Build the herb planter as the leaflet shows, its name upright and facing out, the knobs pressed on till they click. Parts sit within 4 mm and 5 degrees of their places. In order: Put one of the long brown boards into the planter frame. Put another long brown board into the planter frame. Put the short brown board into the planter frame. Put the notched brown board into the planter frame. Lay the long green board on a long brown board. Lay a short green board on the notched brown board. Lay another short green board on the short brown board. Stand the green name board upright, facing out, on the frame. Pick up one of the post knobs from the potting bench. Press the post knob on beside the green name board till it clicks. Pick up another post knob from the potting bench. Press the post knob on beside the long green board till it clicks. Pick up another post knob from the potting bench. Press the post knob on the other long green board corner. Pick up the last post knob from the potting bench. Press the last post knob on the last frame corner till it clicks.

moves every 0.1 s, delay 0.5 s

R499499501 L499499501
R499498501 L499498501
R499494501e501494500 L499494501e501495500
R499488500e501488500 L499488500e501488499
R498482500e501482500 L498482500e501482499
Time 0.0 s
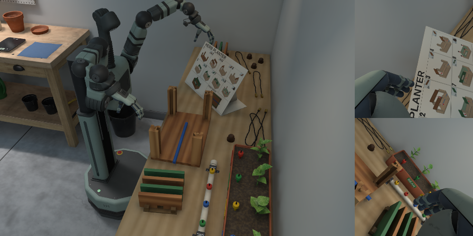C539 R456686487501600499597499477081t513490603i518589604m503590605r489590602e417645549 L541688657500600500403500524081t513510603i518411604m503411605r489410602e457651645

R498478501e500480499 L498478500e501480501
R499473501e498479498 L499473501e500479504
R499474501e498479498 L499474501e501479504
R499477500e500479499 L499478501e501480501
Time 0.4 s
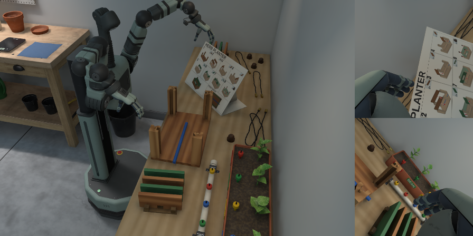C539 R456684487501600499597499477081t513490603i518589604m503590605r489590602e417643549 L542685657500600500403500524081t513510603i518411604m503411605r489410602e458648645

R499479500e501480499 L499480501e501480500
R499480500e501480500 L499479500e501480500
R499481501e502480500 L499480500e501480499
R499480501e501480500 L499480501e501480499
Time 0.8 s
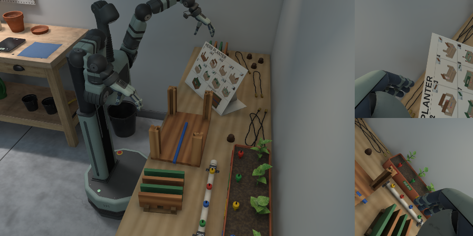C539 R456673487501600499597499477081t513490603i518589604m503590605r489590602e416634548 L541674657500600500403500524081t513510603i518411604m503411605r489410602e457639646

R499478501e500480500 L499479501e501480500
R499478501e500480499 L499479501e501480501
R499481501e502480500 L498481501e501480499
R499480500e501480500 L498480501e501480500
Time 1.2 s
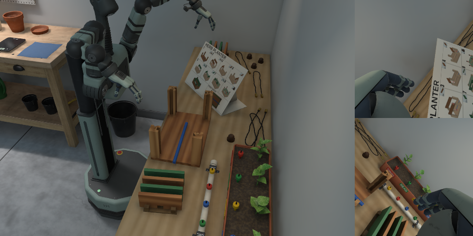C539 R456664487501600499597499477081t513490603i518589604m503590605r489590602e416625548 L541665657500600500403500524081t513510603i518411604m503411605r489410602e457630646

R498479500e501480500 L499480500e501480500
R498479501e501480499 L499478500e501480501
R499480501e502480500 L499479501e501480500
R499480501e501480500 L499480501e501480499
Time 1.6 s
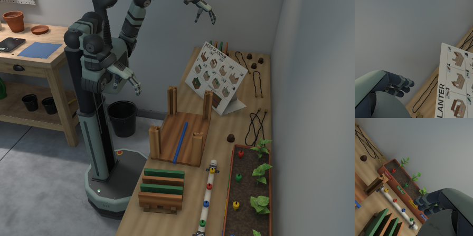C539 R456656487501600499597499477081t513490603i518589604m503590605r489590602e416618548 L541658657500600500403500524081t513510603i518411604m503411605r489410602e457624646

R499481501e502480500 L499482501e501480498
R499485500e504481501 L498486500e502481496
R499491500e504488501 L499491500e502488496
hold
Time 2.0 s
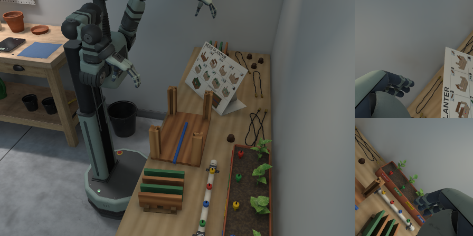C539 R456646487501600499597499477081t513490603i518589604m503590605r489590602e416607548 L541648657500600500403500524081t513510603i518411604m503411605r489410602e457612646

L499499501
hold
R498499501
hold
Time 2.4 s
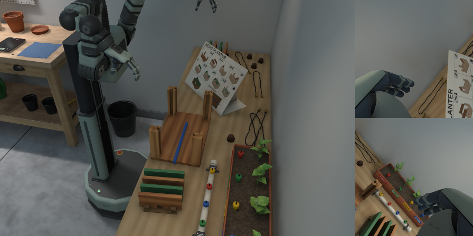C539 R456640487501600499597499476081t513490603i518589604m503590605r489590602e417599549 L541642657500600500403500524081t513510603i518411604m503411605r489410602e458605645

L498499501 B501502501
B503509504
B508521510
B512534515
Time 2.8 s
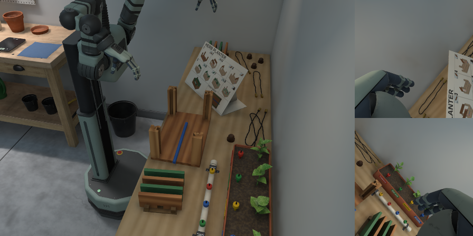C539 R457640487501600499597499477081t513490603i518589604m503590605r489590602e417599549 L542642657500600500403500524081t513510603i518411604m503411605r489410602e458605645

B516544520
B518552524
B520557527
B521559527
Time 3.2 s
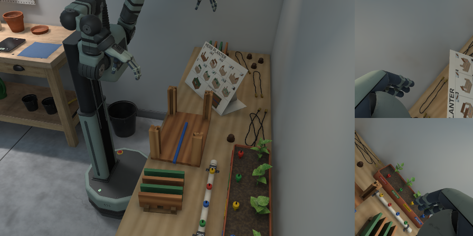C539 R459641489501600500598499478081t513490603i518589604m503590605r489590602e420599553 L542641660501600501403501523081t513510603i518411604m503411605r489410602e460605650

B520558526
B518554525
B516547522
B514538518
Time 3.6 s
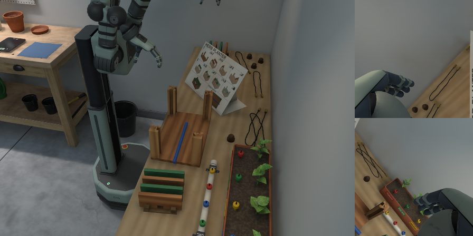C539 R479640512500600499599499484081t513490603i518589604m503590605r489590602e432599569 L551642688500600500401500517081t513510603i518411604m503411605r489410602e467605667

B510528513
B506515507
hold
hold
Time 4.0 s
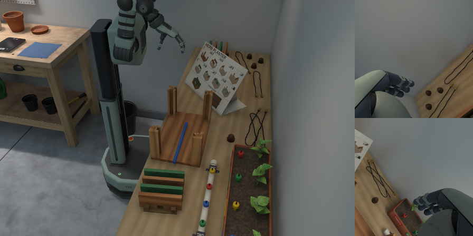C539 R501640544501600499600499492081t513490603i518589604m503590605r489590602e452599598 L558642726500600500400500508081t513510603i518411604m503411605r489410602e477605700

hold
hold
hold
hold
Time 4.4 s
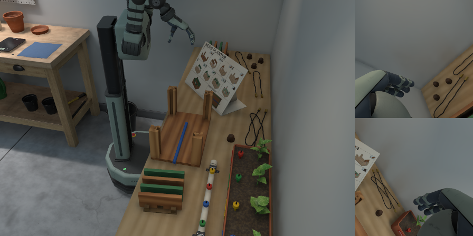C539 R508640555500600499600499495081t513490603i518589604m503590605r489590602e457599606 L560642738500600499400500506081t513510603i518411604m503411605r489410602e479605708

hold
hold
hold
hold
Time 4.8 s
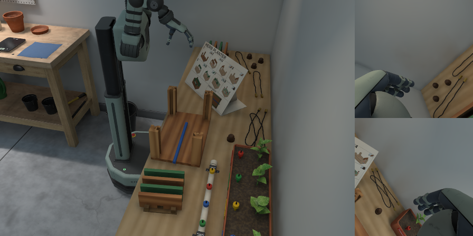C539 R507640551501600500600499495081t513490603i518589604m503590605r489590602e457599606 L559641735500600500400500506081t513510603i518411604m503411605r489410602e479605708

R511501506500498500500e502500501 L500512503t500499500r500502500
R525502514500496500500e506501501 L503528507500501500500t500494502i500503501m500502500r500506500
R537504520500494500500e508502500 L506541510500502500500t500499500i500501500m500501500r500501500
R544507523500493500500e513503499 L507548510500503500500t500498501i500504501m500505500r500502500
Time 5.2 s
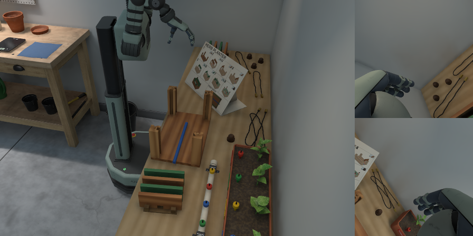C539 R507640553501600499600499495081t513490603i518589604m503590605r489590602e457599607 L560642736500600500400500506081t513510603i518411604m503411605r489410602e479605708

R546508524500493500500 L506551511500503500500t500496500i500506500m500505500r500505500
R542509522500493500500 L504552511500502500500t500493500i500507500m500506500r500507500
R532507518500494500500 L503552511500502500500i500505500m500505500
R522505513500496499500 L504551510500503500500t500495500i500505500m500506500r500505500
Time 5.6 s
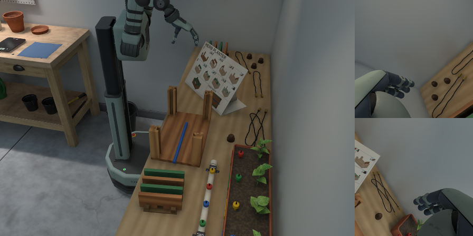C539 R517641557501600500600499500081t513490603i518589604m503590605r489590602e459600607 L561652738500600500400500507081t513507604i518413605m503412605r490414602e483607706

R510503507500498499500 L504551511t500494500i500506500m500505500r500505500
L504551511500502500500t500494500m500506500r500506500
R498499500 L505551511500503500500t500494500i500506500m500505500r500505500
L505551510t500494500i500506500m500506500r500506500e526528515
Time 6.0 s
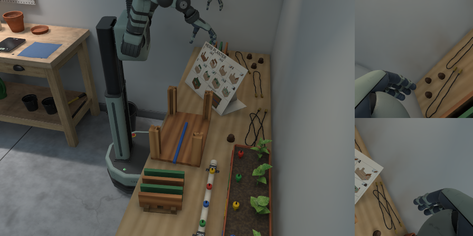C539 R535645566499600500599501511081t513490603i518589604m503590605r489590602e467602606 L564675742500600500401500511069t513501604i518420605m503418605r490419602e492613706

L505552511500502500500t500495500i500506500m500508500r500505500
L506551510500503500500t500494500i500505500m500506500r500506500
L505550510500502499500i500505500m500507500r500505500
L504547510501502499500t500494500i500505500m500505500r500505500
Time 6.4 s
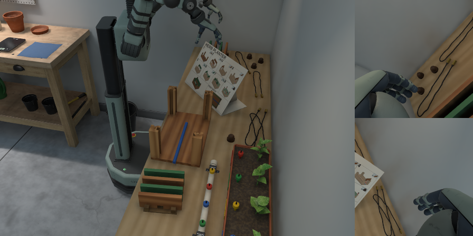C539 R538646568500600500599500512081t513490603i518589604m503590605r489590602e469602607 L566695746500600500401500514058t513496604i518426605m503424605r490425602e500619710

L503537508t500496500i500505500m500505500r500505500
L502526505500501500500t500496500i500505500m500505500r500505500
L500513502t500496500i500504500m500505500r500505500
Lt500496500m500503500
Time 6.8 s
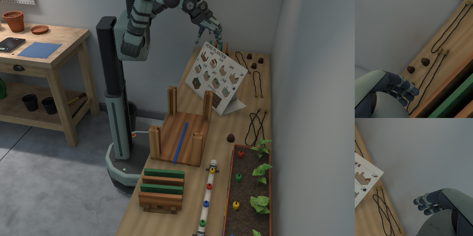C539 R539646568500600500599500512081t513490603i518589604m503590605r489590602e468602606 L569721752500600500402500518043t513488604i517434605m504433605r490433602e512634719

Li500502500
Lt500491498i500506499m500503499
Lt500501500i500499500m499500500
Lt500501500i500498500m500499500
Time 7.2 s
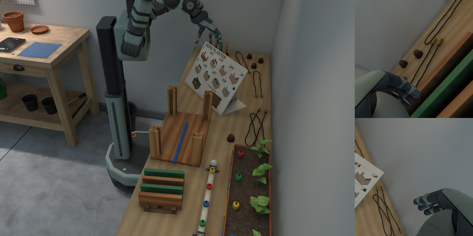C539 R539646568500600500599500512081t513490603i518589604m503590605r489590602e468602606 L571733754500600500402500520031t513484604i517440605m504439605r490439602e516642724

hold
L498498500
R498499500
hold
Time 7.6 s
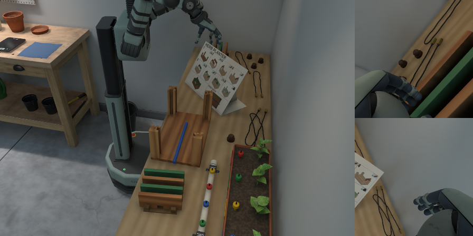C539 R538646568500600500599500512081t513490603i518589604m503590605r489590602e468602606 L571733754500600500402500520022t513478604i517444605m503442605r490440602e516642724

hold
hold
L499511499500501499500
L499524498
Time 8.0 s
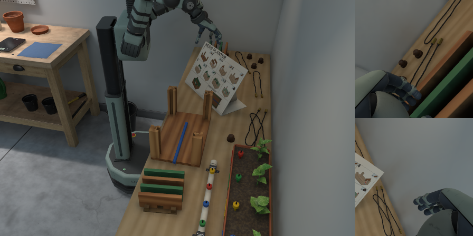C539 R538646568500600500599500512081t513490603i518589604m503590605r489590602e468602606 L571733754500600500402500520027t513480604i517440605m504440605r490440602e515642724

L499533498499500499500
L499534499
L499529499e507524503
L498520500
L498510499
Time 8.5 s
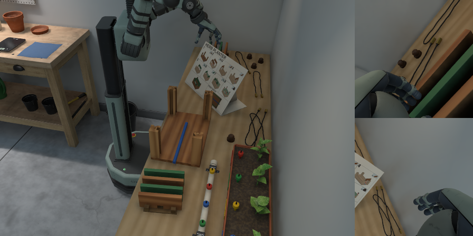C539 R538646568500600500599500512081t513490603i518589604m503590605r489590602e468602606 L570738754501600500402501521028t513480604i517440605m504440605r490440602e517645725

hold
hold
Lt500499500i500501500m500501500r500502500
Lt500496500i500504500m500504500r500505500
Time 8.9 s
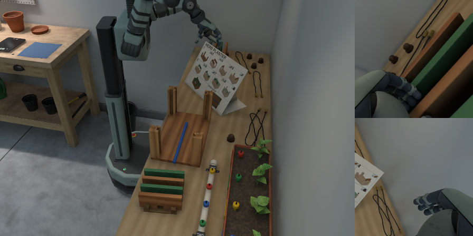C539 R538646568500600500599500512081t513490603i518589604m503590605r489590602e468602606 L571750753501600499402501521027t513480604i517440605m504440605r490440602e519653727

Lr500505500
L499499500i500504500m500504500r500505500
Lt500497500i500504500m500504500r500505500
Lt500497500i500504500m500504500r500505500
Li500504500m500504500r500505500
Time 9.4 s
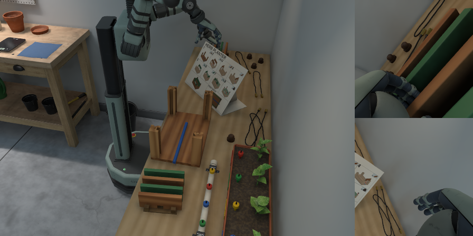C539 R538646568500600500599500512081t513490603i518589604m503590605r489590602e468602607 L570751753501600499402501521026t513480604i517441605m504441605r490441602e519655727

Lt500502500i500504500m500504500r500501500
Li500504500m500505500
Li500505500m499500500r500499499
Li500505500m500499500
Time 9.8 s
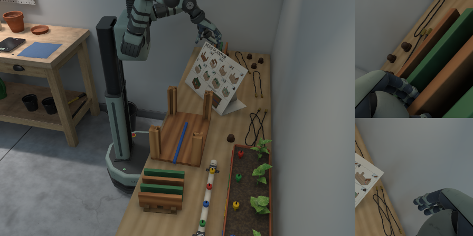C539 R538646568500600500599500512081t513490603i518589604m503590605r489590602e468602607 L570751753501600499402501521017t513476604i517446605m504446605r490448602e519655727

Lt500498500i500501500m500501500r500501500
Lt500492498i500502498m500503499r500501500
Lt501487497i500505497m500505498
Lt501485496i500508497r500502499
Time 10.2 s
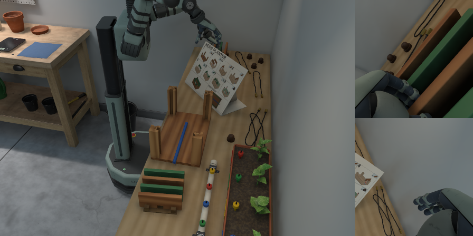C539 R538646568500600500599500512081t513490603i518589604m503590605r489590602e468602607 L571751753501600499402501521015t513477604i517450605m504450605r490449602e519655727

hold
Li499508497m501505498
Lr500501500
hold
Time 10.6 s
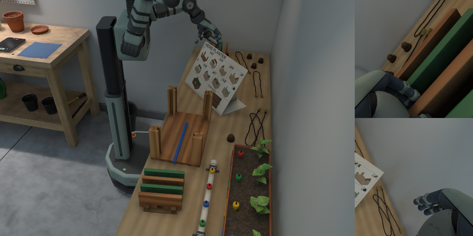C539 R538646568500600500599500512081t513490603i518589604m503590605r489590602e468602607 L570751753501600499402501521013t513477604i518451605m503451605r490450602e519655727

L499497500
L499486500
L499473499
L498460499
L498450499
L499446499
L498447499
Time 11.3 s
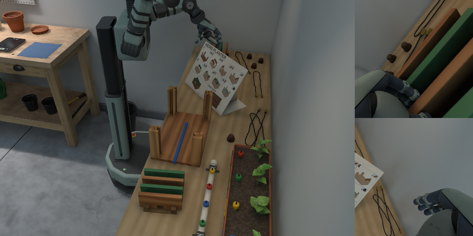C539 R538646568500600500599500512081t513490603i518589604m503590605r489590602e468602607 L570751754501600499402501521012t513476604i517452605m504451605r489450602e519654727

L498447500e487474492
L499447500
L500447500
L499447500
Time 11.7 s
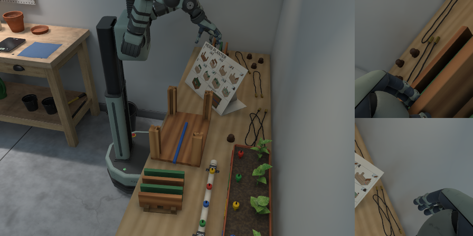C539 R538646568500600500599500512081t513490603i518589604m503590605r489590602e468602607 L570733753502600499402502520012t513476604i517452605m504451605r489450602e515640724

L498447499
L498447500
L498448500
L499452500
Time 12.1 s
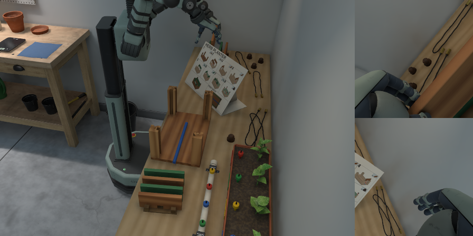C539 R538646568500600500599500512081t513490603i518589604m503590605r489590602e468602607 L570713753502600499402502521012t513476604i517452605m504451605r489450602e510631721

L499462500
L499473500
L499485500
hold
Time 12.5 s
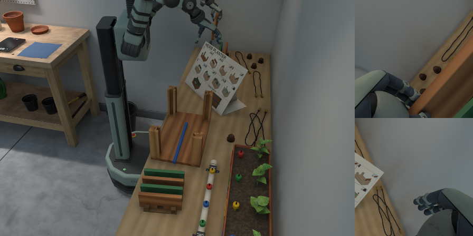C539 R538646568500600500599500512081t513490603i518589604m503590605r489590602e468602607 L570687753501600499402502521012t513476604i517452605m504451605r489450602e500619721

hold
hold
hold
L498499499
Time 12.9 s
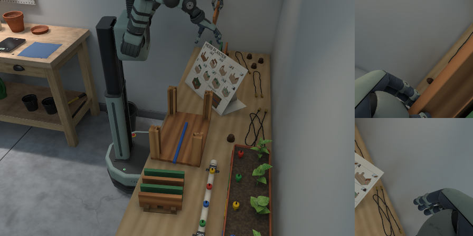C539 R538646568500600500599500512081t513490603i518589604m503590605r489590602e468602606 L570673754501600499402501521012t513476604i517452605m504451605r489450602e496615723

hold
L498499499
hold
hold
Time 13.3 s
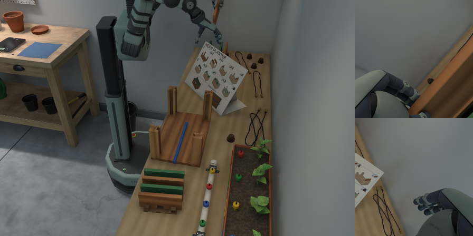C539 R538646568500600500599500512081t513490603i518589604m503590605r489590602e468602606 L570672753501600499402501521012t513476604i517452605m504451605r489450602e495615723

hold
B498496494
B495489483
B491482470
B487475458
B484468448
Lt502487496r500502499 B481462440
B479459433
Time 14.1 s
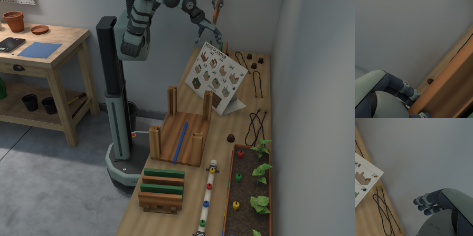C539 R537646567500600499599500511081t513490603i518589604m503590605r489590602e466602604 L571673752501600499402501522012t513476604i517452605m504451605r489450602e496615719

B477456428
B475454425
B475454424
B475455424
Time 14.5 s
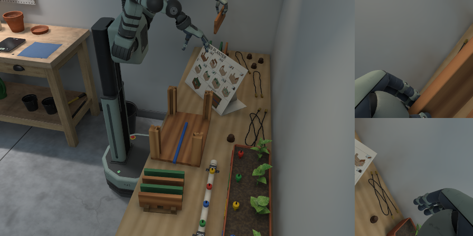C539 R516646541500600500600500497081t513490603i518589604m503590605r489590602e449602585 L575673719501600499406501535012t513476604i517452605m504451605r489450602e495615695

B477457428
Lt499487496m499504499r501500500 B478459433
B481463440
B484469449
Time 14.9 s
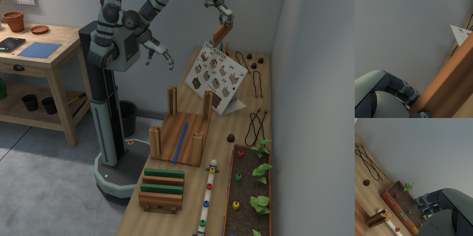C539 R481646510500600500598500478081t513490603i518589604m503590605r489590602e427602570 L573673674501600499415501552011t514475604i517452605m504452605r489452601e492615670

B488476459
B491482470
B495489483
hold
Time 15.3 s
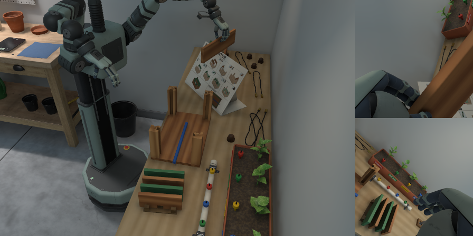C539 R433646483500600500591500457081t513490603i518589604m503590605r489590602e395602554 L559672623501600499428501570011t514475604i517451605m504452605r490452601e480615637

hold
B500500500
Le498496506
Le496491515
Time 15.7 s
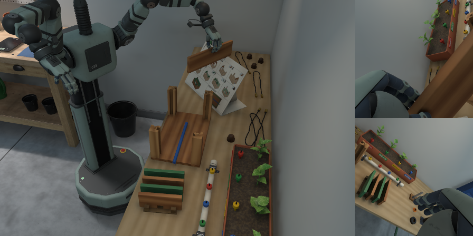C539 R403646473501600500584500446081t513490603i518589604m503590605r489590602e375602548 L546672595501600499438501578011t513475604i517451605m503451606r490451601e470615620

Le497490521
Le498492523
Le499494524
Le500495524
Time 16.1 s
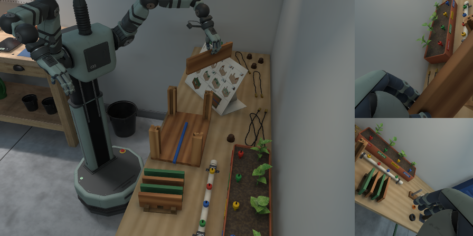C539 R402646473500600500584500445081t513490603i518589604m503590605r489590602e373602547 L547673594500600499439501579011t513475604i517451605m503451606r490451601e468615619

L500499500e501496524
Le502498524
L497498500499500500500m501505497r499500500e503500524
Le505503523
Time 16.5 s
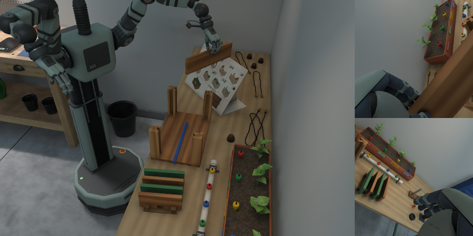C539 R401646473500600500584500445081t513490603i518589604m503590605r489590602e373602547 L545672593501600499439501579011t513475604i517451605m503451606r490451601e467610629

Le506504521
L499498501e508506520
Le509508520
Le510510518
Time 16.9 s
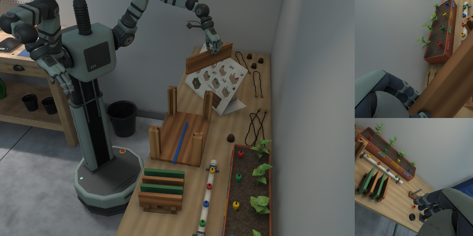C539 R402646473500600500584500445081t513490603i518589604m503590605r489590602e373602547 L546673593501600499439501579011t513475604i517451605m503451606r490451601e467609640

Le511510516
Le512512515
L498499500e513513513
Le514515511
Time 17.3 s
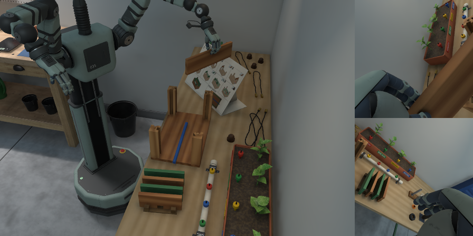C539 R401646473500600500584500445081t513490603i518589604m503590605r489590602e373602547 L546673593501600498439502579011t513475604i517452605m503452605r489451601e469611650

Le514516510
Le514516508
Le514516506
Le514517504
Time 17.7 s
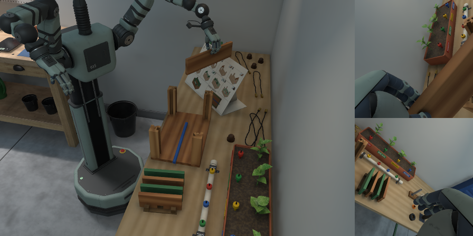C539 R401646473500600500584500445081t513490603i518589604m503590605r489590602e373602547 L546672593501600499439502579011t513475604i517452605m503452605r489451601e474616658

L497499500500500501500e513517502
L490498494500497501500e508511500
L481498486500494500500
L470497477500491500500
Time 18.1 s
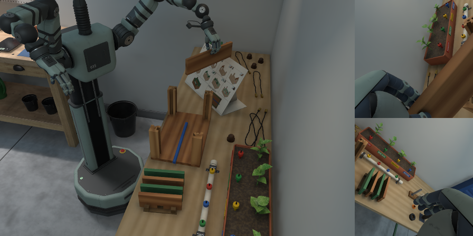C539 R401646473500600500584500445081t513490603i518589604m503590605r489590602e373602547 L546673593501600499439502579011t513475604i517452605m503452605r489451601e478621661

L463497471501489500500
L460499468501487501500
L460502467501487501500
L461506468501487500500
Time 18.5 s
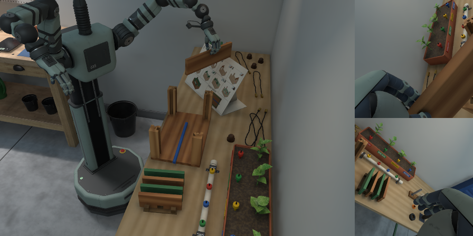C539 R402646473500600500584500445081t513490603i518589604m503590605r489590602e373602547 L544673592500600499438501578011t513475604i517452605m503451605r489451601e483628663

L462509470500487500500
L462513471500488501500e495491465
L463517472500488501500
L464519472500488500500
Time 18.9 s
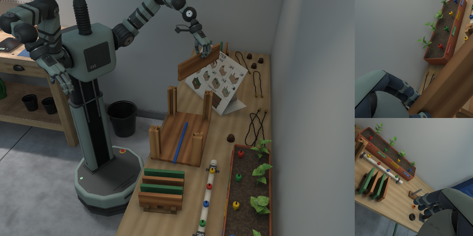C539 R401646473500600500584500445081t513490603i518589604m503590605r489590602e373602547 L530673581500600499426500567011t513475604i517452605m503451605r489451601e481623659

L464519471500488500500e483492453
L464519471500488500500
L464519472500488500500
L468519476501489500500
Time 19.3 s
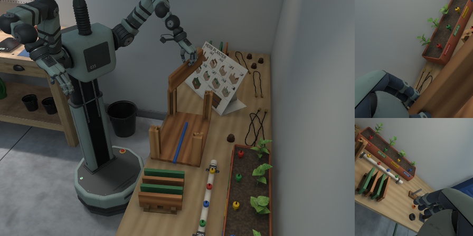C539 R401646473500600500584500445081t513490603i518589604m503590605r489590602e373602547 L512678566500600500414500550011t513475604i517452605m503451605r489451601e477617641

L474520480503491501500
L485517488505494501500e482506467
L494512496506498501500e486503479
L499505501504500501500e493502490
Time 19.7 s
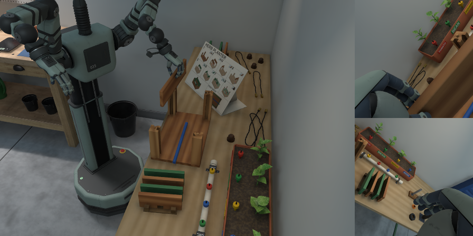C539 R401646473500600500584500445081t513490603i518589604m503590605r489590602e373602547 L498686554500600500407500536011t513475604i517452605m503451605r489451601e471614626

hold
hold
Lt499488496m500504498
hold
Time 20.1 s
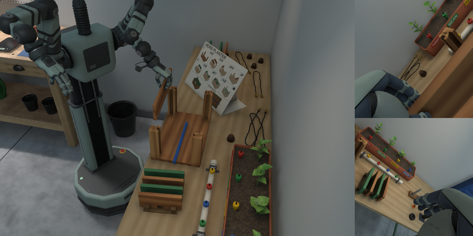C539 R401646472500600500584500445081t513490603i518589604m503590605r489590602e373602548 L487696545499600506403498523011t513475604i517452605m503451605r489451601e461616607

hold
L501499501
hold
L501499502
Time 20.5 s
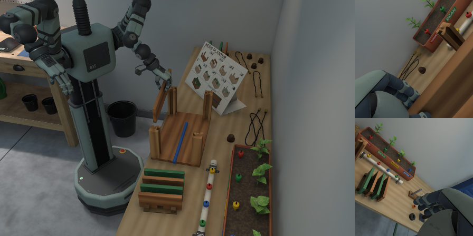C539 R401646473500600500584500445081t513490603i518589604m503590605r489590602e373602548 L487697545498600508403496523011t513475604i517452605m503451605r489451601e461617606

hold
hold
hold
L499504505
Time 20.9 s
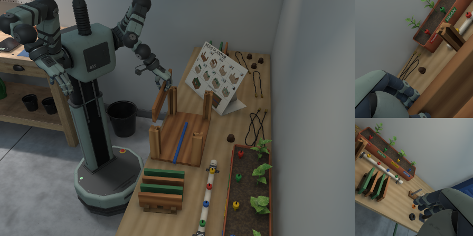C539 R401646473500600500584500445081t513490603i518589604m503590605r489590602e373602547 L487697545498600509403496523012t512476604i517452605m503451605r489451602e461617606

L499509508500501499500
L499512507501501498500
L500511503
L500508501
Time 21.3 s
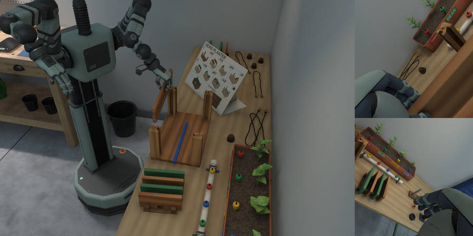C539 R401646473500600500584500445081t513490603i518589604m503590605r489590602e373602547 L487697545498600508403496523012t512476604i517452605m503451605r489451602e461617606

L500505501
L501503502500499499500
L502502502
L502502501500498500500
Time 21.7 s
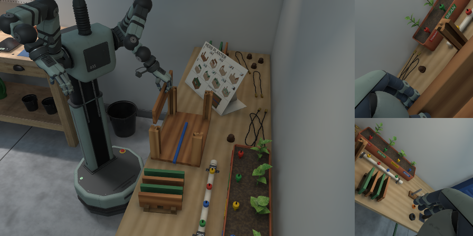C539 R401646473500600500584500445081t513490603i518589604m503590605r489590602e373602547 L487702547500600509403498524012t512476604i517452605m503451605r489451602e462618605

L502503501
L500503501
L499503501
Lt501487497m501504499r501502500
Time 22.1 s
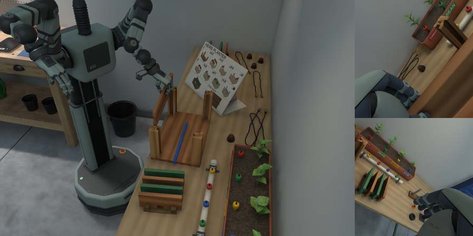C539 R401646473500600500584500445081t513490603i518589604m503590605r489590602e373602547 L488704547501600509403499524012t512476604i517452605m503451605r489450602e462619604

L499500502
hold
hold
L498501500498500500500
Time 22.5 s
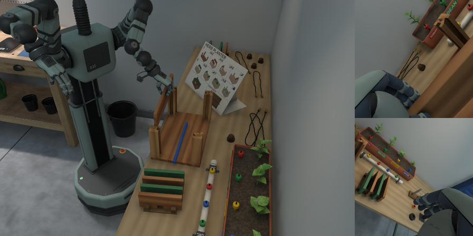C539 R401646473500600500584500445081t513490603i518589604m503590605r489590602e373602547 L488705547500600510402498522012t512476604i517452605m503451605r489450602e462620603

L497503499497499500500
L498503501497499501500
L499503502498500501500
L500502501498501500500
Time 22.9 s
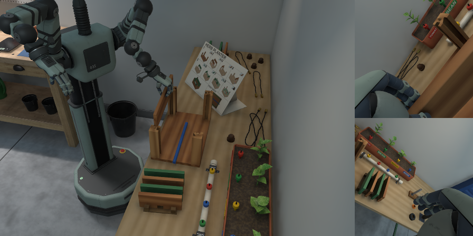C539 R401646473500600500584500445081t513490603i518589604m503590605r489590602e373602547 L488706547500600510403498522012t512476604i517452605m504451606r490451602e463620603

L501502500498501500500
L501502501498501500500
L501502501
L500502503499500501500t502487496i500507498r500502499
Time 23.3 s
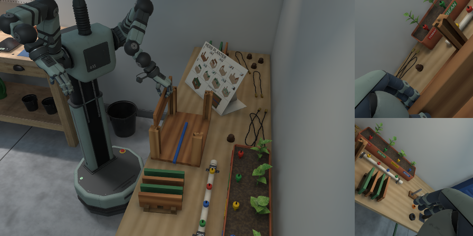C539 R401646473500600500584500445081t513490603i518589604m503590605r489590602e373602547 L487707546499600506402498522012t512476604i517452605m504451606r490451602e464621603

L499502505
L499501505499500500500
hold
L500499502
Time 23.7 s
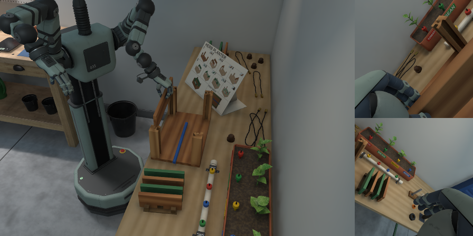C539 R401646473500600500584500445081t513490603i518589604m503590605r489590602e373602547 L488709546500600503403499523012t512476604i517452605m504451606r490451602e465621604

hold
L500501502
L500509502
L500519502499500501500
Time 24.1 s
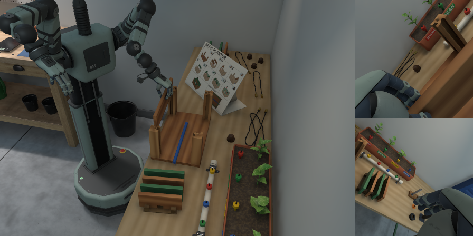C539 R401646473500600500584500445081t513490603i518589604m503590605r489590602e373602547 L488710547499600502403498523012t513476604i518452605m504451606r490451602e466621605

L500526503
L501530505498499501500
L501535504
L501539502
L501541502500500499500
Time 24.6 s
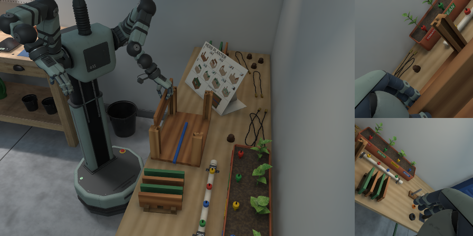C539 R401646473500600500584500445081t513490603i518589604m503590605r489590602e373602547 L487712547499600502403498523012t514476604i518452605m504451606r490451602e467623603

L500541500
L500537501
L500531501e506526489
L500523501
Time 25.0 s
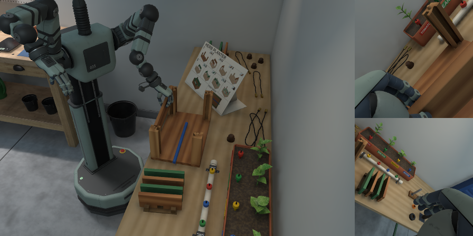C539 R401646473500600500584500445081t513490603i518589604m503590605r489590602e373602548 L488727548497600500403497523012t513476604i518452605m504451606r490451602e471631598

L500514502
L500506502
hold
hold
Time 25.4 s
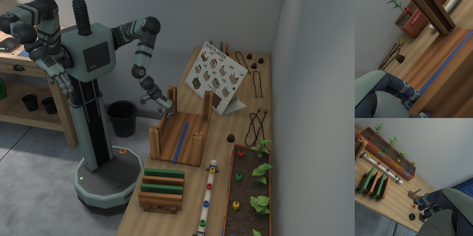C539 R401646473500600500584500445081t513490603i518589604m503590605r489590602e373602547 L488742548498600500403498523012t513476604i518452605m504451606r490451602e472640592

hold
L501499501500500500500
hold
hold
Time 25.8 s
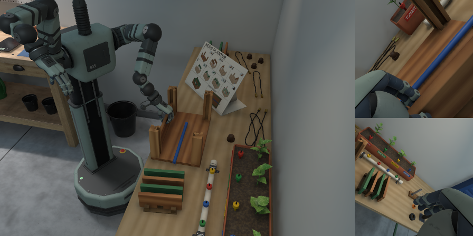C539 R401646473500600500584500445081t513490603i518589604m503590605r489590602e373602548 L488749547498600499403498523012t513476604i518452605m504452605r490451602e473646590

hold
L500499501
hold
hold
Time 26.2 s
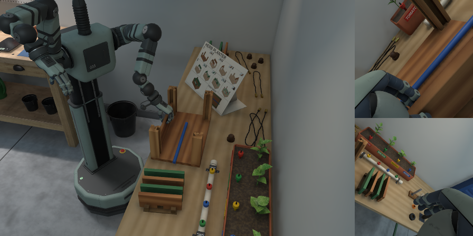C539 R401646473500600500584500445081t513490603i518589604m503590605r489590602e373602547 L488749547498600500403498523012t513476604i518452605m504452605r490451602e473646590

Lt503486496i499506498
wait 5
Lt501492498i500503499m500502499r500501500
Lt500499500i500501500m500501500r500501500
Lt500501500i500499500m500499500r500499500
hold
Lt500500499i500499500m500498500r500498500
Lt500501500i500498500r500498500
Lt501504500i500495500m500495500r500495500
Lt500504500i500492500m500493500r500494500
Lt500502500r500494500
Lt500499500
L499495502t500497500
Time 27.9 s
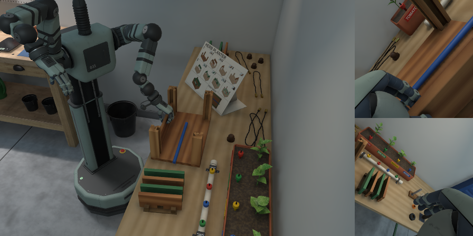C539 R401646473500600500584500445081t513490603i518589604m503590605r489590602e373602547 L488749547498600500403498523016t513479604i517451605m504450606r490450602e473646590

L499487502
L499475502500500501500t499498500
L499463502
L500455502
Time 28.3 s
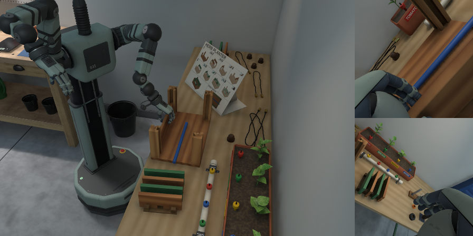C539 R401646473500600500584500445081t513490603i518589604m503590605r489590602e373602548 L488749547498600500403498523026t513482604i517443605m504443606r490443602e473646590

L500453502
L499452501
L499452501
L500452502
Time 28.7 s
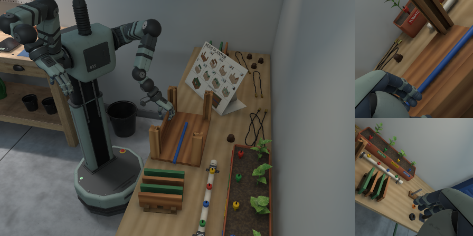C539 R401646473500600500584500445081t513490603i518589604m503590605r489590602e373602548 L488739547497600500403498523024t513479604i517443605m504443606r490442602e472638594

L499452502e493479520
L499453501
L500455501
L500461502
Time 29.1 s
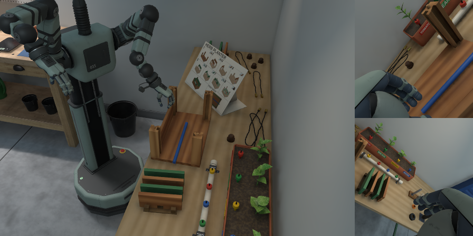C539 R401646473500600500584500445081t513490603i518589604m503590605r489590602e373602547 L488718547498600500403498523024t512479604i517443605m504443606r490442602e469625603

L500471502
L500482501
L500491501
hold
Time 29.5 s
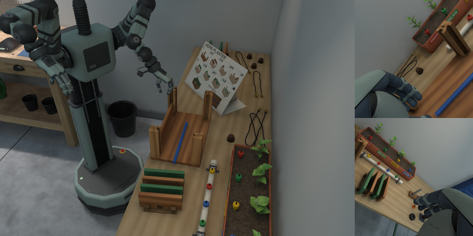C539 R401646473500600500584500445081t513490603i518589604m503590605r489590602e373602547 L488700548498600500403498523024t512479604i517443605m504443606r490442602e466618609

hold
hold
hold
hold
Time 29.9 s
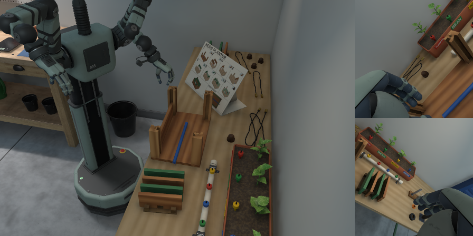C539 R401646473500600500584500445081t513490603i518589604m503590605r489590602e373602547 L488689548498600500403498523024t512479604i517443605m504443606r490442602e462613614

L499500502
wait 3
B501503506
B504510516
B508519528
L505501504499500501500 B511526540
B513533551
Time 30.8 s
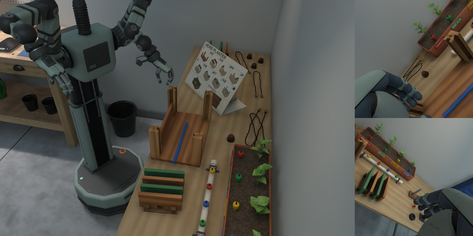C539 R401646473500600500584500445081t513490603i518589604m503590605r489590602e373602547 L488689548498600500403498523024t512479604i517443605m504443606r490442602e461613614

B514539560
B515543566
B516546572
B517548575
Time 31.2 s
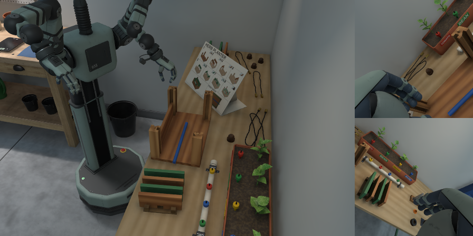C539 R413646476501600500587499450081t513490603i518589604m503590605r489590602e386602551 L496689556499600500401499517024t512479604i517443605m504443606r490442602e469613624

B517549576
B517549575
B517547572
B516543567
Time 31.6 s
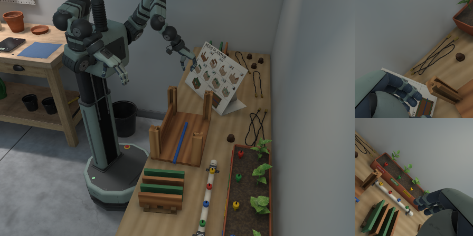C539 R457646495500600500595500467081t513490603i518589604m503590605r489590602e415602563 L523689589497600499400497498024t512479604i517443605m504443606r490442602e482613652

B514538560
B512533551
B510527541
B507519530
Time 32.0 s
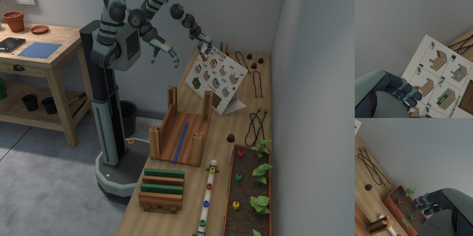C539 R502646528500600500599500490081t513490603i518589604m503590605r489590602e446602584 L545689634498600499403498475024t512479604i517443605m504443606r490442602e491612686

B504511518
hold
hold
hold
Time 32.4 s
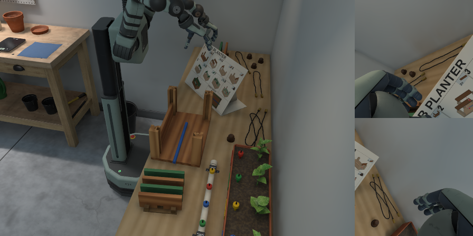C539 R528646557500600500600500506081t513490603i518589604m503590605r489590602e461602599 L553689668498600498408497460024t512479604i517443605m504443606r490442602e492612706

hold
hold
hold
hold
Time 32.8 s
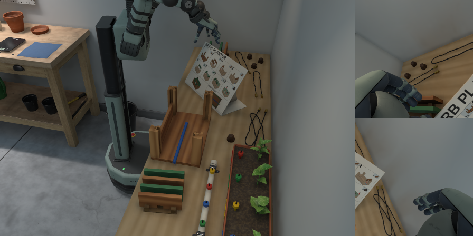C539 R537646569500600500599500512081t513490603i518589604m503590605r489590602e467602606 L555689682498600498411498455024t512479604i517443605m504443606r490442602e492612715

hold
hold
hold
L505499512500503500500
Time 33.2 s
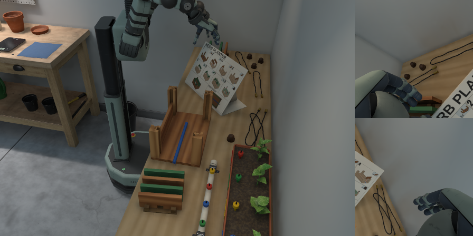C539 R536646567500600500599500512081t513490603i518589604m503590605r489590602e467602606 L555689680498600498411498455024t512479604i517443605m504443606r490442602e492613715

L512499526500507499500
L518500538501511498500
L522502545501513498500m500499500r500499500
L523509546501513499500
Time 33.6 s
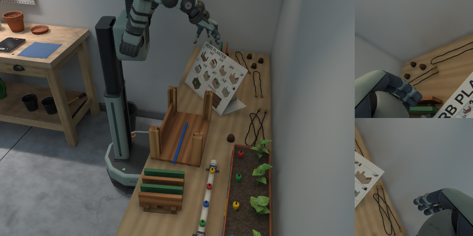C539 R537646568500600500599500512081t513490603i518589604m503590605r489590602e467602606 L555689681498600498411498455024t512479604i517443605m504443606r490442602e492613715

L522517543500512499500i500499500
L520525540500511499500
L519531538500511500500t500501500
L519533537500511500500
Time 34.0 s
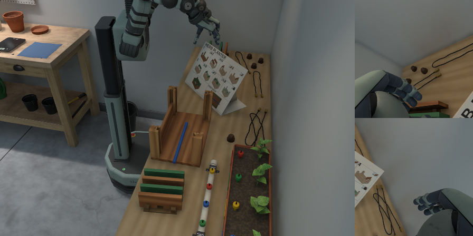C539 R537646567500600500599500512081t513490603i518589604m503590605r489590602e467602606 L561689692500600500406499466024t512479604i517443605m504443606r490442602e492614728

L519533537500511499500
L518533536500511499500
L517533536500510499500m500499500r500499500
L517533536500510499500
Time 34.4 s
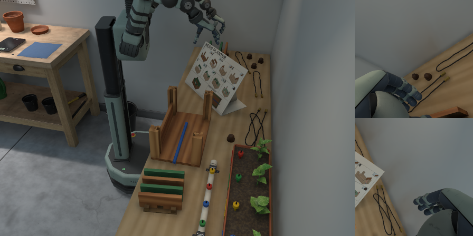C539 R537646568500600500599500512081t513490603i518589604m503590605r489590602e467602606 L571698710500600500401500483025t512479604i517442605m504442606r490442602e494622743

L518532535500511500500i500499500
L518531535500511500500
L516530533500510499500
L512524526500507499500
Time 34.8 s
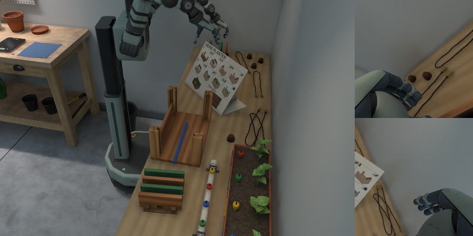C539 R537646568500600500599500512081t513490603i518589604m503590605r489590602e467602606 L579711724500600500400500498025t512480604i517442605m504442606r490442602e497631751

L508516518500505499500
L503507508
L500501502
L498498499501500500500
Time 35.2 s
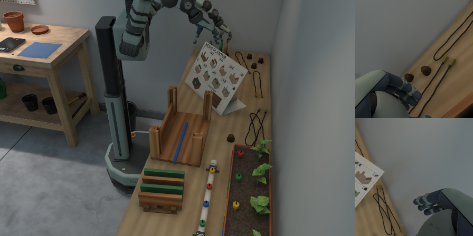C539 R537646568500600500599500512081t513490603i518589604m503590605r489590602e467602606 L588727742499600500401499516026t512480604i517441605m504441606r490441602e503646757

hold
L499501500500500500500
L498511504
L497521508
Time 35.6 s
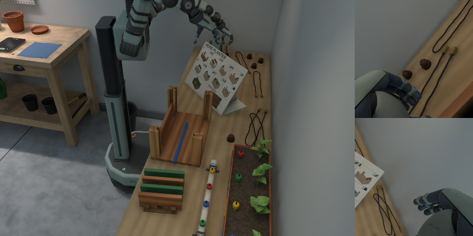C539 R537646568500600500599500512081t513490603i518589604m503590605r489590602e467602606 L592734748500600500402500522026t512480604i517441605m504441606r490441602e505651757

L497528508
L498531506
L498527503
L498520500
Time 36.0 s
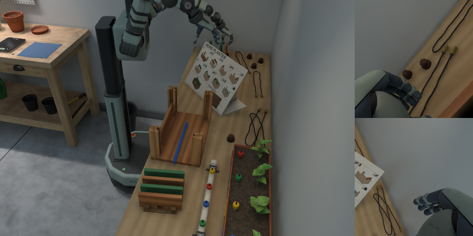C539 R536646568500600500599500512081t513490603i518589604m503590605r489590602e467602607 L592734749500600500402500522026t512480604i517441605m504441606r490441602e505653757

L499509498
L499502499
hold
Lt500498500i500502500m500503500r500501500
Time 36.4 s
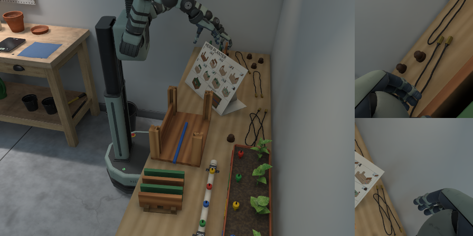C539 R537646568500600500599500512081t513490603i518589604m503590605r489590602e467602606 L591747752500600500402500522026t512480604i517441605m504441606r490441602e507661757

Lt500495500i500506500m500506500r500504500
hold
Lt500496500i500506500m500506500r500504500
Lt500496500i500506500m500506500r500504500
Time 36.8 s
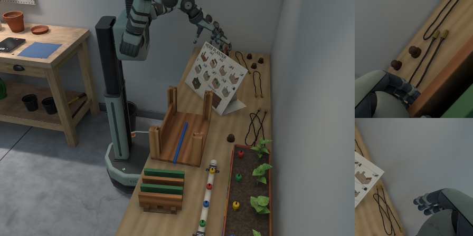C539 R537646568500600500599500512081t513490603i518589604m503590605r489590602e467602606 L591751752500600500402500522026t512480604i517441605m504441606r490441602e508663756

Lt500496500i500506500m500506499r500504500
Lt500499500i500503500m500502499r500505500
L498499499t501494498i500503498m500502498r500507500
Lt501488496i500505497m500503498r500507500
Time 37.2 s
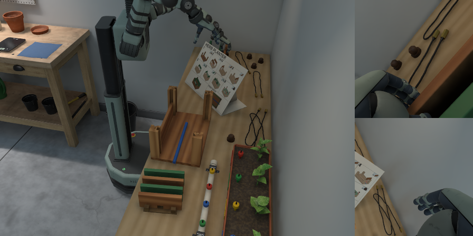C539 R537646568500600500599500512081t513490603i518589604m503590605r489590602e467602607 L591751752500600500402500522017t512476604i517446606m504446606r490444602e508663756

Lt502484494i500507497m500504498r500502499
Lt502484495r500503499
hold
Lt501486496
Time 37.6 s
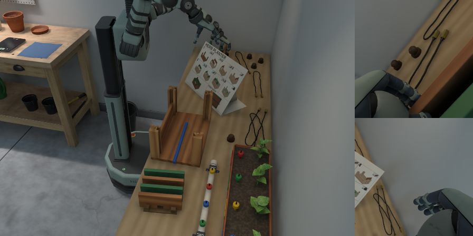C539 R537646568500600500599500512081t513490603i518589604m503590605r489590602e467602606 L591751752500600500402500522013t512476605i517450606m504450606r490450602e508663756

hold
Lr501504498
hold
hold
L499498499
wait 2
L499485498e497495503
L498471498e494484504
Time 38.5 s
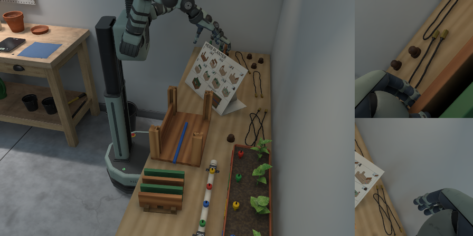C539 R537646568500600500599500512081t513490603i518589604m503590605r489590602e467602606 L591751752500600500402500522012t513474604i518450605m504450605r490450602e508663756

L498458499e493476503
L498451499
L499447498t501485495m500503499r500502499
L498447499
L499446499
L499447499
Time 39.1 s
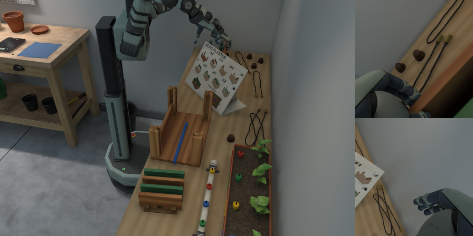C539 R537646568500600500599500512081t513490603i518589604m503590605r489590602e467602607 L591741751500600500402500522012t513474604i518450605m504450605r490451602e505657758

L499447499499500500500
L498447498
L498447499500500500500
L498447499t499486495i499508497
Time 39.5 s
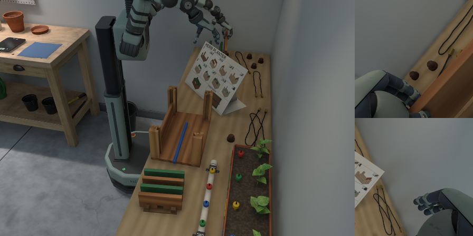C539 R537646568500600500599500512081t513490603i518589604m503590605r489590602e467602607 L591721751500600500402500522011t513474604i518450605m504450605r490451602e501647759

L498448499
L498452499
L499462499
L499473499
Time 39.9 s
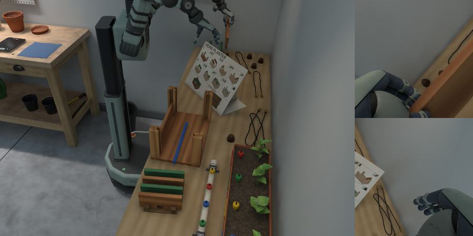C539 R537646568500600500599500512081t513490603i518589604m503590605r489590602e467602607 L591698751500600500402500522011t513474604i518450605m504450605r490451602e497636756

L498485499
hold
hold
hold
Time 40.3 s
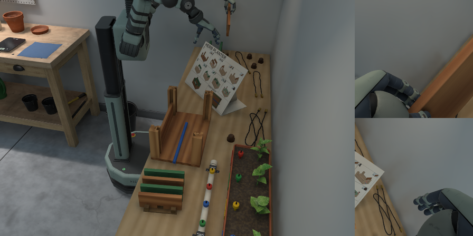C539 R537646568500600500599500512081t513490603i518589604m503590605r489590602e467602607 L591677751500600500402500522011t513474604i517449605m504450605r490451602e495629751

hold
hold
hold
L498499499
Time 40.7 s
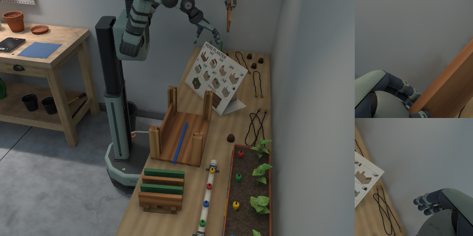C539 R537646568500600500599500512081t513490603i518589604m503590605r489590602e467602607 L591672751500600500402500522011t513474604i517449605m504450605r490451602e496627748

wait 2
Lt498486495
hold
B500499500
B500494498
B499488496
B498481495
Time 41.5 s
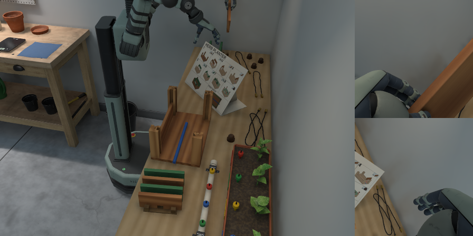C539 R537646568500600500599500512081t513490603i518589604m503590605r489590602e467602607 L591673751500600500402500522011t513474604i517449605m504450605r490451602e496627748

B498475493
B498469491
B497464489
B496459488
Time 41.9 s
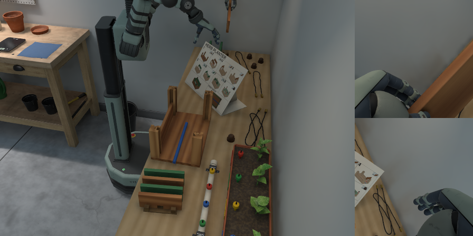C539 R536645566500600499599500511081t513490603i518589604m503590605r489590602e466602604 L592673749500600500403500522011t512474604i517450605m504450605r490451602e496627745

B496454486
B496449485
B495445483
B494442482
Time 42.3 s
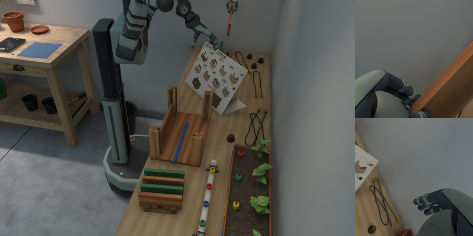C539 R531646549500600500600500509081t513490603i518589604m503590605r489590602e463602590 L592672731500600500403500525011t512474604i517450605m504450605r490451602e496626731

B494439482
B494436481
Lm500502500 B494433480
B494432480
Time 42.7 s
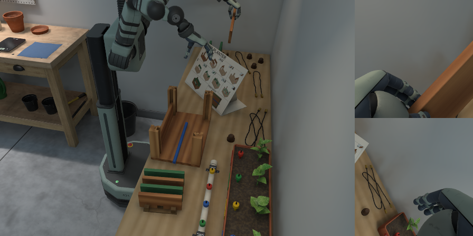C539 R523646523500600500600500504081t513490603i518589604m503590605r489590602e456602567 L592673702500600500404500529011t512474604i517450605m504450605r490451602e496627706

B494432480
B494432479
B494431479
B494432480
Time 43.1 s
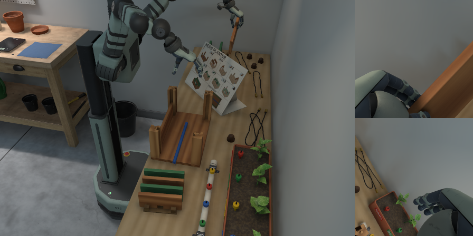C539 R510646490500600500600500498081t513490603i518589604m503590605r489590602e446602537 L589673664500600500406500535011t512474604i517450605m503450605r490451602e494627674

B494434481
B494436481
B494438481
B494442482
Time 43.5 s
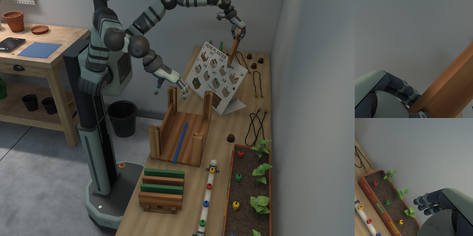C539 R496646459500600500600500493081t513490603i518589604m503590605r489590602e437602514 L585673629500600500408500540012t512474604i517450605m503449606r490450602e491627648

B495446484
B496449485
B496454486
B496459488
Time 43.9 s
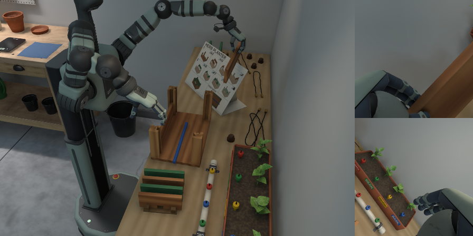C539 R477646423500600500599500486081t513490603i518589604m503590605r489590602e420602478 L577673586500600500411500546012t512474604i517450605m503449606r490450602e484627608

B497464489
B498470491
B498476493
L500500503 B498482495
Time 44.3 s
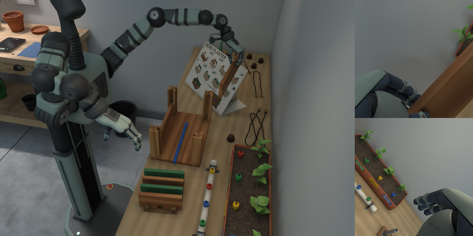C539 R464646401500600500598500482081t513490603i518589604m503590605r489590602e410602461 L570672560500600500413500550012t512474604i517450605m503449606r490450602e479627588

B499488496
Lm500504499 B500494498
hold
hold
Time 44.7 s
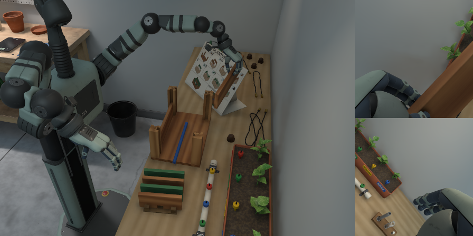C539 R453646384500600500598500479081t513490603i518589604m503590605r489590602e401602446 L565672540500600500415500552012t512474604i517450605m503449606r490450602e474627571

hold
hold
hold
L489503498500498500500
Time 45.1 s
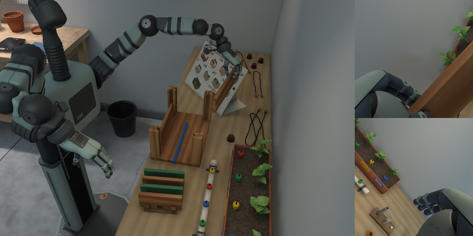C539 R450646380500600500598500478081t513490603i518589604m503590605r489590602e398602440 L563672535500600500415500553011t512474604i517450605m503450606r490450602e472627564

L480510499500495500500
L471517500500493500500
L465520499500492500500
L462523498500491500500
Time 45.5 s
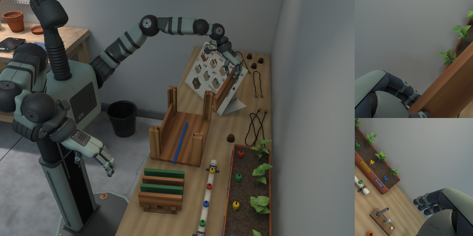C539 R451646381500600500598500478081t513490603i518589604m503590605r489590602e398602441 L564673536500600500415500553011t512474604i517450605m503450606r490450602e472627564

L463525498500491501500
L466527498500492501500
L471526499500493501500
L481521500497496501500
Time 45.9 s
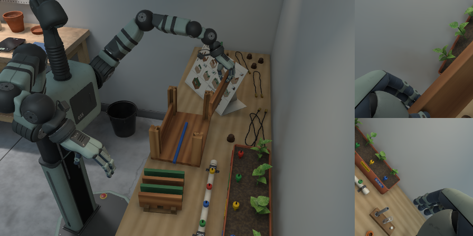C539 R451646381500600500598500478081t513490603i518589604m503590605r489590602e398602441 L555679535500600500411500546011t512474604i517450605m503450606r490450602e467624571

L491516500495499501500
L497508501
hold
hold
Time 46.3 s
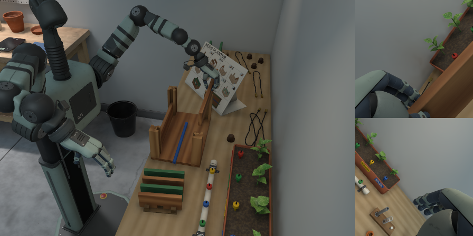C539 R450646381500600500598500478081t513490603i518589604m503590605r489590602e398602440 L540690535500600500406500534011t512474604i517450605m503450606r490450602e460622581

hold
L498498499
Lt500487496i500507498m501504498
L499501504500499500500
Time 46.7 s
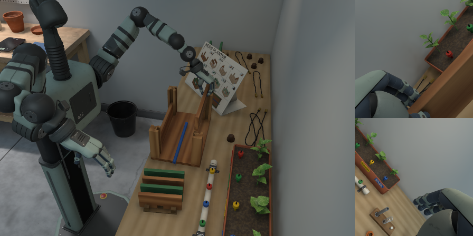C539 R451646381500600500598500478081t513490603i518589604m503590605r489590602e398602440 L536696535499600495405501532011t512474604i517450605m503450606r490450602e460625586

L499505512500497499500
L499508514
L499508508500499499500
L499507502500499499500
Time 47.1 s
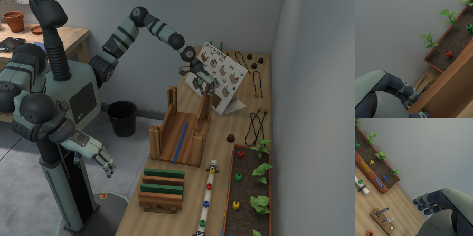C539 R451646381500600500598500478081t513490603i518589604m503590605r489590602e398602440 L536696535499600495405501532011t512474604i517450605m503450606r490450602e460625586

L499505499
L499503499
L499502499500499499500
L500502499
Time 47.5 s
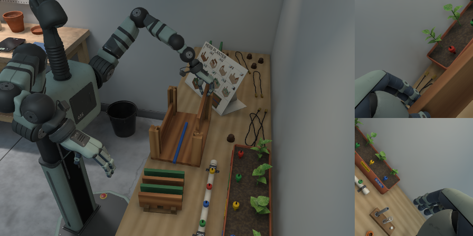C539 R451646381500600500598500478081t513490603i518589604m503590605r489590602e398602440 L537699539500600495404502530012t512474604i517450605m504450606r490451602e459627589

L501502499500498500500
L500502500
L498502500500500500500
L497502499
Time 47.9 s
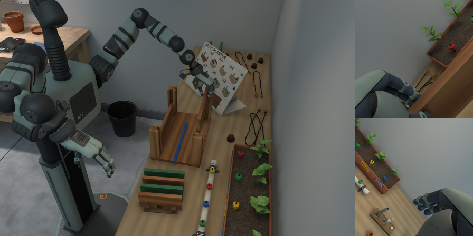C539 R451646381500600500598500478081t513490603i518589604m503590605r489590602e398602440 L537702539501600495404503528012t512474604i517450605m504450606r490451602e460628589

hold
hold
L499498500
hold
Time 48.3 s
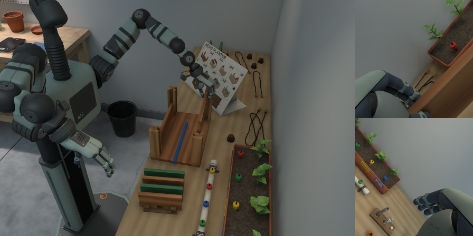C539 R451646381500600500598500478081t513490603i518589604m503590605r489590602e398602440 L537703539501600495404502527012t512474604i517450605m504450606r490451602e461629588

L498500500499500500500
L497501500497501500500
L497502500496501501500
L497503500495500501500
L498502500496500500500
L498502500497500500500
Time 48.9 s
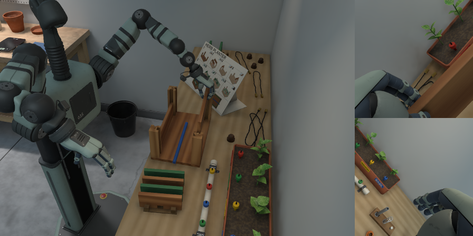C539 R451646381500600500598500478081t513490603i518589604m503590605r489590602e398602440 L537704539501600495404503527012t512474604i517450605m504450606r490451602e461629588

L499501500498500501500
L499501499498501501500
L500501499498501500500
L500501499498501500500
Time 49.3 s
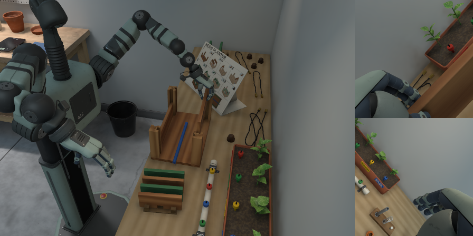C539 R451646381500600500598500478081t513490603i518589604m503590605r489590602e398602440 L537706539500599489404503528012t512474604i517450605m504450606r490451602e461632591

L500502501
L498503503499500500500
L498502503
L498500502
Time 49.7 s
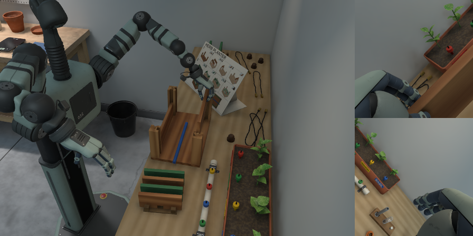C539 R451646381500600500598500478081t513490603i518589604m503590605r489590602e398602440 L537707539499599486404503528012t512474604i517450605m504450606r490451602e461633592

Lt501486496
hold
hold
L498509500
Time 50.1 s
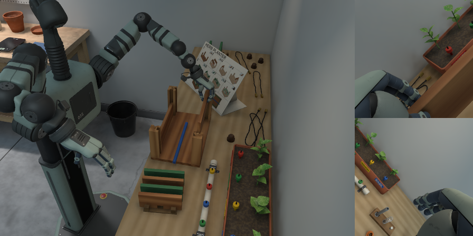C539 R451646381500600500598500478081t513490603i518589604m503590605r489590602e398602440 L537708539499599484404503529012t512474604i517450605m504450606r490451602e461635594

L498520500499500500500
L499526501e509515502
L499528502499499501500e510516501
L499534503
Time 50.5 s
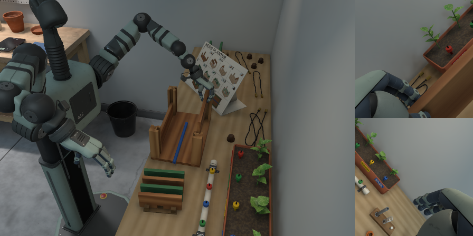C539 R451646381500600500598500478081t513490603i518589604m503590605r489590602e398602440 L537709540499599484404504529011t512474604i517450605m504450606r490451602e461635594

L499539502500500500500
L499541501
L499540500
L499536501
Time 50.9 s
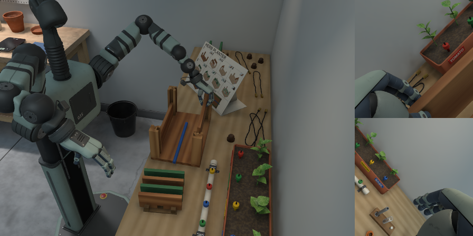C539 R450646380500600500598500478081t513490603i518589604m503590605r489590602e398602440 L537717539499599483404504529011t513474604i517450605m504450606r490451602e464640595

L499531502
L499522501
L499514501
L499506501
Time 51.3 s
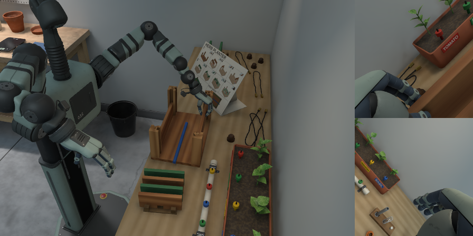C539 R451646381500600500598500478081t513490603i518589604m503590605r489590602e398602440 L537735540498598482404503529011t513474604i517450605m504450606r490451602e470648592

hold
hold
hold
L499499500
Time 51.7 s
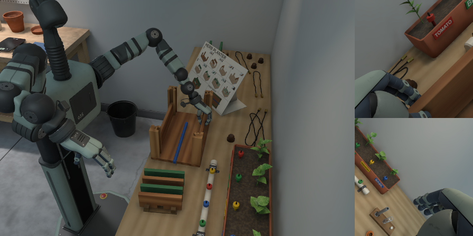C539 R451646381500600500598500478081t513490603i518589604m503590605r489590602e398602440 L537747540498598483404503528011t513474604i517450605m504450606r490451602e474653590

hold
hold
hold
Lt499488496i500506498m499503498
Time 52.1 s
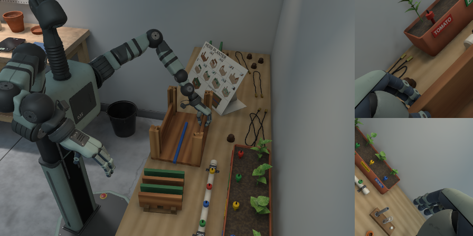C539 R450646381500600500598500478081t513490603i518589604m503590605r489590602e398602440 L537748540498598482404503528011t513474604i517450605m504450606r490451602e474653590

Lt500495498i500503499m500501499r500501500
Lt500501500i500499500m501500500r500499500
Lm501499500
Li500499500r500499500
Lt500501500i500499500m500499500r500498500
Lt500502500i500498500m500497500r500497500
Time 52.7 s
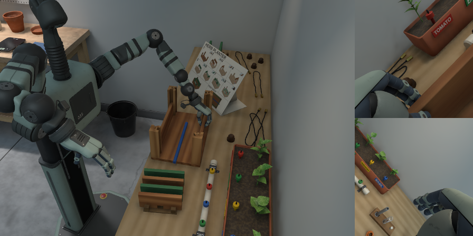C539 R451646381500600500598500478081t513490603i518589604m503590605r489590602e398602440 L537748540498598482404503528013t513475604i518449605m504450605r490451602e474653590

Lt500505500i500495500m500494500r500494500
Lt500504500m499495500
Lt500501500r500496500
Lt500498500i500499500
L499491498503500499500t500499500i500499500m500499500r500498500
L498480497508500499500r500499500
L496468492511501499500t500502500i500498500m500498500r500498500
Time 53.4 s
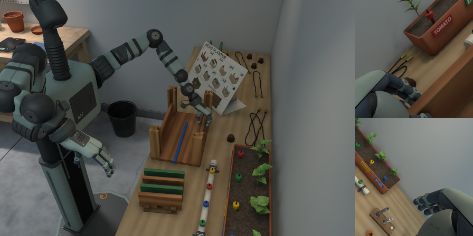C539 R451646381500600500598500478081t513490603i518589604m503590605r489590602e398602440 L537748540498598482404503528021t513479605i518445605m505445606r490445602e474653590

L492461487512503499500
L488459480509508499500
L484459474504513499500
L482461471501515500500
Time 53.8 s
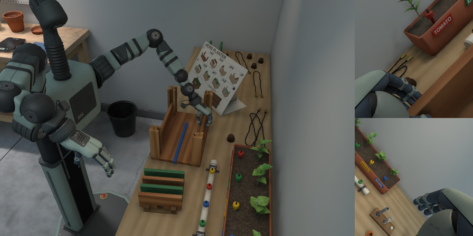C539 R451646381500600500598500478081t513490603i518589604m503590605r489590602e398602440 L537745540499599486404503529023t513479605i518443606m504443606r490442602e474650589

L481464469500515500500
L479467466500515500500e493485493
L479470464499515500500e495486491
L479477463499516500500e498488488
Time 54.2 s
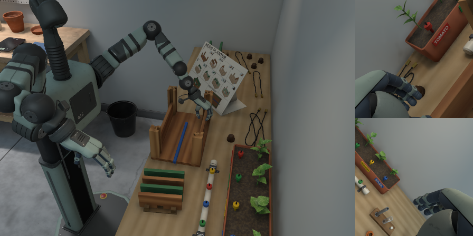C539 R451646381500600500598500478081t513490603i518589604m503590605r489590602e398602440 L535732535500600499406500534026t513480605i518441606m504441606r489441602e472639584

L478485463500517500500e501492485
L477494463500518500500
L477500462500518500500
L477505462500518500500
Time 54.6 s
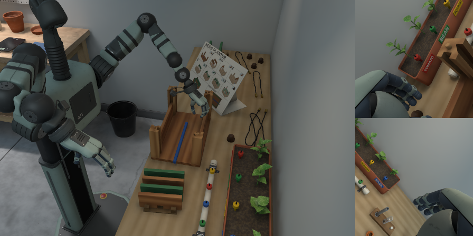C539 R451646381500600500598500478081t513490603i518589604m503590605r489590602e398602440 L525714520500600500418500557027t513480605i518441606m504441606r489441602e467628581

L477510461500518500500
L478515461499517500500
L478518461499517500500
L477519462500518500500
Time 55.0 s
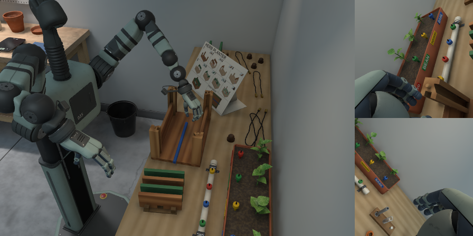C539 R451646381500600500598500478081t513490603i518589604m503590605r489590602e398602440 L516709503500600500435500576027t513480605i518441606m504441606r489441602e468626573

L477520462500518500500
L477520462499517500500
L477520462499517500500
L478519463500517500500e510519465
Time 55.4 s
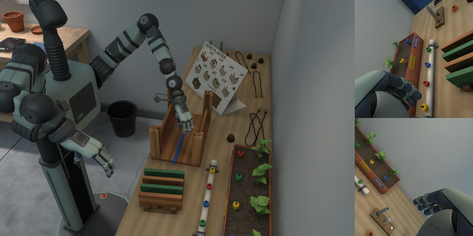C539 R451646381500600500598500478081t513490603i518589604m503590605r489590602e398602440 L507714488500600500455500589027t513480605i518441606m504441606r489441602e472626565

L479518465500517500500
L483516473500513500500
L488513482499508499500
L494507492499504500500
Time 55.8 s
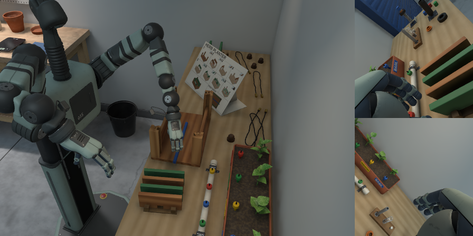C539 R451646380500600500598500478081t513490603i518589604m503590605r489590602e398602440 L498723471500600500480500598027t513480605i518441606m504441606r489441602e477631550

L497502499
hold
hold
hold
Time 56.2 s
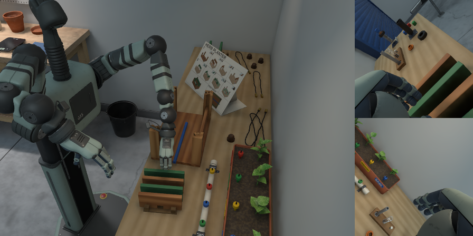C539 R451646380500600500598500478081t513490603i518589604m503590605r489590602e398602440 L489731456500600501504499600027t513480605i518441606m504441606r489441602e480638535

hold
L501499502
hold
L501499502
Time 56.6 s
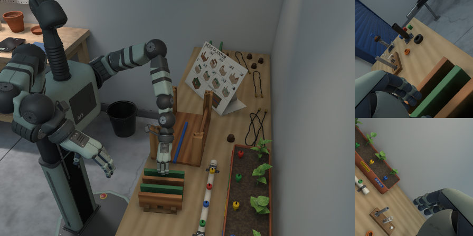C539 R450646380500600500598500478081t513490603i518589604m503590605r489590602e398602440 L487733454500600500508500600027t513480605i518441606m504441606r489441602e481640533

hold
hold
L499512500
L499524500
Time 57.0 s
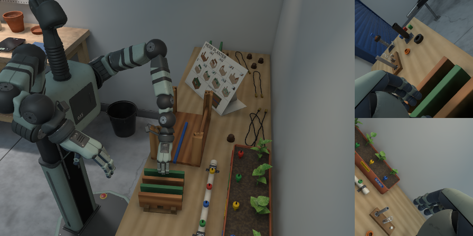C539 R450646380500600500598500478081t513490603i518589604m503590605r489590602e398602440 L488733454500600500508500600027t513480605i518441606m504441606r489441602e481640533

L499532500499501499500
L500534500
L500529501
L499520501
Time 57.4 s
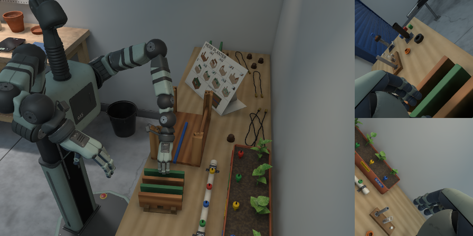C539 R450646380500600500598500478081t513490603i518589604m503590605r489590602e398602440 L488735454500600500508500600027t513480605i518441606m504441606r489441602e481641532

L499510501
L499503501
hold
Lt500497500i500502500m500503500r500501500
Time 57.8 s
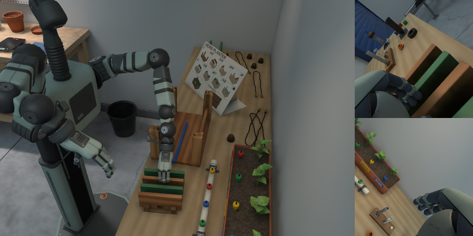C539 R451646380500600500598500478081t513490603i518589604m503590605r489590602e398602440 L488748454500600499509501600027t513480605i518441606m504441606r489441602e483649529

Lt500494500i500506500m500506500r500504500
hold
Lt500495500i500506500m500506500r500504500
Lt500495500i500506500m500506500r500504500
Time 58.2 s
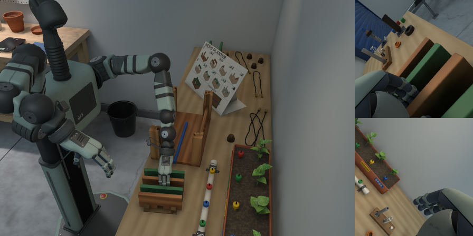C539 R450646380500600500598500478081t513490603i518589604m503590605r489590602e398602440 L488752453501600499509501600027t513480605i518441606m504441606r489441602e484653528

Li500506500m500506500r500504500
Lt500497499i500502499m500502499r500505500
Lt501491497i500504498m500502498r500507500
Lt501485495i500506497m500503497r500506500
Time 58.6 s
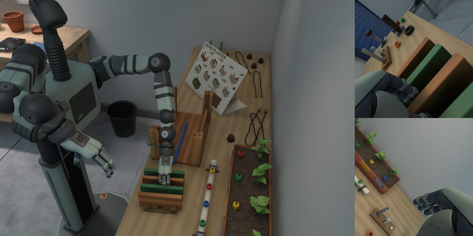C539 R450646380500600500598500478081t513490603i518589604m503590605r489590602e398602440 L488752453501600499509501600016t513475605i518446606m504446606r490444602e484653528

Lt501484495i499507498m500504498r500502499
Li499507498r501503499
hold
hold
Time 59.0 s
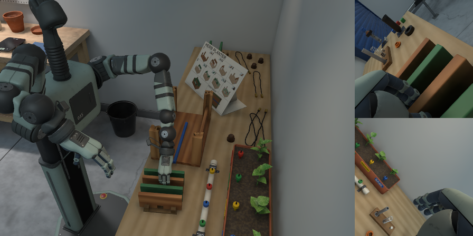C539 R450646380500600500598500478081t513490603i518589604m503590605r489590602e398602440 L488752453501600499509501600013t513475605i518450605m504449606r489450602e484653528

L499486501
L499472501
L499459501
L499451502501499501500e492470513
L500447507
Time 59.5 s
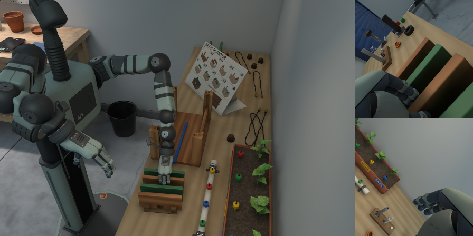C539 R450646380500600500598500478081t513490603i518589604m503590605r489590602e398602440 L488752453501600499509501600012t513474605i517450605m504449605r490450603e484653528

L501449513
L504452521500501500500
L506456528
L507460534500501500500
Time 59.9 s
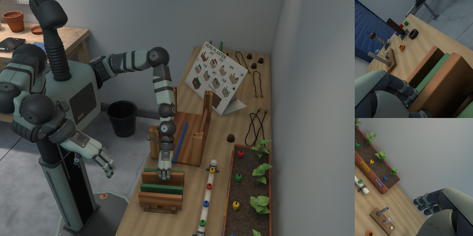C539 R451646380500600500598500478081t513490603i518589604m503590605r489590602e398602440 L488741453501600499509501600011t513473605i517449606m504449605r490450603e482645530

L507462537500502500500
L507464539i500508497m500503499r500503498
L508468541500501500500
L509474544e486496538
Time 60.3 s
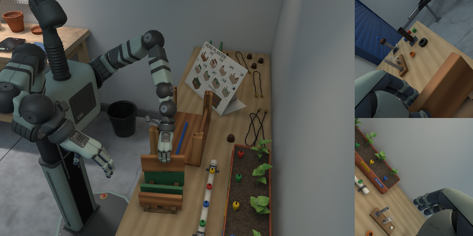C539 R450646380500600500598500478081t513490603i518589604m503590605r489590602e398602441 L490717460500600500509500600011t513473605i517449606m504449605r490451603e476628544

L510480547500502500500
L511488549
L511494550501502501500
L510497551501502501500
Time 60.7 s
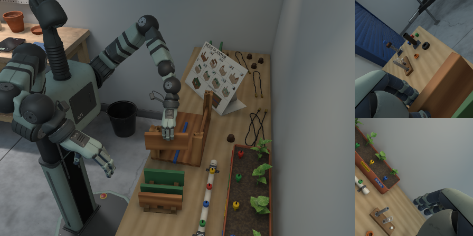C539 R451646380500600500598500478081t513490603i518589604m503590605r489590602e398602441 L493703474500600500510500599011t513473605i517449606m504450605r490451602e471623557

L511498551500502500500
L511498550t499486495r500501499
L511498550500501500500
L510499550501502500500
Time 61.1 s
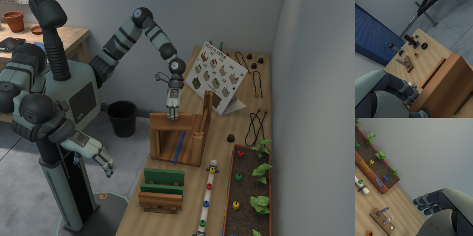C539 R451646381500600500598500478081t513490603i518589604m503590605r489590602e398602440 L498694497500600500512500599011t514473605i517449605m503450605r490451602e463622577

L510499551
L511498550500501500500e493504511
L511499550500502500500e496504508
L511499550
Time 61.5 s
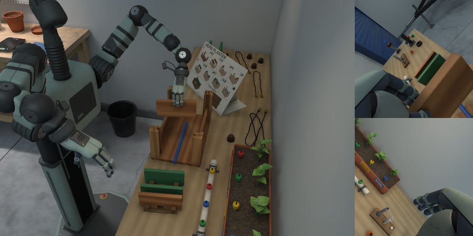C539 R451646381500600500598500478081t513490603i518589604m503590605r489590602e398602440 L504693519500600499515501599011t513473604i517449605m503449605r489451602e456624588

L511499550501501500500
L510498550501502499500
L510499550
L510499550500501500500
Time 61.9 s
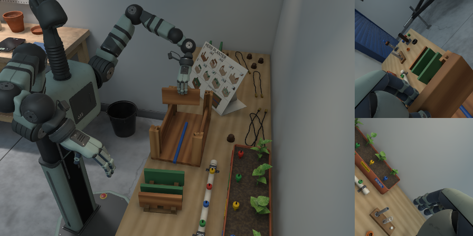C539 R451646381500600500598500478081t513490603i518589604m503590605r489590602e398602440 L509693541500600499517501599011t513473604i517449605m503449605r489450602e453626594

L510500548500501500500
L507504538500501496500
L504508525500501492500
L500507512500501490500
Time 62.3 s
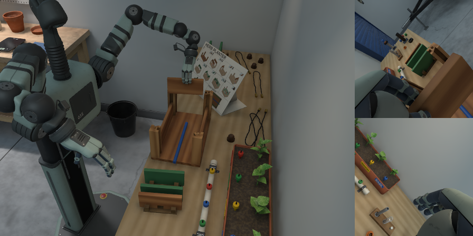C539 R451646381500600500598500478081t513490603i518589604m503590605r489590602e398602440 L515693564500600500520500598011t513473604i517449605m503449605r489450602e453626593

L497506503499500492500
L497502499499500495500
L498500499500500498500t498486495
hold
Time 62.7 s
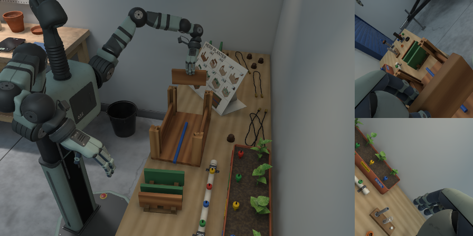C539 R451646381500600500598500478081t513490603i518589604m503590605r489590602e398602440 L520694583504600499521500598011t513473604i517449605m503449605r489450602e455630595

hold
hold
hold
L497498498
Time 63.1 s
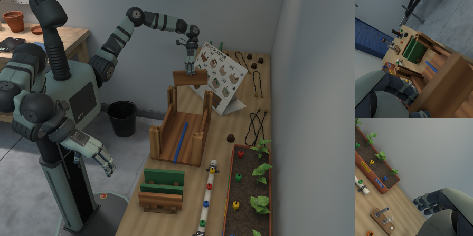C539 R450646381500600500598500478081t513490603i518589604m503590605r489590602e398602440 L520697585514599498522499598011t513473604i517449605m503449605r489450602e452630597

L496498497
hold
hold
hold
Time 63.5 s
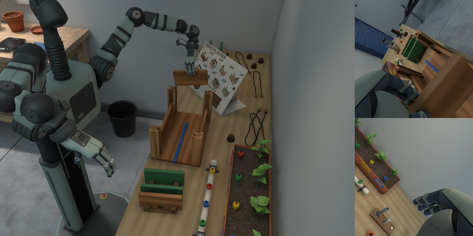C539 R451646381500600500598500478081t513490603i518589604m503590605r489590602e398602440 L520697585514599498522499598011t512473604i517449605m503449606r489450602e452630597

L499503500501504500500
L500508500501507501500
L500511499501505501500
L500511499
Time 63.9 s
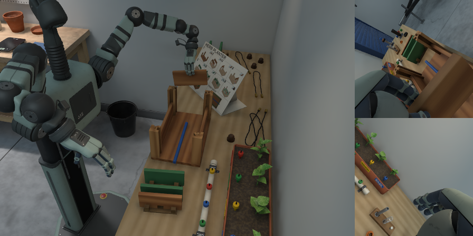C539 R451646381500600500598500478081t513490603i518589604m503590605r489590602e398602440 L519697584514599498522499598011t512473604i517449605m503449606r489450602e452629597

L498507499501500500500
L498504499501499500500
L498502498500498500500
L498502497500497500500
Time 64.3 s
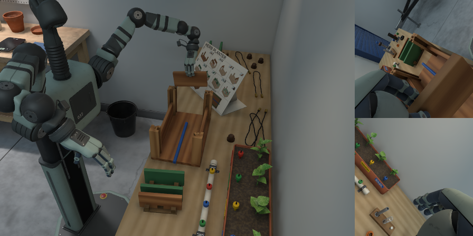C539 R451646381500600500598500478081t513490603i518589604m503590605r489590602e398602440 L520700584512599498528498596011t512473604i517449605m503449606r489450602e455631596

L498502497500497500500
L498502497500498500500
L497503498
L497503500500501499500
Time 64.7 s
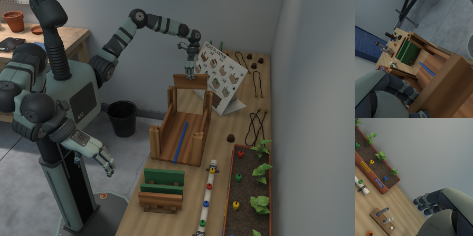C539 R451646381500600500598500478081t513490603i518589604m503590605r489590602e398602440 L520703584512599499527497596011t512473604i517449605m503449606r489450602e456631596

hold
hold
hold
L498501501501499503500
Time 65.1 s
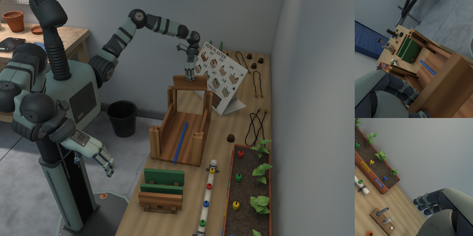C539 R451646381500600500598500478081t513490603i518589604m503590605r489590602e398602440 L520705583512599500524497597011t512473604i517449605m503449606r489450602e455632597

L498504502501498506500
L499503501501498505500t500486496
L499502500500500504500
L498501499500501503500
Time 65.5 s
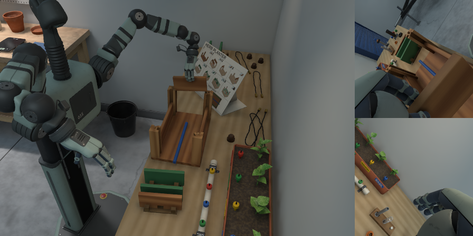C539 R451646381500600500598500478081t513490603i518589604m503590605r489590602e398602440 L520705583513599499525497597011t512473604i517449605m503449606r489450602e455632597

L498500498501502502500
L498500498501502502500
L499501497501502502500
L502502498500500502500
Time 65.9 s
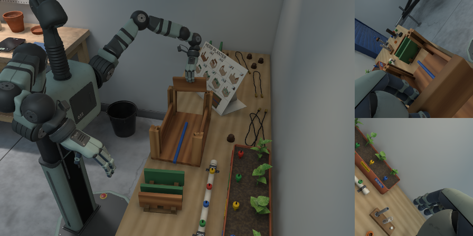C539 R451646381500600500598500478081t513490603i518589604m503590605r489590602e398602440 L520707584506600501523498597012t512473604i517449605m503449606r489450602e458633596

L504502500500499502500
L502501500
L499500499500499500500
hold
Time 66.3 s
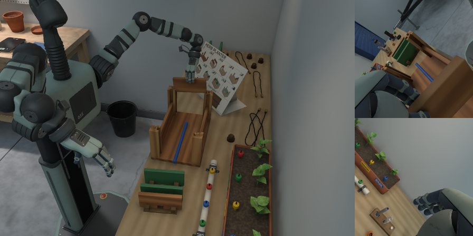C539 R451646381500600500598500478081t513490603i518589604m503590605r489590602e398602440 L520708583502600501526498597012t512473605i517449605m503449606r489450602e460634594

Lt501486495r500502499
L499500500
L499509500501500500500
L499518499501500501500
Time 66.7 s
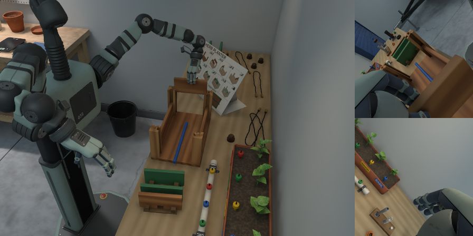C539 R451646381500600500598500478081t513490603i518589604m503590605r489590602e398602440 L521709583500600502525499597012t512473605i517449605m503449606r489450602e463636593

L500525499
L500528500501500501500
L499533500
L498537500
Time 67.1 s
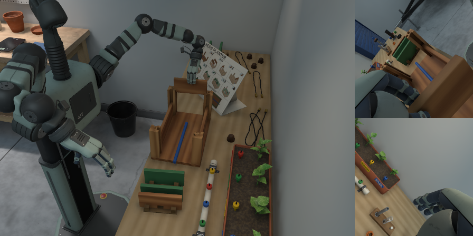C539 R450646381500600500598500478081t513490603i518589604m503590605r489590602e398602440 L521711583500600502525498597011t512473604i517449605m503449606r489450601e463637593

L498540500500500500500
L499540501
L499536501
L499530501
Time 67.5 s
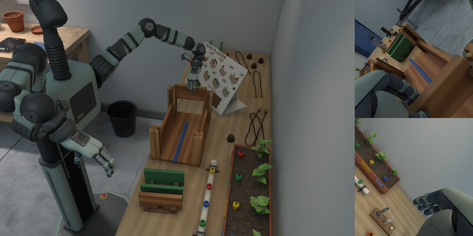C539 R451646381500600500598500478081t513490603i518589604m503590605r489590602e398602440 L522724583498600503525498597011t512473604i517449605m503449606r489449601e467643593

L498522501
L498514501
L499506501
hold
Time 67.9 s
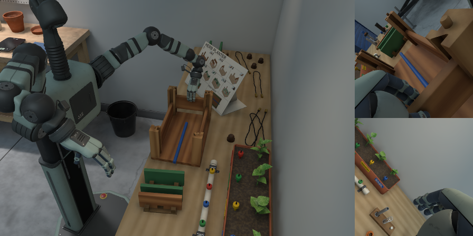C539 R451646381500600500598500478081t513490603i518589604m503590605r489590602e398602440 L522741583497600503525498597011t512473604i517449605m503449606r489449601e472654593

hold
hold
Lt501493498i500504498m500502499r500501500
Lt500501500i500501500m500501500r500501500
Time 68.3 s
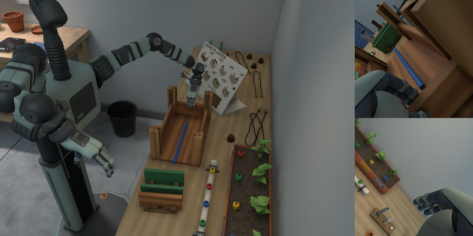C539 R451646381500600500598500478081t513490603i518589604m503590605r489590602e398602440 L522749583498600502525498597011t512473604i517449605m503449606r489449601e473659593

Li500499500m500499500r500499500
L498499500t500501500
Lt500501500i500499500m500499500r500499500
Lm500499500r500499500
Lt500504500i500496500m500496500r500495500
Li500496499m500495499
Lm500497500r500497500
Li500499500m500499500
L499491499
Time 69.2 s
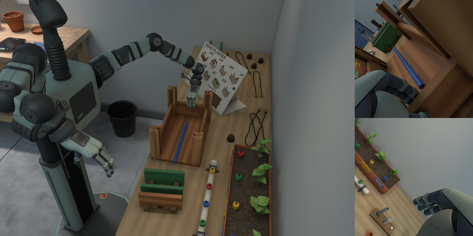C539 R451646381500600500598500478081t513490603i518589604m503590605r489590602e398602440 L522749583498600503525498597015t512474604i518446606m503446606r489447602e473659593

L499479499t501501500r501499500
L498465498499500499500t501502500i500499500m500499499r501498500
L497453498498500498500
L496451490t500502500
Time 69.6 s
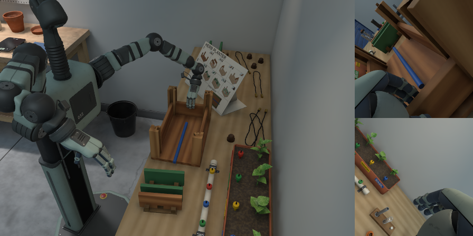C539 R451646381500600500598500478081t513490603i518589604m503590605r489590602e398602440 L522749583498600503525498597023t512478604i518443605m503442606r489443602e473659593

L493456477499500499500i500499500m500499500
L490469463499499500500e487477500
L488485453
L487497448500499500500
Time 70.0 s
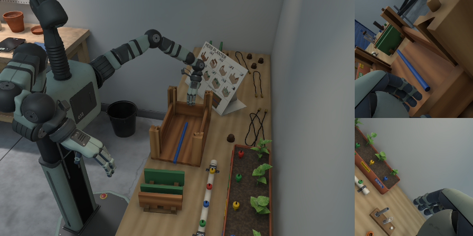C539 R451646381500600500598500478081t513490603i518589604m503590605r489590602e398602440 L522741583498600502525498597024t513479604i518442605m503442606r490442602e471653594

L487502447500498500500
L487502447500498500500
L486502448500498500500
L486502447
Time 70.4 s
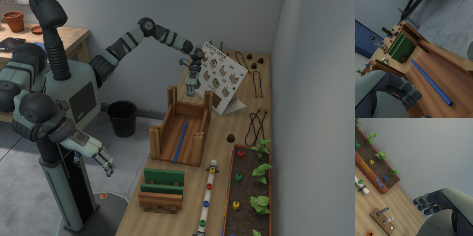C539 R450646381500600500598500478081t513490603i518589604m503590605r489590602e398602440 L519722571500600500524500597027t513480604i518441605m503441605r490441602e464639594

L487502447499499500500e511502489
L487503447499498500500e513503486
L487503448500498499500e514501481
L487502448500498499500
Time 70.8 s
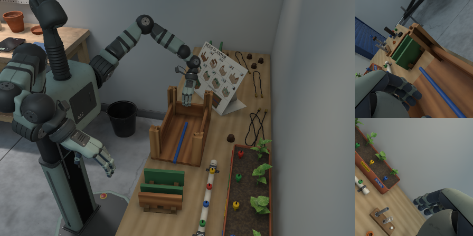C539 R451646381500600500598500478081t513490603i518589604m503590605r489590602e398602440 L513723549500600501522499598027t513480604i518441605m503441605r490441602e464636592

L487502448
L487503448500499500500
L487504448500498500500
L487504448
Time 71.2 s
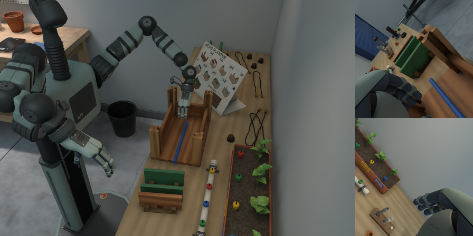C539 R451646381500600500598500478081t513490603i518589604m503590605r489590602e398602440 L508725525500600500519500598027t513480604i518441605m503441605r490441602e470636585

L487504448499498500500
L487505448
L487505448500499499500e510508459
L487504448500498499500
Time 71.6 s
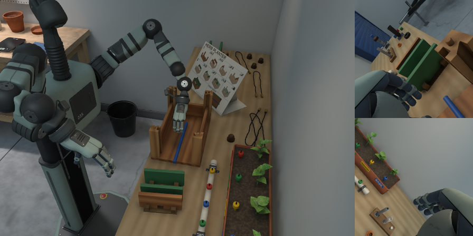C539 R451646381500600500598500478081t513490603i518589604m503590605r489590602e398602440 L502726502500600501517499598027t513480604i518441605m503441605r490441602e476636571

L487504449
L487504449499498500500
L487504449
L488504449500499500500
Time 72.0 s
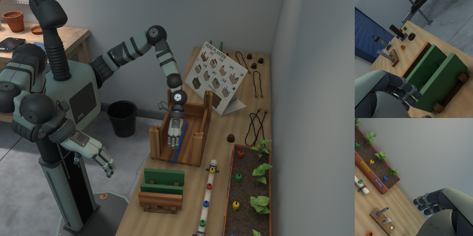C539 R451646381500600500598500478081t513490603i518589604m503590605r489590602e398602440 L497729479500600500515500599027t513480604i518441605m503441605r490441602e481638554

L488504451500498499500
L489504458
L491502468
L495501482
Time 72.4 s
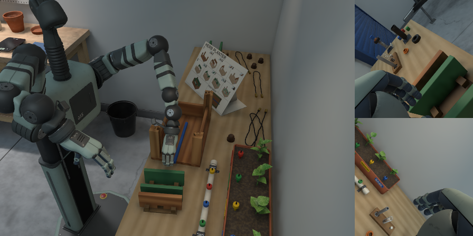C539 R450646380500600500598500478081t513490603i518589604m503590605r489590602e398602440 L491731456500600500512500599027t513480604i518441605m503441605r490441602e482641534

L498500494
hold
hold
L499499502500499500500
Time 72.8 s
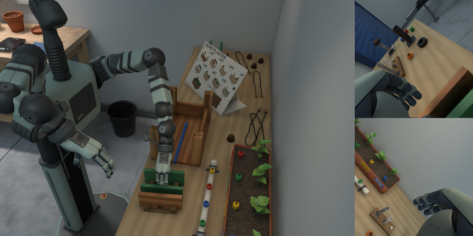C539 R450646380500600500598500478081t513490603i518589604m503590605r489590602e398602441 L486733436500600501510499599027t513480604i518441605m503441605r490441602e478646518

hold
hold
L500511502499500500500
L501524502
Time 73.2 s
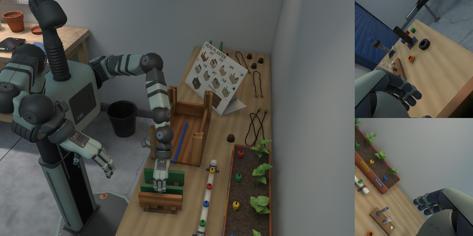C539 R450646380500600500598500478081t513490603i518589604m503590605r489590602e398602441 L485733432500600500510500599027t513480604i518441605m503441605r490441602e477647516

L502533502499500501500e507528496
L502534502e506530495
L500529502
L499520501
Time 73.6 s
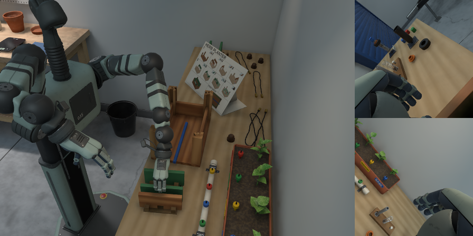C539 R450646380500600500598500478081t513490603i518589604m503590605r489590602e398602440 L485734432500600500510500600027t513480604i518441605m503441605r490441602e478648516

L499510501
hold
hold
Lt500499500i500502500m500501500r500501500
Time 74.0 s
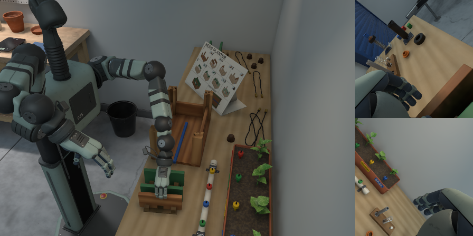C539 R451646380500600500598500478081t513490603i518589604m503590605r489590602e398602440 L486748432499600499510501600027t513480604i518441605m503441605r490441602e480659514

Lt500496500i500505500m500504500r500504500
Li500505500
L499499501t500496500i500505500m500504500r500505500
Lt500497500i500505500m500505500r500505500
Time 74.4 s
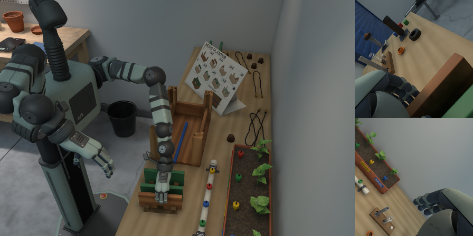C539 R450646380500600500598500478081t513490603i518589604m503590605r489590602e398602441 L486752432499600499510501600027t513480604i518441605m503441605r490441602e480661513

Lt500497500i500505500
Lt500497500i500506500m500505500r500505500
Lt500501500i500501500m500505500r500505500
Lm500503500r500505500
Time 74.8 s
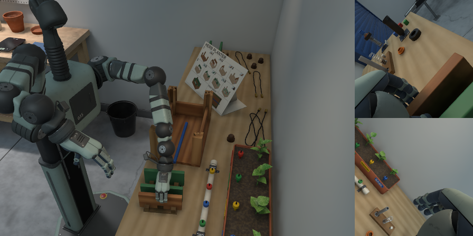C539 R450646380500600500598500478081t513490603i518589604m503590605r489590602e398602441 L486752432499600499510501600019t513477604i518446605m503445605r490445602e480661513

Lt500494498i500504498m500500499r500501500
Lt501486497i500507498m500500499r500501500
Lt501483495i499509497m500501499
Lm500503499r500503499
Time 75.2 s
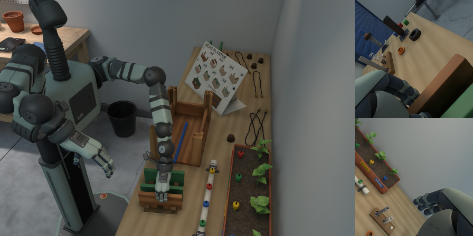C539 R450646380500600500598500478081t513490603i518589604m503590605r489590602e398602441 L486752432499600499510501600014t513476605i518450606m503450605r490450602e480661513

Lt501486496i499510497
Lr500504498
hold
hold
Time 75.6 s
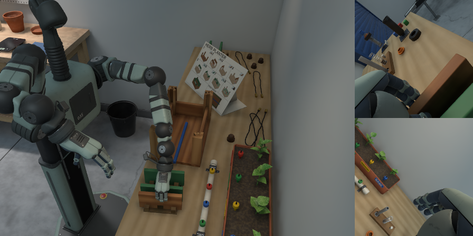C539 R450646380500600500598500478081t513490603i518589604m503590605r489590602e398602441 L486752432499600499510501600012t513475604i518451605m503450605r490451603e480661513

hold
hold
L501500503
L501500504
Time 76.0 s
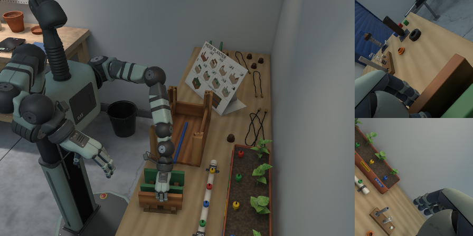C539 R450646380500600500598500478081t513490603i518589604m503590605r489590602e398602441 L486752432499600499510501600012t513475604i517451606m503450605r489451602e480661513

L501500503
hold
hold
L500487502
L500473502
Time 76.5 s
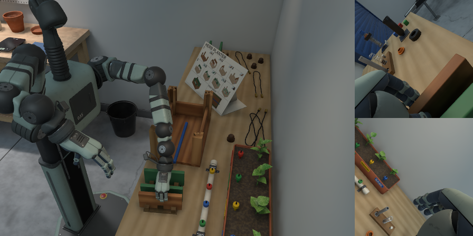C539 R450646380500600500598500478081t513490603i518589604m503590605r489590602e398602441 L486752432499600499510501600012t513475604i517451606m503450605r489451602e480661514

L499459501
L498450502
L499447508501500499500t500485495r501501500
L501450517e496468521
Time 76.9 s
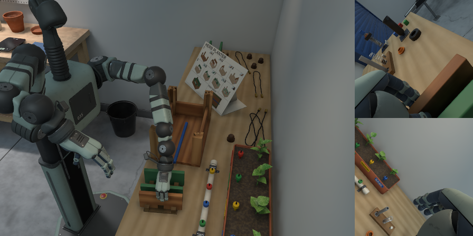C539 R450646380500600500598500478081t513490603i518589604m503590605r489590602e398602440 L486751433499600499510501600012t513475604i517451606m503450605r489451602e480659514

L504456527500502500500
L506463536500503501500
L508468543500503500500
L508471545500503500500
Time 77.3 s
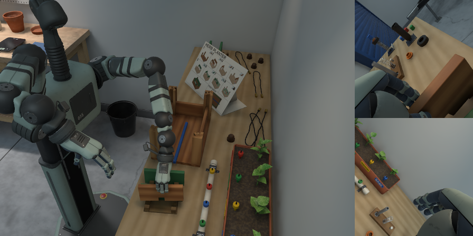C539 R450646380500600500598500478081t513490603i518589604m503590605r489590602e398602441 L487733433500600499509501600012t513475604i517451606m503451605r489452602e478645519

L507473545500503500500t500486496i500510496r500503499
L507473545500503500500
L508474546500503500500
L508475546500503501500
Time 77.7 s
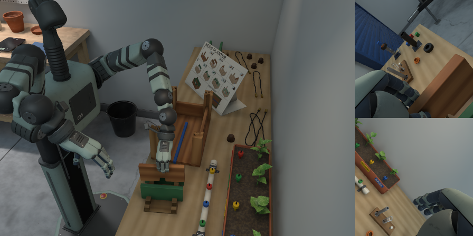C539 R450646380500600500598500478081t513490603i518589604m503590605r489590602e398602440 L489716446500600500512500599011t513475604i517451606m503450605r490451603e477633534

L508477547500503501500e490495538
L509480548501503500500e489497537
L509486549501503500500
L508492548500503499500
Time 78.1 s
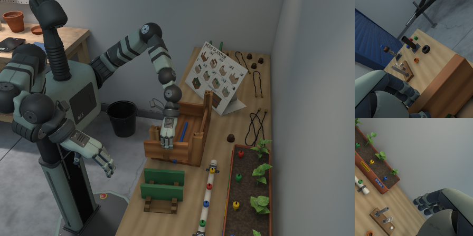C539 R450646380500600500598500478081t513490603i518589604m503590605r489590602e398602440 L492705463501600500516500599012t513475604i518451606m503450605r490451603e475627548

L505500539499502496500
L502506527499502493500
L501507513499501491500m501501499
L499506504499500492500
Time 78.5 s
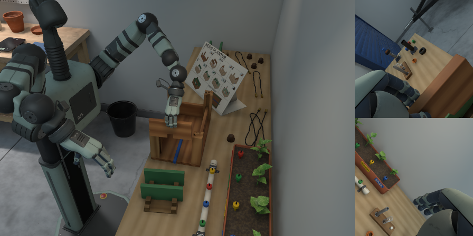C539 R451646381500600500598500478081t513490603i518589604m503590605r489590602e398602440 L497695486500600500521500598012t513475605i518451606m503451605r490451602e468624570

L498503500499500495500
hold
L499499500
hold
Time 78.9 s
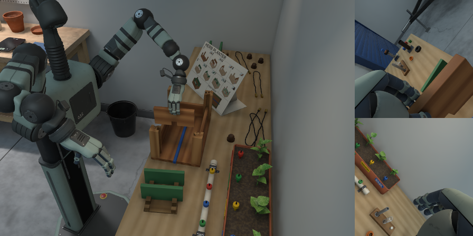C539 R451646381500600500598500478081t513490603i518589604m503590605r489590602e398602440 L500696501507600498524500597012t513475605i518451606m503451605r490451602e464625580

hold
hold
L498500499
hold
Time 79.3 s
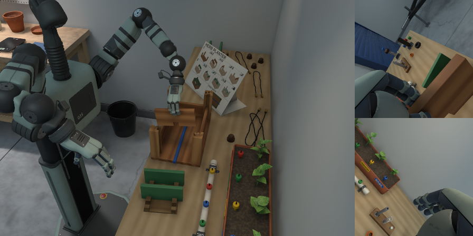C539 R451646381500600500598500478081t513490603i518589604m503590605r489590602e398602440 L500697501514599497524500597012t513475605i518451606m504450605r490451603e463625581

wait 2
L499504499501501500500
L500509497502501500500
L501511498502501500500t501485495m499501500r500504498
L500511499502500500500
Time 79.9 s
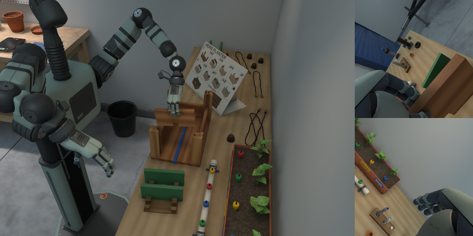C539 R451646381500600500598500478081t513490603i518589604m503590605r489590602e398602440 L500697501514599497524500597012t513475605i518451606m504450605r490451603e463625581

L499508500
L499505500
L499503500500499500500
L498502499500497500500
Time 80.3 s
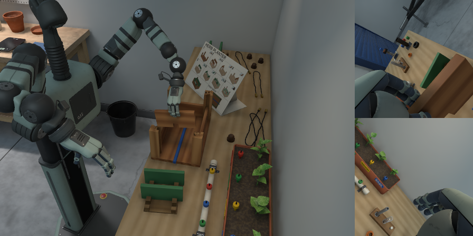C539 R450646381500600500598500478081t513490603i518589604m503590605r489590602e398602440 L500699500513599498525498597012t513475605i518451606m504450605r490451603e464625579

L498502498500497500500
L498503498500498500500
L498503499
L498503500500500500500
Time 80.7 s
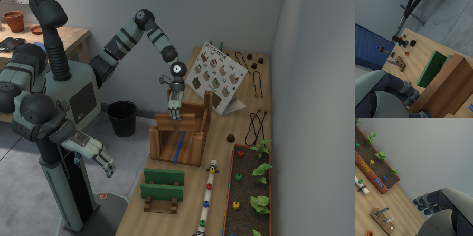C539 R451646381500600500598500478081t513490603i518589604m503590605r489590602e398602440 L501703500513599500525497597012t513475604i518451606m503450605r489452602e466626577

L498502501
hold
hold
hold
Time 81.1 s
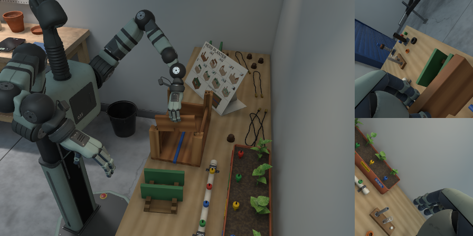C539 R451646381500600500598500478081t513490603i518589604m503590605r489590602e398602440 L501705499513599501521496598012t513475604i518451606m503450605r489451602e467626577

L499500501500500502500
L499502502499500504500
L499502503499500505500
L499502503499500505500
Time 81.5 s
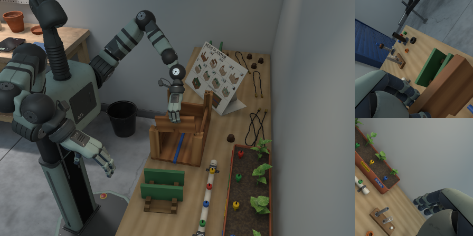C539 R451646381500600500598500478081t513490603i518589604m503590605r489590602e398602440 L500706500513599501522496598012t513475604i518451606m503450605r489451602e467626577

L499502501499500504500
L499502500500501503500
L499501499501501503500
L498501499501502503500
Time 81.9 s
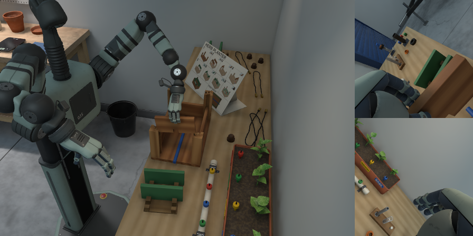C539 R451646381500600500598500478081t513490603i518589604m503590605r489590602e398602440 L500707500508600500522498598012t513475604i518451606m503450605r489451602e468628577

L498501499501502502500
L499502499500502502500m501501500r501502499
L502503499500500502500
L504503500
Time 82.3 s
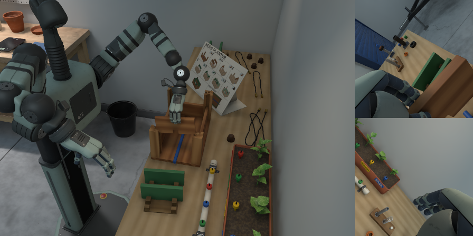C539 R451646381500600500598500478081t513490603i518589604m503590605r489590602e398602440 L501708500503600500523500597012t513475604i518451606m503450605r489452602e469629577

L503501501500499501500
hold
L499499500
hold
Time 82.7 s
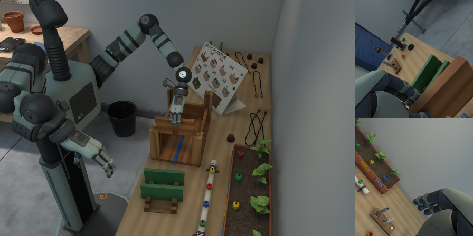C539 R451646381500600500598500478081t513490603i518589604m503590605r489590602e398602440 L501709500499600501525500597012t513475604i518451606m503450605r489451602e470629575

hold
hold
L499509500
L500520500501500500500
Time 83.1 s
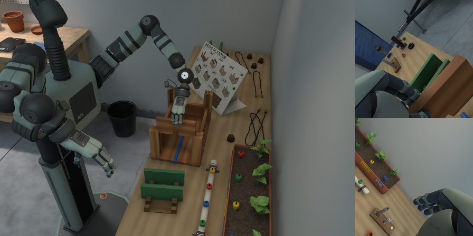C539 R451646381500600500598500478081t513490603i518589604m503590605r489590602e398602440 L502710500498600501524500597012t513475604i518451606m504450605r490451602e472630574

L500526500501500501500
L500529500501500501500
L500533501
L500538501e515522493
L499541501e515525492
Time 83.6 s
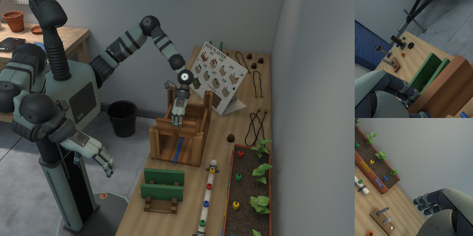C539 R450646381500600500598500478081t513490603i518589604m503590605r489590602e398602440 L502714500498600501524499597012t513475604i518451606m504450605r490451602e473632573

L499541501e514525491
L499536501
L499531501
L499523501
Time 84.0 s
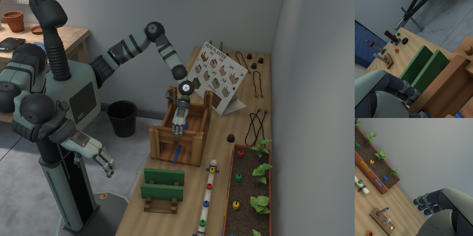C539 R451646381500600500598500478081t513490603i518589604m503590605r489590602e398602440 L503727500497600502524499597012t513475604i518451606m504450605r490451602e477636570

L499515501
L499506501
hold
hold
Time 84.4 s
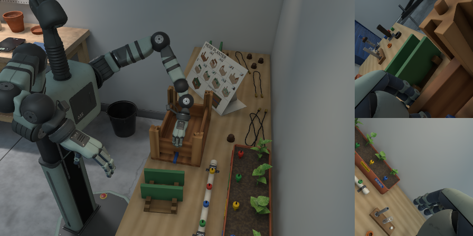C539 R451646381500600500598500478081t513490603i518589604m503590605r489590602e398602440 L503745499497600502524499597012t513475604i518451606m504450605r490451602e484649566

hold
L500499500500500500500
hold
hold
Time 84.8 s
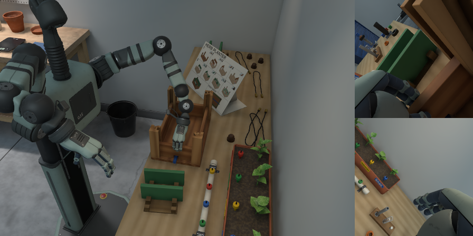C539 R450646381500600500598500478081t513490603i518589604m503590605r489590602e398602441 L502749499497600502524499597012t513474604i518451606m504450605r490451602e485651565

hold
hold
hold
hold
hold
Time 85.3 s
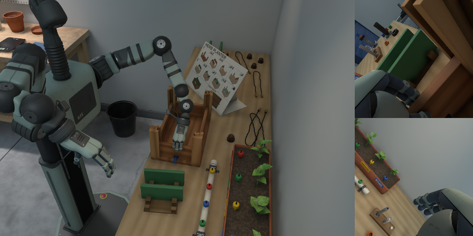C539 R450646381500600500598500478081t513490603i518589604m503590605r489590602e398602440 L503749499497600502524499597013t513475604i518451606m504450606r490450602e485651565

Lt501487496r500502499
Lt500494499i499505499m500501500r500501500
Lt499500500i500499500m500499500r501500500
Lt500501500r500499500
Lm500499500
Lt500501500i500499500m500499500r500499500
Li500498500m500498500r500498500
Lt500504500i500495500m500494500r500495500
Li500494500r500494500
Lt500502500
hold
L498493500t500499500
L498484501501500500500
L498472501
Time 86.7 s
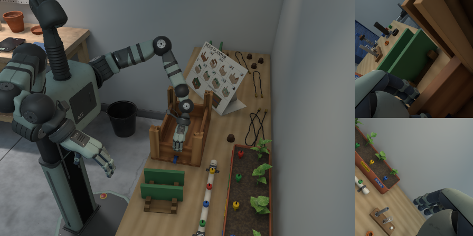C539 R451646381500600500598500478081t513490603i518589604m503590605r489590602e398602440 L503749499497600502524499597021t513479605i518446606m504445606r490446602e485651565

L498461500
L498454500
L498452500
L499452500
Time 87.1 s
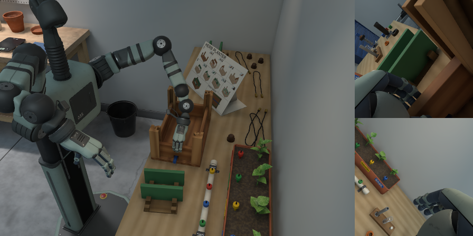C539 R451646381500600500598500478081t513490603i518589604m503590605r489590602e398602440 L503747499497600502524499597024t513480605i518443606m504443606r490443602e484648565

L499452500
L499452500e486483509
L499452500500500501500e486485508
L499453500
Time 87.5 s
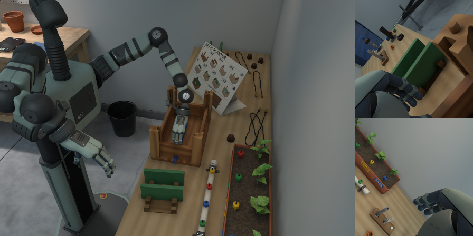C539 R450646381500600500598500478081t513490603i518589604m503590605r489590602e398602441 L502730500497600503524498597024t513479605i518443606m504443606r490443602e478637569

L498455500500500500500
L498463500
L499473500
L499484500
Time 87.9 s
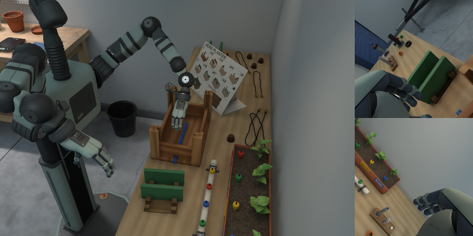C539 R451646381500600500598500478081t513490603i518589604m503590605r489590602e398602440 L502712500497600503524498597024t513479605i518443606m504443606r490443602e473631572

L500493501
hold
hold
L498500500
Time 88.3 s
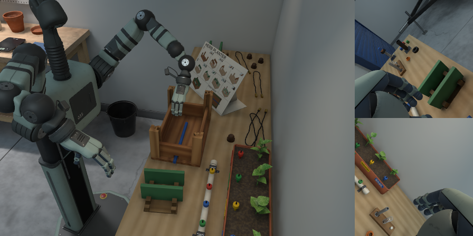C539 R450646381500600500598500478081t513490603i518589604m503590605r489590602e398602440 L502692499497600503524498597024t513479605i518443606m504443606r490443602e466623574

B501502501
B502507504
B504513509
B507520514
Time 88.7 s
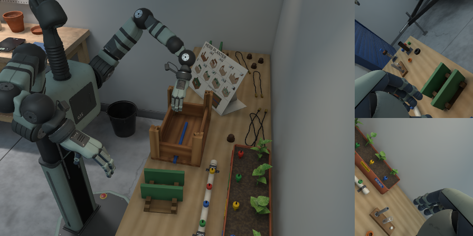C539 R451646381500600500598500478081t513490603i518589604m503590605r489590602e398602440 L503689500497600503524498597024t513479605i518443606m504443606r490443602e465623574

B510527518
B511533522
B513538526
B514544530
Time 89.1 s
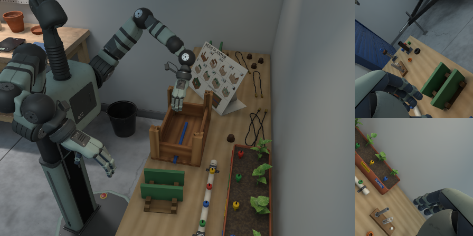C539 R451646381500600500598500478081t513490603i518589604m503590605r489590602e399602441 L503689500497600503523498597024t513479605i518443606m504443606r490443602e466623575

B516549533
B517553535
B518557538
B519560541
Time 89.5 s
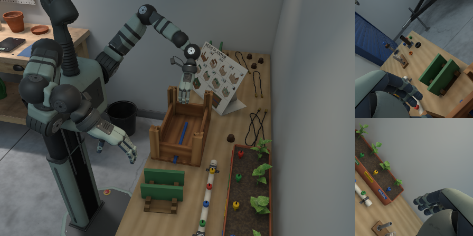C539 R469646397500600500599500485081t513490603i518589604m503590605r489590602e415602456 L513689519496600503517498598024t513479605i518443606m504443606r490443602e471623594

B520563542
B521565543
B521566544
B521566545
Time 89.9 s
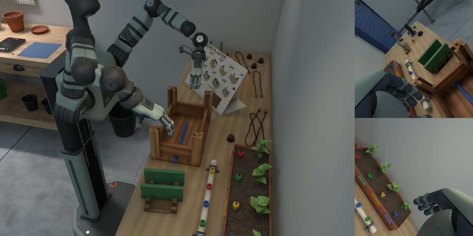C539 R494646424500600500600500495081t513490603i518589604m503590605r489590602e435602478 L525689550496600502507498600024t513479605i518443606m504443606r490443602e476623622

B521567545
B521566544
B520565543
B519562542
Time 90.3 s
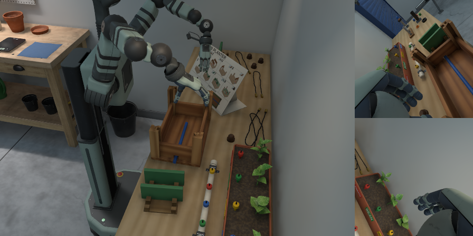C539 R522646463500600500600500508081t513490603i518589604m503590605r489590602e457602509 L537689592496600502494498600024t513479605i518443606m504443606r490443602e479623657

B519559540
B518556538
B517552535
B515548532
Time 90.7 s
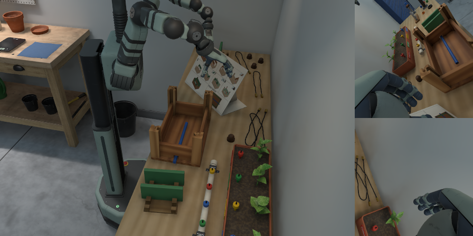C539 R546646507500600500598500521081t513490603i518589604m503590605r489590602e474602543 L542689637496600501481498598024t513479605i518443606m504443606r490443602e476623693

B514543529
B512537525
B511531521
B509525517
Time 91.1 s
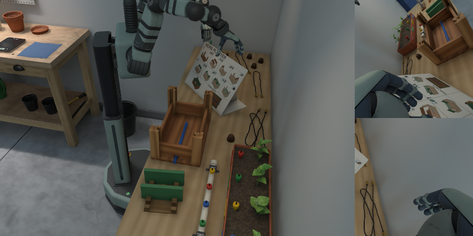C539 R561646549500600500594500533081t513490603i518589604m503590605r489590602e486602575 L542689677496600500469498595024t513479605i518443606m504443606r490443602e470623723

B506518513
B504511508
B502505503
hold
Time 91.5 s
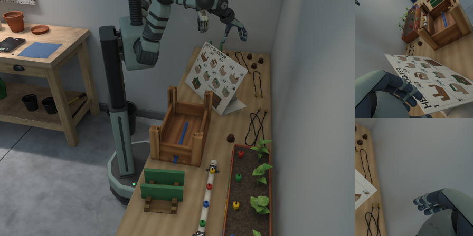C539 R569646579500600500591500541081t513490603i518589604m503590605r489590602e492602596 L539689705496600500461499592024t513479605i518443606m504443606r490443602e464623743

hold
hold
hold
hold
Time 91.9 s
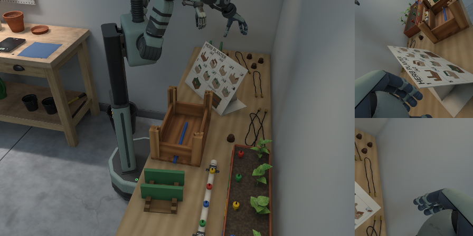C539 R572646590500600500590500544081t513490603i518589604m503590605r489590602e493602603 L538689715496600500458498591024t513479605i518443606m504443606r490443602e462623750

L506506507500496500500
L513513512500491499500r499499500
L520520517500487499500
L525525521501485498500
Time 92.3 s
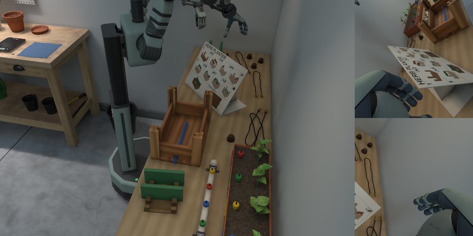C539 R572646589500600500590500544081t513490603i518589604m503590605r489590602e493602604 L538689714496600500458498591024t513479605i518443606m504443606r490443602e462623750

L528527524501484498500
L528528525500483498500m500499500r500499500
L528528525500482498500
L528528524501482498500t500501500i499499500
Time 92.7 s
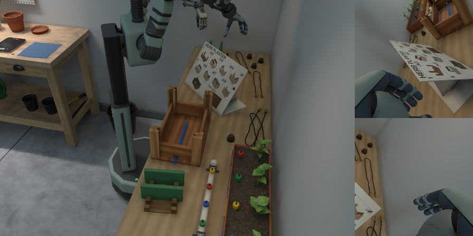C539 R572646590500600500590500544081t513490603i518589604m503590605r489590602e493602604 L542693719496600500450499587024t513479605i518443606m504443606r490443602e465626751

L528529524501483499500
L528530524501483500500
L528530524500483500500
L528530524500483499500m500499500r500499500
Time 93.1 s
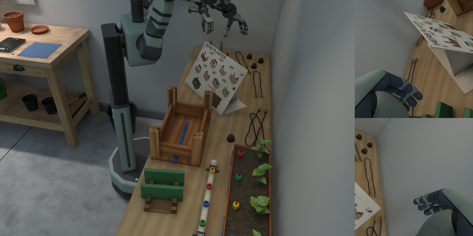C539 R572646590500600500590500544081t513490603i518589604m503590605r489590602e493602604 L555705729499600499430500572024t513479605i518443606m504442606r489442602e473633753

L527529524501483499500
L525527522501484500500
L519521517500488500500
L512514511500492499500
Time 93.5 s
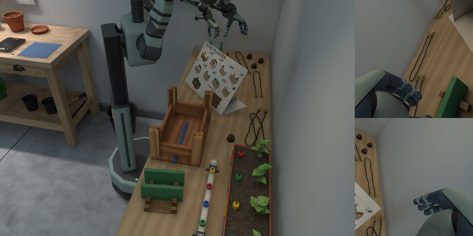C539 R572646590500600500590500544081t513490603i518589604m503590605r489590602e493602604 L566717739499600500416500554026t513480605i517442606m504442606r489441602e480640752

L505506505500496499500
L501501501
hold
L498499499
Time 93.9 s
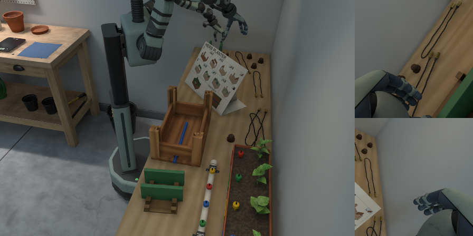C539 R572646590500600500590500544081t513490603i518589604m503590605r489590602e493602604 L580731750499600500404499529026t513480605i517442606m504441606r489440602e492655748

hold
L498501499501499500500
L496510498
L495521496
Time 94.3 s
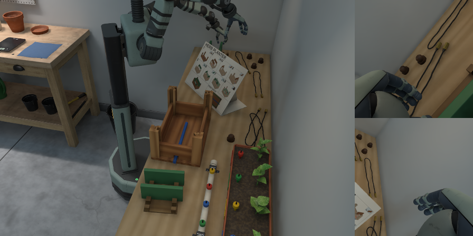C539 R572646590500600500590500544081t513490603i518589604m503590605r489590602e493602604 L583734752500600499403500524026t513480605i517442606m504441606r489440602e494657747

L494530497
L496533497
L497528498
L498519499
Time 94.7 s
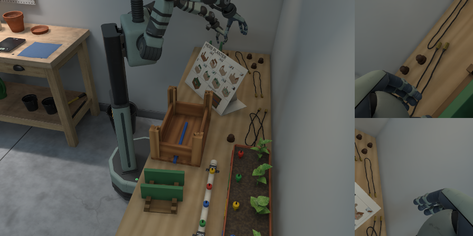C539 R572646590500600500590500544081t513490603i518589604m503590605r489590602e493602604 L583734752500600500403500523026t513480605i517442606m504441606r489440602e494657747

L499509499
L499502499
hold
Lt500498500i500504500m500503500r500502500
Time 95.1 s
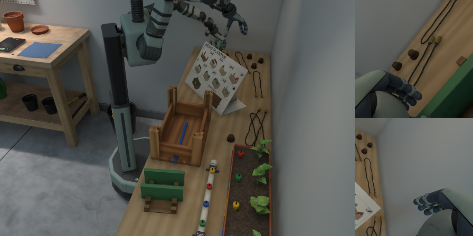C539 R572646590500600500590500544081t513490603i518589604m503590605r489590602e493602604 L581748751500600500403500523026t513480605i517442606m504441606r489440602e495666747

Lt500495500i500507500m500506500r500505500
Lt500495500i500507500
Lt500495500i500508500m500506500r500505500
Lt500496500i500508499m500506499r500505500
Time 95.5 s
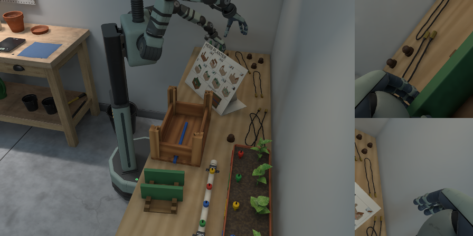C539 R572646590500600500590500544081t513490603i518589604m503590605r489590602e493602604 L581752751500600500403500523026t513480605i517442606m504441606r489440602e496668747

Lt499500500i500502499m500506500r500505500
Lm500506500r500505500
Lt500494498i500505498m500500499r500507500
Lt501487496i500508498m500500498r500508500
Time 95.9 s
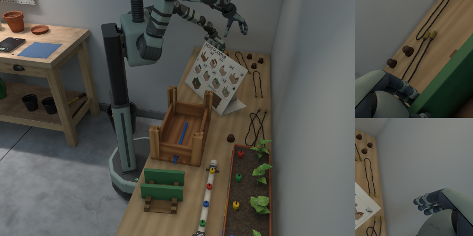C539 R572646590500600500590500544081t513490603i518589604m503590605r489590602e493602604 L581752751500600500403500523015t513475605i517449606m504447606r489445602e496668747

Lt502482495i500510497m500502498r501503499
Lr501505498
Li499510497
Lr501505498
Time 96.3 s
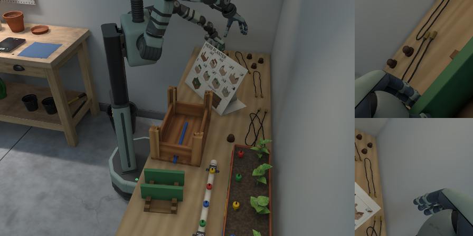C539 R572646590500600500590500544081t513490603i518589604m503590605r489590602e493602604 L581751751500600500403500523013t513477605i517451605m504451606r489451603e496668747

L498500500
hold
L498498500
L498487500
L499474499
L499459499e493476503
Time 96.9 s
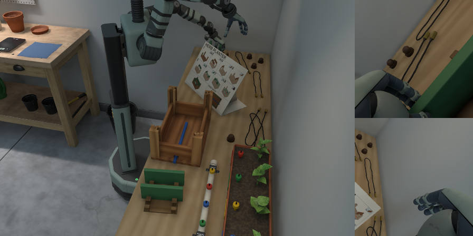C539 R572646590500600500590500544081t513490603i518589604m503590605r489590602e493602604 L581751750500600500403500523012t513476605i517452606m504451605r489452603e496668747

L498450499e492473503
L499446498
L499446499
L499447499500500500500
L499447499t499484495i500512496r500502499
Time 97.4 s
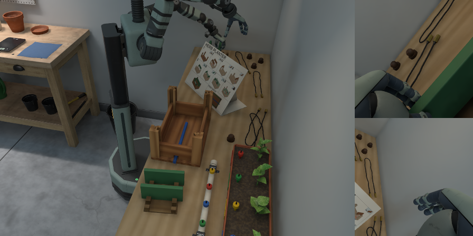C539 R572646590500600500590500544081t513490603i518589604m503590605r489590602e493602604 L581742751500600500403500523011t514475605i517452606m504451605r490453603e494661748

L498447499
L498447499
L498447499
L499447499
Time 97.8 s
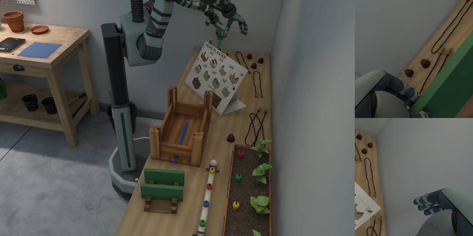C539 R572646590500600500590500544081t513490603i518589604m503590605r489590602e493602604 L581719751500600500403500523011t514475605i517451606m504451605r490454602e490647748

L499449499
L499452499
L498461499
L498473499
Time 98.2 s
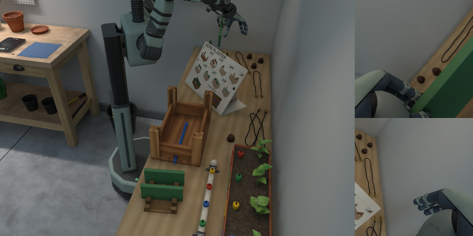C539 R572646590500600500590500544081t513490603i518589604m503590605r489590602e493602604 L581696751500600500403500523011t514475605i519452606m504451605r489453603e487637744

L498486499i498512495m500501500r501504498
hold
hold
Lr500502499
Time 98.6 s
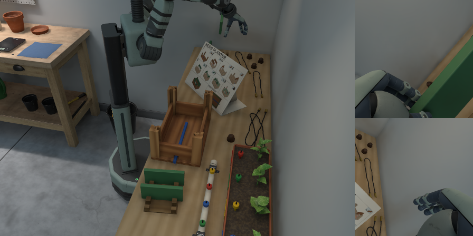C539 R572646590500600500590500544081t513490603i518589604m503590605r489590602e493602604 L581676751500600501403500523011t514475605i519452606m504451605r489453603e487631738

B500499499
B497495496
B492488488
B486479480
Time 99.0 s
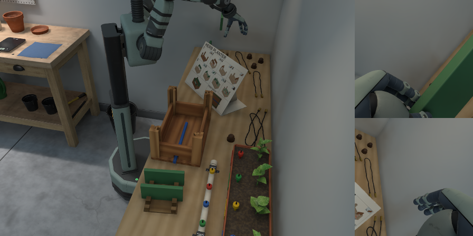C539 R572646590500600500590500544081t513490603i518589604m503590605r489590602e493602604 L581673751500600501403500523011t514475605i518452606m504451605r490453602e488630737

B480470471
B474463464
B470457458
B467452453
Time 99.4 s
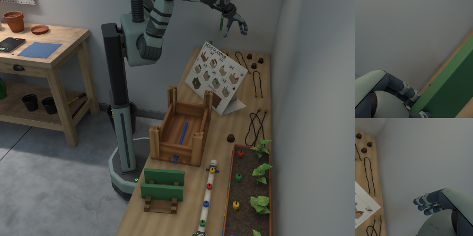C539 R571646587500600499591500542081t513490603i518589604m503590605r489590602e492602600 L582674747500600500403500525011t513475605i517452606m504451605r489453602e488630734

B464449450
B462447447
B461446446
B461446446
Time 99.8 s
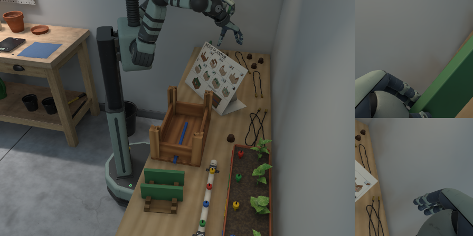C539 R560646559500600500594500534081t513490603i518589604m503590605r489590602e484602584 L585673718500600501406500533011t513475605i517452606m504451605r489453602e490629718

B463448449
B466451452
B469456456
L500501504499500500500 B473461462
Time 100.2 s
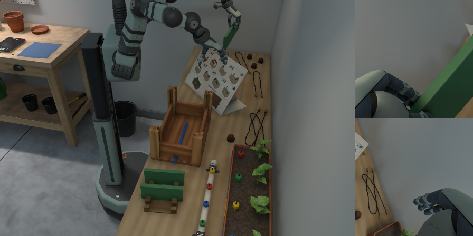C539 R532646510500600500599500517081t513490603i518589604m503590605r489590602e459602545 L585673662500600501413500549011t513475605i517452606m504451605r489453602e491630674

L500500505 B478468469
B484476476
B489484484
B495493493
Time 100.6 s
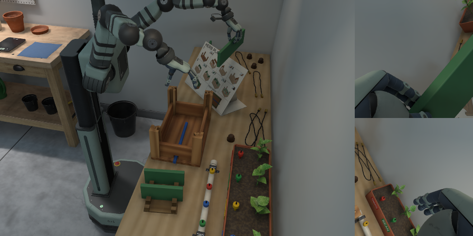C539 R500646471500600500600500502081t513490603i518589604m503590605r489590602e435602518 L576673613500600501421500562011t513475605i517452606m504451605r489453602e486630641

hold
hold
hold
hold
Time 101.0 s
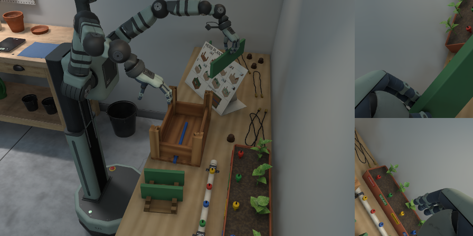C539 R483646454501600500600499495081t513490603i518589604m503590605r489590602e421602506 L569673590501600500426500567011t513475605i517452606m504451605r489452602e481630625

hold
hold
hold
hold
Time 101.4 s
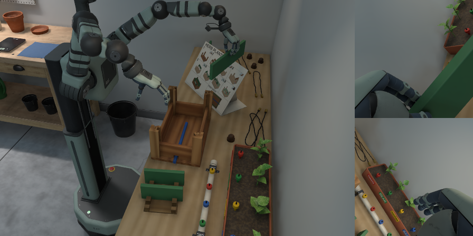C539 R484646456500600500600500495081t513490603i518589604m503590605r489590602e421602505 L570674592500600500426500567011t513475605i517452606m504451605r489453602e481630624

hold
L492499490500498500500t499484495i499513495m500501500
L484497478500495500500
L476496467500493500500
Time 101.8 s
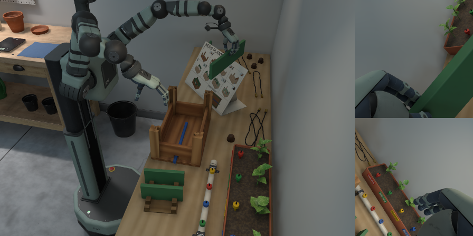C539 R482646454500600500600500494081t513490603i518589604m503590605r489590602e421602505 L569673590501600500426500568011t513475605i517452606m504451605r489453602e481630624

L472496460500491500500
L471497456500491500500
L472498456500491501500
L473498457500490501500
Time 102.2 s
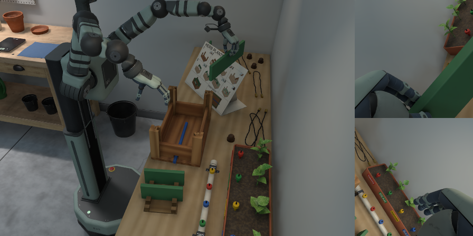C539 R483646455500600500600500495081t513490603i518589604m503590605r489590602e421602505 L566673586500600500424500565011t513475605i517452606m503451606r489452602e479627625

L473499457500490500500
L472504458500491500500
L472510460500491500500
L476521464500492500500
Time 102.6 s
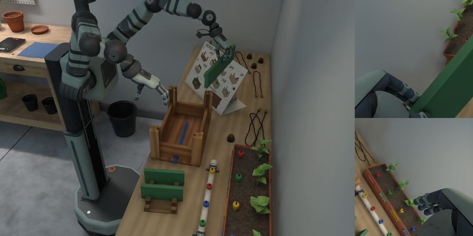C539 R482646455500600500600500495081t513490603i518589604m503590605r489590602e421602505 L554672568500600500416500554011t512475605i516452606m503451606r489452602e473620620

L480531469500493500500
L483536474500494500500e509513478
L485536478500494500500
L489530486501496500500
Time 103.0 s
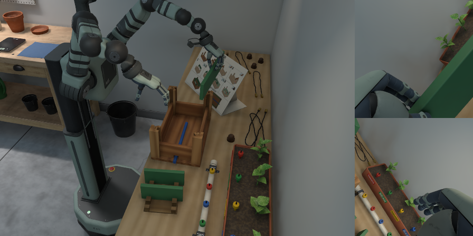C539 R483646454500600500600500495081t513490603i518589604m503590605r489590602e421602505 L543675550500600500409500541011t512475605i516452606m503451606r489452602e470617610

L493521493502499500500
L497511499502500500500
hold
hold
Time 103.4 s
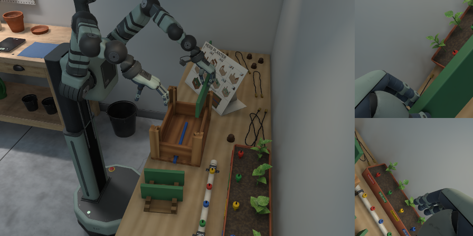C539 R483646454500600500600500495081t513490603i518589604m503590605r489590602e421602505 L535690537500600500405500532011t512475605i516452606m503451606r489452602e472621600

L499498502
hold
hold
L499498502
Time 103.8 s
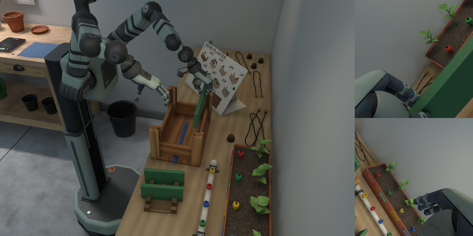C539 R483646454500600500600500495081t513490603i518589604m503590605r489590602e421602505 L534696535500600503405499531011t512475605i516452606m503451606r489452602e473623596

hold
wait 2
L502504503500499499500
L505509503501498499500
L504512502t501485496m500501499r500502499
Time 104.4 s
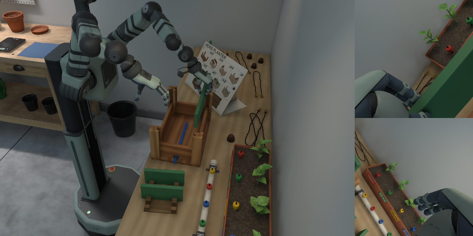C539 R483646454500600500600500495081t513490603i518589604m503590605r489590602e421602505 L534696535500600503405499531011t512475605i516452606m503451606r489452602e473623596

L501511501501499499500
L499508502
L499504502
L500503502
L501503501500499500500
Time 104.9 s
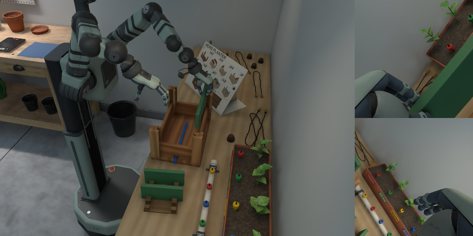C539 R483646454500600500600500495081t513490603i518589604m503590605r489590602e421602505 L535699536501600504405500530011t512475605i516452606m503451606r489452602e474625595

L501502501500498500500
L501502500500498500500
L500503500
L498503501
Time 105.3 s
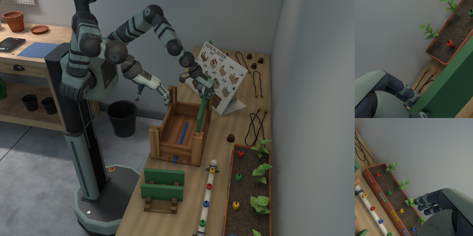C539 R483646454500600500600500495081t513490603i518589604m503590605r489590602e421602505 L536702536502600504404500529012t512476605i516452606m503451605r489452602e475626594

L498501502500501500500
hold
hold
hold
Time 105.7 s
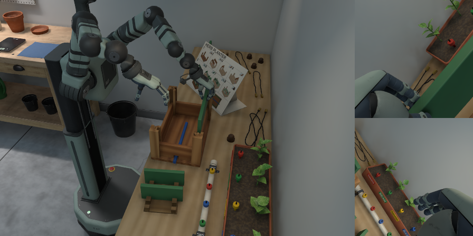C539 R483646454500600500600500495081t513490603i518589604m503590605r489590602e421602505 L537704535501600504404500527012t512476605i516452606m503451605r489452602e475627593

L497501501498499501500
L496504500496498502500
L497504501496499502500
L498502502497500501500
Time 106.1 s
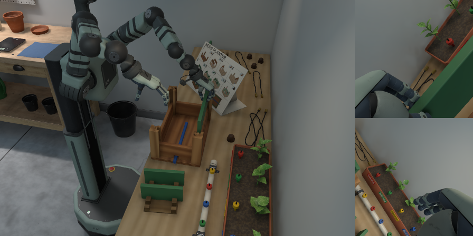C539 R483646454500600500600500495081t513490603i518589604m503590605r489590602e421602505 L537705535501600505404500528012t512476605i516452606m503451605r489452602e476627593

L499502501498501500500
L500502500498501500500
L501501501498501500500
L501501502t501484495r500501500
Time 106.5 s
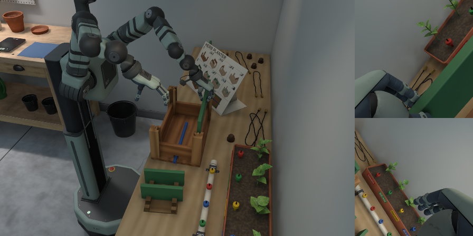C539 R483646454500600500600500495081t513490603i518589604m503590605r489590602e421602505 L536706535500600502404499526012t512476605i516452606m503451605r489452602e476628594

L500502504499501500500
L499502506499500500500
L498501505499499500500
hold
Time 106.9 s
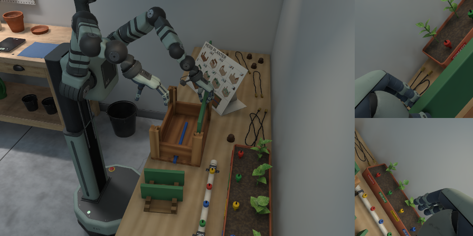C539 R483646454500600500600500495081t513490603i518589604m503590605r489590602e421602505 L536708535499600498404499527012t512476605i516452606m503451605r489452602e478629596

hold
hold
L499507501500500501500
L500517500
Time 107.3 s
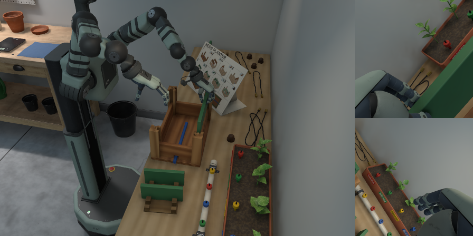C539 R483646454500600500600500495081t513490603i518589604m503590605r489590602e421602505 L536709536499600496404500528012t512475605i516452606m503451605r489452603e479629598

L500526500
L499529501
L498526501
L498521500
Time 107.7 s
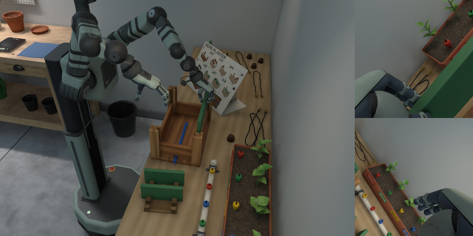C539 R483646454500600500600500495081t513490603i518589604m503590605r489590602e421602505 L536709536499600496404500527012t512475605i516452606m503451605r489452603e479629598

L498516500t502485495m500500501r500502499
L499513501
L500505501
Lt502485496i501512495m500504498
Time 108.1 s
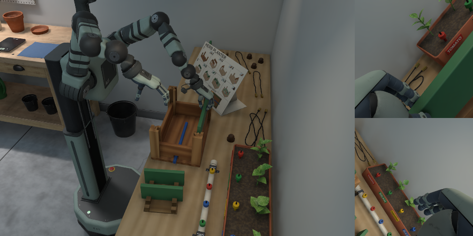C539 R483646455500600500600500495081t513490603i518589604m503590605r489590602e421602505 L537722536498600496404499527011t512475605i516452606m503451605r489452603e482636596

hold
hold
L499500501t501488497i499509497m500501499r500501500
Lt500496499i499503499m501500500r501500500
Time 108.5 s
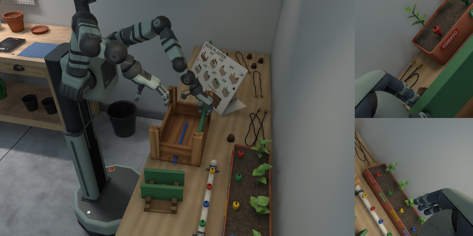C539 R483646454500600500600500494081t513490603i518589604m503590605r489590602e421602505 L536727536498600496404499527012t512476605i516452606m503450606r489452602e484639595

Lt499500500i499500500m500499500r500499500
Lt500501500i500499500
Li500499500m500499500r499499500
Lt500501500i500499500m500498501r500498500
Lt500503499i500497499m500496500r500496500
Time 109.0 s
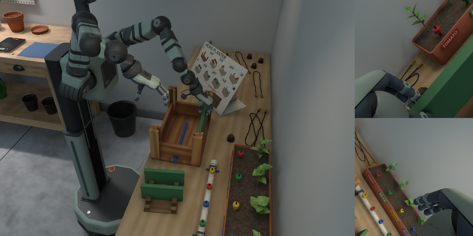C539 R483646454500600500600500495081t513490603i518589604m503590605r489590602e421602505 L536727536498600496404499527012t513476605i518452606m503451605r489452602e484639595

Lt500506499i500492499m500492500r500492500
Lt500503500r500492500
Lt499500500m500496500r501495500
R499500502500499500500t500501500i500499500m500499500r500499500 L499497501501500500500t500497500
R499507501500496500500t500504501i500498501 L499486502501500499500t500497500
R499517499500491500500t500501500i500499500m500499500r500499500 L498474505502500498500
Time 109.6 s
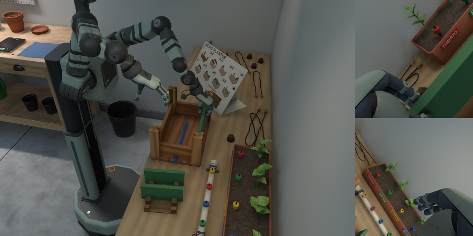C539 R483646454500600500600500495081t513490603i518589604m503590605r489590602e421602505 L536728536497600496404499527018t513480605i517449606m504448605r489449602e484639595

R499526497500487500500t500503501i500497501r500497500e505503483 L496466517502501499500
R500531497500484500500t500504501i500497501m500498500r500499500e505505478 L494464529502501499500t500499500e492476529
R500533498500482499500i500496501m500495500r500496500e507508475 L492470541501502499500
R500535499500482500500t500504500i500495500m500495500r500495500e506509473 L491479548
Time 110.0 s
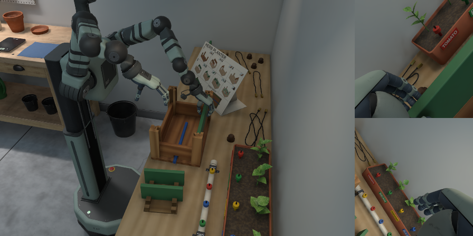C539 R483646454500600500600500496081t513490603i518588605m503589605r489589602e421602504 L536727536498600497404498527025t512480605i517443605m504443605r489443602e483637594

R501535498500482500500t500504500m500495500e508511472 L491483551500502500500
R501535497500482500500t500504500i500497500m500495500r500495500e509513471 L491484552500502500500
R500535496500482500500t500504500i500497500m500495500r500495500e505514470 L491484551500502501500
R500534496500482500500t500504500i500496500m500495500r500495500e506516470 L491485550500502501500
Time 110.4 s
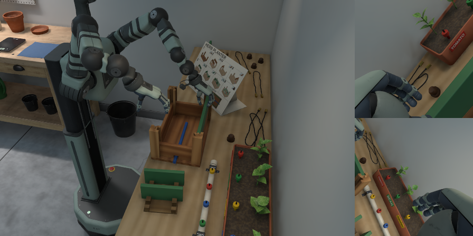C539 R483659452500600500599500517080t513494605i518585605m503588605r490587602e423604496 L535712544500600500404500529024t513479605i517442605m504443605r489443602e479627606

R500534496500482499500t500504500m500495500r500495500e510520472 L491485551500503500500
R500535496500482499500t500504500i500496500m500495500r500495500e510522472 L491485552
R500536497500482500500t500504500i500496500m500495500r500495500e509523473 L491486552500502500500
R500536497500482500500t500504500i500496500m500495500r500495500e508525473 L491486551500502501500
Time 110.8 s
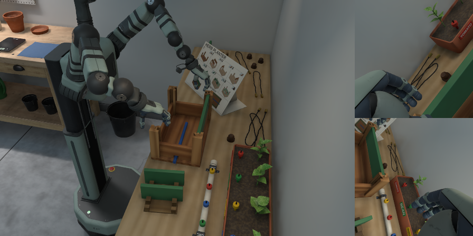C539 R484674451500600500590500543069t513499605i518580606m503581605r490581602e426609484 L532705567501600500405501531024t513479605i517442605m504443605r489443602e473621628

R500536496500482500500t500504500i500496500m500495500r500496500e510529476 L491487551500502501500
R500536495500482500500t500504500i500496500m500495500r500495500e513532478 L491487551501502500500
R500537496500482500500t500504500i500496500m500495500r500496500e511532479 L491487549500502500500e477525537
R500537496500482500500t500504500i500496500m500495500r500495500e510534480 L492488546500502500500e483535536
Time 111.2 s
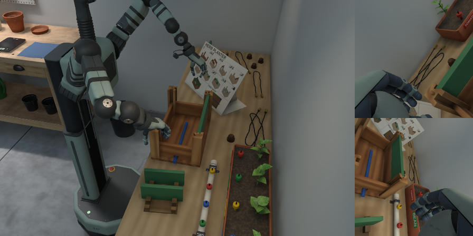C539 R484688449500600500578500563060t513503605i518576606m503576605r490575602e428615474 L529699586501600500406501534024t513479605i517442605m504443605r489443602e465621645

R501537496500483500500t500504500i500496500m500495500r500496500e511538483 L493491537500502500500e490533526
R501537496499483499500t500504500i500495500m500495500r500495500 L495493526e494523515
R500536495500482499500t500504500i500495500m500496500r500496500 L497496513e498511506
R500534495500483500500t500504500i500494500m500496500r500496500e504539487 L498498504
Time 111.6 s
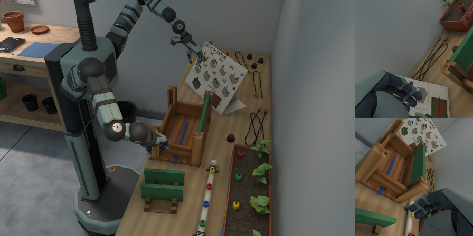C539 R485706447500600500554500584049t513509605i517570606m504569605r490569602e433631461 L525693611500600500407500537024t513479605i517442605m504443605r489443602e450630668

R499527495500488500500t500505500i500495500r500497500
R499517498500492500500t500505500
R499508500500495500500t500506499i500496499m500498500
Rt500501500i500499500m500499500
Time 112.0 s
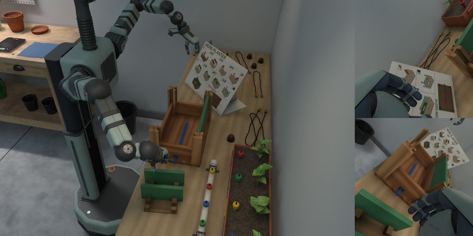C539 R486723445500600500530500595038t513513605i517565606m504563605r490563602e438648454 L523689625500600499408501539024t513479605i517442605m504443605r489443602e447641677

Rt499500500i500501500
R498499501t500499500m500501500
Ri500501500
hold
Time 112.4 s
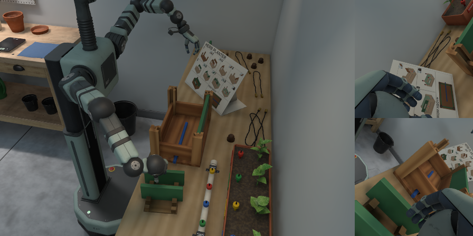C539 R486734443500600500513500599029t513518605i517559606m504559605r490560602e438658451 L523689625500600500408500539024t513479605i517442605m504443605r489443602e447641677

R500501501
R503510501500500499500
R505521501
R505530501500500499500
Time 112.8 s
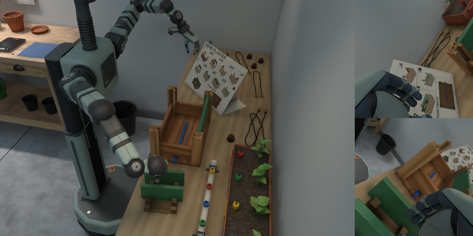C539 R486734443500600500512500599027t513520604i517559605m504559605r490560602e438658451 L523689626500600500408500539024t513479605i517442605m504443605r489443602e447641677

R504533500
R501528500
R499519500
R498509501
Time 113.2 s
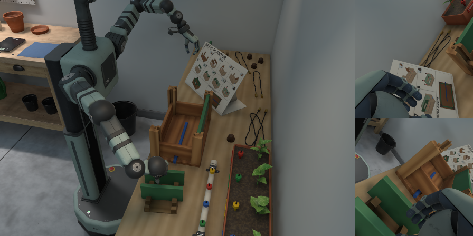C539 R487737443500600500512500599028t513519604i517559605m504559605r490560602e439662451 L523689626500600500408500539024t513479605i517442605m504443605r489443602e447641677

hold
hold
Rt500501500i500498500m500498500r500498500
Rt500505500i500495500m500495500r500495500
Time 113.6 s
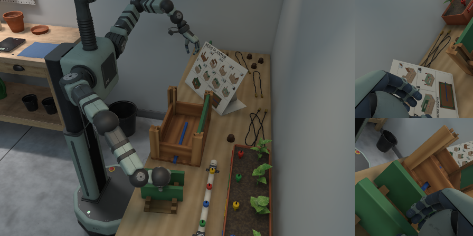C539 R489750443501600500512499599028t513519604i517559605m504559605r490560602e440673451 L523689625500600500408500539024t513479605i517442605m504443605r489443602e447641677

Ri500495500r500495500
R499499501t500504500i500495500m500495500r500495500
Rt500504500i500495500m500495500r500495500
Ri500495500m500495500r500495500
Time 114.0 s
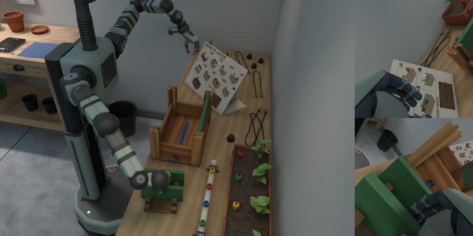C539 R489751443501600500512500599027t513519604i517559605m504559605r490559602e440673451 L523689626500600500408500539024t513479605i517442605m504443605r489443602e447641677

Rt500504500i500494500m500495500r500495500
Rt500501500i500497500m500499500r500499500
Rt500507498i500497499m500499499r500499499
Rt501513496i500495498m500498499r500498499
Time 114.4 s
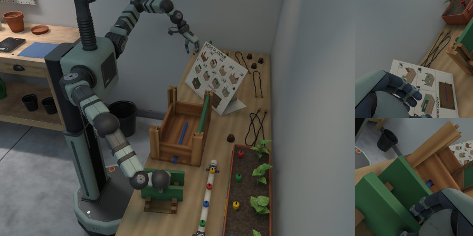C539 R489751443501600500512500599016t513525604i517553606m504553605r490553602e440673451 L523689626500600500408500539024t513479605i517442605m504443605r489443602e447641677

Rt501516495i500493497m500497498
Rm500496498
Rt501515495i499491497m500495498
hold
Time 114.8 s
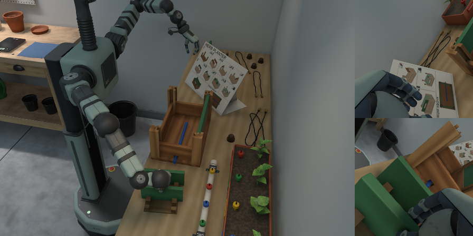C539 R489751443501600500512500599014t513524605i517550606m504551606r490551602e440673451 L523689626500600500408500539024t513479605i517442605m504443605r489443602e447641677

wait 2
R499487501
R499473501
R499459502
R499451504
R501449512500500501500
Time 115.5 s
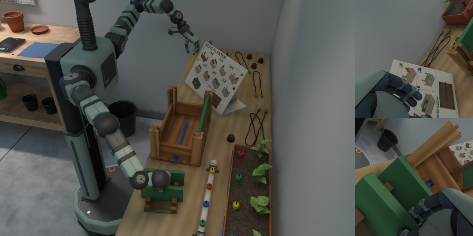C539 R489751443501600500512500599012t513526604i517550606m503550605r489551602e440673451 L523689626500600500408500539024t513479605i517442605m504443605r489443602e447641677

R502451520
R504456528500501501500
R506461535500502500500
R507464539500502500500
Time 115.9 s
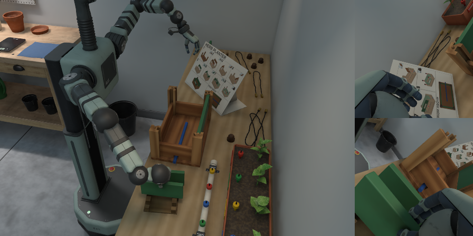C539 R489741443501600500512500599012t513526604i517550606m503550605r489550602e439665451 L523689625500600500408500539024t513479605i517442605m504443605r489443602e447641677

R507466540500502500500
R507468541500503500500
R507471543500503500500
R508475545500502500500
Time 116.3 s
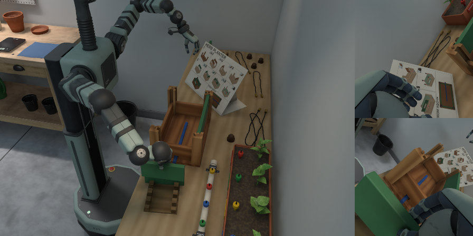C539 R491721451500600500513500599012t513526604i517550606m503550605r489550602e440647456 L523689625500600500408500539024t513479605i517442605m504443605r489443602e447641677

R509478546500502500500
R509480547500503500500
R508484547501503499500
R506493538500502496500t499514496
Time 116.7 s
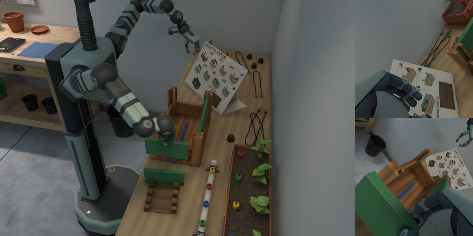C539 R495704470500600500518500598012t513526604i517550606m503550605r489550602e441627472 L523689626500600500408500539024t513479605i517442605m504443605r489443602e447641677

R503501526499501492500
R500506513499501491500
R498508503499500492500
R498505499500500495500
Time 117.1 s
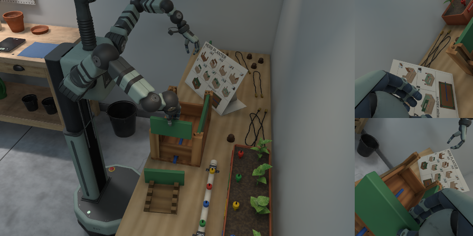C539 R499695491500600499521501598012t513526604i517550606m503550605r489550602e441618486 L523689626500600500408500539024t513479605i517442605m504443605r489443602e447641677

R498502498500500498500
hold
hold
hold
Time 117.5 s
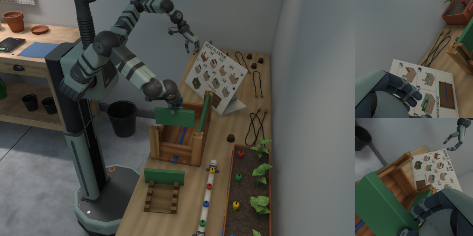C539 R501696501510599498523500597012t513526605i517550606m503550605r489550602e441614494 L523689626500600500408500539024t513479605i517442605m504443605r489443602e447641677

hold
hold
R498498498
hold
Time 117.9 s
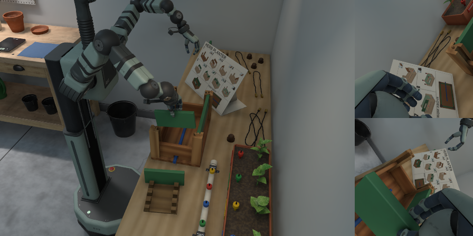C539 R501697501513599497523499597012t513526605i517550606m503550605r489550602e441614495 L523689626500600500408500539024t513479605i517442605m504443605r489443602e447641677

R498499499
hold
hold
R500504500500497500500
R501509501499494500500
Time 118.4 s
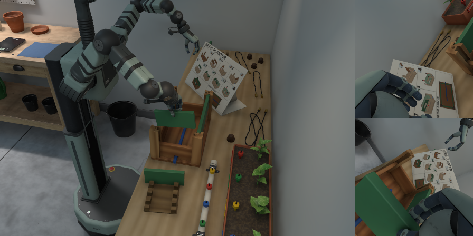C539 R501697501513599497523500597012t513526605i517550606m503550605r489550602e440614495 L523689626500600500408500539024t513479605i517442605m504443605r489443602e447641677

R500512501
R499511500499498500500
R498508499499500500500
R498504500
R499503501500502500500
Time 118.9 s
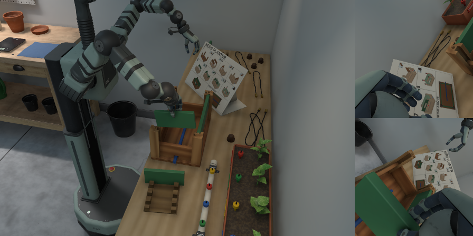C539 R501699501513599497519500598012t513526605i517550606m503550605r489550602e442616494 L523689626500600500408500539024t513479605i517442605m504443605r489443602e447641677

R499503501500503500500
R499503502500503500500
R499502502500502500500
R498503500
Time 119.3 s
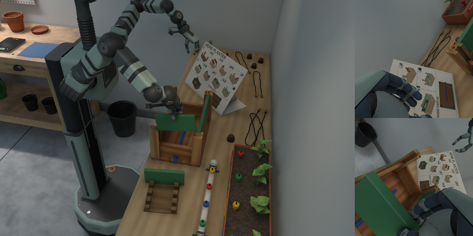C539 R502703501513599496517501598012t513526605i517550606m503550605r489550602e444617495 L523689626500600500408500539024t513479605i517442605m504443605r489443602e447641677

R498503499500499500500
R498502498
hold
hold
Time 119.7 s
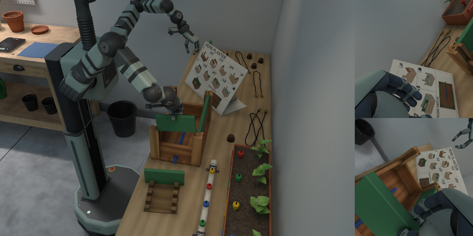C539 R502705502513599496521501598012t513526605i517550606m503550605r489550602e444617496 L523689626500600500408500539024t513479605i517442605m504443605r489443602e447641677

hold
R497501499501501502500
R497503497502502505500
R498503497502502505500t499515495i500490496m500497499
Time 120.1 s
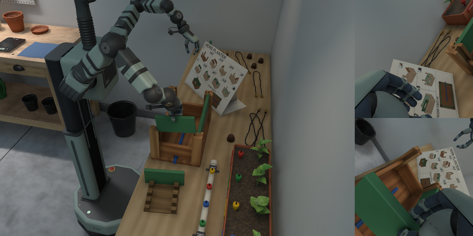C539 R502706502513599496520502598012t513526605i517550606m503550605r489550602e445618496 L523689626500600500408500539024t513479605i517442605m504443605r489443602e447641677

R499503498501501504500
R499502500501499503500
R498501501501498503500
R498501501501498503500
R499501501500498502500
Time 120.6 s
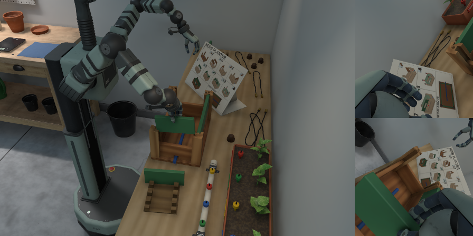C539 R501707502509600497522501598012t513526605i517550606m503550605r489550602e446619495 L523689626500600500408500539024t513479605i517442605m504443605r489443602e447641677

R501502499500499502500
R504503498500501501500
R503502498
hold
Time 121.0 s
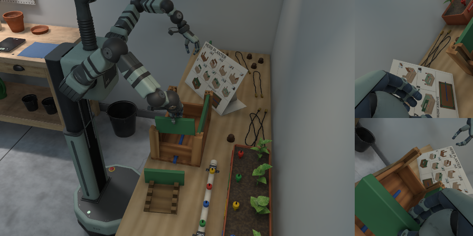C539 R501708502503600499521501598012t512526604i517550605m503550605r489550602e448621492 L523689626500600500408500539024t513479605i517442605m504443605r489443602e447641677

Rt501515496i500491497
R498499499
R498501499
R499508499501501501500
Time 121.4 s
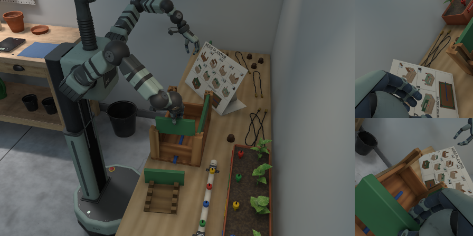C539 R502709502501600499520501598012t512526604i517550605m503550605r489550602e449623491 L523689626500600500408500539024t513479605i517442605m504443605r489443602e447641677

R500517499501501502500
R500525499
R499529499500500501500
R498526499
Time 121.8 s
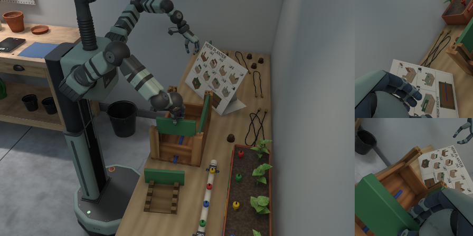C539 R503709501501600499521501598012t512526605i518550606m503550605r489550602e449623491 L523689626500600500408500539024t513479605i517442605m504443605r489443602e447641677

R498521500
R498515500
R498510499
R499505499t501515495
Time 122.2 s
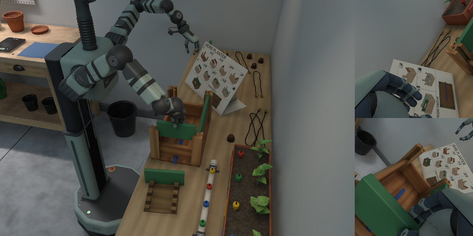C539 R503718501499600500522501598012t512526605i518550606m503550605r489550602e454629490 L523689626500600500408500539024t513479605i517442605m504443605r489443602e447641677

hold
hold
hold
Rt501508498i500495498m500498499r500499500
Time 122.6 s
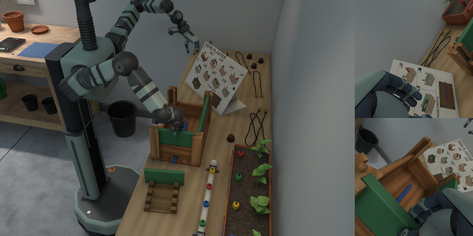C539 R503726501498600500522501598012t512526605i518550606m503550605r489550602e456633490 L523689626500600500408500539024t513479605i517442605m504443605r489443602e447641677

Rt499500500i500499500m500499500r500499500
Rt500499500i500501500m500501500r500501500
hold
Rt500500499i500501500m500502500r500502500
Rt500499500i500502500m500502500r500502500
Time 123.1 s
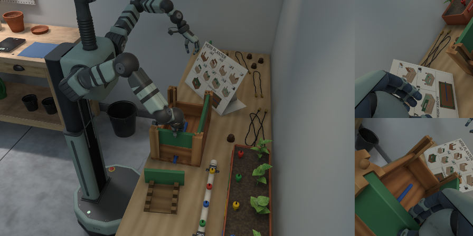C539 R503727501498600500521501598013t513525605i518550606m503551605r489551603e456634490 L523689626500600500408500539024t513479605i517442605m504443605r489443602e447641677

Rt500495500i500506500m500505500r500505500
Rt500496500i500506500m500505500r500506500
Rt500498500
Ri500501500r500502500
Rt500501500
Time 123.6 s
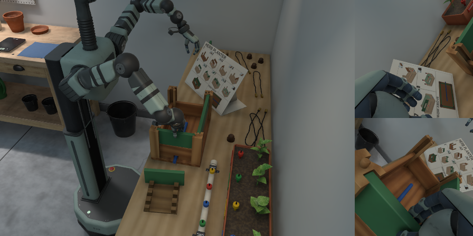C539 R503728501498600500522501598016t512524605i518552606m503553606r489552603e457634490 L523689626500600500408500539024t513479605i517442605m504443605r489443602e447641677

hold
R498493499t500499500i500501500m500501500r500501500
R498481499500500499500t500499500
R495472491t500498500i500502500m500502500r500502500
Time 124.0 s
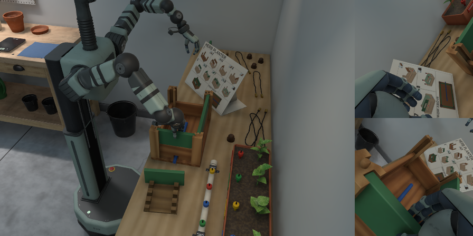C539 R503728501498600500522501598025t512521605i518558606m503557606r489558603e457634490 L523689626500600500408500539024t513479605i517442605m504443605r489443602e447641677

R490468478500498499500
R486476466501497499500
R484492456501496499500
R483510453500495500500
R484524456500496500500
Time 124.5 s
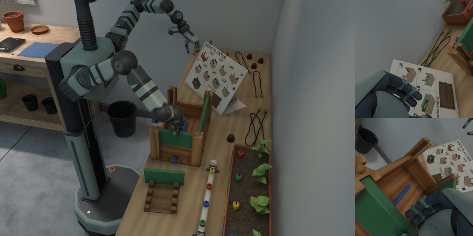C539 R503722501499600499521501598026t512520605i518558606m503558606r489559603e455632490 L523689626500600500408500539024t513479605i517442605m504443605r489443602e447641677

R486531462500496500500
R487533466500497500500
R488529471500497500500
R490521478
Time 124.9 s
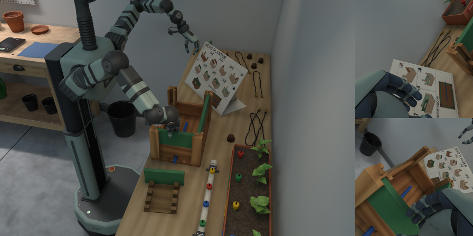C539 R496716483500600500516500599028t512519605i518559606m503560606r489560603e449630479 L523689626500600500408500539024t513479605i517442605m504443605r489443602e447641677

R493513487499499500500
R497505495
hold
R499499501
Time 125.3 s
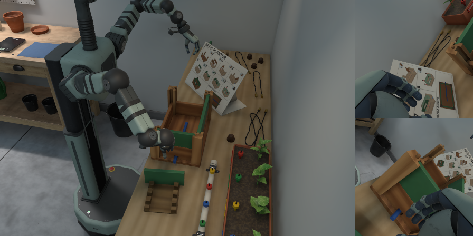C539 R491730467500600500511500599028t512519605i518559606m503560606r489560603e449642468 L523689626500600500408500539024t513479605i517442605m504443605r489443602e447641677

hold
hold
R500511501
R501523501501500499500
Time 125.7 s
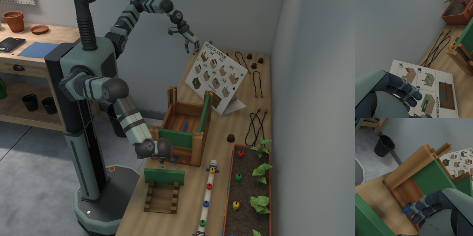C539 R490734464500600500510500600028t512519605i518559606m503560606r489560603e449645466 L523689626500600500408500539024t513479605i517442605m504443605r489443602e447641677

R500531501
R500533501
R499528501
R499520500
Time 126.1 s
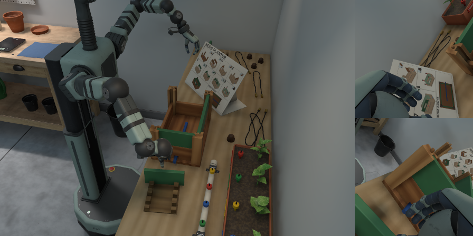C539 R490735464500600499510501600028t512519605i518559606m503560606r489560603e450647466 L523689626500600500408500539024t513479605i517442605m504443605r489443602e447641677

R498510500
hold
hold
Rt500503500i500496500m500497500r500497499
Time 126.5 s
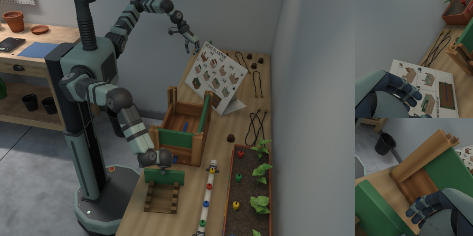C539 R491749464500600501510499600028t512519605i518559606m503560606r489560603e452657464 L523689626500600500408500539024t513479605i517442605m504443605r489443602e447641677

Rt500507500i500493500m500494500r500494499
Ri500493500
Rt500506500i500493500m500494500r500495500
Rt500505500i500493500m500494500r500496500
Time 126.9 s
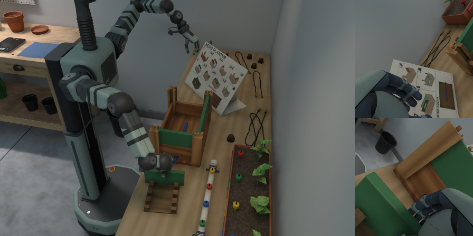C539 R490752464501600500510500600028t512519605i518559606m503560606r489560603e452659464 L523689626500600500408500539024t513479605i517442605m504443605r489443602e447641677

Rt500501499i499498499m500494499r500496500
Rt500503499i499496499m500498499r500495500
Rt501510497i499494498r500493500
Rt502516496i500492498m501498499
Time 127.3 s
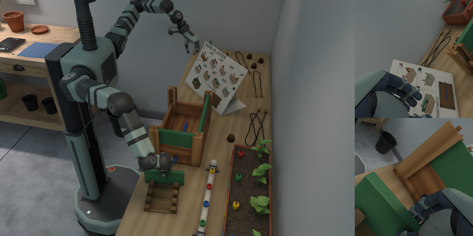C539 R490752464501600500510500600015t512525605i518552606m503553606r489554602e452659464 L523689626500600500408500539024t513479605i517442605m504443605r489443602e447641677

R499499500t502518494i500491496m501497498r501498499
Ri500491497r501496498
Rm500497499
Rt501516495r500497499
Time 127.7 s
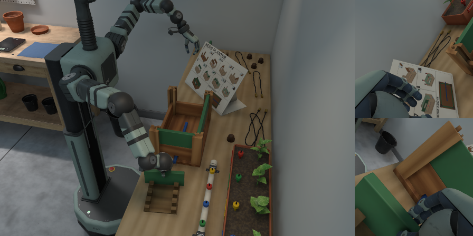C539 R490752464501600500510500600013t512525605i517550606m503551605r489549602e452659464 L523689626500600500408500539024t513479605i517442605m504443605r489443602e447641677

hold
hold
R499487500
R499473500
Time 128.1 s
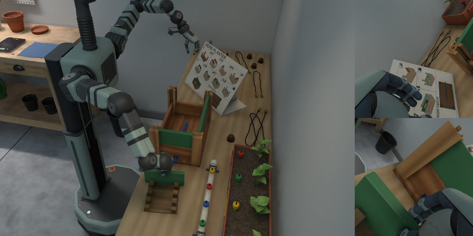C539 R491752464501600500510500600012t513526605i518550606m504550605r489549603e452659464 L523689626500600500408500539024t513479605i517442605m504443605r489443602e447641677

R499459501
R498451501r501496498
R498447501
R499447501
R499448500
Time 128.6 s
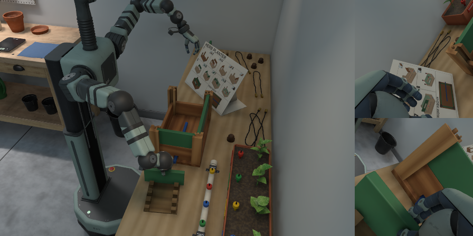C539 R491746464501600500510499600012t513526605i518550606m503550605r489550603e452655465 L523689626500600500408500539024t513479605i517442605m504443605r489443602e447641677

R499449500500500500500
R499450500
R498452500
R498462500
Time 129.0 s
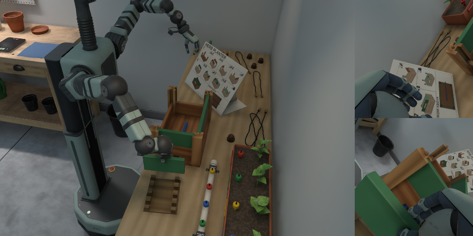C539 R491724464501600500510500600012t513526605i518550606m503550605r490549602e446640466 L523689626500600500408500539024t513479605i517442605m504443605r489443602e447641677

R499473500e484494493
R499486500
hold
hold
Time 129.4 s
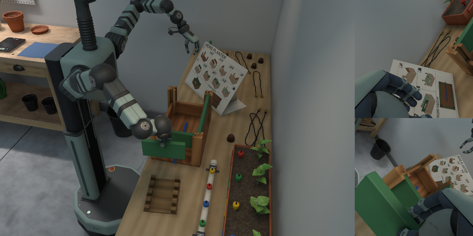C539 R491702464501600500510500599012t513526605i518550606m503550605r490549602e438630465 L523689626500600500408500539024t513479605i517442605m504443605r489443602e447641677

hold
hold
hold
R498500501
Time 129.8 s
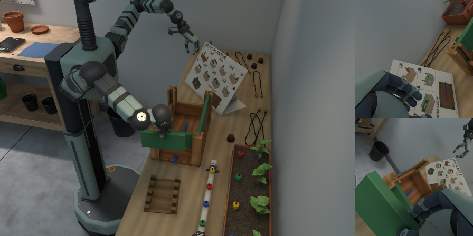C539 R490695464501600500510500599012t513526605i518550606m503550605r490549602e433628463 L523689626500600500408500539024t513479605i517442605m504443605r489443602e447641677

hold
R499499501
Rt499516495m500498499r500498499
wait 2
B500504500
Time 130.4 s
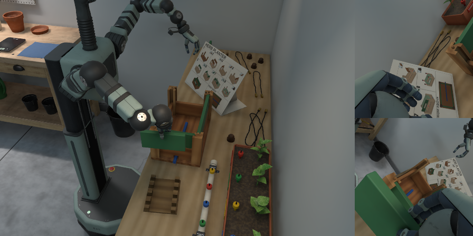C539 R491695465501600500510500599012t513526605i518550606m503550605r490549602e434628464 L523689626500600500408500539024t513479605i517442605m504443605r489443602e447641677

B500511500
B500519500
B501526500
B501533500
B501540500
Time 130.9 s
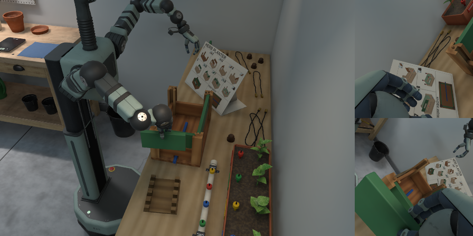C539 R491695465501600500510500599012t513526605i518550606m503550605r489550602e434628464 L523689626500600500408500539024t513479605i517442605m504443605r489443602e447641677

B501546500
B501551500
B501556500
B501559499
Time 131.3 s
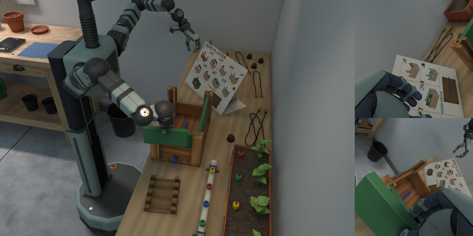C539 R493695475501600501510499599012t513526605i518550606m503550605r489550602e436628475 L526689636500600500408500539024t513479605i517442605m504443605r489443602e449641688

B501562499
B501563500
B501564500
B501565500
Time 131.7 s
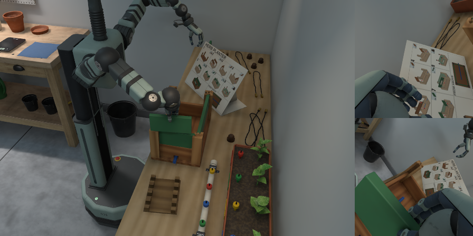C539 R498695493501600501510499599012t513526605i518550606m503550605r489550602e440628490 L530689654500600500408500539024t513479605i517442605m504443605r489443602e453641703

B502564500
B502562500
B501559500
B501555500
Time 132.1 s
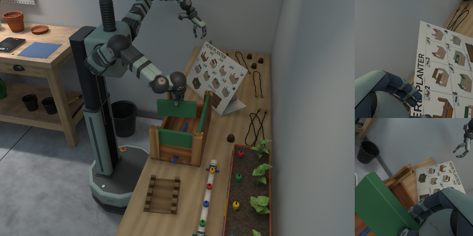C539 R505695524501600500510500599012t513526605i518550606m503550605r489550602e448628523 L538689685500600500408500539024t513479605i517442605m504443605r489443602e462641736

B501550500
B501545500
Rr501496498 B500539500
B500533500
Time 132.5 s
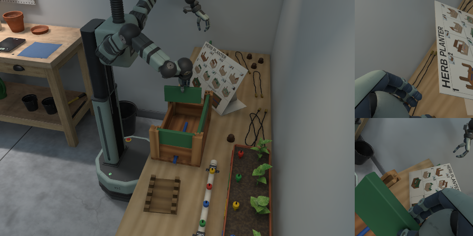C539 R513695550501600500510500599012t513526605i518550606m503550605r489550602e455628549 L545689711500600500408500539024t513479605i517442605m504443605r489443602e469641762

B501526500
B501519500
B500511500
hold
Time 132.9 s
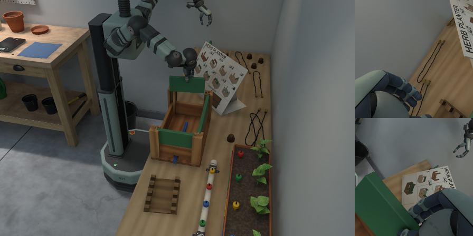C539 R517695570501600500510500599012t513526605i518550606m503550605r490549602e460628569 L550689731500600500408500539024t513479605i517442605m504443605r489443602e474641782

hold
hold
hold
hold
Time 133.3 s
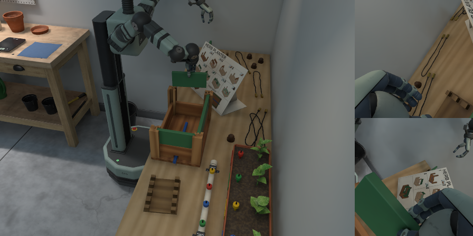C539 R520695579501600500510500599012t513526605i518550606m503550605r490549602e462628577 L552689740500600500408500539024t513479605i517442605m504443605r489443602e476641790

hold
hold
hold
hold
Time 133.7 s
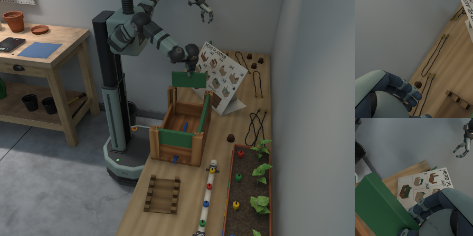C539 R519695577501600501510499599012t513526605i518550606m503550605r490549602e462628577 L552689738500600500408500539024t513479605i517442605m504443605r489443602e476641790

R499497508500502500500t500516495m500499500r500497499
R499495517500503500500
R499499519499503497500
R499504514498502493500
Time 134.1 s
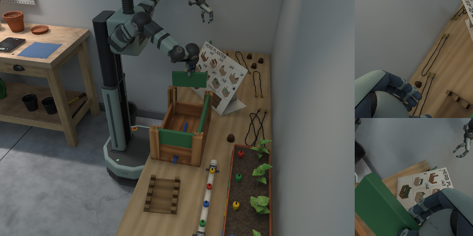C539 R520695578501600500510500599012t513526605i518550606m503550605r490549602e462628577 L552689739500600500408500539024t513479605i517442605m504443605r489443602e476641790

R498506507498501492500
R497505502498500494500
R498503499499500497500
hold
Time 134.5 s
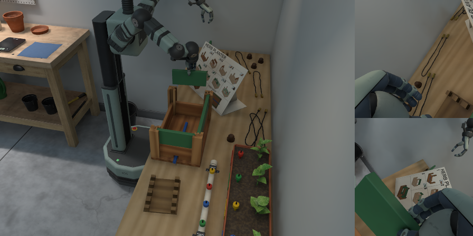C539 R520695583502600500514500599012t513526605i518550606m503551606r490550602e463623583 L552689739500600500408500539024t513479605i517442605m504443605r489443602e476641790

hold
hold
R498504498500502499500
R499508496499503499500
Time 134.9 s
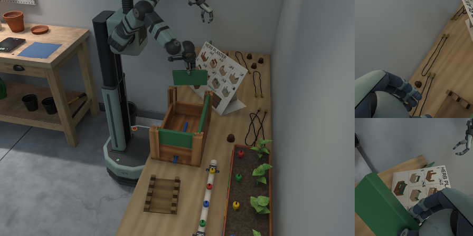C539 R520697585511599497515502599012t513526605i518550606m503551606r490550602e464619589 L552689739500600500408500539024t513479605i517442605m504443605r489443602e476641790

R499510497499502499500
R499510499
R498508500
R499505500
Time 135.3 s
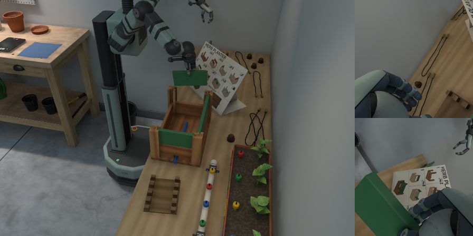C539 R520698585511599497516501599012t513526605i518550606m503551606r490550602e464619589 L552689739500600500408500539024t513479605i517442605m504443605r489443602e476641790

R499503501500501500500
R499503503500503500500
R499503503500503500500
R499502502500502499500
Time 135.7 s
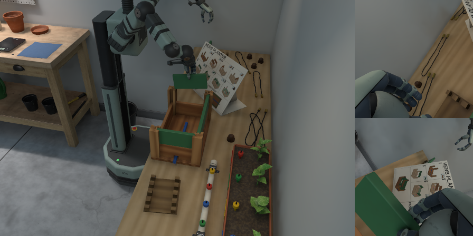C539 R520702584512599496518502598012t513526605i518550606m503551606r490550602e466621589 L552689739500600500408500539024t513479605i517442605m504443605r489443602e476641790

R498503501
R498503500
R498502499500499500500
hold
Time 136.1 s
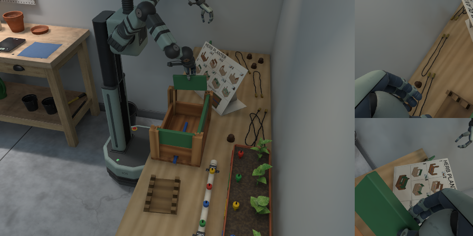C539 R520704585512599495521502598012t513526605i518550606m503551606r490550602e467621590 L552689739500600500408500539024t513479605i517442605m504443605r489443602e476641790

hold
hold
R497502499502501502500
R496504498503501505500
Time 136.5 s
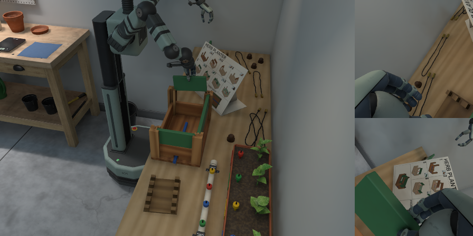C539 R520706585512599495521502598012t513526605i518550606m503551606r490550602e467621590 L552689739500600500408500539024t513479605i517442605m504443605r489443602e476641790

R498504498502500505500
R499502499501500503500
R499501500500499502500
R498501502500498503500
R499501502501498503500
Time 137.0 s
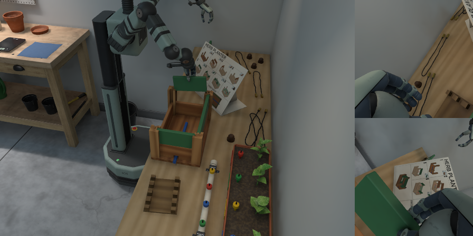C539 R520706584510599497521501598012t512526605i518550606m503551606r490550602e467623588 L552689739500600500408500539024t513479605i517442605m504443605r489443602e476641790

R500502501501498502500
R502503499501500502500
R503503498
R502501498500501500500
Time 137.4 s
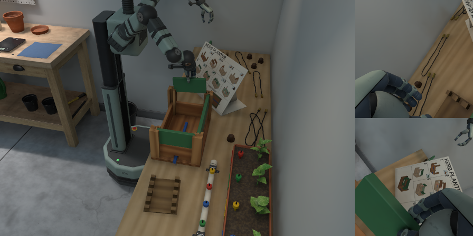C539 R520708584505600498520501598012t512526605i518550606m503551606r490550602e468624587 L552689739500600500408500539024t513479605i517442605m504443605r489443602e476641790

R500500499500501500500
hold
hold
R500508501500500501500t502515495m500498499r500496498
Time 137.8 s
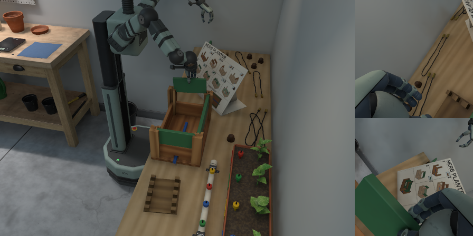C539 R521709584501600500519500598012t512526605i518550606m503551606r490550602e470627585 L552689739500600500408500539024t513479605i517442605m504443605r489443602e476641790

R500517501500500502500
R500525500499500502500
R500529500
R499526500500500500500
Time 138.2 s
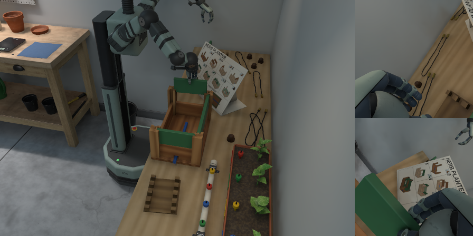C539 R521709584501600500520500598012t512526605i518550606m503551606r490550602e470628585 L552689739500600500408500539024t513479605i517442605m504443605r489443602e476641790

R498521500
R498515500
R499510500
R499505500
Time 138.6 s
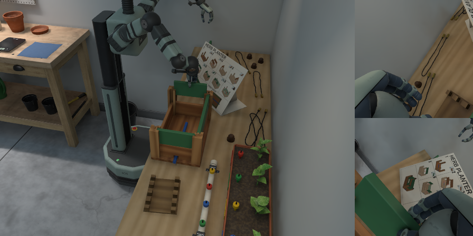C539 R522718584498600499520501598012t513526605i518550606m503551606r489549601e474633585 L552689739500600500408500539024t513479605i517442605m504443605r489443602e476641790

hold
hold
Rt500508498i499495499m500499500r500499499
Rt501500500i500499500m500499500r500499500
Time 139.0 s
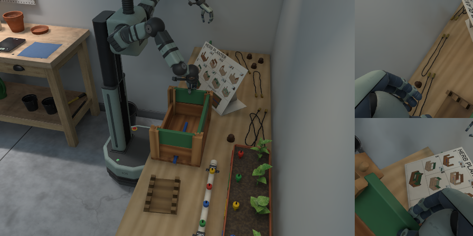C539 R522727584498600500520501598012t513526605i518550606m503551605r489549601e477638584 L552689739500600500408500539024t513479605i517442605m504443605r489443602e476641790

Rt500499500i500501500m500501500r500501500
hold
Rt500500499i500501500m500502500r500501500
Rt500499500i500501500m500502500r500502500
Rt500495500i500505500m500505500r500505500
Rt500495500i500507499m500505500r500506500
Rt500498500i499505499
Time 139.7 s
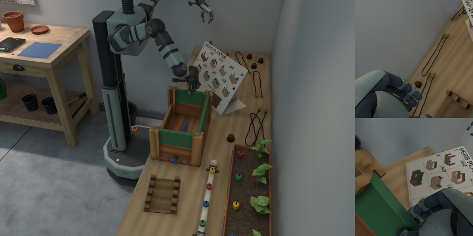C539 R522728584498600499520501598016t513524605i518552606m503552606r489551601e477638584 L552689739500600500408500539024t513479605i517442605m504443605r489443602e476641790

Rr500503501
Ri499500500
Rt500501500
R498492500 L500505502
R498479500 L502514506500499500500e506513503
R498470499500502499500 L504524510500497500500r500499500e508524507
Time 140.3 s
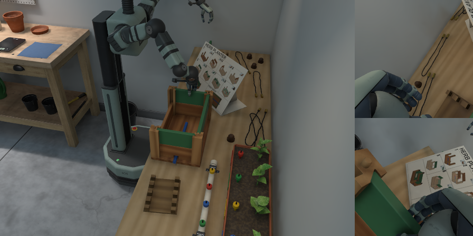C539 R522728584498600499520501598025t513520605i518557606m503557606r489556601e477638584 L552689739500600500408500539024t513479605i517442605m504443605r489443602e476641790

R496467497501506498500 L505533514500496500500e508529507
R495471496501511499500 L506539516500496500500t500501500m500499500e506532507
R495479495500516500500 L507541516500496500500e504530506
R495484494500518500500 L508542517500495499500i500499500m500499500r500499500
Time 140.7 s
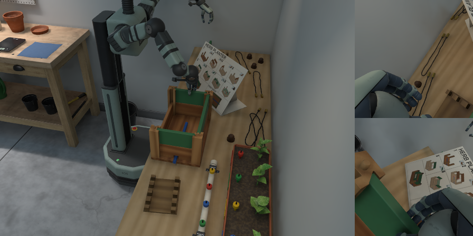C539 R522724584499600499520501598024t513521605i517557606m503557606r489558602e476635584 L553692740500600500408500539024t513479605i517442605m504443605r489443602e477644791

R495486494500519500500 L508542517500495499500
R495487493500519500500 L507540515501496500500t500501500i500499500m500499500
R494487493500519500500 L507538515501496500500
R494487493500519500500 L506532513500497499500
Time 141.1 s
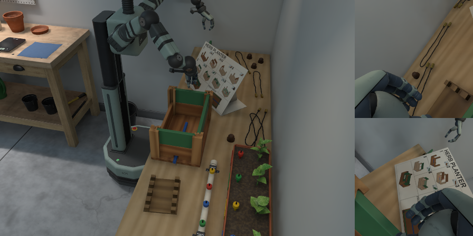C539 R520712582500600500535500594024t513521605i517557606m503557606r489558602e469626585 L556708747500600500406500533024t513479605i517442605m504442605r489442602e479657794

R494487492500518500500 L504523509500498499500
R494487492500518500500 L501514505
R495488492500519500500 L500505502500499500500
R495488493500519500500
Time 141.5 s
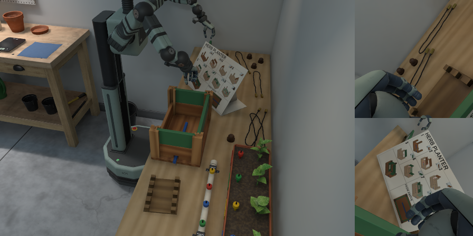C539 R519706580500600500557500582024t513521605i517557606m503557606r489558602e464620587 L560724753499600500404499528026t513480605i517441605m504441605r489441602e479662795

R494488493500519500500
R494489493500519500500
R494489493500519500500
R494489493500519500500
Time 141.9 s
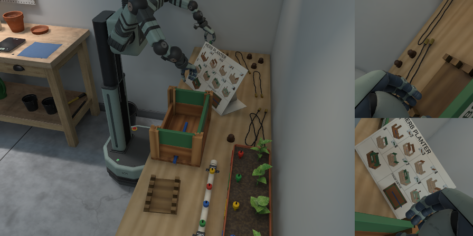C539 R517701577500600500578500563024t513521605i517557606m503557606r489558602e458614591 L562734756500600500403500525027t513480605i517441605m503441605r489441602e480664795

R495489493500518500500
R495490492500518501500
R494490492500518501500e503495522
R495491493500516500500e507497524
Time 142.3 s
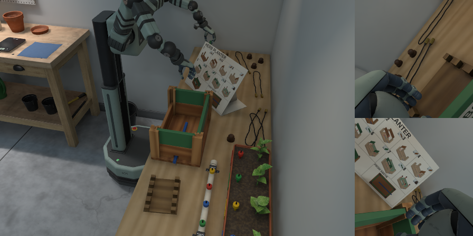C539 R515696574500600500593500538024t513521605i517557606m503557606r489558602e452608596 L562734756500600500403500525027t513480605i517441605m503441605r489441602e480664795

R496493496499512500500e507498518
R497495497500507500500e505499511
R498497498500503500500e503500504
hold
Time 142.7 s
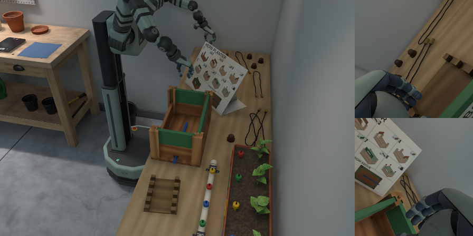C539 R512691570500600500600500507024t513521605i517557606m503557606r489558602e449604605 L562733756500600500403500525027t513480605i517441605m503441605r489441602e480664795

hold
L498499499
hold
hold
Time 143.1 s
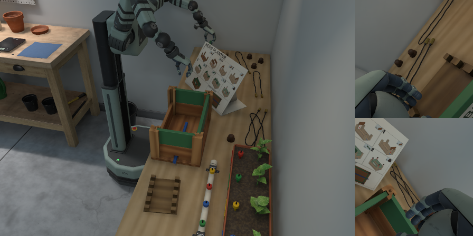C539 R512689569500600500600500494024t513521605i517557606m503557606r489558602e451603611 L562734757500600500403500525027t513480605i517441605m503441605r489441602e480664795

R499500499 L498499498
hold
hold
hold
L497510500
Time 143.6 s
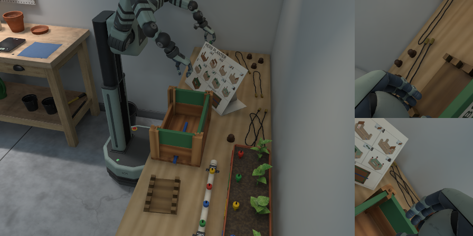C539 R512689569500600500600500494024t513521605i517557606m503557606r489558602e451603611 L562734756500600500403500525027t513480605i517441605m503441605r489441602e480664795

L496523500500500499500
L496531500
L497532500501500499500
L498527500
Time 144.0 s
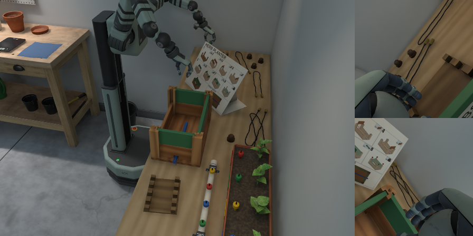C539 R512689569500600500600500494024t513521605i517557606m503557606r489558602e451603611 L561734756500600500403500525027t513480605i517441605m503441605r489441602e480664795

L498519499
L498509499
L498502500
hold
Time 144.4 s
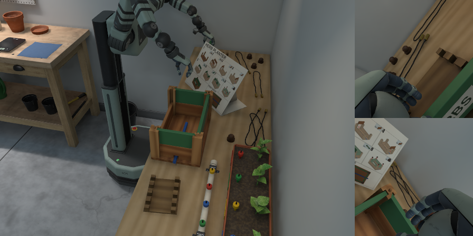C539 R512689569500600500600500494024t513521605i517557606m503557606r489558602e451603611 L560746756501600501403500525027t513480605i517441605m503441605r489441602e482665794

Lt500497500i500501500m500502500r500502500
Lt500494500i500505500m500505500r500505500
Lt500494500m500505500r500505500
L499499499t500495500i500505500m500506500r500505500
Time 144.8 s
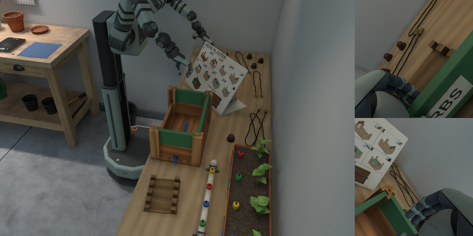C539 R512689569500600500600500494024t513521605i517557606m503557606r489558602e451603611 L560751756501600501403501525027t513480605i517441605m503441605r489441602e484666793

Lt500495500i500505500m500506500r500505500
Lt500495500i500505500m500506500r500505500
Lt500500499i500505500m500501500r500506500
Lt501493498i500502499m500502499
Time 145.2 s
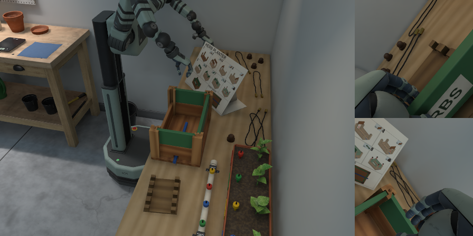C539 R512689569500600500600500494024t513521605i517557606m503557606r489558602e451603611 L560751756501600501403501525018t513476605i517445605m504445606r489445602e484666793

Lt501487496i500504498m500503498r500502499
Lt502481494i500505498m500504498r500503499
Lt501483494i500506498
Lm500505498
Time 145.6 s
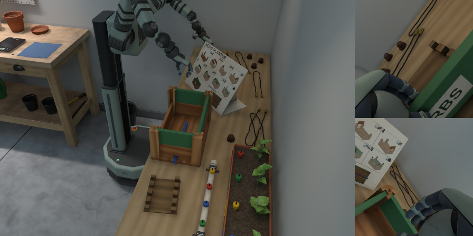C539 R512689569500600500600500494024t513521605i517557606m503557606r489558602e451603611 L560751756501600501403501525013t512475605i518449606m503449606r489450603e484666793

Lt501484495i499507498
Lr501504498
hold
L499497500
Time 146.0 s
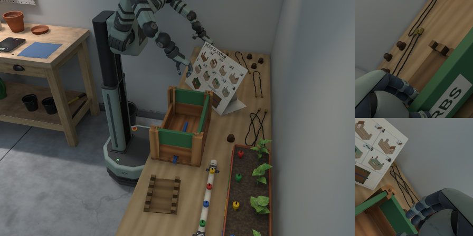C539 R512689569500600500600500494024t513521605i517557606m503557606r489558602e451603611 L560751756501600501403501525011t513473604i518449605m503449606r489450603e484666793

L499486499
L499473499
L499460499
L498450498499500500500
L498446498i500508497r500502499
L499447499
L499447499t499485495
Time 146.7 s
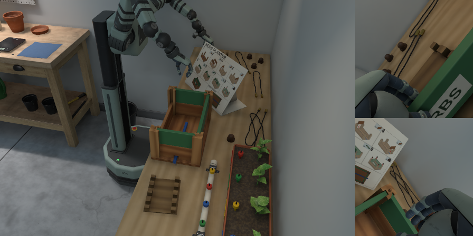C539 R512689569500600500600500494024t513521605i517557606m503557606r489558602e451603611 L560746756501600501403501525011t513473605i517449605m503450605r489451602e482666794

L499447499
L499446499
L498446499
L498447499
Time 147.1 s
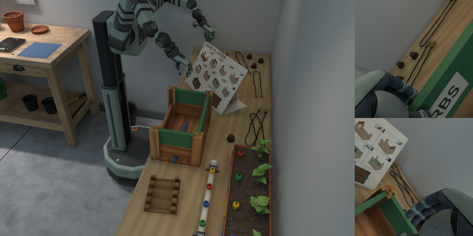C539 R512689569500600500600500494024t513521605i517557606m503557606r489558602e451603611 L560725756501600500403501525011t514473605i517448605m503450605r489451602e477664796

L498447499
L499448499t498485495r501501500e505473489
L499452499
L499462499
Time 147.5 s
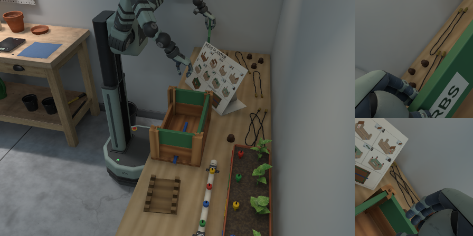C539 R512689569500600500600500494024t513521605i517557606m503557606r489558602e451603611 L560702756501600500403501525011t514473605i517448605m503450605r489451602e478656795

L498472499
L498485499
hold
hold
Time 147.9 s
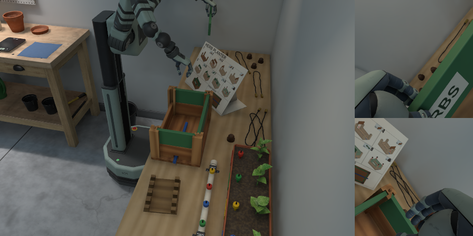C539 R512689569500600500600500494024t513521605i517557606m503557606r489558602e451603611 L560680756501600500403501524011t513473605i517449605m503450605r490451602e479645790

hold
hold
hold
B500498495
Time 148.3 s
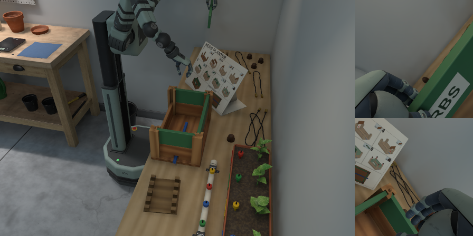C539 R512689569500600500600500494024t513521605i517557606m503557606r489558602e451603611 L560673756501600501403501525011t513473605i517449605m503450605r490451602e479640788

B501494485
B501490473
B501487463
B502483454
B502480446
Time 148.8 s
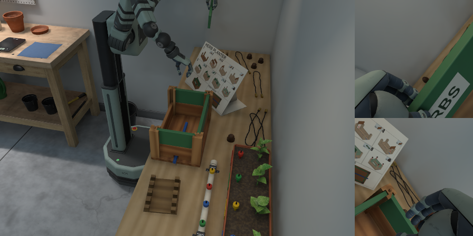C539 R511689568500600500600500494024t513521605i517557606m503557606r489558602e451603611 L561673755501600500403501525011t513473605i517449605m503450605r490451602e480640788

B502477438
B502475432
B502473427
Lt497485495m501504498 B502472424
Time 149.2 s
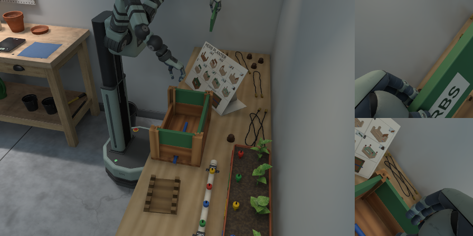C539 R501689556500600500599500485024t513521605i517557606m503557606r489558602e445603605 L566673738501600500406501533011t513473605i517449605m503450605r490451602e487640780

B502471422
B502471421
B501472422
B501473426
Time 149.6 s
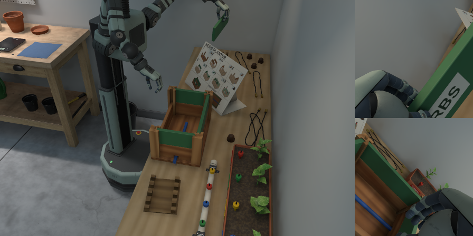C539 R469689530500600500593500464024t513521605i517557606m503557606r489558602e424603588 L573673693501600500415501553011t513473605i517449605m503450605r490451602e506640748

B502474430
B502476436
B502479442
Lt500485495r500503499 B502482451
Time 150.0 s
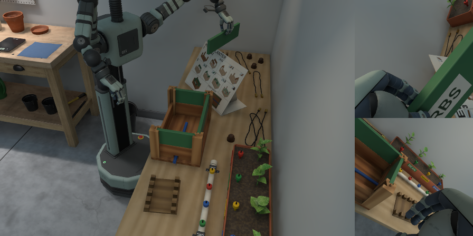C539 R429689509500600500582500443024t513521605i517557606m503557606r489558602e399603578 L569673643501600500431501572011t512473605i517449605m504449605r490450603e517640714

B501485460
B501489470
B501493480
B500497491
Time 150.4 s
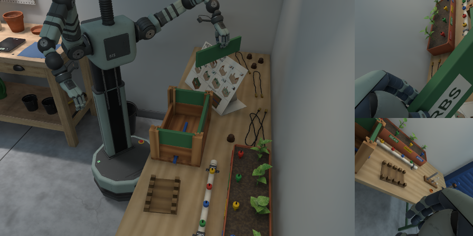C539 R393689501500600500569500428024t513521605i517557606m503557606r489558602e377603574 L556673604501600500446501584011t512473605i517449605m504449605r490450603e519640684

hold
hold
hold
hold
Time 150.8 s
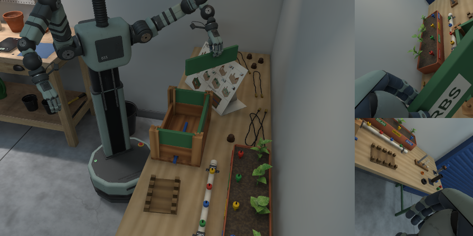C539 R375689499500600500562500422024t513521605i517557606m503557606r489558602e368603573 L547673587501600500454501589011t512473605i517449605m504449605r490450603e519640671

hold
hold
hold
hold
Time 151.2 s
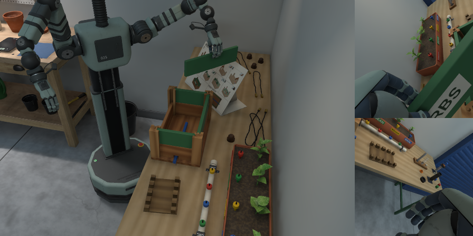C539 R375689500500600500561500421024t513521605i517557606m503557606r489558602e366603573 L548673586501600500455501589011t512473605i517449605m504449605r489450603e519640668

L488498494500496500500
L476498486500492500500
L465497478501488500500
L457497474501485500500
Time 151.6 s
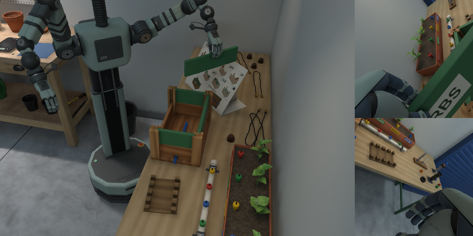C539 R374689499500600500561500421024t513521605i517557606m503557606r489558602e366603573 L547673586501600500455501589011t512473605i517449605m504449605r489450603e519640668

L454500472500484501500
L455504472500484501500e479467465
L456509473500484501500e472464461
L457513474500484500500e470469457
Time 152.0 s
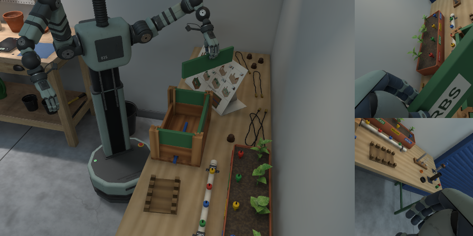C539 R374689500500600500561500421024t513521605i517557606m503557606r489558602e366603573 L539673580501600500445500584011t512473605i517449605m504449605r490450603e517636664

L458517474499484500500e467474453
L459519474499485500500e465481450
L459521474500485500500e460486449
L460521475500485500500t501485495m500504499r500504498e457493449
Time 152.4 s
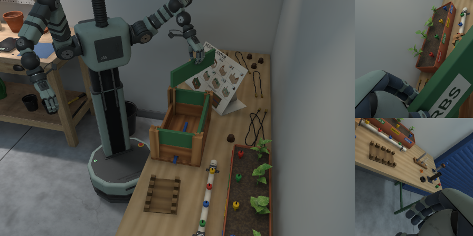C539 R374689499500600500561500421024t513521605i517557606m503557606r489558602e366603573 L522675569500600501429500571011t512473605i517449605m504449605r490450603e511625654

L461521476499485500500e455498452
L465521479500487500500e459504456
L478519487503492499500e471509465
L490516495505497499500r500501499e480509477
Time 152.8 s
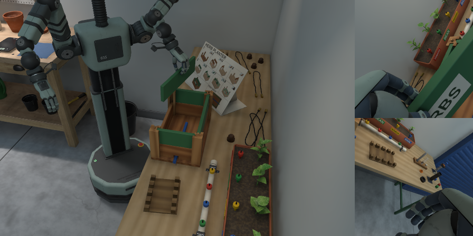C539 R374689499500600500561500421024t513521605i517557606m503557606r489558602e366603573 L501684556500600500414500551011t512473605i517449605m504449605r490450603e492612629

L498509500503499499500e489505488
Le496502495
hold
hold
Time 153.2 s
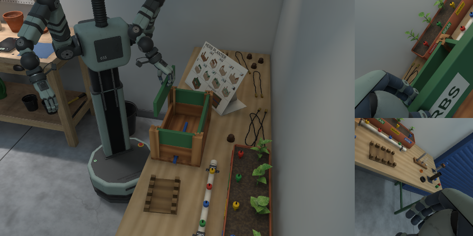C539 R373689499500600500561500421024t513521605i517557606m503557606r489558602e366603573 L487694547501600502406500534011t513473605i517449605m504450606r489451602e475613611

hold
hold
L501499501
L502499502
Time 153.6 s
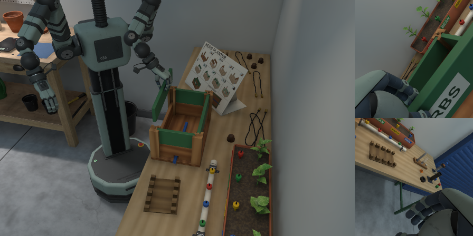C539 R374689499500600500561500421024t513521605i517557606m503557606r489558602e366603574 L486697547502600505406500533011t513473605i517449605m504449606r489450602e473614608

L502499502
hold
hold
Lt499485494r501501500
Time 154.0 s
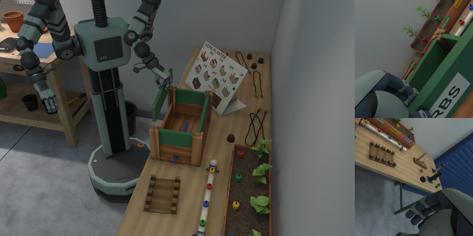C539 R374689499500600500561500421024t513521605i517557606m503557606r489558602e366603573 L486697546502600505406500534011t513473605i517449605m504449606r489451601e473614608

L500502503
L500507504501500500500
L500510504
L500511503501500499500
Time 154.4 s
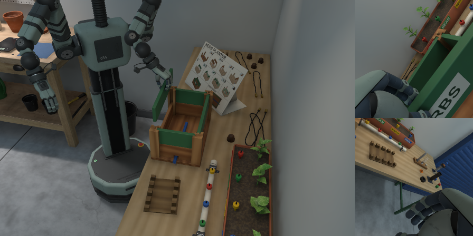C539 R374689499500600500561500421024t513521605i517557606m503557606r489558602e366603573 L487697547502600505406500534011t513473605i517449605m504449606r489451601e473614608

L500510502
L500507501
L501503501500499500500
L502502502
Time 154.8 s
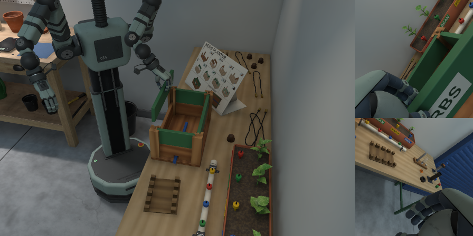C539 R374689499500600500561500421024t513521605i517557606m503557606r489558602e366603573 L487700547502600506406500534011t513473604i517449605m504449606r490450602e473615607

L503502502500498500500
L503503501
L502503501
L500503501
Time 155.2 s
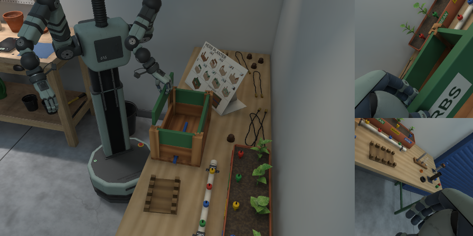C539 R374689499500600500561500421024t513521605i517557606m503557606r489558602e366603573 L487703547503600507406500533011t513473604i517449605m504449606r490450602e473617605

L499502501
hold
hold
L500499502t499486496
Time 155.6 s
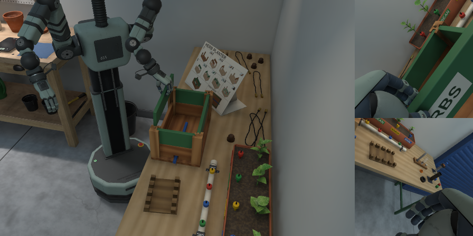C539 R374689499500600500561500421024t513521605i517557606m503557606r489558602e366603573 L488705547503600507405500532011t513473604i517449605m504449606r490450602e473618604

hold
hold
L498502501499500499500
L496505500498499498500
L497505500497499499500
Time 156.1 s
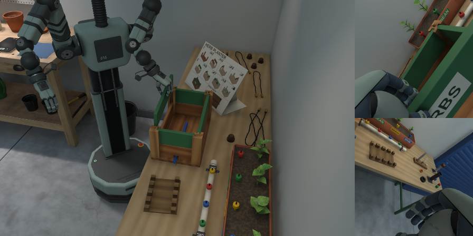C539 R374689499500600500561500421024t513521605i517557606m503557606r489558602e366603573 L487706547503600507405500532011t513473604i517449605m504449606r490450602e473618604

L500503501
L501501501498501500500
L502502501498501500500
L502502500498501501500
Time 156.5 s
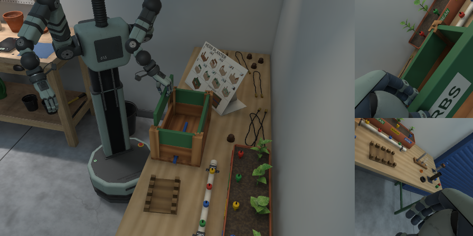C539 R374689499500600500561500421024t513521605i517557606m503557606r489558602e366603573 L487707547504600506405502531011t513473605i517449605m504449606r490450602e472619602

L501502500498501501500
L500502503
L500503505499500500500t501485495
hold
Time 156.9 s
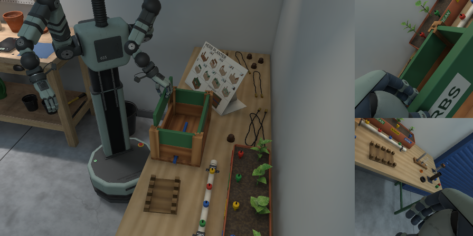C539 R374689500500600500561500421024t513521605i517557606m503557606r489558602e366603573 L487708547504600503405503531011t512473605i517449605m504449606r490450602e473619602

hold
hold
hold
hold
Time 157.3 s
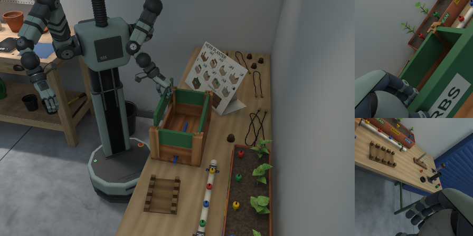C539 R374689499500600500561500421024t513521605i517557606m503557606r489558602e366603573 L487709547503600501405503532011t512473605i517449605m504449606r490450602e475619603

L500499503
hold
Lt502485495m500505497
hold
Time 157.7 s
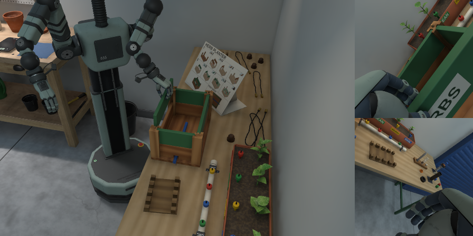C539 R374689499500600500561500421024t513521605i517557606m503557606r489558602e366603573 L487710547503600501405503532011t512473605i517449605m504449606r490450602e475619603

hold
L501508502
L501518502499499500500
L501526502
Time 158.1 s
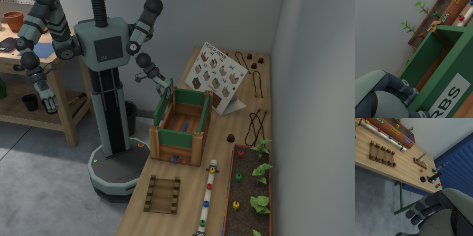C539 R374689499500600500561500421024t513521605i517557606m503557606r489558602e366603573 L487710548503600501405503532011t512473605i517449605m504449606r490450602e475619603

L501530502
L501528503
L501522503
L500515502
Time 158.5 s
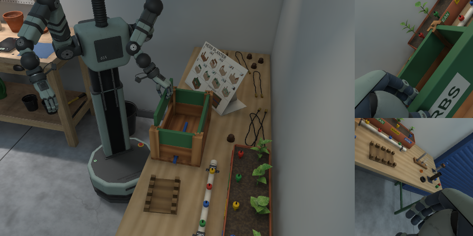C539 R374689499500600500561500421024t513521605i517557606m503557606r489558602e366603573 L487712548503600500405503532011t513473605i517449605m504450605r490450602e475621601

L500510501
L500506502
hold
hold
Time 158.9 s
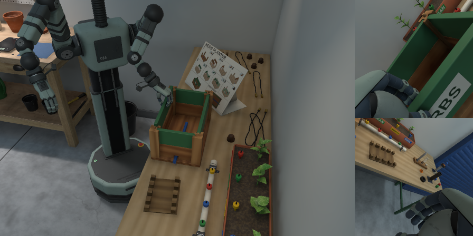C539 R374689499500600500561500421024t513521605i517557606m503557606r489558602e366603573 L487724548503600500405503531011t513473605i517449605m503449605r490450602e476628596

hold
L501499501t500485495i500508497m500504499
hold
hold
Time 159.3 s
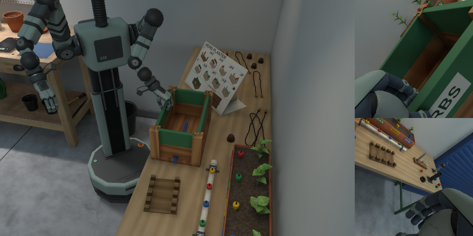C539 R374689499500600500561500421024t513521605i517557606m503557606r489558602e366603573 L487728548503600500405503531011t513473605i517449605m503449605r490450602e476630594

hold
hold
hold
hold
hold
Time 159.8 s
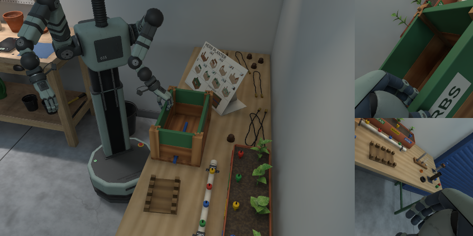C539 R374689499500600500561500421024t513521605i517557606m503557606r489558602e366603573 L487728548503600500405503531013t513474605i518448605m503449606r490450602e476630594

Lt500490497i500506498m500503499r500501500
Lt500497500i500502500m500501500
Lt500501500i500499500m500499500r500499500
hold
Li500499500m500499500r500498500
Lt500501500i500499500m500499500
Lt500503500i500497500m500496500r500496500
Lt500505500i500495500m500495500r500494500
Lt500503500i500496500r500495500
Li500498500
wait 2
L500497502
L500489502
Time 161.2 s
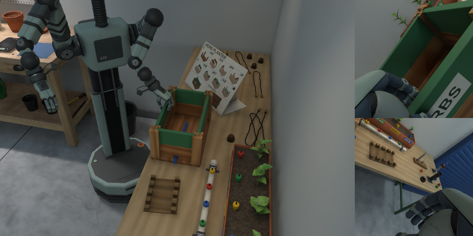C539 R374689499500600500561500421024t513521605i517557606m503557606r489558602e366603573 L487728548503600500405503531020t513477605i518445605m503445606r490445602e476630594

L500478502
L500466502
L500457502
L500453502500500501500
L500453501
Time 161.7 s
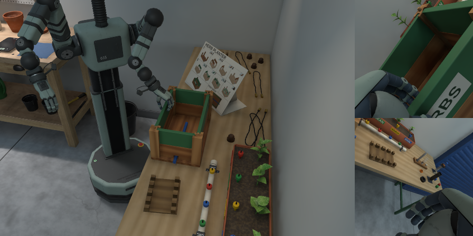C539 R374689499500600500561500421024t513521605i517557606m503557606r489558602e366603573 L487727548503600500405503531024t513479605i518443605m503443606r490442602e476628595

L500455501
L500459501
L500468501
L500478502
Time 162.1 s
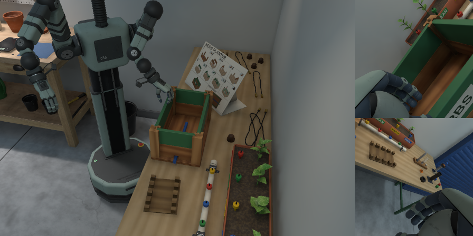C539 R374689499500600500561500421024t513521605i517557606m503557606r489558602e366603573 L487711548503600500405503531024t513479605i518443605m503443606r490442602e475618604

L500489502
hold
hold
hold
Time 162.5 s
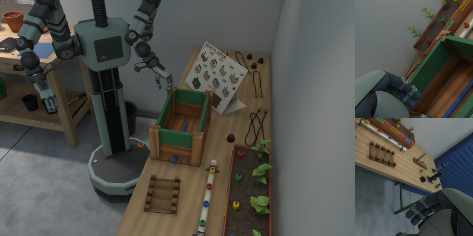C539 R374689499500600500561500421024t513521605i517557606m503557606r489558602e366603573 L487693548503600500405503531024t513479605i518443605m503443606r490442602e472611612

hold
L500500501
hold
hold
hold
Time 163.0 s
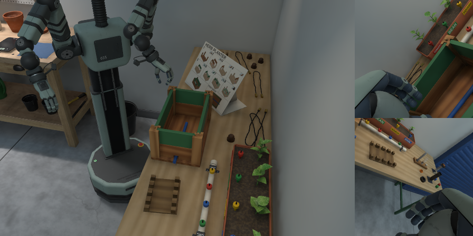C539 R374689499500600500561500421024t513521605i517557606m503557606r489558602e366603573 L487689548503600500405503531024t513479605i518443605m503443606r490442602e471610613

B500503503
B499511510
B497522519
B496533529
B494543538
B493551545
B492556550
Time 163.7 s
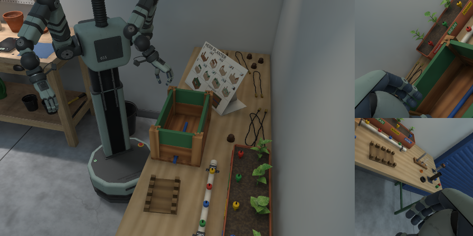C539 R375689499500600500562500421024t513521605i517557606m503557606r489558602e369603574 L488689548503600500405503530024t513479605i518443605m503443606r490442602e473610615

B491560555
B490563557
B490564557
B490562556
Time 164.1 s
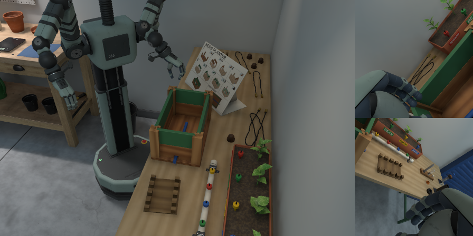C539 R402689507500600500569500428024t513521605i517557606m503557606r489558602e391603583 L510689567503600501402503521024t513479605i518443605m503443606r490442602e491610635

B490559554
B492554549
B493547542
B495539535
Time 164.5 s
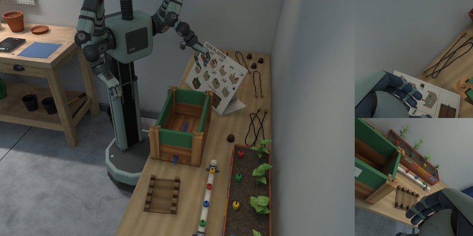C539 R440689524500600500579500439024t513521605i517557606m503557606r489558602e414603594 L538689598503600501400503507024t513479605i518443605m503443606r490442602e506610658

B496529527
B498519517
B499508507
hold
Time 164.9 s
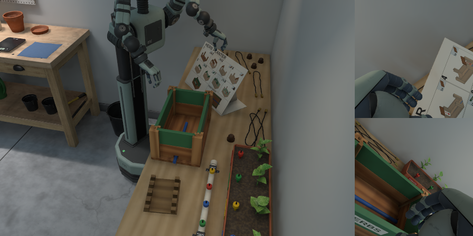C539 R484689553500600500589500454024t513521605i517557606m503557606r489558602e448603618 L567689644502600501401502489024t513479605i518443605m503443606r490442602e525610699

hold
L505502510500500500500 B500501500
L515505525499499501500m500499499r500499500
L523510538498499502500t500501499i500499500
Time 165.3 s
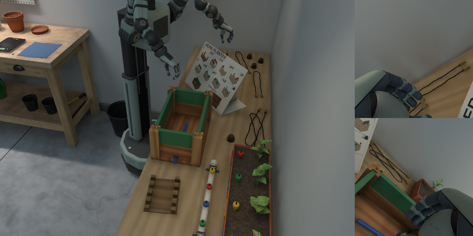C539 R499689565500600500592500460024t513521605i517557606m503557606r489558602e456603625 L575689662502600501402502482024t513479605i518443605m503443606r490442602e529610710

L527514544499499502500t500500499m500499500
L526518543500499501500t500502500i500498500m500498500r500499500
L524521539500499500500r500498500
L524523538t500502500i500498500m500498500
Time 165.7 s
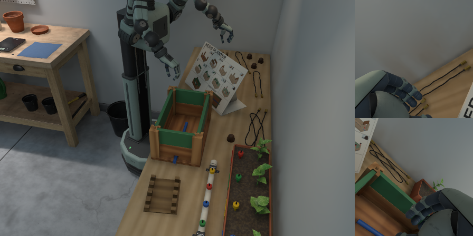C539 R498690563500600501592500460024t513521605i517557606m503557606r489558602e457603626 L576690663502600502402503482024t513479605i518443605m503443606r490442602e532610715

L524523539500499500500r500498500
L525524541t500501500m500499500
L525525541500499500500t500502500i500499500m500498500r500499500e519519526
L525525541i500499500r500499500
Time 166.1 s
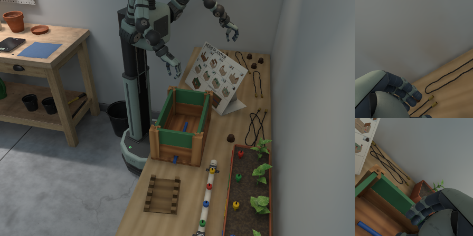C539 R499689566500600500592500460024t513521605i517557606m503557606r489558602e457603626 L587695680500600500402500480025t513479604i518442605m503442605r490441602e538612725

L525525540500499499500i500498500r500499500
L524524539t500502500m500499500r500498500
L523524538500499500500m500499500
L524524539t500502500i500499500m500498500r500498500
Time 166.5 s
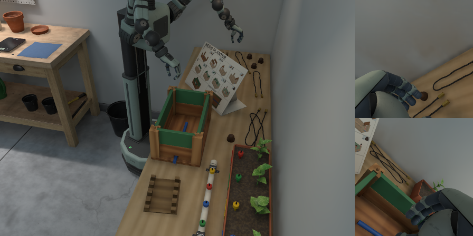C539 R499689565500600500592500460024t513521605i517557606m503557606r489558602e457603626 L600707698500600500402500479029t513481604i518440605m503440605r490439602e548619740

L524525539500499499500i500499500
L524525539500498499500t500502500i500498500
L524525539m500499500r500499500
L524524539m500499500r500498500
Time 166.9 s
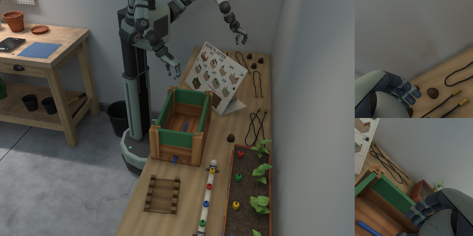C539 R499689565500600500592500460024t513521605i517557606m503557606r489558602e457603626 L611718715500600500403500477033t512483604i518438605m503438605r490437602e554628751

L523524539500499499500t500501500i500499500m500498500
L523524539t500502500i500498500e508527511
L523524538500499500500r500499500
L523523538m500499500r500498500
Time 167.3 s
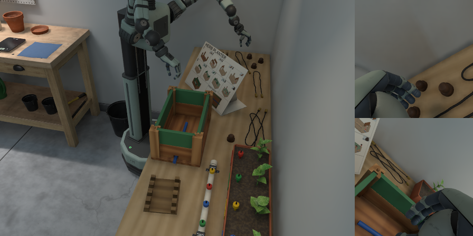C539 R499689565500600500592500460024t513521605i517557606m503557606r489558602e457603626 L622729732500600500403500475036t512485604i518436605m503436605r490436602e557637759

L521521535500499499500t500501500i500499500m500499500
L516516528
L511511519
L505505510
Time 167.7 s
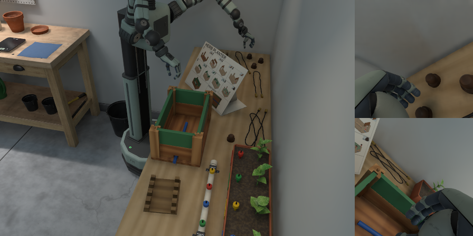C539 R499689565500600500592500460024t513521605i517557606m503557606r489558602e457603626 L633741749500600500403500474040t512487604i518435605m503434605r490434602e560648764

hold
hold
hold
hold
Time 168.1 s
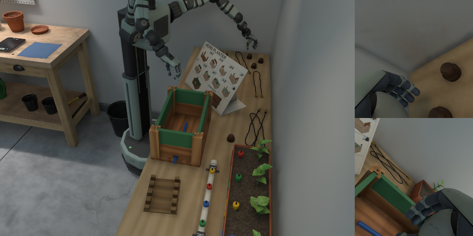C539 R499689565500600500592500460024t513521605i517557606m503557606r489558602e457603626 L642750763500600500404500473042t512488604i518434605m503433605r490433602e563658764

hold
L498498499
L498498498
L498498498
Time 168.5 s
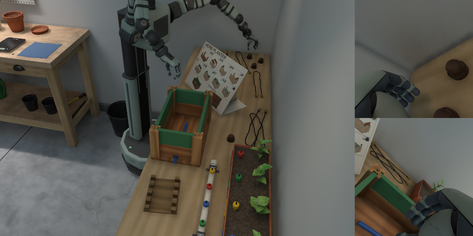C539 R499689565500600500592500460024t513521605i517557606m503557606r489558602e457603626 L643751764500600500404500473042t512488604i518434605m503433605r490433602e563658763

hold
L498498499
hold
L498501500
L496511502500499500500
L496520503
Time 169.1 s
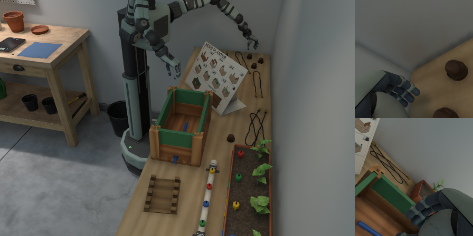C539 R499689565500600500592500460024t513521605i517557606m503557606r489558602e457603626 L643750764500600500404500473042t512488604i518433605m503433605r490432602e563658763

L496526502
L497527501
L498522501
L499515500501500499500
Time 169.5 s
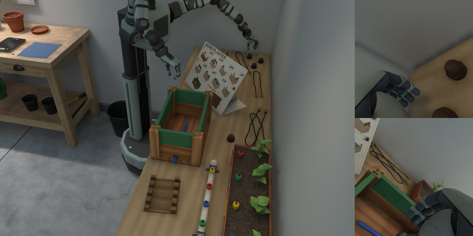C539 R499689565500600500592500460024t513521605i517557606m503557606r489558602e457603626 L643751764500600500404500473042t512488604i518433605m503433605r490432602e563658763

L499506499
L498500500
hold
Lt501497500i500502500m500502500r500503500
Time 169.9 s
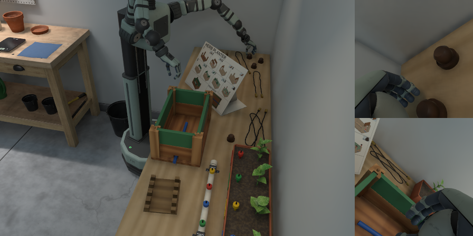C539 R499689565500600500592500460024t513521605i517557606m503557606r489558602e457603626 L642764765500600500404500472042t512488604i518433605m503433605r490432602e565667761

Lt501495500i500505500m500505500r500505500
Lr500505500
Lt500496500i500505500m500505500r500505500
Lt500496500i500505500m500505500r500505500
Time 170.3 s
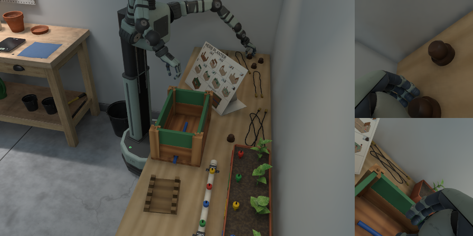C539 R499689565500600500592500460024t513521605i517557606m503557606r489558602e457603626 L642766765501600501404501472042t512488604i518433605m503433605r490432602e566669760

Lt500496500i500505500m500505500r500506500
Lt500496500i500505500m500505500r500506500
Lt500501500i499500500m500505500r500506500
Lt500494499i499503499m500501499
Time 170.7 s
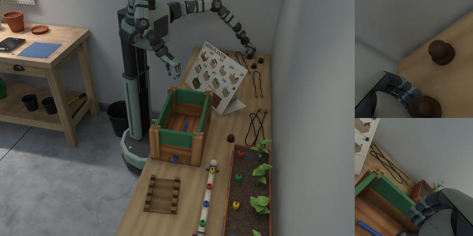C539 R499689565500600500592500460024t513521605i517557606m503557606r489558602e457603626 L642766765501600501404501472033t513484604i518438605m503438605r490437602e566669760

Lt501485497i499507498m501502499
Lt502477493i500512497m501504498
Lm501506498
Lt501479493i500514496m500507497r500502500
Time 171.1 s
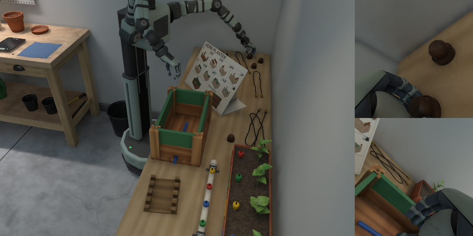C539 R499689565500600500592500460024t513521605i517557606m503557606r489558602e457603626 L642766765501600501404501472028t513483605i518442606m503443606r490445602e566669760

Lt501480494m500508497
Lr500501500
hold
hold
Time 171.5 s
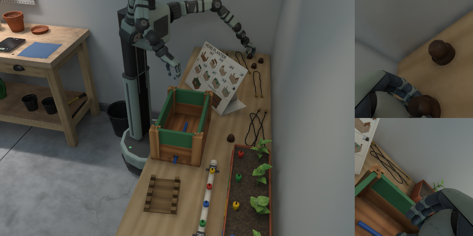C539 R499689565500600500592500460024t513521605i517557606m503557606r489558602e457603626 L642766765501600501404501472025t513479604i518442605m504442605r490447602e566669760

L499487499
L499473499
L498460499499500500500
L497453499
L498451499
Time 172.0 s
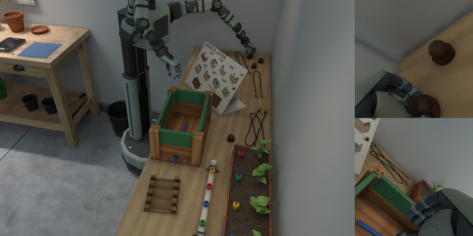C539 R499689565500600500592500460024t513521605i517557606m503557606r489558602e457603626 L642766765501600501404501472025t513479604i519442605m503442605r490449602e566669760

L498453499
L498462499
L499473500e494489504
L499486500
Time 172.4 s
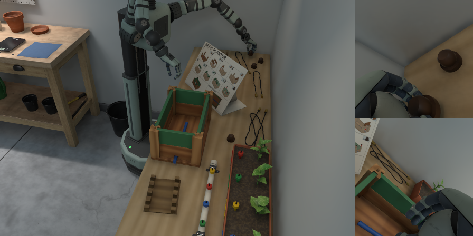C539 R499689565500600500592500460024t513521605i517557606m503557606r489558602e457603626 L642753765501600500404501472025t513479604i519442605m503442605r490449602e563657764

hold
hold
hold
Lt503480494i498514496 B500499499
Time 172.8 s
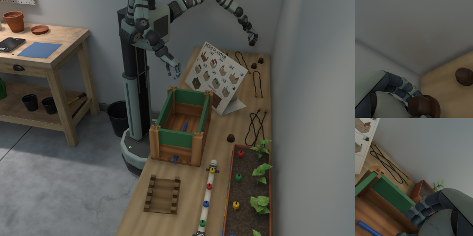C539 R499689565500600500592500460024t513521605i517557606m503557606r489558602e457603626 L642735765501600500404501472025t513479604i519442605m503442605r490449602e559648767

B498492491
B495480475
B492467458
L493493494 B489457445
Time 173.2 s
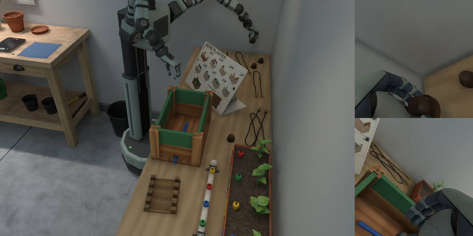C539 R499689565500600500592500460024t513521605i517557606m503557606r489558602e457603626 L642734765500600501404501472025t513479604i519442605m503442605r490449602e558648768

B487450437
B486449434
B486452438
B488459447
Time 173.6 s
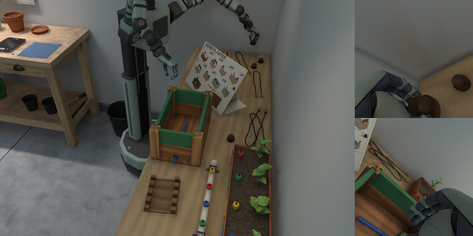C539 R490688561499600499590500456024t513521605i517557606m503557606r489558602e445603620 L642735753500600500403500477025t514479604i517442605m503443605r490449602e557647755

B492470461
B496483478
Lt500480494
hold
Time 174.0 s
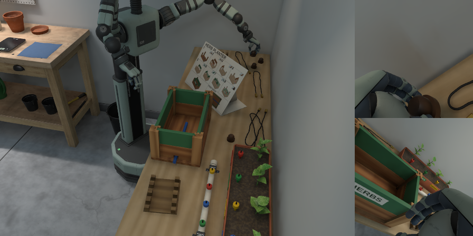C539 R442690539500600501579500439024t513521605i517557606m503557606r489558602e412603609 L629732699501600501400501496025t514479604i517442605m503443605r490449602e547647719

hold
hold
hold
hold
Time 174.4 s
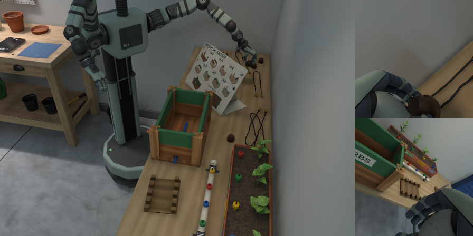C539 R417689534501600500573500432024t513521605i517557606m503557606r489558602e399603607 L618732675501600501400501505025t514479604i517442605m503443605r490449602e542648706

hold
hold
hold
hold
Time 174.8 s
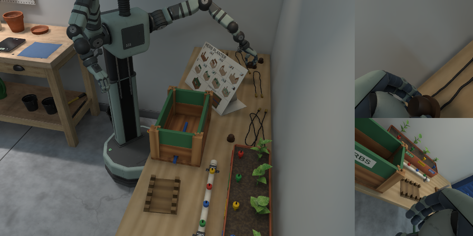C539 R420689535499600500573500432024t513521605i517557606m503557606r489558602e399603606 L621734676500600500400500505025t513479604i517442605m503443605r490449602e542648706

L492488496500502500500
L484475490500503500500
L477464485500505500500
L473459483499506501500
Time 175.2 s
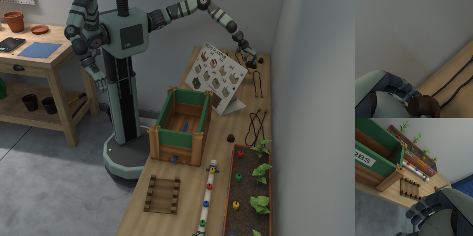C539 R418689535500600500573500432024t513521605i517557606m503557606r489558602e399603606 L620733675501600500400501505025t513479604i517442605m503443605r490449602e542648706

L471457481499507501500
L471458480500507500500
L470458480500507500500
L468459479500507501500
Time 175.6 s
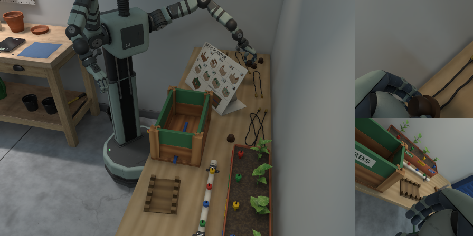C539 R419689535500600500573500432024t513521605i517557606m503557606r489558602e399603606 L616727672501600500400501509025t513479604i517442605m503443605r490449602e539641709

L467461478500508500500
L465464477500508500500
L462470474500509500500e485484499
L459477472500510500500
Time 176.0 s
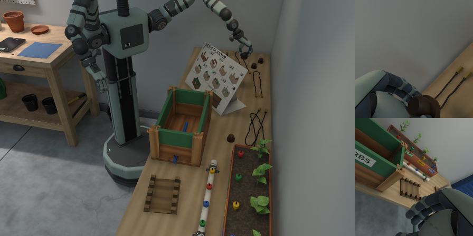C539 R419689535500600500573500432024t513521605i517557606m503557606r489558602e399603606 L604709664501600500402501519025t513479604i517442605m503443605r490449602e531629712

L457485471500511500500
L456490470500511501500
L455493469500511501500e493492491
L455494469500511500500
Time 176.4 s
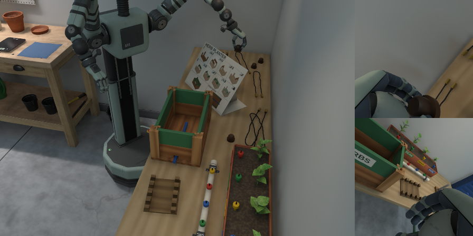C539 R419689535500600500573500432024t513521605i517557606m503557606r489558602e399603606 L589693654500600500405501530025t513479604i517442605m503443605r490449602e523620713

L455495470500511500500
L455496470500511500500
L455497470500511500500
L455499470500511500500
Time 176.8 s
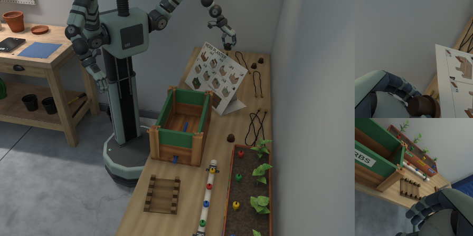C539 R419689535500600500573500432024t513521605i517557606m503557606r489558602e399603606 L571687641500600500411500545025t513479604i517442605m503443605r490449602e518615711

L456503470499511500500
L457507470499511501500
L458512471500511500500
L458517472500510500500e496500467
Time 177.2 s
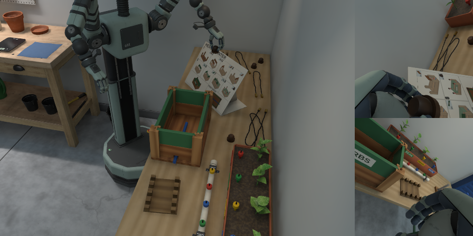C539 R418689535500600500573500432024t513521605i517557606m503557606r489558602e399603606 L554686629500600500419500558025t513479604i517442605m503443605r490449602e515611706

L459521472500510500500
L460523473499510500500
L461523473499510500500
L461523474500510500500
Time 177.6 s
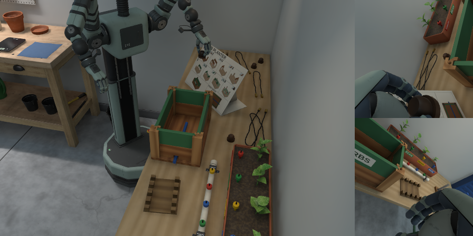C539 R418689535500600500573500432024t513521605i517557606m503557606r489558602e399603606 L532688614500600500431500572025t513479604i517442605m503443605r490449602e509607693

L462522474500509500500
L464521476499509500500
L474520483499507500500
L485517491498504500500
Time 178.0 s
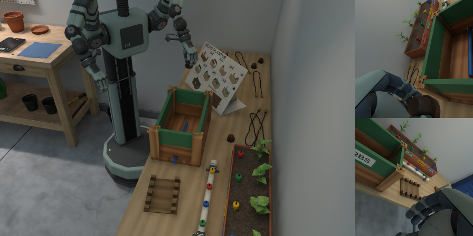C539 R418689534500600500573500432024t513521605i517557606m503557606r489558602e399603606 L514698602500600500443500582025t513479604i517442605m503443605r490449602e506609677

L493509497
hold
hold
hold
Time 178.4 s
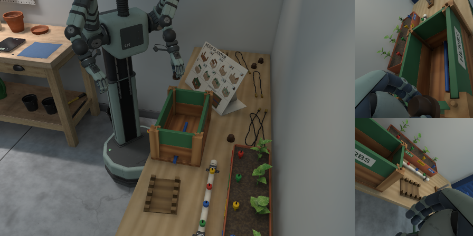C539 R418689534500600500573500432024t513521605i517557606m503557606r489558602e399603606 L498708591501600500455500589025t513479604i517442605m503443605r490449602e501613662

hold
L501500501
L501503501
L502509502
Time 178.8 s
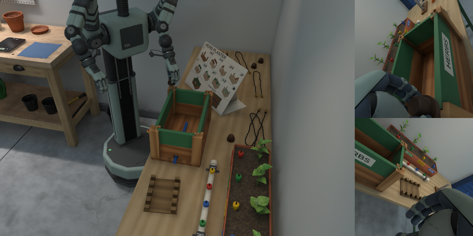C539 R418689535500600500573500432024t513521605i517557606m503557606r489558602e399603607 L495712589500600498457502590025t513479604i517442605m503443605r490449602e500614659

L503512503500500501500
L502511502
L501509502
L500507502
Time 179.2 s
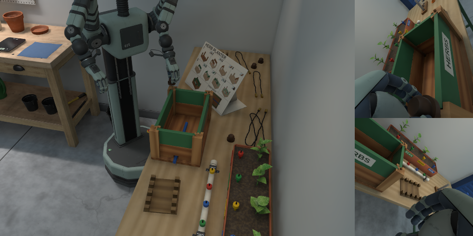C539 R418689534500600500573500432024t513521605i517557606m503557606r489558602e399603606 L495712589501600498457502590025t513479604i517442605m503443605r490449602e500614659

L500505502
hold
hold
hold
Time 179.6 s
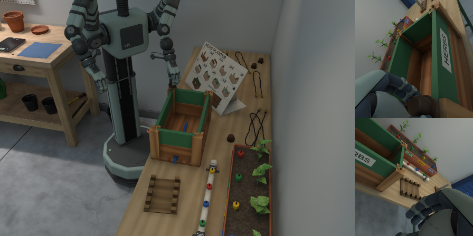C539 R418689534500600500573500432024t513521605i517557606m503557606r489558602e399603606 L496717589500600499457501590025t513479604i517442605m503443605r490449602e502617657

hold
L501502501t500480494i500514496m500507498
L501504501
L501505501
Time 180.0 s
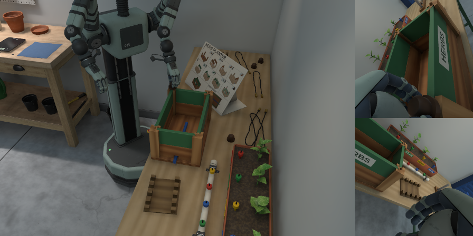C539 R418689535500600500573500432024t513521605i517557606m503557606r489558602e399603606 L496718589499600499457501590025t513480604i517442605m503443605r490449602e502618656

L501507501
L501507501
hold
hold
L501503502t501478494i500511497m501505499
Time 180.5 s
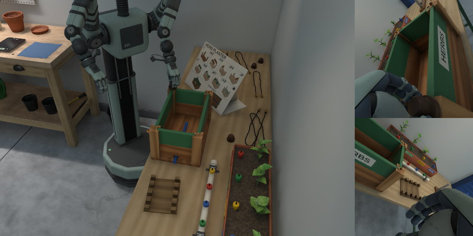C539 R418689535500600500573500432024t513521605i517557606m503557606r489558602e399603606 L496719589500600498457502590024t512480604i518443605m503443605r490449602e502618655

L501500502
L501498502
L501495502
hold
L500496501
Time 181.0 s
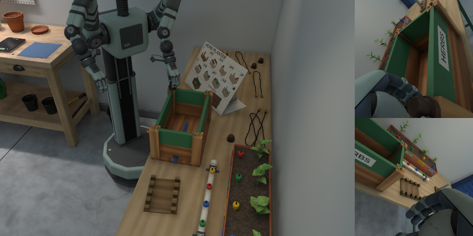C539 R418689535500600500573500432024t513521605i517557606m503557606r489558602e399603606 L496719589500600498456502590025t512481604i518443605m503444605r490449602e502618655

hold
hold
L500499502
Lt501479493m500507497
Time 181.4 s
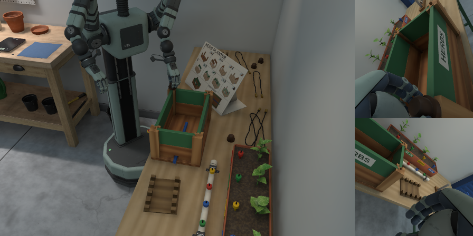C539 R418689534500600500573500432024t513521605i517557606m503557606r489558602e399603606 L496719589499600499457501590025t512480604i519443605m503443606r490449602e502618656

hold
hold
L500499502
hold
hold
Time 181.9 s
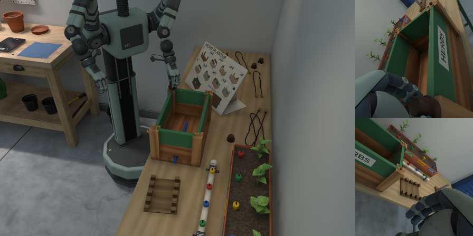C539 R418689534500600500573500432024t513521605i517557606m503557606r489558602e399603607 L496719589500600498456501590025t512480605i519443605m503443606r490449602e502618655

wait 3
Lt502479494i498513497
hold
hold
Lt501488497i499507498m500504499
Lt500499500i500501500m500501500
Lt500501500i501500500m500499500r500499500
Li501499500
L500500502m500499500r500498500
Lt500501500i500499500m500499500r500498500
Lt500504500i500496500m500496500r500495500
Lt500506499i499493499m500494499r500491500
Lt500504500i499496500m501496500r500491500
Lt500501500i499499500r500493500
L500494501i499501500
L500482501
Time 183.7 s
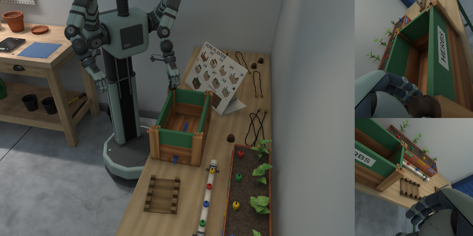C539 R418689535500600500573500432024t513521605i517557606m503557606r489558602e399603606 L496719589500600499457501590029t512482605i520440606m503441606r490446602e502618655

L501469501
L500460502
L500456502
L500456502
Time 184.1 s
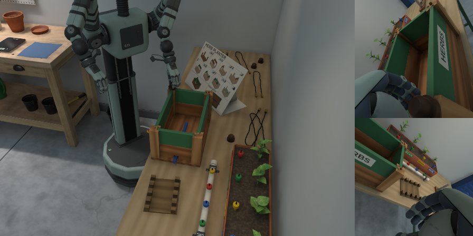C539 R418689534500600500573500432024t513521605i517557606m503557606r489558602e399603606 L496719589500600499457501590039t512487604i519435606m503436606r490437602e502618655

L500462502
L500471501
L500482501
L500492501
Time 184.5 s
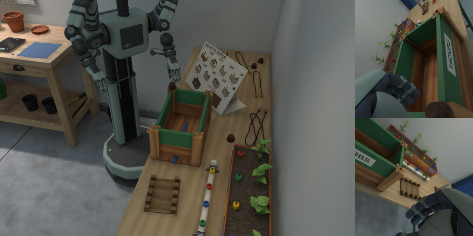C539 R418689535500600500573500432024t513521605i517557606m503557606r489558602e399603606 L496705589500600499457501590037t512486604i518436606m504436606r490436602e499610666

hold
hold
hold
hold
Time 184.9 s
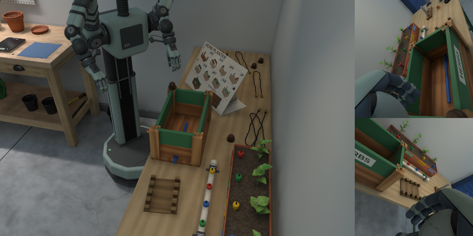C539 R418689535500600500573500432024t513521605i517557606m503557606r489558602e399603606 L496691589500600499456501590037t512486604i518436606m504436606r489436602e497606672

L501500503
hold
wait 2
B502505504
B507516515
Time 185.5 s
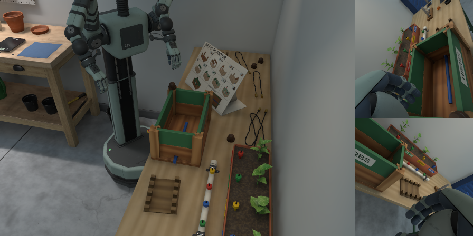C539 R418689535500600500573500432024t513521605i517557606m503557606r489558602e399603606 L496689589500600499456501590037t512486604i518436606m504436606r490436602e497606673

L503500503 B513531527
B518542537
B519547542
B518545540
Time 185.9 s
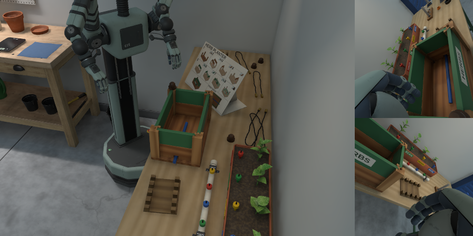C539 R419689534500600500573500432024t513521605i517557606m503557606r489558602e400603607 L497689590500600499456501590037t512486604i518436606m504436606r490436602e498606673

B515536532
B509522519
hold
hold
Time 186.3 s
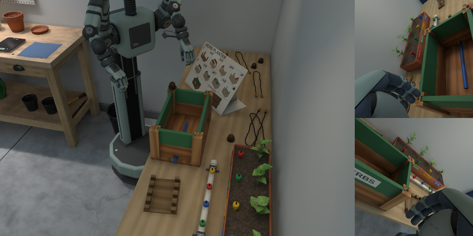C539 R452689540500600500580500440024t513521605i517557606m503557606r489558602e425603610 L524690603500600499447501585037t512486604i518436606m504436606r490436602e516606687

hold
hold
hold
hold
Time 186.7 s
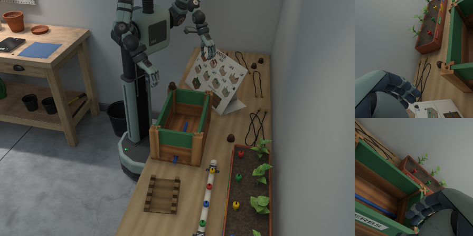C539 R473688547499600500584500445024t513521605i517557606m503557606r489558602e440603613 L541690614499600498442501581037t512486604i518436606m504436606r490436602e525606696

hold
hold
hold
hold
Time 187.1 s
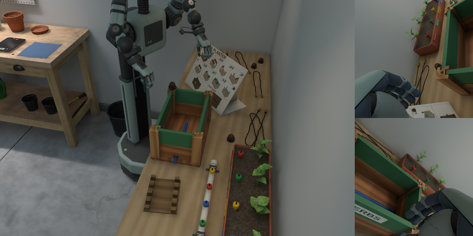C539 R470689545500600500584500445024t513521605i517557606m503557606r489558602e439603613 L538689612500600499442501581037t512486604i518436606m504436606r490436602e525606695

L509500510500498500500
L520500522500496500500i500499500r500499500
L528499532500495500500
L533499539500494500500
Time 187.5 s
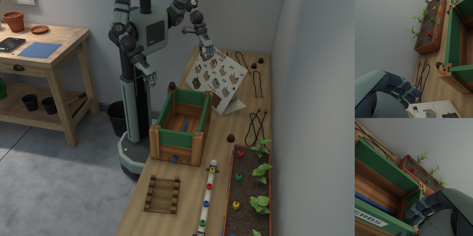C539 R471689546500600500584500445024t513521605i517557606m503557606r489558602e440603613 L539689613500600499442501581037t512486604i518436606m504436606r490436602e525606696

L534498541500494500500
L534499541501493500500m500499500
L534499540501493500500
L535499539501493500500
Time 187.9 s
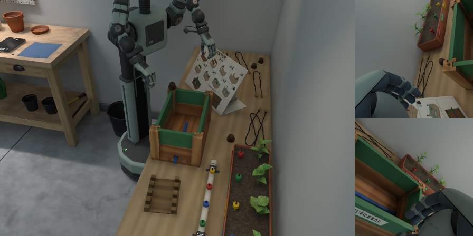C539 R471689545500600500584500445024t513521605i517557606m503557606r489558602e440603613 L546689620500600499438501578038t512486604i518436606m504436606r489435602e528606702

L535500539500493500500
L535501540500493500500t500501500r500499500
L534505540501494500500e512515530
L533511539501494500500e514517527
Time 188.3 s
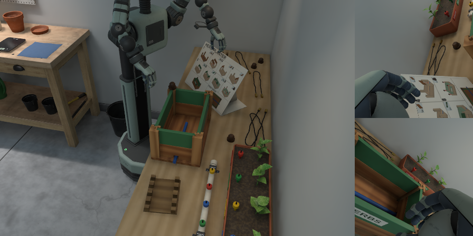C539 R471689546500600500584500445024t513521605i517557606m503557606r489558602e440603613 L561689638500600499430501572038t512486604i518435606m504435606r489435602e534607717

L532518537500493500500
L531522535500493500500i500499500
L530525534500494500500
L530527534500494499500m500499500
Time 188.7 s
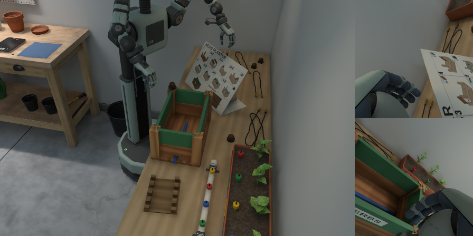C539 R471689546500600500584500445024t513521605i517557606m503557606r489558602e440603613 L577690654500600500423500564039t512486604i518435606m504435606r489434602e538612732

L529528534500494499500
L528529533500495500500
L528529533500495500500
L528529533500494499500t500501500i500499500r500499500
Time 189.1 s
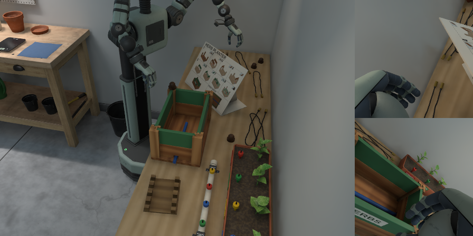C539 R471689546500600500584500445024t513521605i517557606m503557606r489558602e440603613 L591699670499600500417500557039t512487604i518435606m504435606r489434602e544620741

L527529532500494499500e511524510
L527528532500494500500e511525508
L528529533501494500500e510524506
L528529533501494500500m500499500
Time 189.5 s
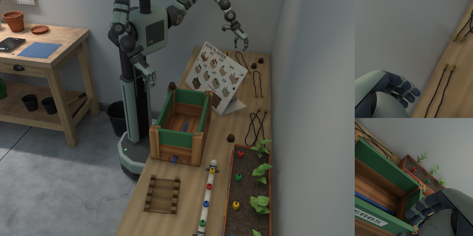C539 R471689546500600500584500445024t513521605i517557606m503557606r489558602e440603613 L605712685500600500413500549040t512487604i518435606m504434606r489434602e549630748

L528528533500494499500
L527528533500494499500
L527528533500494500500
L527528533500495500500t500501500i500499500r500499500
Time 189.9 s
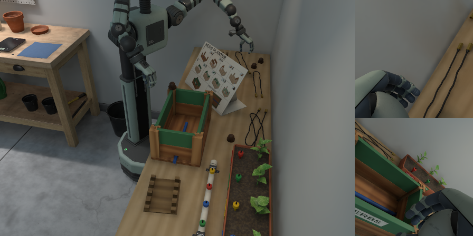C539 R471689546500600500584500445024t513521605i517557606m503557606r489558602e440603613 L618725699500600500409500541041t512487604i518434606m504434606r489433602e553640752

L527527532500495499500
L525525530500494499500
L519519524500495499500
L513513517500497499500
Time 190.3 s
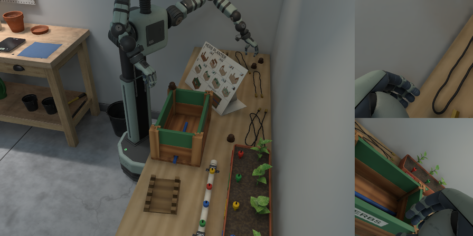C539 R471689546500600500584500445024t513521605i517557606m503557606r489558602e440603613 L631738713499600500406499533042t512488604i518434606m504433606r489433602e557650752

L506506509
hold
hold
hold
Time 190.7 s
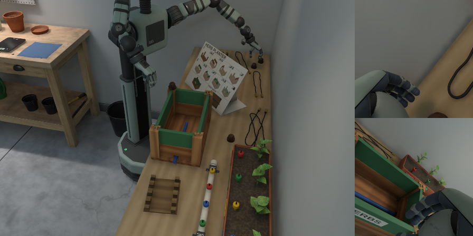C539 R471689546500600500584500445024t513521605i517557606m503557606r489558602e440603613 L642749725500600500403500526043t512488604i518433605m504433606r489433602e562660748

hold
hold
L498498499
hold
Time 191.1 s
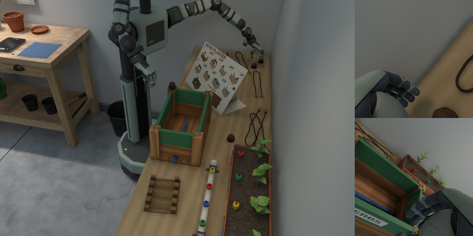C539 R471689546500600500584500445024t513521605i517557606m503557606r489558602e439603613 L644751727500600500403500525043t512488604i518433605m504433606r489433602e563662747

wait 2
L497508502
L496519504501499500500
L497525504
L498526502
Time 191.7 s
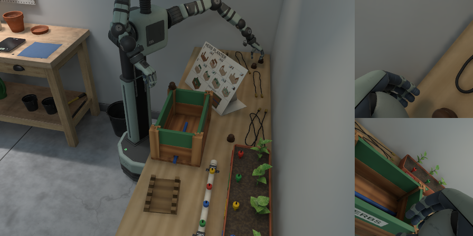C539 R471689546500600500584500445024t513521605i517557606m503557606r489558602e440603613 L644751727500600500403500525043t512488604i518433605m504433606r489433602e563662747

L498522502500500499500
L498516501
L498507500
hold
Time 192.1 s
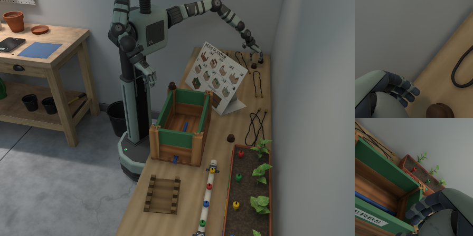C539 R471689546500600500584500445024t513521605i517557606m503557606r489558602e440603613 L643758728500600500403500524043t512488604i518433605m504433606r489433602e564666745

hold
Lt500498500i500502500m500502500r500502500
Lt500495500i500505500m500506500r500505500
L499499500i500505500r500505500
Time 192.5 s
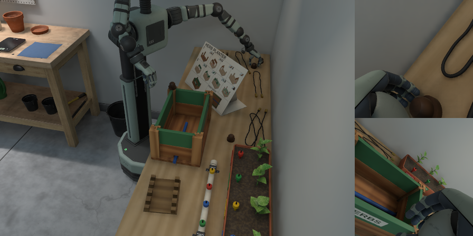C539 R471689546500600500584500445024t513521605i517557606m503557606r489558602e440603613 L643766728500600500403500524043t512488604i518433605m504433606r489433602e566671742

Lt500495500i500506500m500506500r500505500
Lt500496500i500506500m500506500r500506500
Lt500496500i500506500m500506500r500506500
Lt500501500i500506500m500501499r500506500
Lt500499500i500502500m500502499r500506500
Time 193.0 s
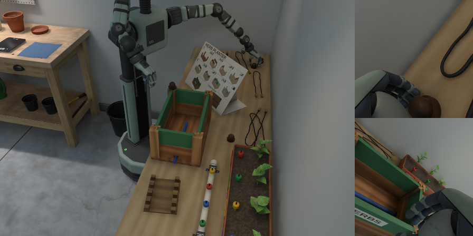C539 R471689546500600500584500445024t513521605i517557606m503557606r489558602e440603613 L643766728500600500403500524035t512485604i518437606m504438606r489437602e566671742

Lt501490498i499504498m500504498r500505500
Lt502482496i499507497m500506498
hold
hold
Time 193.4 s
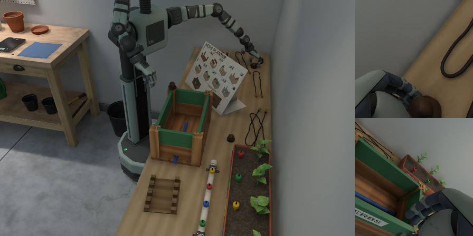C539 R471689546500600500584500445024t513521605i517557606m503557606r489558602e440603613 L643766728500600500403500524029t512484605i518443606m504442606r489443602e566671742

L497487498m500507498
L494474494499501500500t501485497
L488465483499504501500i500510498m500504499r500501500
L481463473500507501500e489475517
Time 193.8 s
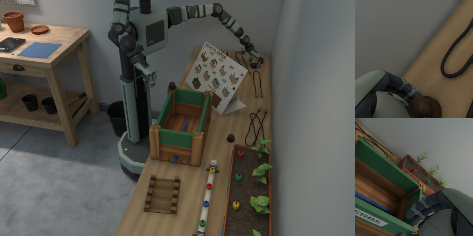C539 R471689546500600500584500445024t513521605i517557606m503557606r489558602e440603613 L643766728500600500403500524027t513482604i517443605m503442605r489448602e566671742

L477463466500508500500t501485496i500511498e488475515
L476464464500508500500i499510498e491476508
L477465463500508500500
L476466463500509500500t501486497
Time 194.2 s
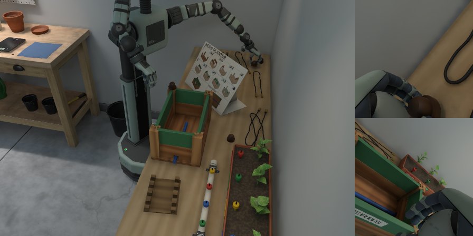C539 R471689546500600500584500445024t513521605i517557606m503557606r489558602e440603613 L642759727500600500403500526025t513481604i517443605m503444605r489448602e565667744

L476466463500509500500
L475467463500508500500t500486497i500511497
L475468464500508500500
L475467463499509500500e495481493
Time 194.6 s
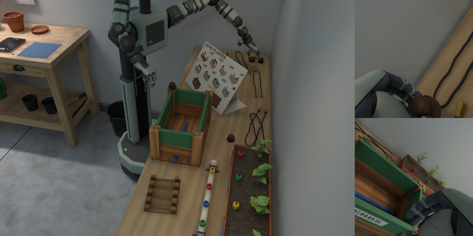C539 R471689546500600500584500445024t513521605i517557606m503557606r489558602e440603613 L631742710500600500408500538025t513480604i517442606m503443605r489449602e559653751

L475467463499509500500i500510497e496481490
L475468464500508500500e496479486
L475468464500508501500t502486496e496479484
L475468463500509501500
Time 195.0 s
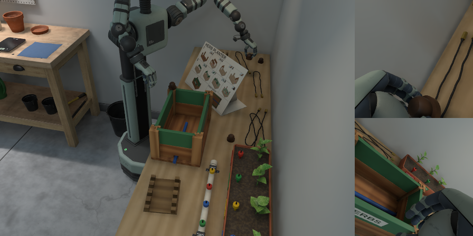C539 R471689546500600500584500445024t513521605i517557606m503557606r489558602e440603613 L621728695500600501413500550025t512481604i518443606m503443605r489449602e556643749

L475468463500509500500
L475468463500508500500
L475468464499508500500
L474469464499509500500
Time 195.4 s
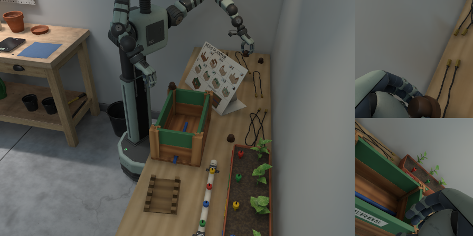C539 R471689546500600500584500445024t513521605i517557606m503557606r489558602e440603613 L610715679500600500420500560025t511481604i518443605m503443605r489449602e554634745

L474471462500509500500
L474474461500509500500
L473478459500510500500
L472481459500510500500
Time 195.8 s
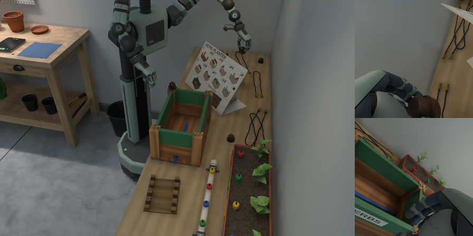C539 R471689546500600500584500445024t513521605i517557606m503557606r489558602e440603613 L600701662500600500429500570025t512481604i519443605m503443605r489449602e550625736

L471485458499510500500
L471489457499510500500t503486497e497497470
L471493457500510500500e498499467
L471496457500510500500
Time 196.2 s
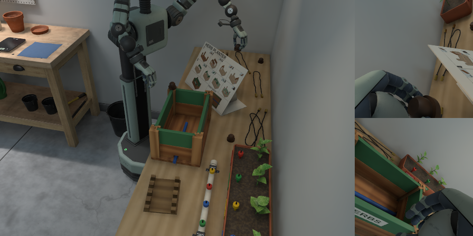C539 R471689546500600500584500445024t513521605i517557606m503557606r489558602e440603613 L588690645500600500439500580025t512481604i519443605m503443605r489449602e546617726

L471498457499510500500
L471499456499510500500
L471499456500511500500
L470501457500511500500
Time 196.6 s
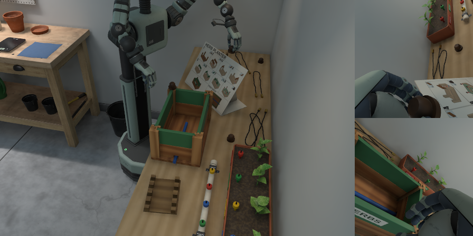C539 R471689546500600500584500445024t513521605i517557606m503557606r489558602e440603613 L576686626500600500452500588025t512481604i519443605m503443605r489449602e544615712

L471507459499510500500
L473514460499510500500
L476525464499509499500
L480534469500507499500
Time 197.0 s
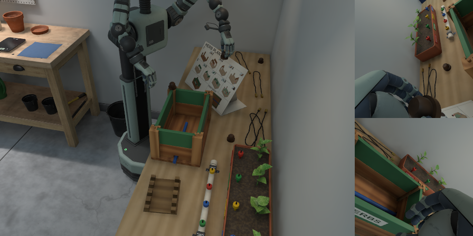C539 R471689546500600500584500445024t513521605i517557606m503557606r489558602e440603613 L563685606500600500467499594025t513481604i519443605m503444605r489449602e541615697

L483538473500506500500
L485538477499505500500
L489532485499504500500
L494523493
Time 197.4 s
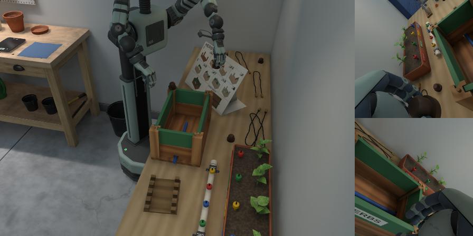C539 R471689545500600500584500445024t513521605i517557606m503557606r489558602e440603613 L551692588500600500481500598025t513481604i519443605m503444605r489449602e538621680

L498511499
L499503502
hold
hold
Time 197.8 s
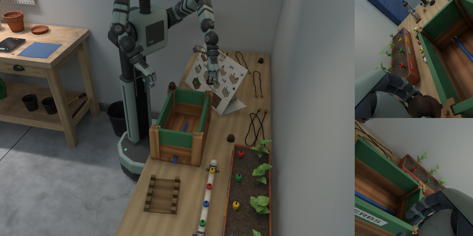C539 R471689545500600500584500445024t513521605i517557606m503557606r489558602e440603613 L544707578500600500489500599025t513481604i519443605m503444605r489449602e537629670

hold
hold
L501499502
L501499503
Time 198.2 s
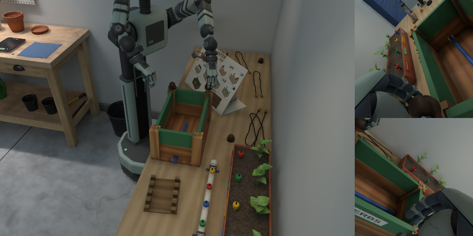C539 R471689546500600500584500445024t513521605i517557606m503557606r489558602e439603613 L543711577500600500490500599025t513481604i519443605m503444605r489449602e537633667

L501499503
hold
hold
L500506502499500499500
L501512503498501499500
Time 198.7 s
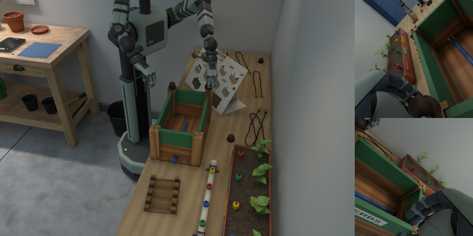C539 R471689545500600500584500445024t513521605i517557606m503557606r489558602e439603613 L544711577500600500490500599025t513481604i519443605m503444605r489449602e537633667

L501512503498501500500
L502510503498500500500
L501509503
L500507502
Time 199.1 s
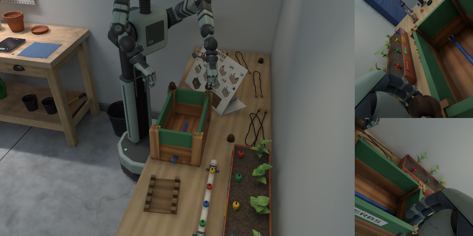C539 R471689545500600500584500445024t513521605i517557606m503557606r489558602e439603613 L544712577500600500490500599025t513481604i519443605m503444605r489449602e538633667

hold
hold
hold
L500502502
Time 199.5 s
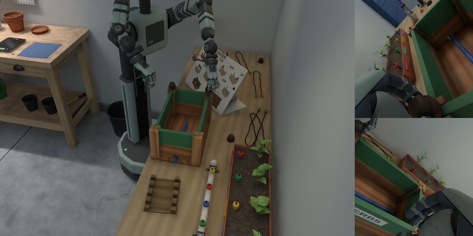C539 R471689545500600500584500445024t513521605i517557606m503557606r489558602e440603613 L545717577501600497490503599025t513481604i519443605m503444605r489449602e539635667

L500505502e504507499
L500506501
L500508502t501483496i498511497m501504499
Lt501481495i498512496m501505498
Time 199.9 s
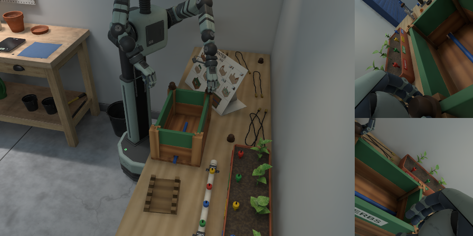C539 R471689545500600500584500445024t513521605i517557606m503557606r489558602e439603613 L544718577501600497490503599025t513481604i519443605m503444605r489449602e540636666

Lt501479494i499513496
hold
hold
L501501502
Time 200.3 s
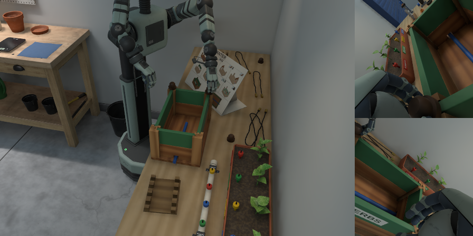C539 R471689546500600500584500445024t513521605i517557606m503557606r489558602e440603613 L544719577501600496490504599025t513481604i519443605m503444605r489449602e541637666

L500496502
L500496501
hold
L500496502
hold
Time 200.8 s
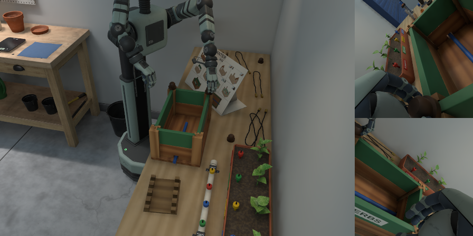C539 R471689546500600500584500445024t513521605i517557606m503557606r489558602e440603613 L544719577501600496490504599025t513481604i518444605m504444605r489449602e540637666

L500499502
hold
hold
hold
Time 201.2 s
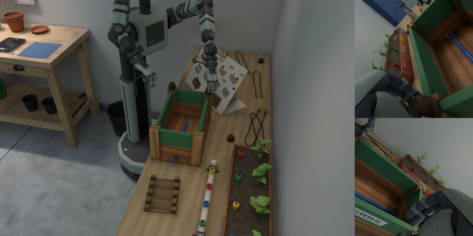C539 R471689545500600500584500445024t513521605i517557606m503557606r489558602e439603613 L544719577500600498490503599025t513481604i518444605m504444605r489449602e540637666

hold
L500499502
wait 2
Lt501480494
Lt500490498i499506498m500503499
Lt500501500i500499500m500499500
Lr500499500
Lt500501500
Li500499500m500499500r500498500
Lt500501500m500498500r500497500
Lt500505500i500494500m500494500r500494500
Lr500491500
Lt500502500i499496500r500491500
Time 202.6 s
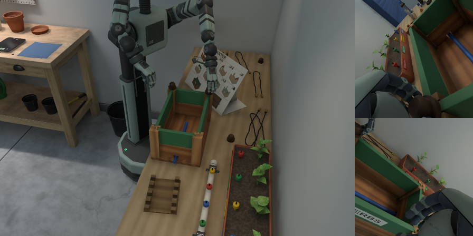C539 R471689545500600500584500445024t513521605i517557606m503557606r489558602e439603613 L544719578501600497490503599029t513483604i518441605m504442605r489448602e540637667

Lt500499500r500493500
L500492501
L500479501
L500466502
L500458502
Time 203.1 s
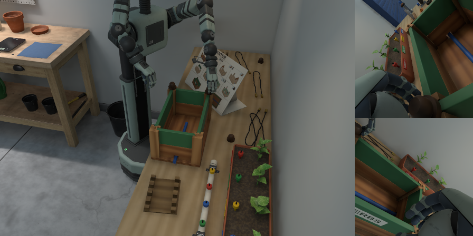C539 R471689545500600500584500445024t513521605i517557606m503557606r489558602e439603613 L544719578501600497490503599038t513487604i518436605m504437605r489441602e540637667

L499455502
L499456502
L500463502
L500473502
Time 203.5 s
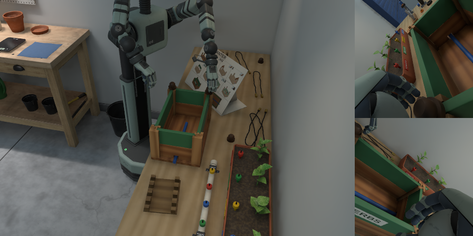C539 R471689545500600500584500445024t513521605i517557606m503557606r489558602e439603613 L545715577501600497490503599037t513486604i517436605m504436605r489436602e540634668

L500484502
L500493501
hold
hold
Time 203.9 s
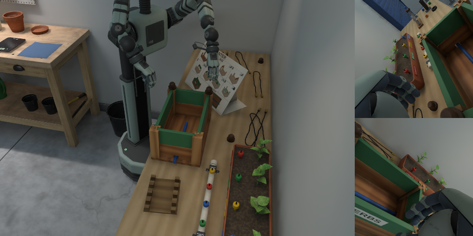C539 R471689546500600500584500445024t513521605i517557606m503557606r489558602e439603613 L545697578501600497490503599037t513486604i517436605m504436605r489436602e536626672

hold
hold
hold
L499500503
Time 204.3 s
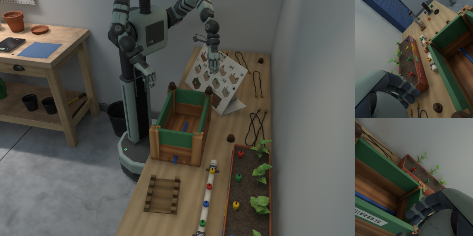C539 R471689545500600500584500445024t513521605i517557606m503557606r489558602e439603613 L545689577501600497490503599037t513486604i517436605m504436605r489436602e534623673

hold
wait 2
B502505506
B506516521
B510530538
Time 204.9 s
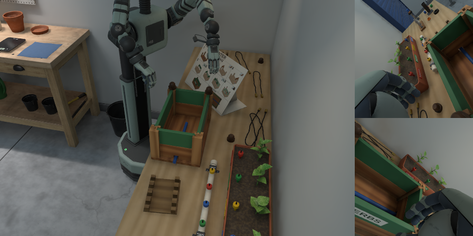C539 R471689545500600500584500445024t513521605i517557606m503557606r489558602e439603613 L544689578501600497490503599037t513486604i517436605m504436605r489436602e534623673

B512539548
B512539548
B510530537
B505515519
L485496492
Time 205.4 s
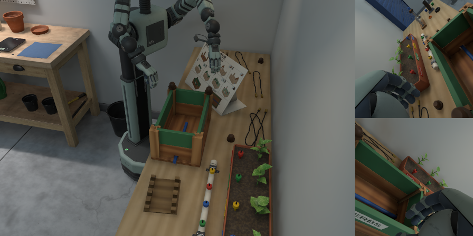C539 R475689546501600501585500447024t513521605i517557606m503557606r489558602e444603614 L548689580502600498488503599037t513486604i517436605m504436605r489436602e537623677

hold
hold
hold
hold
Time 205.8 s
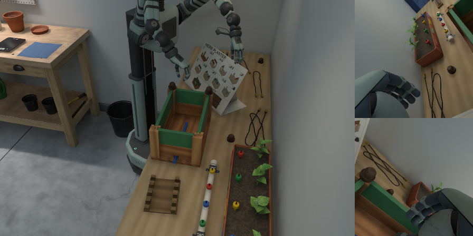C539 R513689563499600499591501460024t513521605i517557606m503557606r489558602e469603624 L581690607500600497474503597037t513486604i517436605m504436605r489436602e552623698

hold
hold
hold
hold
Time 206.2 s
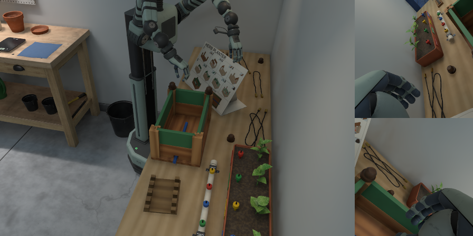C539 R509689560501600501592500460024t513521605i517557606m503557606r489558602e469603623 L576689604502600498474503597037t513486604i517436605m504436605r489436602e552623698

L504499511501496500500
L515499526501491501500m500499500
L523499539501487501500
L525499546501485501500r500499500
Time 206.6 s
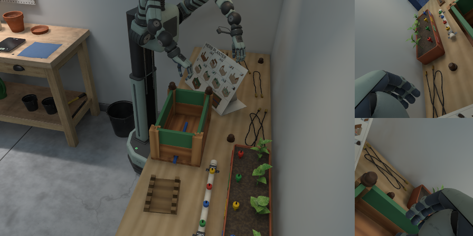C539 R513689563499600500592500460024t513521605i517557606m503557606r489558602e469603624 L580689607501600497474503596037t513486604i517436605m504436605r489436602e553623699

L525500548501484501500
L524501547501484500500t500501500
L524502547501484500500
L525503547500483500500i500499500
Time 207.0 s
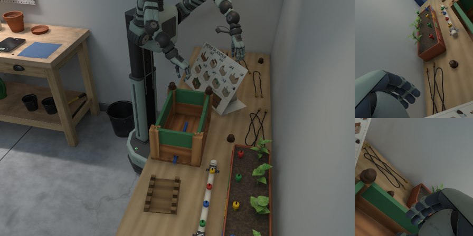C539 R511689561500600500592500460024t513521605i517557606m503557606r489558602e469603624 L582689612501600499465501594037t513486604i517436605m504436605r489436602e554620705

L526504548500483500500
L526504548500484500500m500499500
L526503548500484500500e506502525
L525503548500483500500r500499500e505503523
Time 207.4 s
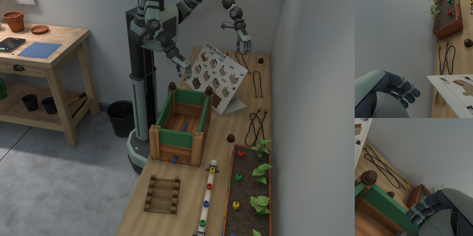C539 R512689562500600500592500460024t513521605i517557606m503557606r489558602e469603623 L593689630500600500446500584038t513486604i517436605m504435605r489435602e555617715

L525503548501483500500e504503520
L525503547501484500500t500501500
L526503546500484500500
L525503547500483500500i500499500
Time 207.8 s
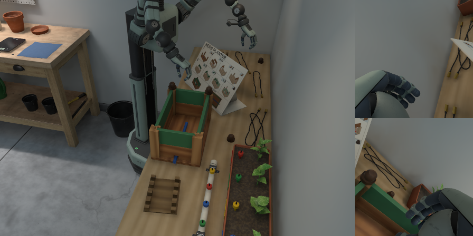C539 R512689562500600500592500460024t513521605i517557606m503557606r489558602e469603623 L606691653500600500425501566039t513486604i517435605m504435605r489435602e557616730

L525503547500483500500
L525504547500483500500
L525504547500484500500
L525504547501484500500t500501500m500499500r500499500
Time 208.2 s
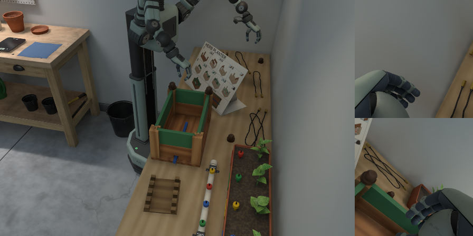C539 R512689562500600500592500460024t513521605i517557606m503557606r489558602e469603623 L618693674500600500411500545039t513487604i517435605m504434605r489434602e558617740

L525504547501483500500
L525504546500483500500
L525503547500483500500
L525503547500484499500i500499500
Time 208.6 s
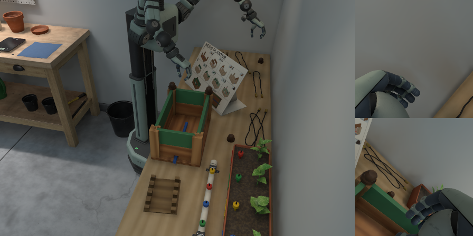C539 R512689562500600500592500460024t513521605i517557606m503557606r489558602e469603623 L630694694500600500402500521040t513487604i517434605m504434605r489434602e560619747

L525503547500484499500
L525505547500483500500m500499500r500499500
L524508544501483500500
L521513541501483500500
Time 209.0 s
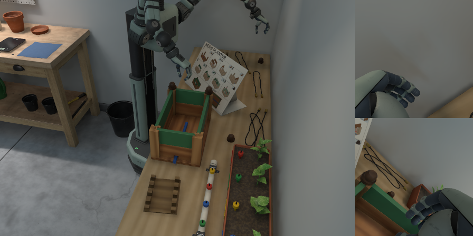C539 R512689562500600500592500460024t513521605i517557606m503557606r489558602e469603623 L641696715500600500400500496041t513488604i517434605m504434605r489433602e562623750

L516526532500488499500
L511539522500494499500
L505547512
L501550504501499500500e514531501
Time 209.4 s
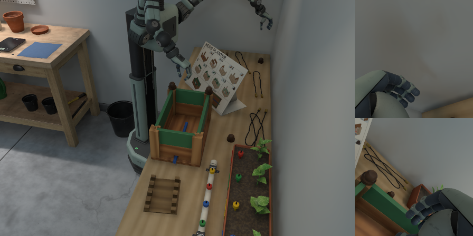C539 R512689562500600500592500460024t513521605i517557606m503557606r489558602e469603623 L653698735500600499404500471042t513488604i517433605m504433605r489433602e567629749

L499552500e512531499
L498552501
L498550500500500499500
L499547500
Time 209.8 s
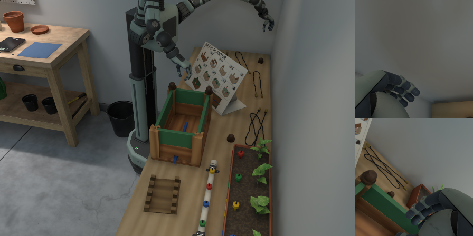C539 R512689562500600500592500460024t513521605i517557606m503557606r489558602e469603623 L660712747500600500410500457042t513488604i517433605m504433605r489432602e574640749

L499538500
L498526500
L498512500
hold
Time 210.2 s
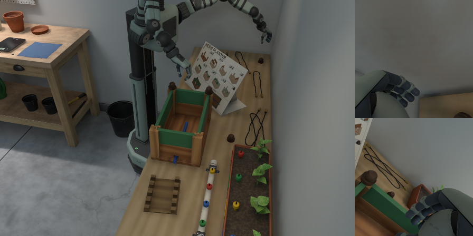C539 R512689562500600500592500460024t513521605i517557606m503557606r489558602e469603623 L661732748500600500410500456042t513488604i517433605m504433605r489432602e578649748

L498499500
hold
L498500500
L498508500
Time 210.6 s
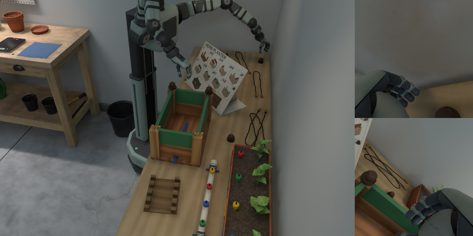C539 R512689562500600500592500460024t513521605i517557606m503557606r489558602e469603623 L661751748500600500410500456042t513488604i517433605m504433605r489432602e581661746

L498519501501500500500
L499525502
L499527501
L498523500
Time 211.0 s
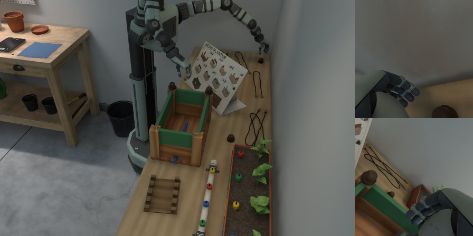C539 R512689562500600500592500460024t513521605i517557606m503557606r489558602e469603623 L661751748500600500410500456042t513488604i517433605m504433605r489432602e581661746

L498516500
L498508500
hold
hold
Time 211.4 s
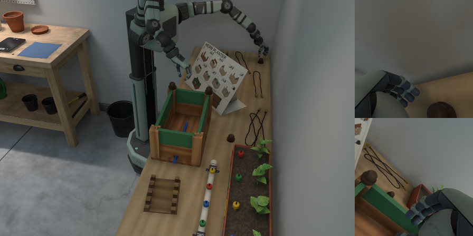C539 R512689562500600500592500460024t513521605i517557606m503557606r489558602e469603623 L661760748500600501410500456042t513488604i517433605m504433605r489432602e582670743

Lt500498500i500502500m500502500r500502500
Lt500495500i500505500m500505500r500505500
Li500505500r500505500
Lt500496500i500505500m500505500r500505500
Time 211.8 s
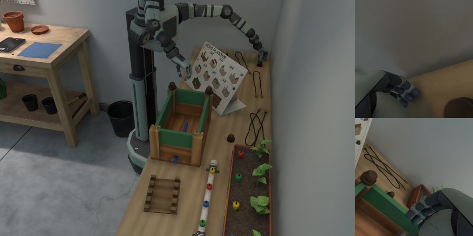C539 R512689562500600500592500460024t513521605i517557606m503557606r489558602e469603623 L660767748500600501410500456042t513488604i517433605m504433605r489432602e582674742

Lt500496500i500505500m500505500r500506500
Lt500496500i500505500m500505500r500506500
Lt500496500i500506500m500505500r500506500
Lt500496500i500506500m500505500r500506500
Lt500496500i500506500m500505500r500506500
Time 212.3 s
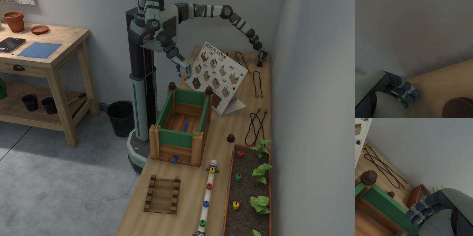C539 R512689562500600500592500460024t513521605i517557606m503557606r489558602e469603623 L660767748500600501410500456034t513484604i517438605m504437605r489437602e582674742

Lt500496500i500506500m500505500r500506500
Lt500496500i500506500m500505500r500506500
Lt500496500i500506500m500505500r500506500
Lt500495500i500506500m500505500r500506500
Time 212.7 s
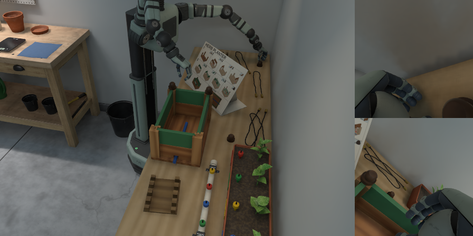C539 R512689562500600500592500460024t513521605i517557606m503557606r489558602e469603623 L660767748500600501410500456025t513480604i517443605m504443605r489443602e582674742

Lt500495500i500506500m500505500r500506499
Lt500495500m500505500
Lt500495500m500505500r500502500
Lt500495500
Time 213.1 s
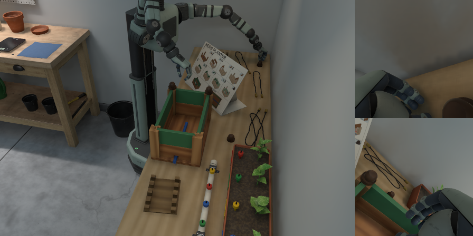C539 R512689562500600500592500460024t513521605i517557606m503557606r489558602e469603623 L660767748500600501410500456012t513475605i517451606m504449605r489451603e582674742

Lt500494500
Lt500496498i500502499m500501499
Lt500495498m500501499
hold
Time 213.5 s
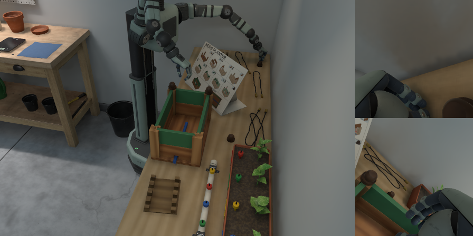C539 R512689562500600500592500460024t513521605i517557606m503557606r489558602e469603623 L660767748500600501410500456000t513470605i517458605m504455606r489458602e582674742

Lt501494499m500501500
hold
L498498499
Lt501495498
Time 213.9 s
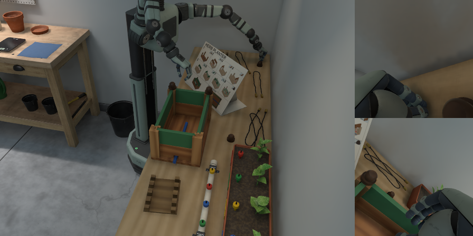C539 R512689562500600500592500460024t513521605i517557606m503557606r489558602e469603623 L660767748500600501410500456000t512467605i517459605m504458605r489458602e582674742

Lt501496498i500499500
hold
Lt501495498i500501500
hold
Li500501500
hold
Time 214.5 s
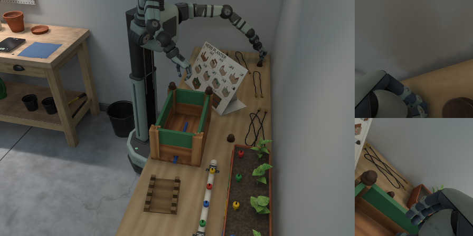C539 R512689562500600500592500460024t513521605i517557606m503557606r489558602e469603623 L660766748500600501410500456000t512467605i517460605m504459605r489458602e582674742

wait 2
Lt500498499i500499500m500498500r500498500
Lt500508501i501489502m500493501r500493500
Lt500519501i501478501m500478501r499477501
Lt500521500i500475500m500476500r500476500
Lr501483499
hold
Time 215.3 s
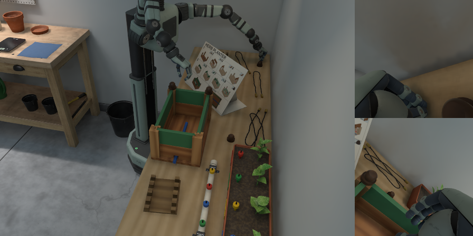C539 R512689562500600500592500460024t513521605i517557606m503557606r489558602e469603623 L660766748500600501410500456000t512466604i518458605m504459605r489458602e582674742

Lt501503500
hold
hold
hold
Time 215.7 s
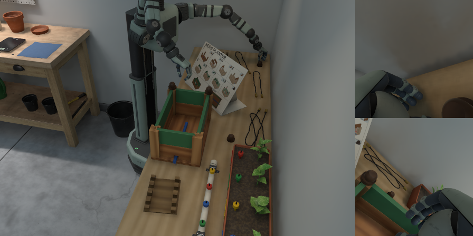C539 R512689562500600500592500460024t513521605i517557606m503557606r489558602e469603623 L660766748500600501410500456038t512486605i518436606m504435605r489434603e582674742

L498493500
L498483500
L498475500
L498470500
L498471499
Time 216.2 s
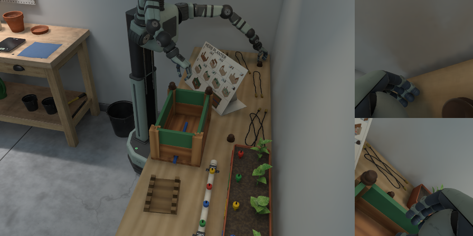C539 R512689562500600500592500460024t513521605i517557606m503557606r489558602e469603623 L660766748500600501410500456044t513489605i518433606m504433605r490432602e582674742

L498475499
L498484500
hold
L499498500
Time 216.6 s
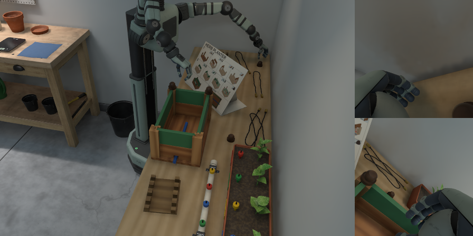C539 R512689562500600500592500460024t513521605i517557606m503557606r489558602e469603623 L660757748500600501410501456044t513489605i518433606m504433605r490432602e582666744

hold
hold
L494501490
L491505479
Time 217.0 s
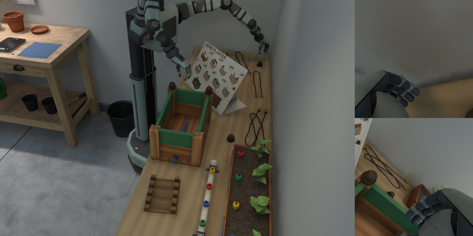C539 R512689562500600500592500460024t513521605i517557606m503557606r489558602e469603623 L660750748500600501410501456044t513489605i518433606m504433605r490432602e581660746

L489510471
L488516470
L491523480
L496526493
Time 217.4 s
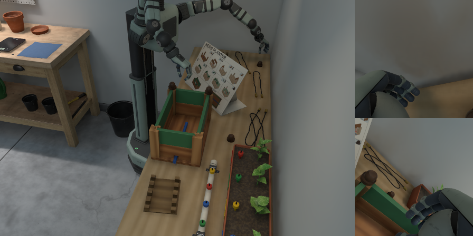C539 R512689562500600500592500460024t513521605i517557606m503557606r489558602e469603623 L660751746500600501410500456044t513489605i518433606m504433605r490432602e581660745

L499524500
L499517501
L498508500
L498502500
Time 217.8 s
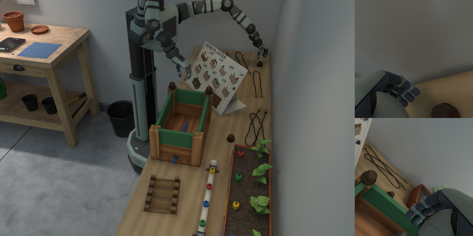C539 R512689562500600500592500460024t513521605i517557606m503557606r489558602e469603623 L655758735500600501410500456044t513489605i518433606m504433605r490432602e582663738

hold
Lt500497500i500502500m500502500r500502500
Lt500494500i500505500m500505500r500505500
Li500505500
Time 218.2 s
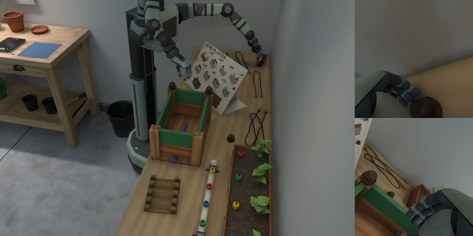C539 R512689562500600500592500460024t513521605i517557606m503557606r489558602e469603623 L655766735500600501410500456044t513489605i518433606m504433605r490432602e583670736

Lt500495500i500506500m500505500r500505500
Lt500496500i500506500m500505500r500505500
Lt500496500i500506500m500505500r500505500
Lt500495500i500506500m500505500r500505500
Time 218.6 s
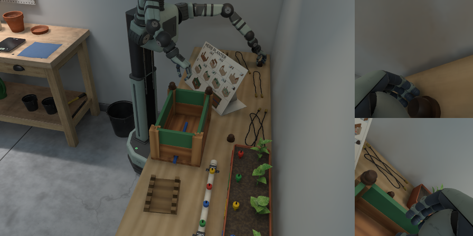C539 R512689562500600500592500460024t513521605i517557606m503557606r489558602e469603623 L655766735500600501410500456039t513487605i518435606m504435605r490434602e583670736

Lt499500500i500501500m500505500r500505500
Lt500494499i500504499m500501500r500506500
Lt501485497i499508498m500502499
Lt502479494i499511497m500503498
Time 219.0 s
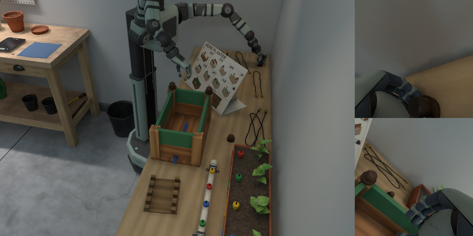C539 R512689562500600500592500460024t513521605i517557606m503557606r489558602e469603623 L655766735500600501410500456029t513482605i518441606m504441605r490441602e583670736

Lm500504498
Lt502480494i500514496m500507498r500502500
hold
hold
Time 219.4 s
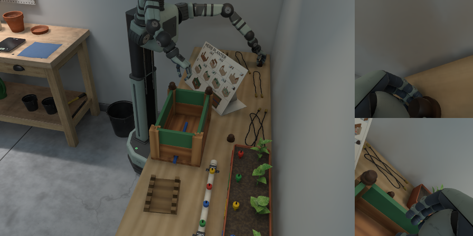C539 R512689562500600500592500460024t513521605i517557606m503557606r489558602e469603623 L655766735500600501410500456026t513481605i518443606m504442606r490447602e583670736

Lt501480494i499515496
Lt501479494
L499497499m501508497
L498487499t502478493
L497474499
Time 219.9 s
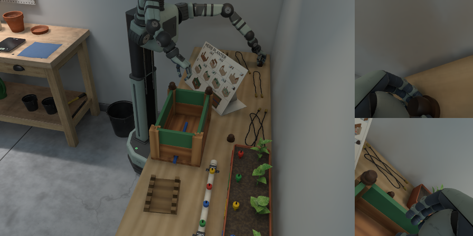C539 R512689562500600500592500460024t513521605i517557606m503557606r489558602e469603623 L655766735500600501410500456025t513480604i518442606m503442605r490450602e583670736

L494462497499501500500
L491454494499503500500
L488451492500505500500
L486451489500505500500e488465515
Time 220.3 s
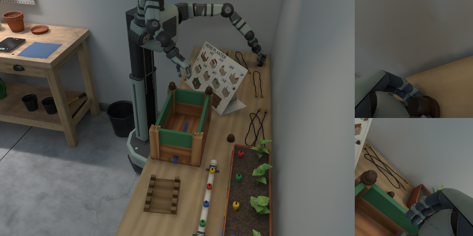C539 R512689562500600500592500460024t513521605i517557606m503557606r489558602e469603623 L655765735500600501410500456025t513480605i518443606m503442605r490450602e583670736

L486451489500505500500e487468513
L486451488500506501500
L486451488500506501500
L486452488500505500500
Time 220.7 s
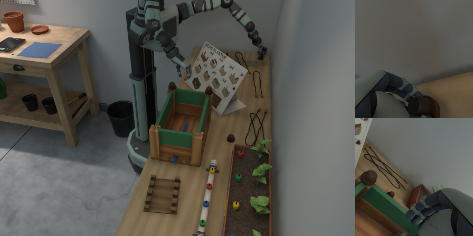C539 R512689562500600500592500460024t513521605i517557606m503557606r489558602e469603623 L653748733500600500409500459025t513480604i518443606m504442605r490450602e581656741

L486453489500505500500
L487456490500505500500
L489465492500504500500
L492475494500503500500
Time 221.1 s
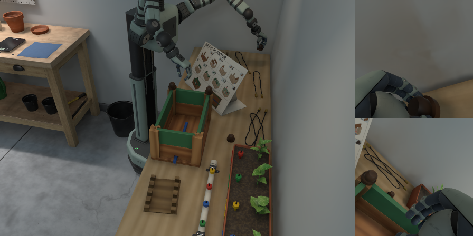C539 R512689562500600500592500460024t513521605i517557606m503557606r489558602e469603624 L647724728500600500405500468025t513480604i518443606m504442605r490450602e573637748

L496487497
hold
hold
hold
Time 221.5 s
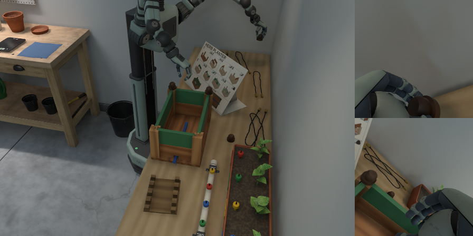C539 R512689562500600500592500460024t513521605i517557606m503557606r489558602e469603624 L642706724501600500403501475025t513480604i518443606m504442605r490450602e565627751

hold
hold
Lt503478493i498515495 B501498498
B505492490
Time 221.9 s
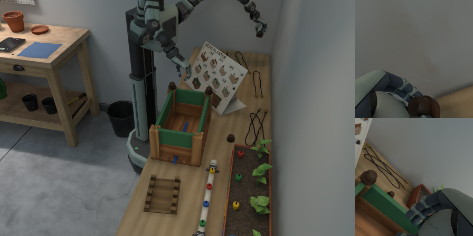C539 R512689562500600500592500460024t513521605i517557606m503557606r489558602e469603623 L641703723501600500403501476025t513480604i518443606m504442605r490450602e564625751

B510482478
B515472466
B518464456
L496497494501500500500 B522456447
B525450439
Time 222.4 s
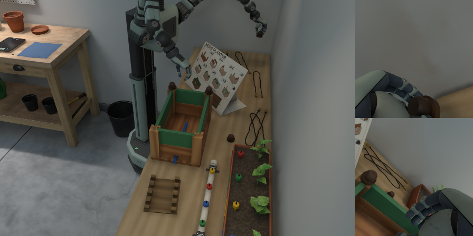C539 R511689562500600500591500459024t513521605i517557606m503557606r489558602e468603622 L641703722501600500403501476025t513480605i518443606m504442605r490450602e564625748

B527445434
B527442430
B528440428
B528440427
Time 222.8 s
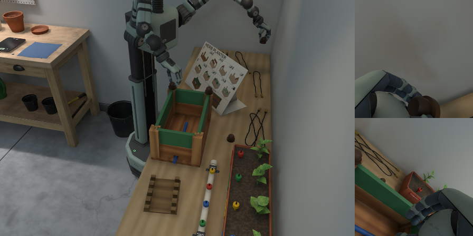C539 R494689542500600500586500449024t513521605i517557606m503557606r489558602e456604604 L641703687500600500401500487025t514480605i517443606m504443605r490450602e567625718

B527442429
B526445433
B525450439
Lt501478493i500515495 B522456447
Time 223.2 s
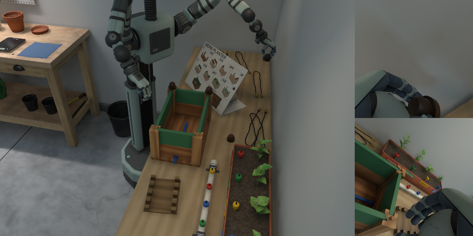C539 R456689513500600500574500433024t513521605i517557606m503557606r489558602e431603582 L630703625500600500400500508025t514480605i517443606m504443605r490450602e564625669

B518463456
B514472466
B510481476
B505491488
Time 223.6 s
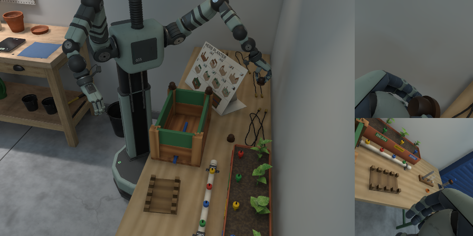C539 R417689493500600500560500420024t513521605i517557606m503557606r489558602e410603568 L608703570501600500404500526025t514480605i517443606m504443605r490450602e555625633

hold
hold
hold
hold
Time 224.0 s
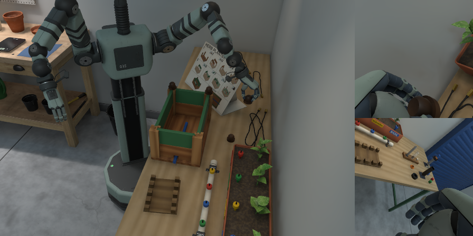C539 R383689483500600500548500412024t513521605i517557606m503557606r489558602e387603558 L584703531501600500409501540025t513480605i518443606m504443605r490450602e540625600

hold
hold
hold
L500499502
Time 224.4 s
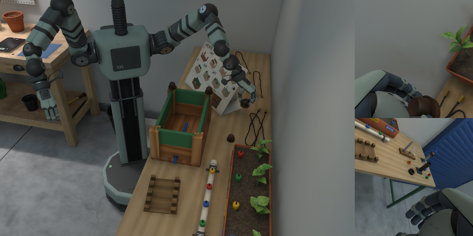C539 R382689483500600500547500412024t513521605i517557606m503557606r489558602e387603558 L583703529500600500409500541025t513480605i518443606m504443605r490450602e540625599

hold
hold
L494500498500503500500
L485500493500507500500
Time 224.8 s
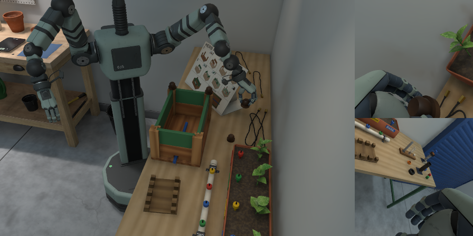C539 R381689483500600500547500412024t513521605i517557606m503557606r489558602e386603557 L582703528501600500409500542025t513480605i518443606m504443605r490450602e540625598

L476500487500511500500
L470500484500515500500
L466500482500517500500
L465500481499518500500
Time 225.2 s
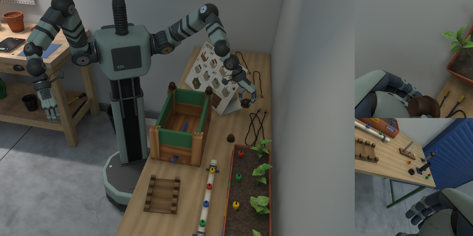C539 R382689483500600500547500412024t513521605i517557606m503557606r489558602e386603558 L583703528500600500409500541025t513480605i518443606m504443605r490450602e540625598

L465501481499518500500t500479493
L465502481500518500500
L465502480500518500500
L465503480500517501500
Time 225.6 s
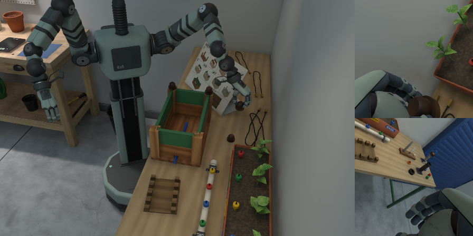C539 R381689483500600500547500412024t513521605i517557606m503557606r489558602e386603557 L572704522500600500419500558025t513480605i518443606m504443605r490450602e538624597

L465503481500517501500
L465503481499518500500
L465504481499518500500
L465504481500518500500e496506484
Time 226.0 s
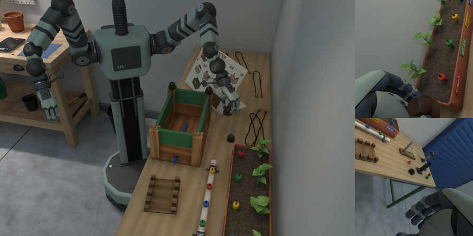C539 R381689483500600500547500412024t513521605i517557606m503557606r489558602e386603557 L557705513501600500437500578025t512480604i518443605m504442605r490450602e536623594

L466504482500517500500t503478494
L468504482499517500500
L474505486498513500500
L484508492497508501500
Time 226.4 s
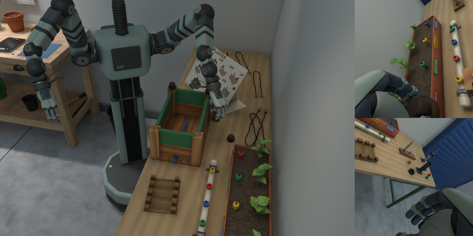C539 R381689483500600500547500412024t513521605i517557606m503557606r489558602e386603557 L541707504500600500460500592025t512480604i518443605m504442605r490450602e533624589

L492507497498504501500
L498503501
L500500502499500500500
hold
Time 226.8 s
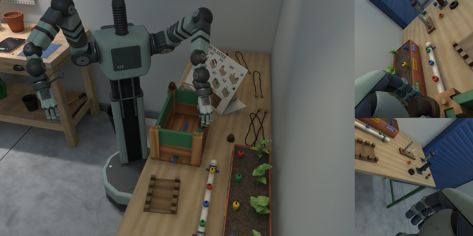C539 R381689483500600500547500412024t513521605i517557606m503557606r489558602e386603557 L527709496500600500485500599025t513480605i518443605m504443605r490450602e531626582

hold
L501503501
L504508501501500500500
L505510501
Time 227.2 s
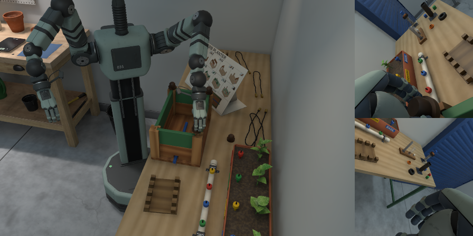C539 R381689483500600500547500412024t513521605i517557606m503557606r489558602e386603558 L524712495499600498490502599025t513480605i518443605m504443605r490450602e532627581

L504509501501500500500
L502508502
L500507502
L500504502
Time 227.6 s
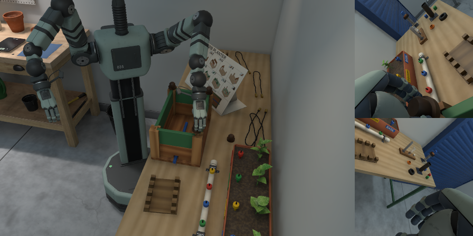C539 R381689483500600500547500412024t513521605i517557606m503557606r489558602e386603557 L524713495499600497490503599025t513480605i518443605m504443605r490450602e532628581

L500502501
hold
hold
hold
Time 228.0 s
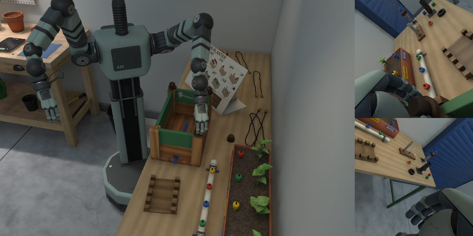C539 R381689483500600500547500412024t513521605i517557606m503557606r489558602e386603557 L526716495499600499490501599025t513480605i518443605m504443605r490450602e532630580

L500501501
L500504501
L500506501
L500507501
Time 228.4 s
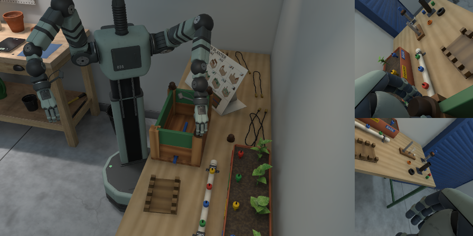C539 R381689483500600500547500412024t513521605i517557606m503557606r489558602e386603557 L526718495499600499490501599025t513480605i518443605m504443605r490450602e533631579

hold
hold
L500506501
hold
hold
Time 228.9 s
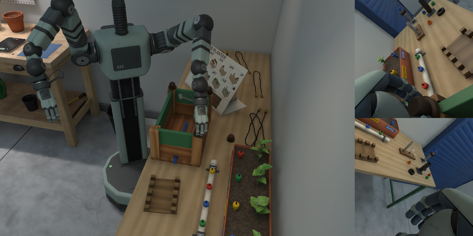C539 R381689483500600500547500412024t513521605i517557606m503557606r489558602e386603557 L526719495499600498490502599025t513480605i518444605m504443605r490450602e533631579

L500503501
L500500501
L500497501
L500495502
L500494501
hold
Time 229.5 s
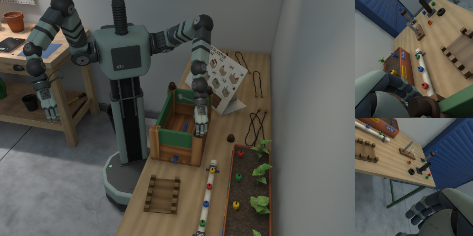C539 R381689483500600500547500412024t513521605i517557606m503557606r489558602e386603557 L526719495499600498490502599025t513481605i518444605m504443605r490450602e533631578

hold
L499499502500500500500
hold
hold
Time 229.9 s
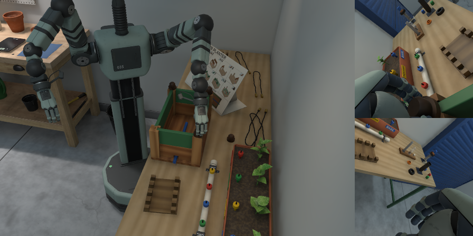C539 R381689483500600500547500412024t513521605i517557606m503557606r489558602e386603558 L526719495499600499490500600025t513481605i518444605m504443605r490450602e533631579

hold
hold
hold
hold
hold
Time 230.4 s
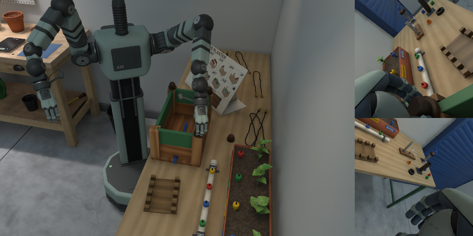C539 R381689483500600500547500412024t513521605i517557606m503557606r489558602e386603558 L526719495499600500490500600025t513480605i518443605m504443605r490450602e532631579

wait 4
Lt502481495i499511497m500506498
Lt501493498i500504499m500502499
Lt500501500i500499500m500499500
Lr500499500
Lt500501500r500498500
Lt500501500i500500499m500499500
Lt500503500i500498500m500498500r500497500
Lt500506500i500494500m500493500r500492500
L500500501t500504500m500494500r500491500
Lt500501500i500497500m500497500r500491500
L500498501m500501500r500494500
L501486502t500501500i500498500m500499500r500494500
L503472504t500500499i500499500m500499500r500497500
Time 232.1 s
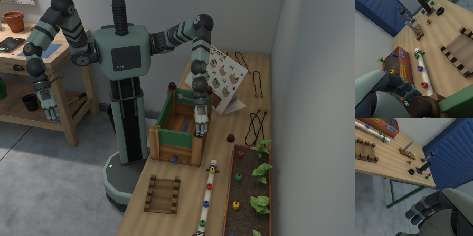C539 R381689483500600500547500412024t513521605i517557606m503557606r489558602e386603558 L526718495499600500490500600032t513484605i518440605m503440605r490447602e532631579

L512468513500505499500t500502500i500498500m500497500r500497500
L523473524500511499500t500502500
L532483531500514500500
L536493533500515501500
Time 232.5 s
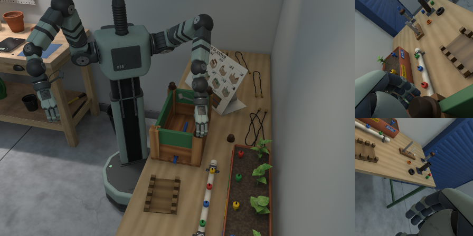C539 R381689483500600500547500412024t513521605i517557606m503557606r489558602e386603557 L526716495499600500490500600038t513486605i518435606m503436605r490436602e532629580

L531498527500513501500
L522499519500510500500
L510499511
L501499504
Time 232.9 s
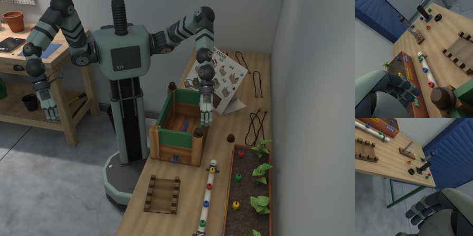C539 R381689483500600500547500412024t513521605i517557606m503557606r489558602e386603558 L535705503500600500503500600043t513488605i518434605m503433605r490433602e537626592

hold
L499499501500500500500
hold
hold
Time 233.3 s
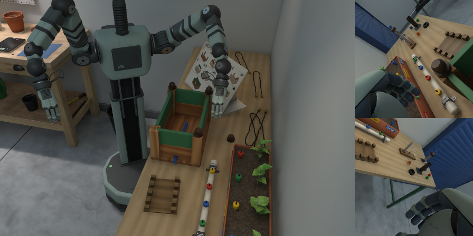C539 R382689483500600500547500412024t513521605i517557606m503557606r489558602e386603557 L545705512500600500518500598043t513488605i518434605m503433605r490433602e542628600

Le494495494
Le486487489
Le481484486
Le480486484
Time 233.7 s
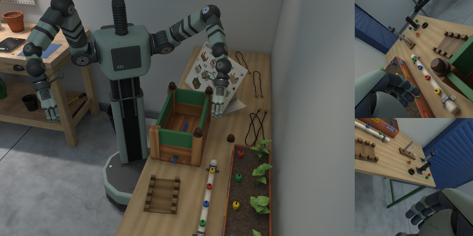C539 R381689483500600500547500412024t513521605i517557606m503557606r489558602e386603557 L545705512500600500518500598043t513488605i518434605m503433605r490433602e543628601

L499499500500500499500e479488482
Le479490481
Le479492480
Le480495480
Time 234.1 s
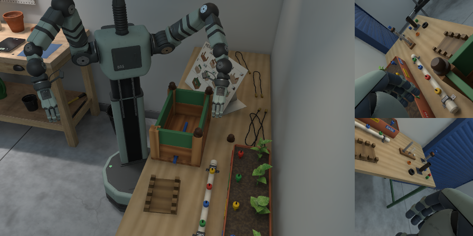C539 R382689483500600500547500412024t513521605i517557606m503557606r489558602e386603557 L546705512500600500518500598043t513488605i518433605m503433605r490433602e540625599

L499499502
hold
hold
L507510507500503500500
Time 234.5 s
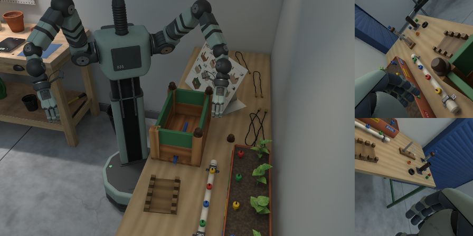C539 R381689483500600500547500412024t513521605i517557606m503557606r489558602e386603557 L545705512500600500518500598043t513488605i518433605m503433605r490433602e531619593

L513522513500506500500
L520533519500508500500
L525539522500510500500
L526542524500511500500
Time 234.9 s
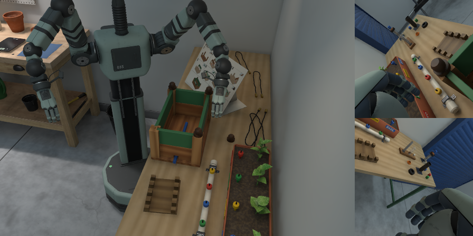C539 R381689483500600500547500412024t513521605i517557606m503557606r489558602e386603557 L545705512500600500518500598043t513488605i518433605m503433605r490433602e525617588

L526542525500511500500
L525542525500511500500
L525542525500511500500
L524541524499510500500
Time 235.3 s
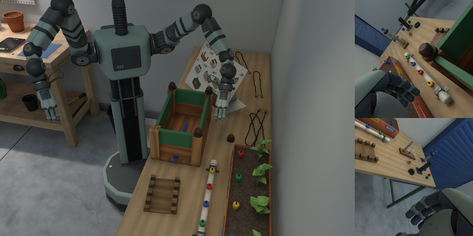C539 R381689483500600500547500412024t513521605i517557606m503557606r489558602e386603557 L553718519500600500529500596043t513488605i518433605m503433605r490433602e534626587

L523538523499509500500
L519530518500508499500
L513521513500506499500
L505510507
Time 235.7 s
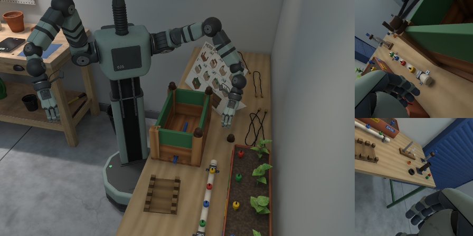C539 R381689483500600500547500412024t513521605i517557606m503557606r489558602e386603558 L565737529500600500545500589043t513488605i518433605m503433605r490433602e546642588

hold
hold
hold
hold
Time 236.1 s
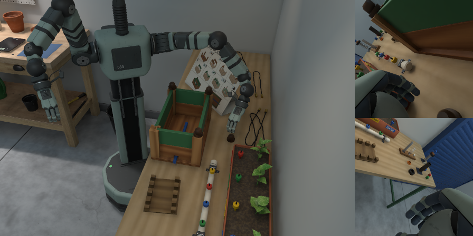C539 R382689483500600500547500412024t513521605i517557606m503557606r489558602e386603557 L573750536500600500555500584043t513488605i518433605m503433605r490433602e551655589

hold
hold
hold
L498499500
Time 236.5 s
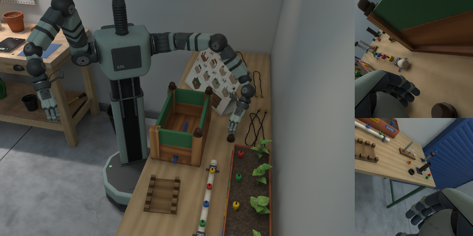C539 R381689483500600500547500412024t513521605i517557606m503557606r489558602e386603557 L574751537500600500556500583043t513488605i518433605m503433605r490433602e553658590

hold
hold
L499499501
L499504501
L498514500
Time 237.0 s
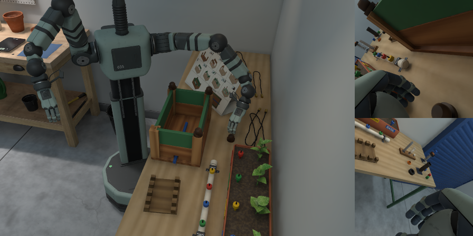C539 R382689483500600500547500412024t513521605i517557606m503557606r489558602e386603557 L574751537500600500556500583043t513488605i518433605m503433605r490433602e552658590

L497522500
L498526500
L499524501
L499519501
L499512501
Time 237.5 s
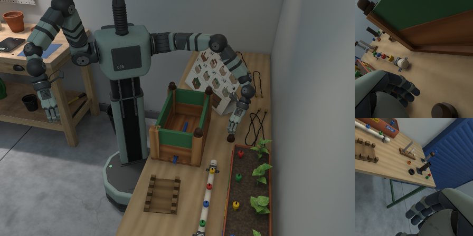C539 R381689483500600500547500412024t513521605i517557606m503557606r489558602e386603557 L574753537500600500556500583043t513488605i518433605m503433605r490433602e553661589

hold
hold
Lt500498500i500502500m500502500r500502500
Lt500494500i500505500m500505500r500505500
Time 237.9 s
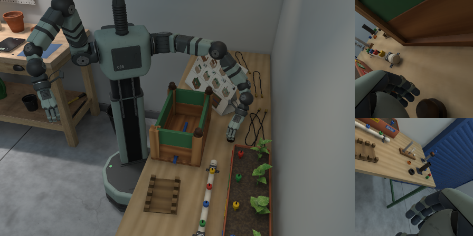C539 R382689483500600500547500412024t513521605i517557606m503557606r489558602e386603557 L573763536500600500556500583043t513488605i518433605m503433605r490433602e553669589

Lm500505500
Lt500495500i500506500m500505500r500505500
Lt500495500i500506500m500505500r500505500
Li500506500m500505500r500505500
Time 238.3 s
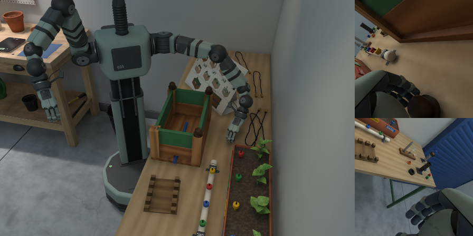C539 R382689483500600500547500412024t513521605i517557606m503557606r489558602e386603557 L573766536500600500556500583043t513488605i518434605m503433605r490433602e553672589

Lt500500499i500506500m500505500r500505500
Lt500495499i499503499m500502499r500506500
L499500501t501486497i499506498m500503499
Lt502477494i499509497m500504498
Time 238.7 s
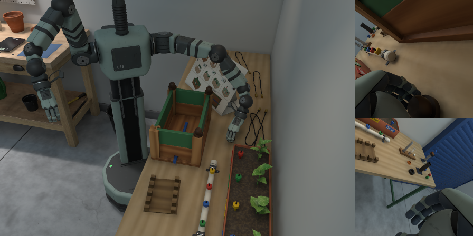C539 R382689483500600500547500412024t513521605i517557606m503557606r489558602e386603557 L573766536500600500556500583031t513483605i518439606m503439605r490439602e553672589

Lt502476493i500511497m500506498
Li500513496m500507497
Lt502479494m500508497
hold
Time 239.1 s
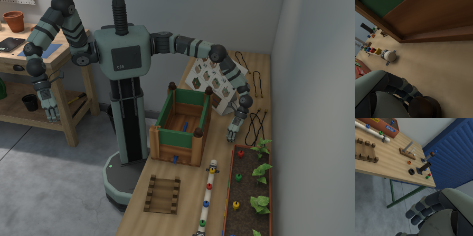C539 R381689483500600500547500412024t513521605i517557606m503557606r489558602e386603557 L573766536500600500556500583029t513483605i518443606m503441606r490445602e553672589

hold
L497487500
L494474499
L487461496500498500500t502479494i499514496r500501500
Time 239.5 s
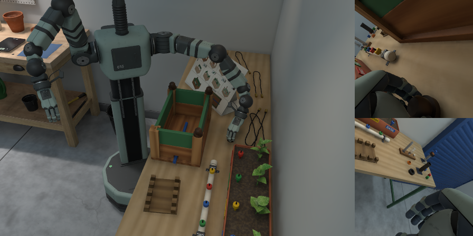C539 R382689483500600500547500412024t513521605i517557606m503557606r489558602e386603557 L573766536500600500556501583027t513480604i518442606m503440606r490447602e553672589

L481455495500496500500
L477452494500496500500
L475452493500496500500
L476452493500495500500
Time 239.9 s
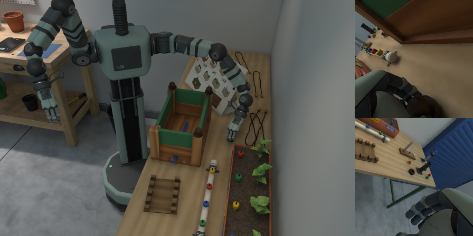C539 R382689483500600500547500412024t513521605i517557606m503557606r489558602e386603557 L573761536500600500556500583025t512479604i518442605m503442605r490447602e553666588

L476453493500495500500
L475453493501495500500
L474454492501495501500
L469459491500495501500
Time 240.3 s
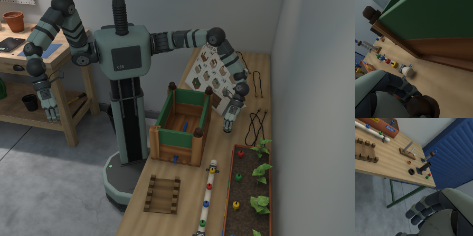C539 R381689483500600500547500412024t513521605i517557606m503557606r489558602e386603558 L564741533500600499551500586025t512479604i518442605m503442605r490448602e547644588

L463466489500494500500
L456476486500491500500
L452486485500490500500
L450493484500490500500
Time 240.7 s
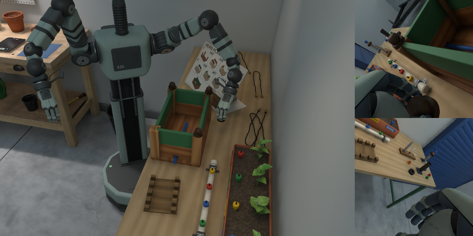C539 R381689483500600500547500412024t513521605i517557606m503557606r489558602e386603557 L554721530500600500543500590025t512479604i518442605m503442605r490448602e536626590

L450496484500490500500
L450497485500490500500
L449496485500490500500
L449496485500489500500
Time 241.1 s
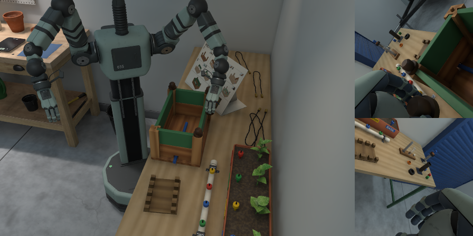C539 R381689483500600500547500412024t513521605i517557606m503557606r489558602e386603557 L538711525500600500533500594025t512479604i518442605m503442605r490448602e526616591

L450496485499489500500
L450497485499490500500
L450499485500490501500e458502491
L452501485500490501500e471504492
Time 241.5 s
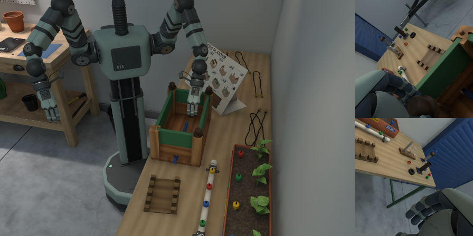C539 R381689483500600500547500412024t513521605i517557606m503557606r489558602e386603557 L514709517500600500517500599025t512479604i518442605m503442605r490448602e506609585

L456502487500490500500e485505492
L468505491500492500500e496507489
L481508495499495501500e501508488
L493507498e502506491
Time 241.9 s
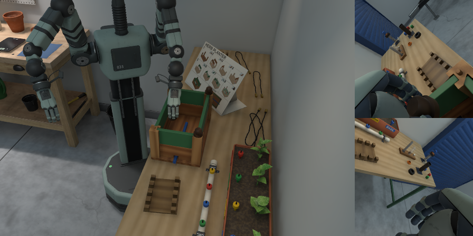C539 R381689483500600500547500412024t513521605i517557606m503557606r489558602e386603557 L492709511500600500501500600025t512479604i518442605m503442605r490448602e486608582

L499502501500500500500e501503496
hold
hold
hold
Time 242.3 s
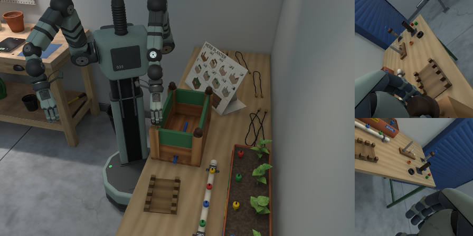C539 R381689483500600500547500412024t513521605i517557606m503557606r489558602e386603557 L477711506500600500490500599025t512479604i518442605m503442605r490448602e482610578

L501500501
L502503502499500500500
L504508503497500500500e506504494
L504510504497499500500e509506492
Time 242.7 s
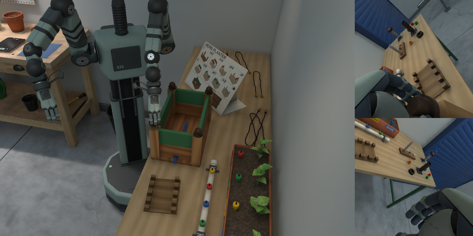C539 R381689483500600500547500412024t513521605i517557606m503557606r489558602e386603557 L476712506500600500490500599025t512479604i518442605m503442605r490448602e482610577

L502510503498499500500e510506491
L502508502
L501507502
L501505502
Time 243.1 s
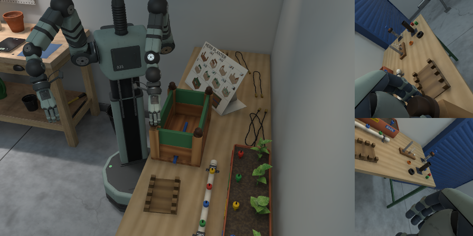C539 R381689483500600500547500412024t513521605i517557606m503557606r489558602e386603557 L477714506500600498490502599025t512479604i518442605m503442605r490448602e483611576

hold
hold
hold
hold
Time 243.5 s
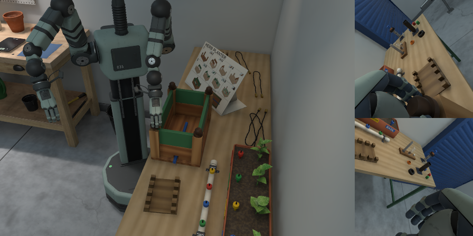C539 R381689483500600500547500412024t513521605i517557606m503557606r489558602e386603557 L477717506500600496489504599025t512479604i518442605m503442605r490448602e486613574

hold
hold
L502500502
hold
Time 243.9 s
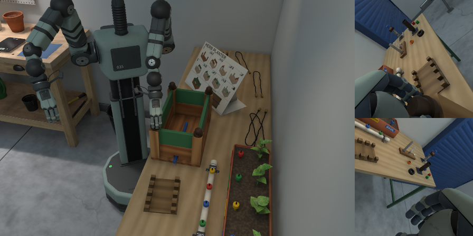C539 R381689483500600500547500412024t513521605i517557606m503557606r489558602e386603557 L477718507500600497489503599025t512479604i518442605m503442605r490448602e486613573

hold
L502502502
L502505502
L502506502
L502507502
hold
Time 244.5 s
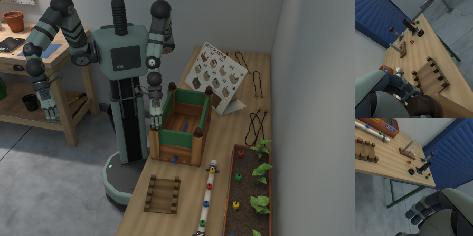C539 R381689483500600500547500412024t513521605i517557606m503557606r489558602e386603557 L477718507500600496489504599025t513479604i518442605m503442605r490448602e486613573

hold
L503501502
L502496502
L502495502i499515496m501506499
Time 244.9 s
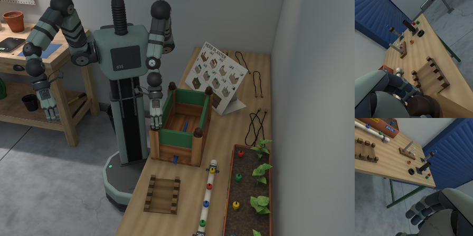C539 R381689483500600500547500412024t513521605i517557606m503557606r489558602e386603557 L477719507500600496489504599025t513479604i518442605m503442605r490448602e486614572

hold
hold
hold
L501499502t501480494i498516495
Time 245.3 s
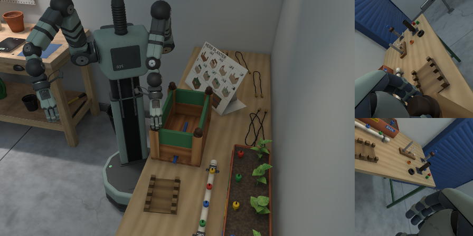C539 R381689483500600500547500412024t513521605i517557606m503557606r489558602e386603557 L477719507500600496489504599025t513479604i518442605m503442605r490448602e486614572

hold
hold
hold
L501499502
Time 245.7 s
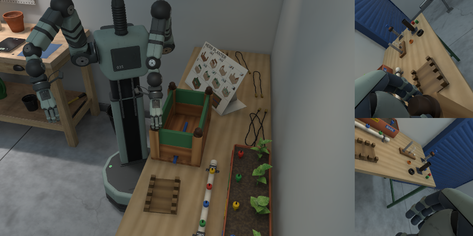C539 R381689483500600500547500412024t513521605i517557606m503557606r489558602e386603558 L478719507500600497489503599025t513479604i519441606m503441606r490448602e486613573

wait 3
Lt501481494
Lt500491498i500508498m500503499
Lt500501500i500499500m500500501
Lm500499500r500499500
hold
Lt500501500i499500500m500499500r500498500
Li500499500m500498500r500497500
Lt500506500i500496500m500495500r500494500
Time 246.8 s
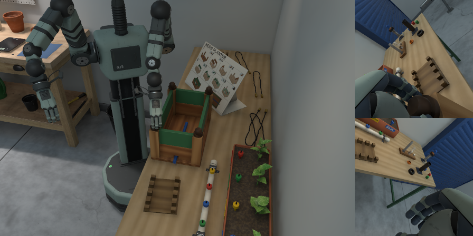C539 R381689483500600500547500412024t513521605i517557606m503557606r489558602e386603558 L477719507500600496489504599026t513479605i518441606m503441606r490448602e486614573

Li500495499m500495499r500491500
Lt500504500i500497499m500498499r500491500
Rt500501500i500499500m500499500 Li500500499
Rt500497500i500503500m500503500r500503500 L501491501i500501500
Rt500493500i500507500m500507500r500506500 L504476502501500500500
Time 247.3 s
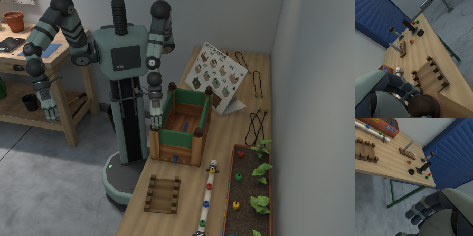C539 R381689483500600500547500412024t513521605i517557606m503557606r489558602e386603557 L478719507500600497489503599030t513481605i518438606m503439606r490445602e486614573

Rt500490500i500510500m500510500r500509500 L512466506502500500500t500502500i500498500m500498500r500497500
Rt500489500i500511500m500511500r500510500 L523462511503500501500t499500500i500499500m500499500r500499500
Rt500489500i500511500m500511500r500511500 L534466516t500503500i500497500m500496500r500496500
Rt500488500i500511500m500511500r500512500 L542474519t500501500i500499500m500498500r500499500
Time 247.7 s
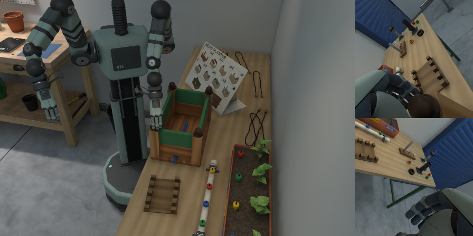C539 R381689483500600500547500412023t513521605i517557606m503557606r489558602e386603557 L478719507500600497489503599038t513486605i518435605m503435605r490436602e486613574

Rt500488500i500511500m500511500r500512500 L545479520t500504500i500497500m500497500r500497500
Rt500488499i500511499m500511499r500511499 L545480520t500502500i500498500
Rt500489498i500508499m500511499r500511499 L545481520t500504500i500497500m500497500r500497500
Rt500492499i500507499m500509500r500509500 L544480521500499500500t500502500i500499500m500498500e528500531
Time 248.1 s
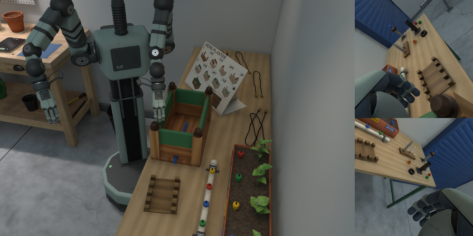C539 R381689483500600500547500412046t513511605i517569606m503569606r489568603e386603557 L484704509500600500489500599040t513487605i518434605m503434605r490434602e493605587

Rt500495499i500505499r500505500 L539483519t500503500i500497500m500497500r500497500e548511533
L533487516t500506500i500494500m500495500r500494500e564526531
L530489513t500509500i500491500m500492500r500492500e560533525
L530488513t500501500i500499500m500499500r500499500e551536522
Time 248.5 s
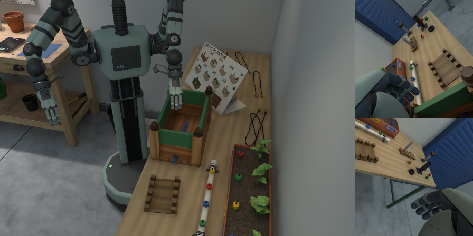C539 R381689483500600500547500412074t513496605i517583605m503582605r489583602e386603557 L504695518499600500489500599046t512490605i518432605m503431605r490431602e506603601

L535486516500499500500t500502500i500498500m500498500r500498500e547542523
L541484520t500503500i500497500m500497500r500497500e541545522
L543484521t500507500i500493500m500493500r500493500e531541518
L540485520501499500500t500502500i500498500m500498500r500498500e521532512
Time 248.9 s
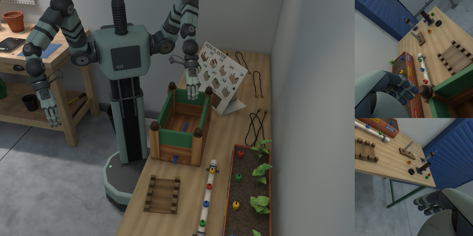C539 R381689483500600500547500412081t513490603i517588605m503590606r489590602e386603557 L520688525500600500488500599055t512495605i518427605m503427605r490426602e529611615

L531488516t500503500i500497500m500497500r500497500e512521507
L520492510t500505500i500495500m500495500r500495500e506511503
L508496504t500509499m500491500r500491500
Li500494499
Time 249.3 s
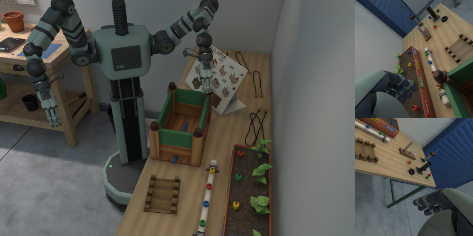C539 R381689483500600500547500412081t513490603i517587605m503590606r489590602e386603557 L537682531500600499487501599064t512499605i518422605m503422605r490422602e547630625

Li500496499
hold
Lr500499500
hold
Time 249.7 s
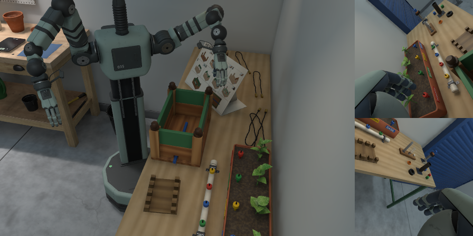C539 R382689483500600500547500412081t513490603i517587605m503590606r489590602e386603557 L549678537499600500486500599077t512505605i518416605m503417605r490416602e551637627

L498499501
L497499500
hold
hold
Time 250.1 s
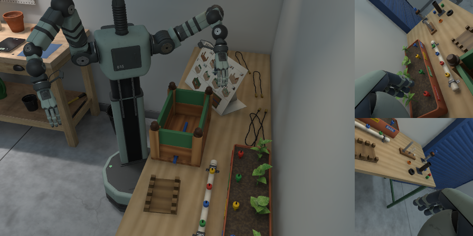C539 R381689483500600500547500412081t513490603i517587605m503590606r489590602e386603557 L549677537500600500486500599081t512510603i518411604m503411605r490410602e550636627

hold
hold
hold
hold
hold
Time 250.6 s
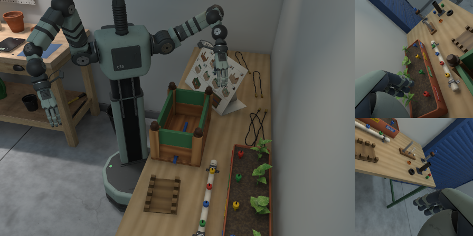C539 R381689483500600500547500412081t513490603i517587605m503590606r489590602e386603557 L549677536500600500486500599081t512510603i518411604m503411605r490410602e550636627

hold
hold
hold
hold
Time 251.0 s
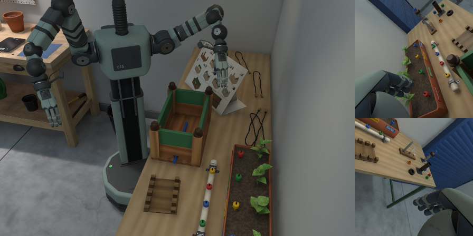C539 R381689483500600500547500412081t513490603i517587605m503590606r489590602e386603557 L549677536500600500486500599081t512510603i518411604m503411605r490410602e550636627

hold
hold
hold
hold
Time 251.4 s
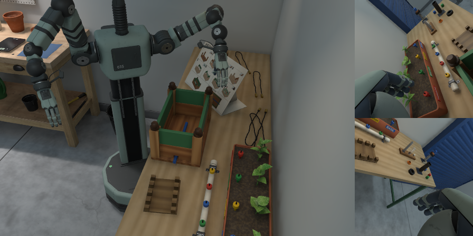C539 R381689483500600500547500412081t513490603i517587605m503590606r489590602e386603557 L549677536500600500486500599081t512510603i518411604m503411605r490410602e550636627

done
